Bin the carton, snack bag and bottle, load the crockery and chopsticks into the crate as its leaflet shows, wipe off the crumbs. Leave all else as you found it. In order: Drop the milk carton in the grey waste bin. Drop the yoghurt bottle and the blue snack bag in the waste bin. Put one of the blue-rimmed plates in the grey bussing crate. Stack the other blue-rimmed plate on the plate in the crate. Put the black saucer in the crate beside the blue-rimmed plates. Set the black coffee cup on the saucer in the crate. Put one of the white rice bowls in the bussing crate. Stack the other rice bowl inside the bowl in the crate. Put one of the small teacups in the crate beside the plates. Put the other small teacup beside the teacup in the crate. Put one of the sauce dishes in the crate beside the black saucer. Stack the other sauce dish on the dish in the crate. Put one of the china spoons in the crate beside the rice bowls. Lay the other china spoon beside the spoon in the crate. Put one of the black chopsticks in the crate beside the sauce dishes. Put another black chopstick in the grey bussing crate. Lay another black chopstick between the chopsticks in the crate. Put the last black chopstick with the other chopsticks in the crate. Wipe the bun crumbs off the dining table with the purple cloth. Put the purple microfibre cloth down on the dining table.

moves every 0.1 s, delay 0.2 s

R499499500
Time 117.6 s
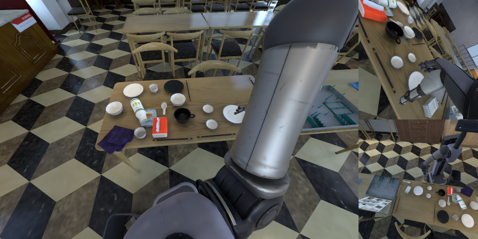C556 R572619328500600500457500590081t513490603i518589604m503590605r489590602e539519297

hold
R501500503500501499500
R504502508499503497500e501501501
R508503515499505495500e502501501
R511504522499508493500e503501501
R514503530499511491500e503501501
R516502538500514489500e503502501
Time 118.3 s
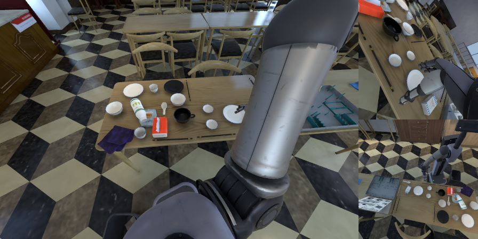C556 R574620331503600499460502592081t513490603i518589604m503590605r489590602e539519297

R517499545501517488500e504502501
R516495551503520487500e504502502
R515490555504524488500e504502502
R512485558506528489500e505502502
R508478559509532490500e505503502
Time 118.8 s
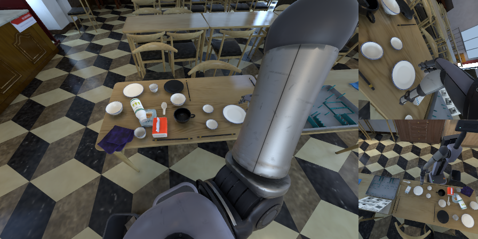C556 R581620348518598497483506598081t513490603i518589604m503590605r489590602e540520298

R503472557511535492500e505502501
R498466553513537495500e504503502
R493461547514539498500e502503503
R489457540514540501500e501503503
R484457530513541504500e501503503
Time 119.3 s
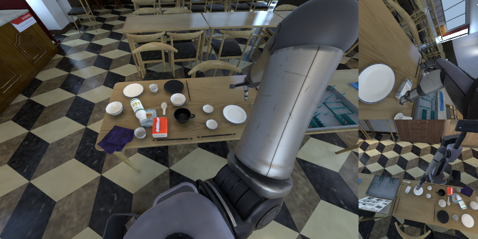C556 R584611372528596498530494595081t513490603i518589604m503590605r489590602e543521298

R480457520512540506500e502503502
R477459511511539508500e503502501
R475460504509538509500e504502501
R475463497507536510500e504502501
R475466493505533511500e503502501
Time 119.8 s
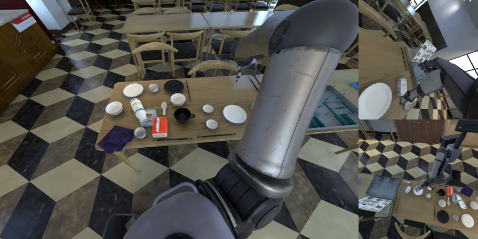C556 R577594383520598501577483561081t513490603i518589604m503590605r489590602e544522299

R475469489503529510500e503501501
R477473488501525510500e503501501
R480476487500520508500e503501500
R484481488500516507500e502501500
R487485490500512505500e502501500
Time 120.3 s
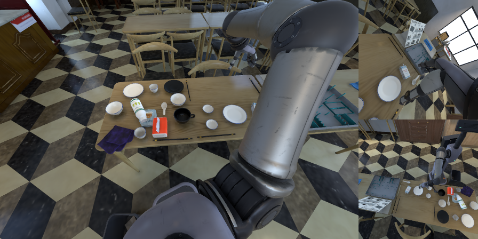C556 R566581380506600501597494522081t513490603i518589604m503590605r489590602e545522299

R491490493499508504500
R495494496499504502500
R498498498
hold
hold
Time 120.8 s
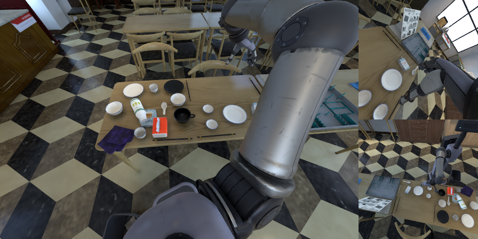C556 R562576377500600500600500508081t513490603i518589604m503590605r489590602e546522299

hold
hold
R499498498
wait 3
R499499499
hold
hold
R499500499
R499503499e500504500
R499508499e501509500
R499514499e501516500
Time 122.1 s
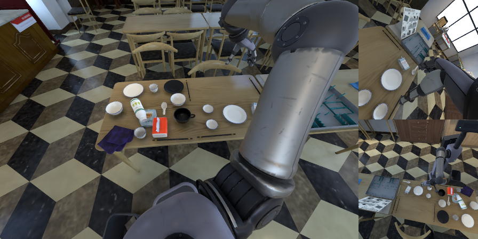C556 R562576377500600500600500508081t513490603i518589604m503590605r489590602e545522299

R499520499e501521500
R499526499e500525500
R499531499e500527500
R499530499e500527500
R500528499e500527500
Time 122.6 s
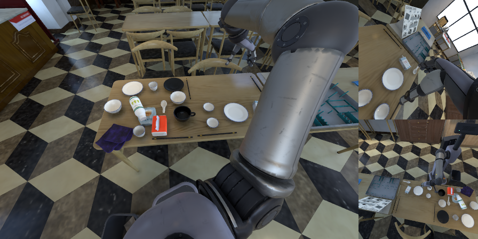C556 R562576377500600500600500508081t513490603i518589604m503590605r489590602e546522299

R500526499e500527500
R500526499e500527500
R499525499e501527500
R499526499e501527500
R499525499e501527500
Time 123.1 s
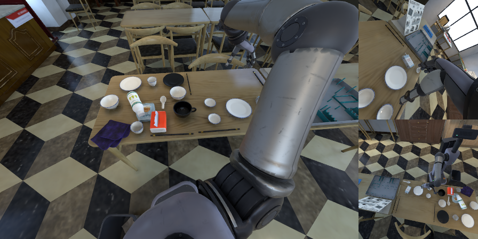C556 R562578377500600500600500508081t513490603i518589604m503590605r489590602e545522299

R499526499e500527500
R499525499e500527500
R499526499e500527500
R499525499e500527500
R500526499e500527500
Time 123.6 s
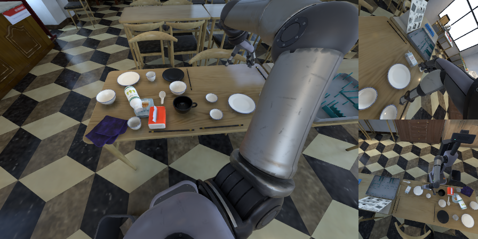C556 R562578377500600500600500508081t513490603i518589604m503590605r489590602e546522299

R500526499e500527500
R500526499e500527500
R499526499e500527500
R499526499e501527500
R499524499e501527500
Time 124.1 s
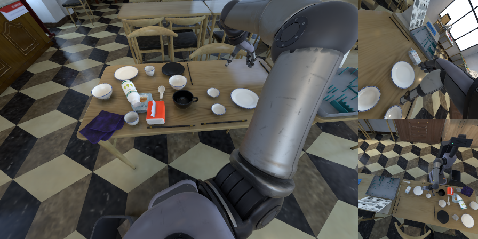C556 R562578377500600500600500508081t513490603i518589604m503590605r489590602e546522299

R499525499e501527500
R499525499e500527500
R499525499e500527500
R500522499e500526499
R500517499e500524499
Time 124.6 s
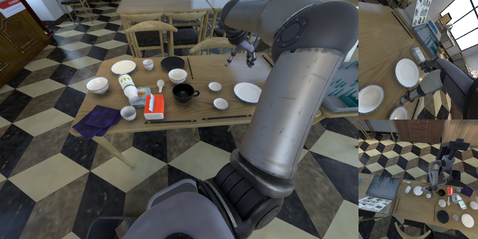C556 R562578377500600500600500508081t513490603i518589604m503590605r489590602e546522299

R500511499e500517499
hold
hold
R499500499
hold
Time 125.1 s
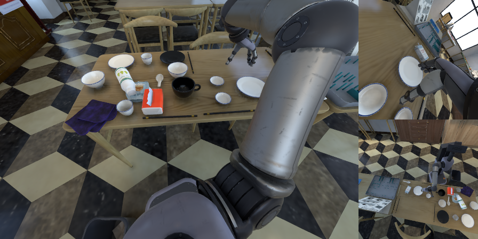C556 R562576377500600500600500508081t513490603i518589604m503590605r489590602e546522299

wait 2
B501498498
B503490489
B507476475
B511461460
B513449449
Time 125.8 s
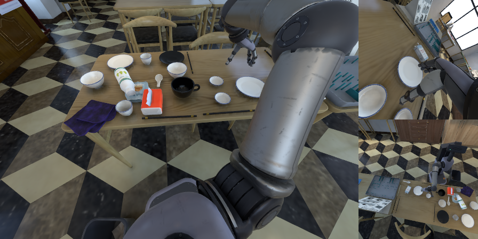C556 R562575377500600500600500508081t513490603i518589604m503590605r489590602e546522300

B514444443
B514445444
B513452450
B510463461
B506478476
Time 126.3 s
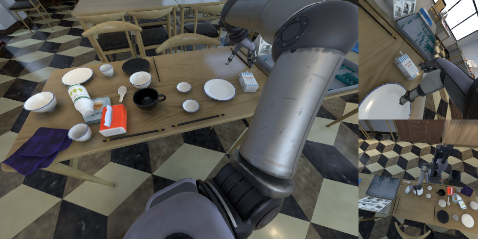C556 R562576377500600499600500508081t513490603i518589604m503590605r489590602e545522299

hold
hold
hold
hold
hold
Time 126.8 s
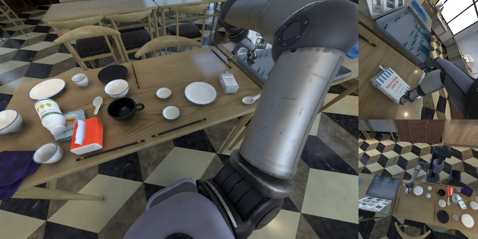C556 R562576376500600500600500508081t513490603i518589604m503590605r489590602e545522299

hold
hold
hold
hold
R499517500
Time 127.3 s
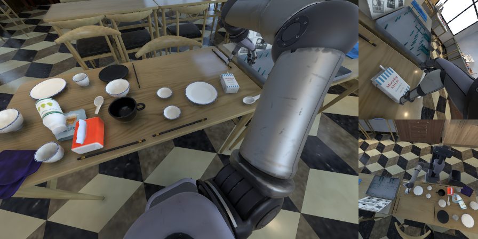C556 R562576377500600500600500508081t513490603i518589604m503590605r489590602e546522299

R498535500
R498550500
R498551500e502512511
R499537500
hold
hold
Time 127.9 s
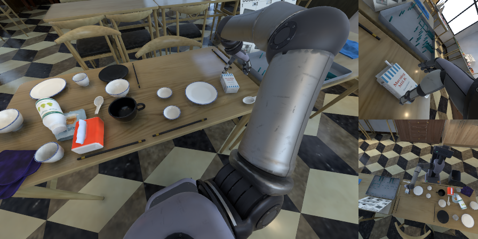C556 R562589377500600499600500508081t513490603i518589604m503590605r489590602e545525302

hold
hold
R497512501501499500500
R495524503
R494531503
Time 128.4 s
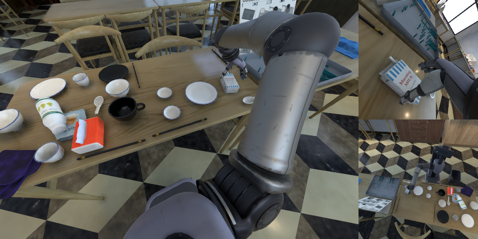C556 R562594377500600500600500508081t513490603i518589604m503590605r489590602e546526303

R495527502
R497516500
R499507499
hold
hold
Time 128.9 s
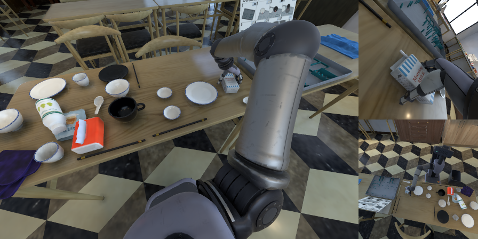C556 R560604378500600500600500508081t513490603i518589604m503590605r489590602e544529306

hold
Rt500504501i500496501m500496500r500496500
Ri500495501m500495500r500495500
Rt500504501i500494501m500495500r500495500
Rt500507500i500494500m500495500r500495500
Rt500506500i500495500m500495500r500495500
Ri500496500m500495500r500495500
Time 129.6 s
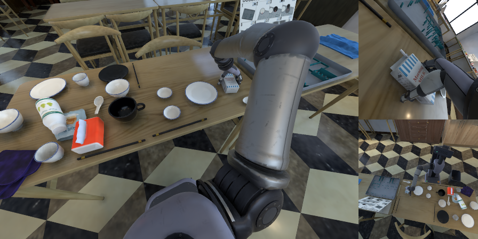C556 R560605378500600500600500508079t513493604i518584605m503585605r490585602e544529306

Rt500505500i500495500m500495500r500495500
Rt500506500i500495500m500495500r500495500
Rt500506500m500495500r500495500
Rt500505500i500495500m500495500r500495500
Rt500505500i500495500m500495500r500495500
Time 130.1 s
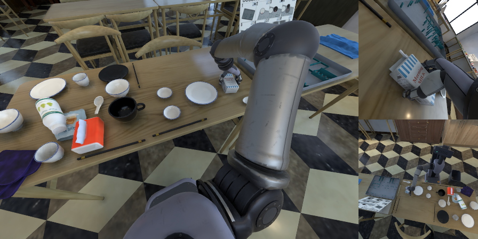C556 R560605378500600500600500508063t513502604i518576605m503578605r490578602e544529306

Rt499500500i500501500m500495500r500495500
Rt500504500i500499500m500499500r500499500
Rt500514500i500494500m500498500r500499500
Rt501523498i500489499m500497499r500498500
Rt501524497i500488499m500494499
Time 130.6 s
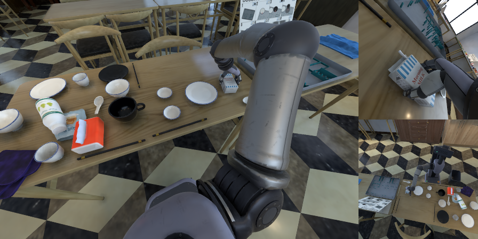C556 R560605378500600500600500508058t513503604i518574605m503573605r490573602e544529306

R499497499t501523497i500487499m500493499
R500486500t500523497i500486499m500492499r500496500
R500472500t500522497
R500454500e503489490
R498442498e503486487
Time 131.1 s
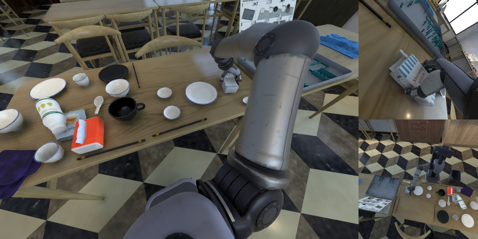C556 R560604378500600500600500508053t514507605i518573605m503573605r489573602e544529306

R491437495499496501500e502482482
R481439490499492502500e501479478
R465453484499484504500e502476473
R452469478498478506500e505477470
R443485473498473507500e506479470
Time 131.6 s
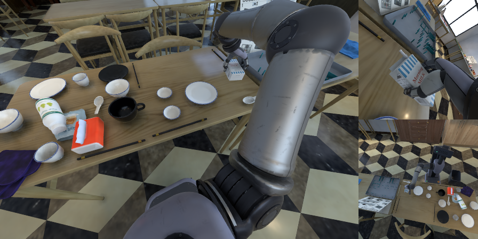C556 R558582377499600500599501512053t514507605i518573605m503573605r489573602e545523300

R440493471497471508500e508484473
R438497471496470508500e508488477
R437499471496470507500e507492483
R437499472495470507500
R438500472495470507500
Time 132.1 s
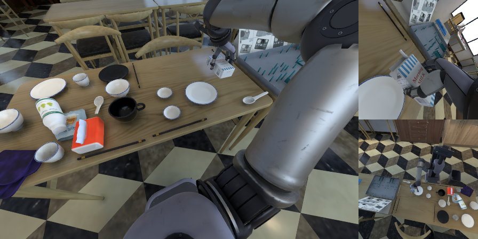C556 R536575367490599495588511546053t514507605i518573605m503573605r489573602e547515289

R442499474494472506500t499523497
R449500477495476505500
R465499484496484503500e500501502
hold
hold
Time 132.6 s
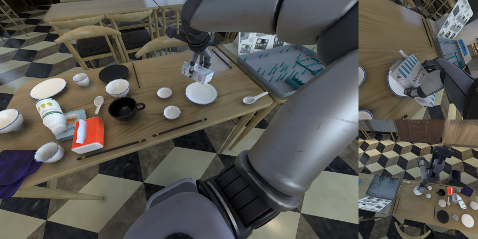C556 R511575356487598483561522576053t513507605i518573605m503573605r489573602e547513285

hold
hold
B499501503
B497503511
B493506523
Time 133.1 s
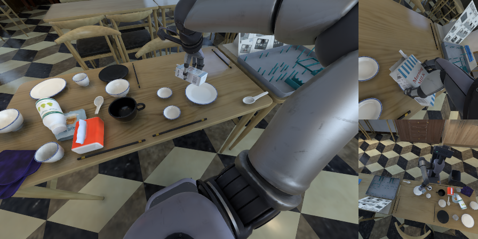C556 R507575354487597480555524580053t513507605i518573605m503573605r489573602e548513285

B489508536
B485511547
B482513557
B480515565
R499499499 B478517572
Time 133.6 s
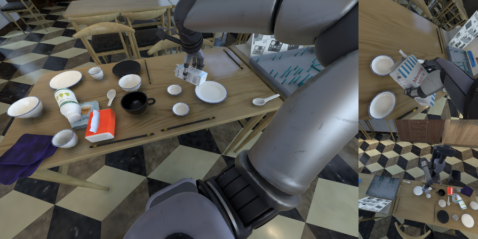C556 R507575354486597480555524580053t513507605i518573605m503573605r489573602e548513285

B476518577
B474518580
B474518580
B475518579
B477517575
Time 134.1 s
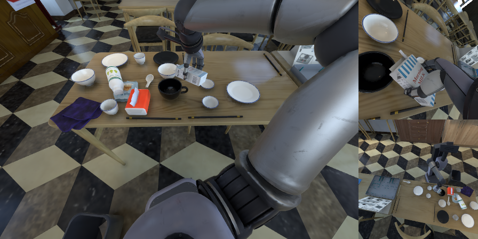C556 R507575354487597480555524580053t513507605i518573605m503573605r489573602e548513285

B479515569
B481514561
B484512553
B487510542
B491507530
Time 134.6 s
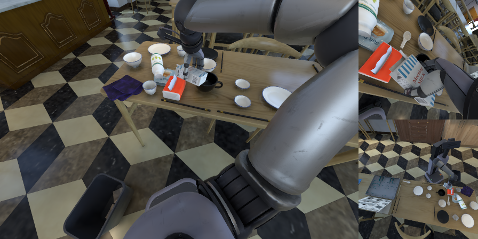C556 R507575354487597480555524580053t513507605i518573605m503573605r489573602e548513286

B495504517
B498502508
B499504509
B500507517
B500511529
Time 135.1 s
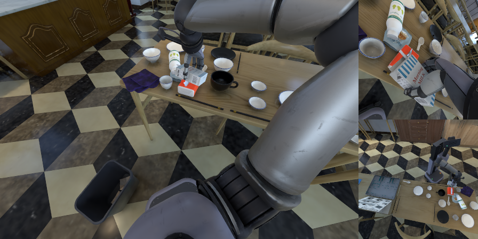C556 R507575354487597480555524580053t513507605i518572605m503573605r489573602e548513286

B499516540
B498520550
B498523558
B498525565
B498528572
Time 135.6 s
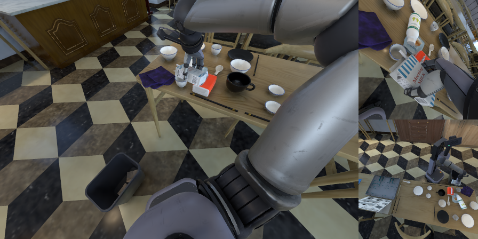C556 R506575354486597480555524580053t513507605i518572605m503573605r489573602e547513285

B497530577
B497532580
B496532582
B496532583
B496531582
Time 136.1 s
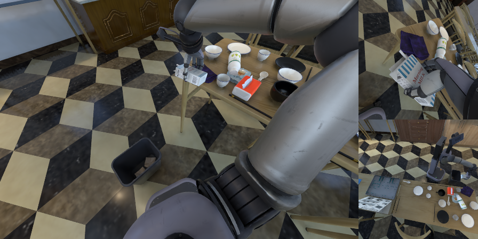C556 R507575354487597480555524580053t513507605i518572605m503573605r489573602e548513285

B497531578
B497529574
B498527568
B498524562
B498521553
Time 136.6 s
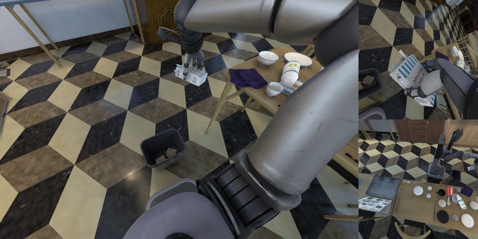C556 R507575354487597480555524580053t513507605i518572605m503573605r489573602e548513285

B499517544
B499513534
Ri499486500r501496500 B500509523
B500504512
hold
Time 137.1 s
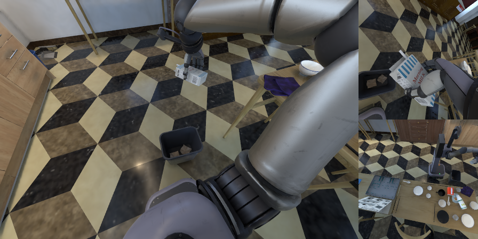C556 R507575354487597480555524580053t513507605i518572605m503573605r489573602e548513286

hold
hold
hold
R498502498
R497515494
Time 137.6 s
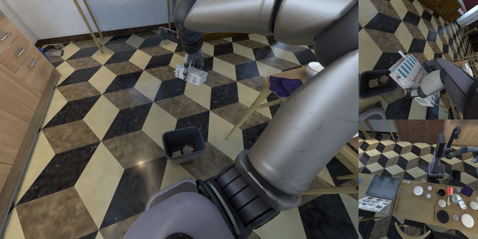C556 R507575354486597480555524580053t513507605i517572606m503573605r490573602e548513286

R494532489500501500500
R491549484e494501505
R489559481e490502508
R490565481500501500500e485504513
R492567484e479506517
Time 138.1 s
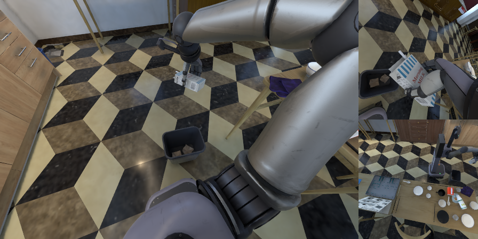C556 R505583351486597480556524579053t513507605i517572606m503573605r490573602e547513286

R495568489e475509522
R497569494e471514526
R499570497e468518529
R499570498e464523531
R499570498e461528531
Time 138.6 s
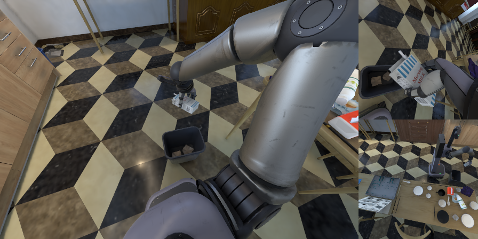C556 R503611346486597480557524579053t513507605i517572606m503573605r490573602e538516294

R499570499e458533531
R500570499e457539529
R500569499e458544527
R500570499e461550525
R500569499e467554523
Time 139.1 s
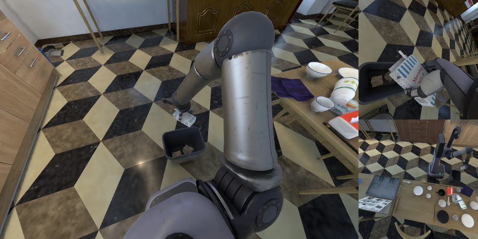C556 R502641346486597480557524579053t513507605i517572606m503573605r490573602e522528306

R500570499e473559521
R499570499e480562518
R499570499
R500569500
R500569500
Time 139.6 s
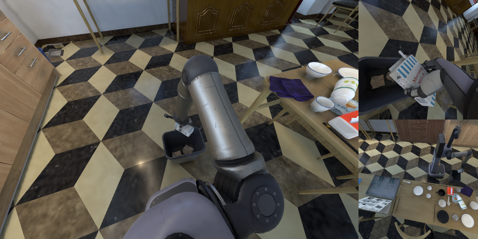C556 R503670345486597479557525579053t513507605i517572606m503573605r490573602e509551316

R500569500
R500570499
R500569500
R500564500
R499556500
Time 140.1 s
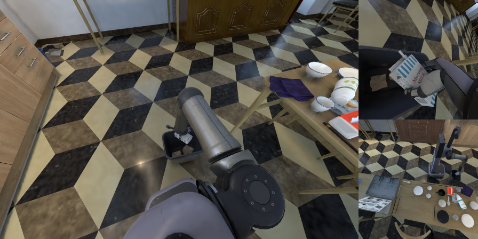C556 R503699345486597479557525579053t513507605i517572606m503573605r490573602e506579319

R499537500
R500519500
hold
Rm501493500
R500499500501500500500
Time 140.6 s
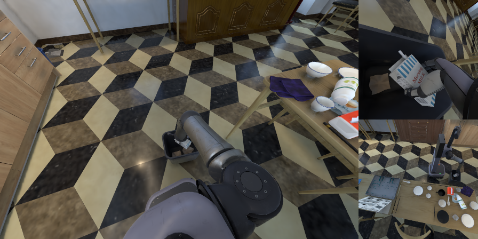C556 R503720345486597480557525579053t513507605i517572606m503573605r490573602e508601313

hold
hold
hold
hold
hold
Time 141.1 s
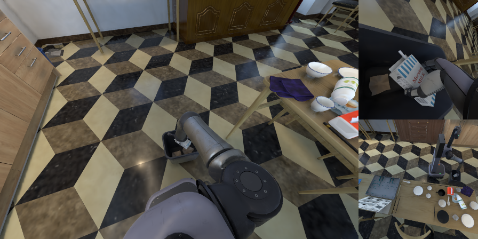C556 R503720345486597481557524579053t513507605i517572606m504573606r490573602e508601313

hold
R500499501
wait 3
Rt500517498i500490499m500495499r500497500
Rt500506500i500497500m500498500r500499500
Rt500499500i500501500m500501500r500501500
Rt500498500i500502500m500502500r500502500
Rt500498500i500503500m500504500r500504500
Rt500497500i500504500m500505500r500505500
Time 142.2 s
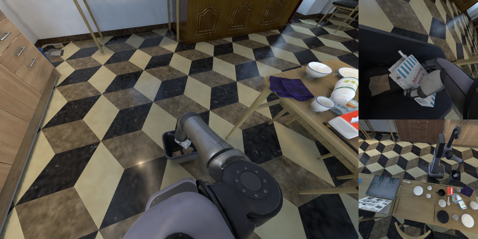C556 R503720346486597481557524579057t513504605i517574606m504574606r490574602e508602313

Rt500487499i500510500m500511500r500510500
Rt500486499i500510500m500513500r500511500
Ri500508499
Ri500505498r500506500
Rt500499500
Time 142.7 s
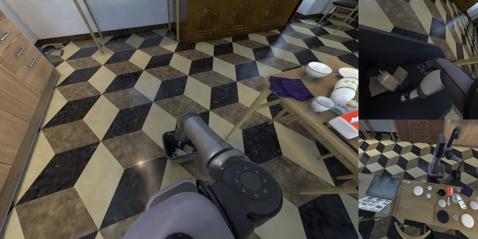C556 R503720346486597481557524579081t513492604i518585606m504587606r490586602e508602313

hold
hold
hold
R500497500
R499482500
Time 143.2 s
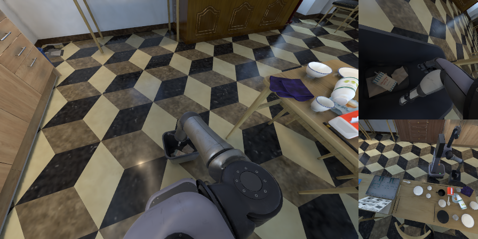C556 R503720346486597481557524579081t513489603i517586605m504590606r490590602e508602313

R499464500
R500446499e494442516
R501435499e497433515
R501430499
R500428499
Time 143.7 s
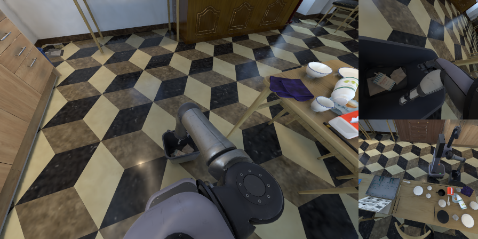C556 R503709346486597481557524579081t513489603i517586605m504590606r490590602e506592316

R500428498
R500428498
R500428498
R500428499
R500428499
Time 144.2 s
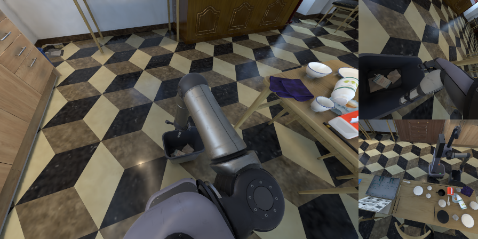C556 R503679346486597481557524579081t513489603i517586605m504590606r490590602e507562318

R500428499499500500500
R500429499e532444477
R499429498e540449475
R499429498e545455474
R499428498e545460471
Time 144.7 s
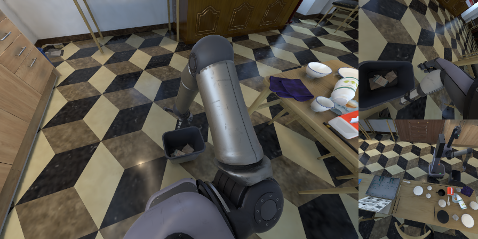C556 R503650346486597481557524579081t513489603i517586605m504590606r490590602e513536310

R499428499e544465470
R499428499e542471469
R500429499e539476469
R500429499e535481469
R502429502e531485472
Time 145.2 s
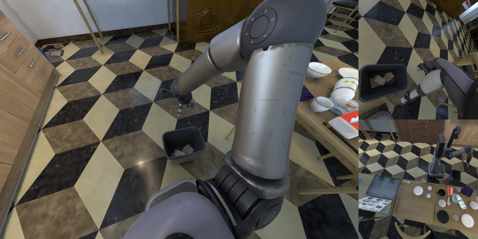C556 R502620346486597481557524579081t513489603i517586605m504590606r490590602e531519298

R505430506e527490475
R509432514e524494482
R514435519500498500500e521498488
R517442524501491499500e522502493
R518451525502483499500e523506497
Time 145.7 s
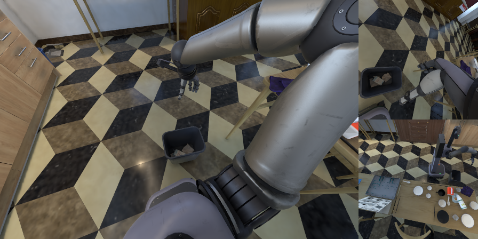C556 R505591348486597480557524579081t513489603i517586605m504590606r490590602e544513287

R516468522503474498500e525510501
R513482517504469498500e527512502
R510494514504466498500e529514504
R509498512505466499500e530517505
R508499512505466499500e531520505
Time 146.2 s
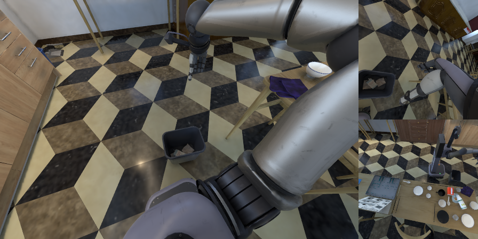C556 R511576357493598480531521593081t513489603i517586605m504590606r490590602e554515286

R509499511505466500500
R509499511505465500500
R509500511505465501500
R509500512505465501500
R509500511504465501500e524533512
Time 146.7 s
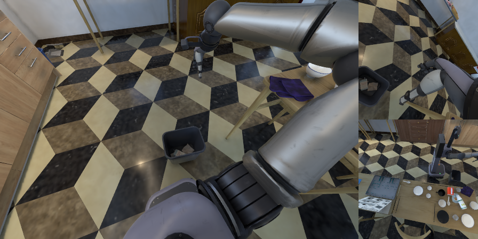C556 R516576363502599486483514597081t513489603i517586605m504590606r490590602e566523288

R509500511504465502500e522538515
R510499511504465502500e520541517
R511500512504466503500e514538517
R511499512504466503500e506529516
R511500511503465503500
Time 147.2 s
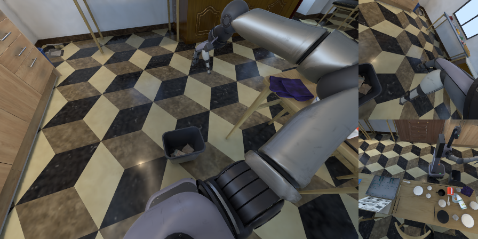C556 R519576368505600494438508578081t513489603i517586605m504590606r490590602e576537293

R510499511503465503500
R509499510502468504500
R507499509502472504500
R505499506502481503500
hold
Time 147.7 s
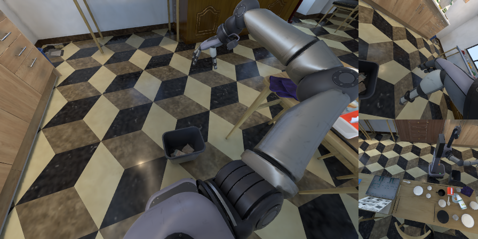C556 R524576373501600499409502541081t513489603i517586605m504590606r490590602e575546299

R500499501501496500500
hold
hold
hold
B500498498
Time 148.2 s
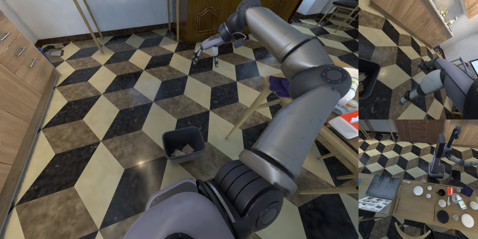C556 R525576374500600500404499528081t513489603i517586605m504590606r490590602e573546302

B501491493
R500500499 B501480485
B501469476
B501460468
B501452461
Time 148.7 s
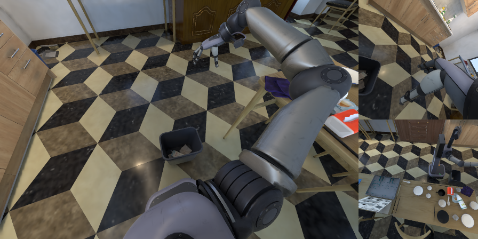C556 R525576374500600500404500528081t513489603i517586605m504590606r490590602e572546302

B501444455
B501438450
B501433446
B501431444
B500429443
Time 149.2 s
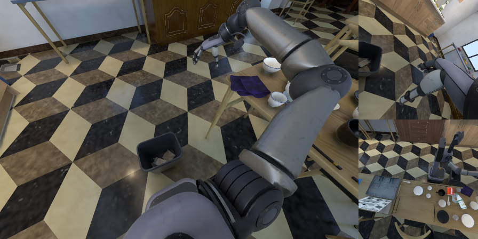C556 R525576374500600500404500528081t513489603i517586605m504590606r490590602e568546302

B500430443
B500432445
B501436448
B501441452
B501448457
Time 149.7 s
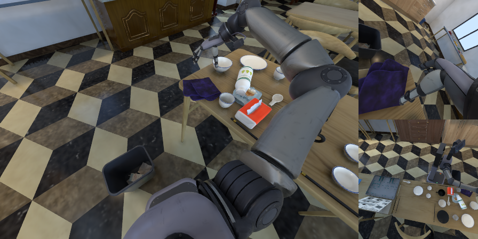C556 R525576374499600500404499528081t513489603i517586605m504590606r490590602e568546302

B501456464
B501465472
B501475480
B501485488
hold
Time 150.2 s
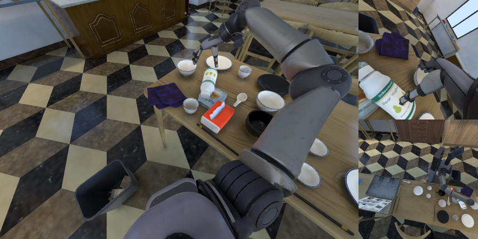C556 R524576374499600500404499528081t513489603i517586605m504590606r490590602e570546302

hold
hold
hold
hold
R503509501
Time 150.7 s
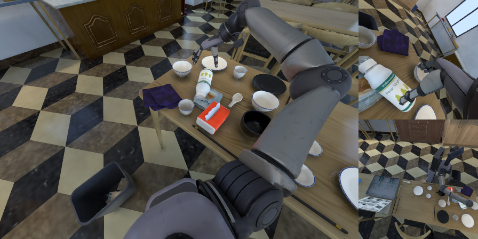C556 R525576374500600500404500528081t513489603i517586605m504590606r490590602e573546302

R506519501
R509528502
R510529503
R507521502
hold
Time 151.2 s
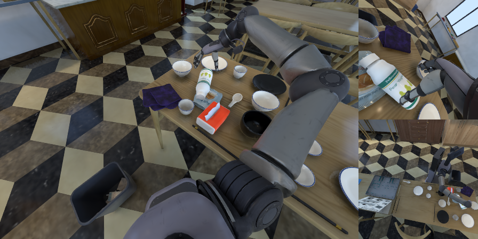C556 R527582375500600500404500528081t513489603i517586605m504590606r490590602e574548302

hold
hold
hold
R499511498
R499522497
R499532496499500499500
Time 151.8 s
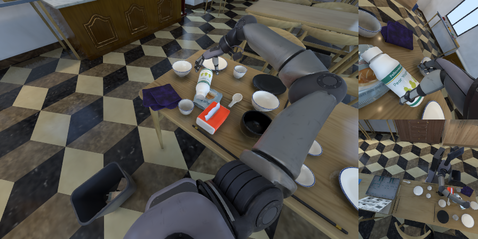C556 R528586375500600500404500528081t513489603i517586605m504590606r490590602e575550302

R500533496499499499500
R499528497
R499521498
R499513499
R500506499
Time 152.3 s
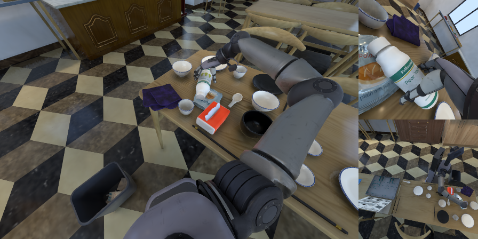C556 R528598374500600499404501527081t513489603i517586605m504590606r490590602e577554302

hold
hold
hold
hold
Rt500502501i500499500m500498500r500498500
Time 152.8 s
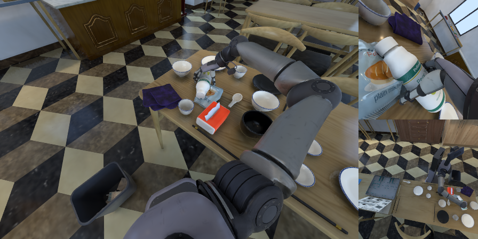C556 R528601374501600499404501527081t513489603i517586605m504590606r490590602e578555302

Rt500505501i500497500m500495499r500495500
Ri500498500
Rt500506501i500500499m500496500r500496500
Rt500506500i500502498m500495500r500496500
Ri500503498m500494500r500496500
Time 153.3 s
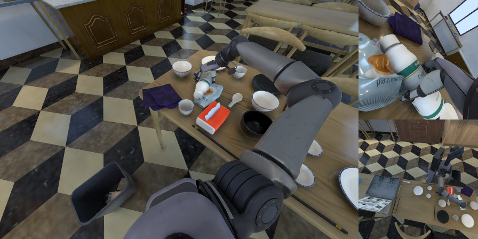C556 R528601374500600499404501527076t513494604i517580607m504585605r490585603e578555302

Rt500499500i501508498r500496500
Rm500495500r500496500
Rm500495500r500496500
Rm500495500r500496500
Rm500495500r500496500
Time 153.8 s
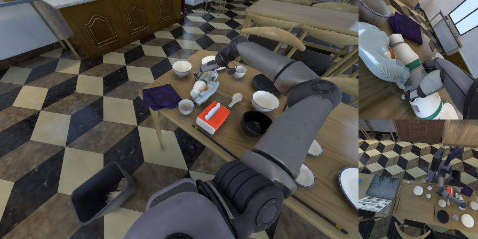C556 R528601374501600499404501527074t513495604i518586605m504578605r490579602e578555302

Rm500495500r500496500
Rm500498500r500496500
Rt500509501i500496501r499500500
Rt500518502i499491502m500497500r500501500
Rt500525502i499487503m500494500
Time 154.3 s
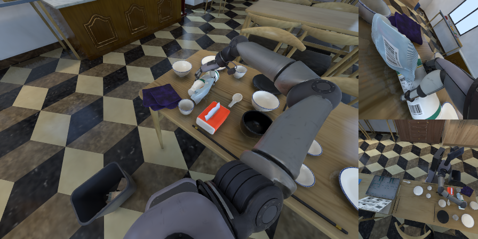C556 R528601374501600499404501527073t513494604i518587605m504573605r490574602e578555302

Rt500522501m500492499
R499491499t500520500m500490499r500499500
R499481500501499501500i500489502
R499472500
R499468499t500521500
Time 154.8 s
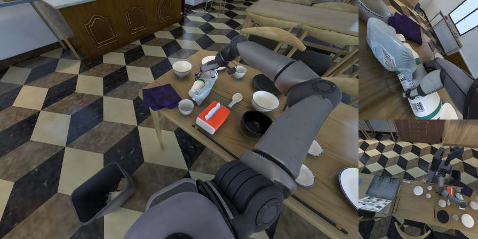C556 R528600374501600499404501527066t513500605i517583606m503573606r490575602e578555302

R499467499
R499467499
R499466499
R499467499
R499475499
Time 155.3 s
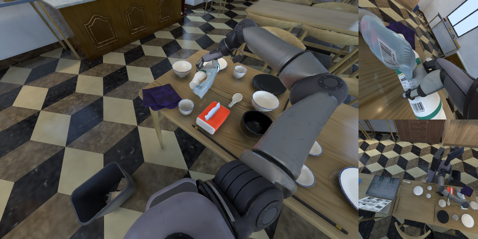C556 R528587374500600500404500527065t512500605i517582606m503573606r490574602e576551301

R499485499
hold
hold
hold
hold
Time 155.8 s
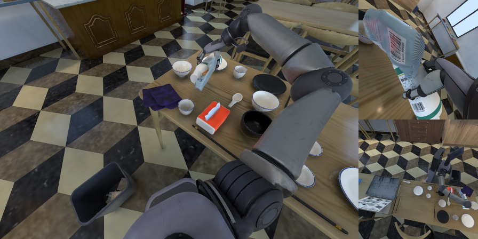C556 R528579374500600500404500527065t512500605i517582606m503574606r490574602e574548302

hold
hold
hold
hold
hold
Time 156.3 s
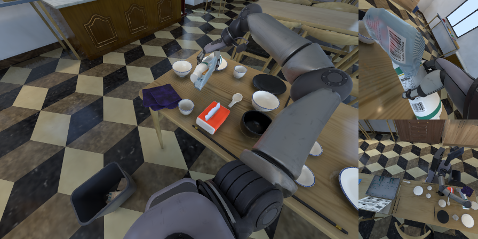C556 R528579374500600500404500527065t512500605i517582606m503574606r490574602e574547302

Rt502521500i500492501
hold
hold
hold
hold
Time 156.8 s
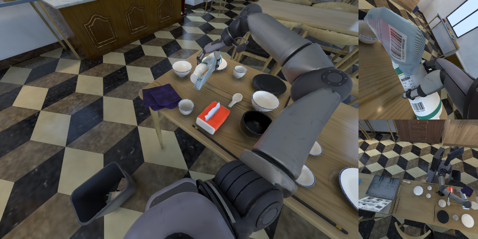C556 R528579374500600500404500527064t512500605i518581606m504574606r490574602e574547302

hold
hold
hold
hold
hold
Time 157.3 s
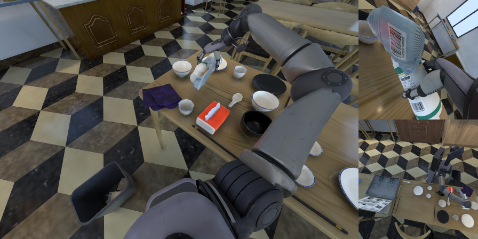C556 R528579374500600500404500527064t513500605i517581606m504574606r490574602e574548302

hold
hold
hold
hold
Rm500489498
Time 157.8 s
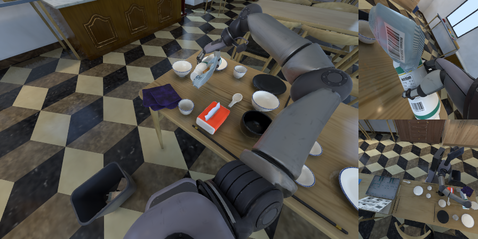C556 R528579374500600500404500527064t513501605i517581606m504574606r490574602e574548302

hold
hold
hold
hold
hold
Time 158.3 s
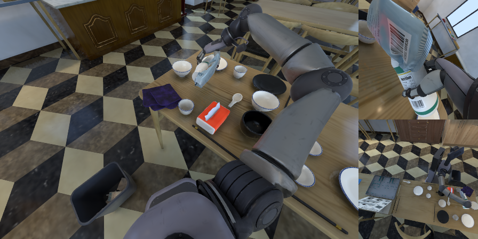C556 R528579374500600500404500527062t514502605i517580606m503574605r490574602e574548302

hold
Rt499519499r500499500
hold
hold
hold
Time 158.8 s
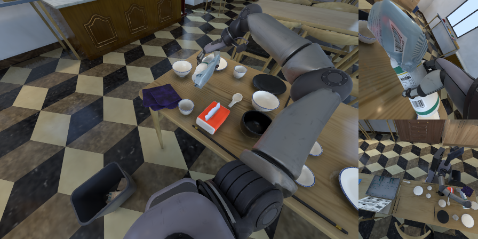C556 R528579374500600500404500527062t513502605i518579606m503574605r490574602e574548302

hold
hold
hold
hold
hold
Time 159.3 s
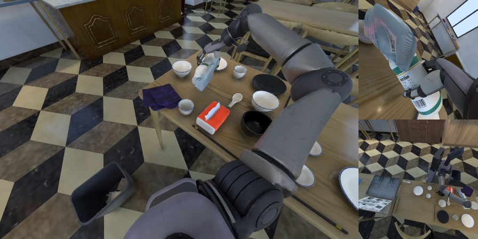C556 R528579374500600500404500527061t512503605i518579607m503574605r490573602e574548302

hold
hold
hold
hold
hold
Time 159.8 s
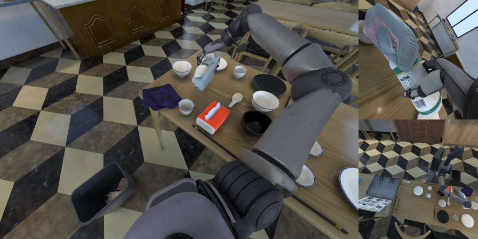C556 R528579374500600500404500527061t512503605i517579607m503574605r490573602e574548302

hold
Ri501494501m500487499r500499500
hold
hold
hold
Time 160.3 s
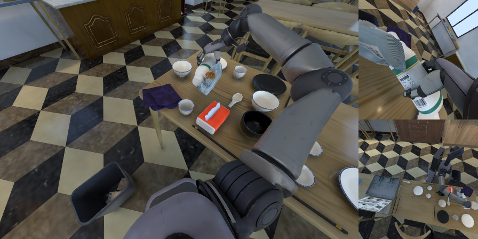C556 R528579374500600500404500527061t512503605i518579607m503574606r490573602e574548302

hold
hold
hold
hold
hold
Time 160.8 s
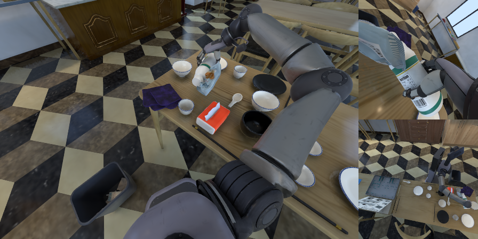C556 R528579374500600500404500527061t513503605i518579607m503574606r490573602e574547302

hold
hold
hold
hold
hold
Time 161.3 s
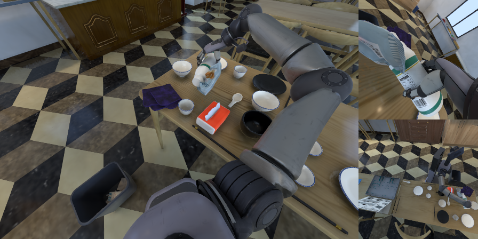C556 R528579374500600500404500527061t513503605i518579607m503574606r490573602e574548302

hold
hold
hold
hold
hold
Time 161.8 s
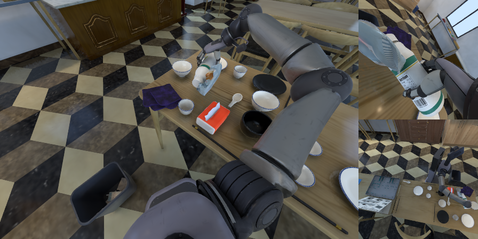C556 R528579374500600500404500527061t513503605i518579607m503574606r490573602e574548302

hold
hold
hold
hold
hold
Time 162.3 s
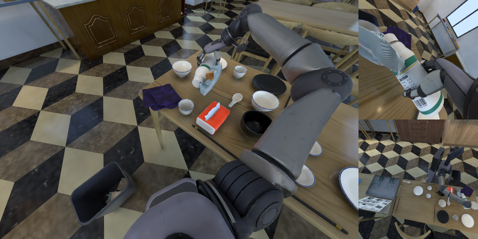C556 R528579374500600500404500527061t513503605i518579607m503574606r490573602e574548301

hold
hold
R499482499t501520499i499495500m501487498
R497465498500502499500
R483455492499508498500e491482497
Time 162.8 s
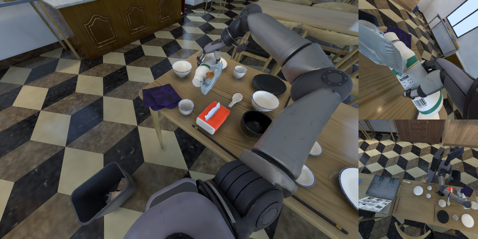C556 R528579374500600500404500527061t513503605i518579607m503574606r490573602e574548302

R467459484499516496500
R450473476497524494500i500495501r500497500
R441485471496529492500
R435494469495532492500
R434498469495533493500
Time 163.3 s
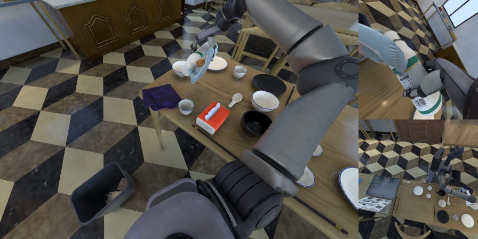C556 R517565369505600497410505544061t513503605i517579606m504574606r490572603e571540300

R434500469494534493500e460461491
R435501469494533494500
R439501471493531495500
R447501474494527496500
R464500482496519498500
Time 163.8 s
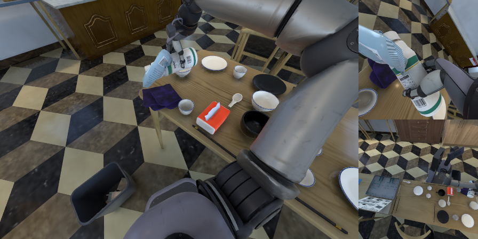C556 R491565356512598485441519578061t513503605i517579606m504574606r490572603e558524296

Rt499519499
hold
R498499499
hold
hold
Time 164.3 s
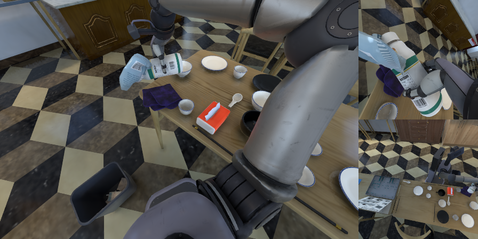C556 R480565350511597478459524588061t513503605i517579606m504574606r490572603e544517293

hold
hold
hold
B500501501
B500502502
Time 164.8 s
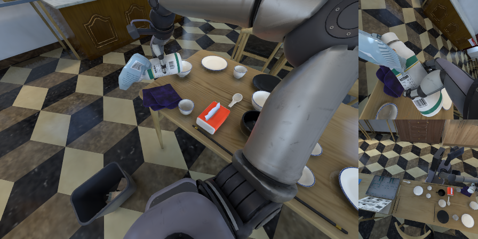C556 R479565350511597478459524588061t513503605i517579606m504574606r490572603e544517293

B500502502
B500502502
B500503503
B500503504
R499499499 B500503504
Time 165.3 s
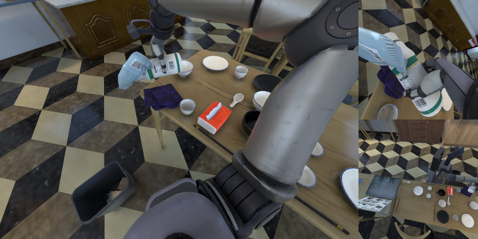C556 R479565350511597478459524588061t513503605i517579606m504574606r490572603e544517293

B500503504
B500504504
B500505504
B500505505
B500505505
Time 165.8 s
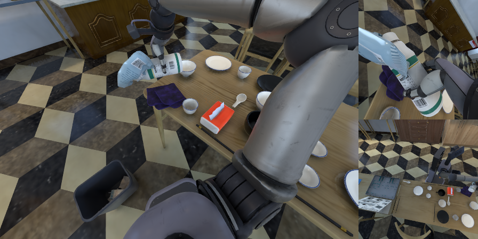C556 R480565350510597478459524588061t513503605i517579606m504574606r490572603e545517293

B500504506
Ri501496501 B500505506
B500505506
B500506506
B500505506
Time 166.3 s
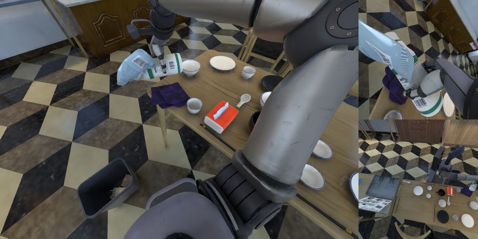C556 R480565350510597478459524588061t513503605i518579607m504574606r490572603e545517293

B500506506
B500506506
B500506506
B500505506
B500505507
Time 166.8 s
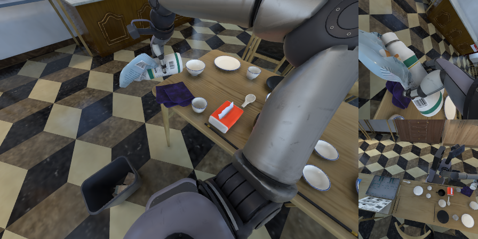C556 R480565350511597478459524588061t513503605i518579607m504574606r490572603e545517293

B500506507
B500506506
B500505505
B500505506
B500505506
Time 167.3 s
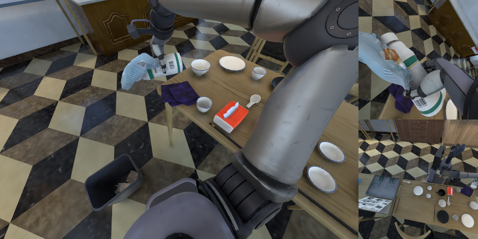C556 R480565350511597478459524588061t513503605i518579607m504574606r490572603e545517293

B500505505
B499504505
B499504505
B500504505
B501504504
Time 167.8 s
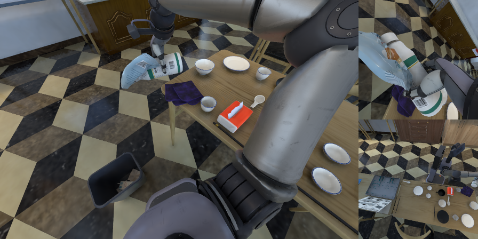C556 R480565350511597478459524588061t513503605i518579607m504574606r490572603e545517293

B500504503
B500503503
B500502503
B500502503
hold
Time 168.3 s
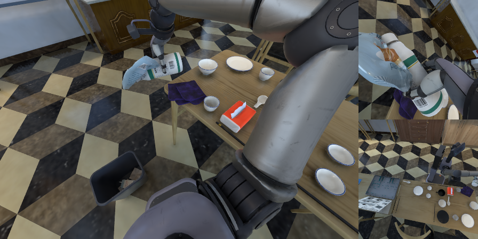C556 R480565350511597478459524588061t513503605i518579607m504574606r490572603e545517293

B500502502
hold
hold
hold
B500501501
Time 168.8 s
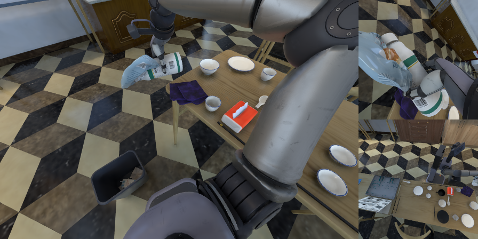C556 R480565350511597478459524588061t513503605i518579607m504574606r490572603e545517293

B500502503
B500504504
B500506506
B500507508
B500508509
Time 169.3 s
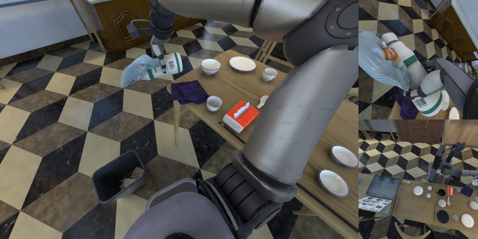C556 R480565350510597478459524588061t513503605i518579607m504574606r490572603e545517293

B500509510
B500510511
B500511512
B500511512
B499510512
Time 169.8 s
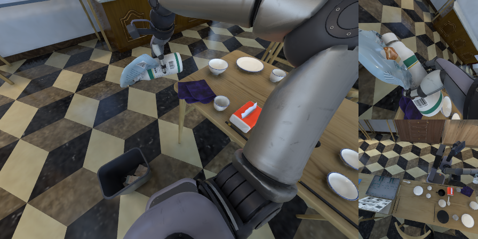C556 R480565350511597478459524588061t513503605i518579607m504574606r490572603e545517293

B499510511
B500510511
B500509510
B500508509
B500506507
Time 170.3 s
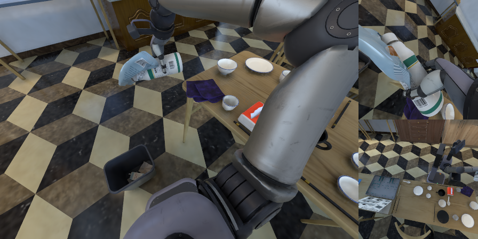C556 R480565350510597478459524588061t513503605i518579607m504574606r490572603e545517293

B500505505
B500503504
hold
B500501501
B500502502
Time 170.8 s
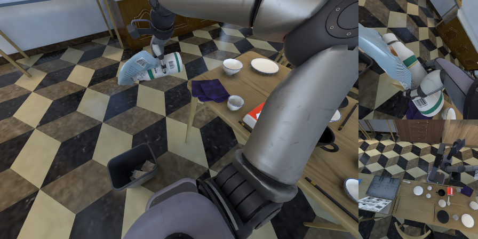C556 R480565350511597478459524588061t513503605i518579607m504574606r490572603e545517293

B500503503
B500505505
B500506507
B500508509
Rt499520499i499495500 B500509510
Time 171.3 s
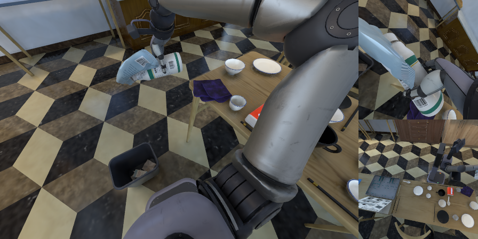C556 R479565350510597478459524588061t513503605i518579607m504574606r489572603e545517293

B500510510
B500510511
B500510512
B500510512
B500511512
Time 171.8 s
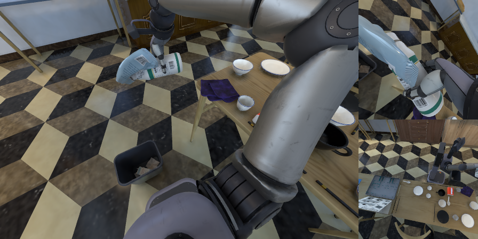C556 R480565350511597478459524588061t513503605i517579606m504574606r489572603e545517293

B499511511
B499510510
B500508510
B500507509
B500506507
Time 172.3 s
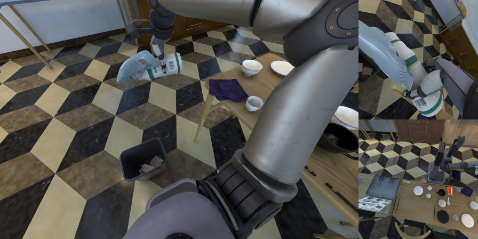C556 R480565350511597478459524588061t513503605i517579606m504574606r489572603e545517293

B500505505
hold
B500501501
hold
B500501501
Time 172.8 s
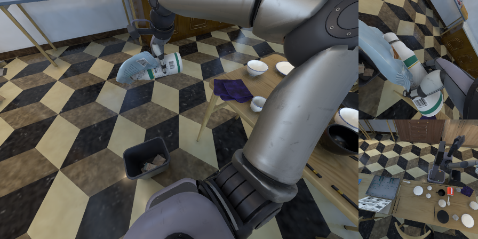C556 R480565350511597478459524588061t513503605i517579606m504574606r489572603e545517293

B500501502
B500502502
B500502502
B500503503
B500503503
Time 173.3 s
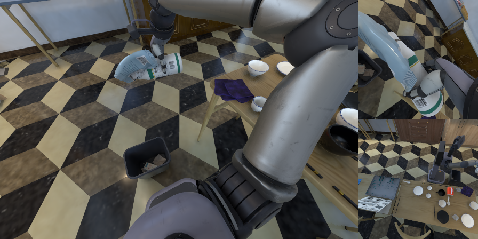C556 R480565350511597478459524588060t513503605i517579606m504574606r489572603e544517293

B500503504
B500503504
B500504505
B500505505
B500505505
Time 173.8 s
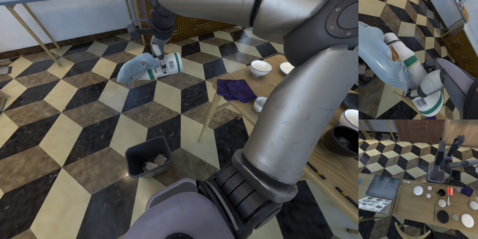C556 R480565350511597478459524588060t513503605i517579606m504574606r489572603e545517293

B500505505
B500505506
B500505506
B500505506
B500506506
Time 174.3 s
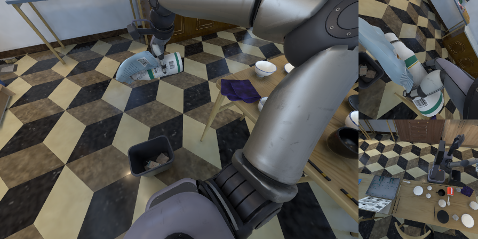C556 R480565350511597478459524588060t513503605i517579606m504574606r489572603e545517293

B500506506
B500506506
B500505506
B500505506
B500505506
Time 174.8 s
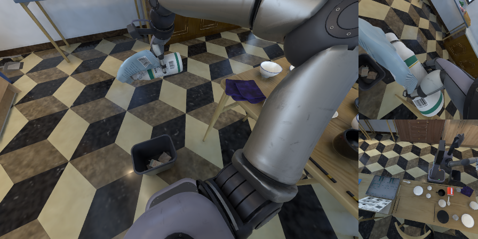C556 R480565350511597478459524588060t513503605i517579606m504574606r489572603e545517293

B500506506
B500505506
B500505506
B500504505
B500504504
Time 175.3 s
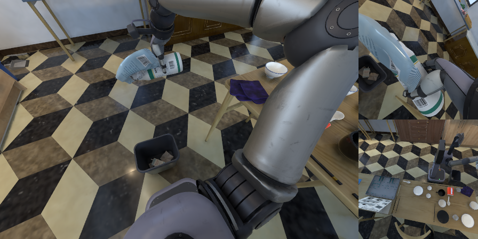C556 R480565350511597478459524588060t513503605i517579606m504574606r489572603e545517293

B500504504
B500504504
B500503504
B500503503
B500502502
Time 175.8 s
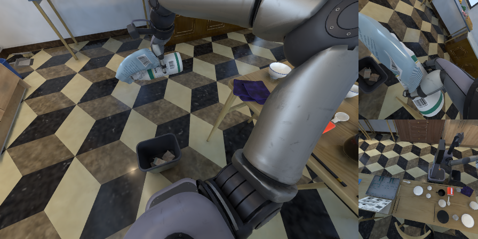C556 R480565350511597478459524588060t513503605i517579606m504574606r489572603e545517293

B500502502
hold
hold
hold
B500501502
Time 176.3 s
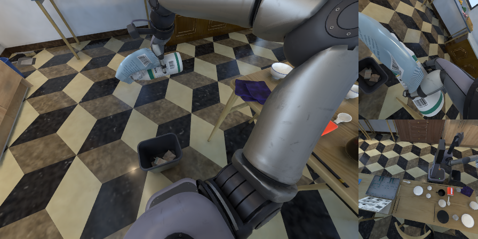C556 R480565350511597478459524588060t513503605i517579606m504574606r489572603e544517293

B500503504
B499505506
B499507507
B500509509
B500510510
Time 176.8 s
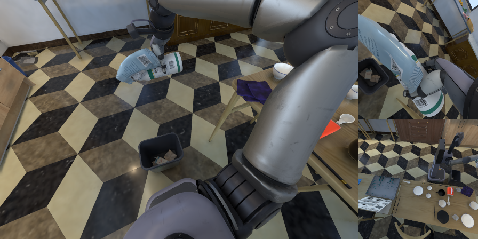C556 R480565350511597478459524588060t513503605i517579606m504574606r489572603e545517293

Rt501521499i500491501m500489498 B500510511
B500510512
B500510511
B500509510
B500508509
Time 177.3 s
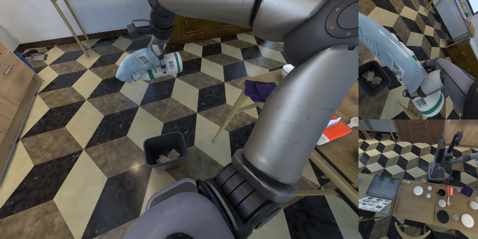C556 R480565350511597478459524588060t513503605i517578606m503574606r489572603e545517293

B500507508
B500505506
B500503504
hold
hold
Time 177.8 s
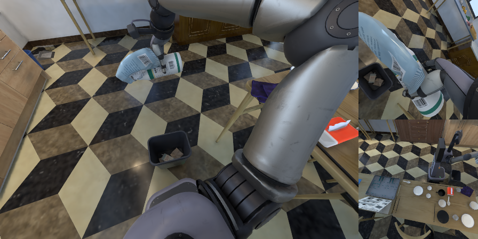C556 R480565350511597478459524588060t514503605i517578606m503573606r489572603e545517293

hold
hold
Rr500497499
hold
hold
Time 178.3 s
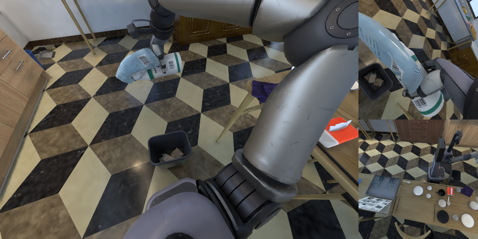C556 R480565350511597478459524588060t514503605i517578606m503573606r489571602e544517293

hold
hold
hold
hold
hold
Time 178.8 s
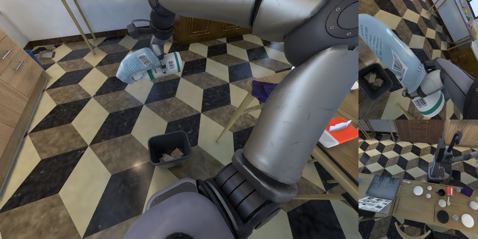C556 R480565350511597478459524588060t514503605i517578606m503573606r489571602e544517293

hold
hold
hold
hold
hold
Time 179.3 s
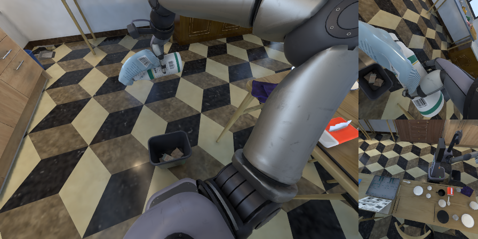C556 R480565350510597478459524588060t514503605i517578606m503573606r489571602e544517293

hold
hold
hold
hold
hold
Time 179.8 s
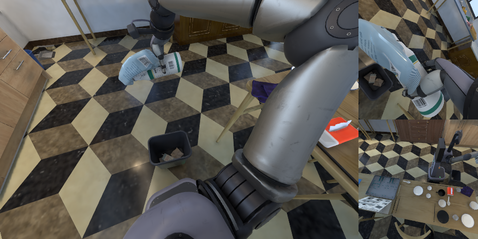C556 R480565350510597478459524588060t514503605i517578606m503573606r489571602e544517293

hold
R503515493
R506531487
R510548481500501500500
R512557478
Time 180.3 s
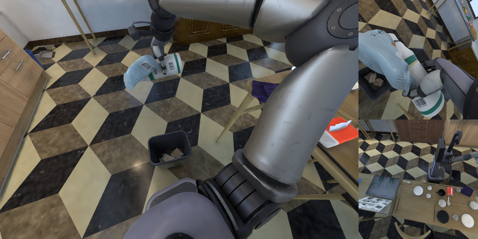C556 R480567350511597478459524588060t514503605i517578606m503573606r489571602e545517293

R511563478e512504500
R509565481e505505504
R506567486e495505510
R503568492e484505514
R501569496e474506518
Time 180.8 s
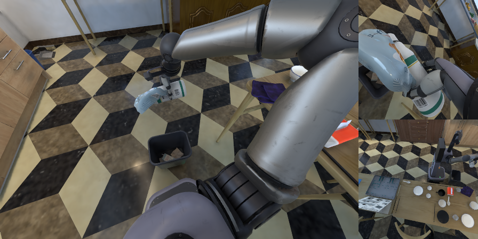C556 R484592342510597478459524588060t514503605i517578606m503573606r489571602e550518292

R500570498e465508520
R500570499e457510521
R500569500e447512520
R500569500e439517519
R499569499e450528524
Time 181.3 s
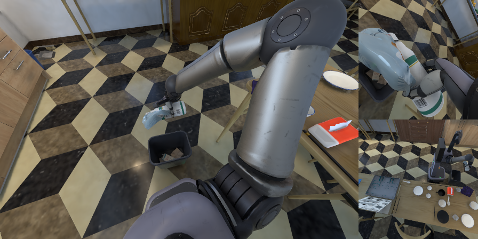C556 R485621341510597478459524588060t514503605i517578606m503573606r489571602e539521299

R499569498
R499569498
R499568500
R500569501
R500569501e508569527
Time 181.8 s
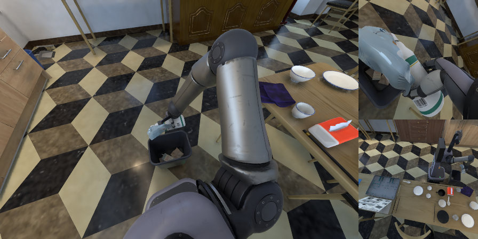C556 R485650340511597477459525588060t513503605i517578606m503573606r489571602e524534311

R500569501e503568520
R500569500e499566513
R500569500
R500569500
R500568501
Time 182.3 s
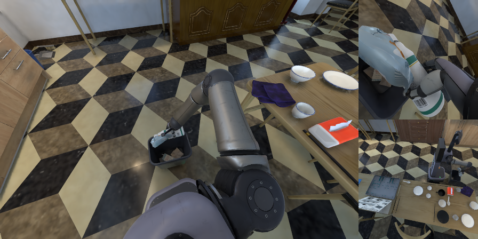C556 R485678340511597477459525588060t514503605i517578606m503573606r489571602e526561322

R500569500
R500568500e487565485
R500564500
R499555501
R499537501
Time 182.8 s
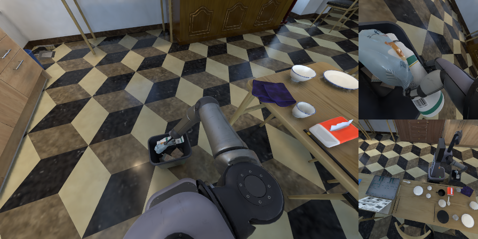C556 R485707340511597477459525588060t514503605i517578606m503573606r489571602e522589321

R499518501
hold
hold
hold
hold
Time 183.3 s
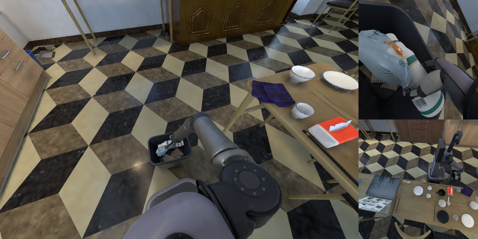C556 R485720341510597478459525588060t514503605i517578606m503573606r489571602e518604315

Rt499511500i500496500m500495499r500499500
Rt501500500i500499500m500499500r500499500
Rt500498500i500502500m500501500r500502500
Rt500498500i500502500m500503500r500503500
Rt499497500i500504500m500504500r500505500
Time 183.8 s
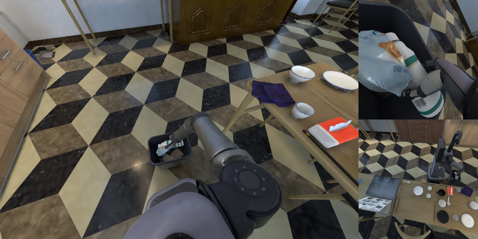C556 R485720341510597478459524588062t515501605i517578606m503574606r489571602e519604315

Rt499493499i500506499m500513499r500512500
Rt498489498i500508498m500515499r500516500
Rt499492498m500511499
Rm500505500
Rt500499500
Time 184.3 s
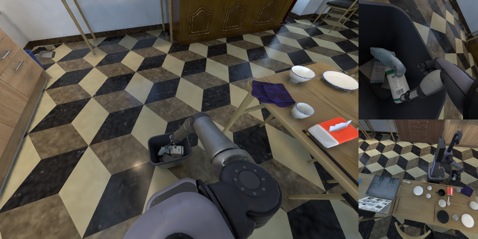C556 R485720341510597478459524588081t513492604i517586605m503588605r489586602e519604315

hold
Rm500499500
hold
hold
hold
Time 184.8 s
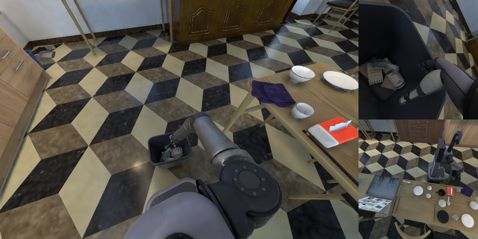C556 R485720341510597478459524588081t513489603i517589604m503590605r489590602e519604315

hold
hold
R500497499
R500491499e499492500
R500484500e499484500
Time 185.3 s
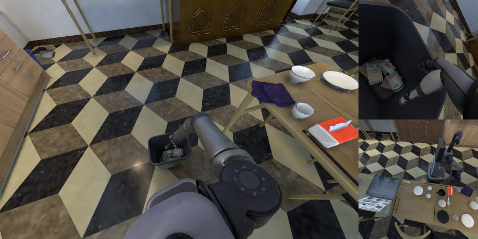C556 R485720341510597478459524588081t513489603i517589604m503589605r489590602e519604315

R500476500e500477500
R500470500e501471502
R500467499e502468503
R499468499e501469502
R499471499e501471501
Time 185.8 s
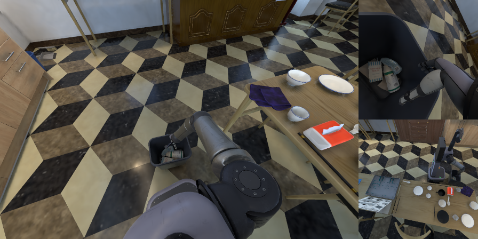C556 R485719341510597478459524588081t513489603i517589604m503589605r489590602e519605315

R499473500e500474500
R500473500e500474500
R500472500e500473500
R500473500e500474499
R500473499e499474499
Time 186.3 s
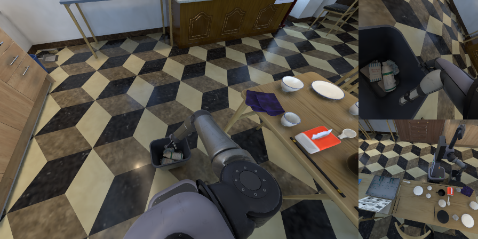C556 R485718341510597478459524588081t513489603i517589604m503589605r489590602e519603316

R500472499e500473500
R500472499e500472500
R500472500e500472500
R500472500e500473500
R500473500e499473500
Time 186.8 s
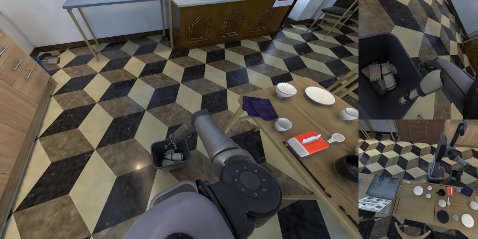C556 R485718341510597478459524588081t513489603i517589604m503589605r489590602e519604316

R499474499e500474500
R499476499e499476499
R499480499e498481497
R500486500e498487496
R500493499e498494497
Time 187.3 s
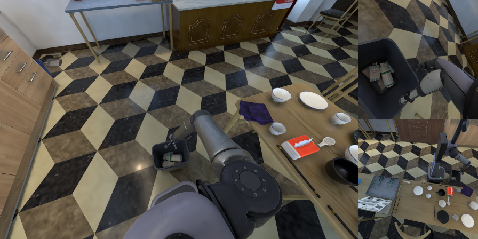C556 R485718341510597478459524588081t513489603i517589604m503589605r489590602e519603316

hold
hold
hold
hold
hold
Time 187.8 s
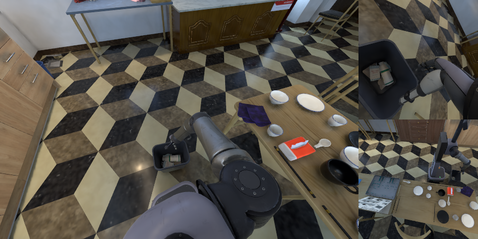C556 R485720340510597478459524588081t513489603i517589604m503589605r489590602e518604315

hold
hold
hold
hold
hold
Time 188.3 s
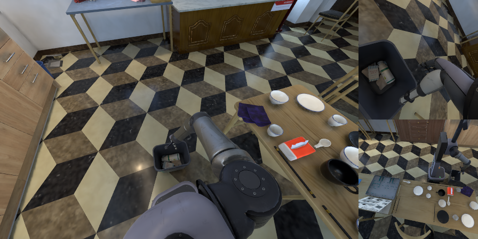C556 R485720341510597478459524588081t513489603i517589604m503589605r489590602e518604315

hold
hold
hold
hold
hold
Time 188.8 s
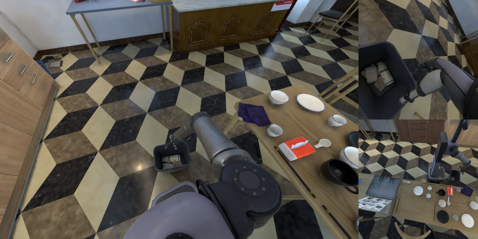C556 R485720341510597478459524588081t513489603i517589604m503589605r489590602e518604315

hold
hold
hold
hold
hold
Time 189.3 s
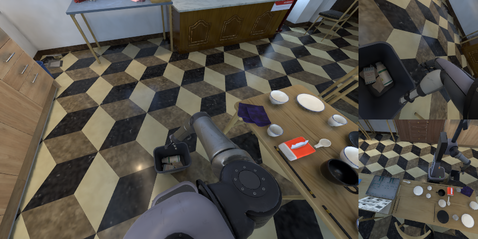C556 R485720341510597478459524588081t513489603i517589604m503589605r489590602e518604315

hold
hold
hold
hold
hold
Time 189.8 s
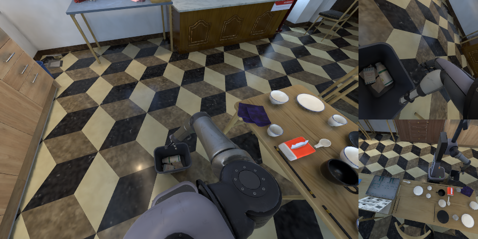C556 R485720341510597478459524588081t513489603i517589604m503589605r489590602e518604315

hold
hold
hold
hold
hold
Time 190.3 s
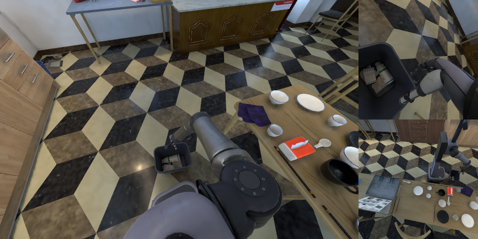C556 R485720341510597478459524588081t513489603i517589604m503589605r489590602e518604315

R500481500t500505501i500492501m500494500r500494500
R500462500t500512501i500484501m500488500r500487500
R499442500t500512501m500488500r500487500
R500433499t500513500i501488500m500488500r500487500e515437520
R500428499t499512500i501488500m500488500r500487500e513431515
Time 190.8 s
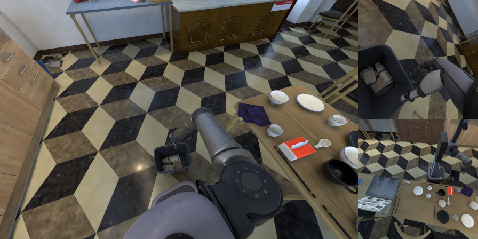C556 R485713341510597478459524588070t513497604i517578605m503582605r489581602e520600317

R500426499t499513500i500488500m500488500r500487500e511431510
R500425499t500513500i500488500m500488500r500488500e508429503
R500425498t500511500i500488500m500488500r500488500e507429497
R501425498t500510500i500495500m500488500r500489500e504429491
R501425499t500510500i500495500m500495500r500495500e502430485
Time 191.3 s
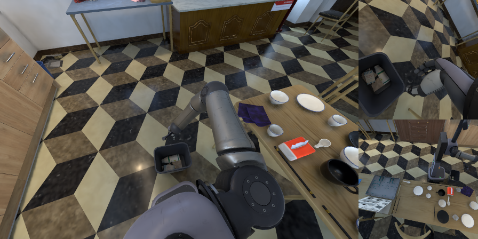C556 R485684341510597479459523588035t512515605i518560605m503564605r489562602e526573323

R500426499t500503500i500497500m500495500r500496500e496428478
R500427500t500504500m500497500e490428470
R499431501t500502499m500498499e480432464
R498436504t501510497i500494498m500497499e472438458
R496440510500501500500t500502500i500498500m500499500e485452464
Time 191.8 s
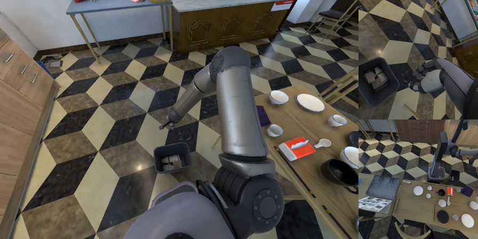C556 R485654341510597478459524588017t512524605i518553605m503554605r489554602e527544317

R492441517t501507499i500495499m500498500e513469477
R490442522499504500500t501510497i499494498m500497499e535486491
R491446521494510498500t500497501i500503501m500500501e539498500
R493454516489518497500i500505501m500501501e526503503
R495470507486525496500e510506504
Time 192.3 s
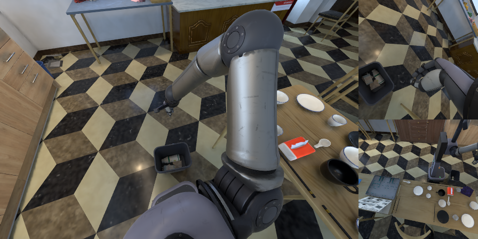C556 R482627348509597477464525590001t514534602i517546604m503551604r489553602e530526305

R498485500484529497500e499507506
R501496496483531498500
R504500496483532500500
R504500495483532501500
R505501495483532502500
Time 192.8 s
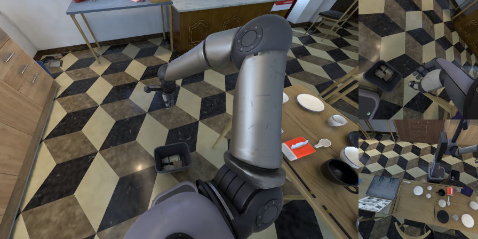C556 R482619349501590456497544590014t513526605i518553605m503552605r489553602e532528307

R505500494484532504500
R505501494485531505500
R505501494486529506500e516508505
R504501495488524506500e516508504
R502500496493516504500e512505502
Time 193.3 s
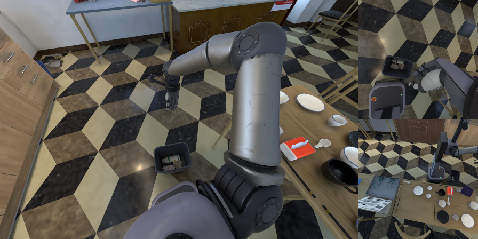C556 R483619346473577442532564570014t513526605i518553605m503552605r489553602e534531309

hold
hold
hold
hold
hold
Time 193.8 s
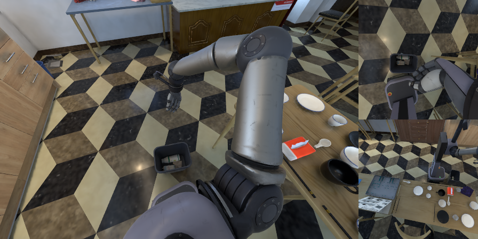C556 R483619345459571442540571558014t513526605i518553605m503552605r489553602e538533310

Ri500501500
Rt500495501i500507502m500504501r500498499
Rt499483502i501520502m500514502r501488491
Rt500474501i502527501m501524502r502479474
Rt500471498i502527498m502527500r502483462
Rt501477497m502525498r501492464
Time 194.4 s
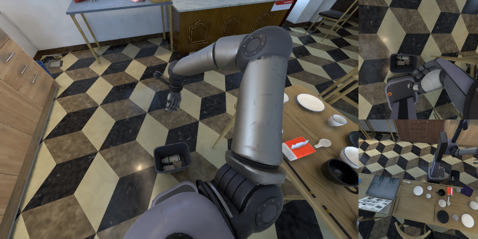C556 R483619345460571442540571558033t512517606i518565608m503560607r490546597e538533310

Ri501510497r500501479
Rt500493498r500501491
Ri500503499r500501497
hold
B500499498
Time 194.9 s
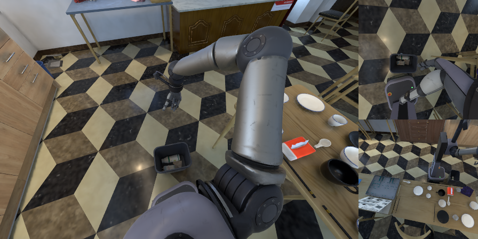C556 R483619345460571442540571558081t513490603i520588604m505589606r491534557e538533310

B499496493
B498493486
B497489479
B497485472
B496482465
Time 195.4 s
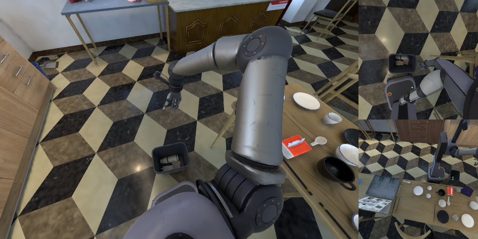C556 R483619345460571442540570558081t513489603i520589604m505589606r491534556e537533310

B495479459
B493476453
B493472447
B492470441
B491467436
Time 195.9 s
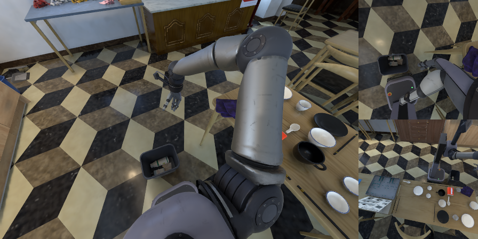C556 R483620345460571442540571558081t513489603i520589604m505589606r491534556e535533310

B490465431
R500498498500500500500 B490463427
B489461424
R500499499 B488459421
B487458417
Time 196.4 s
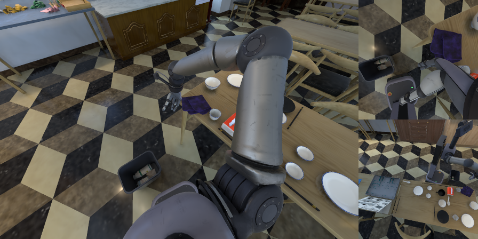C556 R483619345460571442540571558081t513489603i520589604m505589606r491534556e533532310

B487457415
B487456414
B487455413
B487455411
B487455411
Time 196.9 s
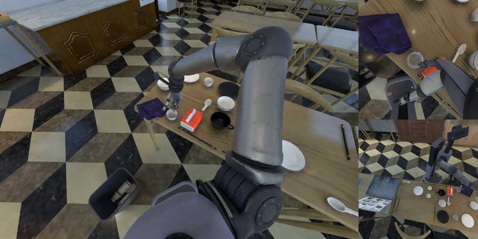C556 R483619345460571442540571558081t513489603i520589604m505589606r491534556e533533310

B486455412
B486456414
B487457415
B488458417
B489459420
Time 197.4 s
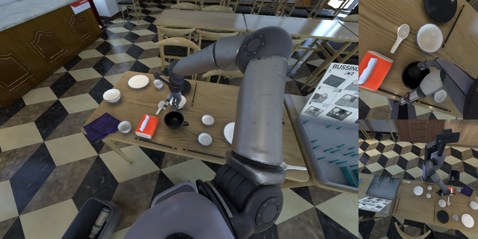C556 R483619345459571442540571558081t513489603i520589604m505589606r491534556e532533310

B489461424
B489463428
B490465432
B491468436
B492470441
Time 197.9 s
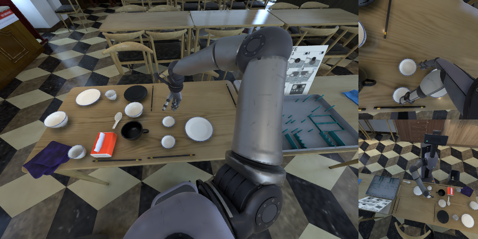C556 R483620345459571442540571558081t513489603i520589604m505589606r491534556e533533310

B493473447
B494475453
B494479459
B495482465
B497486471
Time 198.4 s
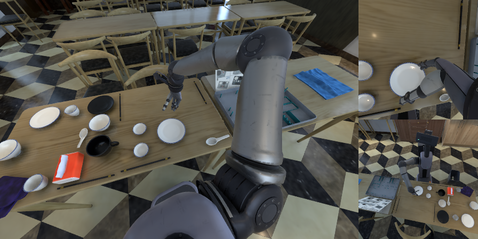C556 R483619345459571442540571558081t513489603i520589604m505589606r491534556e535533310

B498489478
B498492486
B499496493
hold
hold
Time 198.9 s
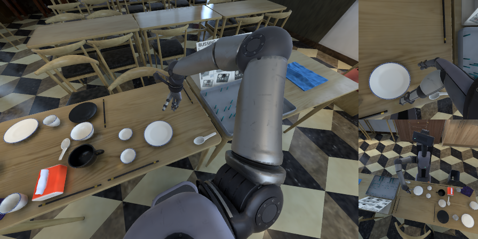C556 R483619345460571442540571558081t513489603i520589604m505589606r491534556e537533310

hold
hold
R500501499t500502501i500499501
R497511499t500514502i500491501m500491500
R493522498500499500500t500517502i500488501m500489500
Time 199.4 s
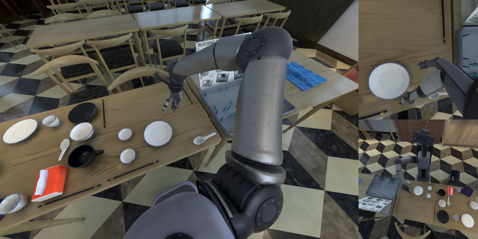C556 R483619345460571442540571558081t513489603i520589604m505589606r491534556e538533310

R491535498500498500500t500514501i500488501m500489500
R489543499500498500500t500509500i500490500m500489500
R489544499500498500500t500508500i500489500m500488500
R490538498t500512500i500490500m500488500
R493525498i500490500m500488500
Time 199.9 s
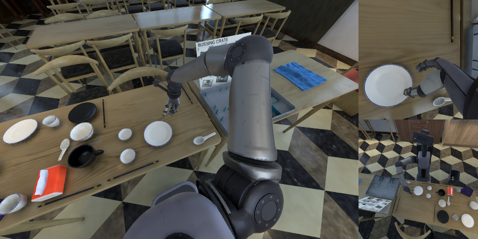C556 R481631345461571441539571559055t513507605i520574606m505575606r491534556e534537313

Rt500509500i500488500m500488500
Rt500511499i500487499m500487499
Rt500504499i500497499m500498499r500500499
Rt501512497i499495498m500495498r500500498
Rt500502500i500499500m500499500r500499500
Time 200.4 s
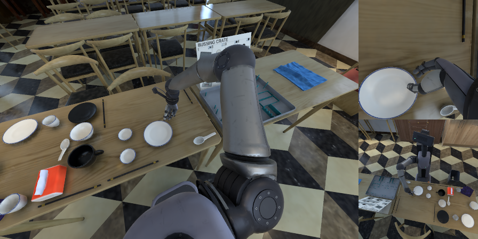C556 R479640345461570441539571559022t513521605i520556605m505556605r491534556e529543317

Rt500506498i500495499m500495499r500500499
Rt501510497i500493499m500493498r500500498
Rt500499501i500498501m500498501r501500500
Rt500501500i500501500m500500501
R500502499t499494502i500502501r500500502
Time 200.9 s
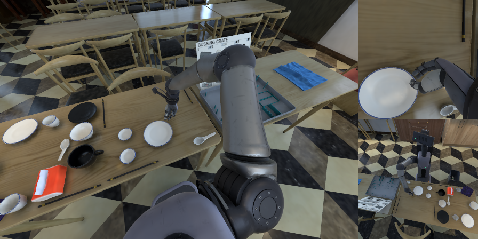C556 R479640345461571441539571559007t513531602i520551604m505551603r491534554e529543316

R499512499
R499522498e496514506
R497524495e494515506
R494519491501499500500e494510504
R492510488
R492504487
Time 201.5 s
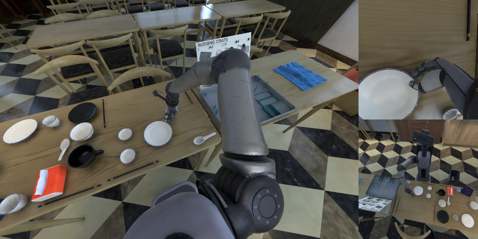C556 R479645344461570441539571559013t513526604i520552605m505552605r491534556e528546318

R495501491
R497500494
hold
Rm500501501
hold
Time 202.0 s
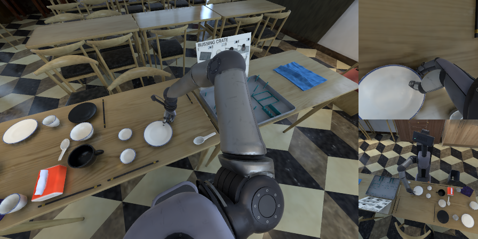C556 R476648341462571441538570560013t512526604i520552605m505552605r491534556e526547318

Rm500502501
Rt500504500i500496500m500496500
Rm500495500
Ri500497500
Rt500503501i500502500m500495500
Rt500503501m500500499
Rt500504500m500501499
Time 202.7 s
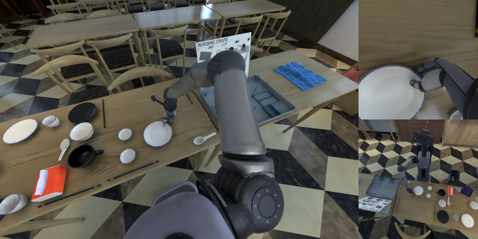C556 R476648340462571441538571560006t513530604i520550605m505548606r491534556e526547318

Rt500506500
Rt500505498i500497499m500496499
Rt502515493i499491497m499490496r500500498
Rt504525486i498485495m499484493
R500498500498500501500t505530480i497484493m499482490r500500497
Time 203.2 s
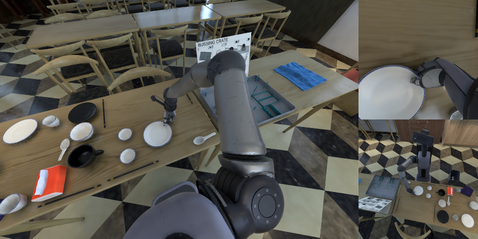C556 R476648340462571441538571560001t513536604i520551605m505548605r491534556e526547318

R500496500495501503500
R500493501492501505500t504528482m500483490r500500498
R501492501490500506500i499485493m500482489r500500498
R500491500489500507500r500500498
R500492500489500507500r500500498
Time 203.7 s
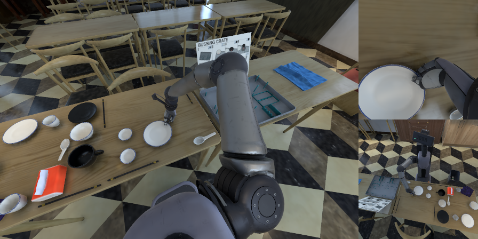C556 R476647341459566437536575555000t513539602i517548604m504546605r491534552e528548319

R500492500489500508500
R500492500489500508500m500484490r500501498
R500492500489500507500
R500492500489500507500
R500492500489501507500t502528482i502484493m500485491r500501498
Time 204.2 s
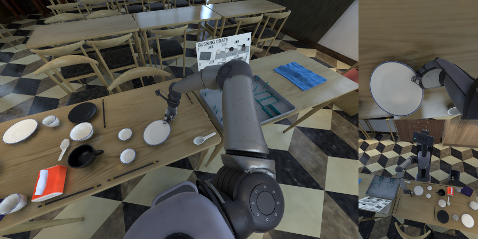C556 R476643341453551428527586543000t514538603i515548604m504545604r491535549e534554320

R500492500488501507500
R500491500488500508500
R500490499488500508500t500531480i495491496
R500480499489500508500t500533479i494495498
R499463499492500506500
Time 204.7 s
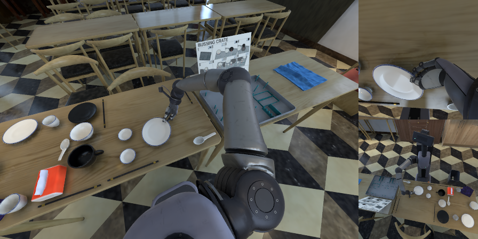C556 R476640341448533421519594528000t515535604i524543603m505545604r491536547e537560322

R501447499495502504500i496491496e516480494
R504435499497505502500t500531480i498488494e523470489
R512440501498512501500e534471485
R522454502498522501500t499529482i498486494
R529474503498529502500
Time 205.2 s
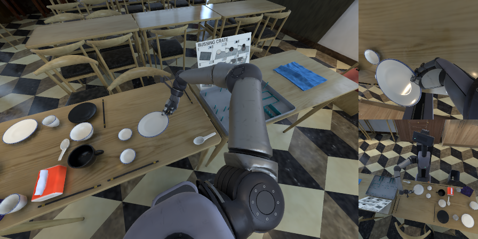C556 R477622341444523420513597518000t515537603i520547604m505545604r491536547e542556320

R533488502498534503500t499530481i497488495
R532496502498533503500
R528498501498531503500
R521499500498524502500
hold
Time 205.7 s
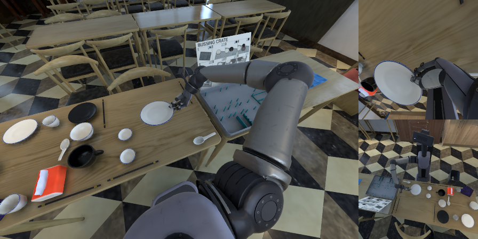C556 R487613344416519450517598510000t515537603i521547604m505545604r491536547e563549311

R504499499499506501500
hold
R500500500
hold
Rt498530481 B500499500
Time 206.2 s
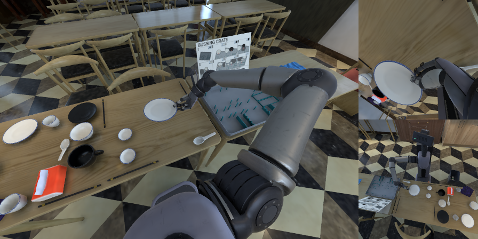C556 R491613344408517465516598506000t515537603i521547604m505545604r491536547e572550305

B499493500
B497482500
B494469501
B492457501
B491448501
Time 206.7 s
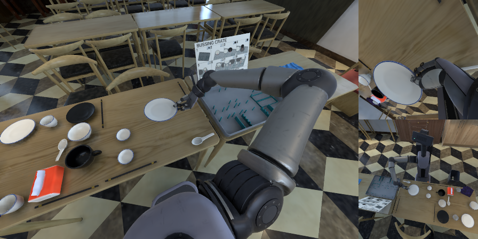C556 R492613345408518465517598506000t514537603i521547604m505545605r491536547e572550305

B490441501
R500499499 B489436502
B488435502
B489437502
Rt497530481 B490442501
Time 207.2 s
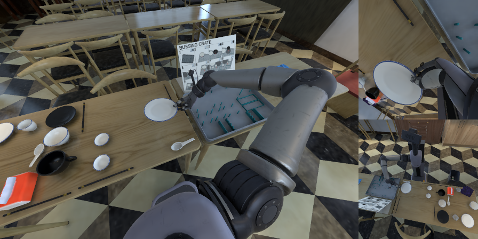C556 R492613344408517465517598506000t514537603i521547604m505545605r491536547e569550304

B491449501
B492458501
B495470501
B497483500
B499491500
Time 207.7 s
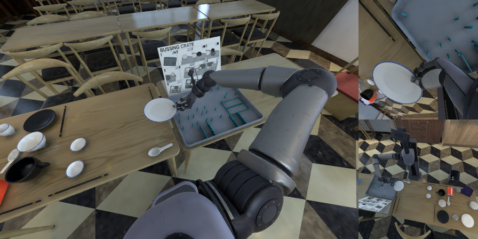C556 R491613344408517465516599506000t514537603i521546604m505545605r491536547e569550304

B499486501
B498473502
B496458502
B496447503
B496441503
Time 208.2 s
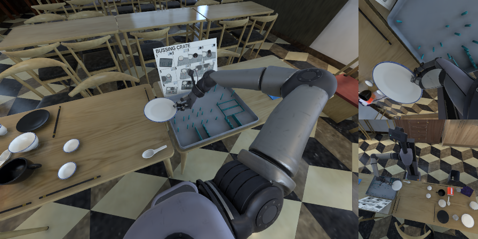C556 R492613345408518465517598506000t514537603i521546604m505545605r491536547e572550305

B496442503
B496449503
B496461502
B498476501
hold
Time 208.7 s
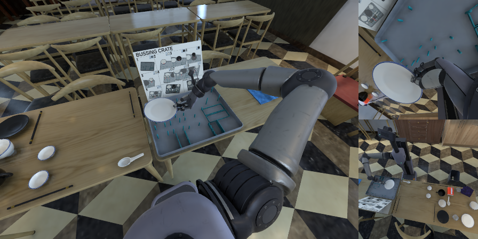C556 R491613344408517465516599505000t514537603i521546604m505545605r491536547e569550304

hold
hold
Rt497529481i496488494
hold
hold
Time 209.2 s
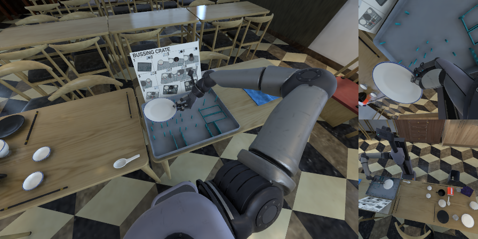C556 R492613344408518465517598506000t514537603i521546604m505545605r491536547e572550305

hold
R494499514501498500500
R489499530503496500500
R483501547504494500500t498530482m499484490
R479505554505493500500
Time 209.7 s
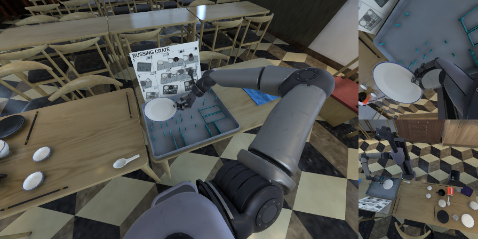C556 R491613347408518464517598506000t512536603i518546603m504545605r491536547e571550306

R479518551505493500500
R482532541504495500500
R488547526503497500500
R494555512
R498552503
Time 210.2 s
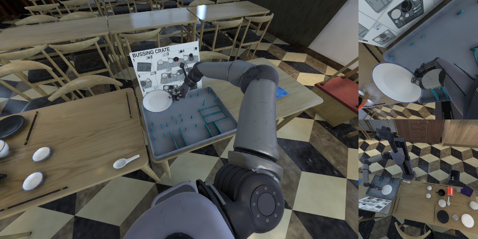C556 R484620366412521456517598513000t512536604i518546603m505545605r491536547e552556318

R500544500t498530481i499490496
R500532499501500499500
R500524499502500495500
R499516498504500488500
R498510498507500481500e488483500
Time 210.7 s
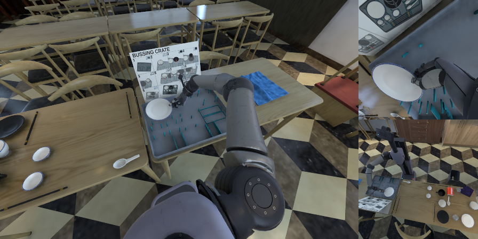C556 R483639368413522456517597515000t511536603i518545603m505545605r491536547e543569322

R497507498509500475500e481475500
R497506498511500472500
R497506497510500472500
R497505497509500476500t501529482
R498503498507500483500
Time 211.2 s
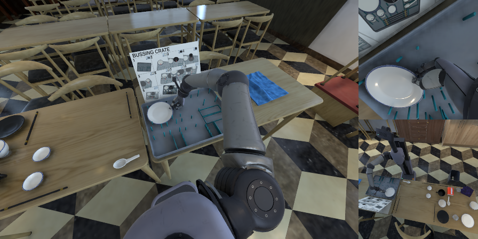C556 R483645368424551460545586525000t510537603i518546604m506545605r491536547e537563322

R499501498504500491500t501527483i499488494m498483489
hold
hold
hold
hold
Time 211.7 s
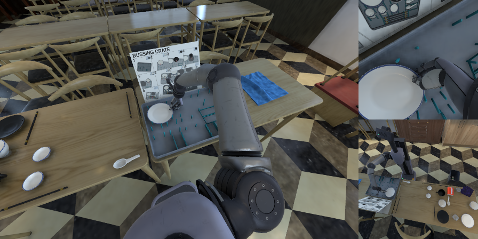C556 R483647368435567465560574531000t511538602i519547604m505546605r491536547e528557321

hold
Rt501526485m498482488
R499499498
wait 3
Rt500514494i499493498m499490495
Rt499500500i500499500m500499500
Rt500499500i500502500m500501500
Rt499497500i500503500m500502500
Rt499497499i500503499m500503499
hold
R500499499t500498500m499502499
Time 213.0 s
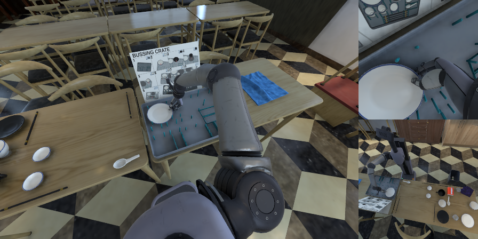C556 R483647368435567464560574531001t512535603i520550605m507549606r491536547e528557321

Ri500501500
R504498500
R509497502500500499500
R513491504i500499500
R512479504t500499500i500497500m500501500
R509463503t501496501i500498501m500501501r500499504
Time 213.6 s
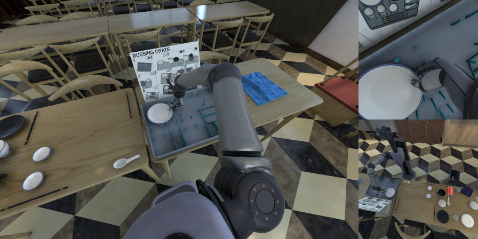C556 R484647368435567464560574531006t511533603i520552604m506550604r491536547e529556321

R505447500t501495501i500499501r500498505
R510440498500495500500i500501501r500498506e517468487
R521441496500488500500t501497501r500499505e523471487
R536453495500479499500e530481488
R550470494500473499500i500501500
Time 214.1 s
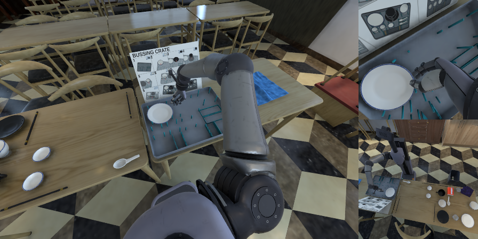C556 R488632369436568464560574532010t512529604i520550605m506552605r491534552e533547318

R558486492500468499500r500500501
R561495491500466500500
R562498491500465500500
R563499490501465500500
R563498490501464499500
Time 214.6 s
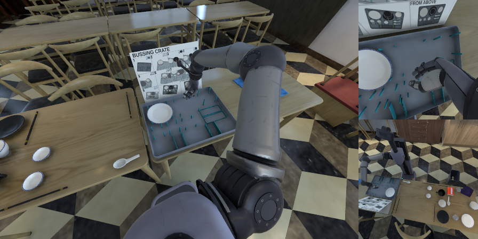C556 R508620367453568444545573552012t513527605i520552605m506552605r491534555e546543314

R562499490501464499500
R562499490500464499500e530508489
R562499490500465500500
R562499489500465500500
R562499489501465500500
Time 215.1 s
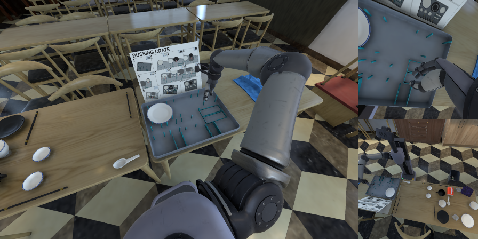C556 R535620363487569429514572568012t513527605i520552605m506552605r491534555e559545311

R562499488500464500500
R562499488500464500500
R562499487500464500500e530511480
R563499487500465500500e530513478
R563499487501465500500e530515477
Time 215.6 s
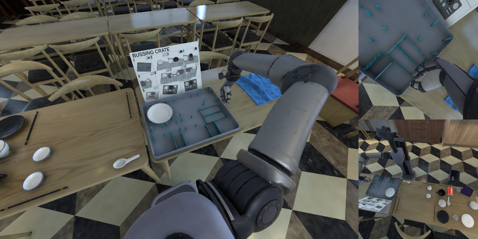C556 R562620359522570432479572567012t513527605i520552605m506552605r491534555e571548304

R563498487500465499500e527515477
R562499487500464500500e523511477
R562499487500464500500e516501480
R560499487500466500500e506487485
R556498488500469500500e498479491
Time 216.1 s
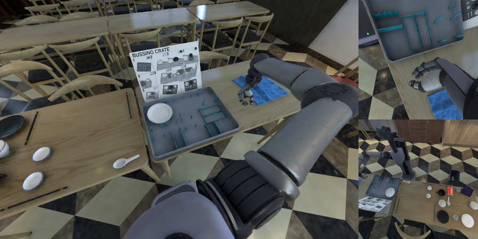C556 R589619355552570451449571549012t513527605i520552605m506552605r491534555e583553295

R544498490500476499500e495481496
R526498494500485499500e496488499
hold
hold
hold
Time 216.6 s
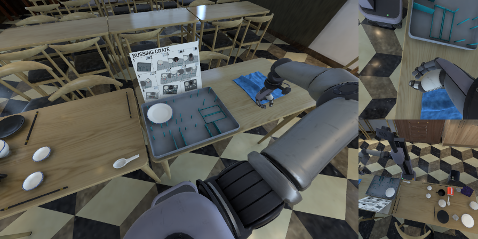C556 R611619351566571475434571525012t513527605i520552605m506552605r491534555e584548291

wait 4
R498499500
hold
hold
hold
B500501501
B500508507
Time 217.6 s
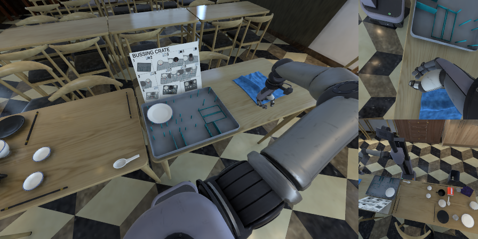C556 R611619351567570477434571524012t513527605i520552605m506552605r491534555e584547291

B501520518
B501535531
B501547542
B501557550
B501562555
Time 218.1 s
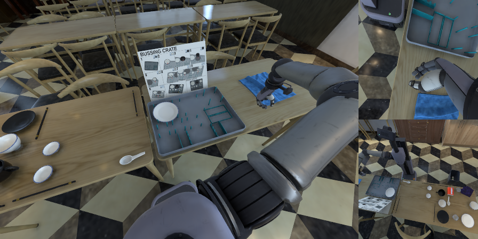C556 R610620351567571476433571524012t513527605i520552605m506552605r491534555e582547290

B501563557
B500560555
B500555549
B501545540
B501532529
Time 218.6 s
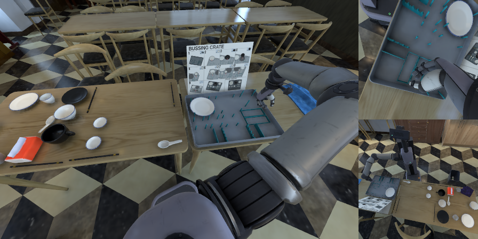C556 R612619351567570476434571524012t513527605i520552605m506552605r491534555e584547291

B501518517
B502507509
B508505512
B517511524
B526519537
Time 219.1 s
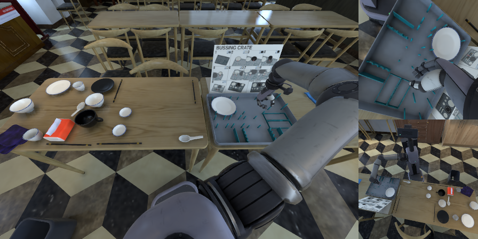C556 R612619352567570476434571524012t513527605i520552605m506552605r491534555e584548291

B534526550
B540531560
B545535568
B548538574
B551541578
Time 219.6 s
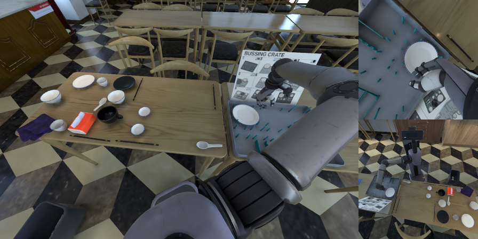C556 R611619351567570477434571524012t513527605i520552605m506552605r491534555e583547291

B551542580
B550541578
B548538574
B544535568
B539530560
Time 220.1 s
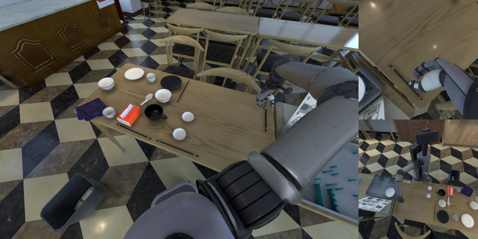C556 R611619351567570476434571524012t513527605i520552605m506552605r491534555e584547290

B532525549
B525519537
B516512525
B508505512
B507500508
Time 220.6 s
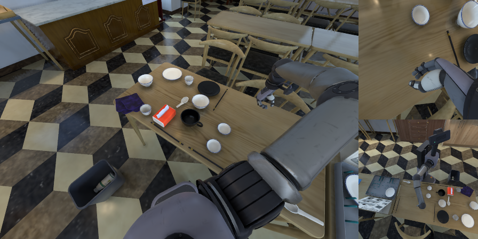C556 R612619351567570476434571524012t513527605i520552605m506552605r491534555e584547290

B514499514
B526499526
B538499538
B548499548
B556500556
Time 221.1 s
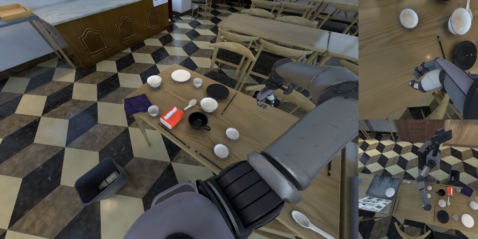C556 R611620352567571477433571524012t513527605i520552605m506552605r491534555e582548292

B562500563
B567500568
B569501570
B569501569
B566501567
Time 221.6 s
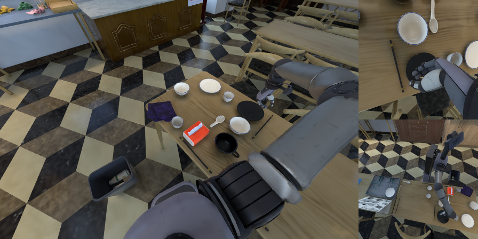C556 R611619352567570477434571524012t513527605i520552605m506552605r491534555e583547291

B562500563
B556500557
B548500549
B538500539
B526499528
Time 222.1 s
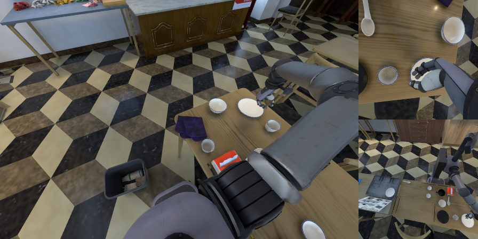C556 R611620351567570476434571524012t513527605i520552605m506552605r491534555e584547290

B515499516
hold
hold
hold
hold
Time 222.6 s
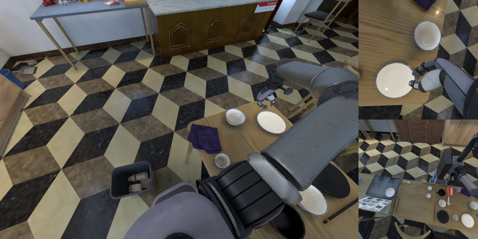C556 R612620351567570476434571524012t513527605i520552605m506552605r491534555e584547290

hold
R498511501t500499500i500501500m500501500e498504505
R497523502e495507511
R496537504e492512517
R496544506500499500500e493519521
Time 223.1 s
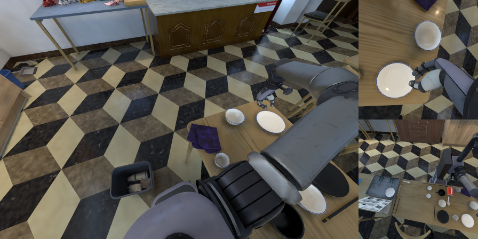C556 R611620351567570476434571524012t513527605i520552605m506552605r491534555e583547291

R496544506
R496539504500499501500
R497526502
hold
hold
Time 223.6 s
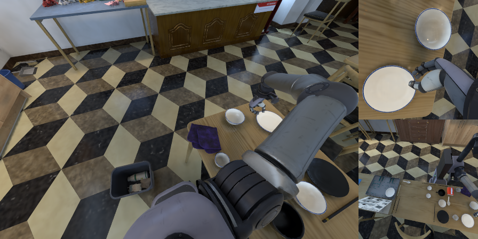C556 R610637354567570477433571523014t512526605i520553605m506553605r491534555e581554298

hold
hold
R500511499
R501521498
R505524497
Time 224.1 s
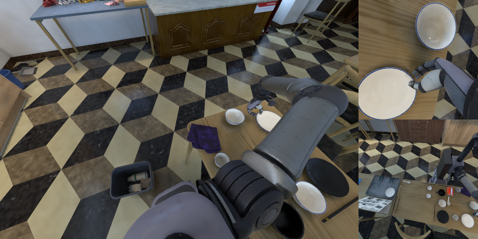C556 R610640354567571477433571523014t512526605i520553605m506553605r491534555e581557299

R509518496501500499500
R512510495
R512504494
hold
R504499497
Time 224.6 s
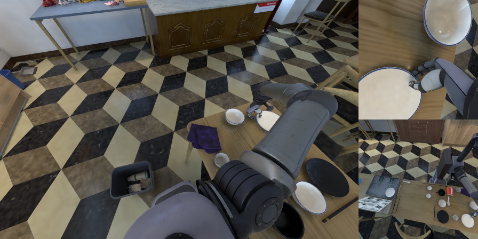C556 R613648353567571477433571523014t512526605i520553605m506553605r491534555e581561300

hold
Rm499500500
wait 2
Rt500505500i500496500m500495500
hold
Rt500505500i500495500m500495500
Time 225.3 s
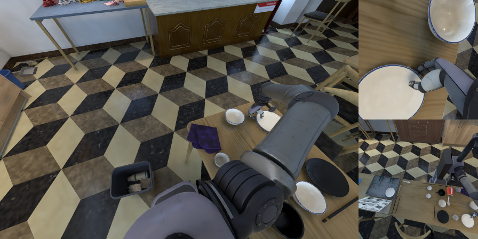C556 R615648352567570477433571523013t513526605i520553605m505552605r491534555e582562299

Rt500505500i500501500m500500499
Rt500505500m500501500
Rt500505500i500502500
Rt500503498i499497499m500497499
Rt502514494i498490497m500491496r500500498
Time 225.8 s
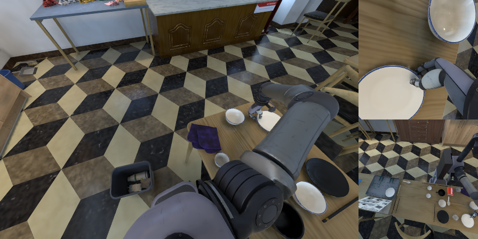C556 R615648352567570477433571523004t513533605i520551605m505549605r491534555e582562299

R499498500499500498500t503525486i497484494m499485492
R499496500498500494500t505531480i497481492m499482490r500500497
R498493500497500491500
R498492500496500489500t505529481m501484491r500500498
R497491500496500488500r500500498
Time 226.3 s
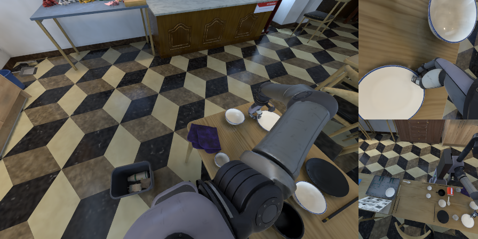C556 R615648352569569477435573523000t512538603i518548605m503547604r491534553e581562300

R498492500495500488500r500500498
R498491500496500487500r500500498
R498492499495500487500
R498491499496500487500r500501498
R498491500495500488500
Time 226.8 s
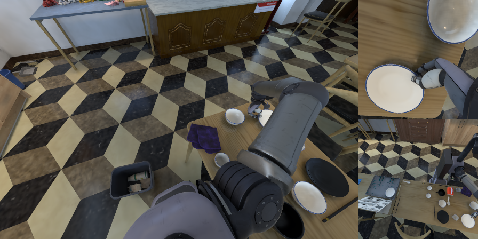C556 R615645352579555473448583518000t513538603i518547605m505546604r491534550e575558305

R498491500496500488500
R498492500495500488500
R498491500496500487500t503531480r500501499
R498489499495500486500
R499479499496500487500e487494506
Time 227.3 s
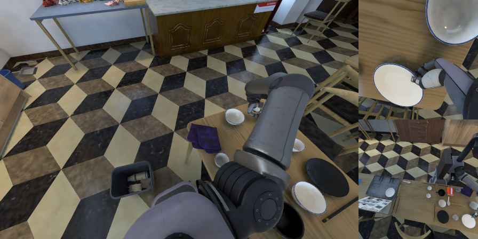C556 R614641352587539470463592513000t514537603i518547605m505546604r491535548e568556310

R499462499497500490500
R496446499498501494500
R491435499499505497500
R479440499499512498500
R463455499499522499500
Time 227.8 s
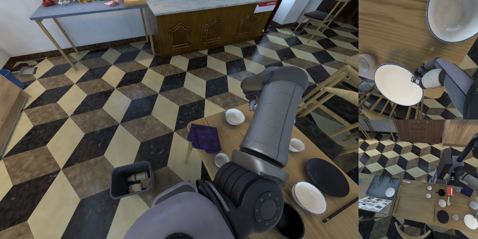C556 R614630352592524468478597508000t513537603i518547605m505546604r491536548e563551311

R450473500499529499500
R443487500499534499500
R440495500499535499500
R440499499499536499500
R440500498499536499500
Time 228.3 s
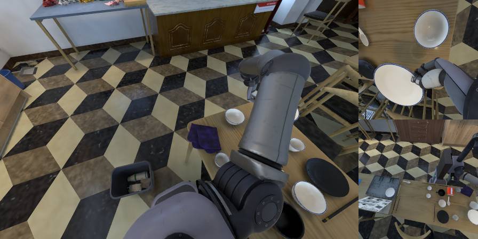C556 R600613352579522443482597513000t513537603i518547605m505546604r491536548e556546312

R441500498499536499500
R441500497499536499500t502531480i498484492m499486492r500501499
R441499497499536499500
R442499496498536500500
R442499496499536500500i495489495m498484491e500503502
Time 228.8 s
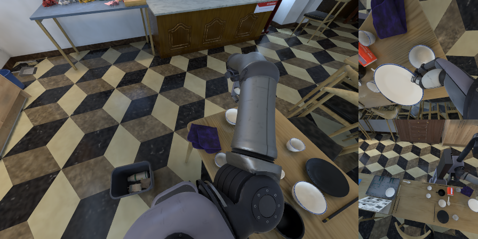C556 R574613350542521412491598519000t513537603i519546605m505546604r491536547e549553318

R442499495499536500500i495491496
R442499495499536500500
R442499494499537500500i497487494
R442499494499537500500
R441499493499537500500
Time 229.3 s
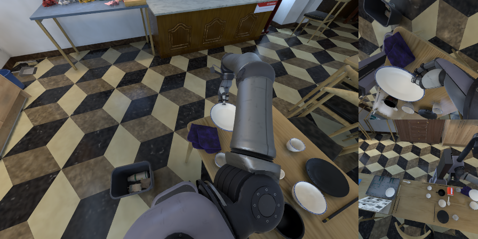C556 R549613349494520402501598520000t512537603i520546604m504546604r491537547e548553318

R441499493499537501500i498485493m500485492
R441499493499537501500
R441499493499537501500
R441499492499536501500i496489494
R441499492499536501500
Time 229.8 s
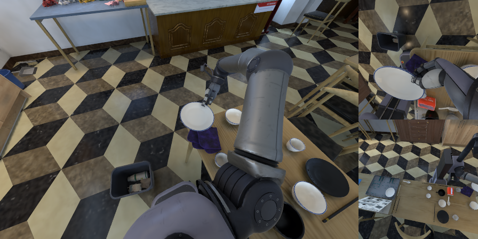C556 R523613347446519418510598516000t512537604i521545604m505547605r491537547e550544314

R443499492500535500500
R447499492500533500500
R459499493500526500500t504532479i495489495
R475499495
hold
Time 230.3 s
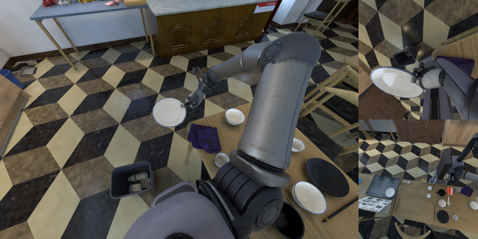C556 R498613345414518453516598508000t512537604i522545604m506547605r491537547e550533307

Rt505532479i497487494m498484490
R499499500500501501500
hold
Ri501485493m499485491
hold
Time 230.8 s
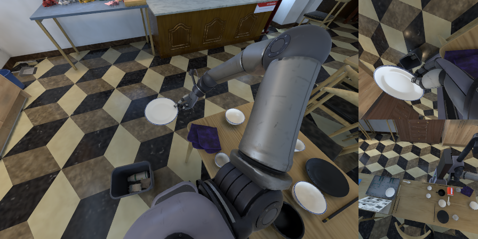C556 R492613345408518465517598506000t512537603i515546604m505546604r491537547e549531306

B495500493
Rt504532479i496490496m498484491 B486500482
R501498497 B475501468
B466502456
Ri495489495 B458503445
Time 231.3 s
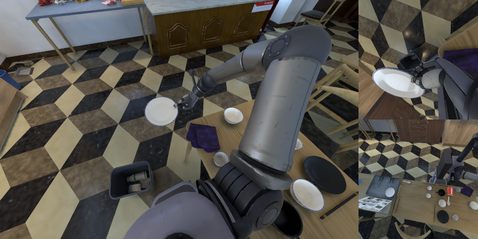C556 R492613344408517465517598505000t513537604i523544604m506547605r491537547e551531304

B451504436
Rt505532479i496487494 B445505428
B442505423
B441505421
B441505422
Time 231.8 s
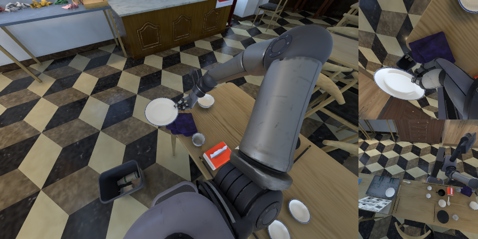C556 R492613344408517465516599506000t512537603i519546604m506547605r491537547e550531305

B442505424
B446505429
B452504436
B459503445
B467502456
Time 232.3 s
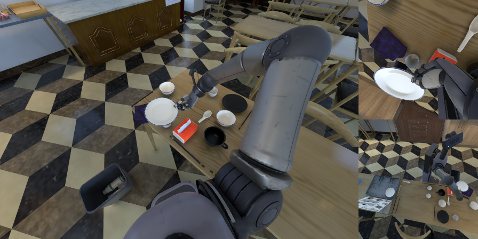C556 R492613345408517465516599506000t512537603i518546604m506547605r491537547e549531306

B477501469
B487500483
B494499492
B493495489
B485488478
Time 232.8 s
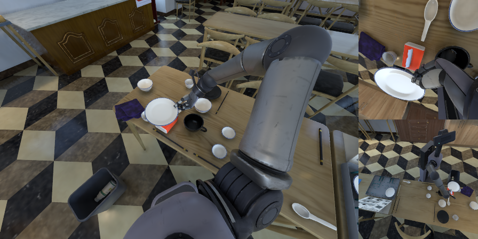C556 R492613345408517465516599506000t512537603i518546604m506547605r491537547e549531307

B475482464
B466477451
B458472440
B452469433
B448466427
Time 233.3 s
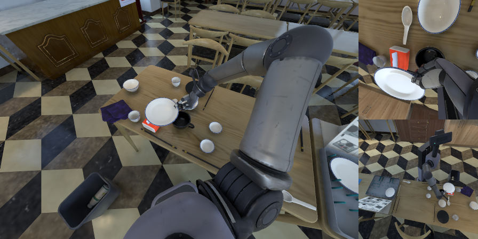C556 R493613344408517465516598506000t512537603i518546604m506547605r491537547e550531305

B446465422
B444464420
B445465421
B447466425
B452469431
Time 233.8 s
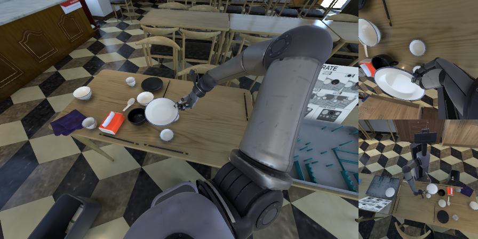C556 R492613344408517465516599506000t512537603i518546604m506547605r491537547e550531305

B457472439
B465477449
B473481460
B482487473
B491493487
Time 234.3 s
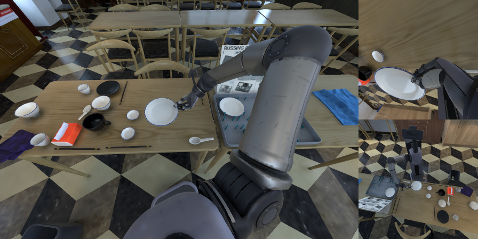C556 R492613345408517465516599506000t512537603i518546604m506547605r491537547e549531306

B497494494
B499486492
B498473485
Rt506532479m498483490 B497460477
B495449470
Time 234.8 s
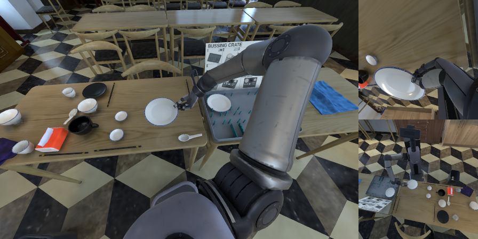C556 R493613345408518465517598506000t512537603i518546604m506547605r491537547e551531306

B494441466
B493436463
B493435462
B493436462
B493440465
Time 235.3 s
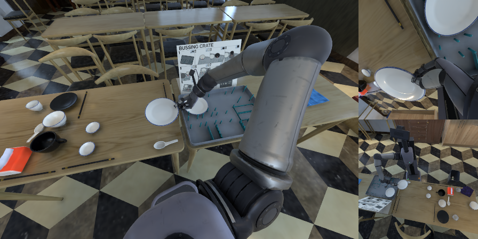C556 R492613345408517465516598506000t512537603i517546604m505547604r491537547e550531306

B494447469
B496457474
B497468481
B498481489
hold
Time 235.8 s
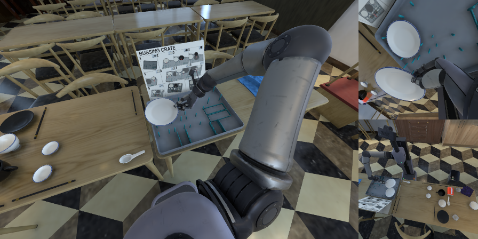C556 R492613344408517465516599506000t512537603i517546604m505547604r491537547e548531305

hold
hold
hold
hold
hold
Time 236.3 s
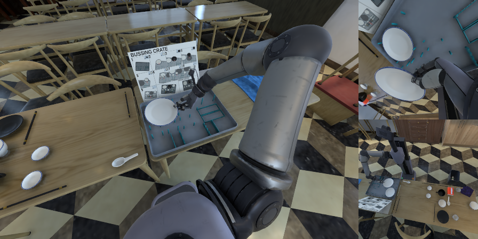C556 R492613345408517465516598506000t512537603i517546604m505547604r491537547e550531306

hold
hold
hold
hold
R493499514499501500500
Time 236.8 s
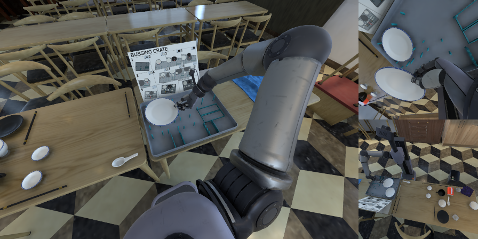C556 R492613345408517465516599506000t512537603i517546604m505547604r491537547e550531306

R485500529497502499500
R478501545496503499500
R474503553495504499500
R474513552496504499500
R477526546496504499500
R484543531
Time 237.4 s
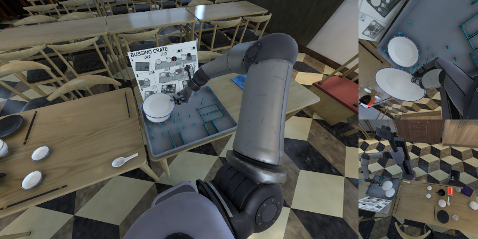C556 R487614357407517467518598502000t512537603i517546604m505547604r491537547e542537312

R491553516
R497552505
R500543500
R500532499501501498500
R500523498502501495500
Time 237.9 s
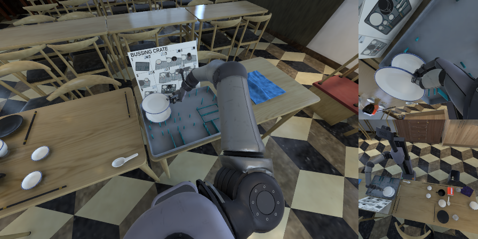C556 R480630370407517469519598497000t512537603i517546604m505547604r491537547e532557321

R498515498505501487500
R498510498508500479500
R497506498511500473500
R497505498511500471500
R498505498511500472500
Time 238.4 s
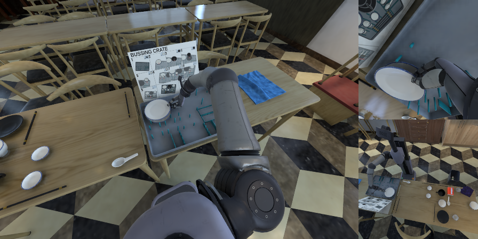C556 R480641370409530471531595501000t512537603i517546604m505547604r491537547e527560322

R498504498510500475500
R498503499507500483500
hold
hold
Ri499485493
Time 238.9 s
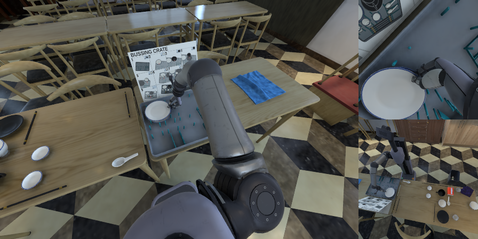C556 R480644370426564478562577514000t512538603i517546605m505546604r491537547e512551317

hold
hold
R499502498500500499500t503517492i502490496m499492496
Rt501500500i501499500m501500500
Rt500499500i501502500m500502500
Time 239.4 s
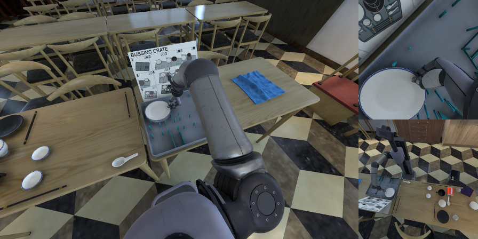C556 R480644370428566479565575515000t512538603i515546605m505546604r491537547e510551317

Rt500498500i500503500m501503500
Rt500498499i500505500m500505500
Rt500498499i500504500
Rt500498499i500502500m500506501
Ri500502501m500506502
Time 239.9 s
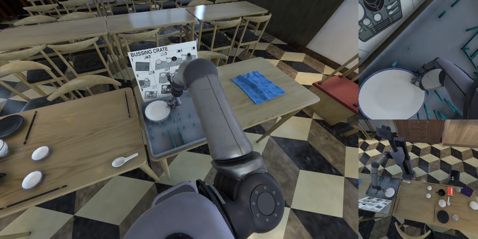C556 R480644370429567479565574516001t512534604i516548604m505547603r491537547e510551317

R503501500m501507502
R510499502
R514491504i500503501m501507503
R513477504m501507503
R509458502500499500500t500498501m500500501r500499501
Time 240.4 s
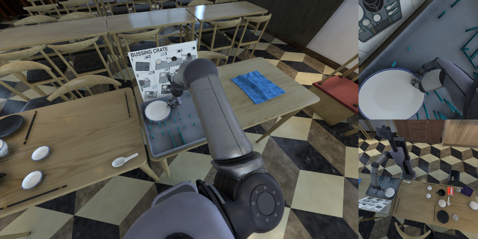C556 R481644370429567479565574516004t512532603i516549605m505550603r491537547e510551317

R506443500500497500500t501496501i501500500m499497499r500499504
R508441501500490500500i503500500m499496499
R515451503500481500500t501497501r500499504
R522468505500472500500t500498501r500499504
R525483506500467500500r500499504
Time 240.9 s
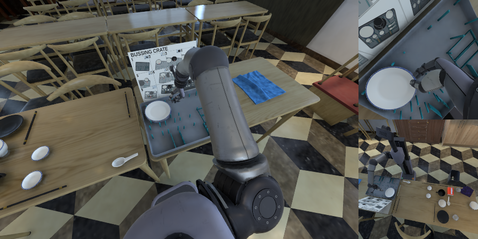C556 R485628372430567477565574518010t512529603i517551605m505552605r491535550e514541314

R526493506500465499500r500499504
R525498505500464499500
R525499505501464500500i501500500
R526499505501464500500
R526499505501464500500
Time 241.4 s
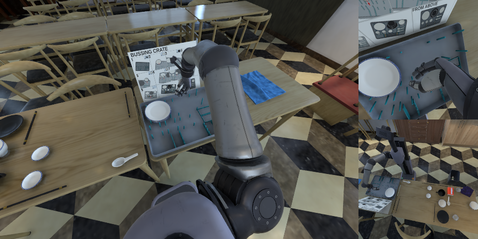C556 R495620373447567449551574544011t512527604i519551605m505551605r491534555e520544316

R525499504501464500500
R525499504501464500500
R525499503501465500500
R525499503501465500500
R525499503501465500500
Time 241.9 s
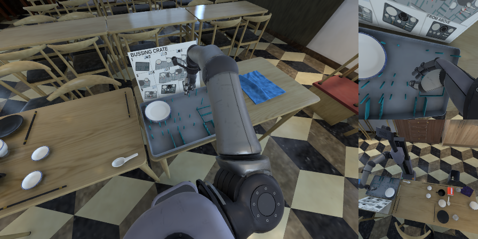C556 R508620375483568429519573566011t512527604i520551605m505551605r491534555e524552320

R525499502500464500500
R524499502500464500500
R525499502500464500500
R525499501500464501500
R525499501501464501500
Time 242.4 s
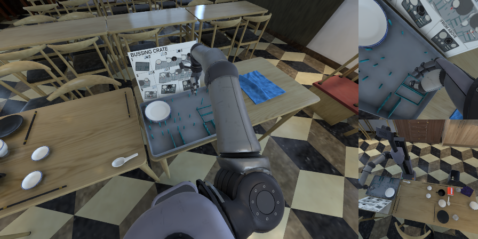C556 R519620377516569429488573568011t512527604i520551605m505551605r491534555e526555321

R525498501501464501500
R525498501501464501500
R526499500500464500500
R526499500500464500500
R527499500500465500500
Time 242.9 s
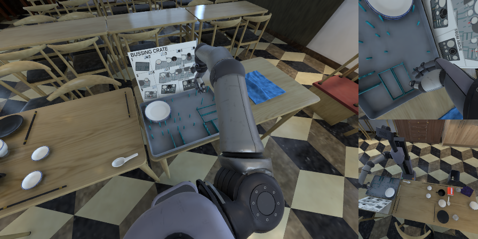C556 R531620378547570446455572553011t512527604i520551605m505551605r491534555e530553320

R526498500500465501500
R527498500500464501500
R527499499500464501500
R528499499500464500500
R526499499500466500500
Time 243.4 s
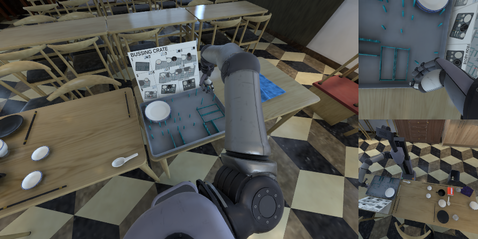C556 R542620380567570476434571524011t512527604i520551605m505551605r491534555e536548318

R524498499500468500500
R519499499500475500500
hold
hold
hold
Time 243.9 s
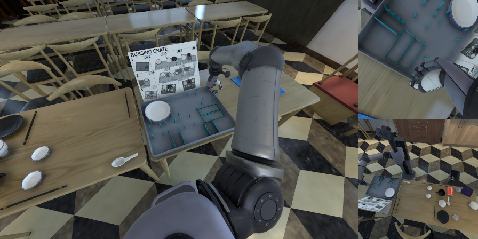C556 R553620381570571509430571491011t512527604i520551605m505551605r491534555e545543315

hold
R500498499500500500500
hold
B500503502
B501512508
B502525517
B503539527
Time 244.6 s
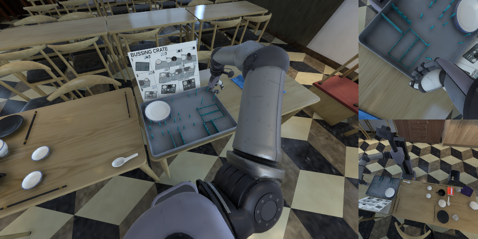C556 R554620381570571513430571487011t512527604i520551605m505551605r491534555e546543314

B503550534
B504558540
B504563543
B504565545
B503564544
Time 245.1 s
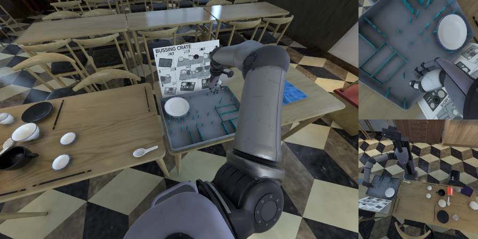C556 R554620381570571513431571487011t512527604i520551605m505551605r491534555e541542314

R500499499 B503560541
B503553537
B503543530
B502531522
B501518512
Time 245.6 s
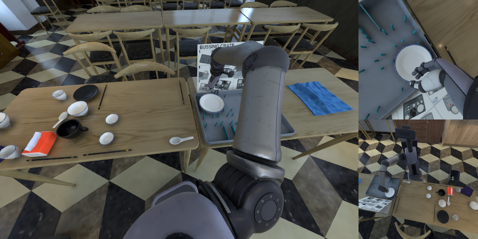C556 R555620382570570513431571488011t512527604i520551605m505551605r491534555e547543315

B502507507
B508503509
B516507519
B526513531
B534519543
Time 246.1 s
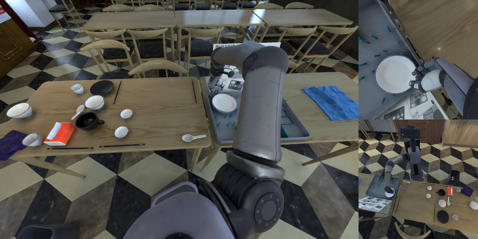C556 R554620382570571513430571488011t512527604i520551605m505551605r491534555e545543315

B542523553
B548527561
B553530567
B557533573
B560535577
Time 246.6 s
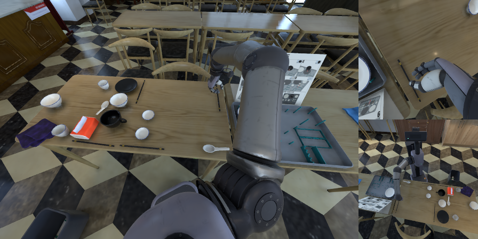C556 R554620382570571513430571488011t512527604i520551605m505551605r491534555e545543315

B561536579
B561536579
B560535577
B557533573
B553530568
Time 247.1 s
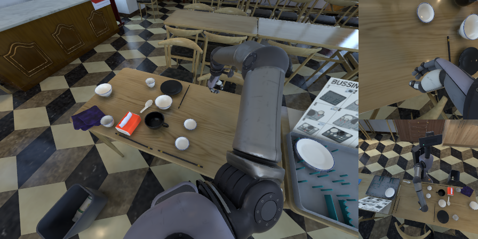C556 R554620381570571513431571487011t512527604i520551605m505551605r491534555e546543314

B548527562
B542523554
B535519544
B527514533
B518509522
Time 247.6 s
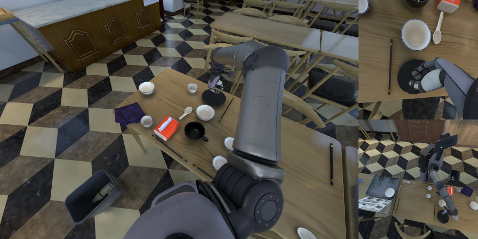C556 R555620381570570513431571487011t512527604i520551605m505551605r491534555e547543314

B508504511
hold
hold
hold
hold
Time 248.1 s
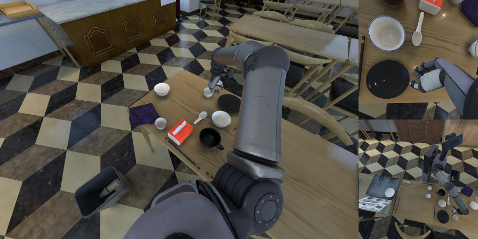C556 R555620381570570513431571487011t512527604i520551605m505551605r491534555e547543314

R499510498t500498500i500502500m500502500
R502522494
R503535491
R503542491
R502542491
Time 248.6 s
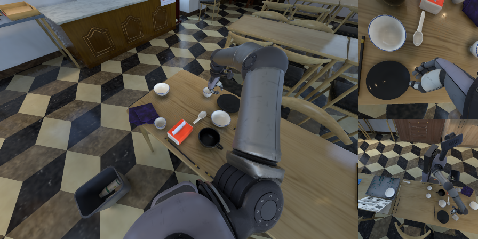C556 R555623381570571513431571488014t512526604i520552605m505553605r491534555e546544315

R502537492
R502524494500500500500
R501512496
hold
hold
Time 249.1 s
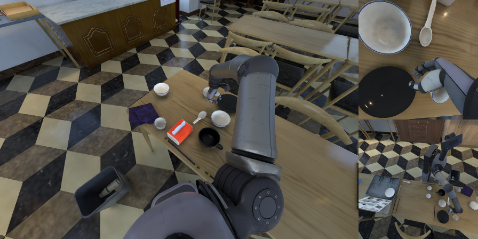C556 R556639378570570513431571487015t512525604i520553605m505553605r491534555e546550317

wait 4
R500498499
hold
hold
R500499499
hold
hold
R500512499
R501523499
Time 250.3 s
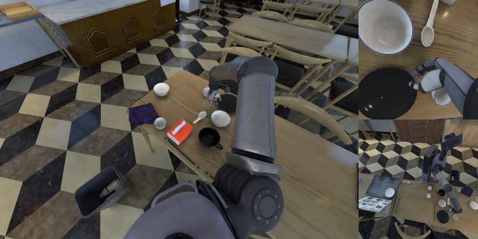C556 R556640378570570513431571487015t512525604i520553605m505553605r491534555e546550317

R506526500
R510519501
R514509502
R514503501
R510500500
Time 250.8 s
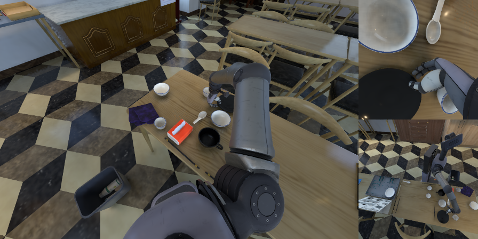C556 R558647378570570512431571487015t512525604i520553605m505553605r491534555e546555319

hold
Rm500500501
hold
R500499500
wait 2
Rt500505500i500495500m500495500
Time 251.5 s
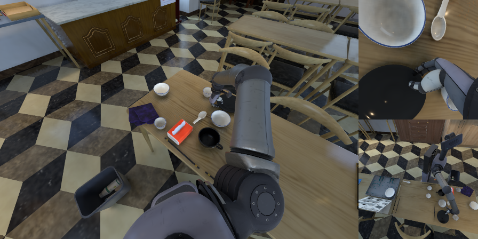C556 R562648379570571513431571487015t512525604i520553605m505553606r491534555e548557319

hold
Ri500494500m500494500
Rt500504500i499501499m500501499
Rt500504500
Rt500504500i500503500
Rt500504500i500501500
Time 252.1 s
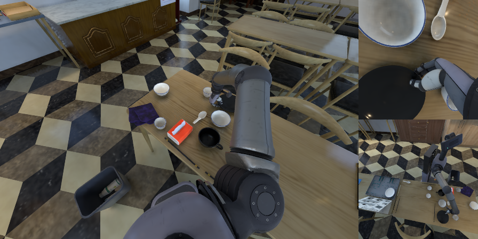C556 R562648379570571513431571487006t512530604i520549606m505548606r491534555e548557319

Ri500501500
Rt501509497i499495499m500495499r500500499
Rt500502500i500497500m500497500r501500500
Ri500496500r501500500
Rt501510496i499496498m500495497r500500499
Rt503524487i498490495m499489494r500500498
Rt506534478i497485493m499484491
Rt505531479i498484493r500500498
Rt505530481m500484491r500500498e507503499
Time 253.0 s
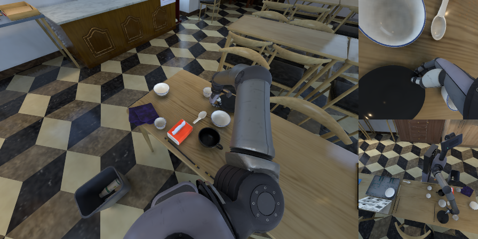C556 R562648379570570513431571487000t513538604i519550605m505549605r492534554e548557319

Rr500500498e512505498
R499498499501500498500r500500498
R499495499501500495500r500500498
R499492499502500491500
R498490499502500489500t505529481i494484493m502484491r500500498
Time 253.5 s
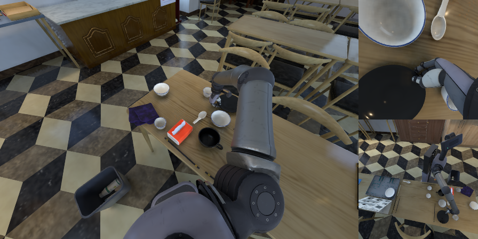C556 R561648379570570513431571487000t512540603i522549604m502549605r492534551e550558319

R498490499502500488500
R498490499502500487500
R498490499502500487500i500483492r500501498
R498490499503500487500
R498490499503501488500
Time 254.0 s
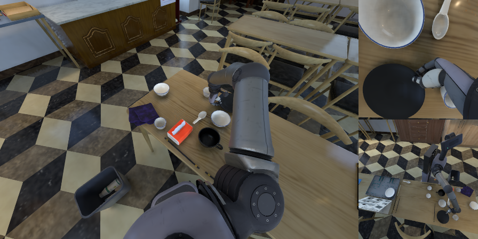C556 R561645379579559514442581489000t511540603i515550605m502548604r492534549e545555319

R499490499503500488500
R499489499503500487500t504531480i498484493m502486492r499501499
R499488499502500486500
R498480498502500487500
R499465498502500490500t503532479m499487493r500501500
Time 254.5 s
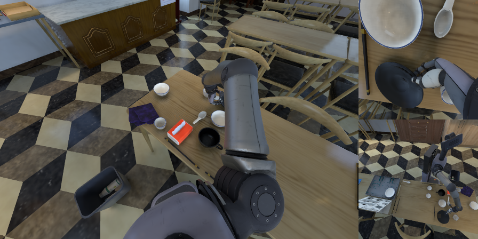C556 R562641379588544516457590493000t513538604i519549604m503547604r492535547e536553320

R498449497502499493500
R497438495501498496500
R490440486500491497500t503532479m503486492
R481451474500482498500
R472467462501474497500
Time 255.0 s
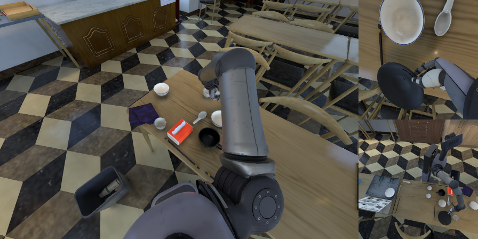C556 R561626378593532518469595495000t513538604i518549604m500547603r491536547e531544316

R467482455501470497500m500486492
R466492452502468497500
R466498452501467497500t501532479i499485494m498487493
R468500454501468498500
R471500457501470498500e450486459
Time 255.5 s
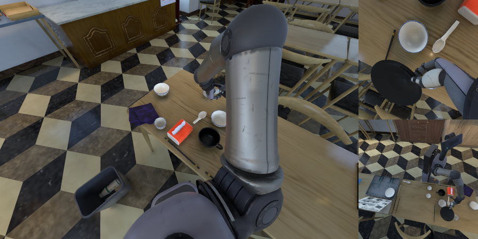C556 R550613366582528549475596486000t514538604i518549604m507549604r491536547e524522301

R478500466500477499500m502484492e464491468
R487501478
hold
hold
hold
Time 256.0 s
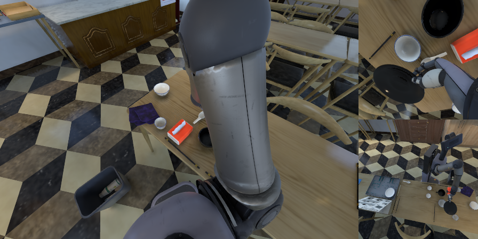C556 R539613352558526577484596480000t511538603i520548604m504550605r491536547e508516287

R499498499501500499500
hold
hold
hold
hold
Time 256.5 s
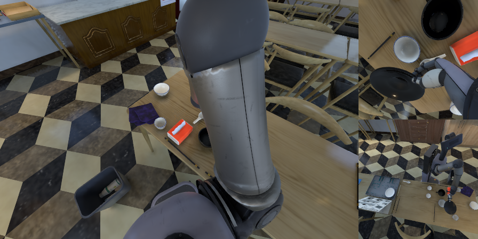C556 R539613351557526578484596479000t511538603i520547604m506550605r491536547e507516286

B496499500
Rt505532479i497488494 B489497499
B480495498
B472494498
B464492497
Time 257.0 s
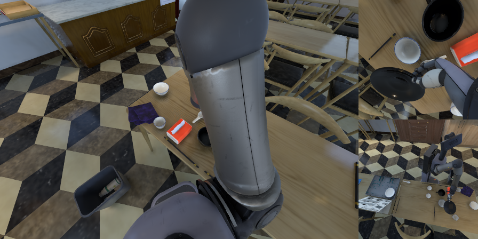C556 R539613351558526577484596479000t511538604i519547604m506550605r491536547e507516286

B458490497
B451488496
B445487496
B440486495
B436486495
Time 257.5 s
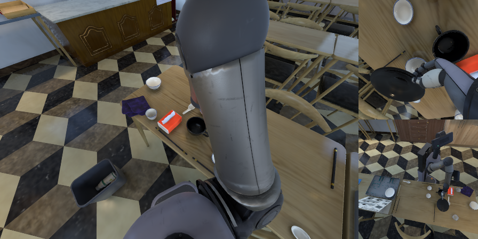C556 R539613351558526577484596479000t511538603i519548604m506550605r491536547e505515288

B433485494
B430484494
B428483494
B428483494
B429483494
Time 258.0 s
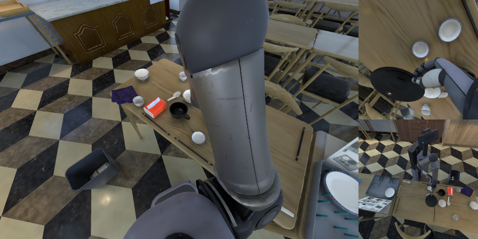C556 R539613351557526577484596479000t511538603i519548604m506550605r491536547e504516289

B430484495
Rt506532479i499488495m498483490 B432485495
B435485495
B440486495
B445487495
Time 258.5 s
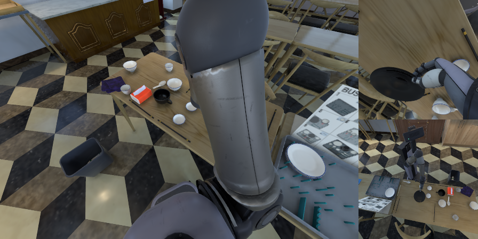C556 R539613351557526578484596479000t512538604i519547604m507550605r491536547e504516289

B451489496
B457490497
B464491497
B471493497
Rt507532479i497490496m495481489 B480495498
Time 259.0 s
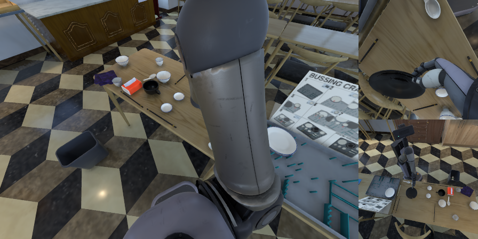C556 R539613351557526578484597479000t511538603i520547604m509550605r491536547e505516288

B488497499
B495499500
Rt509532479i498489495 B494497499
B487492496
B477487493
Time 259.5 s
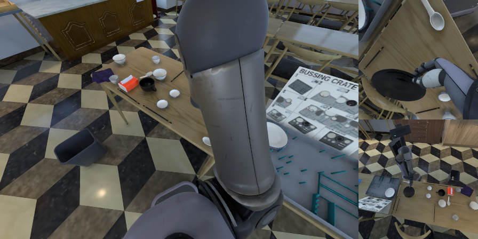C556 R539613351557526578484597479000t510538603i519548604m507550605r491536547e506516286

B469482490
B461477487
B454474485
B449471484
B445468483
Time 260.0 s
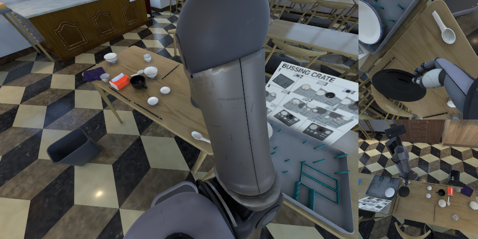C556 R539613351558526577484597479000t510538603i519548604m507550605r491536547e505515287

Rt510532479 B441466481
B438465480
B438465480
B439465481
B441466481
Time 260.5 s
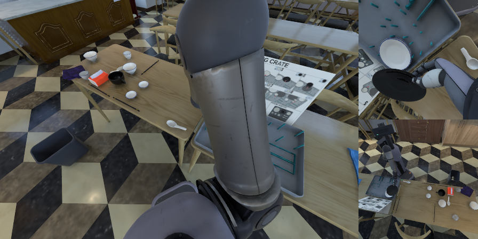C556 R539613351557526578484596479000t511538603i519548604m507550605r491536547e503516288

Rt510532478m497480488 B444468482
B448471483
B454474485
B461477487
B468481490
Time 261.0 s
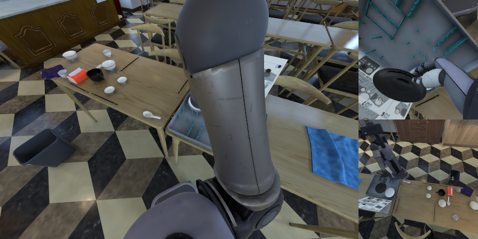C556 R539613351557526578484596479000t511538603i519548604m506550604r491536547e503516288

B476486493
B485492496
hold
Rt511532478
hold
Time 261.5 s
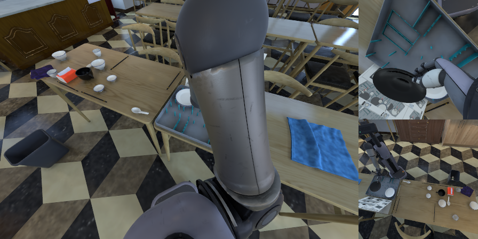C556 R538613351557526578484597479000t511538603i519548604m506550605r491536547e505516287

hold
hold
hold
hold
hold
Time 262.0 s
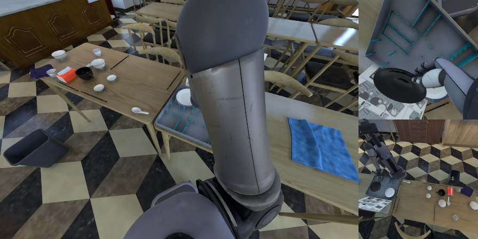C556 R539613351557526578484596479000t512538603i519548604m506550604r491536547e507516286

R500503515506507501500
R500510530510512502500
R500530531510513502500
R500549521507508501500
R499560509504504501500
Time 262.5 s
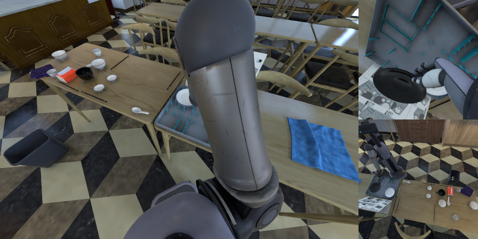C556 R539615357563522574481597487000t512538603i519548604m506550604r491536547e506518290

R499559502
R499548499
R499536498499499501500
R500524498493499505500
R501515499487500509500
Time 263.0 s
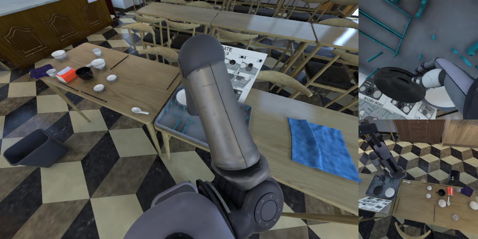C556 R539637360567520571479597492000t512538603i519548604m506550604r491536547e507534306

R502509498484501510500
R500504501487500510500e489501496
R498501503490499509500e515495502
R499501503490500509500e550490510
R500502501489500509500
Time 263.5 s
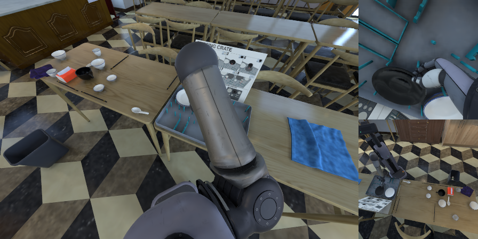C556 R540644360564540566468592475000t512539603i519549604m506550604r491536547e505538309

R501504500486500511500
R500504500483499513500t510530479
R500503500485499512500
R500501500
hold
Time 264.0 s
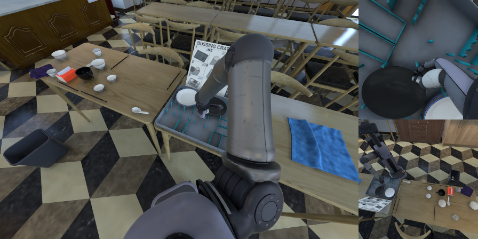C556 R540646361556560556455580459000t513540603i519550604m506550604r491536547e533536313

hold
hold
Rt509529481i498485494m498480487
Rt506518490i499491497m499487493
Rt501503499i500498500m500498499
Rt500499500i499501500m500501500
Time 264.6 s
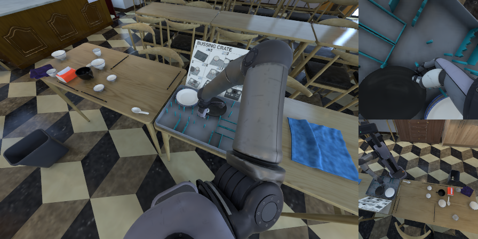C556 R540647361553566553452575454000t513540602i520550605m506550604r491536547e544539313

Rt500498500i499502500m499502500
Rt500497500i499503500m499503500
hold
Rm500502500
Ri500499500m500502500
R498500498i500496500
R495499493i500496499m500503500
R492494489499500501500
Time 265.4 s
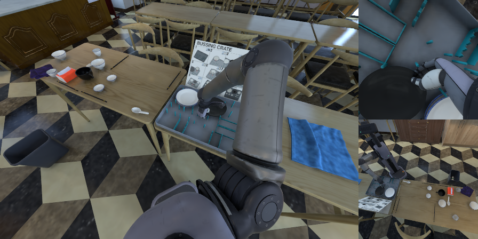C556 R540647361553566553452575455004t513536603i519554605m506552604r491536547e544539313

R492484488
R494471490t501501499
R496456494i500499500m500497500
R494446498499502501500t500495501i500500501r500499503
R486442502497505503500t499492502i501501501m500497501r500498505
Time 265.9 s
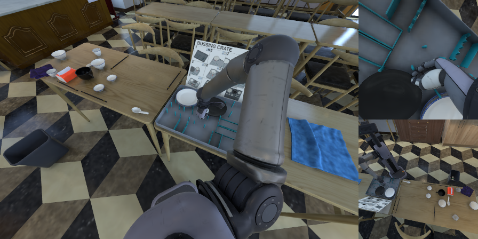C556 R537643357552567553451574454004t513536603i519550604m506555604r491536547e545535310

R473447506494509506500t499492502r500498506
R458462510491514511500i501501500r500498506
R445477513488518514500t500497500i500501500
R439489515487520517500t500498500m499500500
R436494516488521519500
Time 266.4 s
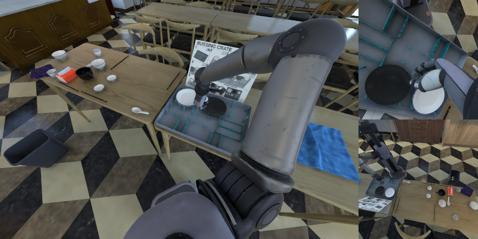C556 R530622359552573545443569455010t512529604i520551605m506552605r491534553e550528304

R436497515489521520500
R436498514491521521500
R437498514492521521500
R439498514494521521500
R444499513495520519500
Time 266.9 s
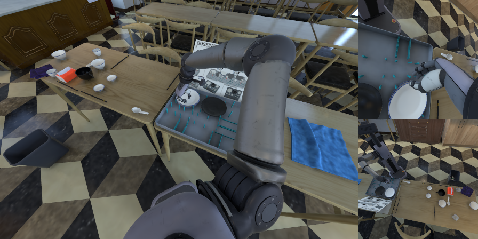C556 R504620364540590517417543466012t512527604i520551605m505552605r491533555e542537312

R455499510497516516500
R472500506498510510500
hold
hold
hold
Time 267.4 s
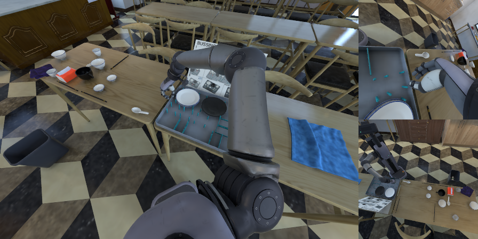C556 R482620368519598502403519486012t512527604i520551605m505552605r491533555e536545317

hold
B501501500
B506504502
R499499499 B515510504
B524516507
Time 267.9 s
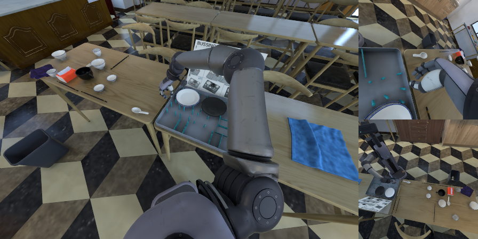C556 R481620368517599502402517487012t512527604i520551605m505552605r491533555e536545317

R496501501500500500500 B532522509
B539527511
B545532512
B550536514
B554538516
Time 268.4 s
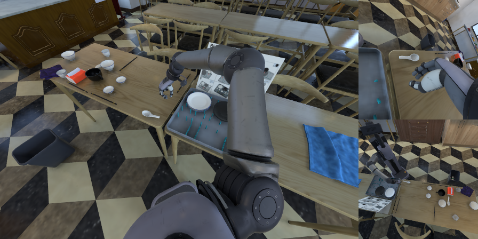C556 R481620368517599502402517487012t512527604i520551605m505552605r491533555e538545316

B556540517
B557541516
B557541516
B556539516
B553537515
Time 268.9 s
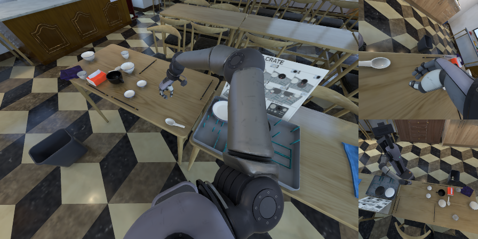C556 R481620368517599502402517487012t512527604i520551605m505552605r491533555e540545315

B548534514
B542530512
B536525510
B528519508
B520514506
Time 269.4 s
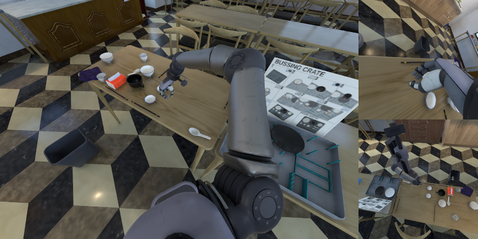C556 R482620368517599502402517487012t512527604i520551605m505552605r491533555e539545316

B511508504
B506503502
B510502502
B521505504
B533509507
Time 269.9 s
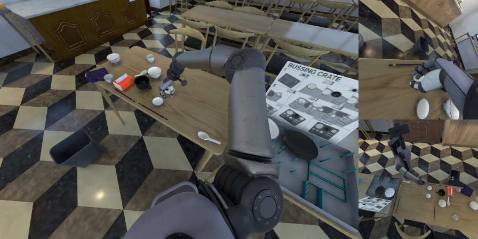C556 R482620368517599502402517488012t512527604i520551605m505552605r491533555e537545317

B544512509
B553514511
B559515512
B563517513
B565517514
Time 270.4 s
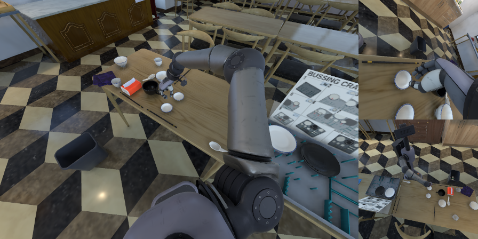C556 R481620368517599502402517487012t512527604i520551605m505552605r491533555e538545315

B565517514
B562516513
B556515512
B549513510
B540511508
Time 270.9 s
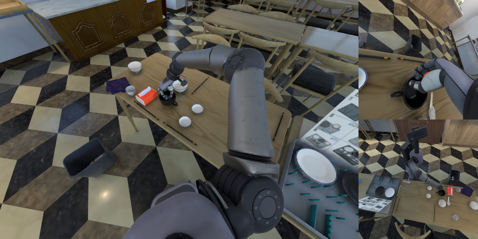C556 R481620368517599502402517487012t512527604i520551605m505552605r491533555e539545314

B529508506
B516504504
hold
hold
hold
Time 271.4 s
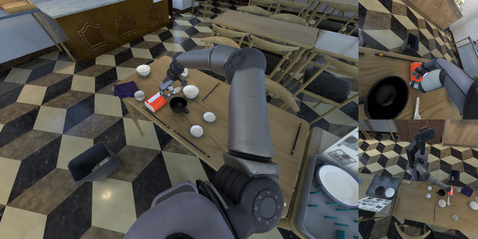C556 R482620368517599502402517487012t512527604i520551605m505552605r491533555e538545316

hold
hold
hold
hold
R498511499t500497500i500503500m500503500
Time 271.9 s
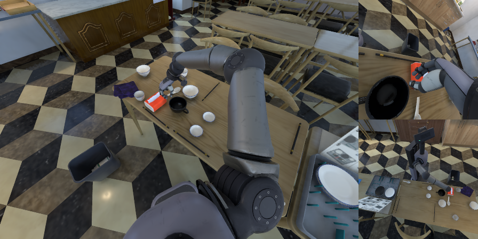C556 R481620368517599502402517487012t512527604i520551605m505552605r491533555e536545317

R497521501t500493500i500507500m500507500
R497521501501499499500i500507500
R498512501
hold
hold
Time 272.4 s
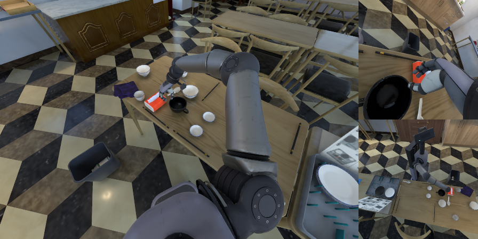C556 R481625369517598502402517487024t512521604i520558605m505558605r491533555e535548318

hold
hold
R500511500500502500500
R500522501500504501500
R501529502
R502527502500503500500
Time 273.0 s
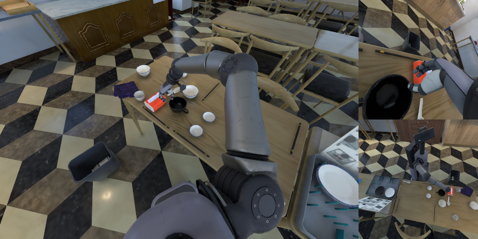C556 R481628369518598502402518488026t512520604i520559605m505559605r491533555e534549319

R502521501500502500500
R502517500
R502514499
R502512499
R501508499
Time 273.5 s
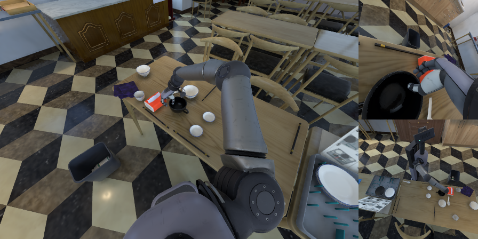C556 R481638370517599501402517491026t512520604i520559605m505559605r491533555e534555321

R500504499
hold
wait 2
Rt500505500i500495500m500495500
hold
Ri500495500m500495500
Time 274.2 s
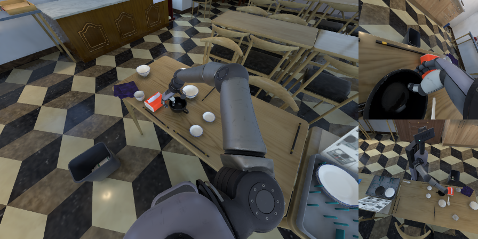C556 R482641370517599501402517491026t512520604i520559605m505559605r491533555e533557321

Rt500504500i500495500m500495500
Rt500503500i500495500m500495500
Rt500503500i500495500m500495500
Rt500504500i500494500m500494500
Rt500504500i500494500m500494500
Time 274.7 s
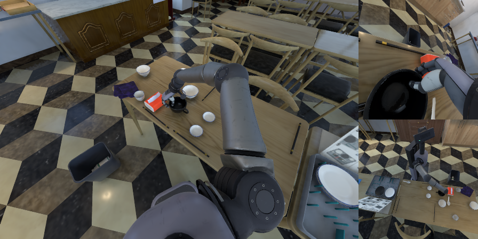C556 R482641370517599501402517491011t512527604i520551605m505551606r491533555e533557321

Rt500504500i500494500m500494500
Rt500504500i500500499m500495499
Rt500501500i500498499m500498499
Rt502514495i498491497m500493496r500500499
Rt503526487i496484494m499487492r500500498
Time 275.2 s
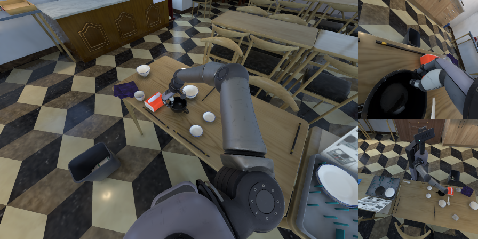C556 R482641370517599501402517491003t512530605i520546606m505545606r491533555e534557321

Rt505534479i495480490m498483488
R500493499t505533480m498483489r500500498
R500482499500499500500t505533480i496479489m498482489r500500498
R499467499i496480490r500500498
R499453498m498483490r500500498
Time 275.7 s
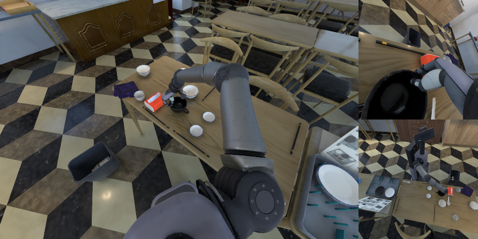C556 R482640370517599501402517491000t513532604i519545606m505543605r491533553e534557321

R501443497500501499500i495482491r500500498
R505438495500504499500
R513442492500510499500t505535479r500501498
R523453485500518499500
R533469479500524499500
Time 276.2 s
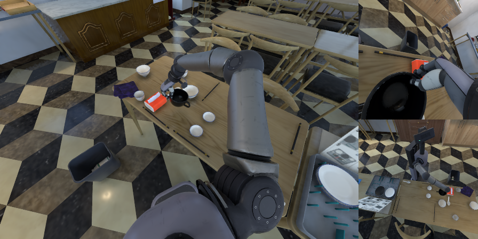C556 R483621369517599501402517493000t513531604i520543606m505543605r491534550e536547318

R538483476500528500500r500501498
R538492476500529500500
R535497478500527500500
R526498482500521499500
R515498489
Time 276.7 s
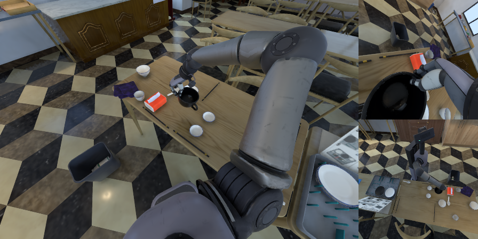C556 R496611361516599496405516527000t513531604i520543606m505543605r491535547e549531306

R506498495499505499500
hold
R500499499
hold
R499498498500500499500 B499500499
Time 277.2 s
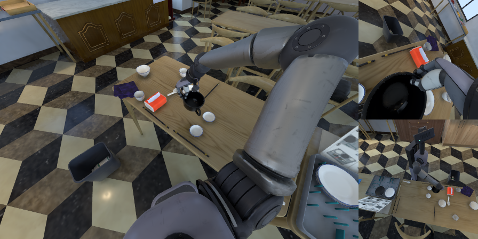C556 R502611358515599493410517541000t513531604i520543606m505543605r491535547e553526300

B495498493
B487496480
B477493465
B468491451
B460489440
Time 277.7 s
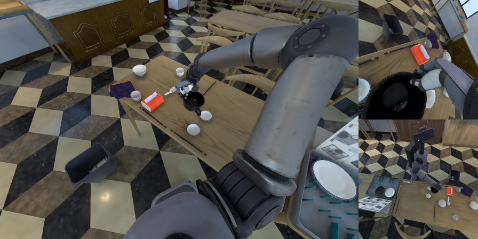C556 R502611357516598492410518541000t513531604i520543606m505543605r491535547e552526301

B454489432
B451488426
B450488424
B451488425
B453488429
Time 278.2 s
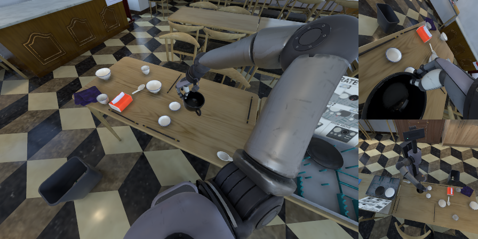C556 R502611358515599493410517541000t513531604i520543606m505543605r491535547e548526303

B458489436
B464491446
R498499500 B473493458
B482495472
B492497487
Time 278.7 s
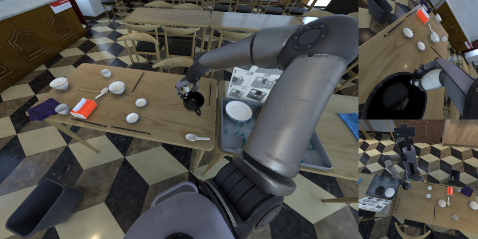C556 R501611358515599493410517541000t513531604i520543606m505543605r491535547e549526303

B499495491
B502489481
B501479465
B500470450
B500464439
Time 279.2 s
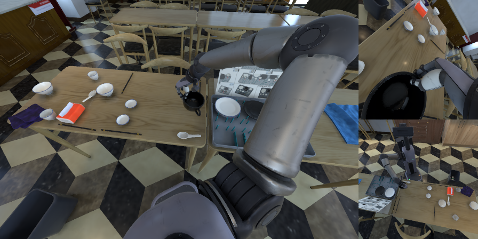C556 R503611358516598493410517541000t513531604i520544606m505543605r491535547e552526301

B500460431
B500457427
B500456426
B500458429
B500463436
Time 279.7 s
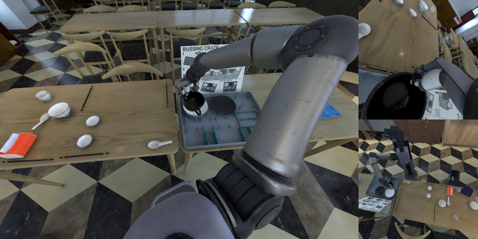C556 R502611358516599493410517541000t513531604i520544606m505543605r491535547e549526300

B500469446
B500476459
B500485474
hold
hold
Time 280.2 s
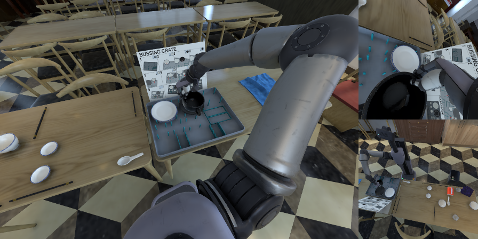C556 R501611358515599493410517541000t513531604i520543606m505543605r491535547e550526300

hold
hold
hold
Rt505535478i495483491m498484490r500501500
hold
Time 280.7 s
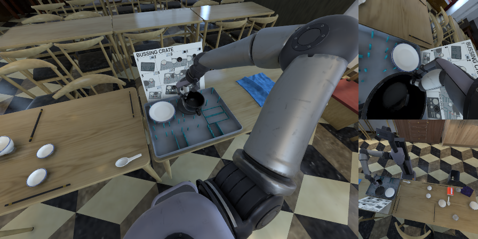C556 R502611358516599493410517541000t513531604i520543606m505543605r491535547e552526300

hold
hold
hold
R497499514499500498500
R495499531498500496500
R493500549497500493500
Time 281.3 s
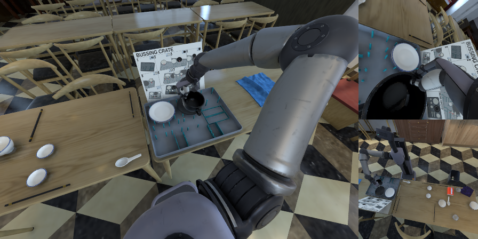C556 R502611358516599493410517541000t513532604i520544606m505543605r491536547e552526300

R492504557497500492500
R492518552498500493500
R493533541498501494500
R496547524
R499553511500500498500
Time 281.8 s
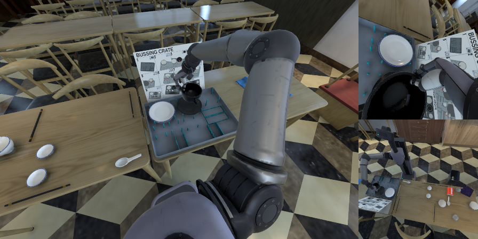C556 R500613376523597489412526540000t513532604i520544605m505543605r491536547e541536311

R500549503
R500541500
R500530499
R500521498
R500511499
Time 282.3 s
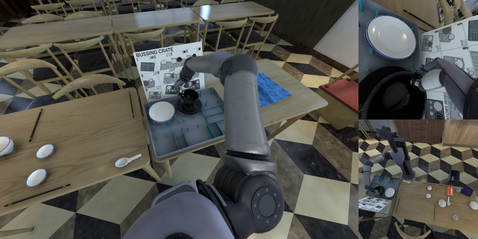C556 R499633382526596488413528540000t513532604i520544605m505543605r491536547e534550319

hold
hold
hold
R499500498500500500500t503528486i497487494m499488493
Rt501510496i499496498m499496498
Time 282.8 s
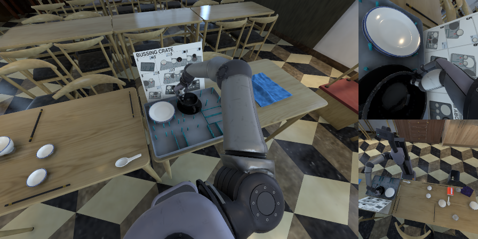C556 R499638382526596488413528540000t513532604i520544605m505543605r491536547e534554320

R500499498t500499500i499501500m500501500
R500499499t501498500i498503500m501502500
Rt501497500i499504500m501503500
Rt501497500i500504500m501504500
Rt500491500i500512500m501512500r500499504
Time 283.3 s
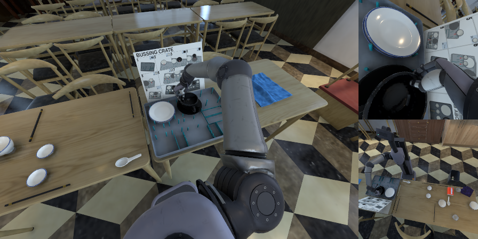C556 R499639382526596488413528540003t512529604i521545605m505545605r491536547e534554320

Rt500494500i499510500m500510500r500498505
Rt500496500i499507500r500498506
Rr500499504
R499498499r500500503
R497492500r500500502
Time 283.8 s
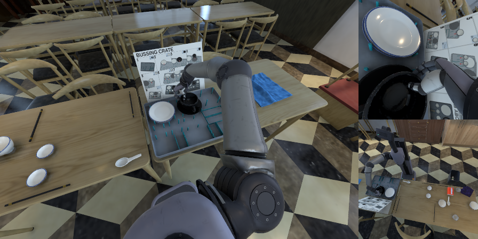C556 R499639382526596488413528540021t512522604i520556605m505556605r491534552e534554320

R495484500
R494476501r500500501
R495470500
R500462499500498499500
R507456497500494498500
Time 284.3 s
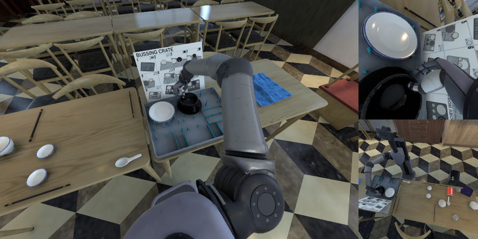C556 R498634383526596488413528540022t513522604i520556605m505556605r491534555e533552320

R519464494499486496500
R530478491498479494500
R535491490497475493500
R533497491498476494500
R522498494499484496500
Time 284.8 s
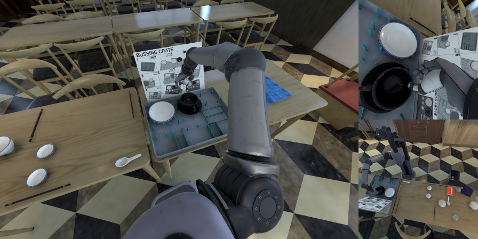C556 R504621381532594492409533525022t513522604i520556605m505556605r491534555e537545317

hold
R503499498500497498500
R501499498500499499500
hold
R500499499
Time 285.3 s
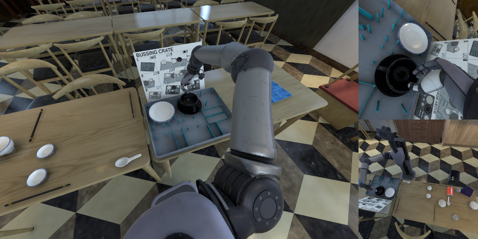C556 R512620380537593497408537508022t513522604i520556605m505556605r491534555e541545317

B500503504
B500513514
B499528528
B499542543
B498552554
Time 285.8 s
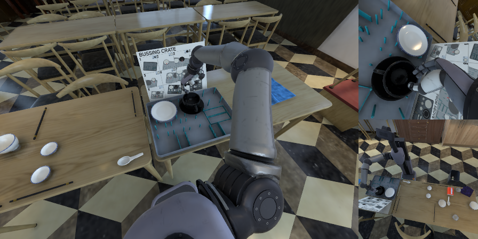C556 R511621379537593497407537508022t513522604i520556605m505556605r491534555e541545316

B497559562
B496563566
B496562565
B497557560
B498549552
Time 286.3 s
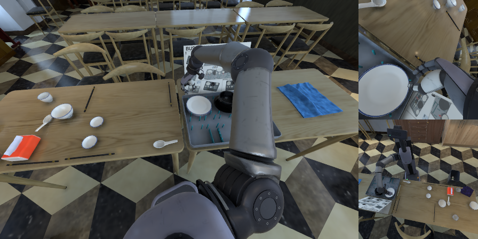C556 R512620379537593497408538508022t513522604i520556605m505556605r491534555e546545317

B499538540
B499524525
B500510512
B505503510
B514503518
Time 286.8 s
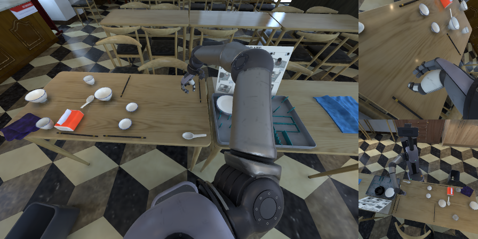C556 R513620380538593497408538508022t513522604i520556605m505556605r491534555e543545317

B524507532
B533511545
B540514557
B546516566
B550518572
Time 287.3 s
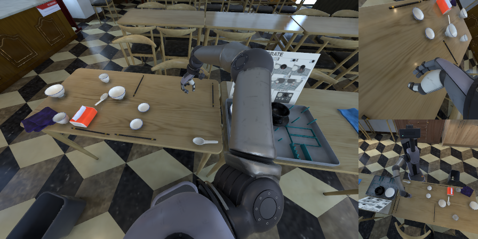C556 R511620380537593497408537508022t513522604i520556605m505556605r491534555e543545314

B553519576
B554520579
B554520579
B552519575
B548517569
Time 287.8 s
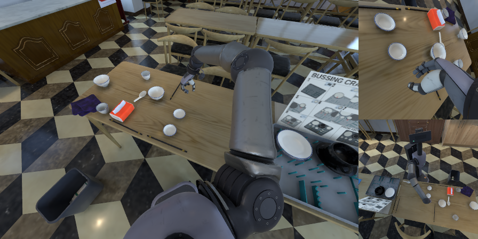C556 R512620380537593497408537508022t513522604i520556605m505556605r491534555e545545313

B543515561
B536513552
B528510540
B519506528
B509502514
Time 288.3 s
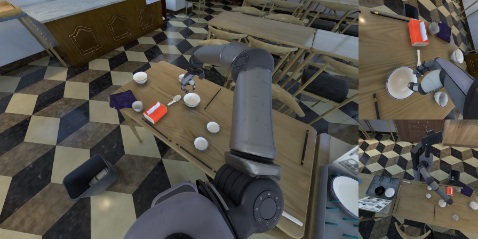C556 R512620379538593497408538508022t513522604i520556605m505556605r491534555e544545314

hold
hold
hold
hold
hold
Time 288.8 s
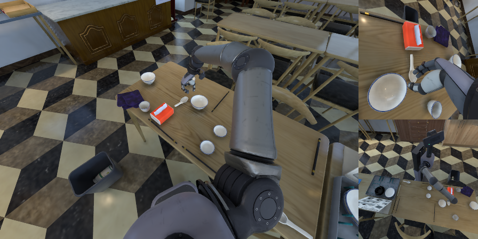C556 R512620380537593497408537508022t513522604i520556605m505556605r491534555e540545317

hold
hold
R501508498
R502517498
R504525497
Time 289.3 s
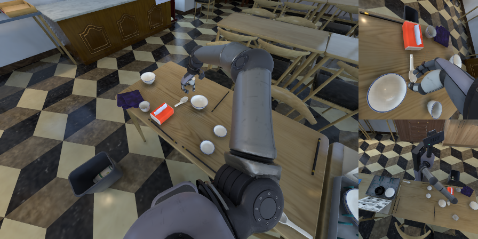C556 R512620380537593497408537508022t513522604i520556605m505556605r491534555e540545317

R504525497
R503518497
R501509498
hold
hold
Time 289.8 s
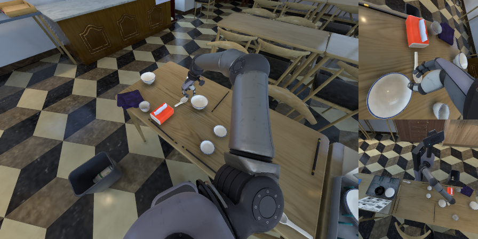C556 R513629379537593497408537508022t513522604i520556605m505556605r491534555e541549318

hold
R499511499
R500523499
R501529499
R502526499
R504520499
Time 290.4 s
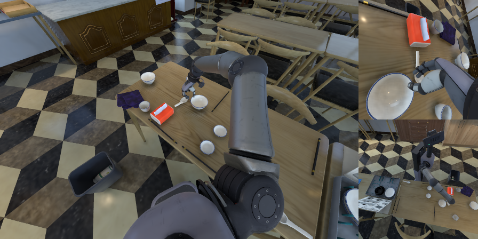C556 R513633379537593497408537508022t513522604i520556605m505556605r491534555e541551319

R504515499
R504509498
R502504499
hold
hold
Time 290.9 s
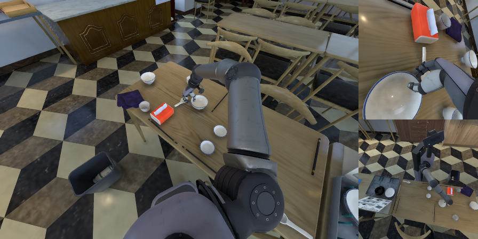C556 R515641379537593497408537508022t513522604i520556605m505556605r491534555e541556320

hold
Rt500505500i500495500m500495500
hold
Ri500495500m500495500
Rt500504500i500494500m500495500
Rt500504500i500495500m500495500
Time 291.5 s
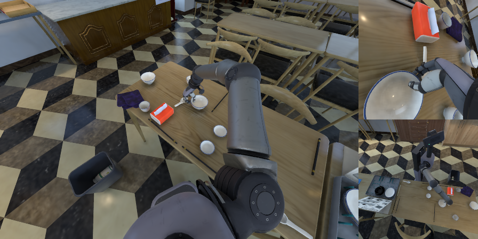C556 R515642379537593497408537508014t513526604i520552605m505552605r491534555e541556320

Rt500504500i500494500m500495500
Rt500504500i500494500m500494500
Rt500504500i500494500m500494500
Rt500504500m500499499
Rt500505498i499495498m500496498
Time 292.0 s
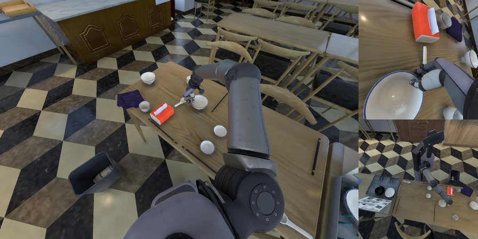C556 R515642379537593497408537508002t513531604i520545606m505546606r491534555e541556320

Rt502519491i497490495m499490494r500500498
Rt504530483i496485492m498485491
R499492499t504526487i497489495m499489494r500500498
R499480499r500500498
R499462499500499500500t504525488r500500498
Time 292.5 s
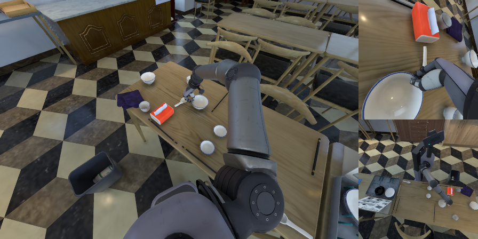C556 R515642379537593497408537508000t512532604i519541605m506542605r491534554e541556320

R499447499i497488494r500500498
R500437496500497500500t504527486i496487493r500500498
R501434491500492500500t504530483i495485492m502489493r500500498
R502443484500484499500t505532481i496483491m502488492r500500498
R503460477499476499500t505533480i495482491m501487492r500501498
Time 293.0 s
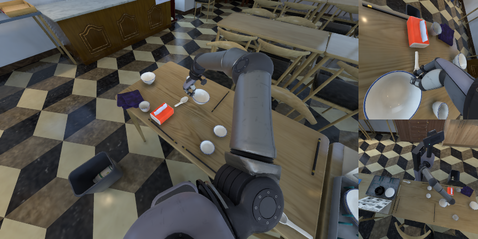C556 R515625379537593498407537506000t513533604i519543605m502541604r491534551e542548317

R503478472499470499500t504533480m499486491r500501498
R503490470499467500500r500501498
R504496469500466500500
R505498469500466500500
R505499468500466500500
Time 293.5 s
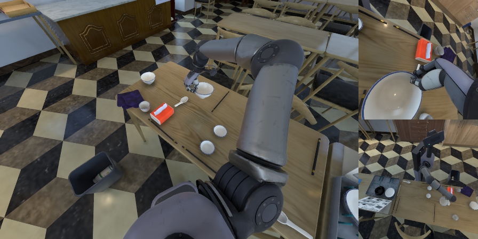C556 R516612370535593511412537472000t513533604i521542605m506543605r491535548e548538311

R504499469500466499500
R504499469500466499500
R505498469500466499500
R505498470500468500500
R505498473500471500500
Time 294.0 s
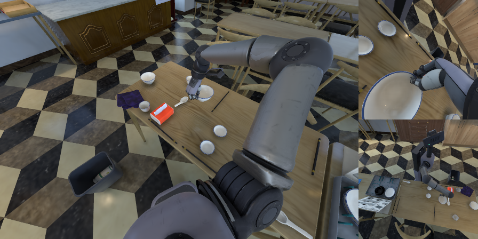C556 R518612358526593527435538434000t513533604i521542605m506543605r491535547e556536307

R503499479500477500500
hold
hold
hold
hold
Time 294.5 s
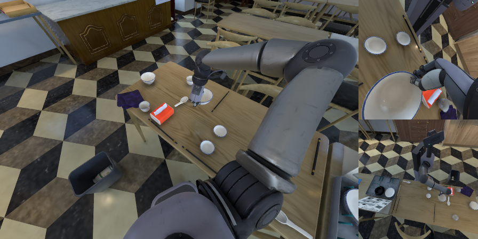C556 R520612350515593534461538416000t513533604i521542605m506543605r491535547e562535303

hold
B496499500
B488497500
B479496499
B470494498
B462492498
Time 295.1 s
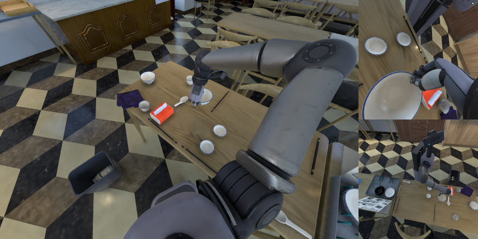C556 R520612349515593534462537415000t513533604i521542605m506543605r491535547e563534302

B454490498
B448489498
B442488497
B437487497
B434486497
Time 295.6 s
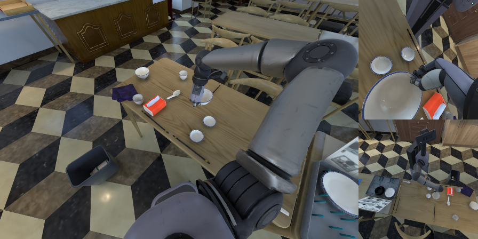C556 R520612349515593534462537415000t513533604i521542605m506543605r491535547e562534302

R500498498 B431486497
B429486497
B428485497
B429485497
B431486496
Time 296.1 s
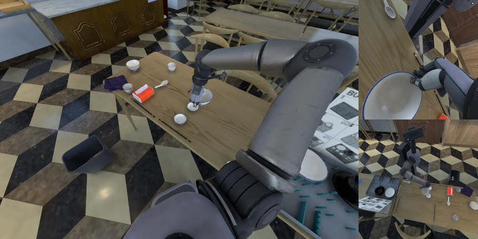C556 R520612349515593534462537415000t513533604i521542605m506543605r491535547e562535302

B434487497
B438487497
B443488497
B449489497
B456491498
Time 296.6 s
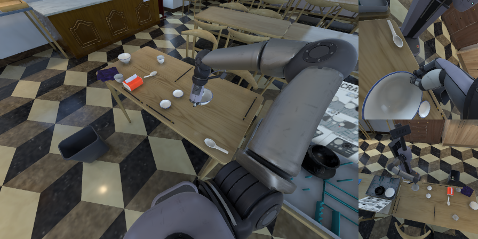C556 R520612349515593534462537416000t513533604i521542605m506543605r491535547e562535303

B463492499
B471494499
B480496499
B489498499
B495498500
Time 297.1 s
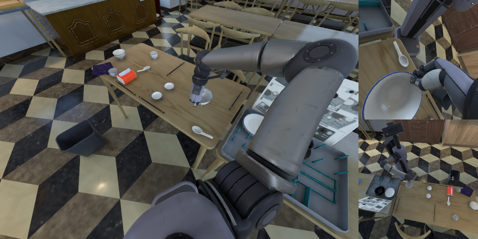C556 R520612350515593534462537416000t513533604i521542605m506543605r491535547e561535303

R498500501 B496495499
B491490497
B485483495
B479477493
B474472492
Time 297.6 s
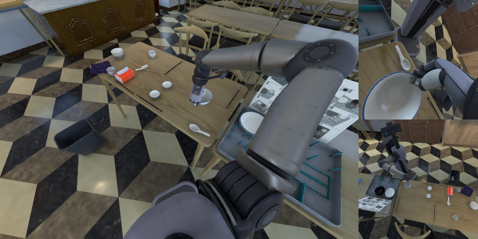C556 R520612349516593534462537415000t513533604i521542605m506543605r491535547e565534301

B469468490
B464463489
B460459487
B457455486
B454452485
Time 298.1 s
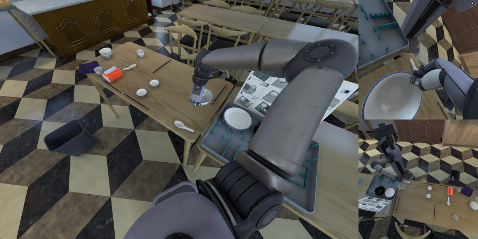C556 R520612349515593534462537416000t513533604i521542605m506543605r491535547e563535302

B452450485
B450448485
B449447484
Ri494482490m498486491r500501499 B448446483
B449447483
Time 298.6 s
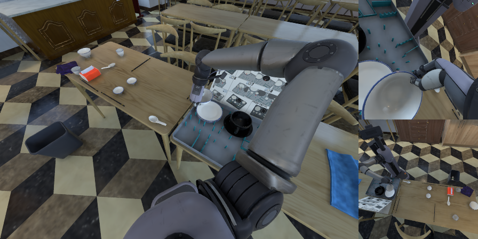C556 R520612349515593534462537416000t513533604i521542605m506543605r491535547e562535303

B450448484
B451449485
B453451485
B455454486
B459457487
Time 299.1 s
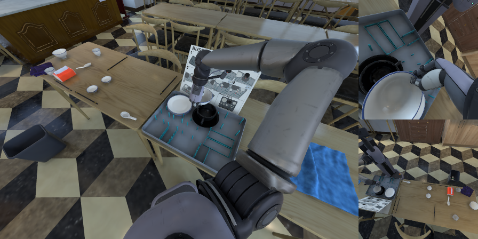C556 R520612349515593534462537416000t513533604i520542605m505543605r491536547e562534303

B463461488
B467465489
B471470491
B476475493
B482481494
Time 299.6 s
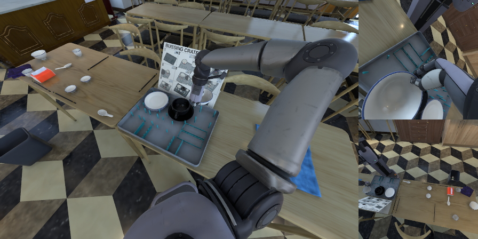C556 R519612349515593534462537416000t513533604i520542605m505543605r491536547e561534303

B488486496
B493492498
hold
hold
hold
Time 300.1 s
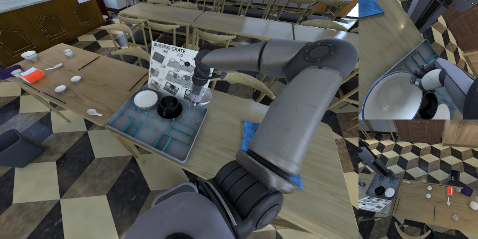C556 R519612349515593534462537416000t513533604i520542605m505543605r491536547e561534303

hold
hold
hold
hold
R485501491502500502500
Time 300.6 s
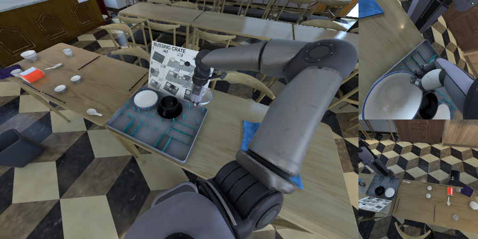C556 R520612349515593534462537416000t513533604i520542605m505543605r491536547e562535303

R473507485504500504500
R472525484504499505500
R480543488
R491554494
R497554497
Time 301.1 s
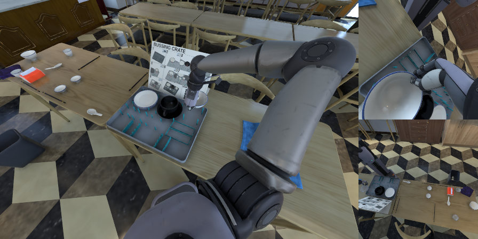C556 R513616346512592537461539417000t513533604i520542605m505543605r491536546e561534303

R499546498
R499538498
R499528499501500500500
R499521499
R500512499
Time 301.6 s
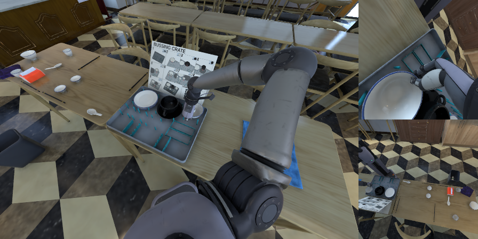C556 R511637345511592537460538417000t513533604i520542605m505543605r491536546e556541310

hold
hold
hold
Rt503526487i496487493m499489494
Rt501509497i499495498m500496498
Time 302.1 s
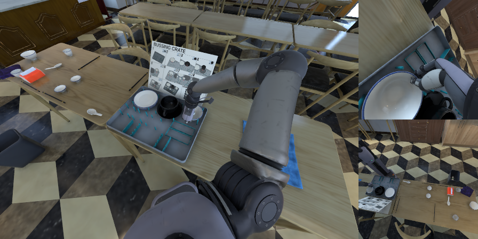C556 R511641345511592538460539417000t513533604i520542605m505543605r491536546e555544312

R499499499t500499500i500501500m500501500
Rt500498500i499502500m501502500
Rt500497500i499503500m500504500
Rt500497500i500504500m500504500
Rt500494500i500509500m500508500r500499504
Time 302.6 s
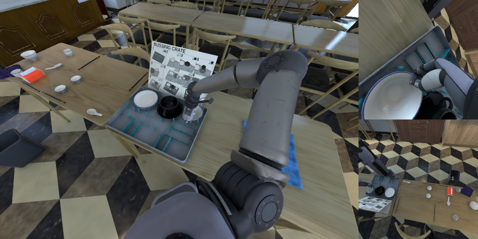C556 R511641345511592538460539417002t513530604i520544605m505545605r491536546e555544312

Rt500496500r500497505
Rt500498500r500498506
Ri500502500r500499505
Rr500500504
R499493497
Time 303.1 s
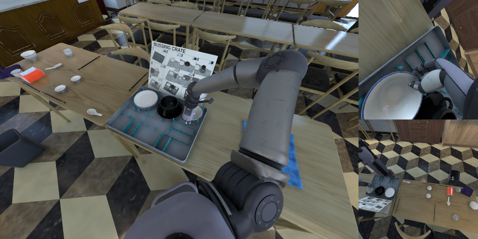C556 R511641345511592538460539417014t513526604i520553605m505553605r491534552e555544312

R498484494
R498472493
R497462495500501501500
R494454502500502500500
R489451511499503500500
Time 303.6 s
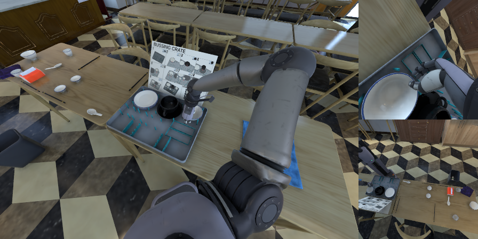C556 R511636343511592538460539417014t513526604i520553605m505553605r491534555e556541310

R479462526499505498500
R470477538498508497500
R463491546498509497500
R460497548498510497500
R462499545498509498500
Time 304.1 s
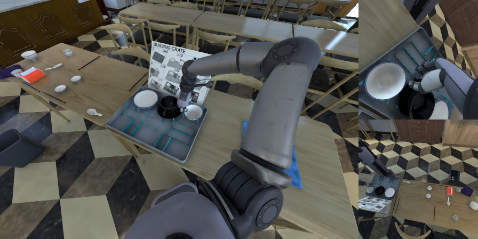C556 R504620352515592536455538419014t513526604i520553605m505553605r491534555e552536309

R467499538498508498500
R478499525
R488499512500503500500
hold
hold
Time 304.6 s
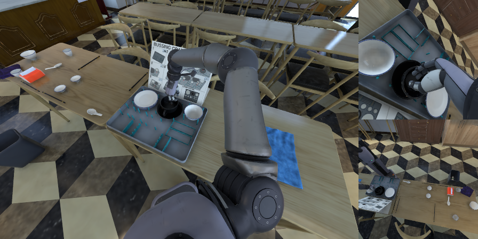C556 R492620368521593530448537423014t513526604i520553605m505553605r491534555e532545317

hold
hold
B503503501
B507508502
B513515504
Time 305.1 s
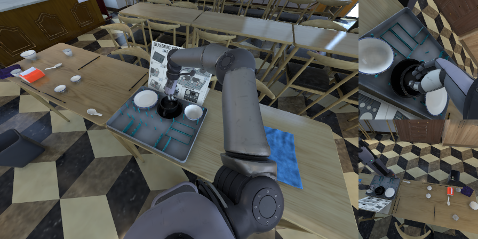C556 R491620368521593531447537424014t513526604i520553605m505553605r491534555e531546318

B518521506
B524526508
B528531509
B532536511
B536541512
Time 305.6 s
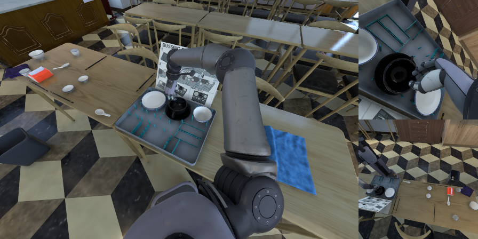C556 R491620368521593531447537424014t513526604i520553605m505553605r491534555e533546317

B540545513
B543549514
B545551515
B547553516
B548555516
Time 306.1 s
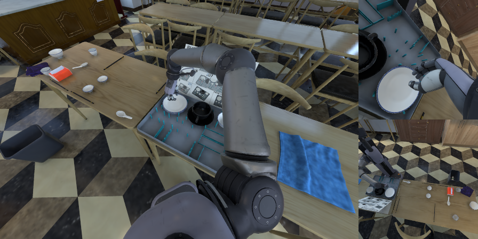C556 R491620368521593531447537424014t513526604i520553605m505553605r491534555e535546316

B549556516
B549556516
B548555516
B547553516
B546551515
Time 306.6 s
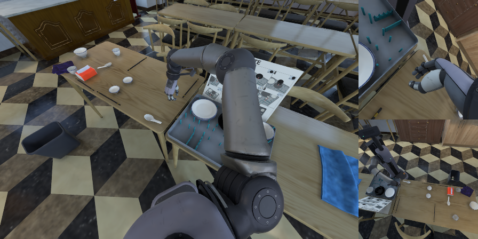C556 R491620368521593531447537424014t513526604i520553605m505553605r491534555e535546316

B543549514
B540546514
B537542513
B533537511
B529532509
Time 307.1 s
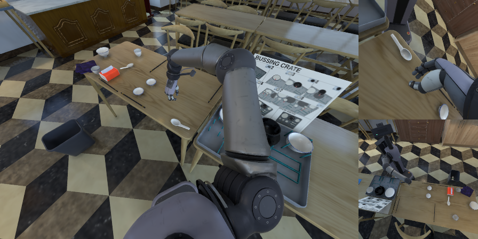C556 R491620368521593531447537424014t513526604i520553605m505553605r491534555e535546316

B524527508
B519522506
B514516505
B509509503
hold
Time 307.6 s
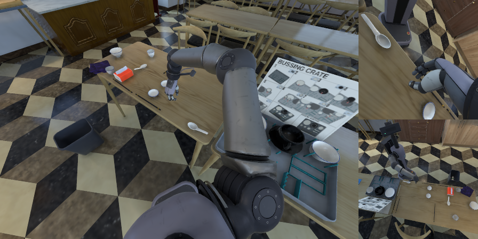C556 R491620368521593531447537424014t513526604i520553605m505553605r491534555e533545317

B503501500
B508502500
B514505500
B520506501
B526508501
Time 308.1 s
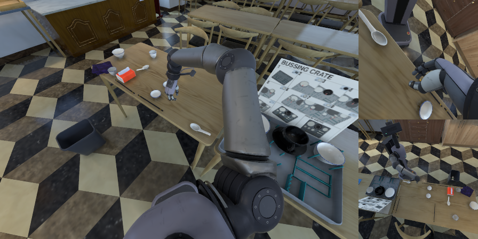C556 R491620369521593531447537424014t513526604i520553605m505553605r491534555e531546318

B532509501
B537511501
R499500500 B541512502
B546514502
B550515502
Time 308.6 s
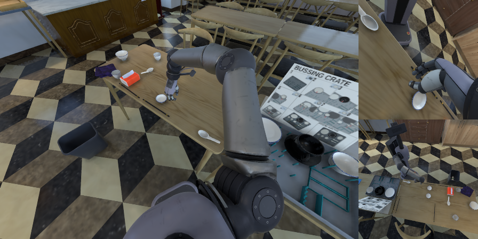C556 R491620368521593531447537424014t513526604i520553605m505553605r491534555e532546316

B555516501
B559517502
B562518502
B565519502
B567519502
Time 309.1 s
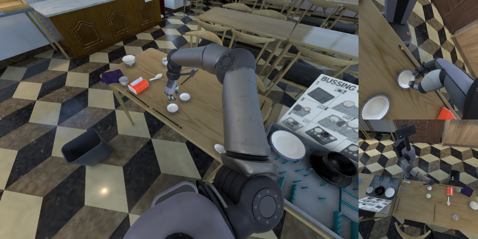C556 R491620368521593531447537424014t513526604i520553605m505553605r491534555e533546315

B570520503
B571521503
B573522502
B573522502
B574522503
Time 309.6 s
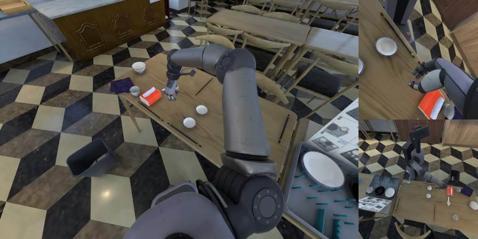C556 R491620368521593531447537424014t513526604i520553605m505553605r491534555e534546315

B574522503
B574521502
B572521502
B570521503
B569520503
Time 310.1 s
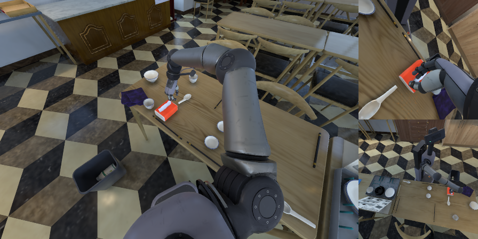C556 R491620368521593531447537424014t513526604i520553605m505553605r491534555e534546315

B567519502
B564519502
B560518502
B557517502
B553515502
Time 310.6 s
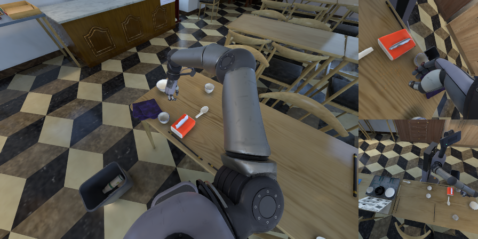C556 R491620368521593531447537424014t513526604i520553605m505553605r491534555e534546315

B549514502
B544513501
B539512501
B534510501
B529508501
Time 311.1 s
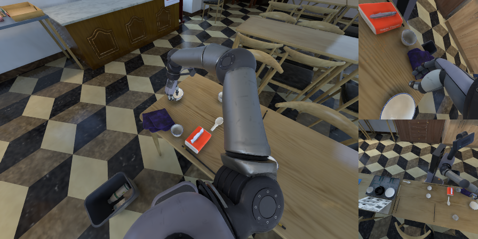C556 R491620368521593531447537424014t513526604i520553605m505553605r491534555e533545316

B523507501
B518505501
B512503500
B506502500
hold
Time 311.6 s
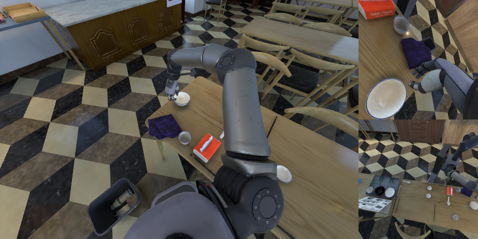C556 R491620368521593531447537424014t513526604i520553605m505553605r491534555e532545317

hold
hold
hold
hold
hold
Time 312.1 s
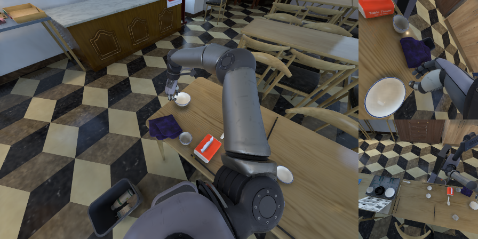C556 R491620368521593531447537424014t513526604i520553605m505553605r491534555e531546318

R500500499t500498500i500501500m500501500
R501508502t500496500i500503500m500503500
R503517506
R504525509i500503500
R504526510
R503518507
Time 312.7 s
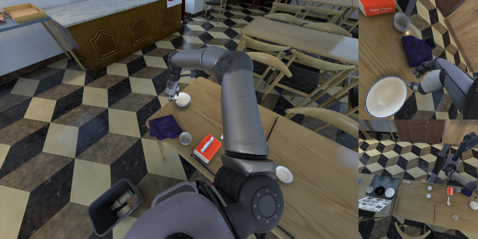C556 R492624370521593531447537424020t513523604i520555605m505555605r491534555e531547318

hold
R500502500
R500500499
hold
hold
R500511500
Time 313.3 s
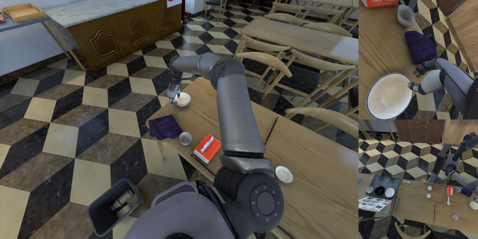C556 R493630372521593531447537424021t513522604i520556605m505556605r491534555e529553320

R500522500
R500528501500501499500
R501526503
R502520503
R502516503
hold
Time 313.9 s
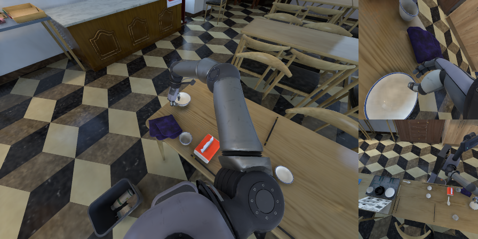C556 R493637373522593530447537424021t513522604i520556605m505556605r491534555e527558321

R501504501
R500501499
hold
hold
hold
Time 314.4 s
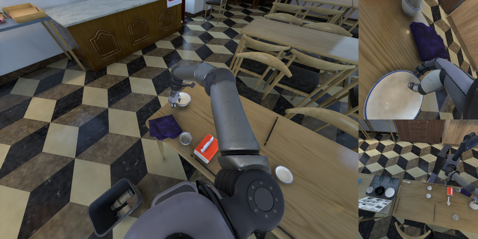C556 R494642374522593530447538424021t513522604i520556605m505556605r491534555e527561322

Rt500504500i500495500m500495500
hold
Rt500504500i500495500
Rt500503500i500495500m500495500
Rt500503500i500495500m500495500
Rt500503500i500495500m500495500
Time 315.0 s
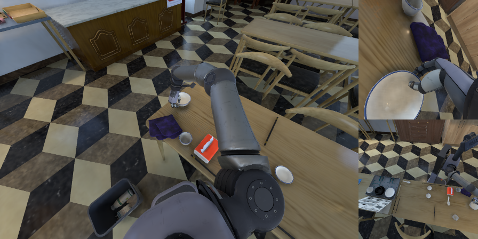C556 R494642374522593530447538424013t513526604i520552605m505551605r491534555e527561322

Rt500503500i500494500m500495500
Rt500503500i500494500m500495500
Rt500504501
Rt500504500
R500492499
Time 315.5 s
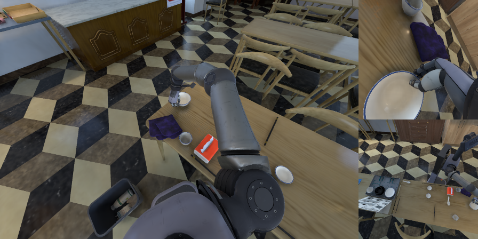C556 R494642374522593530447538424003t513530604i521545606m505545606r491534555e527561322

R500480499500499501500t501513495i497491497m500493496r500500499
R499464499t503525487i495485493m499487492r500500498
R499449498t505534479i493480490m498482488
R500439497501502500500i494482491r500500498
R502435494501507500500t506534479r500500498
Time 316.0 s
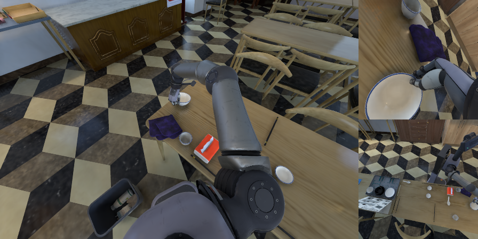C556 R494637374521593530447537424000t513532605i520541605m506543605r491534554e528558321

R506443489500514500500r500500498
R509458483500522500500m498482488r500500498
R511476479499528500500
R512488477500532500500r500500498
R511495478500532500500
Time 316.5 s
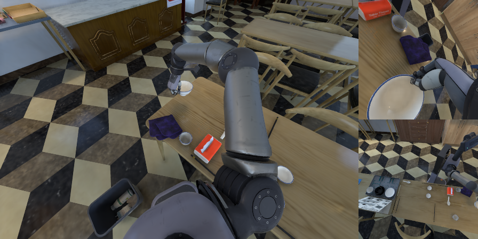C556 R495614371524593528438537431000t512533604i520540605m505542605r491534551e533544317

R510498479500529500500
R508499483500522500500r500501498
R505499489500513500500
hold
hold
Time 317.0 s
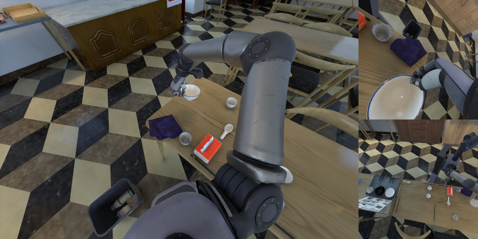C556 R500612363534593516415537463000t512533604i520540605m505542605r491534549e542534310

R499499499r500501499
R499499499500500499500
hold
hold
R499498499
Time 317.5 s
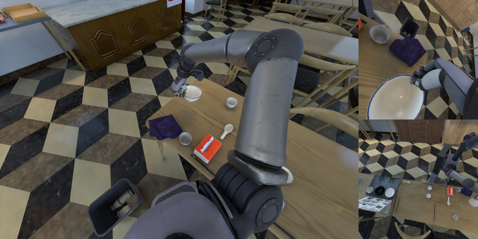C556 R501612361534593514413537467000t512533604i520540605m505542605r491536547e543533310

B497498498
B491495494
B484491489
B478487484
B472483480
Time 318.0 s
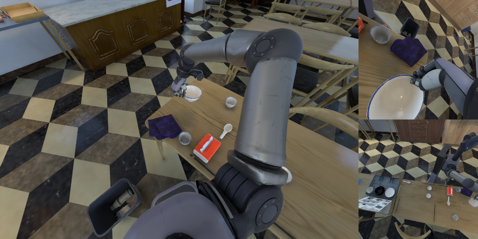C556 R501612361535593513413538467000t512533604i520540605m505542605r491536547e545533308

B466480476
B460478472
B455475468
B450472464
B446470462
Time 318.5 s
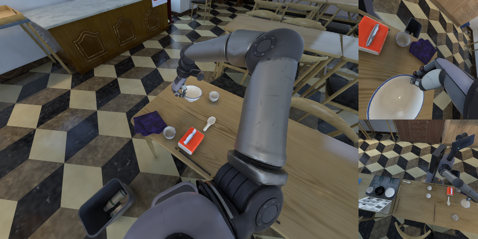C556 R501612361535593513413537467000t512533604i520540605m505542605r491536547e543533309

B443469459
B440467457
B437465455
Rt507534479i494485492 B435464455
B434464454
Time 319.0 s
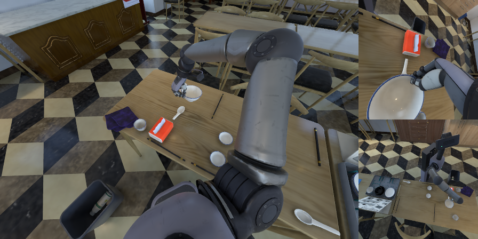C556 R501612361535593513413537467000t512533604i520540605m505542605r491536547e543533309

B434465453
B434465453
B435465454
B437465456
B440467458
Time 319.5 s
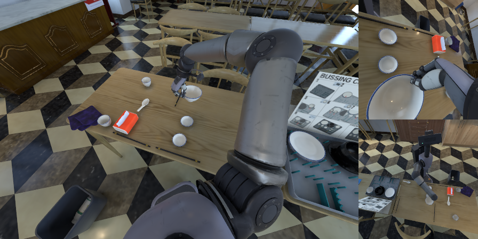C556 R501612361535593513413537467000t513533604i521540605m505542605r491536547e542533309

B443469460
B447471462
B451472465
B456475468
B461478472
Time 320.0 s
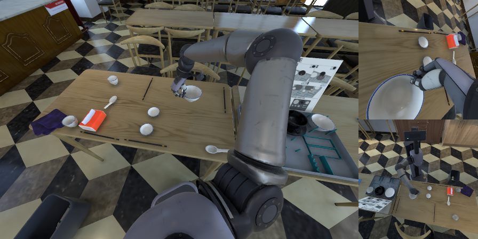C556 R501612361535593514413537467000t513533604i521540605m505542605r491536547e542533310

B467481476
B472484480
B478488485
B485491489
B492495494
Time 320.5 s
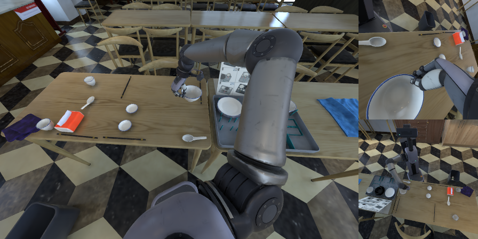C556 R501612362535593514413537467000t513533604i521540605m505542605r491536547e542533310

B498496496
B500491494
B499480486
B497468477
Rt508534479m498481487 B496457470
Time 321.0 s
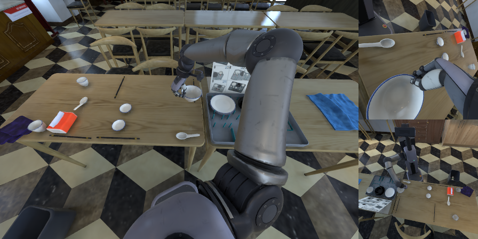C556 R501612362535593514413538467000t513533604i521540605m505542605r491536547e544533310

B496447464
B495440458
B494436454
B493433452
B493431452
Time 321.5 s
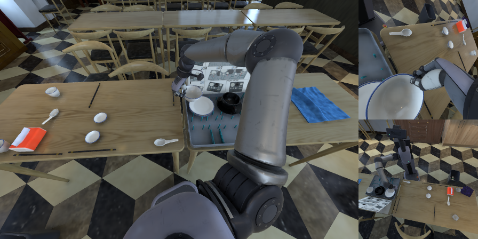C556 R501612362535593514413538467000t513533604i521540605m505542605r491536547e543533310

B494432452
B494436454
B495442458
B495449464
B496457470
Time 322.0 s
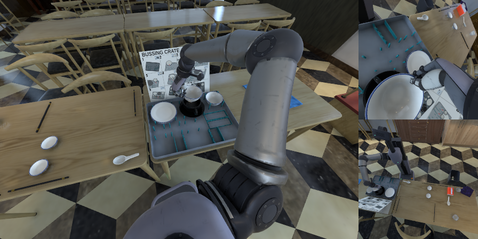C556 R501612361535593513413537467000t513533604i521540605m505542605r491536547e542533309

B497467477
B499479485
B500491493
hold
hold
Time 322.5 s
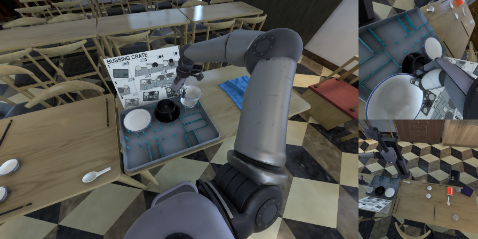C556 R500612361534593513413537467000t513533604i521541605m505542605r491536547e541533309

hold
hold
hold
hold
hold
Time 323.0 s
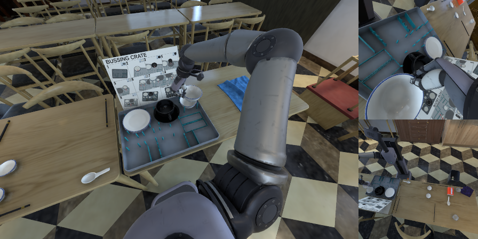C556 R501612361535593514413537467000t513533604i521541605m505542605r491536547e543533310

R495499514502502498500
R492503529504504497500
R489517537505506496500
R490533533504505496500
R493544521503503497500
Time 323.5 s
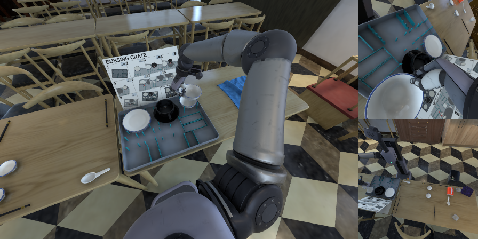C556 R500612365536592514413539469000t513533604i521541605m505542605r491536547e539535311

R496547510
R498543502
R500536500
R500527499
R500520499
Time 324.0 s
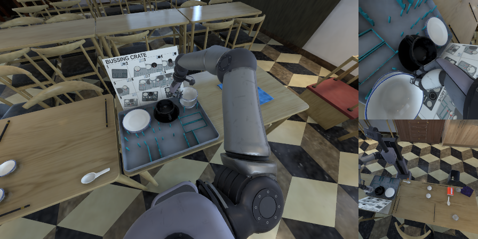C556 R498628374540590515413543475000t513533604i521541605m505542605r491536547e531546318

R499511499
R500505498
R500501499
hold
hold
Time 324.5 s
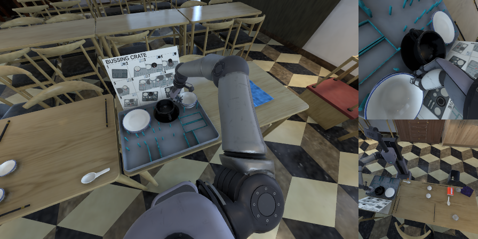C556 R497636374540590516413543475000t513533604i521540605m505542605r491536547e530551320

hold
Rt503519492i496492497m499490495
Rt499500500i500499500m500499500
Rt500498500i500501500m500501500
Rt500498500i501503501m499503500
Rt501498499i501505501m500504499
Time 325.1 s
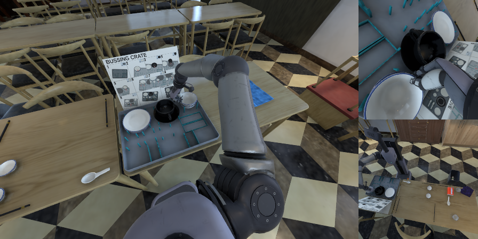C556 R497636375540590516413543475000t513532604i520541605m506542605r491536547e530551320

Rt501494500i500512501m500509500r500499502
Rt500493499i500516500m500508500r500499504
Rt499496500i499516498r500498506
Rt499501500i499514498m500503500r500499505
R500501499m500502500r500499504
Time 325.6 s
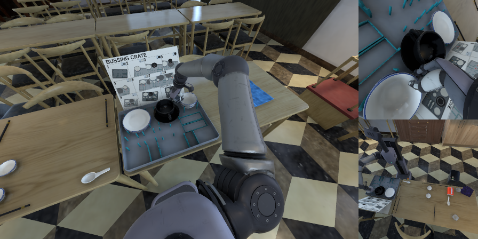C556 R497636375540590516413543475010t513525604i520546605m505549605r491535549e530551320

R498495498i500500501m500503501r500500503
R494485496i500496501m500504501
R492469496500502500500i501495502m500504502
R493453496500504500500i501496501m500501501
R498452497500510502500m500499500
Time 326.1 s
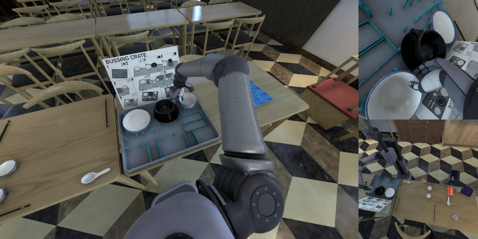C556 R497635374540590516413543475016t512526604i519557604m505553605r491534555e530550319

R502464497499520504500
R505481497498529505500
R505493498498534506500
R505497498499535506500
R506498497500535506500
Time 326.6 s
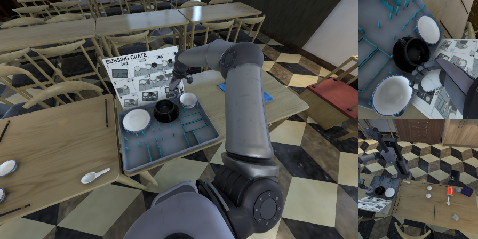C556 R496621373539592508409540491014t512526604i520553605m505553605r491534555e533541315

R506499496501535506500
R506499496502535506500
R506499497502536506500
R507498497503536506500
R507498496503536506500
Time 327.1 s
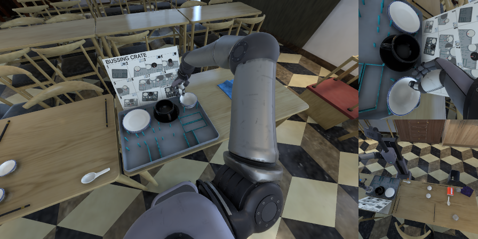C556 R498620372530595490413532537014t512526604i520553605m505553605r491534555e535535312

R507499495504535505500
R506499495504534505500
R506499496505531504500
R504498497504524503500
R503499498502514501500
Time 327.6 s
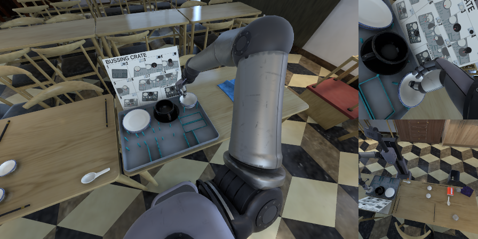C556 R501620370515597482440523577014t512526604i520553605m505553605r491534555e532527306

hold
R500499499500502500500
hold
R499499499
hold
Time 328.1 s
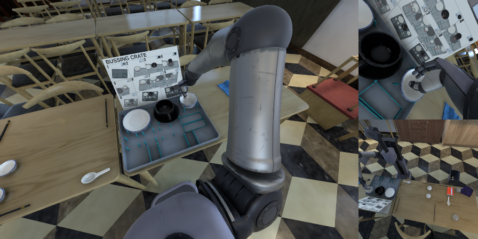C556 R502620370508598483458519589014t512526604i520553605m505553605r491534555e528524304

B500505501
B501514503
B502525505
B502535507
B502544509
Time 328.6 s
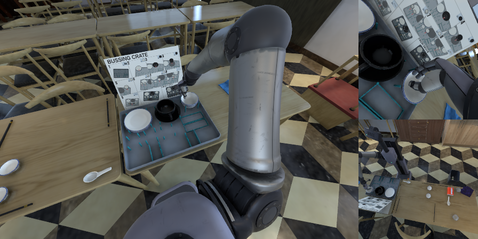C556 R501620369508598482458519589014t512526604i520553605m505553605r491534555e528524304

B503552511
B504559513
B504564514
B503568514
B503570515
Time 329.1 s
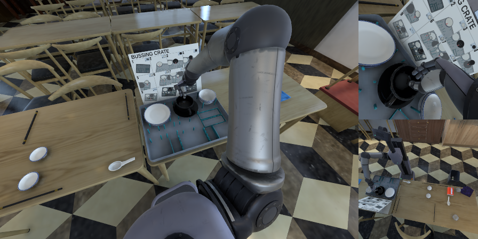C556 R502620370508598482458519589014t512526604i520553605m505553605r491534555e530524304

B504571515
B504570515
B504568514
B503563513
B503558512
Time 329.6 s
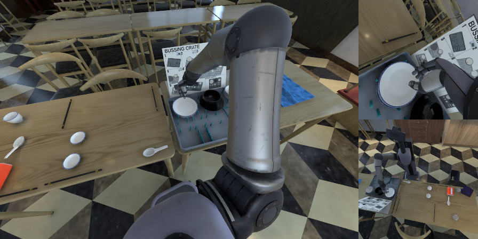C556 R502620370508598482458519589014t512526604i520553605m505553605r491534555e532524305

B503551511
B503543509
B502533507
B501524505
B501513503
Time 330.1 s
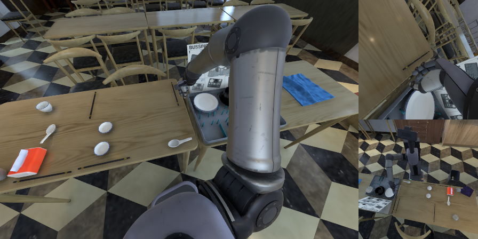C556 R502620370508598483458519589014t512526604i520553605m505553605r491534555e530524304

B501506502
B504505503
B508510505
B513517509
B518524512
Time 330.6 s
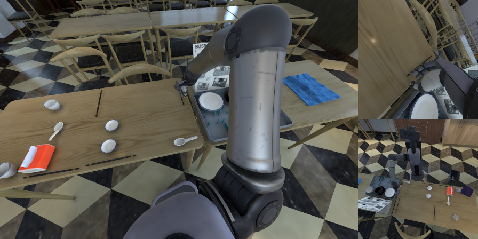C556 R502620370508598483458519589014t512526604i520553605m505553605r491534555e527524304

B523530515
B527536517
B530541520
B533545523
B536549525
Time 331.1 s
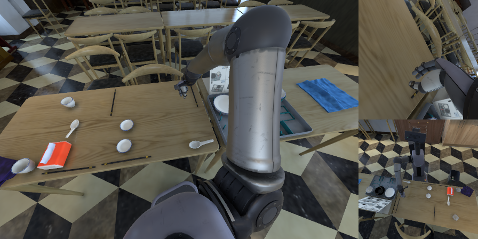C556 R502620370508598483458519589014t512526604i520553605m505553605r491534555e530524303

B538552526
B540556527
B542558529
B544560530
B544560530
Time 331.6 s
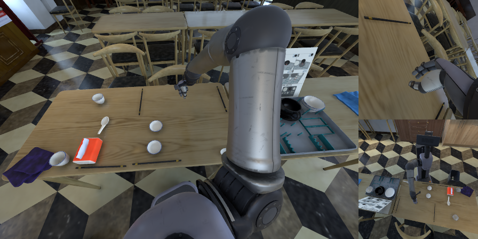C556 R502620370508598482458519589014t512526604i520553605m505553605r491534555e532524302

B544560530
B543559529
B542558529
B541556528
B539554527
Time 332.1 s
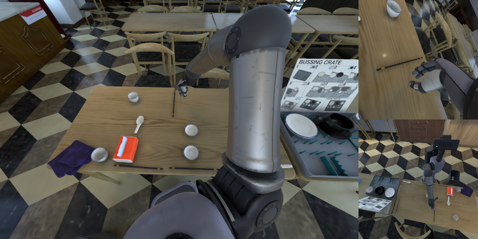C556 R502620370508598482458519589014t512526604i520553605m505553605r491534555e532524302

B537550525
B534546523
B530541520
B526536518
B523531516
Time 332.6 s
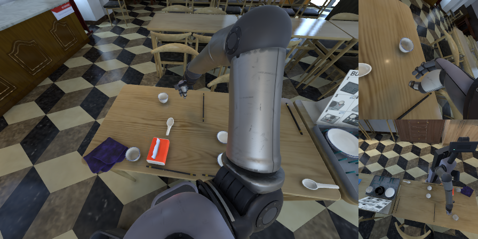C556 R502620370508598482458519589014t512526604i520553605m505553605r491534555e532524303

B519525513
B514519509
B510512506
B505506503
hold
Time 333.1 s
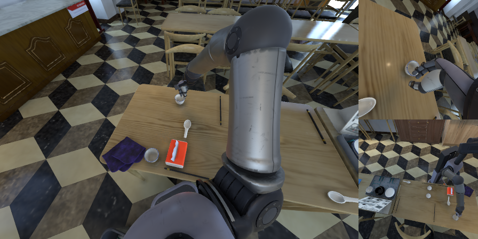C556 R502620370508598482458519589014t512526604i520553605m505553605r491534555e530524303

hold
hold
hold
R495499513t500498500i500502500m500502500
R492499527t500496500i500503500m500503500
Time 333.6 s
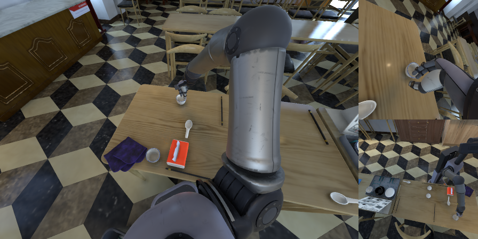C556 R502620370508598482458519589014t512526604i520553605m505553605r491534555e528524304

R488499542
R486501550500501500500
R485507552
R486515547501501500500
R490526532
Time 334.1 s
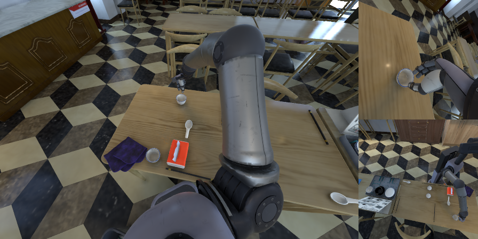C556 R498620383508598482459520589021t512522604i520556605m505556605r491534555e525532310

R495532517
R498526505
hold
hold
hold
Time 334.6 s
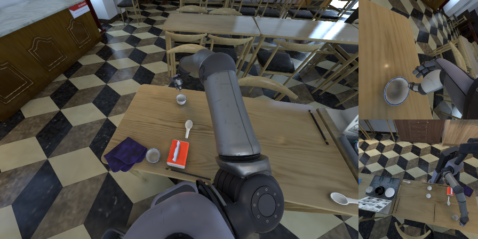C556 R495630394508598482459519589021t512522604i520556605m505556605r491534555e521548318

hold
R500510499
R500521498
R501527498
R501526497
R500520497
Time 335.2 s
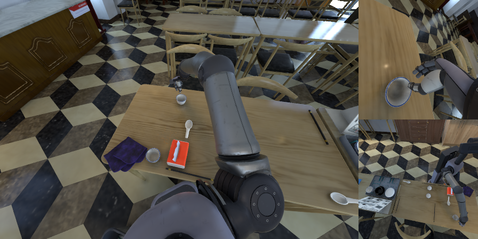C556 R495634394508598483459519589021t512522604i520556605m505556605r491534555e520551319

R500515496
R500509497
hold
hold
hold
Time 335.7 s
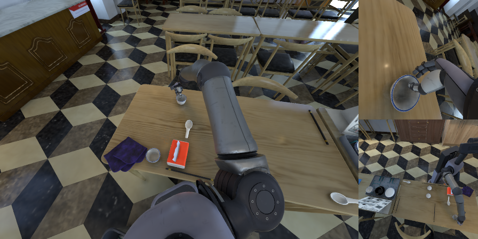C556 R496643393508598483459519589021t512522604i520556605m505556605r491534555e520555320

hold
Rt500505500i500495500m500495500
hold
Ri500494500m500495500
Rt500504500i499494500m500495500
Rt500503500i500494500m500495500
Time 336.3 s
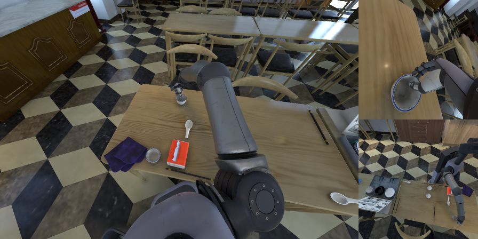C556 R496643393508598483459519589012t512527604i520551606m505552605r491534555e520556320

Rt500503500i500494500m500495500
Rt500504501i500494500m500495500
Rt500504501m500495500
Rt500505500m500496500
Ri499497499m500499499
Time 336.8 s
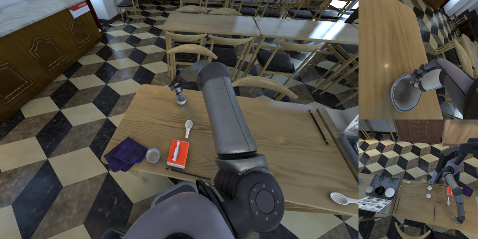C556 R496643393508598483459519589002t512530605i520544606m505545606r491534555e520556320

Rt502515494i497491497m499493496r500500499
Rt504528486i495485493m499487492r500500497
Rt506535478i494481490m498483489
Ri494481490
R499491499t505534479m499483489r500500498
R499479499r500500498
R499462499r500500498
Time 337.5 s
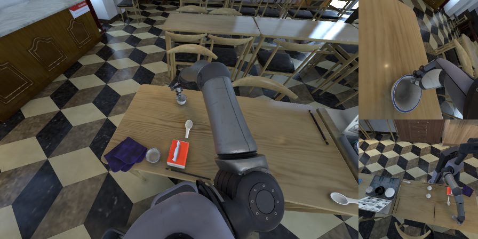C556 R496643393508598483459519589000t512534604i521541605m505543605r491534553e520556320

R499447498
R500437496500496500500t506534479r500501498
R500433491500491500500
R501443483500483500500
R501460476500476499500i493481490r500501498
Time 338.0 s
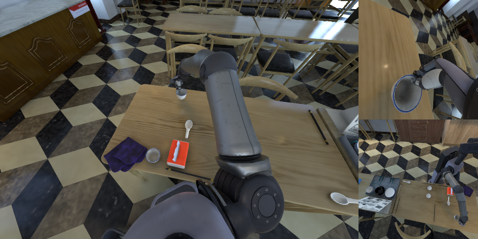C556 R496628393508598483458519589000t512534604i520541605m505543605r491534550e521546317

R502479472499471499500
R501491471499471500500
R500496477499476500500
hold
hold
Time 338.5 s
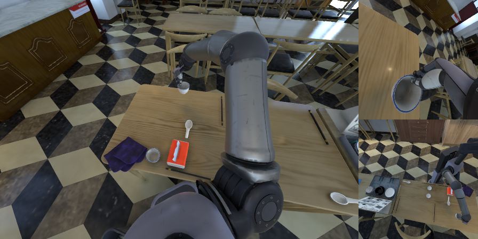C556 R497613385514598486433519571000t512534604i521541605m505543605r491536547e531535312

R499499497500498500500
hold
hold
R500499499 B500500499
B498496492
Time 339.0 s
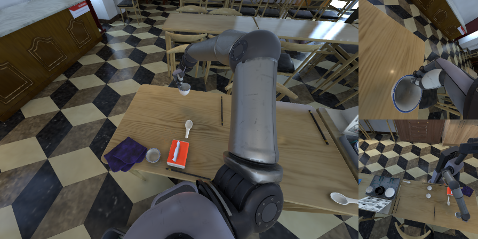C556 R497613381515598488424519562000t512534604i521541605m505543605r491536547e535534311

B494490480
B490482465
B486476451
B482471439
B479467431
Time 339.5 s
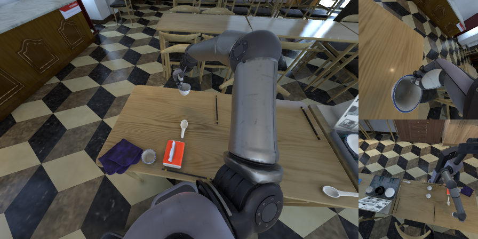C556 R497613381515598488424520562000t512534604i521541605m505543605r491536547e536534311

B477464426
B477464425
B478465426
B480468431
B482472440
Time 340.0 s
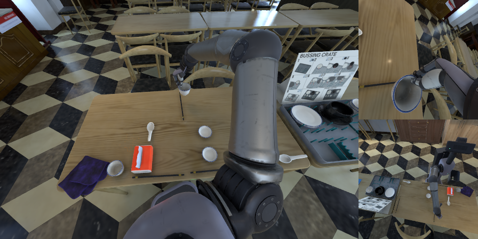C556 R497613381515598488424519562000t512534604i521541605m505543605r491536547e535534311

B485477452
B490483465
B495490480
B498495490
B499493488
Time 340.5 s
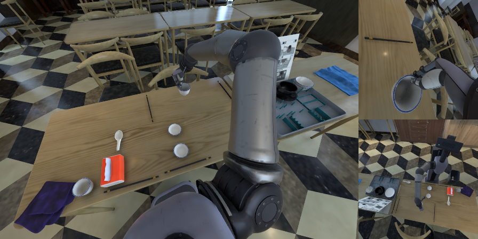C556 R496613381515598488424519562000t512534604i521541605m505543605r491536547e534534312

B499485475
B499475459
B498466446
B496460436
B495456429
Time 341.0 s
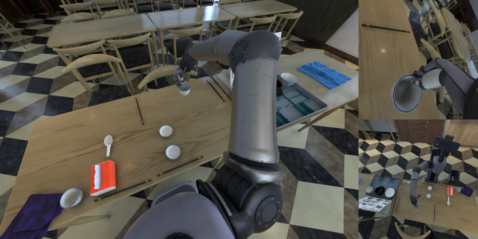C556 R497613382515598488424519562000t512534604i521541605m505543605r491536547e536535312

B495454425
B495454424
B495455426
B495459432
B496464440
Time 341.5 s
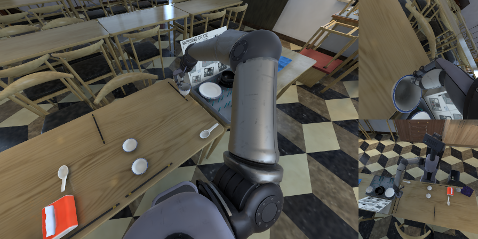C556 R497613381515598488424519562000t512534604i521541605m505543605r491536547e535534311

B497471452
B499479465
B500488480
hold
hold
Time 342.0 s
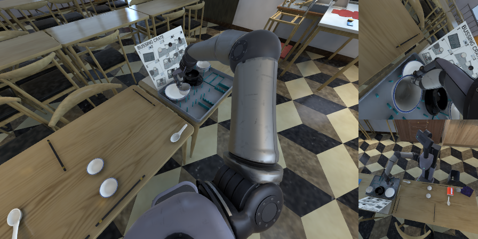C556 R496613381515598488424519562000t512534604i521541605m505543605r491536547e534534311

hold
hold
hold
hold
hold
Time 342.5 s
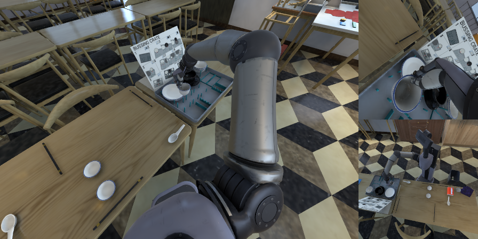C556 R497613381515598488424519562000t512534604i521541605m505543605r491536547e535534312

R500515498501501501500
R500533498502502502500
R501551497503503504500
R501558498504503504500
R501555497
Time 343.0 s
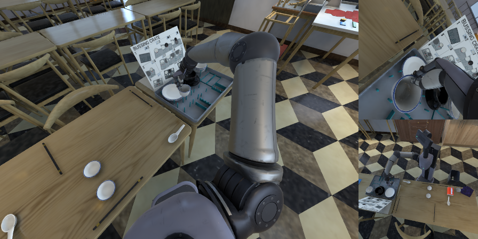C556 R497617381514598488424518563000t512534604i521541605m505543605r491536547e535536313

R500546498503501502500
R500534498
R500524498t507534479i493481489r500501499
R500514499
hold
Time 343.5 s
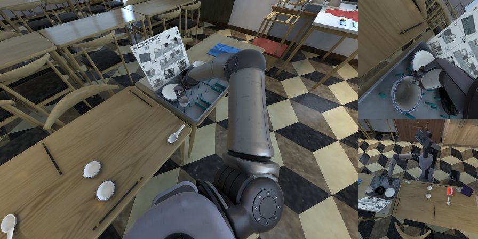C556 R497638381510599492425513565000t512534604i521541605m505543605r491536547e537547318

hold
hold
Rt505527486i495485493m498487492
Rt502510497i498495498m499495498
Rt500499500i500501500m500501500
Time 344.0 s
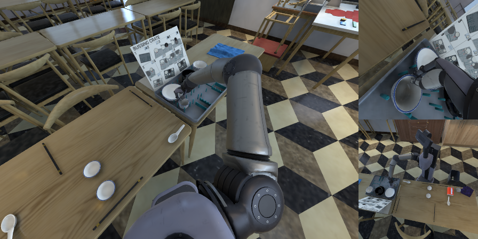C556 R497642381509599492425512565000t512534604i520541605m505543605r491537546e537549319

Rt500498500i501504501m500502500
Rt500497500i501505501m500503500
Rt500496499i501506500m500504499
Rt500491499i500510499m500510499r500499504
Rt500494500i499508499m500509500
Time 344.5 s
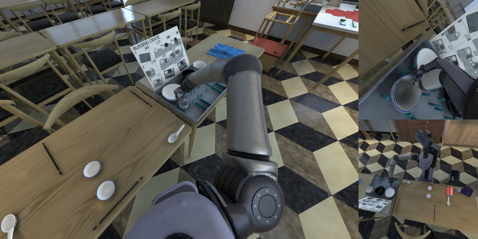C556 R497642381509599492425512565001t512531605i521545606m506545605r491537546e537549319

Rm500506501r500497506
Rr500498506
Rr500499504
Rr500500503e506503500
Re511505500
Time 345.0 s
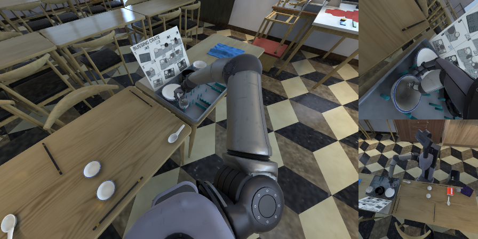C556 R497642381509599492425512565017t512524604i520554605m505554605r491534552e537549319

Re515508501
Re516509501
Re517510500
R499498499e517510499
R499491499
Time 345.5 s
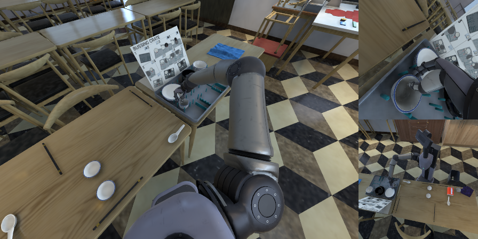C556 R497642381510599492425512565017t512524605i520554605m505554606r491534555e541551319

R499483500
R499469500
R498458499500501500500
R491451496499504500500
R481450492499509500500
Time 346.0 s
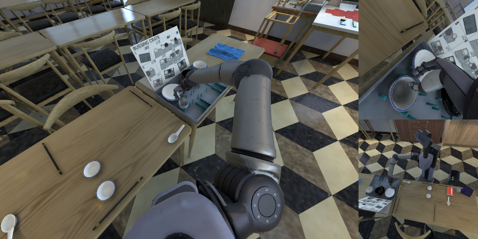C556 R497638381509599492425512565017t512524605i520554605m505554606r491534555e545552318

R466461486498515499500
R454477480498521498500
R445490476498525498500
R442496475498527498500
R441498475498528499500
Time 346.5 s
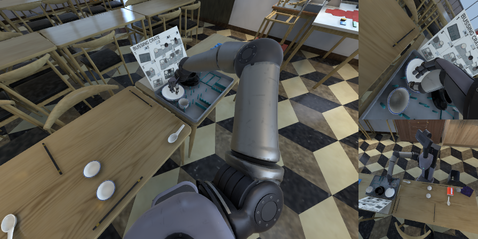C556 R487621378509599489436514575017t512524605i520554605m505554606r491534555e537537313

R441499474498528499500
R445499476498526499500e436500474
R451500478498523499500e449505478
R467500485499516500500
R482500491
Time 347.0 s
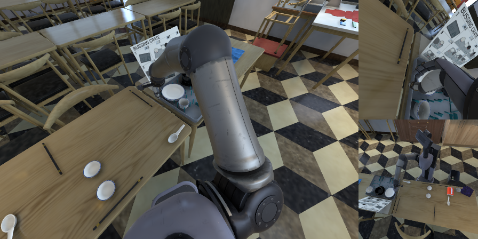C556 R464620367505598483469518593017t512524605i520554605m505554606r491534555e506530303

hold
hold
hold
hold
B500501503
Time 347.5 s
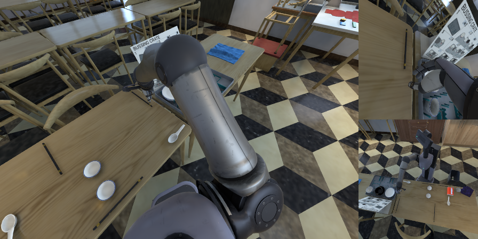C556 R455620364503598481483519597017t512524605i520554605m505554606r491534555e497532299

B499502510
B498504518
B498506526
B497509534
B496510542
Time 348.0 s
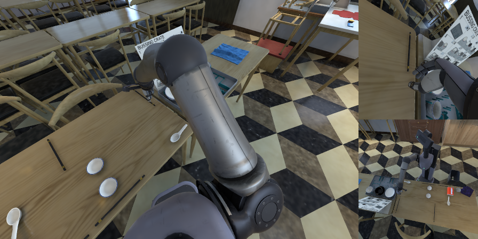C556 R455620363503598481482519597017t512524605i520554605m505554606r491534555e498532299

B496512549
B495513556
B494514562
B494515567
B494517571
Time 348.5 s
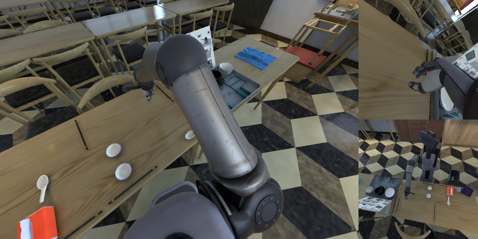C556 R455620363503598481482519597017t512524605i520554605m505554606r491534555e500532300

B493518576
B492519580
B492519583
R500498498500500500500 B492520585
R500499499 B491520586
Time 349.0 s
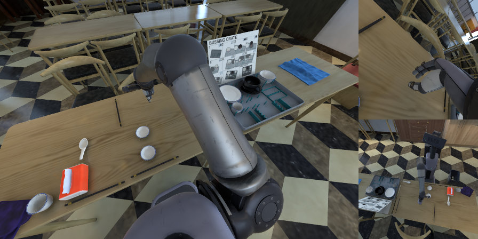C556 R456620363503598481482519597017t512524605i520554605m505554606r491534555e501532300

B491520586
B492520586
B492520586
B492520584
B492519581
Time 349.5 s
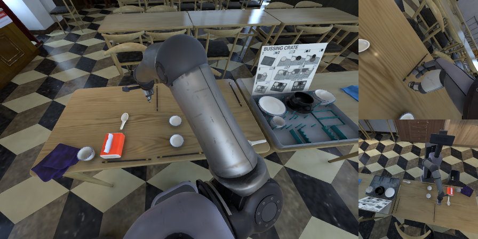C556 R455620364503598481482519597017t512524605i520554605m505554606r491534555e501532300

B493518578
B493517574
B493516569
B494515563
B495514558
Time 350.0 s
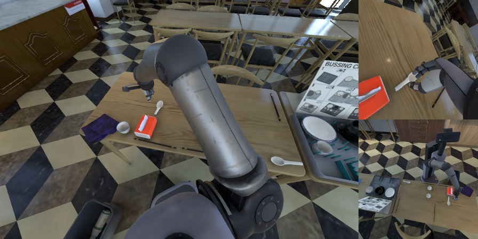C556 R456620364503598481483519597017t512524605i520554605m505554606r491534555e500532300

B495512552
B496510545
B497509537
B498507529
B498505522
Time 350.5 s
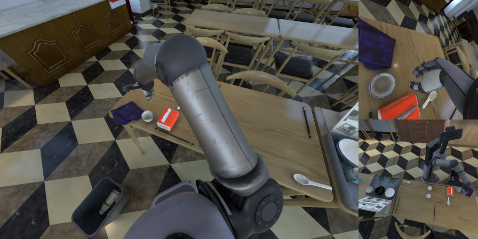C556 R456620364503598481483519597017t512524605i520554605m505554606r491534555e498532299

B499503514
hold
hold
hold
R504510501500501500500t500498500i500502500m500502500
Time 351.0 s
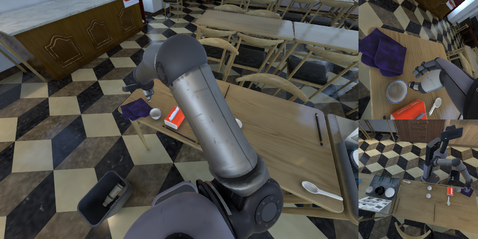C556 R456620364503598481483519597017t512524605i520554605m505554606r491534555e498532299

R508520502
R512530503500502500500
R512531504500502500500
R509522503
hold
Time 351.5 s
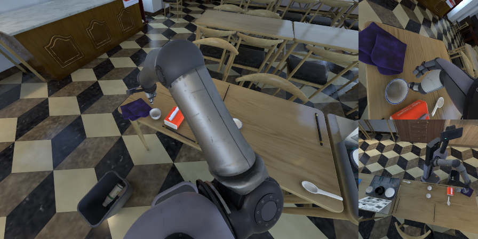C556 R458627365503598481484519597021t512523605i520556605m505556606r491534555e497534301

hold
hold
hold
R499511498
R498521498500501499500
R498528497
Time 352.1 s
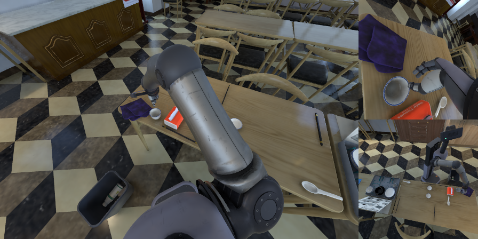C556 R460631365503598481485519597021t512522605i520556605m505556606r491534555e496537303

R498526497
R499521497
R500516497
hold
R500504498
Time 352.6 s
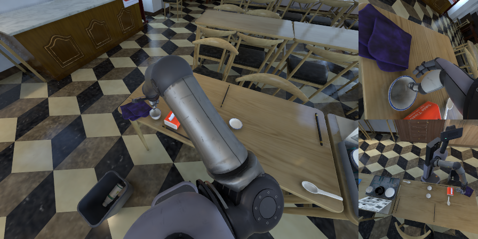C556 R459641365503598481486519597021t512522605i520556605m505556606r491534555e493543304

hold
hold
hold
Rt500505500i500496500m500495500
Rt500506500i500495500m500494500
Ri500495500
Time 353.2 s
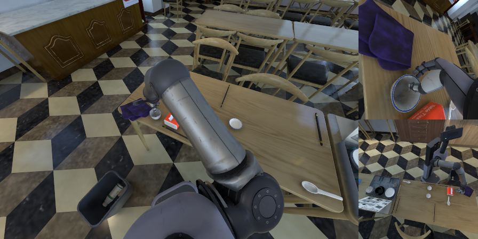C556 R459643364503598481486519597021t512522605i520556605m506556606r491534555e492544304

Rt500505500i500494500m500494500
Rt500505500i500495500m500494500
Ri500494500m500494500
Rt500505500i500494500m500494500
Rt500505500i500494500
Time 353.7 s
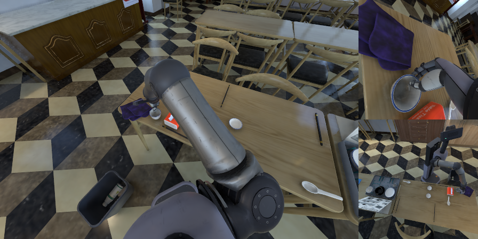C556 R459643364503598481486519597006t512530605i520549606m506548606r491534555e492544304

Rt501506498i499497499m499496498
Rt502516493i498494496m499492495r500500498
Rt503525487i497490494m499488492
Rt504525487i497490494m499488492r500500497
R500497499t504525487i497488494m500487492
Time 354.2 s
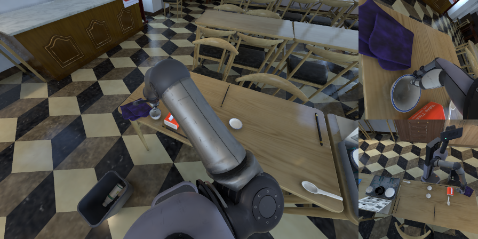C556 R459643364503598481486519597000t512533605i520543606m505544606r491534555e492544304

R500486499500499500500t503524489i496486494m502488494r500500498
R500472499r500500498
R500455499r500500498
R501442500t502525487i494489494m499487492r500500498
R508436503500497500500t503528485i494488494m499486491r500501498
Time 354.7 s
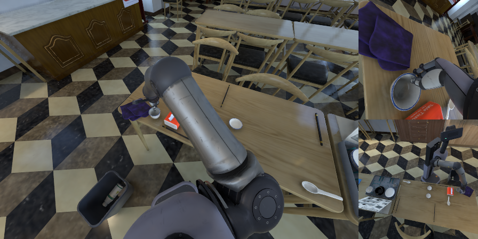C556 R459640364503598481485519597000t513534604i522543605m505543605r491534552e493542303

R517438508500494500500t504531482i494486493m498484490r500501498
R533452516500489500500t504533479i498482490m498483488r500501498
R546469523500485500500i499480490m498484490r500501498
R555484528500482500500t501532480i496480489
R559493531500481500500r500501499e568510526
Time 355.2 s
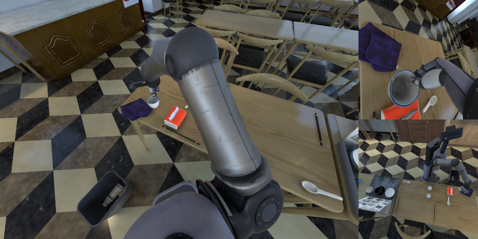C556 R464617367504598482480519596000t515535604i519545606m505542605r491535549e504529301

R560497531500481500500
R560499530500481500500
R556499528500482500500
R549499525500484500500
R533499516
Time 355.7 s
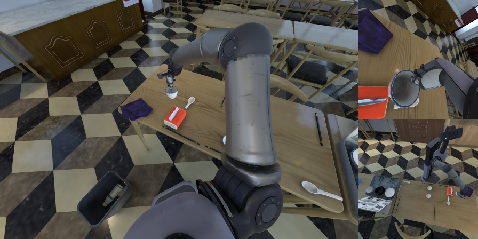C556 R487613379509598483455519587000t515536604i520545605m505542605r491536547e530532310

R517499508t500532481i495481490m498485490
hold
hold
R499499499500499500500
hold
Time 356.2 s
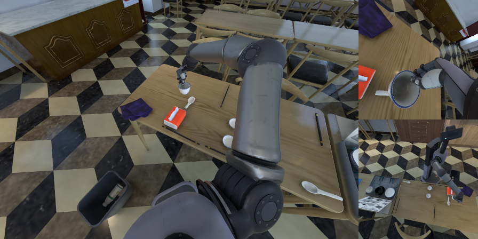C556 R501613386511598484443519580000t515535604i521544605m505542605r491536547e542539313

Rt499532480i494482491
hold
B499499499
B498496492
B496490482
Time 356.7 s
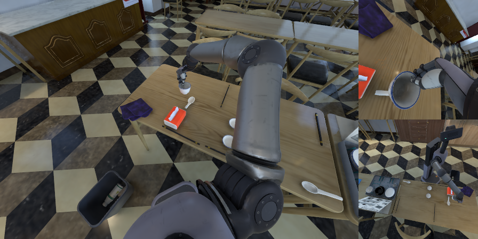C556 R501613386511598484443519580000t514535604i521544605m505542605r491536547e542539314

B493484472
B490479463
B487475454
B485471446
R500498498 B483467439
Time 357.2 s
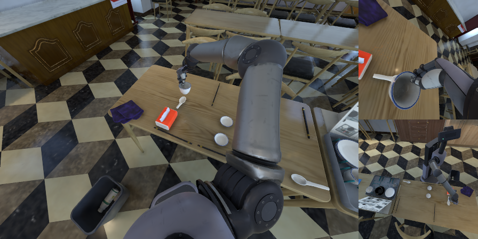C556 R501613386511598484443519580000t514535604i521544605m505542605r491536547e542539313

B481464432
B479461426
B478459422
B477457419
Rt498532480 B476455416
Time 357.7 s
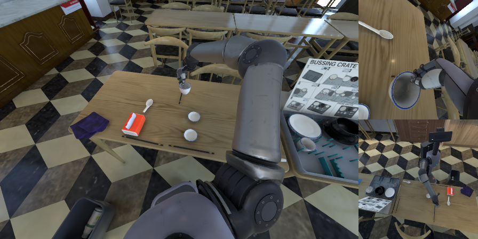C556 R501613386511598484443519580000t514535604i521544605m505542605r491536547e542539313

B475455415
B476455415
B476456417
B477457419
B478459423
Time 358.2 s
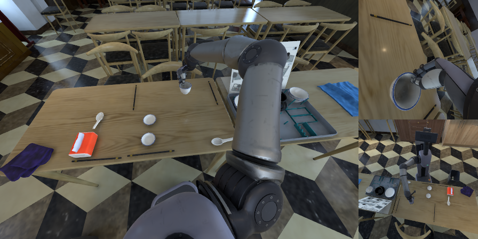C556 R501613386511598484443519580000t513535604i521544605m505543605r491536547e542539313

B480461428
B481464433
B483468440
B485472447
B488476456
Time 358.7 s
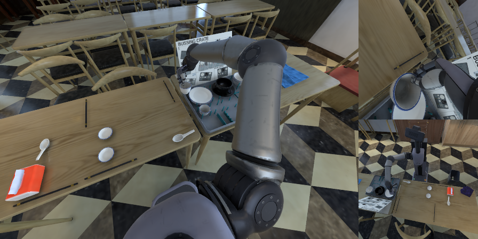C556 R500613386511598484443519580000t512535604i521543605m505543605r491536547e541539313

B491481464
B494486474
B496491483
hold
hold
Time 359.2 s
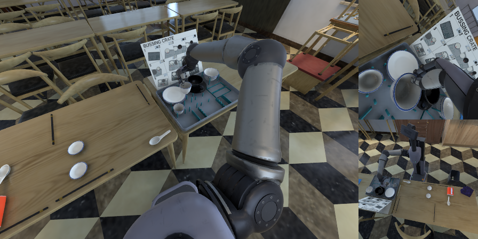C556 R500613386511598484443519580000t512535604i521543605m505543605r491536547e541539313

hold
hold
hold
hold
hold
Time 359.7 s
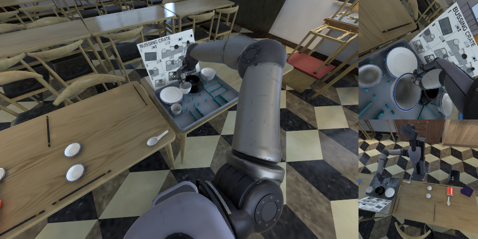C556 R501613386511598484443519580000t512535604i521543605m505543605r491536547e542539313

hold
R503515496503498501500
R507532494506497502500
R512550491509495503500
R513557490510495503500
R511555491508496503500t499531481i495484491m498483488
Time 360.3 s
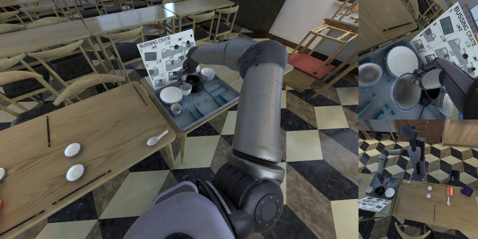C556 R502617386510599487441516579000t512535604i521543605m505543606r491536547e543540314

R507547493505497502500
R503535496
R501525498
R500514499
hold
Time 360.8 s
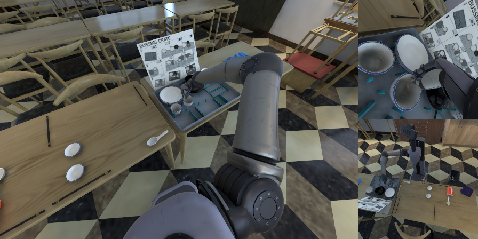C556 R505638384507600497437507577000t512535604i519543605m505543605r491536547e547548316

hold
hold
Rt499525487i497487494m499487492
Rt499509497i499496499m500495498
Rt500499500i500501500m500501500
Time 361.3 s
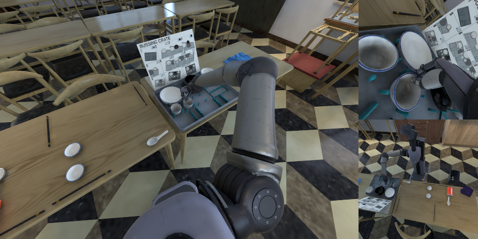C556 R506642384507600497436506577000t512535604i519543605m505543605r491536547e547550317

Rt500498500i500502500m500502500
Rt499497499i500503499m500503499
Rt500496499i500504499m500504499
Rt500491500i500509500m500510500r500499504
Rt500493500i500507500m500508500r500498505
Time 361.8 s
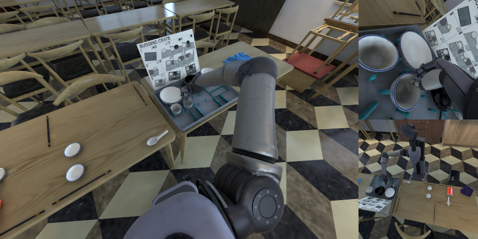C556 R506642384507600497436507577002t512532604i519546605m505546605r491536547e547550317

Rt500495501i500505501r500498506
Rr500499504
R500497499r500500503
R499489499r500500502
R499478499r500500502
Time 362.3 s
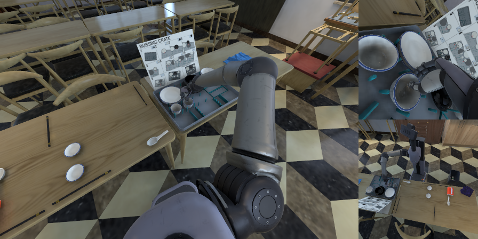C556 R506642384507600497436507577017t512524604i520554606m505554605r491534553e547550317

R498461499
R495449497500502499500
R483447489497508498500
R469455480494517496500
R455471471490524495500
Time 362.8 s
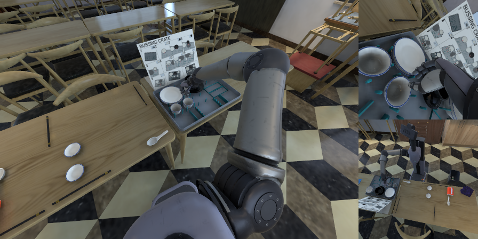C556 R505630383507600497437507578017t512524605i520554606m505554605r491534556e547544315

R446486466488530494500
R442495464486532495500e421483481
R441499463486533496500e429494481
R442500462486533498500
R442501461485533499500
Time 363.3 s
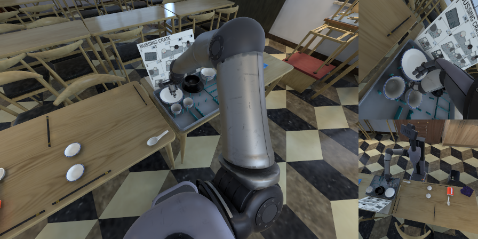C556 R486620371509597479470523592017t512524605i520554606m505554605r491534556e522529307

R442500461485532501500
R442501462485532502500
R446500464487530503500
R454501468488526503500
R469500478492518503500
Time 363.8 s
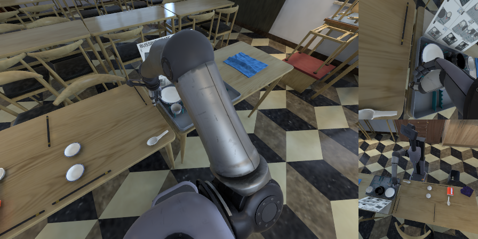C556 R462621355495590458513543589017t512524605i520554606m505554605r491534556e500530300

R484500488
hold
R499499499
hold
hold
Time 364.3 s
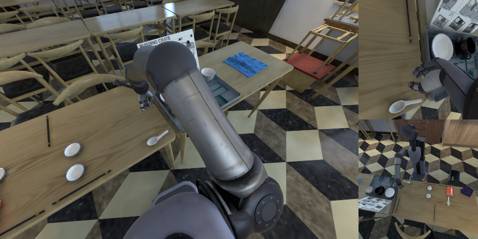C556 R451621347483586452529551581017t512524605i520554606m505554605r491534556e493533297

B501501503
B505506514
B511512529
B517518544
B522523557
B525527566
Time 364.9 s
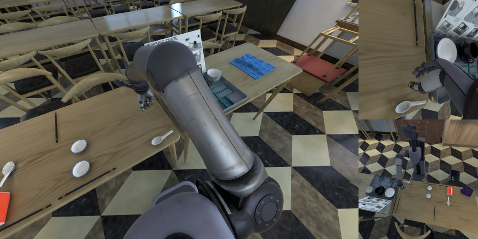C556 R451620348482586452529551581017t512524605i520554606m505554605r491534556e495533298

B527530572
B528531575
B527531574
B525529568
B522525560
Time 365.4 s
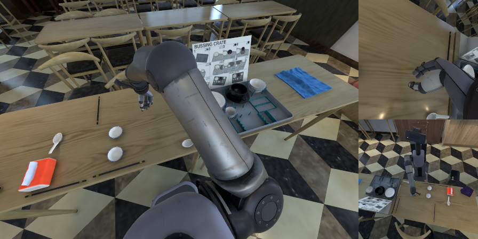C556 R451621348483586452529551581017t512524605i520554606m505554605r491534556e498533297

B519519549
B514514535
B507508519
hold
hold
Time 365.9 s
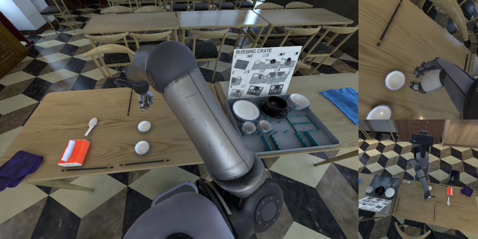C556 R452621347483586452529551581017t512524605i520554606m505554605r491534556e495533297

hold
hold
hold
hold
hold
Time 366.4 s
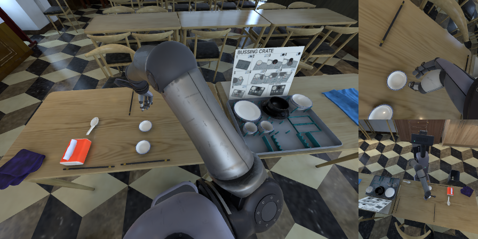C556 R451621348483586452529551581017t512524605i520554606m505554605r491534556e493533297

R500516499t500501500i500499500
R499533499m500499500
R499548499
R499549499
R499536498
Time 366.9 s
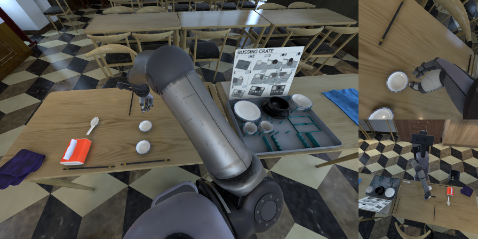C556 R451627348483586452529551581016t512525605i520553606m505554605r491534556e492536299

hold
hold
hold
hold
hold
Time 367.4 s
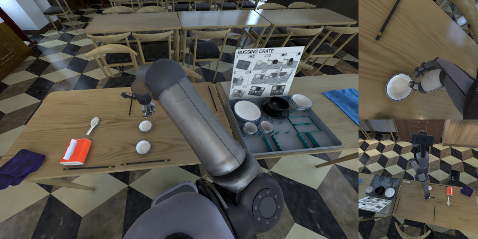C556 R451638347483586452529551581015t512525605i520553606m505554605r491534556e490543302

R500509499500499500500
R500518499
R500524498
R500524497
R499519495
R499514494500500501500
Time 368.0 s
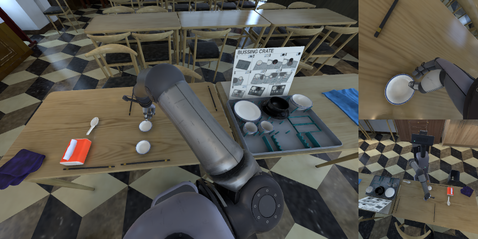C556 R451644347483586451528551581015t512525605i520553606m505554605r491534556e489546303

R499508495
hold
R500500499500500500500
R500499499
hold
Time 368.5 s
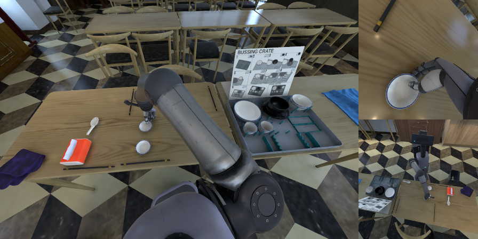C556 R451649346483586451528552581015t512525605i520553606m505554605r491534556e488549303

hold
Rt500505500i500494500m500495500
hold
Rt500505500i500494500
Rt500505500i500493500m500495500
Rt500505500i500494500m500495500
Rt500505500m500495500
R499493499t500501500i500496499
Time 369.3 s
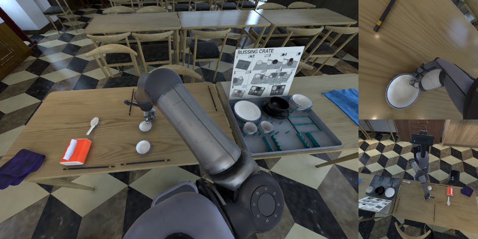C556 R451649346483586451528552581004t512531605i520547606m505548605r491534556e488549303

R499483499t502514494i498491496m500495496r500500499
R499468499t504528486i496485493m499489493r500500497
R500454499t506537477i494482490m498485489
R503444500500501499500t506535478m498485491
R507439501500503499500i495482491r500500498
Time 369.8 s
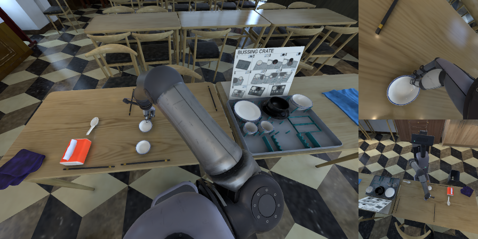C556 R450645346483586451528552581000t512533604i520542605m506545604r491534555e488546302

R518445505500507500500r500500498
R532456510500512500500t507534479m498484490r500500498
R546471515500516500500
R556484519499519500500r500500498
R556493519499520500500
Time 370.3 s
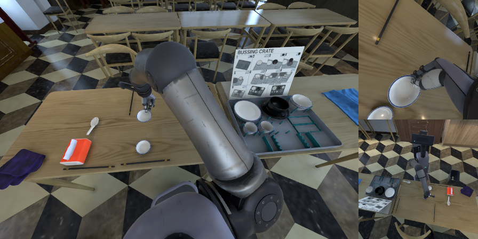C556 R455623348480586453533551579000t512534604i520542606m506545605r491534551e494532297

R553498517500518500500
R540499513500514499500t506531481i495483491m499485491r500501498
R524499507t505525488i496487494m500488494
Re507499503
R502499500500501500500r500501499
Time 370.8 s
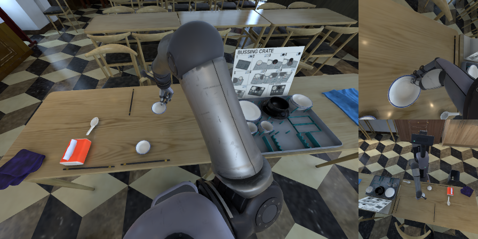C556 R476619355468586459552552568000t512534604i520542606m505545605r491534549e503527299

Ri497486493m502490494
R499499499
B500499499
B497495490
B492489474
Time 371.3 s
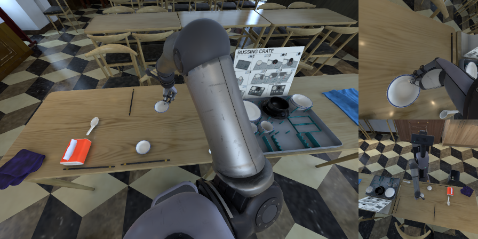C556 R479619356467586460555552566000t512534604i521542605m504544605r491536547e505527300

B486481456
B481475443
B479473437
B480474439
B483477447
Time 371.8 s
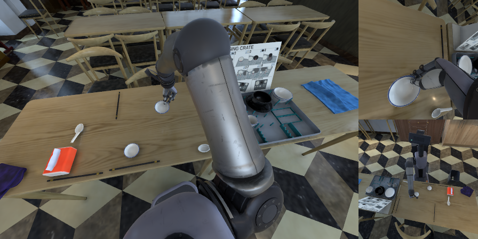C556 R479619356467586460555552566000t512534604i521541605m506545605r491536547e506527299

B488484462
B494492480
B499495489
B501490483
B500481469
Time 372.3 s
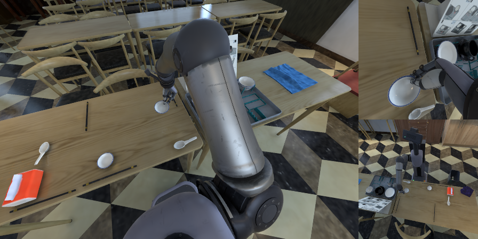C556 R478619356467585460554552566000t512534604i521541605m506545605r491536547e504527300

Rt505526486i495488494m498488493 B499472454
B499465442
B499461432
B498458427
Rt506527486i499485494 B497456424
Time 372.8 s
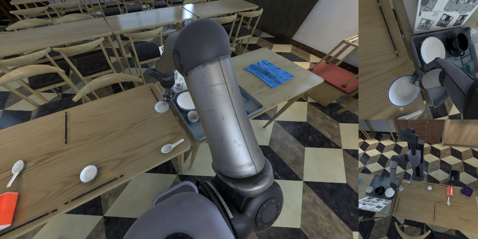C556 R479619356467586460555552566000t512534604i518543605m508544604r491536547e506527300

B497456425
Rt506528485i498484493m497488494 B498459430
Rt506529484m497488493 B499464438
Rt506530483i495487493m497487492 B499470448
Rt507531483m499486492 B499477460
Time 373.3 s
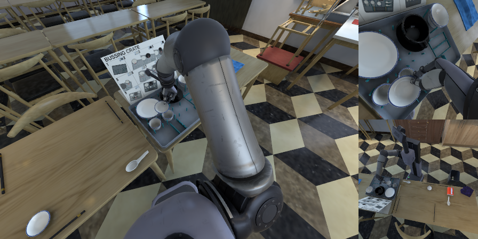C556 R478619356467585460554552566000t512533604i521541605m507545604r491536547e505527299

B500485475
Rt506530483i496484492
Rt505525487i497485494m498489494
hold
Rt504526486i496484493m497488493
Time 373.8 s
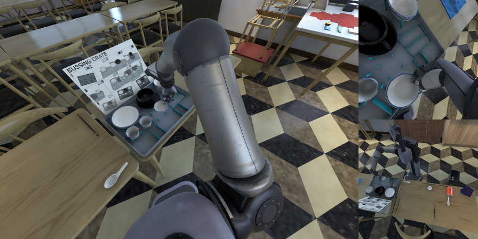C556 R478619356467585460554552566000t513535604i519544606m507544604r491536547e504527299

hold
Rt504528485m497487493
hold
Rt504529484i495484492m498487492
hold
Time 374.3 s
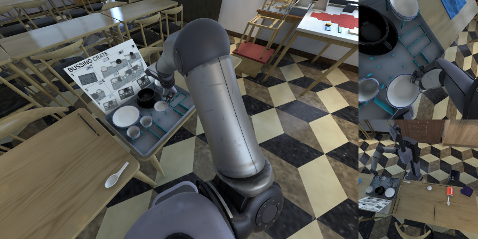C556 R478619356467586460555552566000t514534604i520543606m506544605r491536547e505527300

hold
R490500512500499502500
R481503525500498504500t503525487i494487494m498489493
R476518532499497505500
R478535529499497504500t504527486m498488493
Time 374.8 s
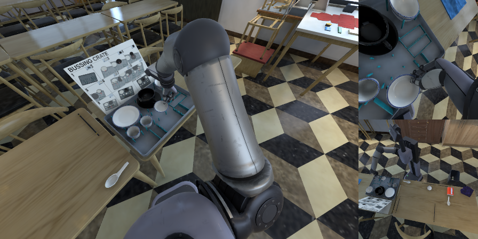C556 R478619357467586460554552566000t514534604i522542606m507545605r491536547e505527300

R486551518t504530483i492486493m500486492
R493558508t505533480i492484492m500485491
R497555502501500501500t505534478i491483491m498484490
R499547499m498484490
R500534499t505533479i493481490
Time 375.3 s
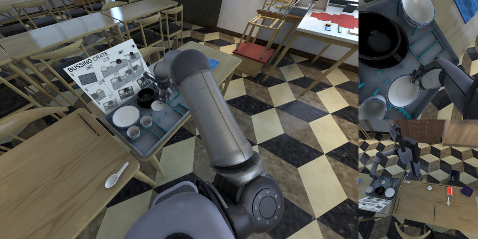C556 R470633367465583457549555567000t514534604i522542606m506545605r491536547e502544310

R500524499
R500513499t503527485i494484492m499487492r500501499
Rt503524488i494486494m499489494
hold
Ri494485493
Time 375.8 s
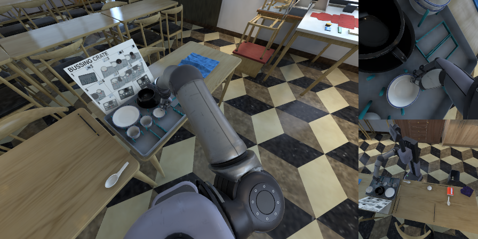C556 R470648367464583458549555567000t514535604i521543606m505544604r491536547e501554314

hold
Rt503527486i492486493m501489494
Rt501514494i496492497m501494497
Rt500499500i501499500m499500500
Rt500498500i501501500m499501500
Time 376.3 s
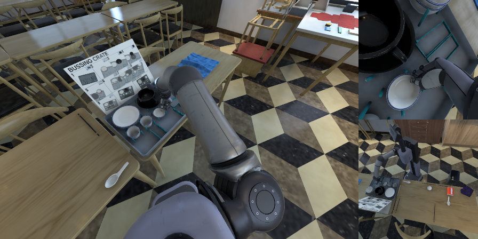C556 R470648367464583458549555567000t514534604i522543606m503544604r491537546e501554314

Rt500497500i501502500m499503500
Rt500497500i500503501m499504500
Rt499494500i500509500m500507500r500499502
Rt499494500i499510500m501505501r500498505
Rt499497500i498506499r500498506
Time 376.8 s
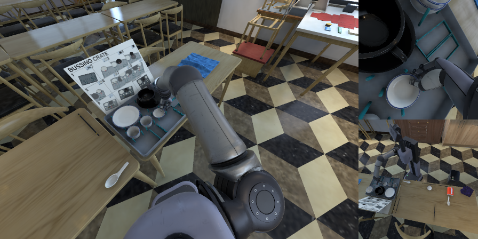C556 R470648367464583458549555567003t514530604i523545606m503547604r491537546e501554314

Rt499500500i498503499m502501501r500498506
Ri498501499r500499504
R501495500i498500500r500499503
R503487503m501501500r500500502
R504473504
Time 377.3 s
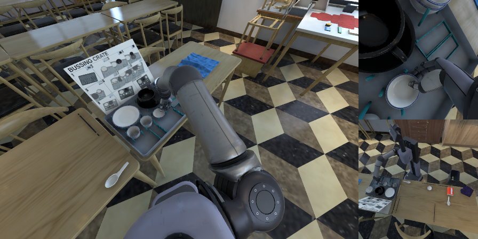C556 R470648367464583458549555567013t513526604i521552605m504551605r491534553e501554314

R504458503i500499500
R500447500500501500500
R497440495500502499500
R488445487500505498500
R477457474500510497500
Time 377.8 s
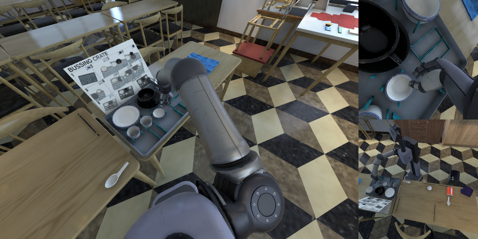C556 R471637368464583458549555567013t513527604i520552605m505552605r491534555e503547312

R468473466500514496500
R464486462500515496500
R471494469500513496500
R482498481
hold
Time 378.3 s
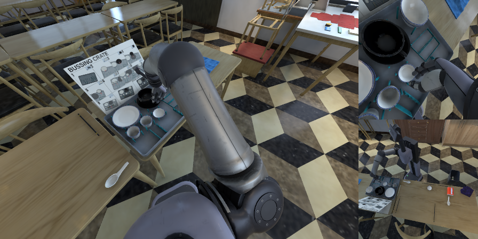C556 R462621359462585464560553560013t513527604i520552605m505552605r491534555e496535301

hold
R500500499
hold
hold
B500501505
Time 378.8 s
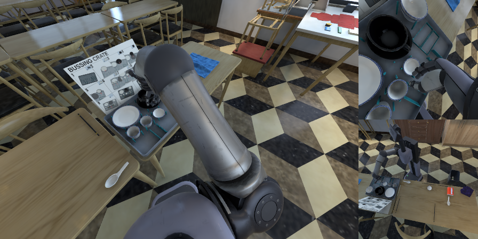C556 R458621355461586466565551555013t513527604i520552605m505552605r491534555e492534297

B499503513
B498505522
B498507531
B498510540
R499499499 B497512549
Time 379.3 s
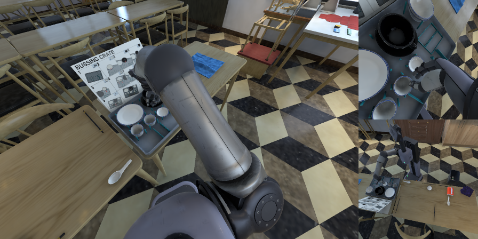C556 R458621355461586466565552555013t513527604i520552605m505552605r491534555e493534298

B496513557
B495514564
B495516569
B494517574
B494518579
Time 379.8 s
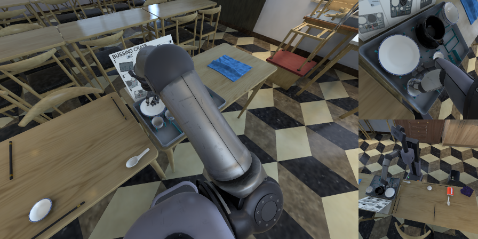C556 R458621355461586466565552555013t513527604i520552605m505552605r491534555e495534298

B494518582
B494519584
B493519585
B493519585
B494519583
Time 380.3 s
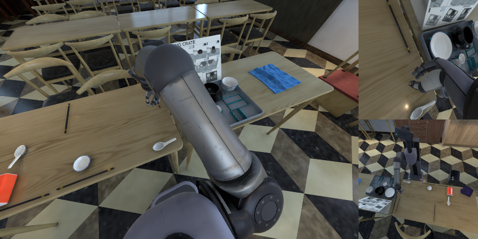C556 R458621355461586466565551555013t513527604i520552605m505552605r491534555e492534297

B494519581
B494518578
B494517574
B495515568
B496514562
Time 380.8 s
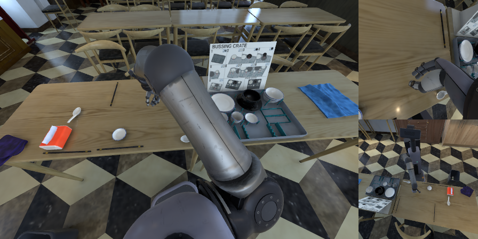C556 R458621355461586466565551555013t513527604i520552605m505552605r491534555e495534298

B496512555
B497511547
B497509539
B498507530
B499505521
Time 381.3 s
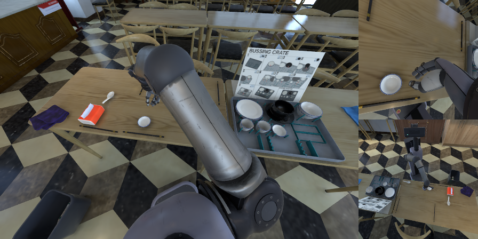C556 R458621355461586466565551555013t513527604i520552605m505552605r491534555e494534298

B500503511
hold
hold
hold
hold
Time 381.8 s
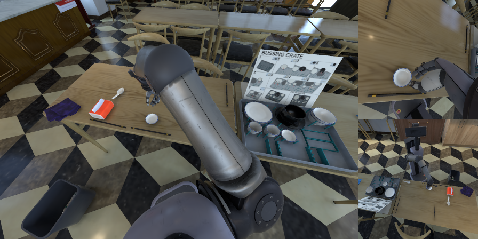C556 R458621355461586466565551555013t513527604i520552605m505552605r491534555e492534297

hold
R504516501500501500500t500499500i500501500m500501500
R509533502500502500500
R513548504
R513549504501502500500i500501500
R509536503501502500500
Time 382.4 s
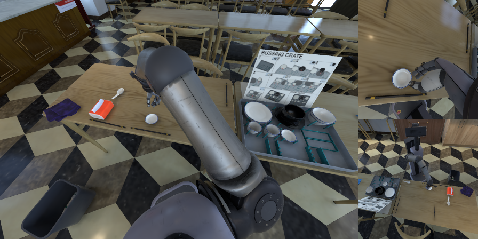C556 R459625355461586467566552555014t513526604i520552605m505553605r491534555e492536299

hold
hold
R501500499
hold
hold
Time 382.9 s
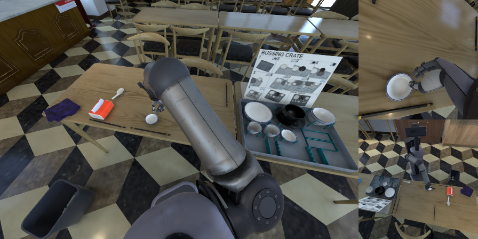C556 R463638357460586468567551554015t513526604i520553605m505553605r491534555e491543303

R500509499
R500518498
R499524497
R498524497
R496519496
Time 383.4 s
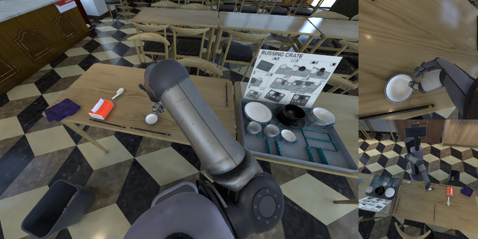C556 R463642356460586468567551554015t513526604i520553605m505553605r491534555e491544304

R496514496
R497508496
hold
R499500499500500501500
hold
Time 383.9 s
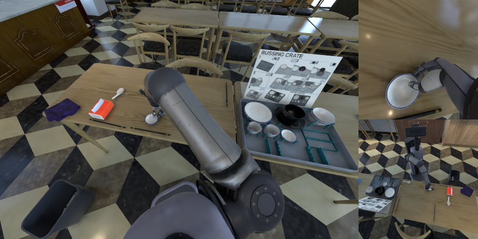C556 R462649355460586468567551554015t513526604i520553605m505553605r491534555e489549305

hold
hold
Rt500505500i500495500m500495500
hold
Rt500505500i500494500m500495500
Rt500505500i500494500m500494500
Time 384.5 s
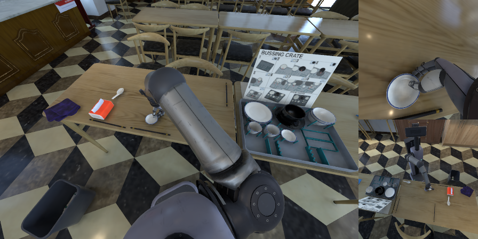C556 R461649355459585468567552553011t513528605i520551606m505551606r491534555e490550305

Rt500504500i500494500m500494500
Rt500504500i500494500m500494500
R500492499i500497500m500499500
R500480499t501514494i498493497m499494496r500500499
R500463499t504527486i496487494m498488492r500500497
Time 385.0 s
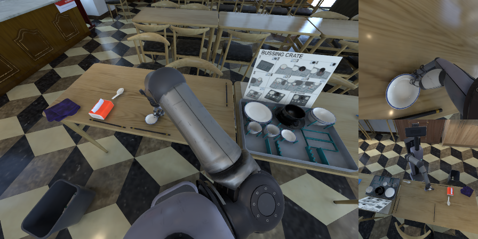C556 R461649355459585468567552553000t513532605i520544606m506544606r491534555e490550305

R500448499t506535477i495483490m498483488
R504439501t506534479
R513436504500500499500i496482490m496482489r500500498
R527445510r500500498
R542461517500501500500i495482491r500500498
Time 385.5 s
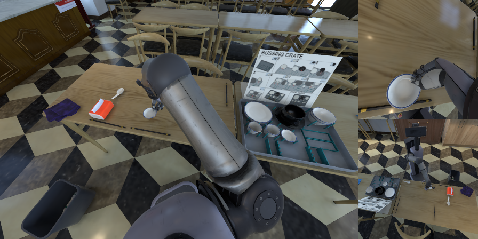C556 R462632356459586468567552554000t513535604i520543605m506544605r491534552e491540301

R554478523500502500500
R560490526500503500500t505533480r500501498
R563496527
R563498527500502500500
R561499526500502500500r500501498
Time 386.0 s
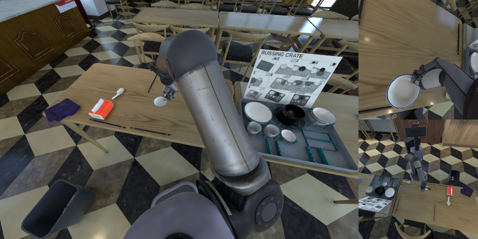C556 R481619364459586469568551552000t513535604i520543605m505543605r491534550e502531301

R556500524500502500500
R543500518500502500500
R525500510
R511499503
hold
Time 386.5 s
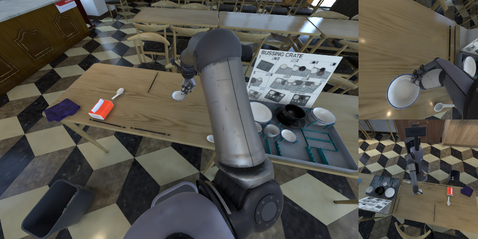C556 R503619374458585470569552550000t512535604i520543605m505543605r491536547e515533308

hold
hold
B500499498
B500497490
B499493479
B498489467
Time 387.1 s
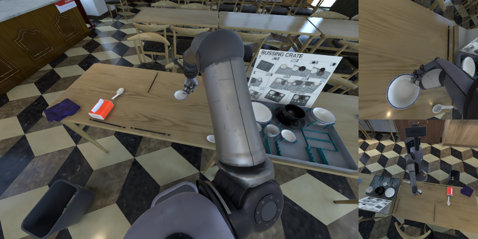C556 R505619375458586470570552550000t512535604i520543605m505543605r491536547e516533309

R501498499500500500500 B498486456
B497483446
B496480437
B496478430
B496476425
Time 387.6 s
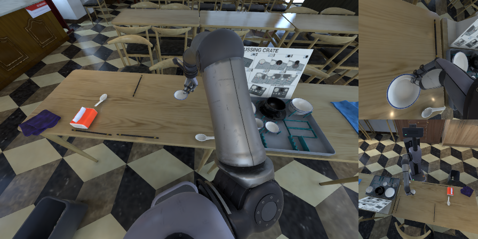C556 R505619375458586470570552550000t512535604i520543605m505543605r491536547e516533309

B495475421
B495474419
R500499498 B495474418
B495474419
B495475422
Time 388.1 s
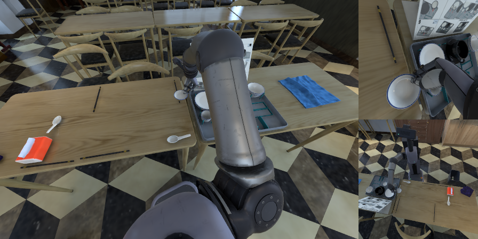C556 R505619375458586470570552550000t512535604i520543605m505543605r491536547e516533309

B496477428
B496479434
B497482442
B497485450
B498488461
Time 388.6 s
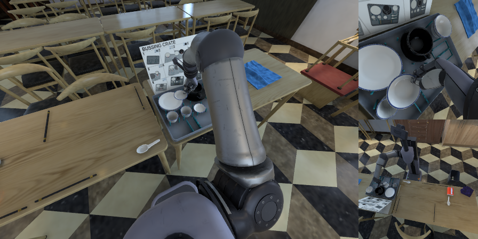C556 R505619375458586470570552550000t512535604i520543605m505543605r491536547e516533309

B499491472
B499494484
hold
hold
hold
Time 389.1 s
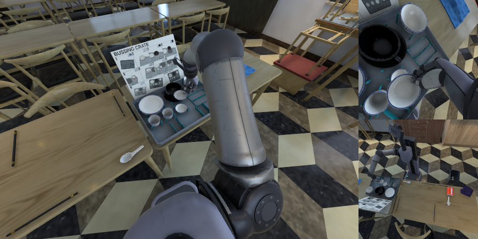C556 R505619375458586470570552550000t512535604i520543605m505543605r491536547e516533309

hold
hold
hold
hold
R500514499500501500500
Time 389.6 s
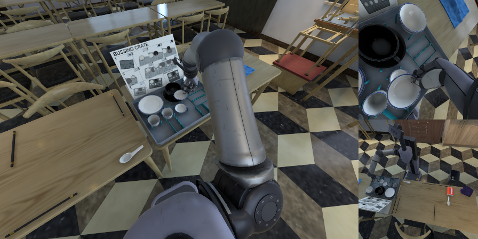C556 R505619375458586470570552550000t512535604i520543605m505543605r491536547e516533309

R500530499500502500500
R501546499500503501500
R501552499500503501500t506532480i494481490m498482488r500501499
R501549498
R500541498
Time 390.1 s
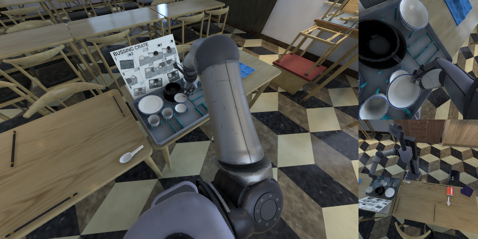C556 R505627375457586471570552549000t512535604i520543605m505543605r491536547e515537312

R500530498
R500521499
R500511499
hold
hold
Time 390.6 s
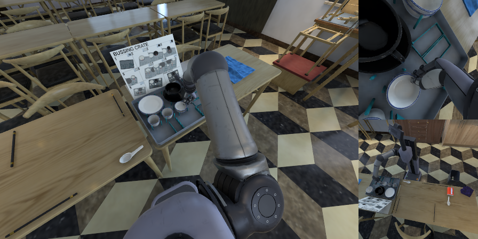C556 R505644375456585471571552547000t513535604i520543605m505543605r491537546e515547316

hold
Rt503518492i497490496m499490495
Rt499500500i500499500m500499500
Rt500499500i500502500m500501500
Rt500498500i501505501m500503500
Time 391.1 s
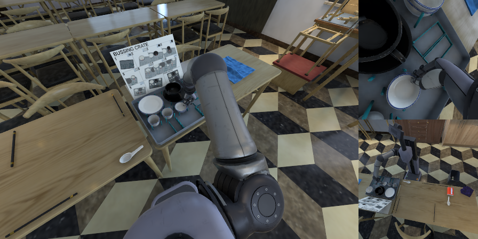C556 R505645375456585472571552547000t513535604i520543605m505543605r491537546e515548317

Rt500498499i500505500m500504500
Rt500494500i501511501m500508500r500499502
Rt500494500i501511500m500508500r500498505
Rt500496500i500509499m499508499r500498506
Rt500499500i499508499m499505500r500498506
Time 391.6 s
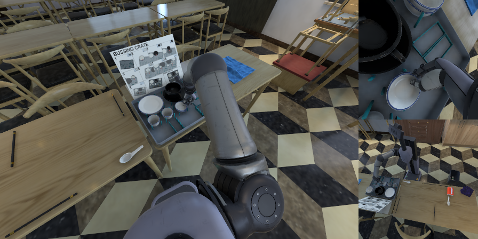C556 R505645375456585472571552547003t512531604i520546605m506547605r491536547e515548317

Rr500499504
Ri499505501m500502501r500500503e506501502
Ri500503501e517500504
R499500499i500497501m501501501r500500501e525501506
Ri501495500e529502506
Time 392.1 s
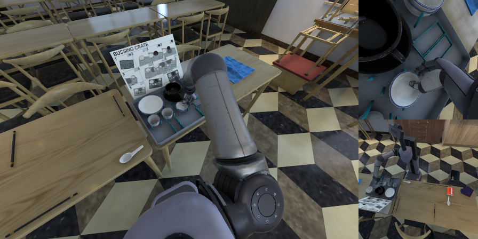C556 R505645375456585471571552547015t512527604i519556604m505553604r491534554e515548317

R499500500500500500500e530504505
Ri500497500m500501502e532507505
Re531508504
Ri500498500m500501502e533511504
Ri500498500e531514504
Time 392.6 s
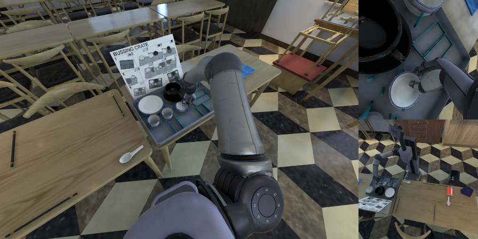C556 R505645375457585471571552547013t512527604i520553605m505552604r491534555e526549319

R500495500i500499500e529512502
R504486502
R505471503
R504454502i500501500
R496445496500498499500m500499499
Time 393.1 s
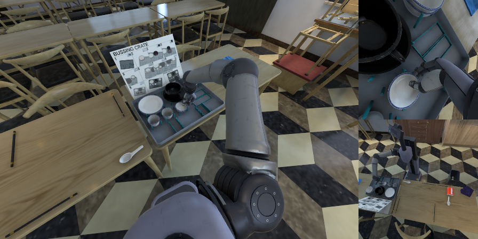C556 R506644375456585471571552547012t512527604i520551605m505552606r491534555e538552320

R484443488502492497500e501467486
R469453479504485494500e492467485
R455470470507478491500e481469486
R446485464509474490500
R442494461511471490500
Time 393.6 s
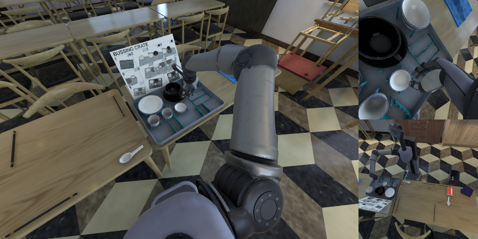C556 R503624373461587470569549553012t512527604i520552605m505552605r491534555e540541315

R441497460512470491500
R442498459513470492500e458479482
R442499458513470493500e458482480
R442499458514470494500e457484478
R441499458514470496500e456486474
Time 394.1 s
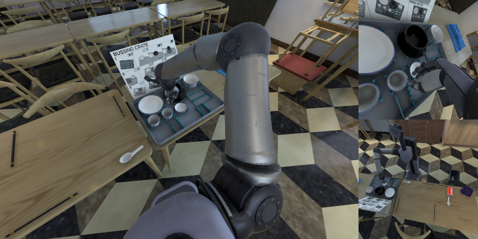C556 R481621358485595474547530583012t512527604i520552605m505552605r491534555e525530308

R442499458515471497500e455487471
R445499460514472498500
R450499463513474499500e464493473
R462500471510480500500e476497482
R477500482506488501500
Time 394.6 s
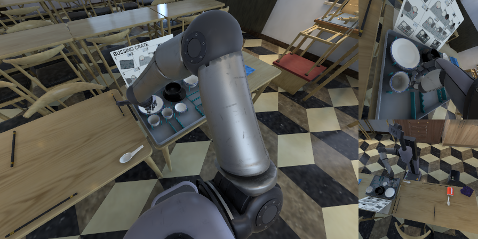C556 R458620342499600491509509599012t512527604i520552605m505552605r491534555e507524298

hold
hold
hold
hold
B499499503
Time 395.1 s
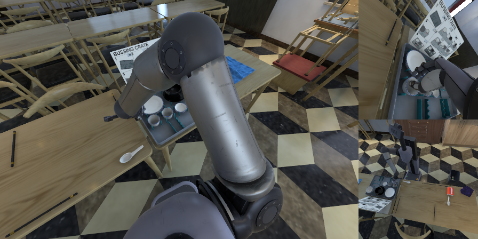C556 R448621335500600500491500600012t512527604i520552605m505552605r491534555e501524293

B496496514
B492490529
B488485543
B485481555
B483478566
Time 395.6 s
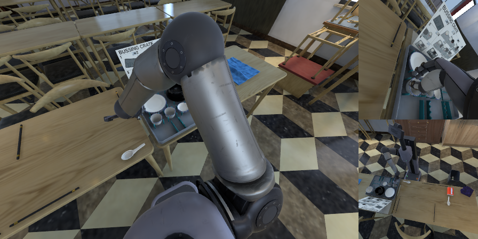C556 R448621335500600500491500600012t512527604i520552605m505552605r491534555e502523293

B481475573
B481474575
B481474574
B482476571
B483479564
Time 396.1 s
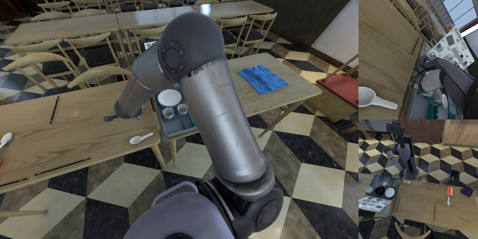C556 R448621335500600500491500600012t512527604i520552605m505552605r491534555e501524294

B486482553
B490486540
B494492525
hold
hold
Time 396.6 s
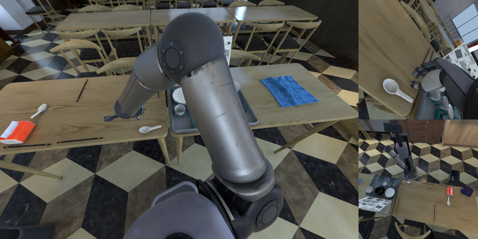C556 R448620335500600500491500600012t512527604i520552605m505552605r491534555e500524293

hold
hold
hold
R500510498t500494500i500505500m500505500
R499521498t500486500i500514500m500514500
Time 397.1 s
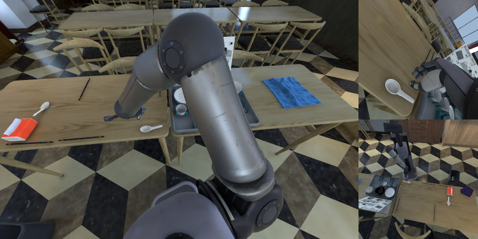C556 R448621335500600500491500600012t512527604i520552605m505552605r491534555e501523293

R498534497500499500500t500478500i500522500m500521500
R498540497t500481500i500519500m500519500e479522507
R499541496500499500500e483525512
R499536497e490526517
R499524498e496518514
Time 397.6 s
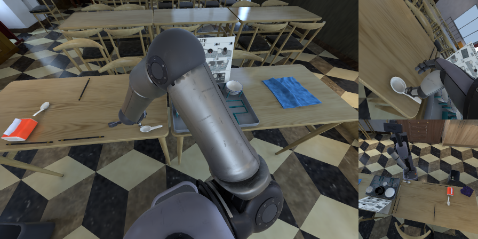C556 R448632334500600500490500600053t512507604i520573606m505573605r491534555e496528294

hold
hold
hold
hold
R500512499501499500500
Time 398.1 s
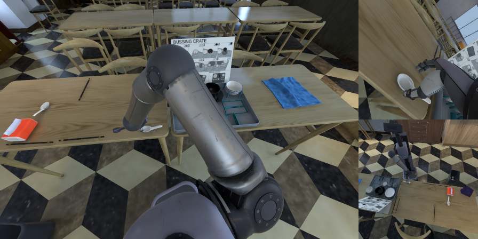C556 R447640334500600500490500599059t512503604i520575605m505575605r491534555e493535299

R499524499
R499529499e493524511
R499525499e500523515
R500516499e504516513
hold
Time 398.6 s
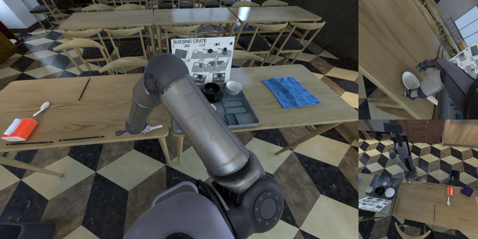C556 R447646334500600501489499599059t512503604i520575605m505575605r491534555e491539300

hold
hold
hold
Rt500507500i500495500m500495500
hold
Ri500495500m500495500
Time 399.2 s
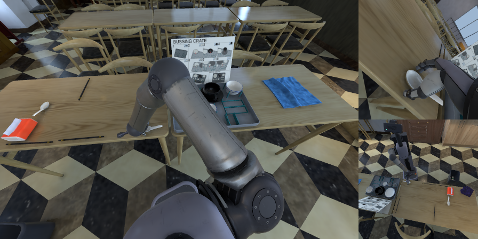C556 R447649333500600501489499599059t512503604i520575605m505575605r491534555e491543303

Rt500505500i500495500m500495500
Rt500505500i500495500m500495500
Ri500495500m500495500
Rt500504500i500495500m500495500
Rt500504500i500495500m500495500
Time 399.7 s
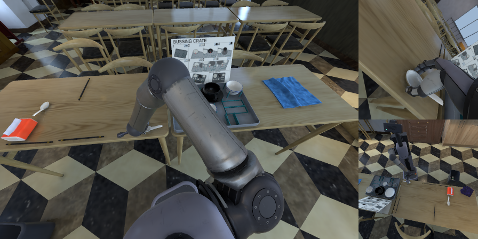C556 R447649333500600501489499599042t512512604i520567605m505567605r491534555e491543303

Ri500495500m500497500
Rt500499500i500495500m500500499
Rt500502500i500499500m500498499
Rt501507499i499498499m500496499r500500499
Rt501512498i499497499m500494499r500500497
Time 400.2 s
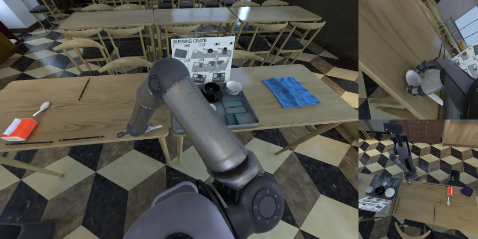C556 R447649333500600501489499599037t512513605i520561606m505564605r491534555e491543303

Rt501509499m500496500
R500494499m500495499
R500484499r500500498
R500471499499501499500r500500498
R500459499t500508499r500500498
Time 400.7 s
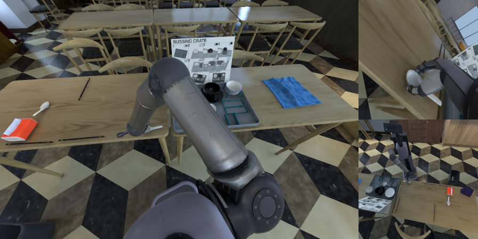C556 R447649333500600501489499599035t513515604i520562605m505564605r491534552e491543303

R500451499
R500446500500500500500r500501498e524467490
R500447499e525470491
R500451499e524474492
R500462499r500501498e518482493
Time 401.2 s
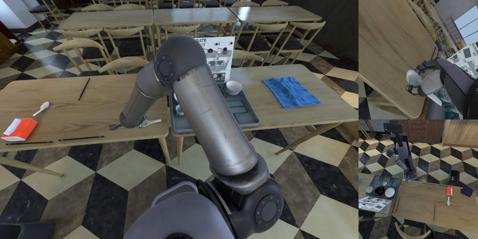C556 R447631333500600500490500599035t513515604i520561605m505563605r491534550e497532299

hold
R499490499
hold
hold
hold
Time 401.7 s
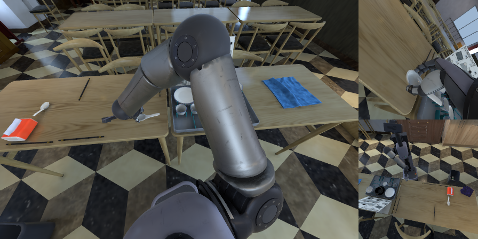C556 R447620333500600500490500599035t513515604i520561605m505563605r491536547e504525297

R516499506
R533499512
R551499519e536490506
R561500522e544490507
R566500523499500499500t500509499r500501500e549492506
R567500524t500511498i500496499m500494498e550493504
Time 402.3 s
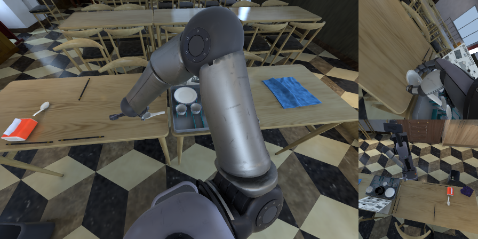C556 R455619337500600500490500599035t513515604i520561605m505563605r491536547e510523298

R567499524t500512498i500495499
R566499524
R566499523500500499500
R566500523
R566499524
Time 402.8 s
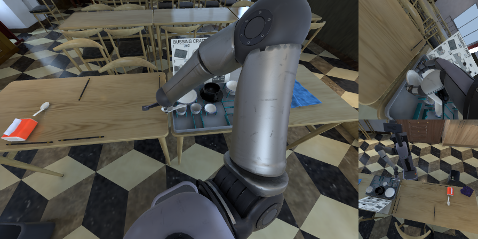C556 R482619347501600499489501599034t512515604i520561605m505563605r491536547e530520299

R567499524499500499500
R566499524
R566499524
R566499524500500499500
R566499523500500499500
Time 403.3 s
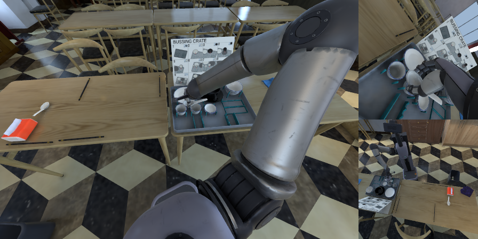C556 R510619358501600498489502599034t512515604i520561605m505563605r491536547e548521297

R565499523e504501499
R563497524e525511498
R563497525501500498500e553528494
R564498524e571542489
R566500523499499499500e562545490
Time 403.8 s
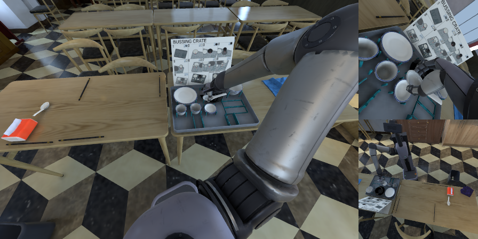C556 R537619368502600497489503599034t512515604i520561605m505563605r491536547e555522295

R565501523e545541494
R562509522499499499500e528537502
R557520521e519537508
R543537515e511538515
R527552509
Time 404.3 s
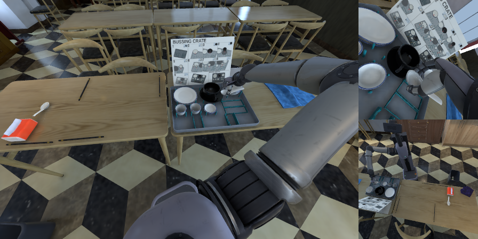C556 R564620378502600497489503599034t512515604i520561605m505563605r491536547e577539292

R512558504
R504555501
R501543500
R500531499t502511498m499493498r500500499
R499518499
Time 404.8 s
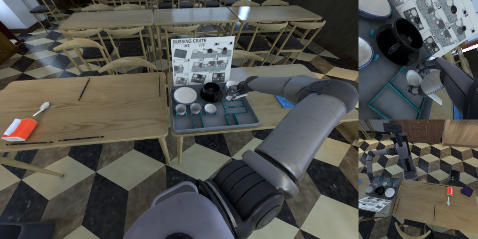C556 R575639382503600496489504599034t512515604i520561605m505563605r491536547e580554299

hold
hold
hold
hold
Rt500507499i500497500m500496499
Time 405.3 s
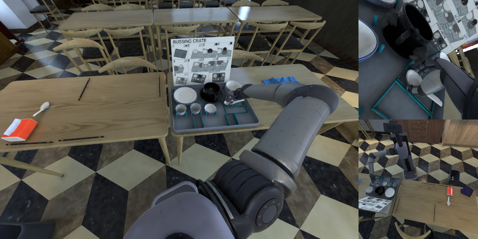C556 R576648382503600497489503599034t513515604i520561605m505563605r491536546e579558301

Rt500501500i500499500m500499500
Rt500499500i500501500m500501500
Rt500498500i500503500m500503500
Rt500497500i500504500m500504500
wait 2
Rm499500500
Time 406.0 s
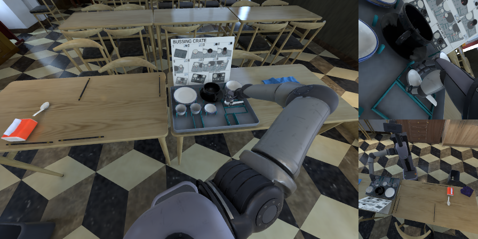C556 R576648382503600497489503599039t513513604i520563605m505566605r491536546e579558301

Ri500503500m500499500
Re505506497
hold
R499496499i500503500e507505494
R499486498i500503500e505496494
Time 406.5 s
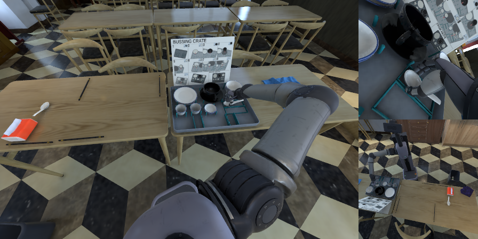C556 R576648382503600497489503599042t513511604i520564605m505567605r491536546e580559301

R498473498i500502500m500501500r500499503
R499456498r500498505
R495445497499501500500r500498506
R488439495499504500500r500498505
R476444491500510500500m501500500r500499504
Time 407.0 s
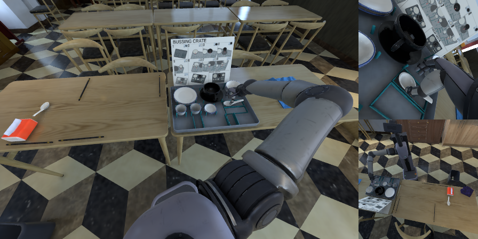C556 R575639382503600497489503599044t513511604i520568605m505567605r491535550e581556298

R460459486500518500500r500500503
R447476481500525500500
R439490479500528500500
R436497478500529500500
R434499478501530500500
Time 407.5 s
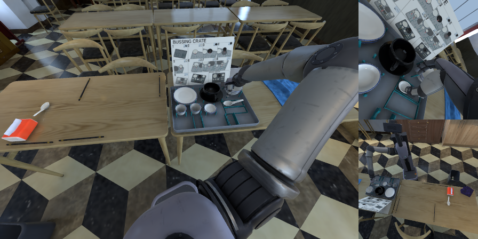C556 R562621378502600496509503599044t513511604i520568605m506567605r491534555e566532297

R434500477501530500500
R434500477501531500500
R434500476501530500500e423506479
R434500477501530500500e437508476
R434499477501530500500e448509476
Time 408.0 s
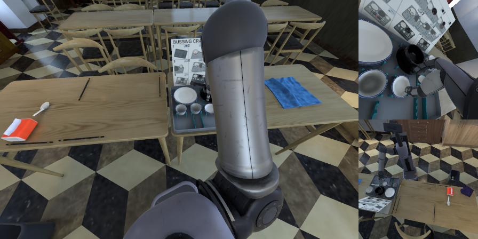C556 R536620368501600497550502586044t513511604i520568605m506567605r491534555e516522299

R434500477501531500500e459509479
R433500476501531500500e472508485
R434500476501530500500e483507493
R434499477501530500500e491508501
R434499477501530500500e494512508
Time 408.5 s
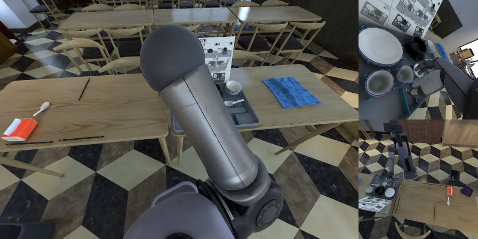C556 R509621359500600498582501557044t513511604i520568605m506567605r491534555e494526290

R435499478501530500500e496516514
R440499479500528499500e497519517
R451499482500523499500e497519517
R469499488500515500500
hold
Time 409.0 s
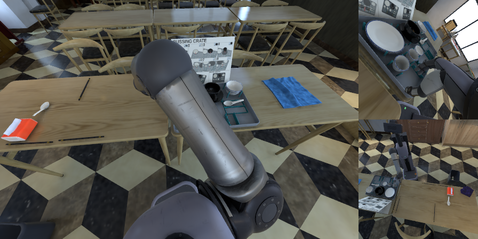C556 R482621350500600500598500519044t513511604i520568605m506567605r491534555e491531293

hold
R499499499
hold
hold
B501502500
B504505500
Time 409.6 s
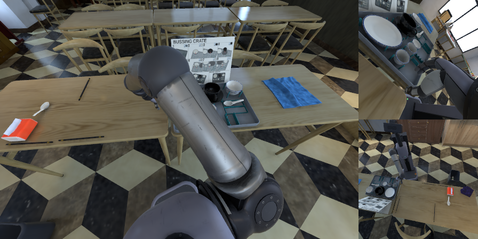C556 R477621348500600500600500509044t513511604i520568605m506567605r491534555e490534295

B507510500
B511515501
B514521501
B517526500
B520530500
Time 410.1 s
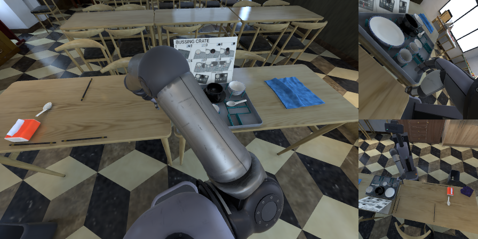C556 R476620348500600500600500509044t513511604i520568605m506567605r491534555e491534295

B523534501
B526539501
B529543501
B532546501
B534550501
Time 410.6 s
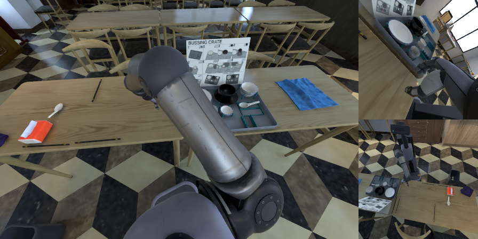C556 R476620348500600500600500509044t513511604i520568605m506567605r491534555e492534295

B536553501
B538555501
B539557501
B540560501
B541562501
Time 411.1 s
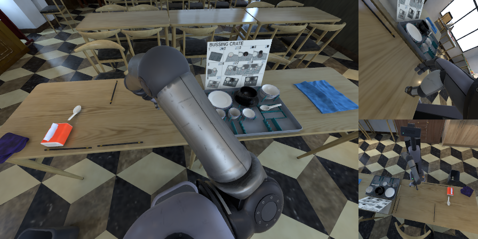C556 R477620348500600500600500509044t513511604i520568605m506567605r491534555e494534295

B543563501
B543563501
B543563501
B543563501
B543563501
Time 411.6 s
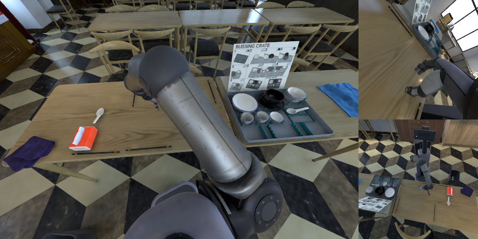C556 R477621348500600500600500509044t513511604i520568605m506567605r491534555e494534295

B542563501
B541561501
B540559501
B539557501
B537555501
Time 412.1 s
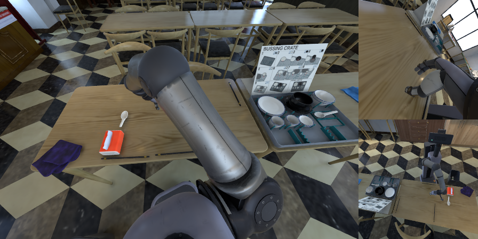C556 R477621348500600500600500509044t513511604i520568605m506567605r491534555e494534295

B535552501
B533549501
B531545501
B528541501
B525537501
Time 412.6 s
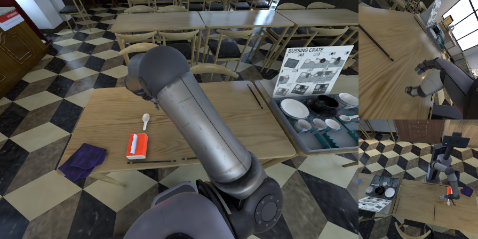C556 R477621348500600500600500509044t513511604i520568605m506567605r491534555e493534295

B523533501
B520529501
B516524500
B513519500
B509514500
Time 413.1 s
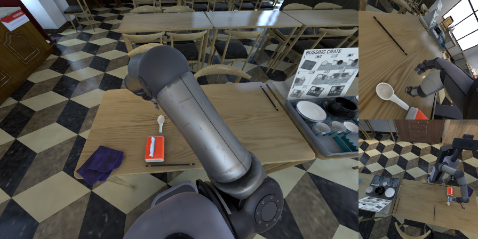C556 R477621348500600500600500509044t513511604i520568605m506567605r491534555e492534295

B506509500
hold
hold
hold
R501510500t500493500i500508500m500508500e502506507
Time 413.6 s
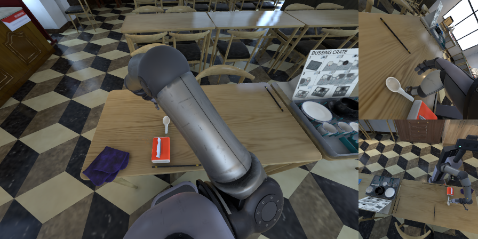C556 R477621348500600500600500509044t513511604i520568605m506567605r491534555e491534295

R500521500t500492500e503512513
R500534501500501500500e500520516
R500541502e496526516
R500541502t500499500
R500536501
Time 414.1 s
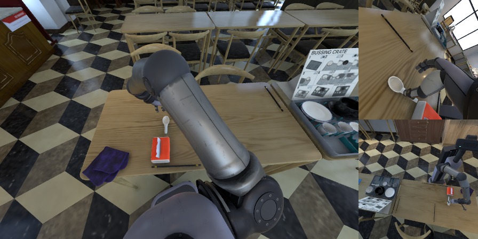C556 R477628348500600500600500509059t513504604i520575605m506575605r491534555e491537298

R500523500
R500512499
R500503499
hold
hold
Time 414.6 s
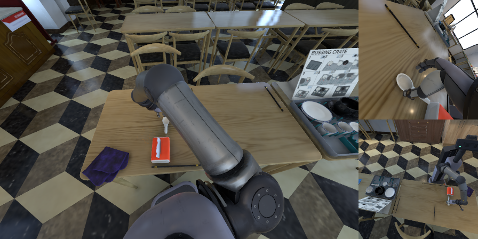C556 R477639349500600500600500508060t513503604i520575605m506575605r491534555e488546302

R499512500500501500500
R498524500
R498529500
R498525500
R499515500
R499507499
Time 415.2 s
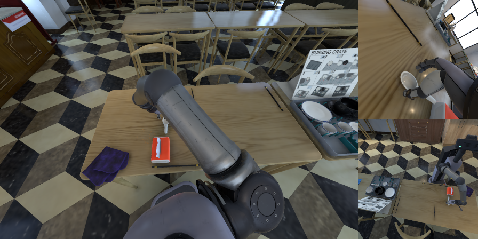C556 R476645349500600500600500507060t513503604i520575605m506575605r491534555e487551303

hold
hold
hold
Rt500505500i500493500m500495500
hold
Rt500505500m500495500
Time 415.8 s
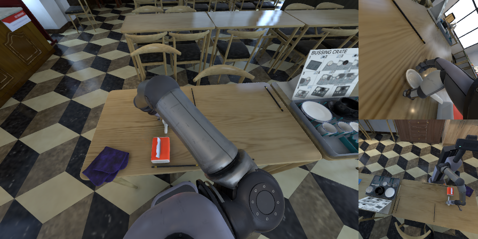C556 R476649349500600500600500507060t513503604i520575605m506575605r491534555e486554304

Rt500505500i500494500m500495500
Rt500505500i500495500m500495500
Ri500495500m500495500
Rt500504500i500495500m500495500
Rt500504500i500496500m500495500
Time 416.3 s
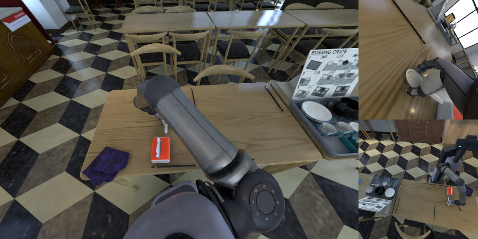C556 R476649349500600500600500507043t513511604i520565605m506567605r491534555e486554304

Rt500504500i500496500m500495500
Rt500499500i500496500m500501500
Rt500502500i499500500m500499500
Rt500508499i499499500m500497499r500500499
Rt501512499i499498500m499495499r500500497
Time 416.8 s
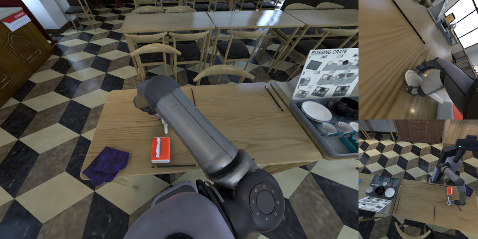C556 R476649349500600500600500507038t513512605i520561605m506564605r491534555e486554304

Rt500509499m500496499
R500492499t500508499i500495499m500495499
R500479499m500494499r500500498
R500461499r500500498e508472494
R500445499r500500498e511462490
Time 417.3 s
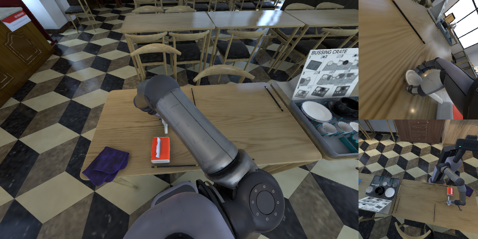C556 R476648349500600500600500507035t513514605i520561605m506563605r491534552e486554304

R505436500500496500500e515455486
R513435501500490500500t500509499m500496499r500500498e519450482
R522446503500481500500t500510499m500495499e523452481
R531464506500474500500t500511498r500501498e526458483
R537482507500468500500t501513498i500495499m500494498e526465486
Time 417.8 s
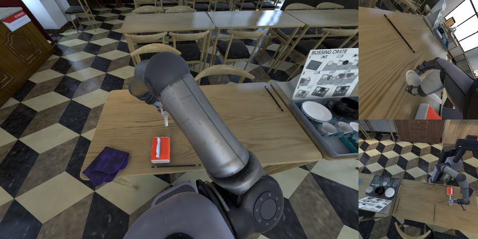C556 R478626350500600500599500514035t513514605i520560605m505563605r491534550e491539300

R541493508500466499500r500501499e526471489
R541497508500465499500t501512498r500501499e526475490
R541499507500465499500i499495499e526478491
R541499507500465500500
R541499507500465500500
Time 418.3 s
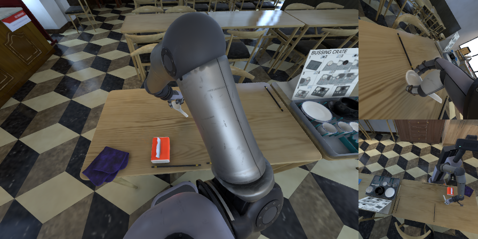C556 R494620354500600500583500556034t513514604i520560605m506563605r491536548e502524294

R540499508500465500500
R540499508501464500500e506492491
R538499507500467500500e507494495
R533500504499471500500e526494503
R529500503499475500500e554493510
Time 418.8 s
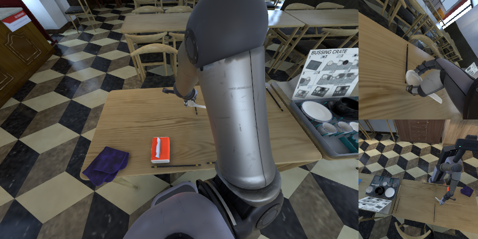C556 R511619358500600501545499589034t513514604i520560605m506563605r491536547e510517290

R528500504500476500500e577496512
R532499506501472500500
R536499508501468500500
R538499508501465500500
R540500508500465499500
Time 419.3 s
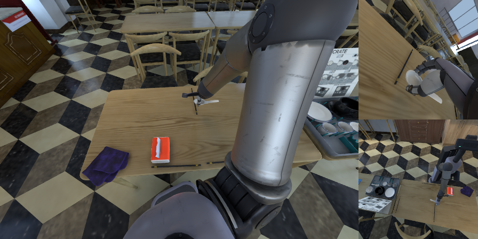C556 R524620360499600500508500600034t513514604i520560605m506563605r491536547e531515293

R540500507500465499500
R539500507500466499500e540518497
R537500507500468500500e527516501
R530499506501474500500e513512505
R519499504501483500500
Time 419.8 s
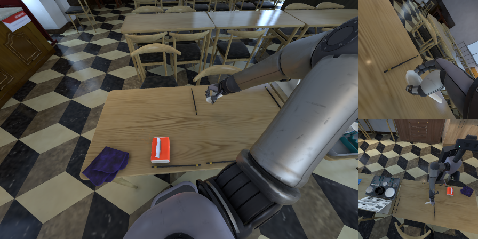C556 R540620363500600500459500591034t513514604i520560605m506563605r491536547e559522292

hold
hold
hold
hold
hold
hold
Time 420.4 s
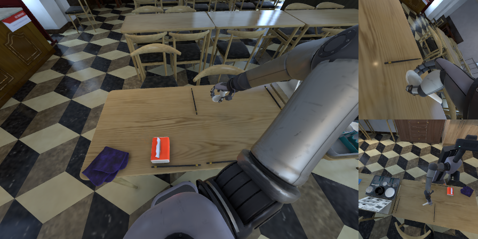C556 R546620365500600500442500582034t513514604i520560605m506563605r491536547e562525293

R498499500
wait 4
B500498499
B498492496
B496484491
B494476487
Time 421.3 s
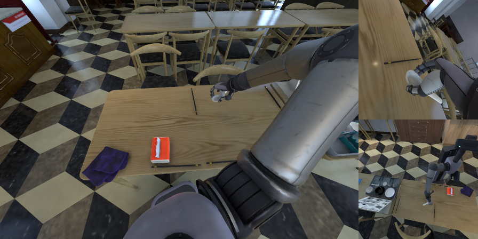C556 R546620365500600500442500582034t513514604i520560605m506563605r491536547e562525294

B492468484
B491462480
R500499499 B489456477
B487450474
B485444471
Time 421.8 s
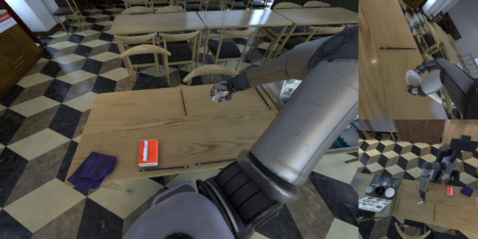C556 R547620365500600500442500582034t513514604i520560605m506563605r491536547e562525294

B484440468
B483436466
B483433465
B482430464
B481429463
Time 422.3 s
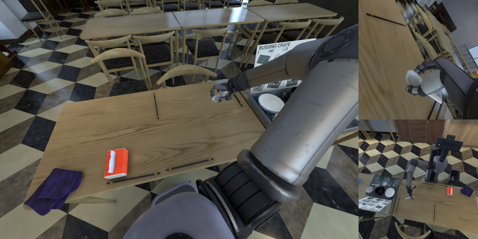C556 R546620365500600500442500582034t513514604i520560605m506563605r491536547e562525293

B480428462
B481428462
B481428462
B481430463
B482432464
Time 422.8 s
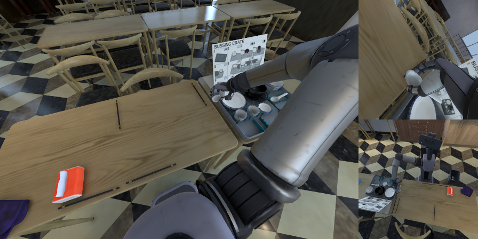C556 R546620365500600500442500582034t513514604i520560605m506563605r491536547e562525293

B483436466
B484439468
B485444471
B487449473
B488455476
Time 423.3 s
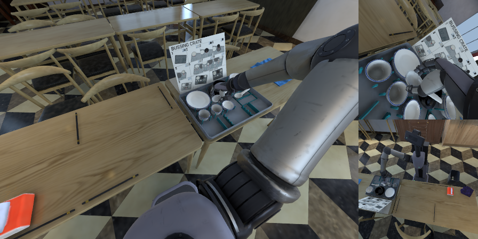C556 R546620365499600500442500582034t513514604i520560605m506563605r491536547e561525293

B490461480
B492467483
B494474487
B496482491
B498490495
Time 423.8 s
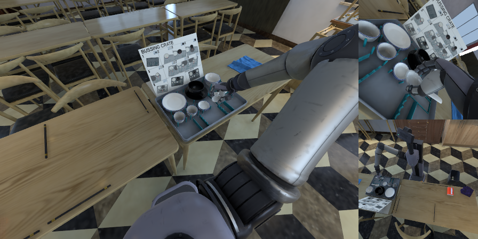C556 R546620365499600500442499582034t513514604i520560605m506563605r491536547e561525293

hold
hold
hold
hold
hold
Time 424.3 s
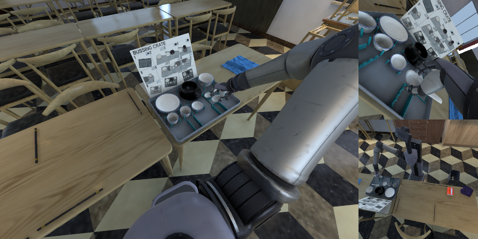C556 R546620365500600500442500582034t513514604i520560605m506563605r491536547e562525293

R504499514500501499500e490504511
R508499529e479508523
R513500546501502498500e472517535
R515504553501502498500e475527539
R515517551501502498500e485537537
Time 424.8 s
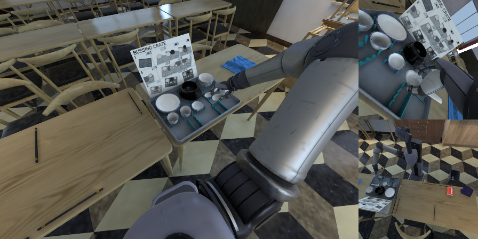C556 R547619369500600500443500582034t513514604i520560605m506563605r491536547e559526297

R512532542
R508547526501502499500
R505555513
R502553504
R501546500
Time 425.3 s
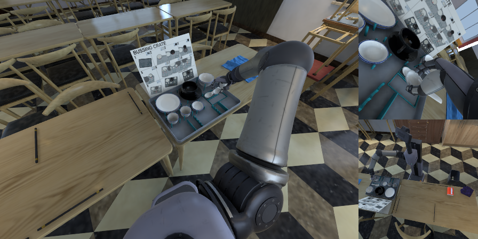C556 R553628387502600500445501583034t513514604i520560605m506563605r491536547e552540311

R500534499e509526506
R500523499e508519503
R500512498
R500505499
hold
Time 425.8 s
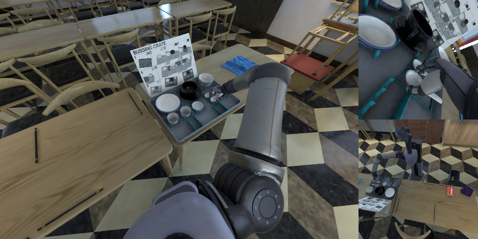C556 R553647389503600501446501584034t513514604i520560605m506563605r491536547e555553315

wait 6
R500498499
hold
hold
hold
Rt501509499i500496500m499495499
Rt500503500i500499500m500498500
Rt500499500i500501500m500501500
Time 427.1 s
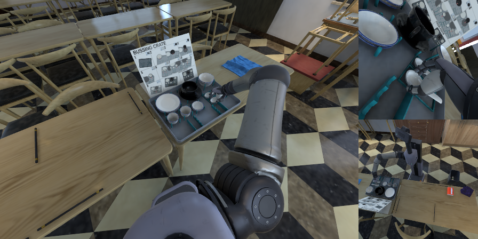C556 R554648389503600501446501584034t513514604i520560605m506563605r491536547e556554316

Rt500498500i500502500m500502500
Rt500497500i500503500m500503500
Rt500497500i500504500m500503500
Ri500503500
Rt500499500i500503500m500502500r500499503
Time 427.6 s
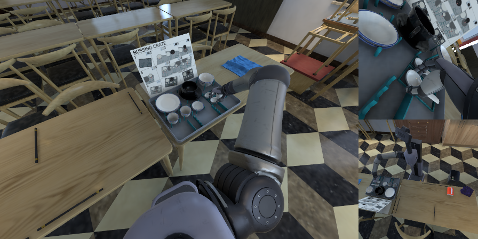C556 R554648389503600501446501584040t513511605i520563605m505565605r491536547e556554316

R499498499i500503500r500499504
R499492499t500501500r500499504
R498483498500499500500i500503500
R498471498r500499502
R499461498r500499503
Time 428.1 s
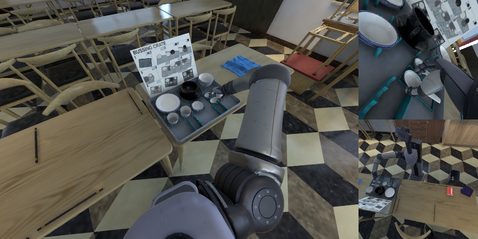C556 R554647389503600501446501584044t513510605i520567605m505568605r491535551e556554315

R499452499e491469491
R499448499r500500502e490468489
R499449499e489470489
R500456499r500500501e490475489
R500470499e493485494
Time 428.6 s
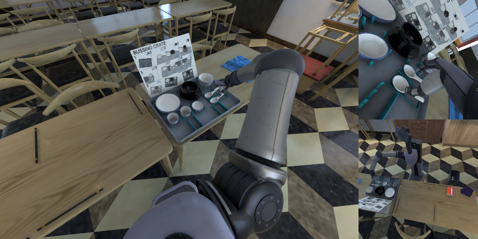C556 R553630388503600501445500583044t513511605i520568605m505568605r492534554e553543312

Re496493497
hold
hold
hold
hold
R498498501501502501500
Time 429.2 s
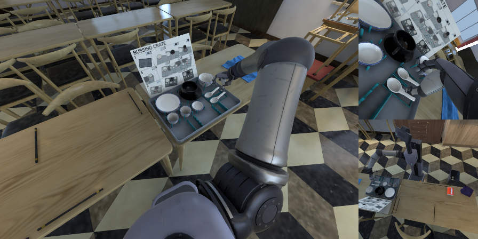C556 R553621388503600501445501583044t513511605i520568605m505568605r492534555e551537310

R494497505502505503500
R489494511505511506500
R484492517507518510500
R481488522509526514500
R482485524510533516500
R486482524509539517500
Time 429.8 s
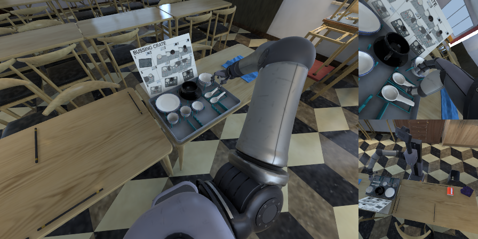C556 R549619393495600507457492590044t513511605i520568605m505568605r492534555e551536309

R494482520506544517500
R504482513503548515500
R515485504500552511500e503493494
R524488493497554508500e500491494
R529491481493555505500e497491494
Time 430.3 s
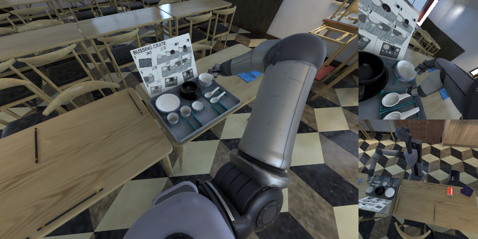C556 R546612402482596523518480596044t513511605i520568605m505568605r492534555e552534307

R529493470490553503500e493490495
R523496459488551502500e492490495
R517497452486547501500e492490495
R510497449485542501500e493491495
R505496450484536500500e493492496
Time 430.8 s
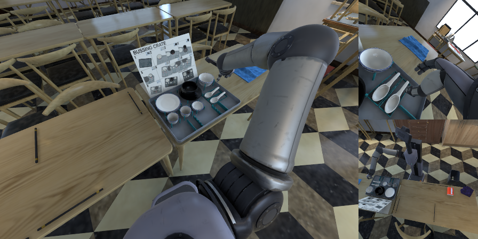C556 R557609393493597522581492558044t513511605i520568605m505568605r492534555e551530305

R501496454485530500500e494494497
R498496461487523499500e495495498
R497496471490516499500e497497498
R498497482494510499500
R499498491
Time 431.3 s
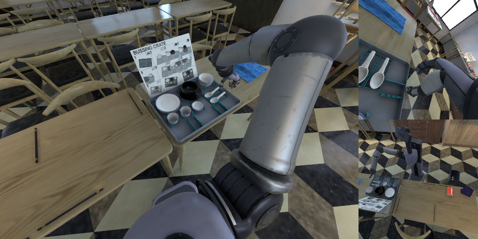C556 R559609373499600504599500516044t513511605i520568605m505568605r492534555e548527303

hold
hold
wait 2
Rt500497500i499504501m499494498
Rt500490501i497512501m499481488
Rt500483500i495517500m499472472
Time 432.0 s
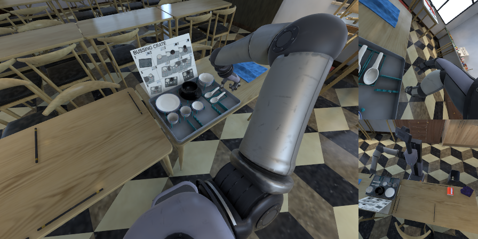C556 R559608370500600500600500510044t513511605i520568605m505568605r492534555e548526302

Rt500482499i495516498m500477465
Rt500487498i495510498m501487472
hold
Rm501498494
Rm500499495
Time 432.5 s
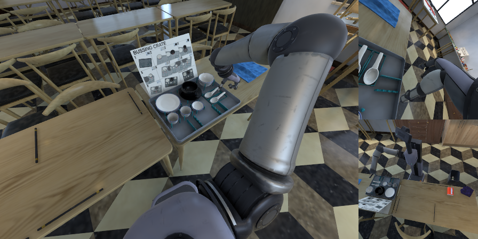C556 R559608370500600500600500510059t513491604i514588604m505538569r492534555e548526302

Rm500500496 B500502502
B502511511
B505525527
B508541543
R493497499 B509552554
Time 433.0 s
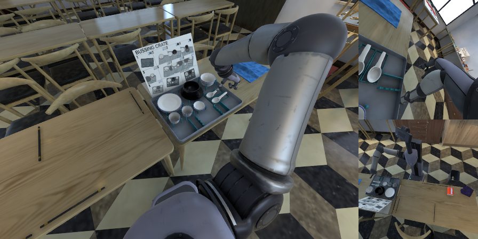C556 R558609370499600500599500510060t513489603i513587604m505537562r492534555e548526302

B509557559
B509556559
B508550553
B507539542
B504524526
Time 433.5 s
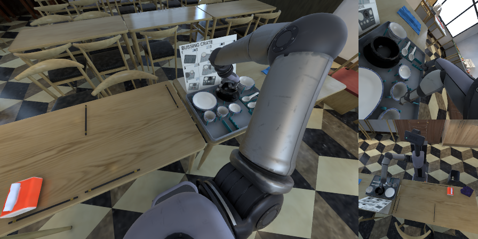C556 R559608370500600500599500510060t513489603i513587604m505537562r492534555e553526302

B503509513
B509502516
B521504532
B532508549
B537511558
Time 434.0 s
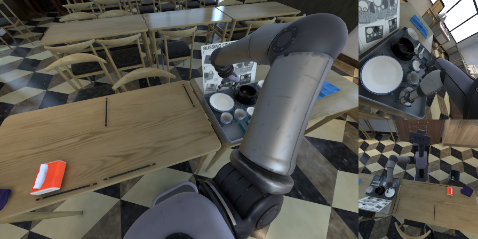C556 R559608371500600501600500510060t513489603i513587604m505537562r492534555e548526302

B537511558
B531509549
B520505533
hold
hold
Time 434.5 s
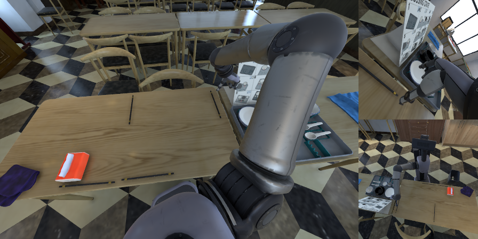C556 R559608370501600500599499510060t513489603i513587604m505537562r492534555e550526300

hold
hold
hold
hold
hold
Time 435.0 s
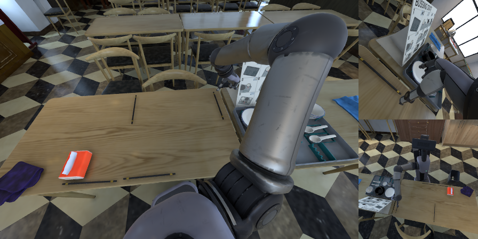C556 R559608370500600500599500510060t513489603i513587604m505537562r492534555e548526303

hold
R502503512t500504501i500498501
R505509525t500510500i500492499
R507522533t500514495i500488494
R507535531t500514489i500488489
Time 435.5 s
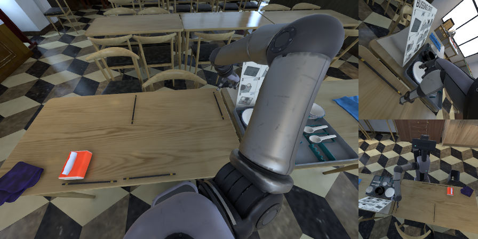C556 R559608372500600500599500510058t513491604i513586605m505537562r492534555e548527303

R505547521t500512487i500489487
R502554510t500511491i500490492e495536522
R500558503t501511495i501490496e496535519
R500558500t501510498i501490499
R500554499t501505499i501495499
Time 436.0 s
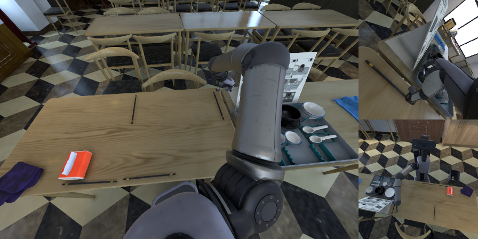C556 R561625382500600500600500510028t513511592i513567592m505537562r492534555e544540313

R500546499i501495500
R499530498t500502500i500496500
Rt499500500
Rt500503500
R500500499t500501500i500499500
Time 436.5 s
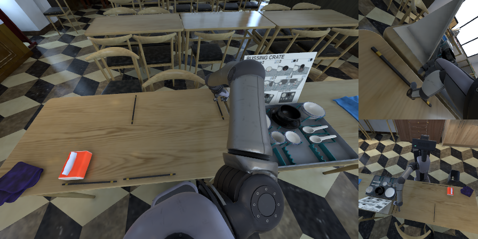C556 R562645382500600500600500510015t514519590i514557591m505537562r492534555e542553319

Rt500502499i500497499m500500499r500500499
Rt501502500i500501500m500500501r500500501
R499505499i500498500m499500500r500501500
R498517499i500501500m500500501r500500501
R498525499
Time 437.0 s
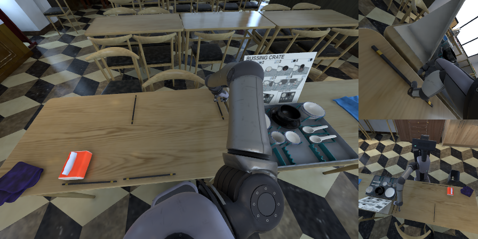C556 R562645382500600500599500510012t514522590i514556591m505537562r492534555e541554320

R498526499i500501500
R498519499
R498510499
R499504499
hold
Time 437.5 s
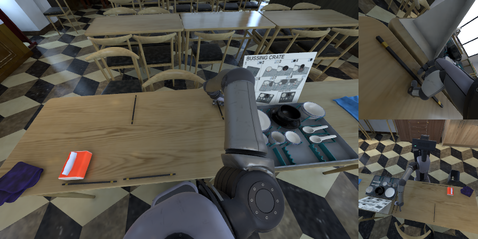C556 R561654382500600500600500510011t515522590i514556591m505537563r492534556e540560321

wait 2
Rt500505500i500496501
hold
Ri500496501
Ri501496500
Ri501496500
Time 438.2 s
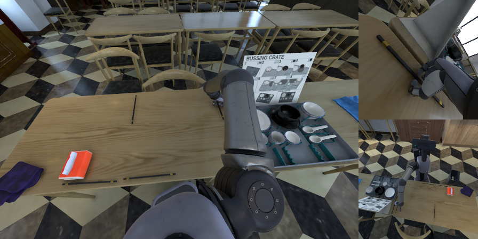C556 R561655382500600501600500510007t515525590i515554591m505537563r492534556e539561322

Rt500498500i501496500
Rt500496500i500496501
Ri500496501
Ri500496501
Ri500496501
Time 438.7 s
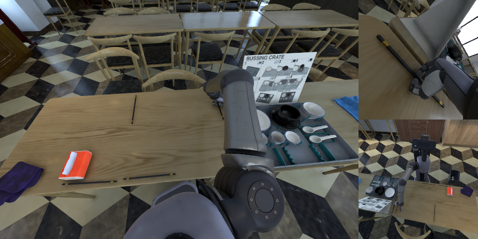C556 R561655382500600501600500510003t515527590i516549591m505537563r492534556e539561322

Ri501496500
Rt500502500i500499500m500500499r500500499
Rt500506499i500497498m500500497r500500498
Rr500500497
Rt500505499i500497499m500500497
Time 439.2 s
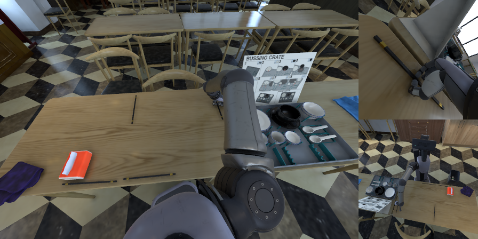C556 R561655382500600501600500510003t515524590i516543591m505537563r492534556e539561322

R500500499499500500500i501496499m500500497r500500498e488500501
Rt501504499r500500498e476499501
Rt501505498m500500497r500500498e468501502
Rr500500498e466503501
Re468506501
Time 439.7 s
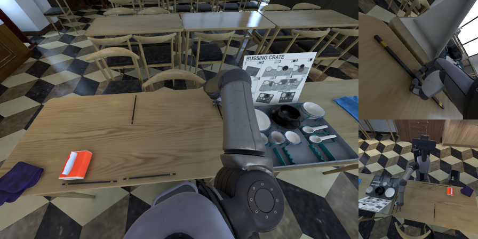C556 R561655382500600500600500510000t515527590i517543591m505537558r492534552e536561322

Ri500496498m500500498r500500498e469507499
Re470509498
Re471512498
Rm500501498r500501498e472514497
Re474515496
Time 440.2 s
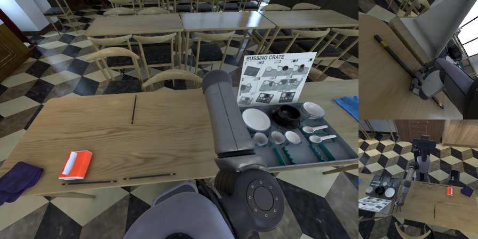C556 R561655382500600500600500510000t515527590i516543591m506537555r492534549e521564322

R500499499e479514497
R500493499e486504497
R500484499r500501499e490493496
R500469499
R499455499500499500500
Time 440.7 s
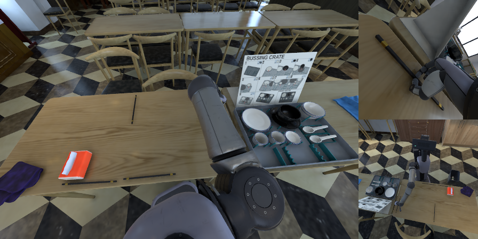C556 R561654382500600500599500510001t515527590i516543591m506538553r492535548e514567321

R500443498
R501438496500496500500
R504440490500489498500
R507450483501480496500
R510467477502474494500
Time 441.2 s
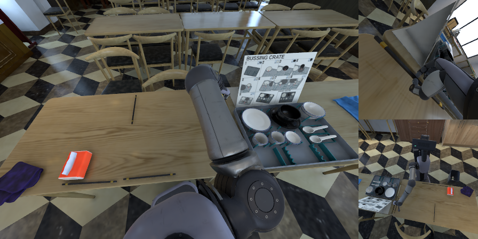C556 R561637382500600500599500512001t515527590i516543591m506538553r492536547e511555318

R511483474503470493500
R512493473503468493500
R512498472503467493500
R512499472504467494500
R511499472505467494500
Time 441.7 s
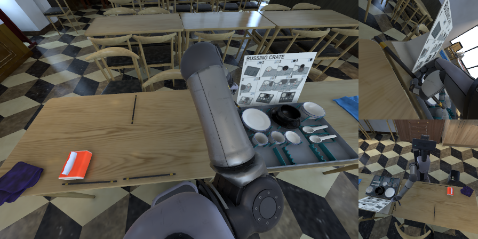C556 R566624374507600504589492545000t515527590i516543591m506538553r492536547e508538310

R511499472506467495500
R511499472506467496500
R512499472507467496500e528492502
R512499472507467497500e533496505
R512500472507467498500
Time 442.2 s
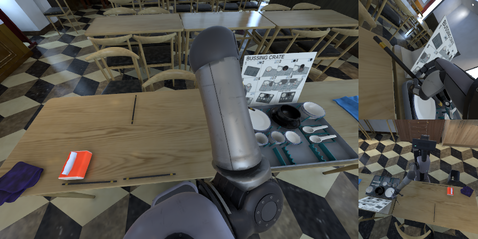C556 R571624363511598515557482580000t515527590i516543591m506538553r492536547e514531307

R512500472507468499500
R513500472508468499500
R513499472508467500500
R513499473508467501500
R513499473508468501500
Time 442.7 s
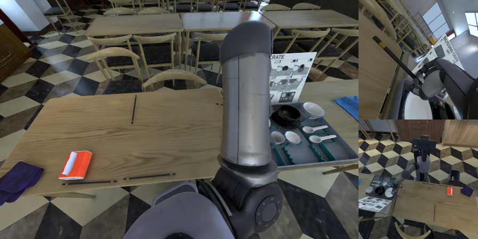C556 R576624352505596528515471595000t515527590i516543591m506538553r492536547e529530309

R512500474507470502500
R510500478506475502500
R506500486504484502500
R502499493502492501500
hold
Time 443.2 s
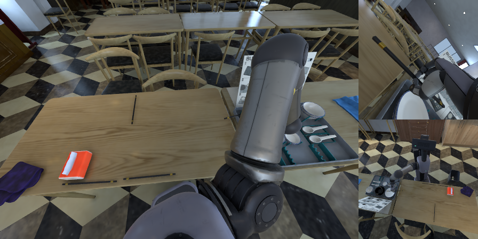C556 R581624342489592537474461588000t515527590i516543591m506538553r492536547e548536310

Rt500504499i501495497r500501500
hold
hold
hold
hold
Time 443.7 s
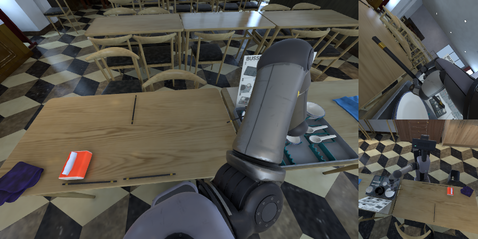C556 R582624340485591538468460586000t515527590i516543591m506538553r492536547e551537310

R499500501
hold
hold
hold
hold
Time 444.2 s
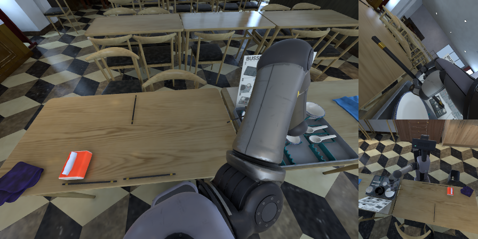C556 R582624341485591538468460586000t514527590i516542591m506538553r492537547e551537310

B495499495
B485497486
B478495480
B481496483
B488497488
B485495483
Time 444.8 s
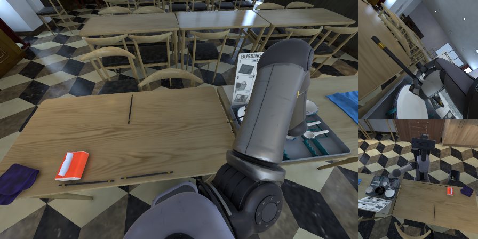C556 R582624341485592537468460586000t514527590i516542591m506538553r492537547e552537309

B473489469
B459484454
B452482446
B452482447
R497498500 B460485456
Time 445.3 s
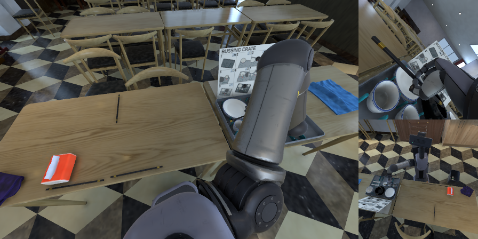C556 R583624340486592537468460586000t514527590i516542591m506538553r492537547e553537308

B474490471
hold
hold
hold
hold
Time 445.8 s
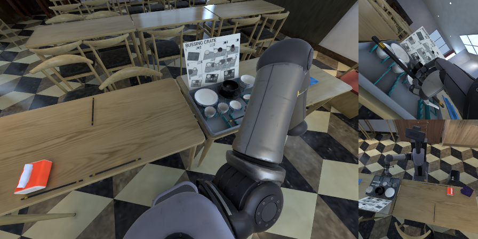C556 R581624342485591538469459586001t514527590i516543591m506538553r492537547e549538311

hold
hold
hold
hold
R506499512500501500500
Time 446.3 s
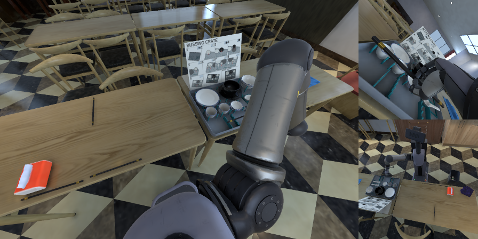C556 R582624341485591538468459586001t514527590i516543591m506538553r492537547e551538310

R514499525500502500500
R522499540500503500500
R526501547500504500500
R525511547500504500500
R522524541501504499500
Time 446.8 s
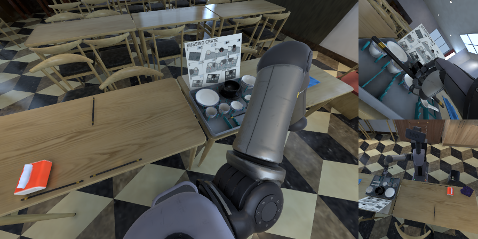C556 R586624348485591538470460586001t514527590i516543591m506538553r492537547e552539311

R515539528
R508549515
R503548505
R501542500
R500531499
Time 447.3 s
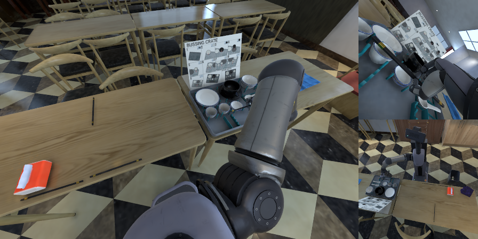C556 R594635363487591538473459587001t514527590i516543591m506538553r492537547e560551313

R500521499
R499512499500500500500
R499505499
hold
hold
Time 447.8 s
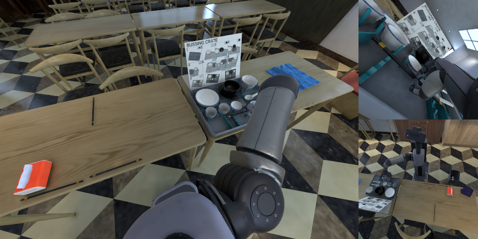C556 R594648363487591539473459587001t514527590i516543591m506538553r492537547e565560313

Ri501497498
Rt500501499i500499499
Rt500499500i500501500
Rt500497500i499502500
Rt500496500i499503500
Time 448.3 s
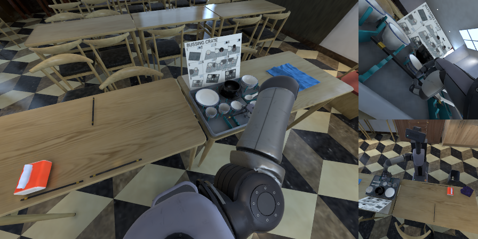C556 R594649363487591539473459587001t514527590i516543591m506538553r492537547e565560313

Rt500495501i499504500
Rt500498500i499507500m500500502r500499502
Rt500502500i499507500m500498503r500498505
R499498500t500504499m500498506r500498505
R499489499t500504500m500499506r500498505
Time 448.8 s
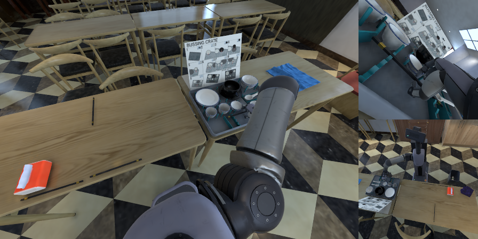C556 R594649363487591539473459587009t514522591i515549591m506538554r492536548e565560313

R499478499
R499462499m500501503r500500503
R498450500499501500500r500500502
R492441501499503500500m500500502
R484441503498506500500r500500501
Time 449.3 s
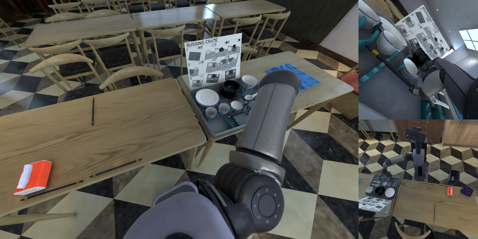C556 R594641363487591539473459587006t514526591i515553591m506536561r492534554e563556313

R467452506495512499500
R451467508493517498500
R439482510491521498500
R433492510490523499500
R432497510489524500500
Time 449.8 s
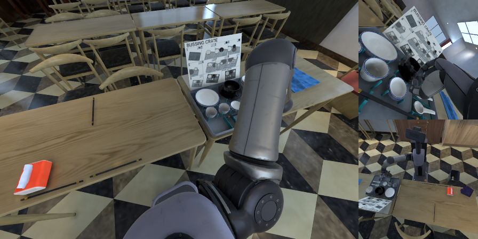C556 R583622365494594535486465593005t514526591i515553591m506536562r492534555e545538312

R432499510489524500500
R432499510489525501500
R432500510490525501500
R432499510490525502500
R433499510490524503500
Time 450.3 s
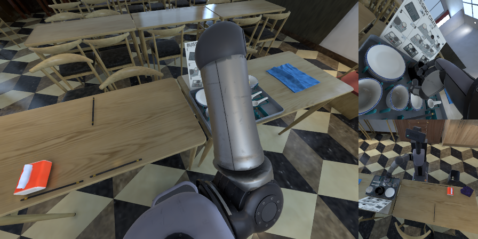C556 R556621370503598520519479596005t514526591i515553591m506536562r492534555e515530306

R433499511490524504500
R435499511491524504500
R439499510491522504500
R446499507493520504500
R463499504495513504500
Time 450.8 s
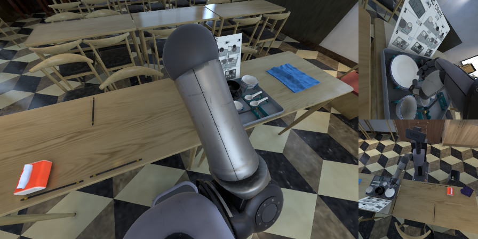C556 R529621374503600506552493585005t514526591i515553591m506536562r492534555e501528298

hold
R494499500499502501500
hold
hold
hold
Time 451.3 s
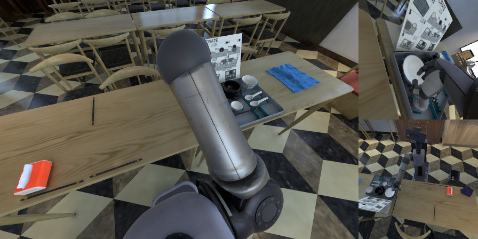C556 R517621375500600500564500577005t514526591i515553591m506536562r492534555e498530298

hold
hold
R500499498
hold
R500499498
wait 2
B499500502
B497500508
B493499518
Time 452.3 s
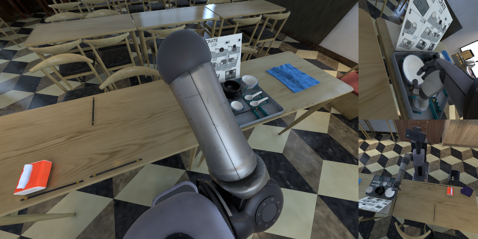C556 R517621375500600500564500577005t514526591i515553591m506536562r492534555e498530298

B489499528
B485499537
B481498546
B478497554
B475497562
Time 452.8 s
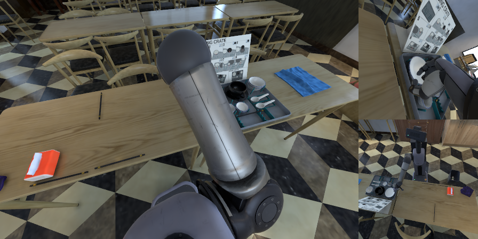C556 R517621375500600500564500577005t514526591i515553591m506536562r492534555e498530298

B473497568
B471496573
B470496578
B468496581
B467496583
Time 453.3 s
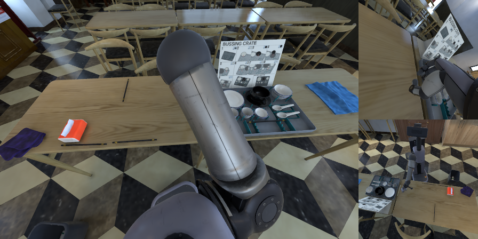C556 R517621375500600500564500577005t514526591i515553591m506536562r492534555e499530298

B466495584
B466495584
B467495583
B468496581
B470496577
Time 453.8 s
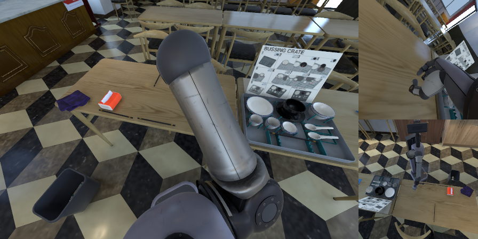C556 R517621375500600500564500577005t514526591i515553591m506536562r492534555e499530298

B472496572
R500499499 B474496566
B476497559
B479498552
B483499544
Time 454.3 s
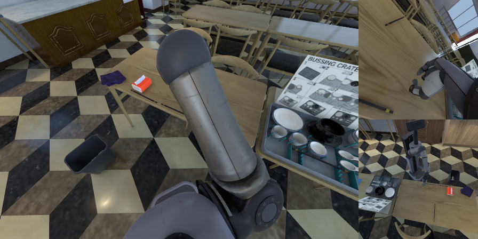C556 R517621375500600500564500577005t514526591i515553591m506536562r492534555e498530298

B486499535
B490499525
B494499515
hold
hold
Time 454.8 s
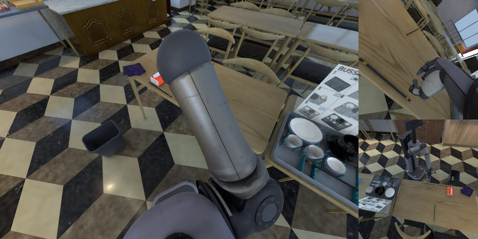C556 R517621375500600500564500577005t514526591i515553591m506536562r492534555e498530298

hold
hold
R500501499t500498500i500501500
R499513500t500496500i500504500
R498528501
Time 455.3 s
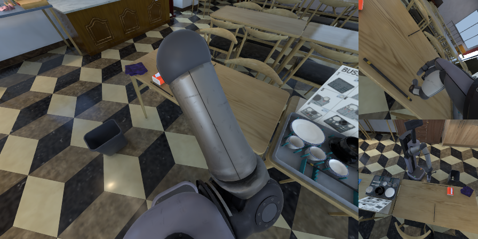C556 R517621375500600500564500577005t514526591i515553591m506536562r492534555e498530298

R498544501
R498552502
R498553502
R498547501501499500500
R498531501
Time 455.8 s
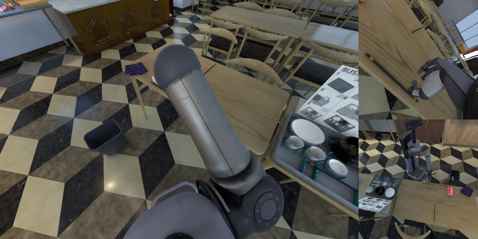C556 R517633376500600500564500577011t514523591i515557591m506536562r492534555e495538302

hold
hold
R500500499500500500500
hold
R500499499
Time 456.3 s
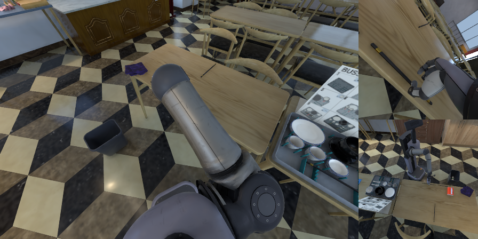C556 R516645376500600500563500577011t514523591i515557591m506536562r492534555e492548306

R500505499
R502517499
R503525499
R502526499
R501519499
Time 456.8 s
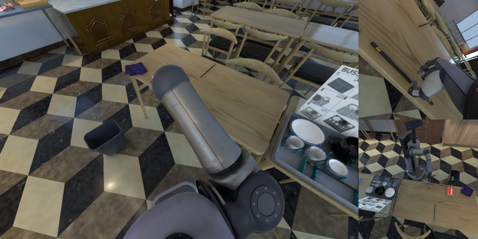C556 R516647377500600500563500577011t514523591i515557591m506536562r492534555e491550307

R500510499
hold
hold
Ri499500501
hold
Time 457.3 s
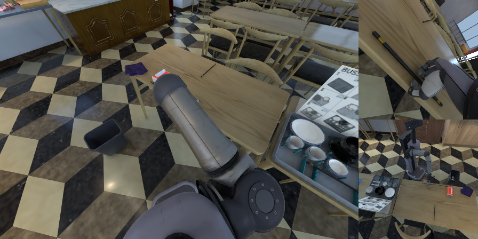C556 R517655377500600500563500577011t514523590i515557591m506536562r492534555e491556308

Rt500504500i500497501
Rt500505500i500496501
Ri500495500
Ri500495500
Ri500495500
Rt500501500i500496501
Rt500502500i500496501
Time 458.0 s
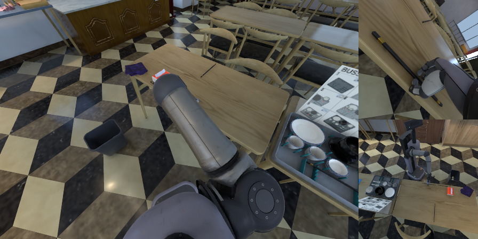C556 R517655377500600500563500577004t514527591i515552591m506536562r492534555e490556308

Rt500502500i500496500
Rt500504500i500495500
R499501499t500504500
Rt500501499i500499499
Rt501503498i501497498m500500498r500500498
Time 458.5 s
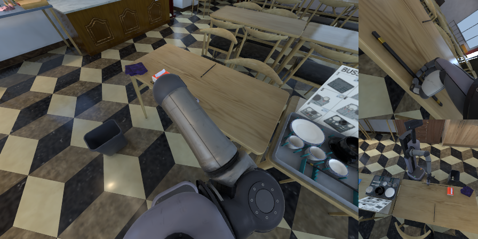C556 R517655377500600500563500577000t514529591i516546591m506536562r492534555e490556308

R499500499t501504497i501496497m500500497
R499494499r500500497
R499486499m500500497
R500470500m500500497r500500498
R500456499
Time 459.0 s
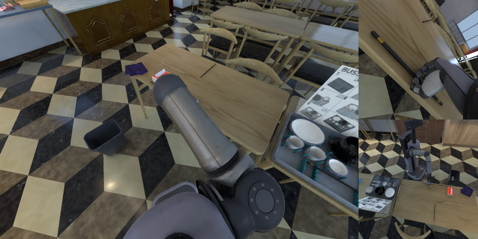C556 R517655376500600500563500577000t515530590i516546591m506536560r492534553e490556308

R500442499499499500500m500500497r500500498
R502436497498497501500
R508439492494490504500
R513450486489483507500m500500498r500501498
R517468481485477509500e587453498
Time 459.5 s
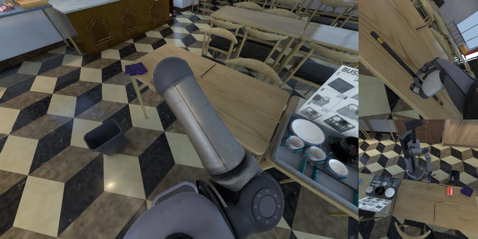C556 R517637376500600499563500578000t515530590i516546591m506536556r492534551e494541304

R518484479483473509500
R518494478481471509500m500501499r500501498
R518498478481471507500
R518499478480471506500
R517500478480472504500
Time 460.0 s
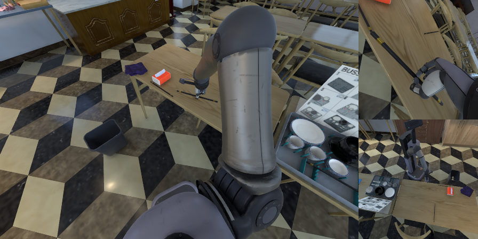C556 R523624369493597478535523591000t515530590i516546591m506537554r492535548e526524303

R516500480481474502500
R514500482483477501500
R509499488489484500500
hold
R501499497498497500500
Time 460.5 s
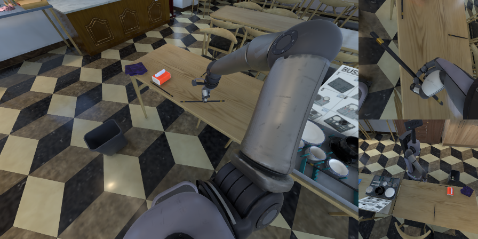C556 R531624360501587451498549587000t515530590i516546591m506537553r492536547e551529304

hold
hold
hold
hold
hold
R499500499
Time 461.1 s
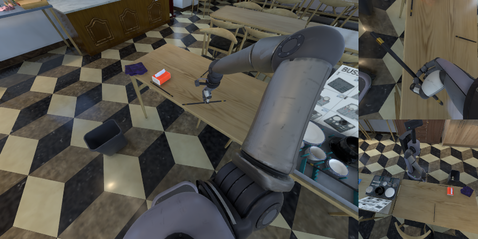C556 R532624358505585447492553584000t515530590i516546591m506537553r492536547e553531304

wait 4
B498498494
B494495484
R500499499 B489490472
B484486461
B480483450
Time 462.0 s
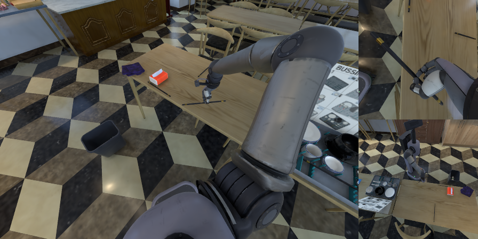C556 R533624358505585447492553584000t515530590i516546591m506537553r492536547e552531305

B476481441
B473479433
B470477427
B468475422
B467474419
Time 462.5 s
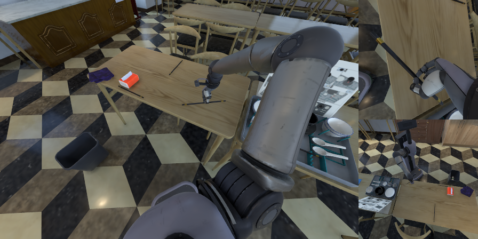C556 R532624358505585447492553584000t515530590i516546591m506537553r492536547e549531306

B467474418
B468475419
B469476422
B470477427
B473479433
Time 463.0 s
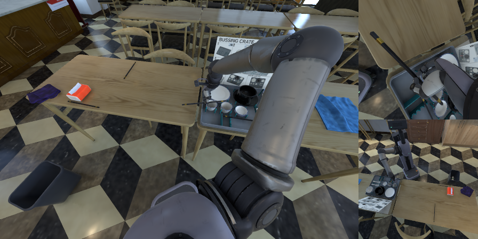C556 R532624358505585447492553584000t515530590i516546591m506537553r492536547e548531306

B476481441
B480484450
B484487460
B489490471
B494494483
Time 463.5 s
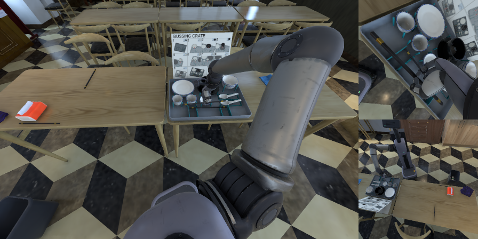C556 R532624358505585447492553584000t515530590i516546591m506537553r492536547e550531306

hold
hold
hold
hold
R501499499
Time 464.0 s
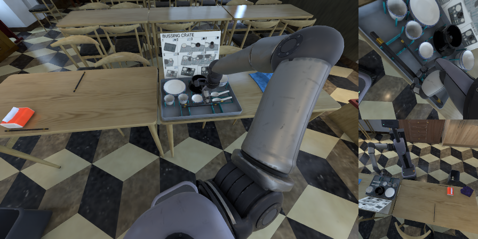C556 R532624358505585447492553584000t515530590i516546591m506537553r492536547e553530304

hold
hold
R499513500
R499528501500501500500
R499544501
R499551502500502500500
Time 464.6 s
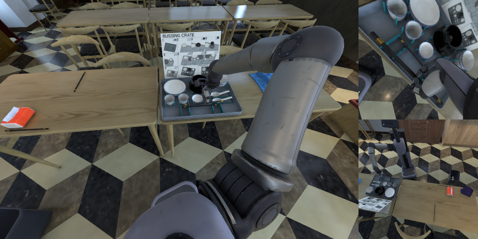C556 R532624358505585447492553584000t515530590i516546591m506537553r492536547e553531305

R499549501
R499542500
R499531500501501500500
R500521499
R499511499
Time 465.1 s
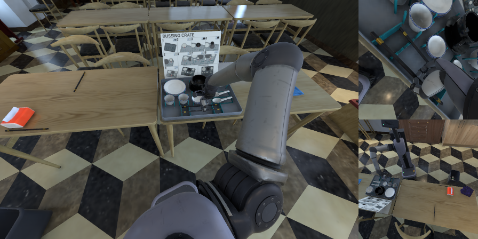C556 R532643359504584446493554584000t515530590i516546591m506537553r492536547e549541312

hold
hold
hold
R501497499
R502493499
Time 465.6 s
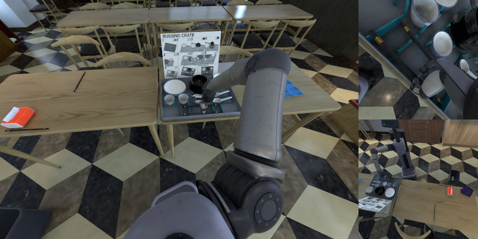C556 R532649359504585447494553585000t514530589i516545590m506537553r492536547e548544315

R505494500
R506497500
R506502500
R503505500
R501505500
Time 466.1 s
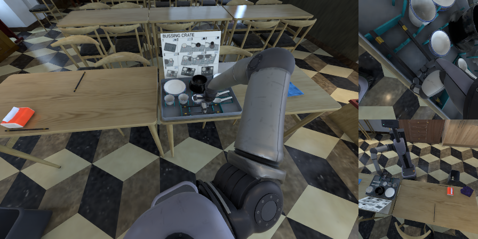C556 R533648359504585447494553585000t515530590i516545591m506537553r492536547e549543314

hold
hold
hold
Rt501503500
Rt500501500i500499500
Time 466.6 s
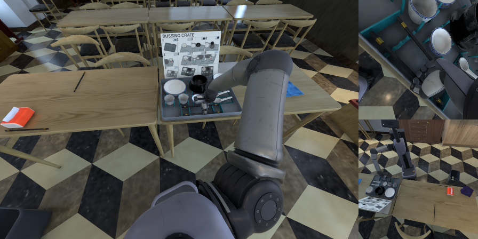C556 R534649359504585447494553584000t515530590i516545591m506537553r492536547e549545314

Rt500499500i500501500
Rt500498500i500502500
Rt500496500i500503500
Ri500503500
Rt500497500
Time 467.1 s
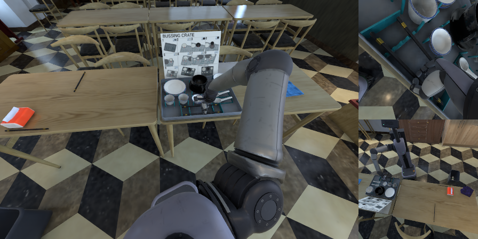C556 R534649359504585447494553585001t515529590i516547591m506537553r492536547e549545314

Rt500497500
R500497498
R500489498
R500477498
R500460499t500500501i499502500m500500501r500500501e510478485
R500447499501499500500t500502501m500500502r500499502
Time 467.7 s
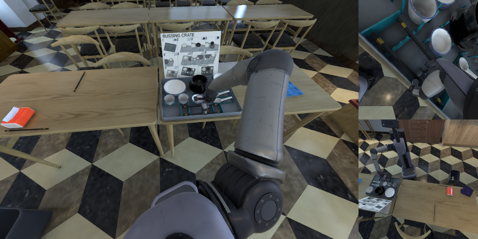C556 R534648359504585447494553584006t515525589i516549591m506537553r492536547e550544314

R498438502502496501500m500499505r500499504
R497437505505491501500i500501500m500500505r500498505
R494450510508483501500i500501500m500500505r500499505
R493468515512477502500m500500504r500499504
R492484518513472504500m500500503r500500503
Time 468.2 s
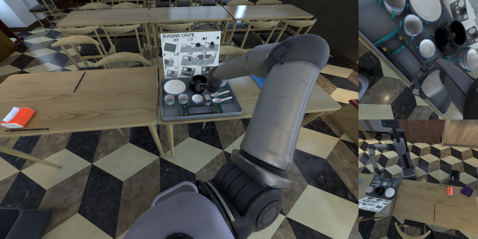C556 R534629360505586449490551586005t515526590i515551591m506537557r492534551e554533306

R492493520514471505500
R491497520514470506500m499500501
R491498520514470508500
R491499519513470509500m500500501
R493499520513470510500
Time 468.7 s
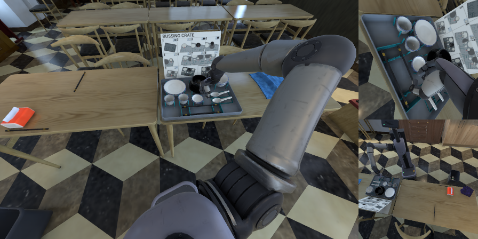C556 R531620368515594470456534583005t515526590i515552591m506537561r492534555e561534303

R493499520512470511500
R494499520511470512500
R495499519509472512500
R496499517508476511500
R497499511505484508500
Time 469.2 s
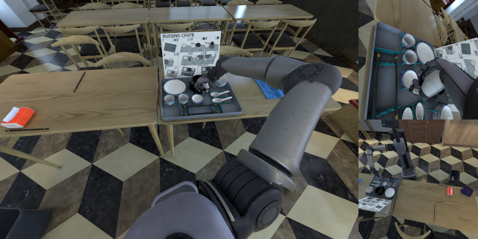C556 R527620377509599492421512560005t515527590i515552591m506537562r492534555e571548305

hold
R499499501
hold
hold
hold
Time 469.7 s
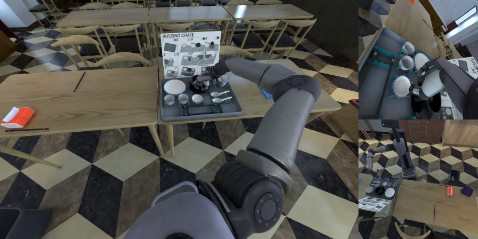C556 R526620382500600500409500541005t515527590i515552591m506537562r492534555e571556307

B502501501
B509505505
B519512511
B529518517
B538524522
B545529526
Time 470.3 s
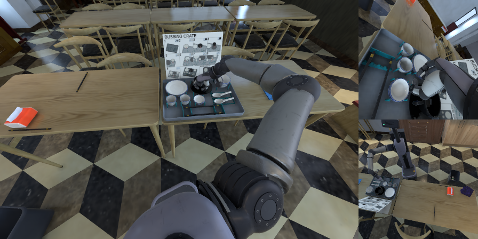C556 R526620382499600500409499541005t515527590i515552591m506537562r492534555e567556310

B550533529
B554535532
B557537534
B558537534
B557537533
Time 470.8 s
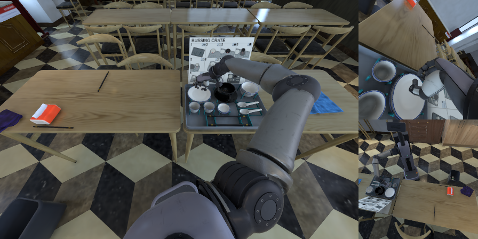C556 R526620382500600500409500541005t515527590i515552591m506537562r492534555e571556308

B554535532
B549532529
B542527525
B534522520
B526516515
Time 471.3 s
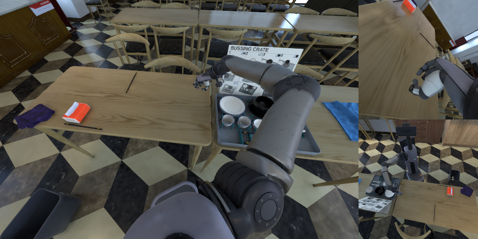C556 R526621382500600500409500541005t515527590i515552591m506537562r492534555e572556307

B516510510
B508504505
B507502504
B516504508
B528507514
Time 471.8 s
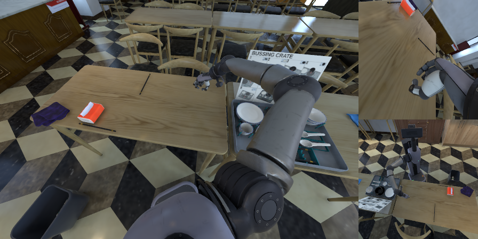C556 R527621382500600500409500541005t515527590i515552591m506537562r492534555e572556307

B540511520
B549514525
B557516528
B562517531
B564519533
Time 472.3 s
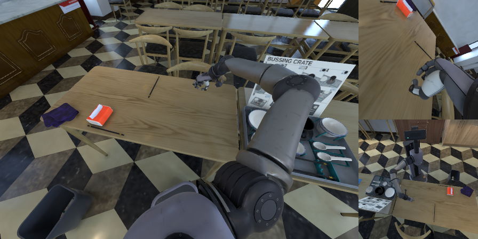C556 R526620382500600500409500541005t515527590i515552591m506537562r492534555e571556308

B565519534
B564519533
B560517531
B554515528
B547513524
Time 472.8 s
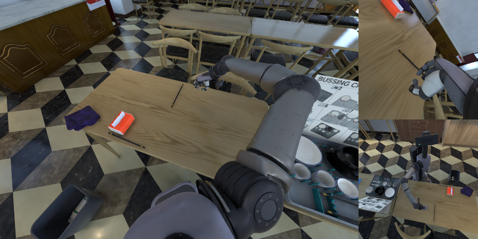C556 R526620382500600500409500541005t515527590i515552591m506537562r492534555e571556307

B538511519
B527508514
B515504508
hold
hold
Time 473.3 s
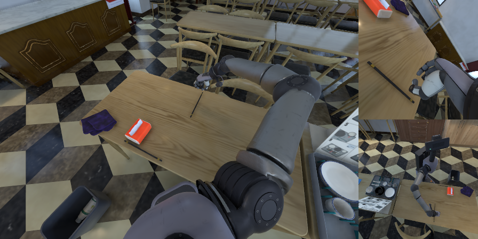C556 R527621382500600500409500541005t515527590i515552591m506537562r492534555e572556306

hold
hold
hold
hold
hold
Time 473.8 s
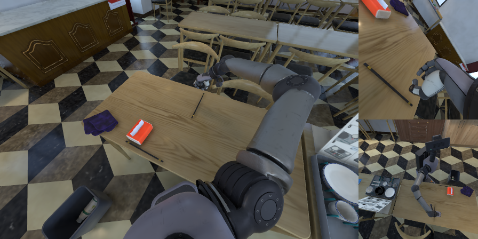C556 R526620382500600500409500541005t515527590i515552591m506537562r492534555e571556308

R500513498t500496500i500504500
R501528498
R502545497
R503553497i499501500
R503553497
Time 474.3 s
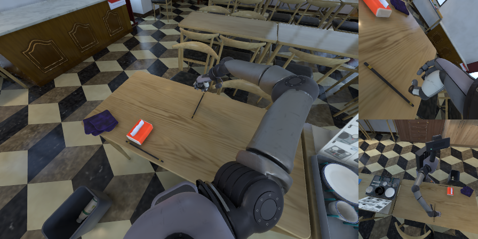C556 R526624382500600500409500541009t515524590i515555591m506537562r492534555e571557308

R502547497
R502531497
R501516498
hold
hold
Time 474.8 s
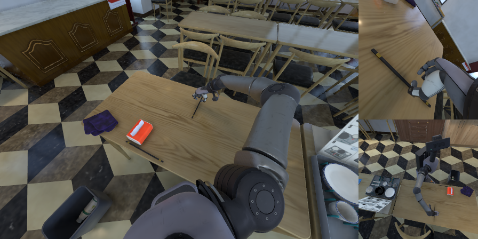C556 R528644381500600500409500541011t515523590i514556591m506537562r492534555e569566311

hold
R499511500
R499522501500500499500
R499528501
R499524501
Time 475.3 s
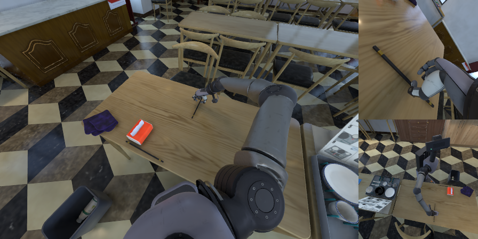C556 R528647381500600500409500541011t515523590i514556591m506537562r492534555e569567312

R500515499
hold
hold
hold
Ri500501501
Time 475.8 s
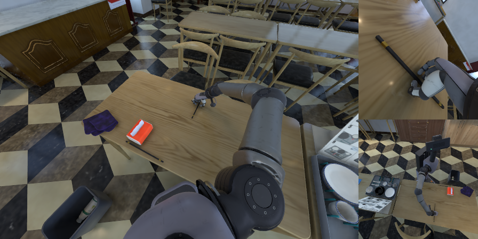C556 R528655382500600500409500541011t515523590i514556591m506537562r492534555e566572314

hold
Rt500505500i500496501
hold
Ri500495500
Ri501495500
Rt500501500i501495500
Rt500497500
Rt500496500i500496501
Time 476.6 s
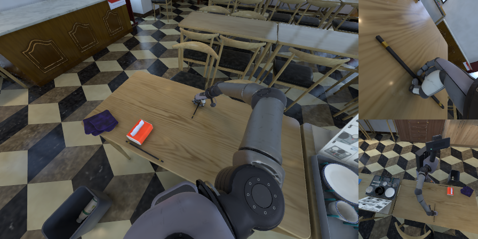C556 R528655382500600500409500541004t515527590i515551591m506537562r492534555e566572314

Ri500496501
Ri500496500
hold
Rt500503499i500499499m500500499
Rt501506498i501497498m500500497r500500498
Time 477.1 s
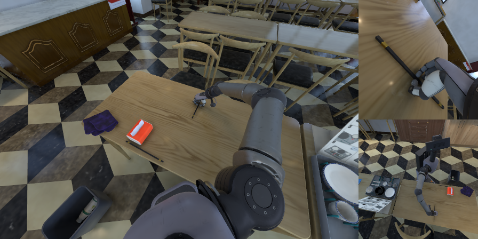C556 R528655382500600500409500541004t515524590i516545591m506537562r492534555e566572314

hold
Rt500505499m500500497r500500497
R499496499i500496499m500500497
R499491499r500500498
R499481500t500504499m500500497r500500498
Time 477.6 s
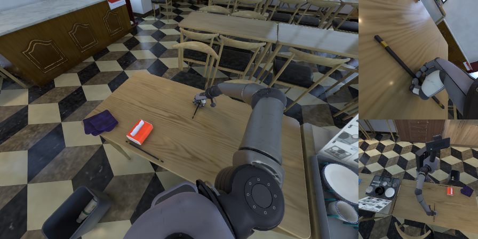C556 R528655381500600500409500541000t515528589i517544590m506537559r492534553e566572314

R499469500t501505499i501495498r500500498
R499456499t501505498m500500497r500500498
R499445499
R495440495500502499500i501495497m500500498r500501498
R488441487498506497500
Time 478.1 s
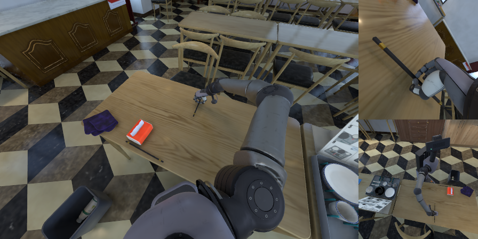C556 R528647381500600500409500541000t514528590i516543592m506537556r492534550e568567312

R476452477496510493500e503459486
R464468467494514490500m500501499r500501499
R459483462493517488500
R460493462492517489500
R469497470494514491500
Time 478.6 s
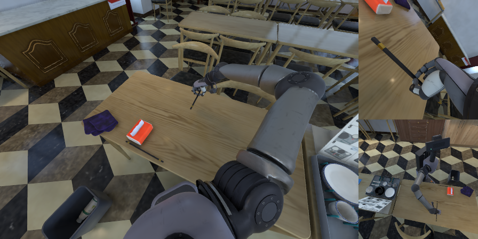C556 R521626376506600496413507549000t515528590i516543592m506537554r492535548e570552307

R482499482496509495500
hold
hold
hold
R499499499
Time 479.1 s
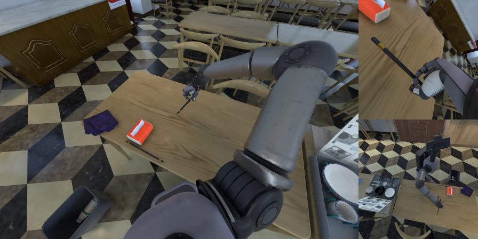C556 R511624365516598487425521563000t515528590i516543592m506538553r492536548e559536306

hold
B498499494
B494498483
B490496470
B486495458
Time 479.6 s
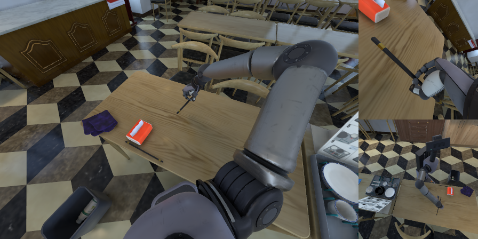C556 R511624364516598487425521563000t515528590i516543592m506538553r492536548e558536306

B482493448
B479492438
B477492431
B475492425
B473491422
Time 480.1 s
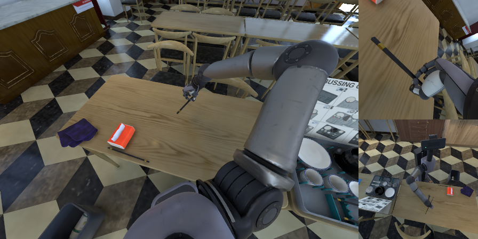C556 R511624364516598487425521563000t515528590i516543592m506538553r492536548e555536308

B472491420
B473491420
B474491423
B476492428
B478492435
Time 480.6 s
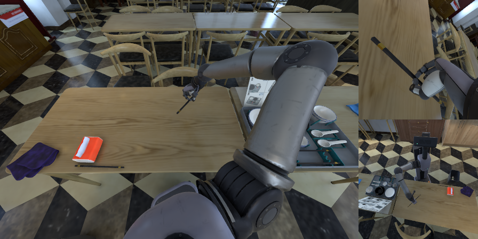C556 R510624365516598487425521563000t515528590i516543592m506538553r492536548e554536309

B481493443
B484494454
B488496465
B493497477
B497499489
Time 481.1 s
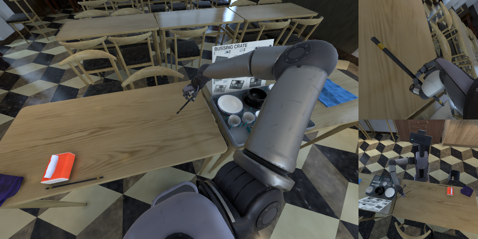C556 R510624365516598487425520563000t515528590i516543592m506538553r492536548e556536307

B498498492
B497495483
B495490469
B493487456
B490483444
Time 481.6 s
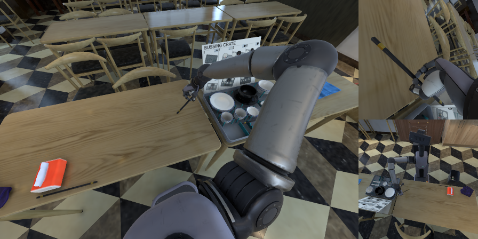C556 R511624364516598487425521563000t515528590i516543592m506538553r492536548e558536306

B488481435
B487479428
B486478424
B486477422
B486478423
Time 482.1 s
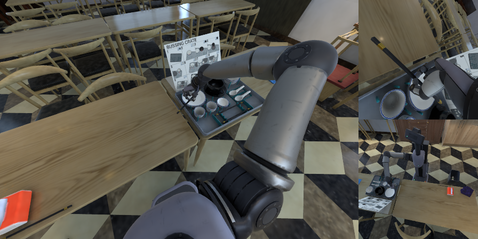C556 R511624364516598487425521563000t515528590i516543592m506538553r492536548e555537307

Rt501505499i501494496r500501499 B487479427
B488481433
B490483442
B492487454
B494490467
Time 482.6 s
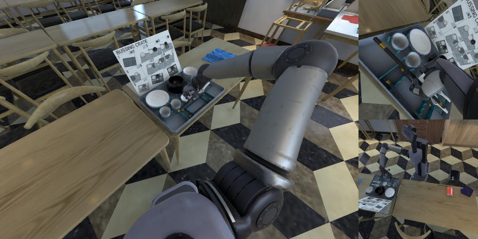C556 R510624364516598487425521563000t515528591i516543592m506538553r492536547e555536307

B497494480
hold
hold
hold
hold
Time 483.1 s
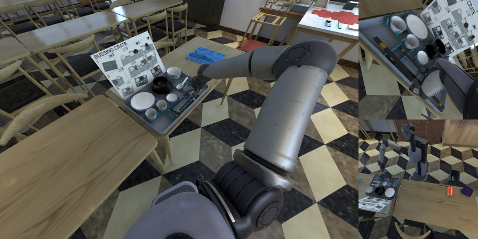C556 R510624364516598487425521563000t515528591i516543591m506538553r492537547e558536306

hold
hold
hold
R494499513
R489500526500501500500
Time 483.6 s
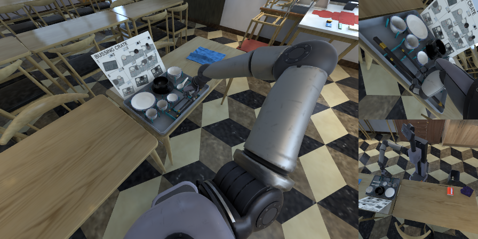C556 R511624365516598487425521563000t515528591i516543591m506538553r492537547e558536306

R485511537
R484524537500502500500
R488539527
R493549514
R498550504
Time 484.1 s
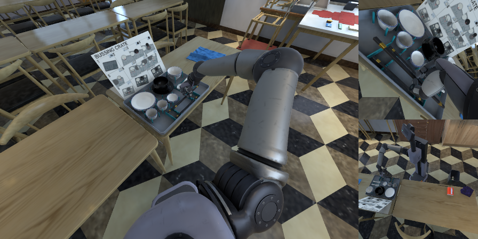C556 R506628376516598486426521564000t515528591i516543591m506538553r492537547e552543312

R500544499
R500532499
R499522499
R499512499
hold
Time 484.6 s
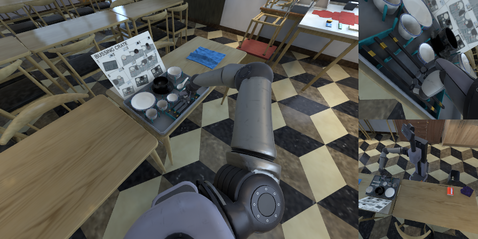C556 R505646378516598486426521564000t515528591i516543591m506538553r492537547e547554319

hold
hold
R500499499t501504498i501496498
Rt500501499i500499499
Rt500499500i500501500
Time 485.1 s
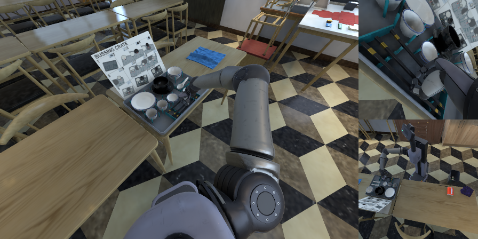C556 R505649378516598486426521564000t515528591i516543591m506538553r492537547e547556319

Rt500498500i500502500
Rt500497500i500503500
Rt500495500i499504500
Rt500497500i499508500m500499504r500499504
Rt500501500m500500505r500497505
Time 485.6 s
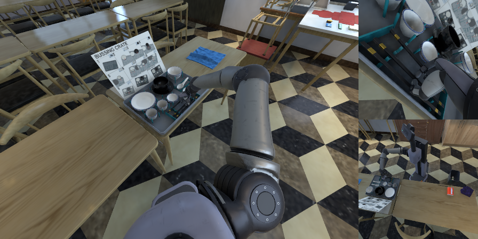C556 R505649378516598486426521564004t515525591i516545592m506538553r492537547e547556319

Rt500503500m500500505r500498506
Rm499500505r500499505e507506500
Rt500502499m499499504e513511499
Rm500499504r500500502e517516499
Rm500500502r500500501e517516498
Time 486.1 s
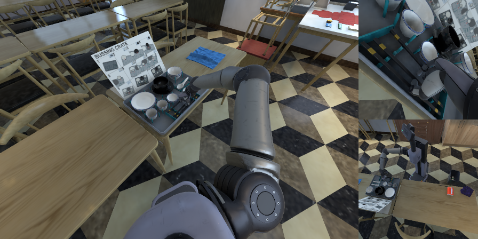C556 R505649378516598487426521564007t515525591i515552591m505537559r492534554e547557319

Re517519498
Re516518497
R500493499i499500500e514513497
R500483499e512503496
R500467499
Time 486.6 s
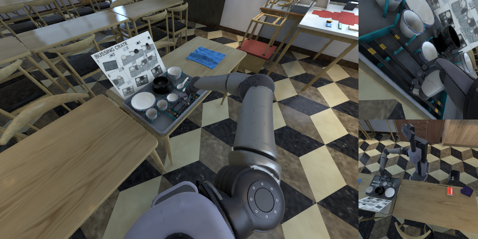C556 R505649378516598486426521564006t515526590i515552591m505537562r492534555e554563319

R500453499
R496444498501501500500
R489440496501504500500
R475448491501511501500
R460461487502520502500e485469497
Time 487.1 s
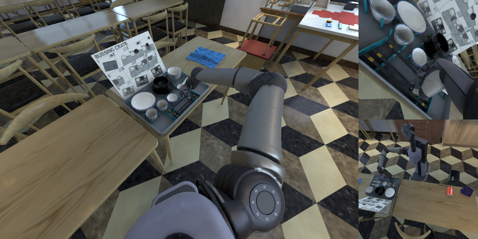C556 R505633378515598487426520565006t515526590i515553592m505537562r492534555e559560316

R448478483504526503500
R441489482505529503500
R438496480505530504500
R437498480506531503500e438472500
R437500480506532503500
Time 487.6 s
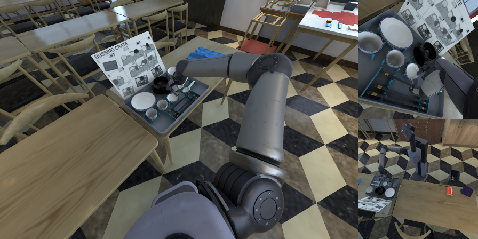C556 R487621373509599488449515584006t515526590i515553592m505537562r492534555e551547315

R437500480506532502500
R436500480507532502500
R436499480507532501500e426502489
R440499480507530501500
R445499482506527501500e440517488
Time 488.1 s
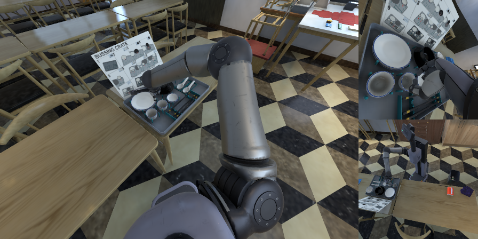C556 R461621365502600494490506599006t515526590i515553592m505537562r492534555e524538313

R460500486504519500500e457516491
R477499491502511500500e477512496
hold
hold
hold
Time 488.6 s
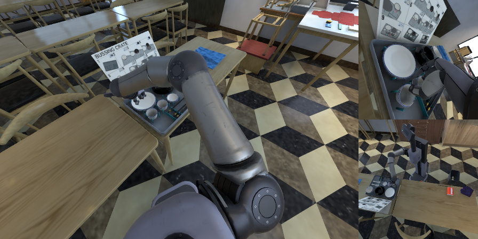C556 R443621359501600500520500598006t515526590i515553592m505537562r492534555e502543309

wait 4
R501499499
hold
hold
hold
B500500501
B499502506
B497506515
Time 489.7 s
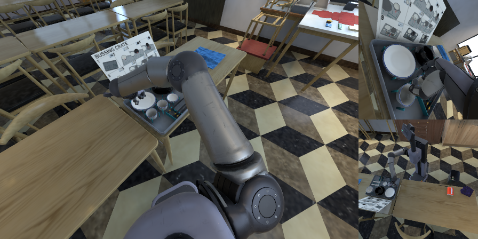C556 R443621359500600500521500598006t515526590i515553592m505537562r492534555e501543309

B494510525
B492513534
B490516543
B488519552
B485522559
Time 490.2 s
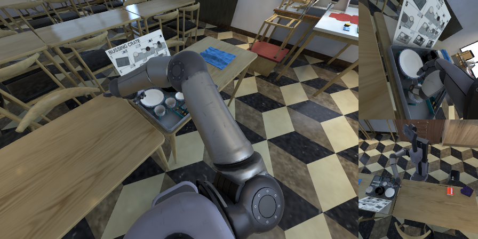C556 R443621359500600500521500598006t515526590i515553592m505537562r492534555e503543310

B484524566
B482527572
B481528577
B480529580
B480530582
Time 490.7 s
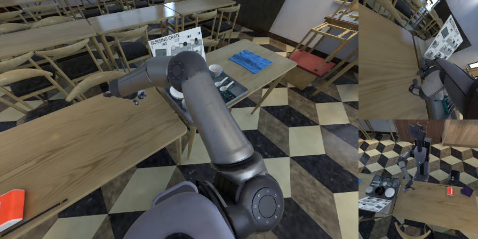C556 R443621359500600500521500598006t515526590i515553592m505537562r492534555e505543310

B479531584
B479531585
B479530584
B480530582
B481529579
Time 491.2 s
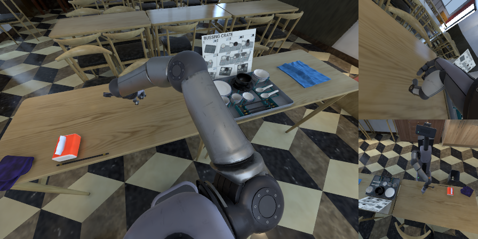C556 R444621359501600500521500598006t515526590i515553592m505537562r492534555e505543311

B482527574
B483525569
B485523563
B487520555
B489517547
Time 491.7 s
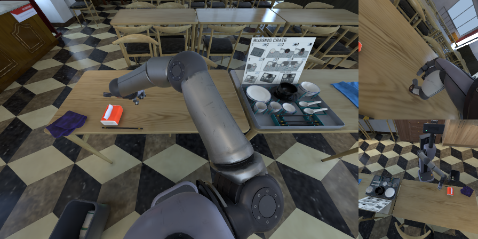C556 R443621359501600500521500598006t515526590i515553592m505537562r492534555e504543311

B491515539
B493512530
B495508520
B497503511
hold
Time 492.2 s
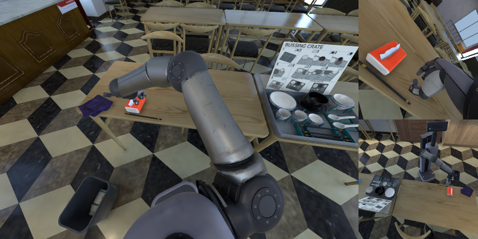C556 R444621359501600500521500598006t515526590i515553592m505537562r492534555e503543310

hold
hold
hold
hold
hold
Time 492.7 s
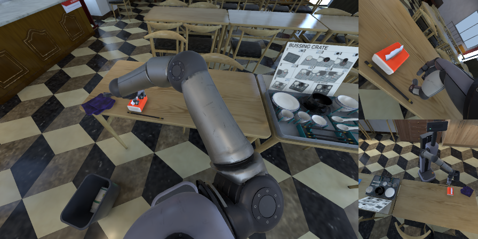C556 R443621359500600500521500598006t515526590i515553592m505537562r492534555e501543309

R500501499t500498500i500501500
R500513499t500496500i500504500
R499528499
R499544499
R498553498e487531506
R499553498
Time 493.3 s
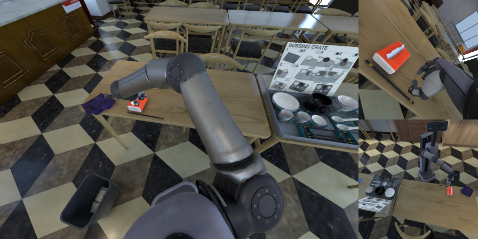C556 R443624359500600500521500598010t515524590i515555592m505537562r492534555e500545310

R499547498
R499531499
R499516499
hold
hold
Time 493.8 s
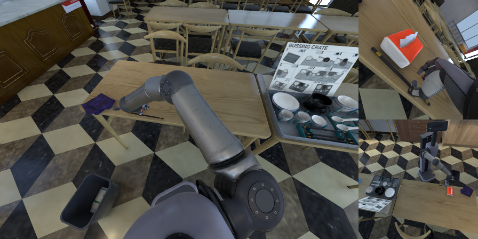C556 R443644359501600500521500598011t515523590i515557592m505537562r492534555e495557311

hold
R500511499500500501500
R500522500
R501528500
R500524500
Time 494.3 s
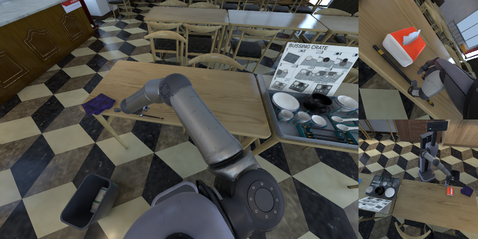C556 R443647359500600500521500598011t515523590i515557592m505537562r492534555e494558311

R500515499
hold
hold
hold
Rt500504500i500496500
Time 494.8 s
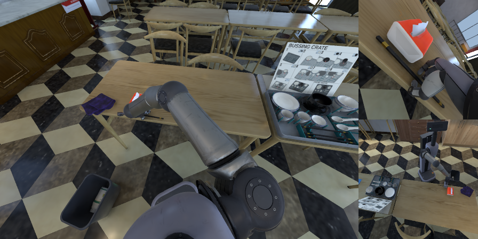C556 R443655360499600500521500598011t515523590i515557591m505537562r492534555e492564311

Ri500496501
Ri500496501
Rt500503500i500496501
Ri501496500
Ri501495500
Rt500502500i501496500
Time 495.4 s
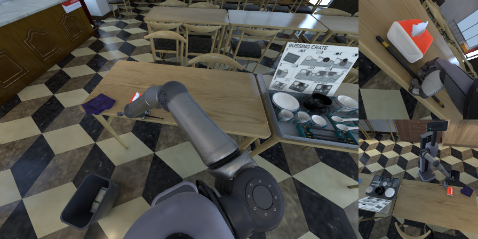C556 R443655360499600500521500598006t515527590i515552591m505537562r492534555e492564311

Ri500496501
Rt500503500i500496501
Rt500503500i500496500
Rt499500500i499500500
Rt500502498i500498498m500500499
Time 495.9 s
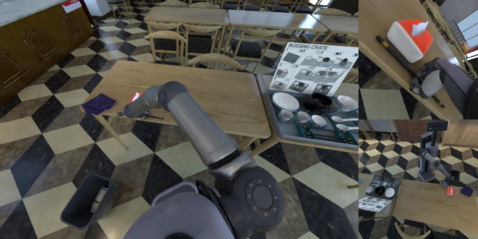C556 R443655360499600500521500598000t515529590i516547591m505537562r492534555e492564311

R500500499t501504498i501496498m500500497r500500498
R500494499501499500500t501504498i501496498
R500486499m500500497r500500498
R500472499t500505498i500496498m500500497r500500498e509480501
R500458499500500499500r500500498
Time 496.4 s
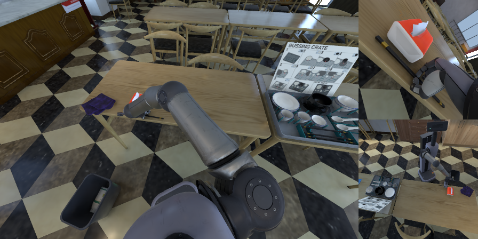C556 R443655359499600500521500598000t515530590i516546591m505537560r492534554e492564311

R501446500500499499500m500500497r500500498
R505438501500497499500
R517440506500491500500m500500498r500500498e534457501
R530448512500483500500m500500498r500500498
R543465518499475500500
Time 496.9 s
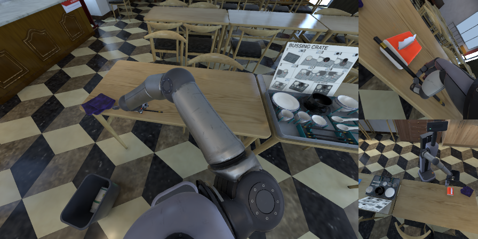C556 R443638360500600501519499598000t514530590i516546591m505537556r492534551e497552311

R552480522499470500500t501504498m500501498r500501498
R556492523500467500500
R557497523500466500500e570498508
R557499523500466500500e570507506
R557499524500467500500r500501499e569515504
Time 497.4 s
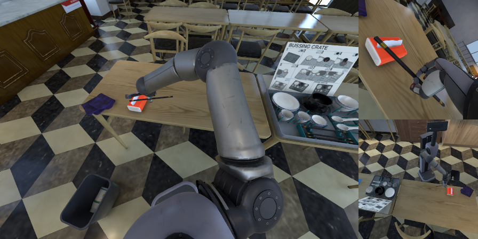C556 R460624367500600500486500599000t515530590i516546591m505538553r492535548e520539313

R556499524500468500500e567525502
R554499524500468500500e566538501
R550499522501470500500e559546500
R547499520501472499500
R535499514501479500500
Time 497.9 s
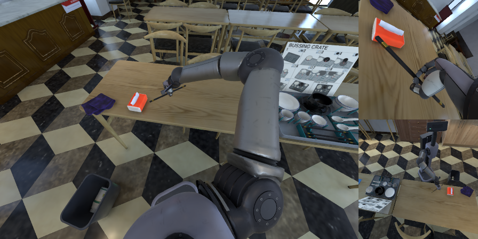C556 R483624377500600499442500582000t515530590i516546591m505538553r492536547e548546316

R520499507
hold
hold
hold
hold
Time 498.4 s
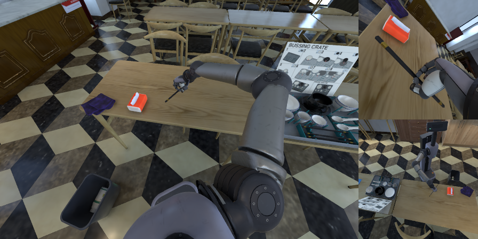C556 R496624383499600500423500564000t515530590i516546591m505538553r492536547e560558315

B500499499
B501497493
B503494484
B504490474
B506485464
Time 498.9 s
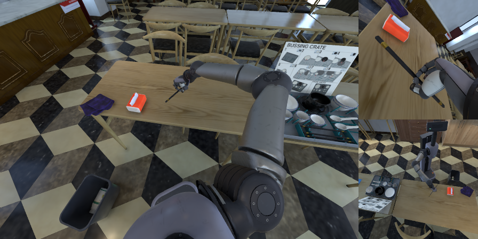C556 R496624383500600500423500564000t515530590i516546591m505538553r492536547e560558315

B507481455
B508478447
B509475440
B510472433
B510470427
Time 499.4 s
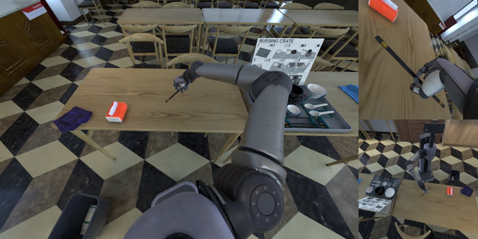C556 R496624383500600500423500564000t515530590i516546591m505538553r492536547e557558315

B510468423
B511466419
B512465417
B512465416
B511465416
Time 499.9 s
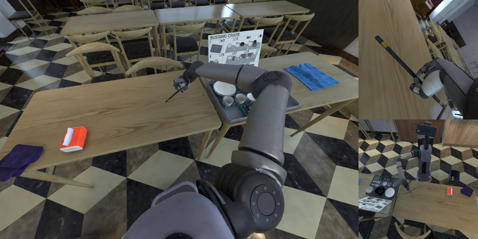C556 R496624383500600500423500564000t515530590i516546591m505538553r492536547e556558315

B511465417
B511467419
B511468423
B510470428
B509473435
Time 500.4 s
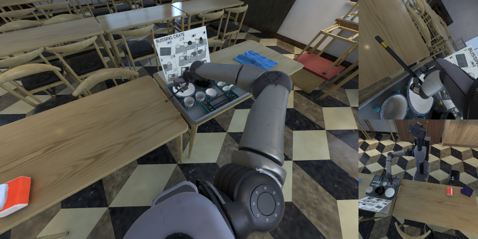C556 R496624383499600500423500564000t515530590i516546591m505538553r492536547e556558315

B508476441
R499498498501500499500 B508479448
B507482457
B506486466
B504490476
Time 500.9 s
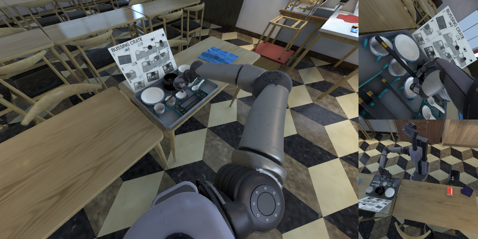C556 R496624383500600500423500564000t515530590i516546591m505538553r492536547e558558315

B502494485
hold
hold
hold
hold
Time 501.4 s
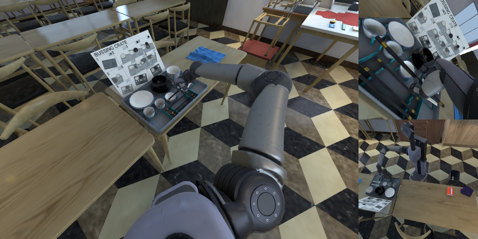C556 R496624383500600501423500564000t515530590i516546591m505538553r492536547e560558315

hold
hold
hold
R501512499500501500500
R503527500500502500500
R506543501500503500500
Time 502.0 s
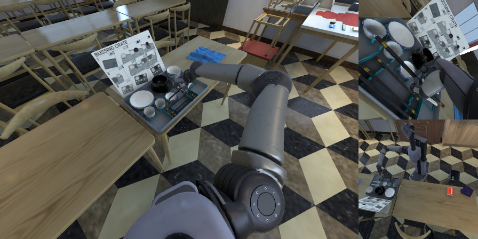C556 R496624383500600501423500564000t515530590i516546591m505538553r492536547e560558315

R507549501501504500500
R506546501
R504539500
R501529499500501500500
R500520499
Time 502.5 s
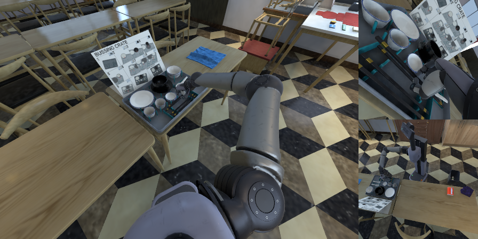C556 R498640384500600501425500567000t515530590i516546591m505538553r492536547e558563317

R500511499
hold
hold
hold
Rt500503499
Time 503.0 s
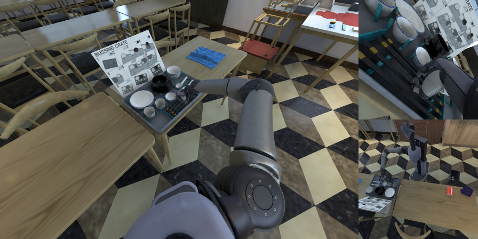C556 R499648384500600500426500567000t515530590i516546591m505538553r492536547e556567318

Rt500501500i500499500
Rt500499500i500501500
Rt500498500i500502500
Rt500496500i499504500
hold
Rt500498500i499504500m500499502r500499502
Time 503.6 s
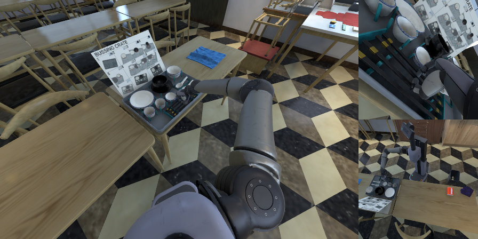C556 R499648384500600500426500567002t515528590i516547591m505538553r492536547e556567318

Rm500499505r500499504
R499497499i500502500r500498505
R499488499m500500505r500498505
R499476499501500499500m500500505r500499504
R499458499r500500503e510481493
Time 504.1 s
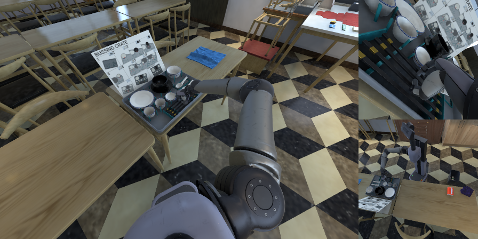C556 R499648384500600500426500567006t515526590i515552592m505537557r492535550e556567318

R497444498500501499500e511475491
R488438496499506499500e503468492
R475441494498512498500m500500501r500500501e487462496
R457457491496521497500
R442474489495528496500
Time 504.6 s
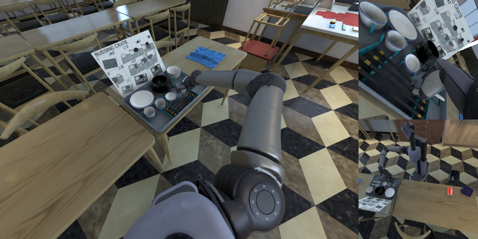C556 R497632384501600501427500569006t515526590i515552592m505537562r492534555e559559316

R433489487494532496500
R430496487494534497500
R435498487495533498500e424490499
R442499488495529499500
R461499491497520500500
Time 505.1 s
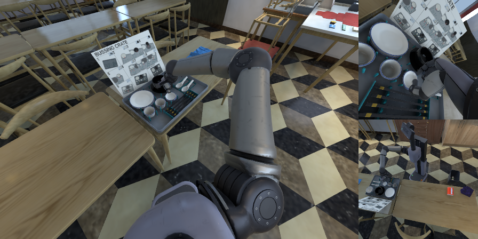C556 R476621379505600492457509590006t515526590i515552592m505537562r492534555e536544317

hold
R493499497
hold
hold
hold
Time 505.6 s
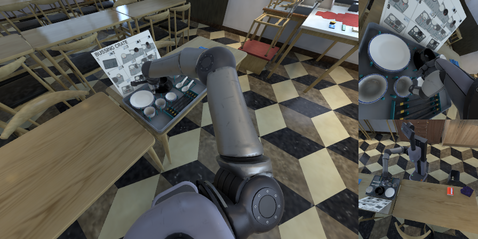C556 R461621376503599487482514598006t515526590i515552592m505537562r492534555e518544316

Rt500498504i499504505m500500504r500500501
Rt500488511i498515512m499504519r500499511
Rt500478514i499528513m498523536r499506532
Rt499469510i502530507m498544538r498537545
Rt499474503i502521501m498545525r497552537
Rt498484499i504508500m500530510r499546517
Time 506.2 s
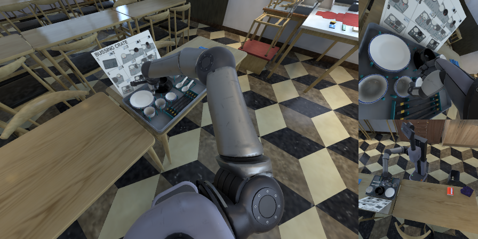C556 R460621376503599487482513598024t515516600i513567603m504540581r492532567e518544316

Rt499493498i503505499m500517500r500528501
Rr500513498
hold
Ri500501500r500503499
hold
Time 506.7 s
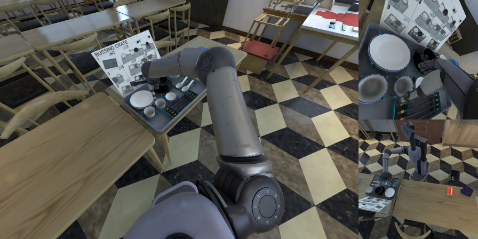C556 R460621376503599487482513597081t513490603i518588604m503587605r490587603e518544316

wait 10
B500500501
B501502505
B503505512
B505508519
B506511526
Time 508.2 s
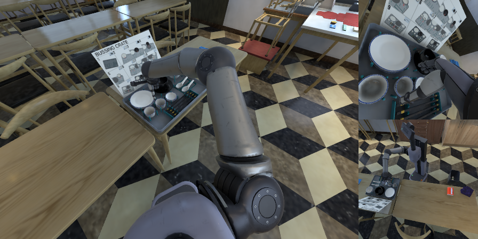C556 R460621376502599487482513597081t513490603i518589604m503589605r489590602e518544316

B507514534
B508516541
B510518547
B511521553
B513524558
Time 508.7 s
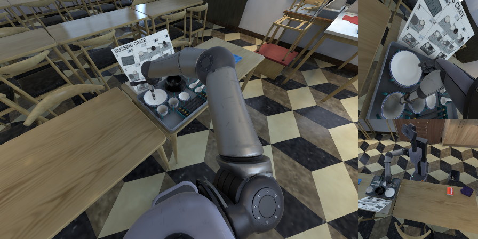C556 R460621376503599487482513597081t513490603i518589604m503589605r489590602e518544316

B514526564
R499499499 B514528569
B514530573
B515532577
B517533580
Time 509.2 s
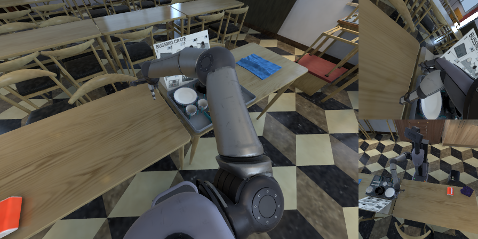C556 R460621376503599487482514597081t513490603i518589604m503589605r489590602e518544315

B517534583
B517535585
B517535587
B517536588
B517536588
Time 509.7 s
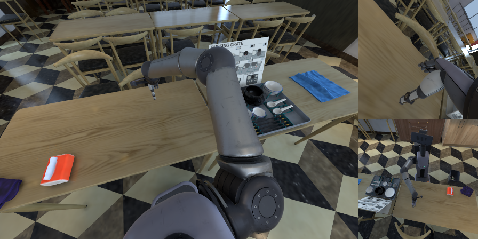C556 R460621376503599487482514597081t513490603i518589604m503589605r489590602e518544315

B517536587
B517535586
B517535585
B517534582
B516532579
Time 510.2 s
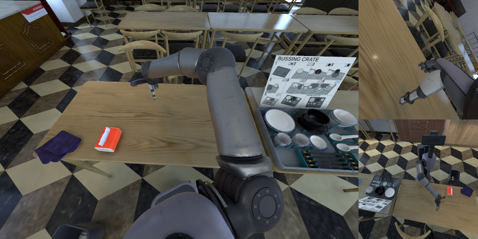C556 R460621376503599487482514597081t513490603i518589604m503589605r489590602e518544315

B515531576
R500499498500500500500 B515529573
B514528568
B513525563
B512523558
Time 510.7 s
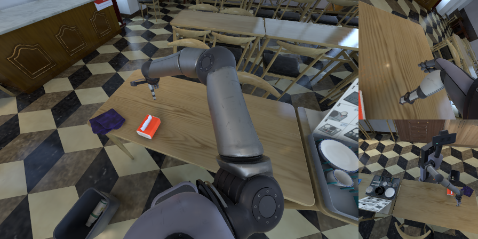C556 R461621376503599487482514597081t513490603i518589604m503589605r489590602e518544316

B511521552
B510519545
B508516539
B507513532
B506510525
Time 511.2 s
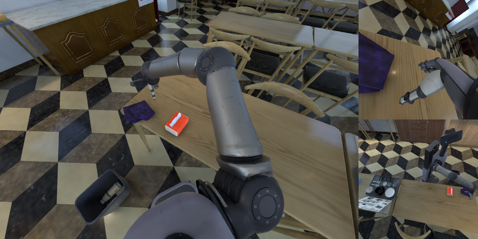C556 R460621376503599487482514597081t513490603i518589604m503589605r489590602e518544316

B504507518
B502504511
hold
hold
hold
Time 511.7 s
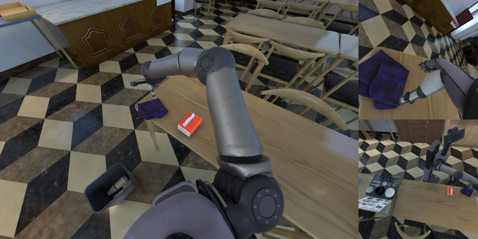C556 R461621376503599487482514597081t513490603i518589604m503589605r489590602e518544315

hold
hold
hold
hold
hold
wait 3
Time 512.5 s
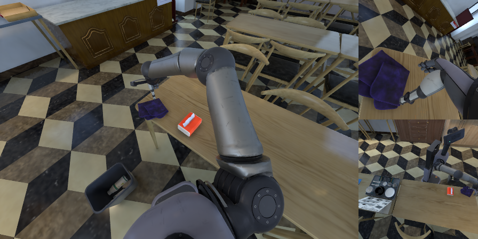C556 R460621376503599487482514597081t513490603i518589604m503589605r489590602e518544316

hold
R492514495500499500500t500510501i500494501m500494500r500494500
R485528492500498500500i500489501r500489500
R478541489500497500500t500509501i500493501m500494500r500494500
R478542489500497500500i500495500m500494500r500495500
R483531491t500504501m500498501r500498500
Rt500501500m500496500
hold
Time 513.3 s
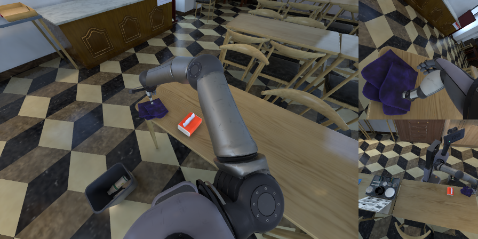C556 R455632373503599486480514597069t513500604i518580605m503582605r490582602e512549316

Rr500499500
R500499499
hold
R502506500
R506518501500499500500
R508527502e501516505
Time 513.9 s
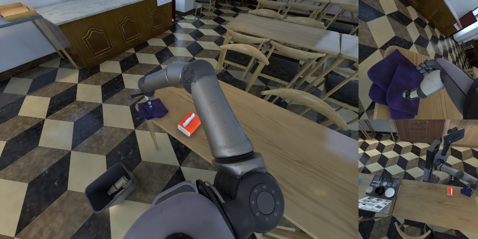C556 R453636372503599486479514597065t513501604i518578605m503579605r490579602e509552316

R507529501e500518505
R504526500
R501522499
R500516499
hold
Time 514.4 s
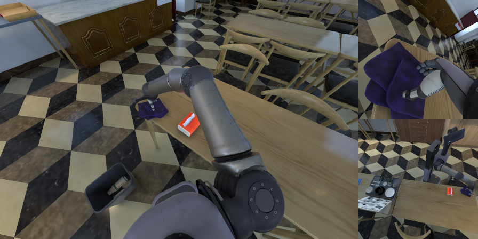C556 R455646373503599486478514597065t513501604i518578605m503578605r490579602e509557318

hold
R500506498499500500500m501501501
Ri500501500
Rm501502501
Rt500502500i501500500m500500501r500499500
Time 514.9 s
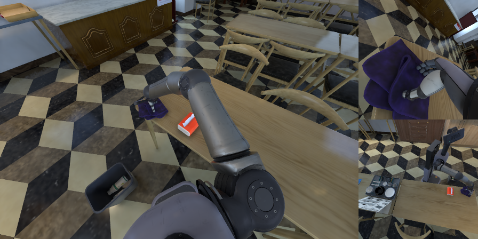C556 R455648374503599488478512597064t513501604i518578605m503578604r490579602e508559319

Rt500507500i500495500m500495501r500495500
hold
Rt500506500i500495500m500495500r500495500
Rt499506500i500494500m500495500r500495500
Rt499505500i500494500m500495500r500495500
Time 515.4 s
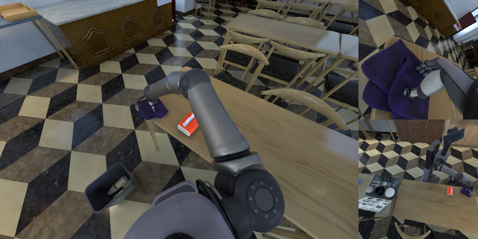C556 R455648374502599488478512597056t513506604i518575605m503575605r490575602e508559318

Rt500505500i500494500m500495500r500495500
Rt500504500i500494500m500495500r500495500
Rt500504500i500494500r500495500
Rt500504500i500494500m500496501r500495500
Rm500496501r500495500
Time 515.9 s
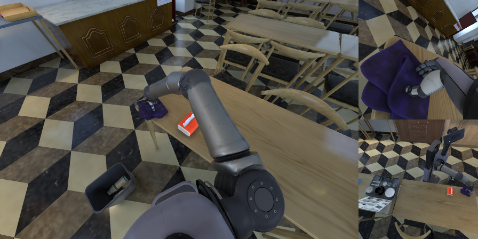C556 R455649374502599488478512597044t513512604i518570605m503569604r490569602e508559318

Rt500503500i500495500m500496501r500495500
Rt500503500i500495500m500496500r500495500
Rt500503500m500496500r500495500
Rt500504500i500496500m500496500r500495500
Ri500496500m500496500r500495500
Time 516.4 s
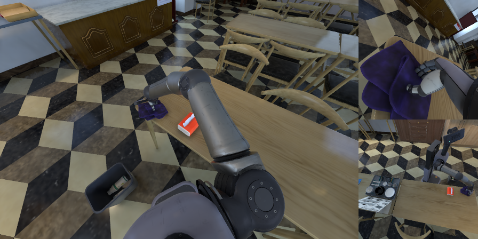C556 R455649374502599488478513597034t513516604i517563605m503563605r490562602e508559318

Rt500504500i500496500m500496501r500495500
Rt500504500i500496500m500497501r500495500
Rt500504500i500496501m500497501r500495500
Rt500505500m500496500r500495500
Rt500505500i500496500m500496500r500495500
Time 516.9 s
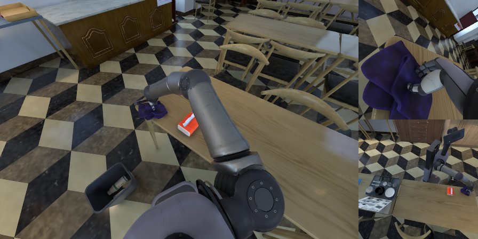C556 R455649374502599487478513597026t513520605i517559605m503557605r490556602e508559318

Rt500505500i500494500m500496501r500494500
Rt500506500i500494500m500496501r500494500
Rt500506500i500495500m500496501r500494500
Rt500507500i500493500m500495500r500494499
Rt500505499i500493500m500494500r500493499
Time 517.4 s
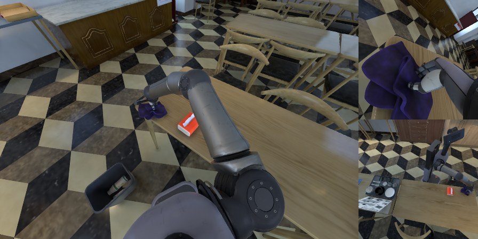C556 R455649374502599487478513597017t512523605i517553606m503552605r490549603e508559318

Rt500504499i500493500m500494500r500493499
Ri500491499m500494500
Ri500491498m500493499r500494499
Ri500491498m500493499
Ri500497499
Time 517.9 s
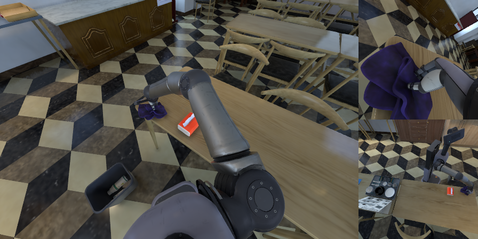C556 R455649374502599487478513597013t512521606i517547607m503546606r489543603e508559318

Rt502524493i499489496m501495497
Rt504538485i498481491m501491494
Rt506546477i498476487m501489492
Rt506544478m501488493
R500494498
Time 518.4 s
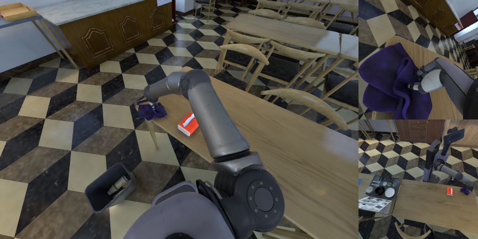C556 R455649373502599487478513597009t511522605i518544606m502543606r489540602e508559318

R500481499500500500500
R499470499
R500464499i497476487
R500470497
hold
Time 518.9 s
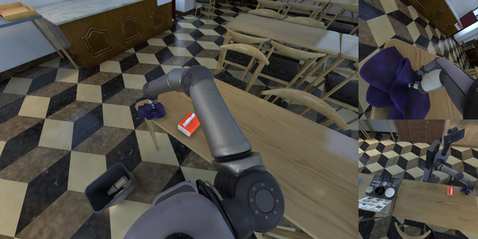C556 R455643373503599487478514597008t512523605i518543606m507544606r489540603e509556318

hold
hold
hold
hold
hold
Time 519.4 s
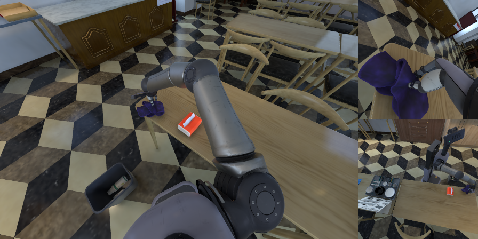C556 R455638373502599487478514597008t512523605i519544606m507544606r489540603e511552317

hold
hold
hold
hold
hold
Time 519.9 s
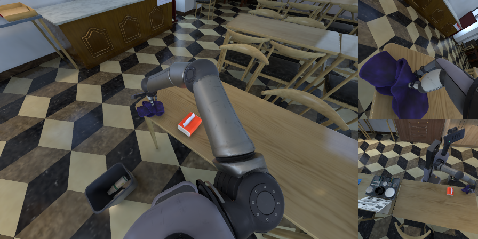C556 R455638373502599487478514597008t512523605i519544606m507544606r489540603e511552317

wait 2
R500499499
R503499499 B501501502
R507499499500501499500 B502501504
R512499499e510497502 B504502507
R517499498500502500500 B506503509
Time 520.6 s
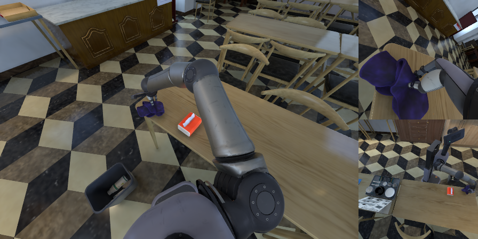C556 R455638373502599487478514597008t512523605i519544606m507544606r489540603e511552317

R522499497500503500500 B508504512
R527499497500504500500 B509504515
R531499496500504500500 B510505517
R536499495500504500500 B511505519
R539499494500505500500 B512506520
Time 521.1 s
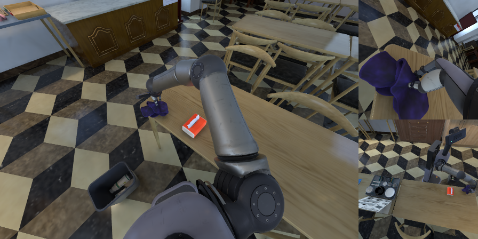C556 R463638372502599487482513597008t512523605i519544606m507544606r489540603e516549317

R542499493499505500500 B513507522
R544499492499506499500e526485495 B513507523
R545499491500506499500e527485494 B514507524
R546499489500506499500e527486493 B514507524
R547499489500506500500 B514507524
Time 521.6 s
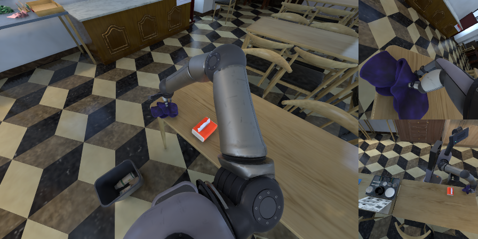C556 R479638371501599486488514598008t512523605i519544606m507544606r489540603e525542316

R546499488500506500500 B514507524
R545499487500506500500 B514507523
R543499487500506500500 B514507522
R540500487499505500500 B513507521
R538499487499505500500 B512506520
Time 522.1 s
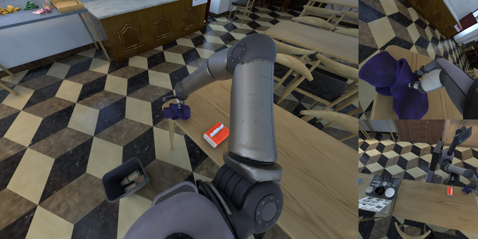C556 R498637367500599487497513599008t512523605i519544606m507544606r489540603e536536312

R535499488500505499500 B510505518
R531499488500504499500 B509504516
R527499489500504499500 B508504514
R522499491 B507504511
R517499493500502500500 B505503508
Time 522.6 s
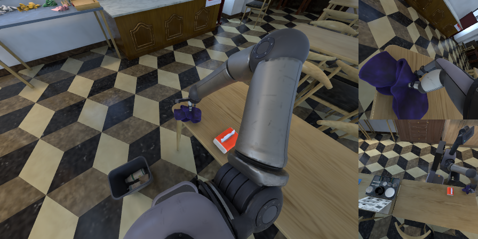C556 R514637362499599486504514599008t512523605i519544606m507544606r489540603e546533309

R512499494 B503502506
R507499496500501500500
hold
hold
hold
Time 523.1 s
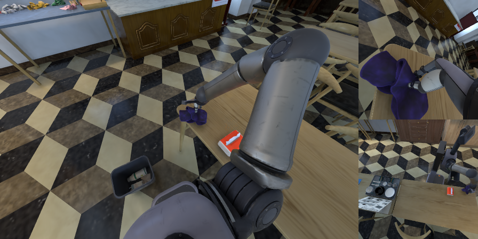C556 R521637359499599486507514599008t512523605i519544606m507544606r489540603e551532306

hold
R504499498501509500500
R509499497502518500500
R514499497503527499500
R517500497504531498500
R518500496504534498500
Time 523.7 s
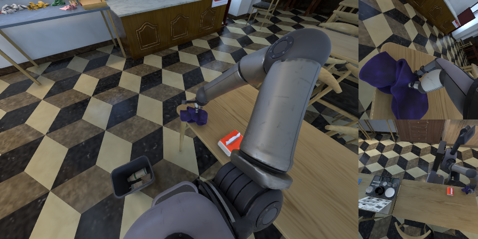C556 R522637359498599487515513598008t512523605i519544606m507544606r489540603e551532306

R518500496504535498500
R518500496504535497500
R518500496504535497500m497486493
R518500496503535496500r502493497e491504506
R518499496503536496500t508542478e493506507
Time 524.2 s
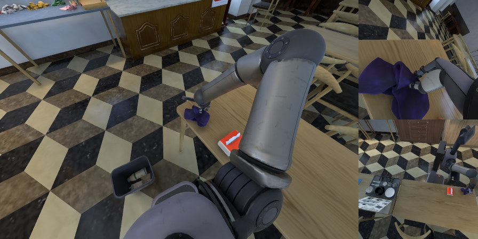C556 R530637358496600494559507581007t510524605i518543606m507545606r488541603e549533307

R518499496502536496500
R517499496502535496500m499485492
R517500496502535496500
R517500496501535495500r502493497e494511508
R517500497501536495500e496514509
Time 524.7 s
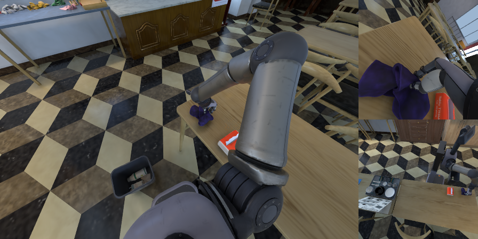C556 R537638357499600499591501542007t508524605i518542605m505545607r489540603e546535310

R518500497500536495500t510542478
R518500497500536496500
R518500497499535496500
R517499497499535496500e502518509
R518499497499535495500
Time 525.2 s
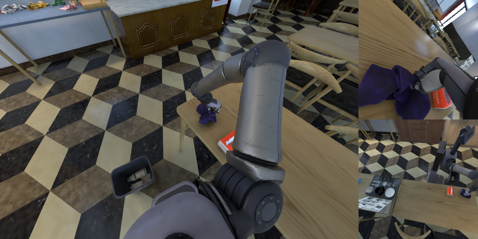C556 R545638356505600499600494492006t507524605i518541605m503545607r488540603e544540314

R518500497498535496500
R519502497498534496500
R520510494498529497500
R523519490499522498500m502484492
R523526487e513520503
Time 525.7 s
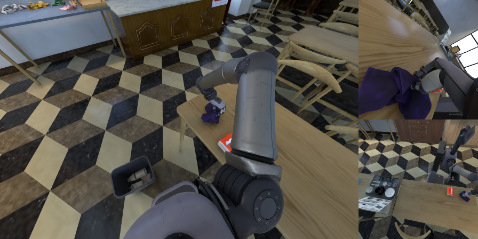C556 R553638355509599493583488445006t505524604i518540605m503545607r488540604e544548317

R523527488500506499500e513518502
R527523495t513543479i497479488e513518501
R534516505
R542510516t513543478
R549508522i497478487
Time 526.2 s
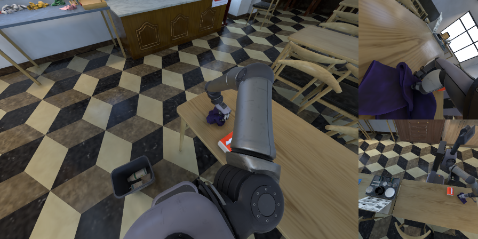C556 R562648352510599490570486430006t504524604i518540605m502545607r488541604e548556319

R551507516
R546507504
R519507488
R490507476e507484494
R465507468e500478495
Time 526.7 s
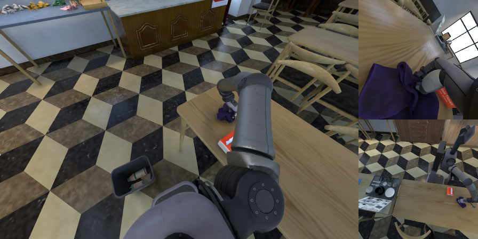C556 R580648358509599490570487430005t504524604i518540605m502545607r488541604e554563319

R453506464
R452506461
R460507462
R486507472
R512507487e510500496
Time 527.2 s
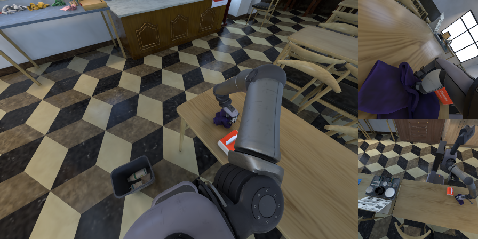C556 R570648347510599491570487430005t505524604i518540605m502545607r488541604e554554317

R534507505e515511498
R546507519e514519500
R551507529e509526504
R550506530
R538506514
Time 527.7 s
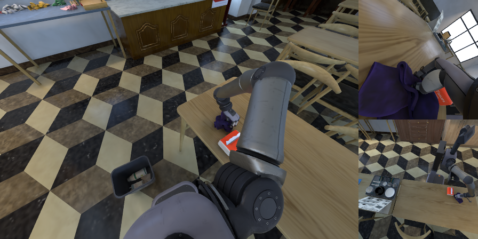C556 R574649344509599491570487430005t504524604i518540605m502545607r488541604e558553316

R522506494
R497506478
R479507469e500484495
R479507467e502485494
R492507472
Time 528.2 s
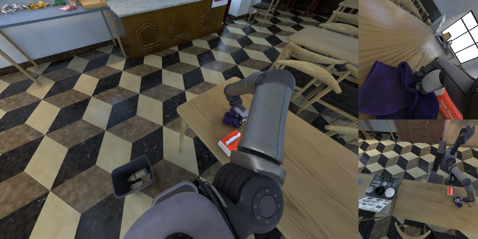C556 R586648347509599491570487430005t504524604i518540605m502545607r488541604e561556314

R515506489
R531507504
R527507499
R512506487e507499495
R492503482e502492496
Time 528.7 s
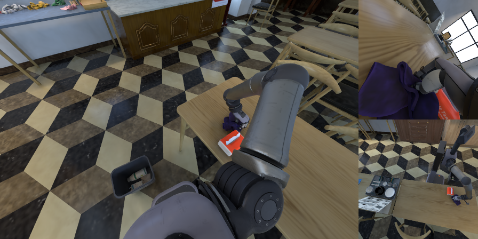C556 R585648340509599491570487430005t504524604i518540605m502545607r488541604e564552312

R481500488e496492499
R479493507e489497505
R481486526e486503509
R482479540
R481475545
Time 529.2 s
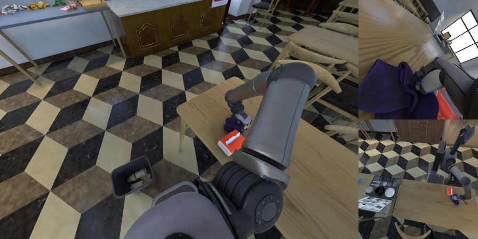C556 R584648337510599491570487430005t504524604i518540605m502545607r488541604e563550311

R478473544
R479475540
R485482528
hold
hold
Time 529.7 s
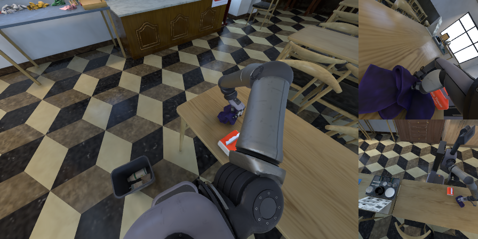C556 R576638354510599490570486430005t504524604i518540605m502545607r488541604e554552316

R499499500
R499499499
hold
hold
hold
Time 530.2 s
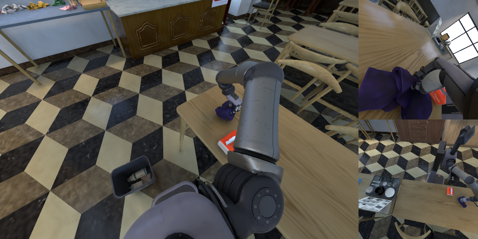C556 R574636358510599490570486430005t504524604i518540605m502545607r488541604e552553317

hold
hold
hold
hold
hold
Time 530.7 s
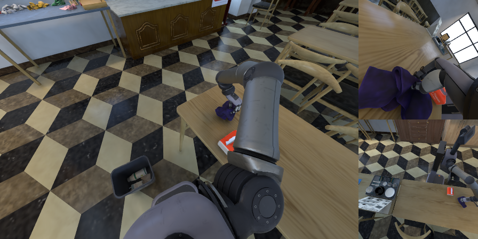C556 R574636358510599490570486430005t504524604i518540605m502545607r488541604e552553317

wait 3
R483499499501497501500e497496500
R466499500501494501500e490492500
R447499500502490502500e482489502
R437499500502488502500e476489503
R433500500502487503500
R433499501502487503500
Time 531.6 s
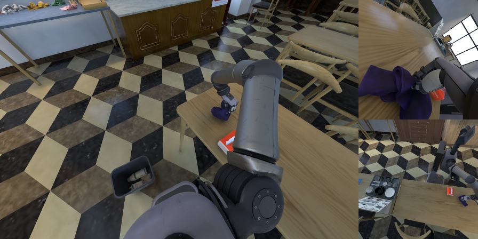C556 R566636358510599492574487434005t505524604i518540605m502544607r488541604e549551317

R437500500502488503500
R445500500502490503500
R463500499
Re494501501
R493499499500499501500
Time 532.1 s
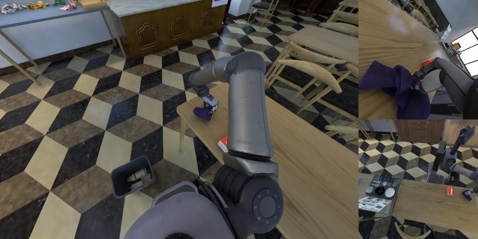C556 R540636359507600496585492448006t506524605i518540605m502544607r488540604e537547318

hold
hold
hold
hold
hold
hold
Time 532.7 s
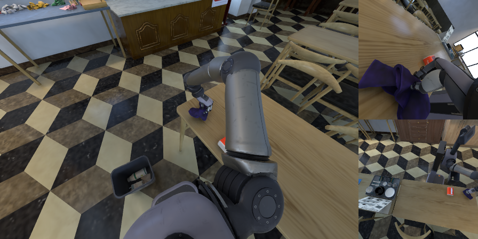C556 R535637359506600497587493450006t506524605i518540605m502544607r488540603e535548318

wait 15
R498499500500491501500
R496499500501482501500
R494499500501474502500
R493498500501469503500e503484493
R492499500501467503500e506484492
R492499501501466504500e508485492
R491499501500466504500e508485491
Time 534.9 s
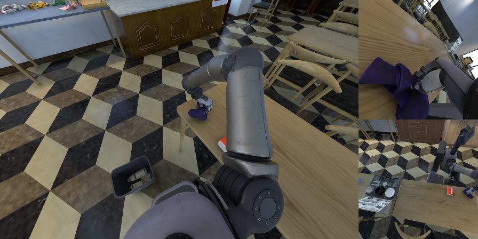C556 R533637359504600499596495473006t507524605i518540605m502544607r488539603e535544317

R491499501500466504500e509486491
R492499501499465503500e510487491
R492499501499465503500r502495497e511489492
R492499501499465503500e513490492
R491499501499466503500
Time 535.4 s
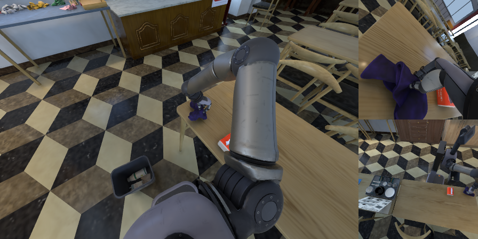C556 R530637360499600500598501522006t509524605i518541605m502544607r489538603e538538313

R492499502498466503500
R492498502498466503500
R492499502498466503500
R492499502497466503500e519498493
R491499502497465502500t506543477e519500494
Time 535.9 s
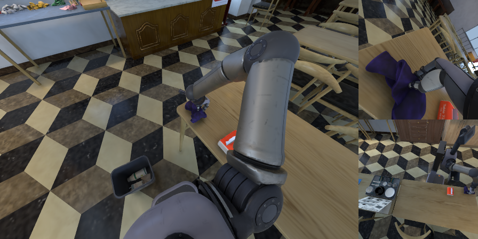C556 R527637361496600496575506565006t511524605i518542606m502544607r490537602e543534310

R491499502497465502500
R491499502497465502500
R491501501497467501500t505543477
R493509501498473501500m503486492
R494520501498480500500
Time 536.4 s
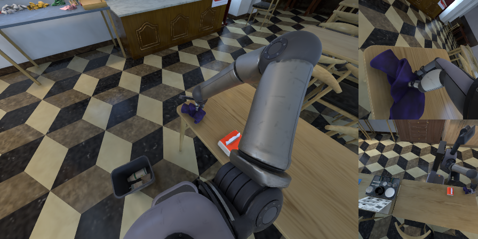C556 R523637362496599489535511593006t513525605i518543606m502543607r490536601e550533308

R497529500499488500500
R498532500
R499524499
R500513499
hold
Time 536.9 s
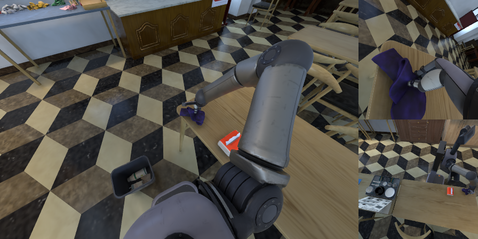C556 R521645362499599486508514599005t515525605i518544606m503543607r490535601e552539311

hold
hold
Rt502538481i497478489m501490494r500502500
Rt499516494i499499499m500507499r498516503
Rt498488500i500523501m500526500r497535503
Rt498477499i499530499m502529500r498538501
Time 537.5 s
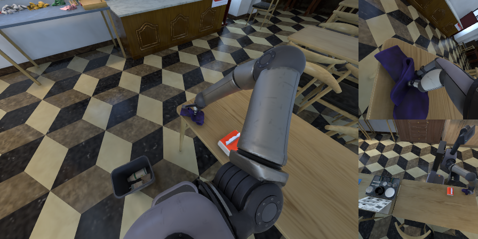C556 R521647363499599487507513599005t515526605i518544606m502543607r490535601e552541312

Rt498472499i499529497m502528498r501531498
Rt499473497i499524495m504521496r503520496
Rt499481496i499516495m504516496r503515496
Rt500494499
R499495500t502504501i500504499
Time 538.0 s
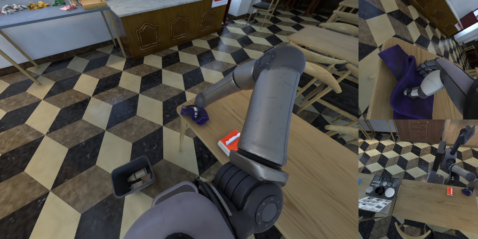C556 R521648362499599487507513599061t513502604i517576605m503575605r489576602e552542312

R499485500t500510503i500490503m499497502r499490502
R499475500t500516502i500483504m498492503r498487503
R499469500t500520501i500480503m498489503
R498465500t501517500i500486501m499491501r499493501
R495460502t500494499i501506500m500499500r500504500
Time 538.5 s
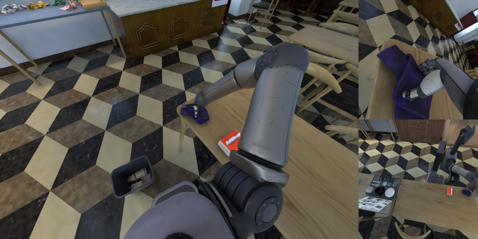C556 R521644362499599487507514599064t513502605i517577604m505581604r490577601e552539310

R492454504m500502500r500505500e499475481
R489448506e504478480
R488447507
R489450506i500501500
R491462504499500500500
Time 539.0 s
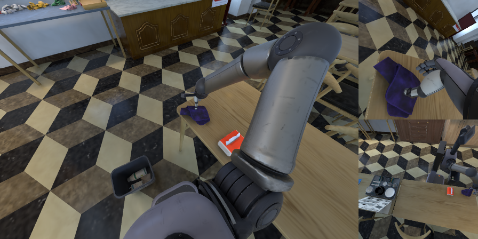C556 R519628364499599487508513599058t513505605i518576605m504576605r489576602e551529303

R494477502t500499500
hold
hold
hold
hold
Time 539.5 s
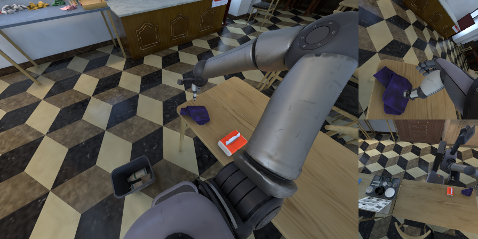C556 R516614366499599486508514599062t513502604i518577605m504576605r489577602e553525299

hold
hold
R499500500
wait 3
R499499499
hold
hold
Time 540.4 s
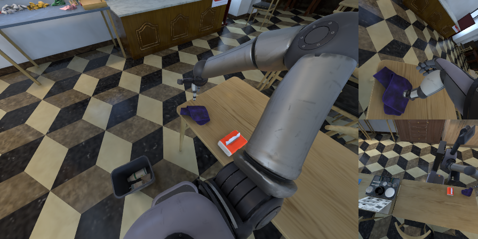C556 R516614366499599486508514599062t513502604i518577605m504576605r489577602e553525299

hold
hold
hold
hold
hold
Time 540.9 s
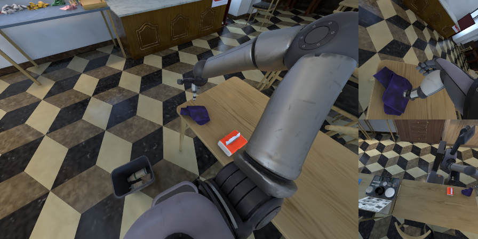C556 R516614366499599486508514599062t513502604i518577605m504576605r489577602e553525299

done
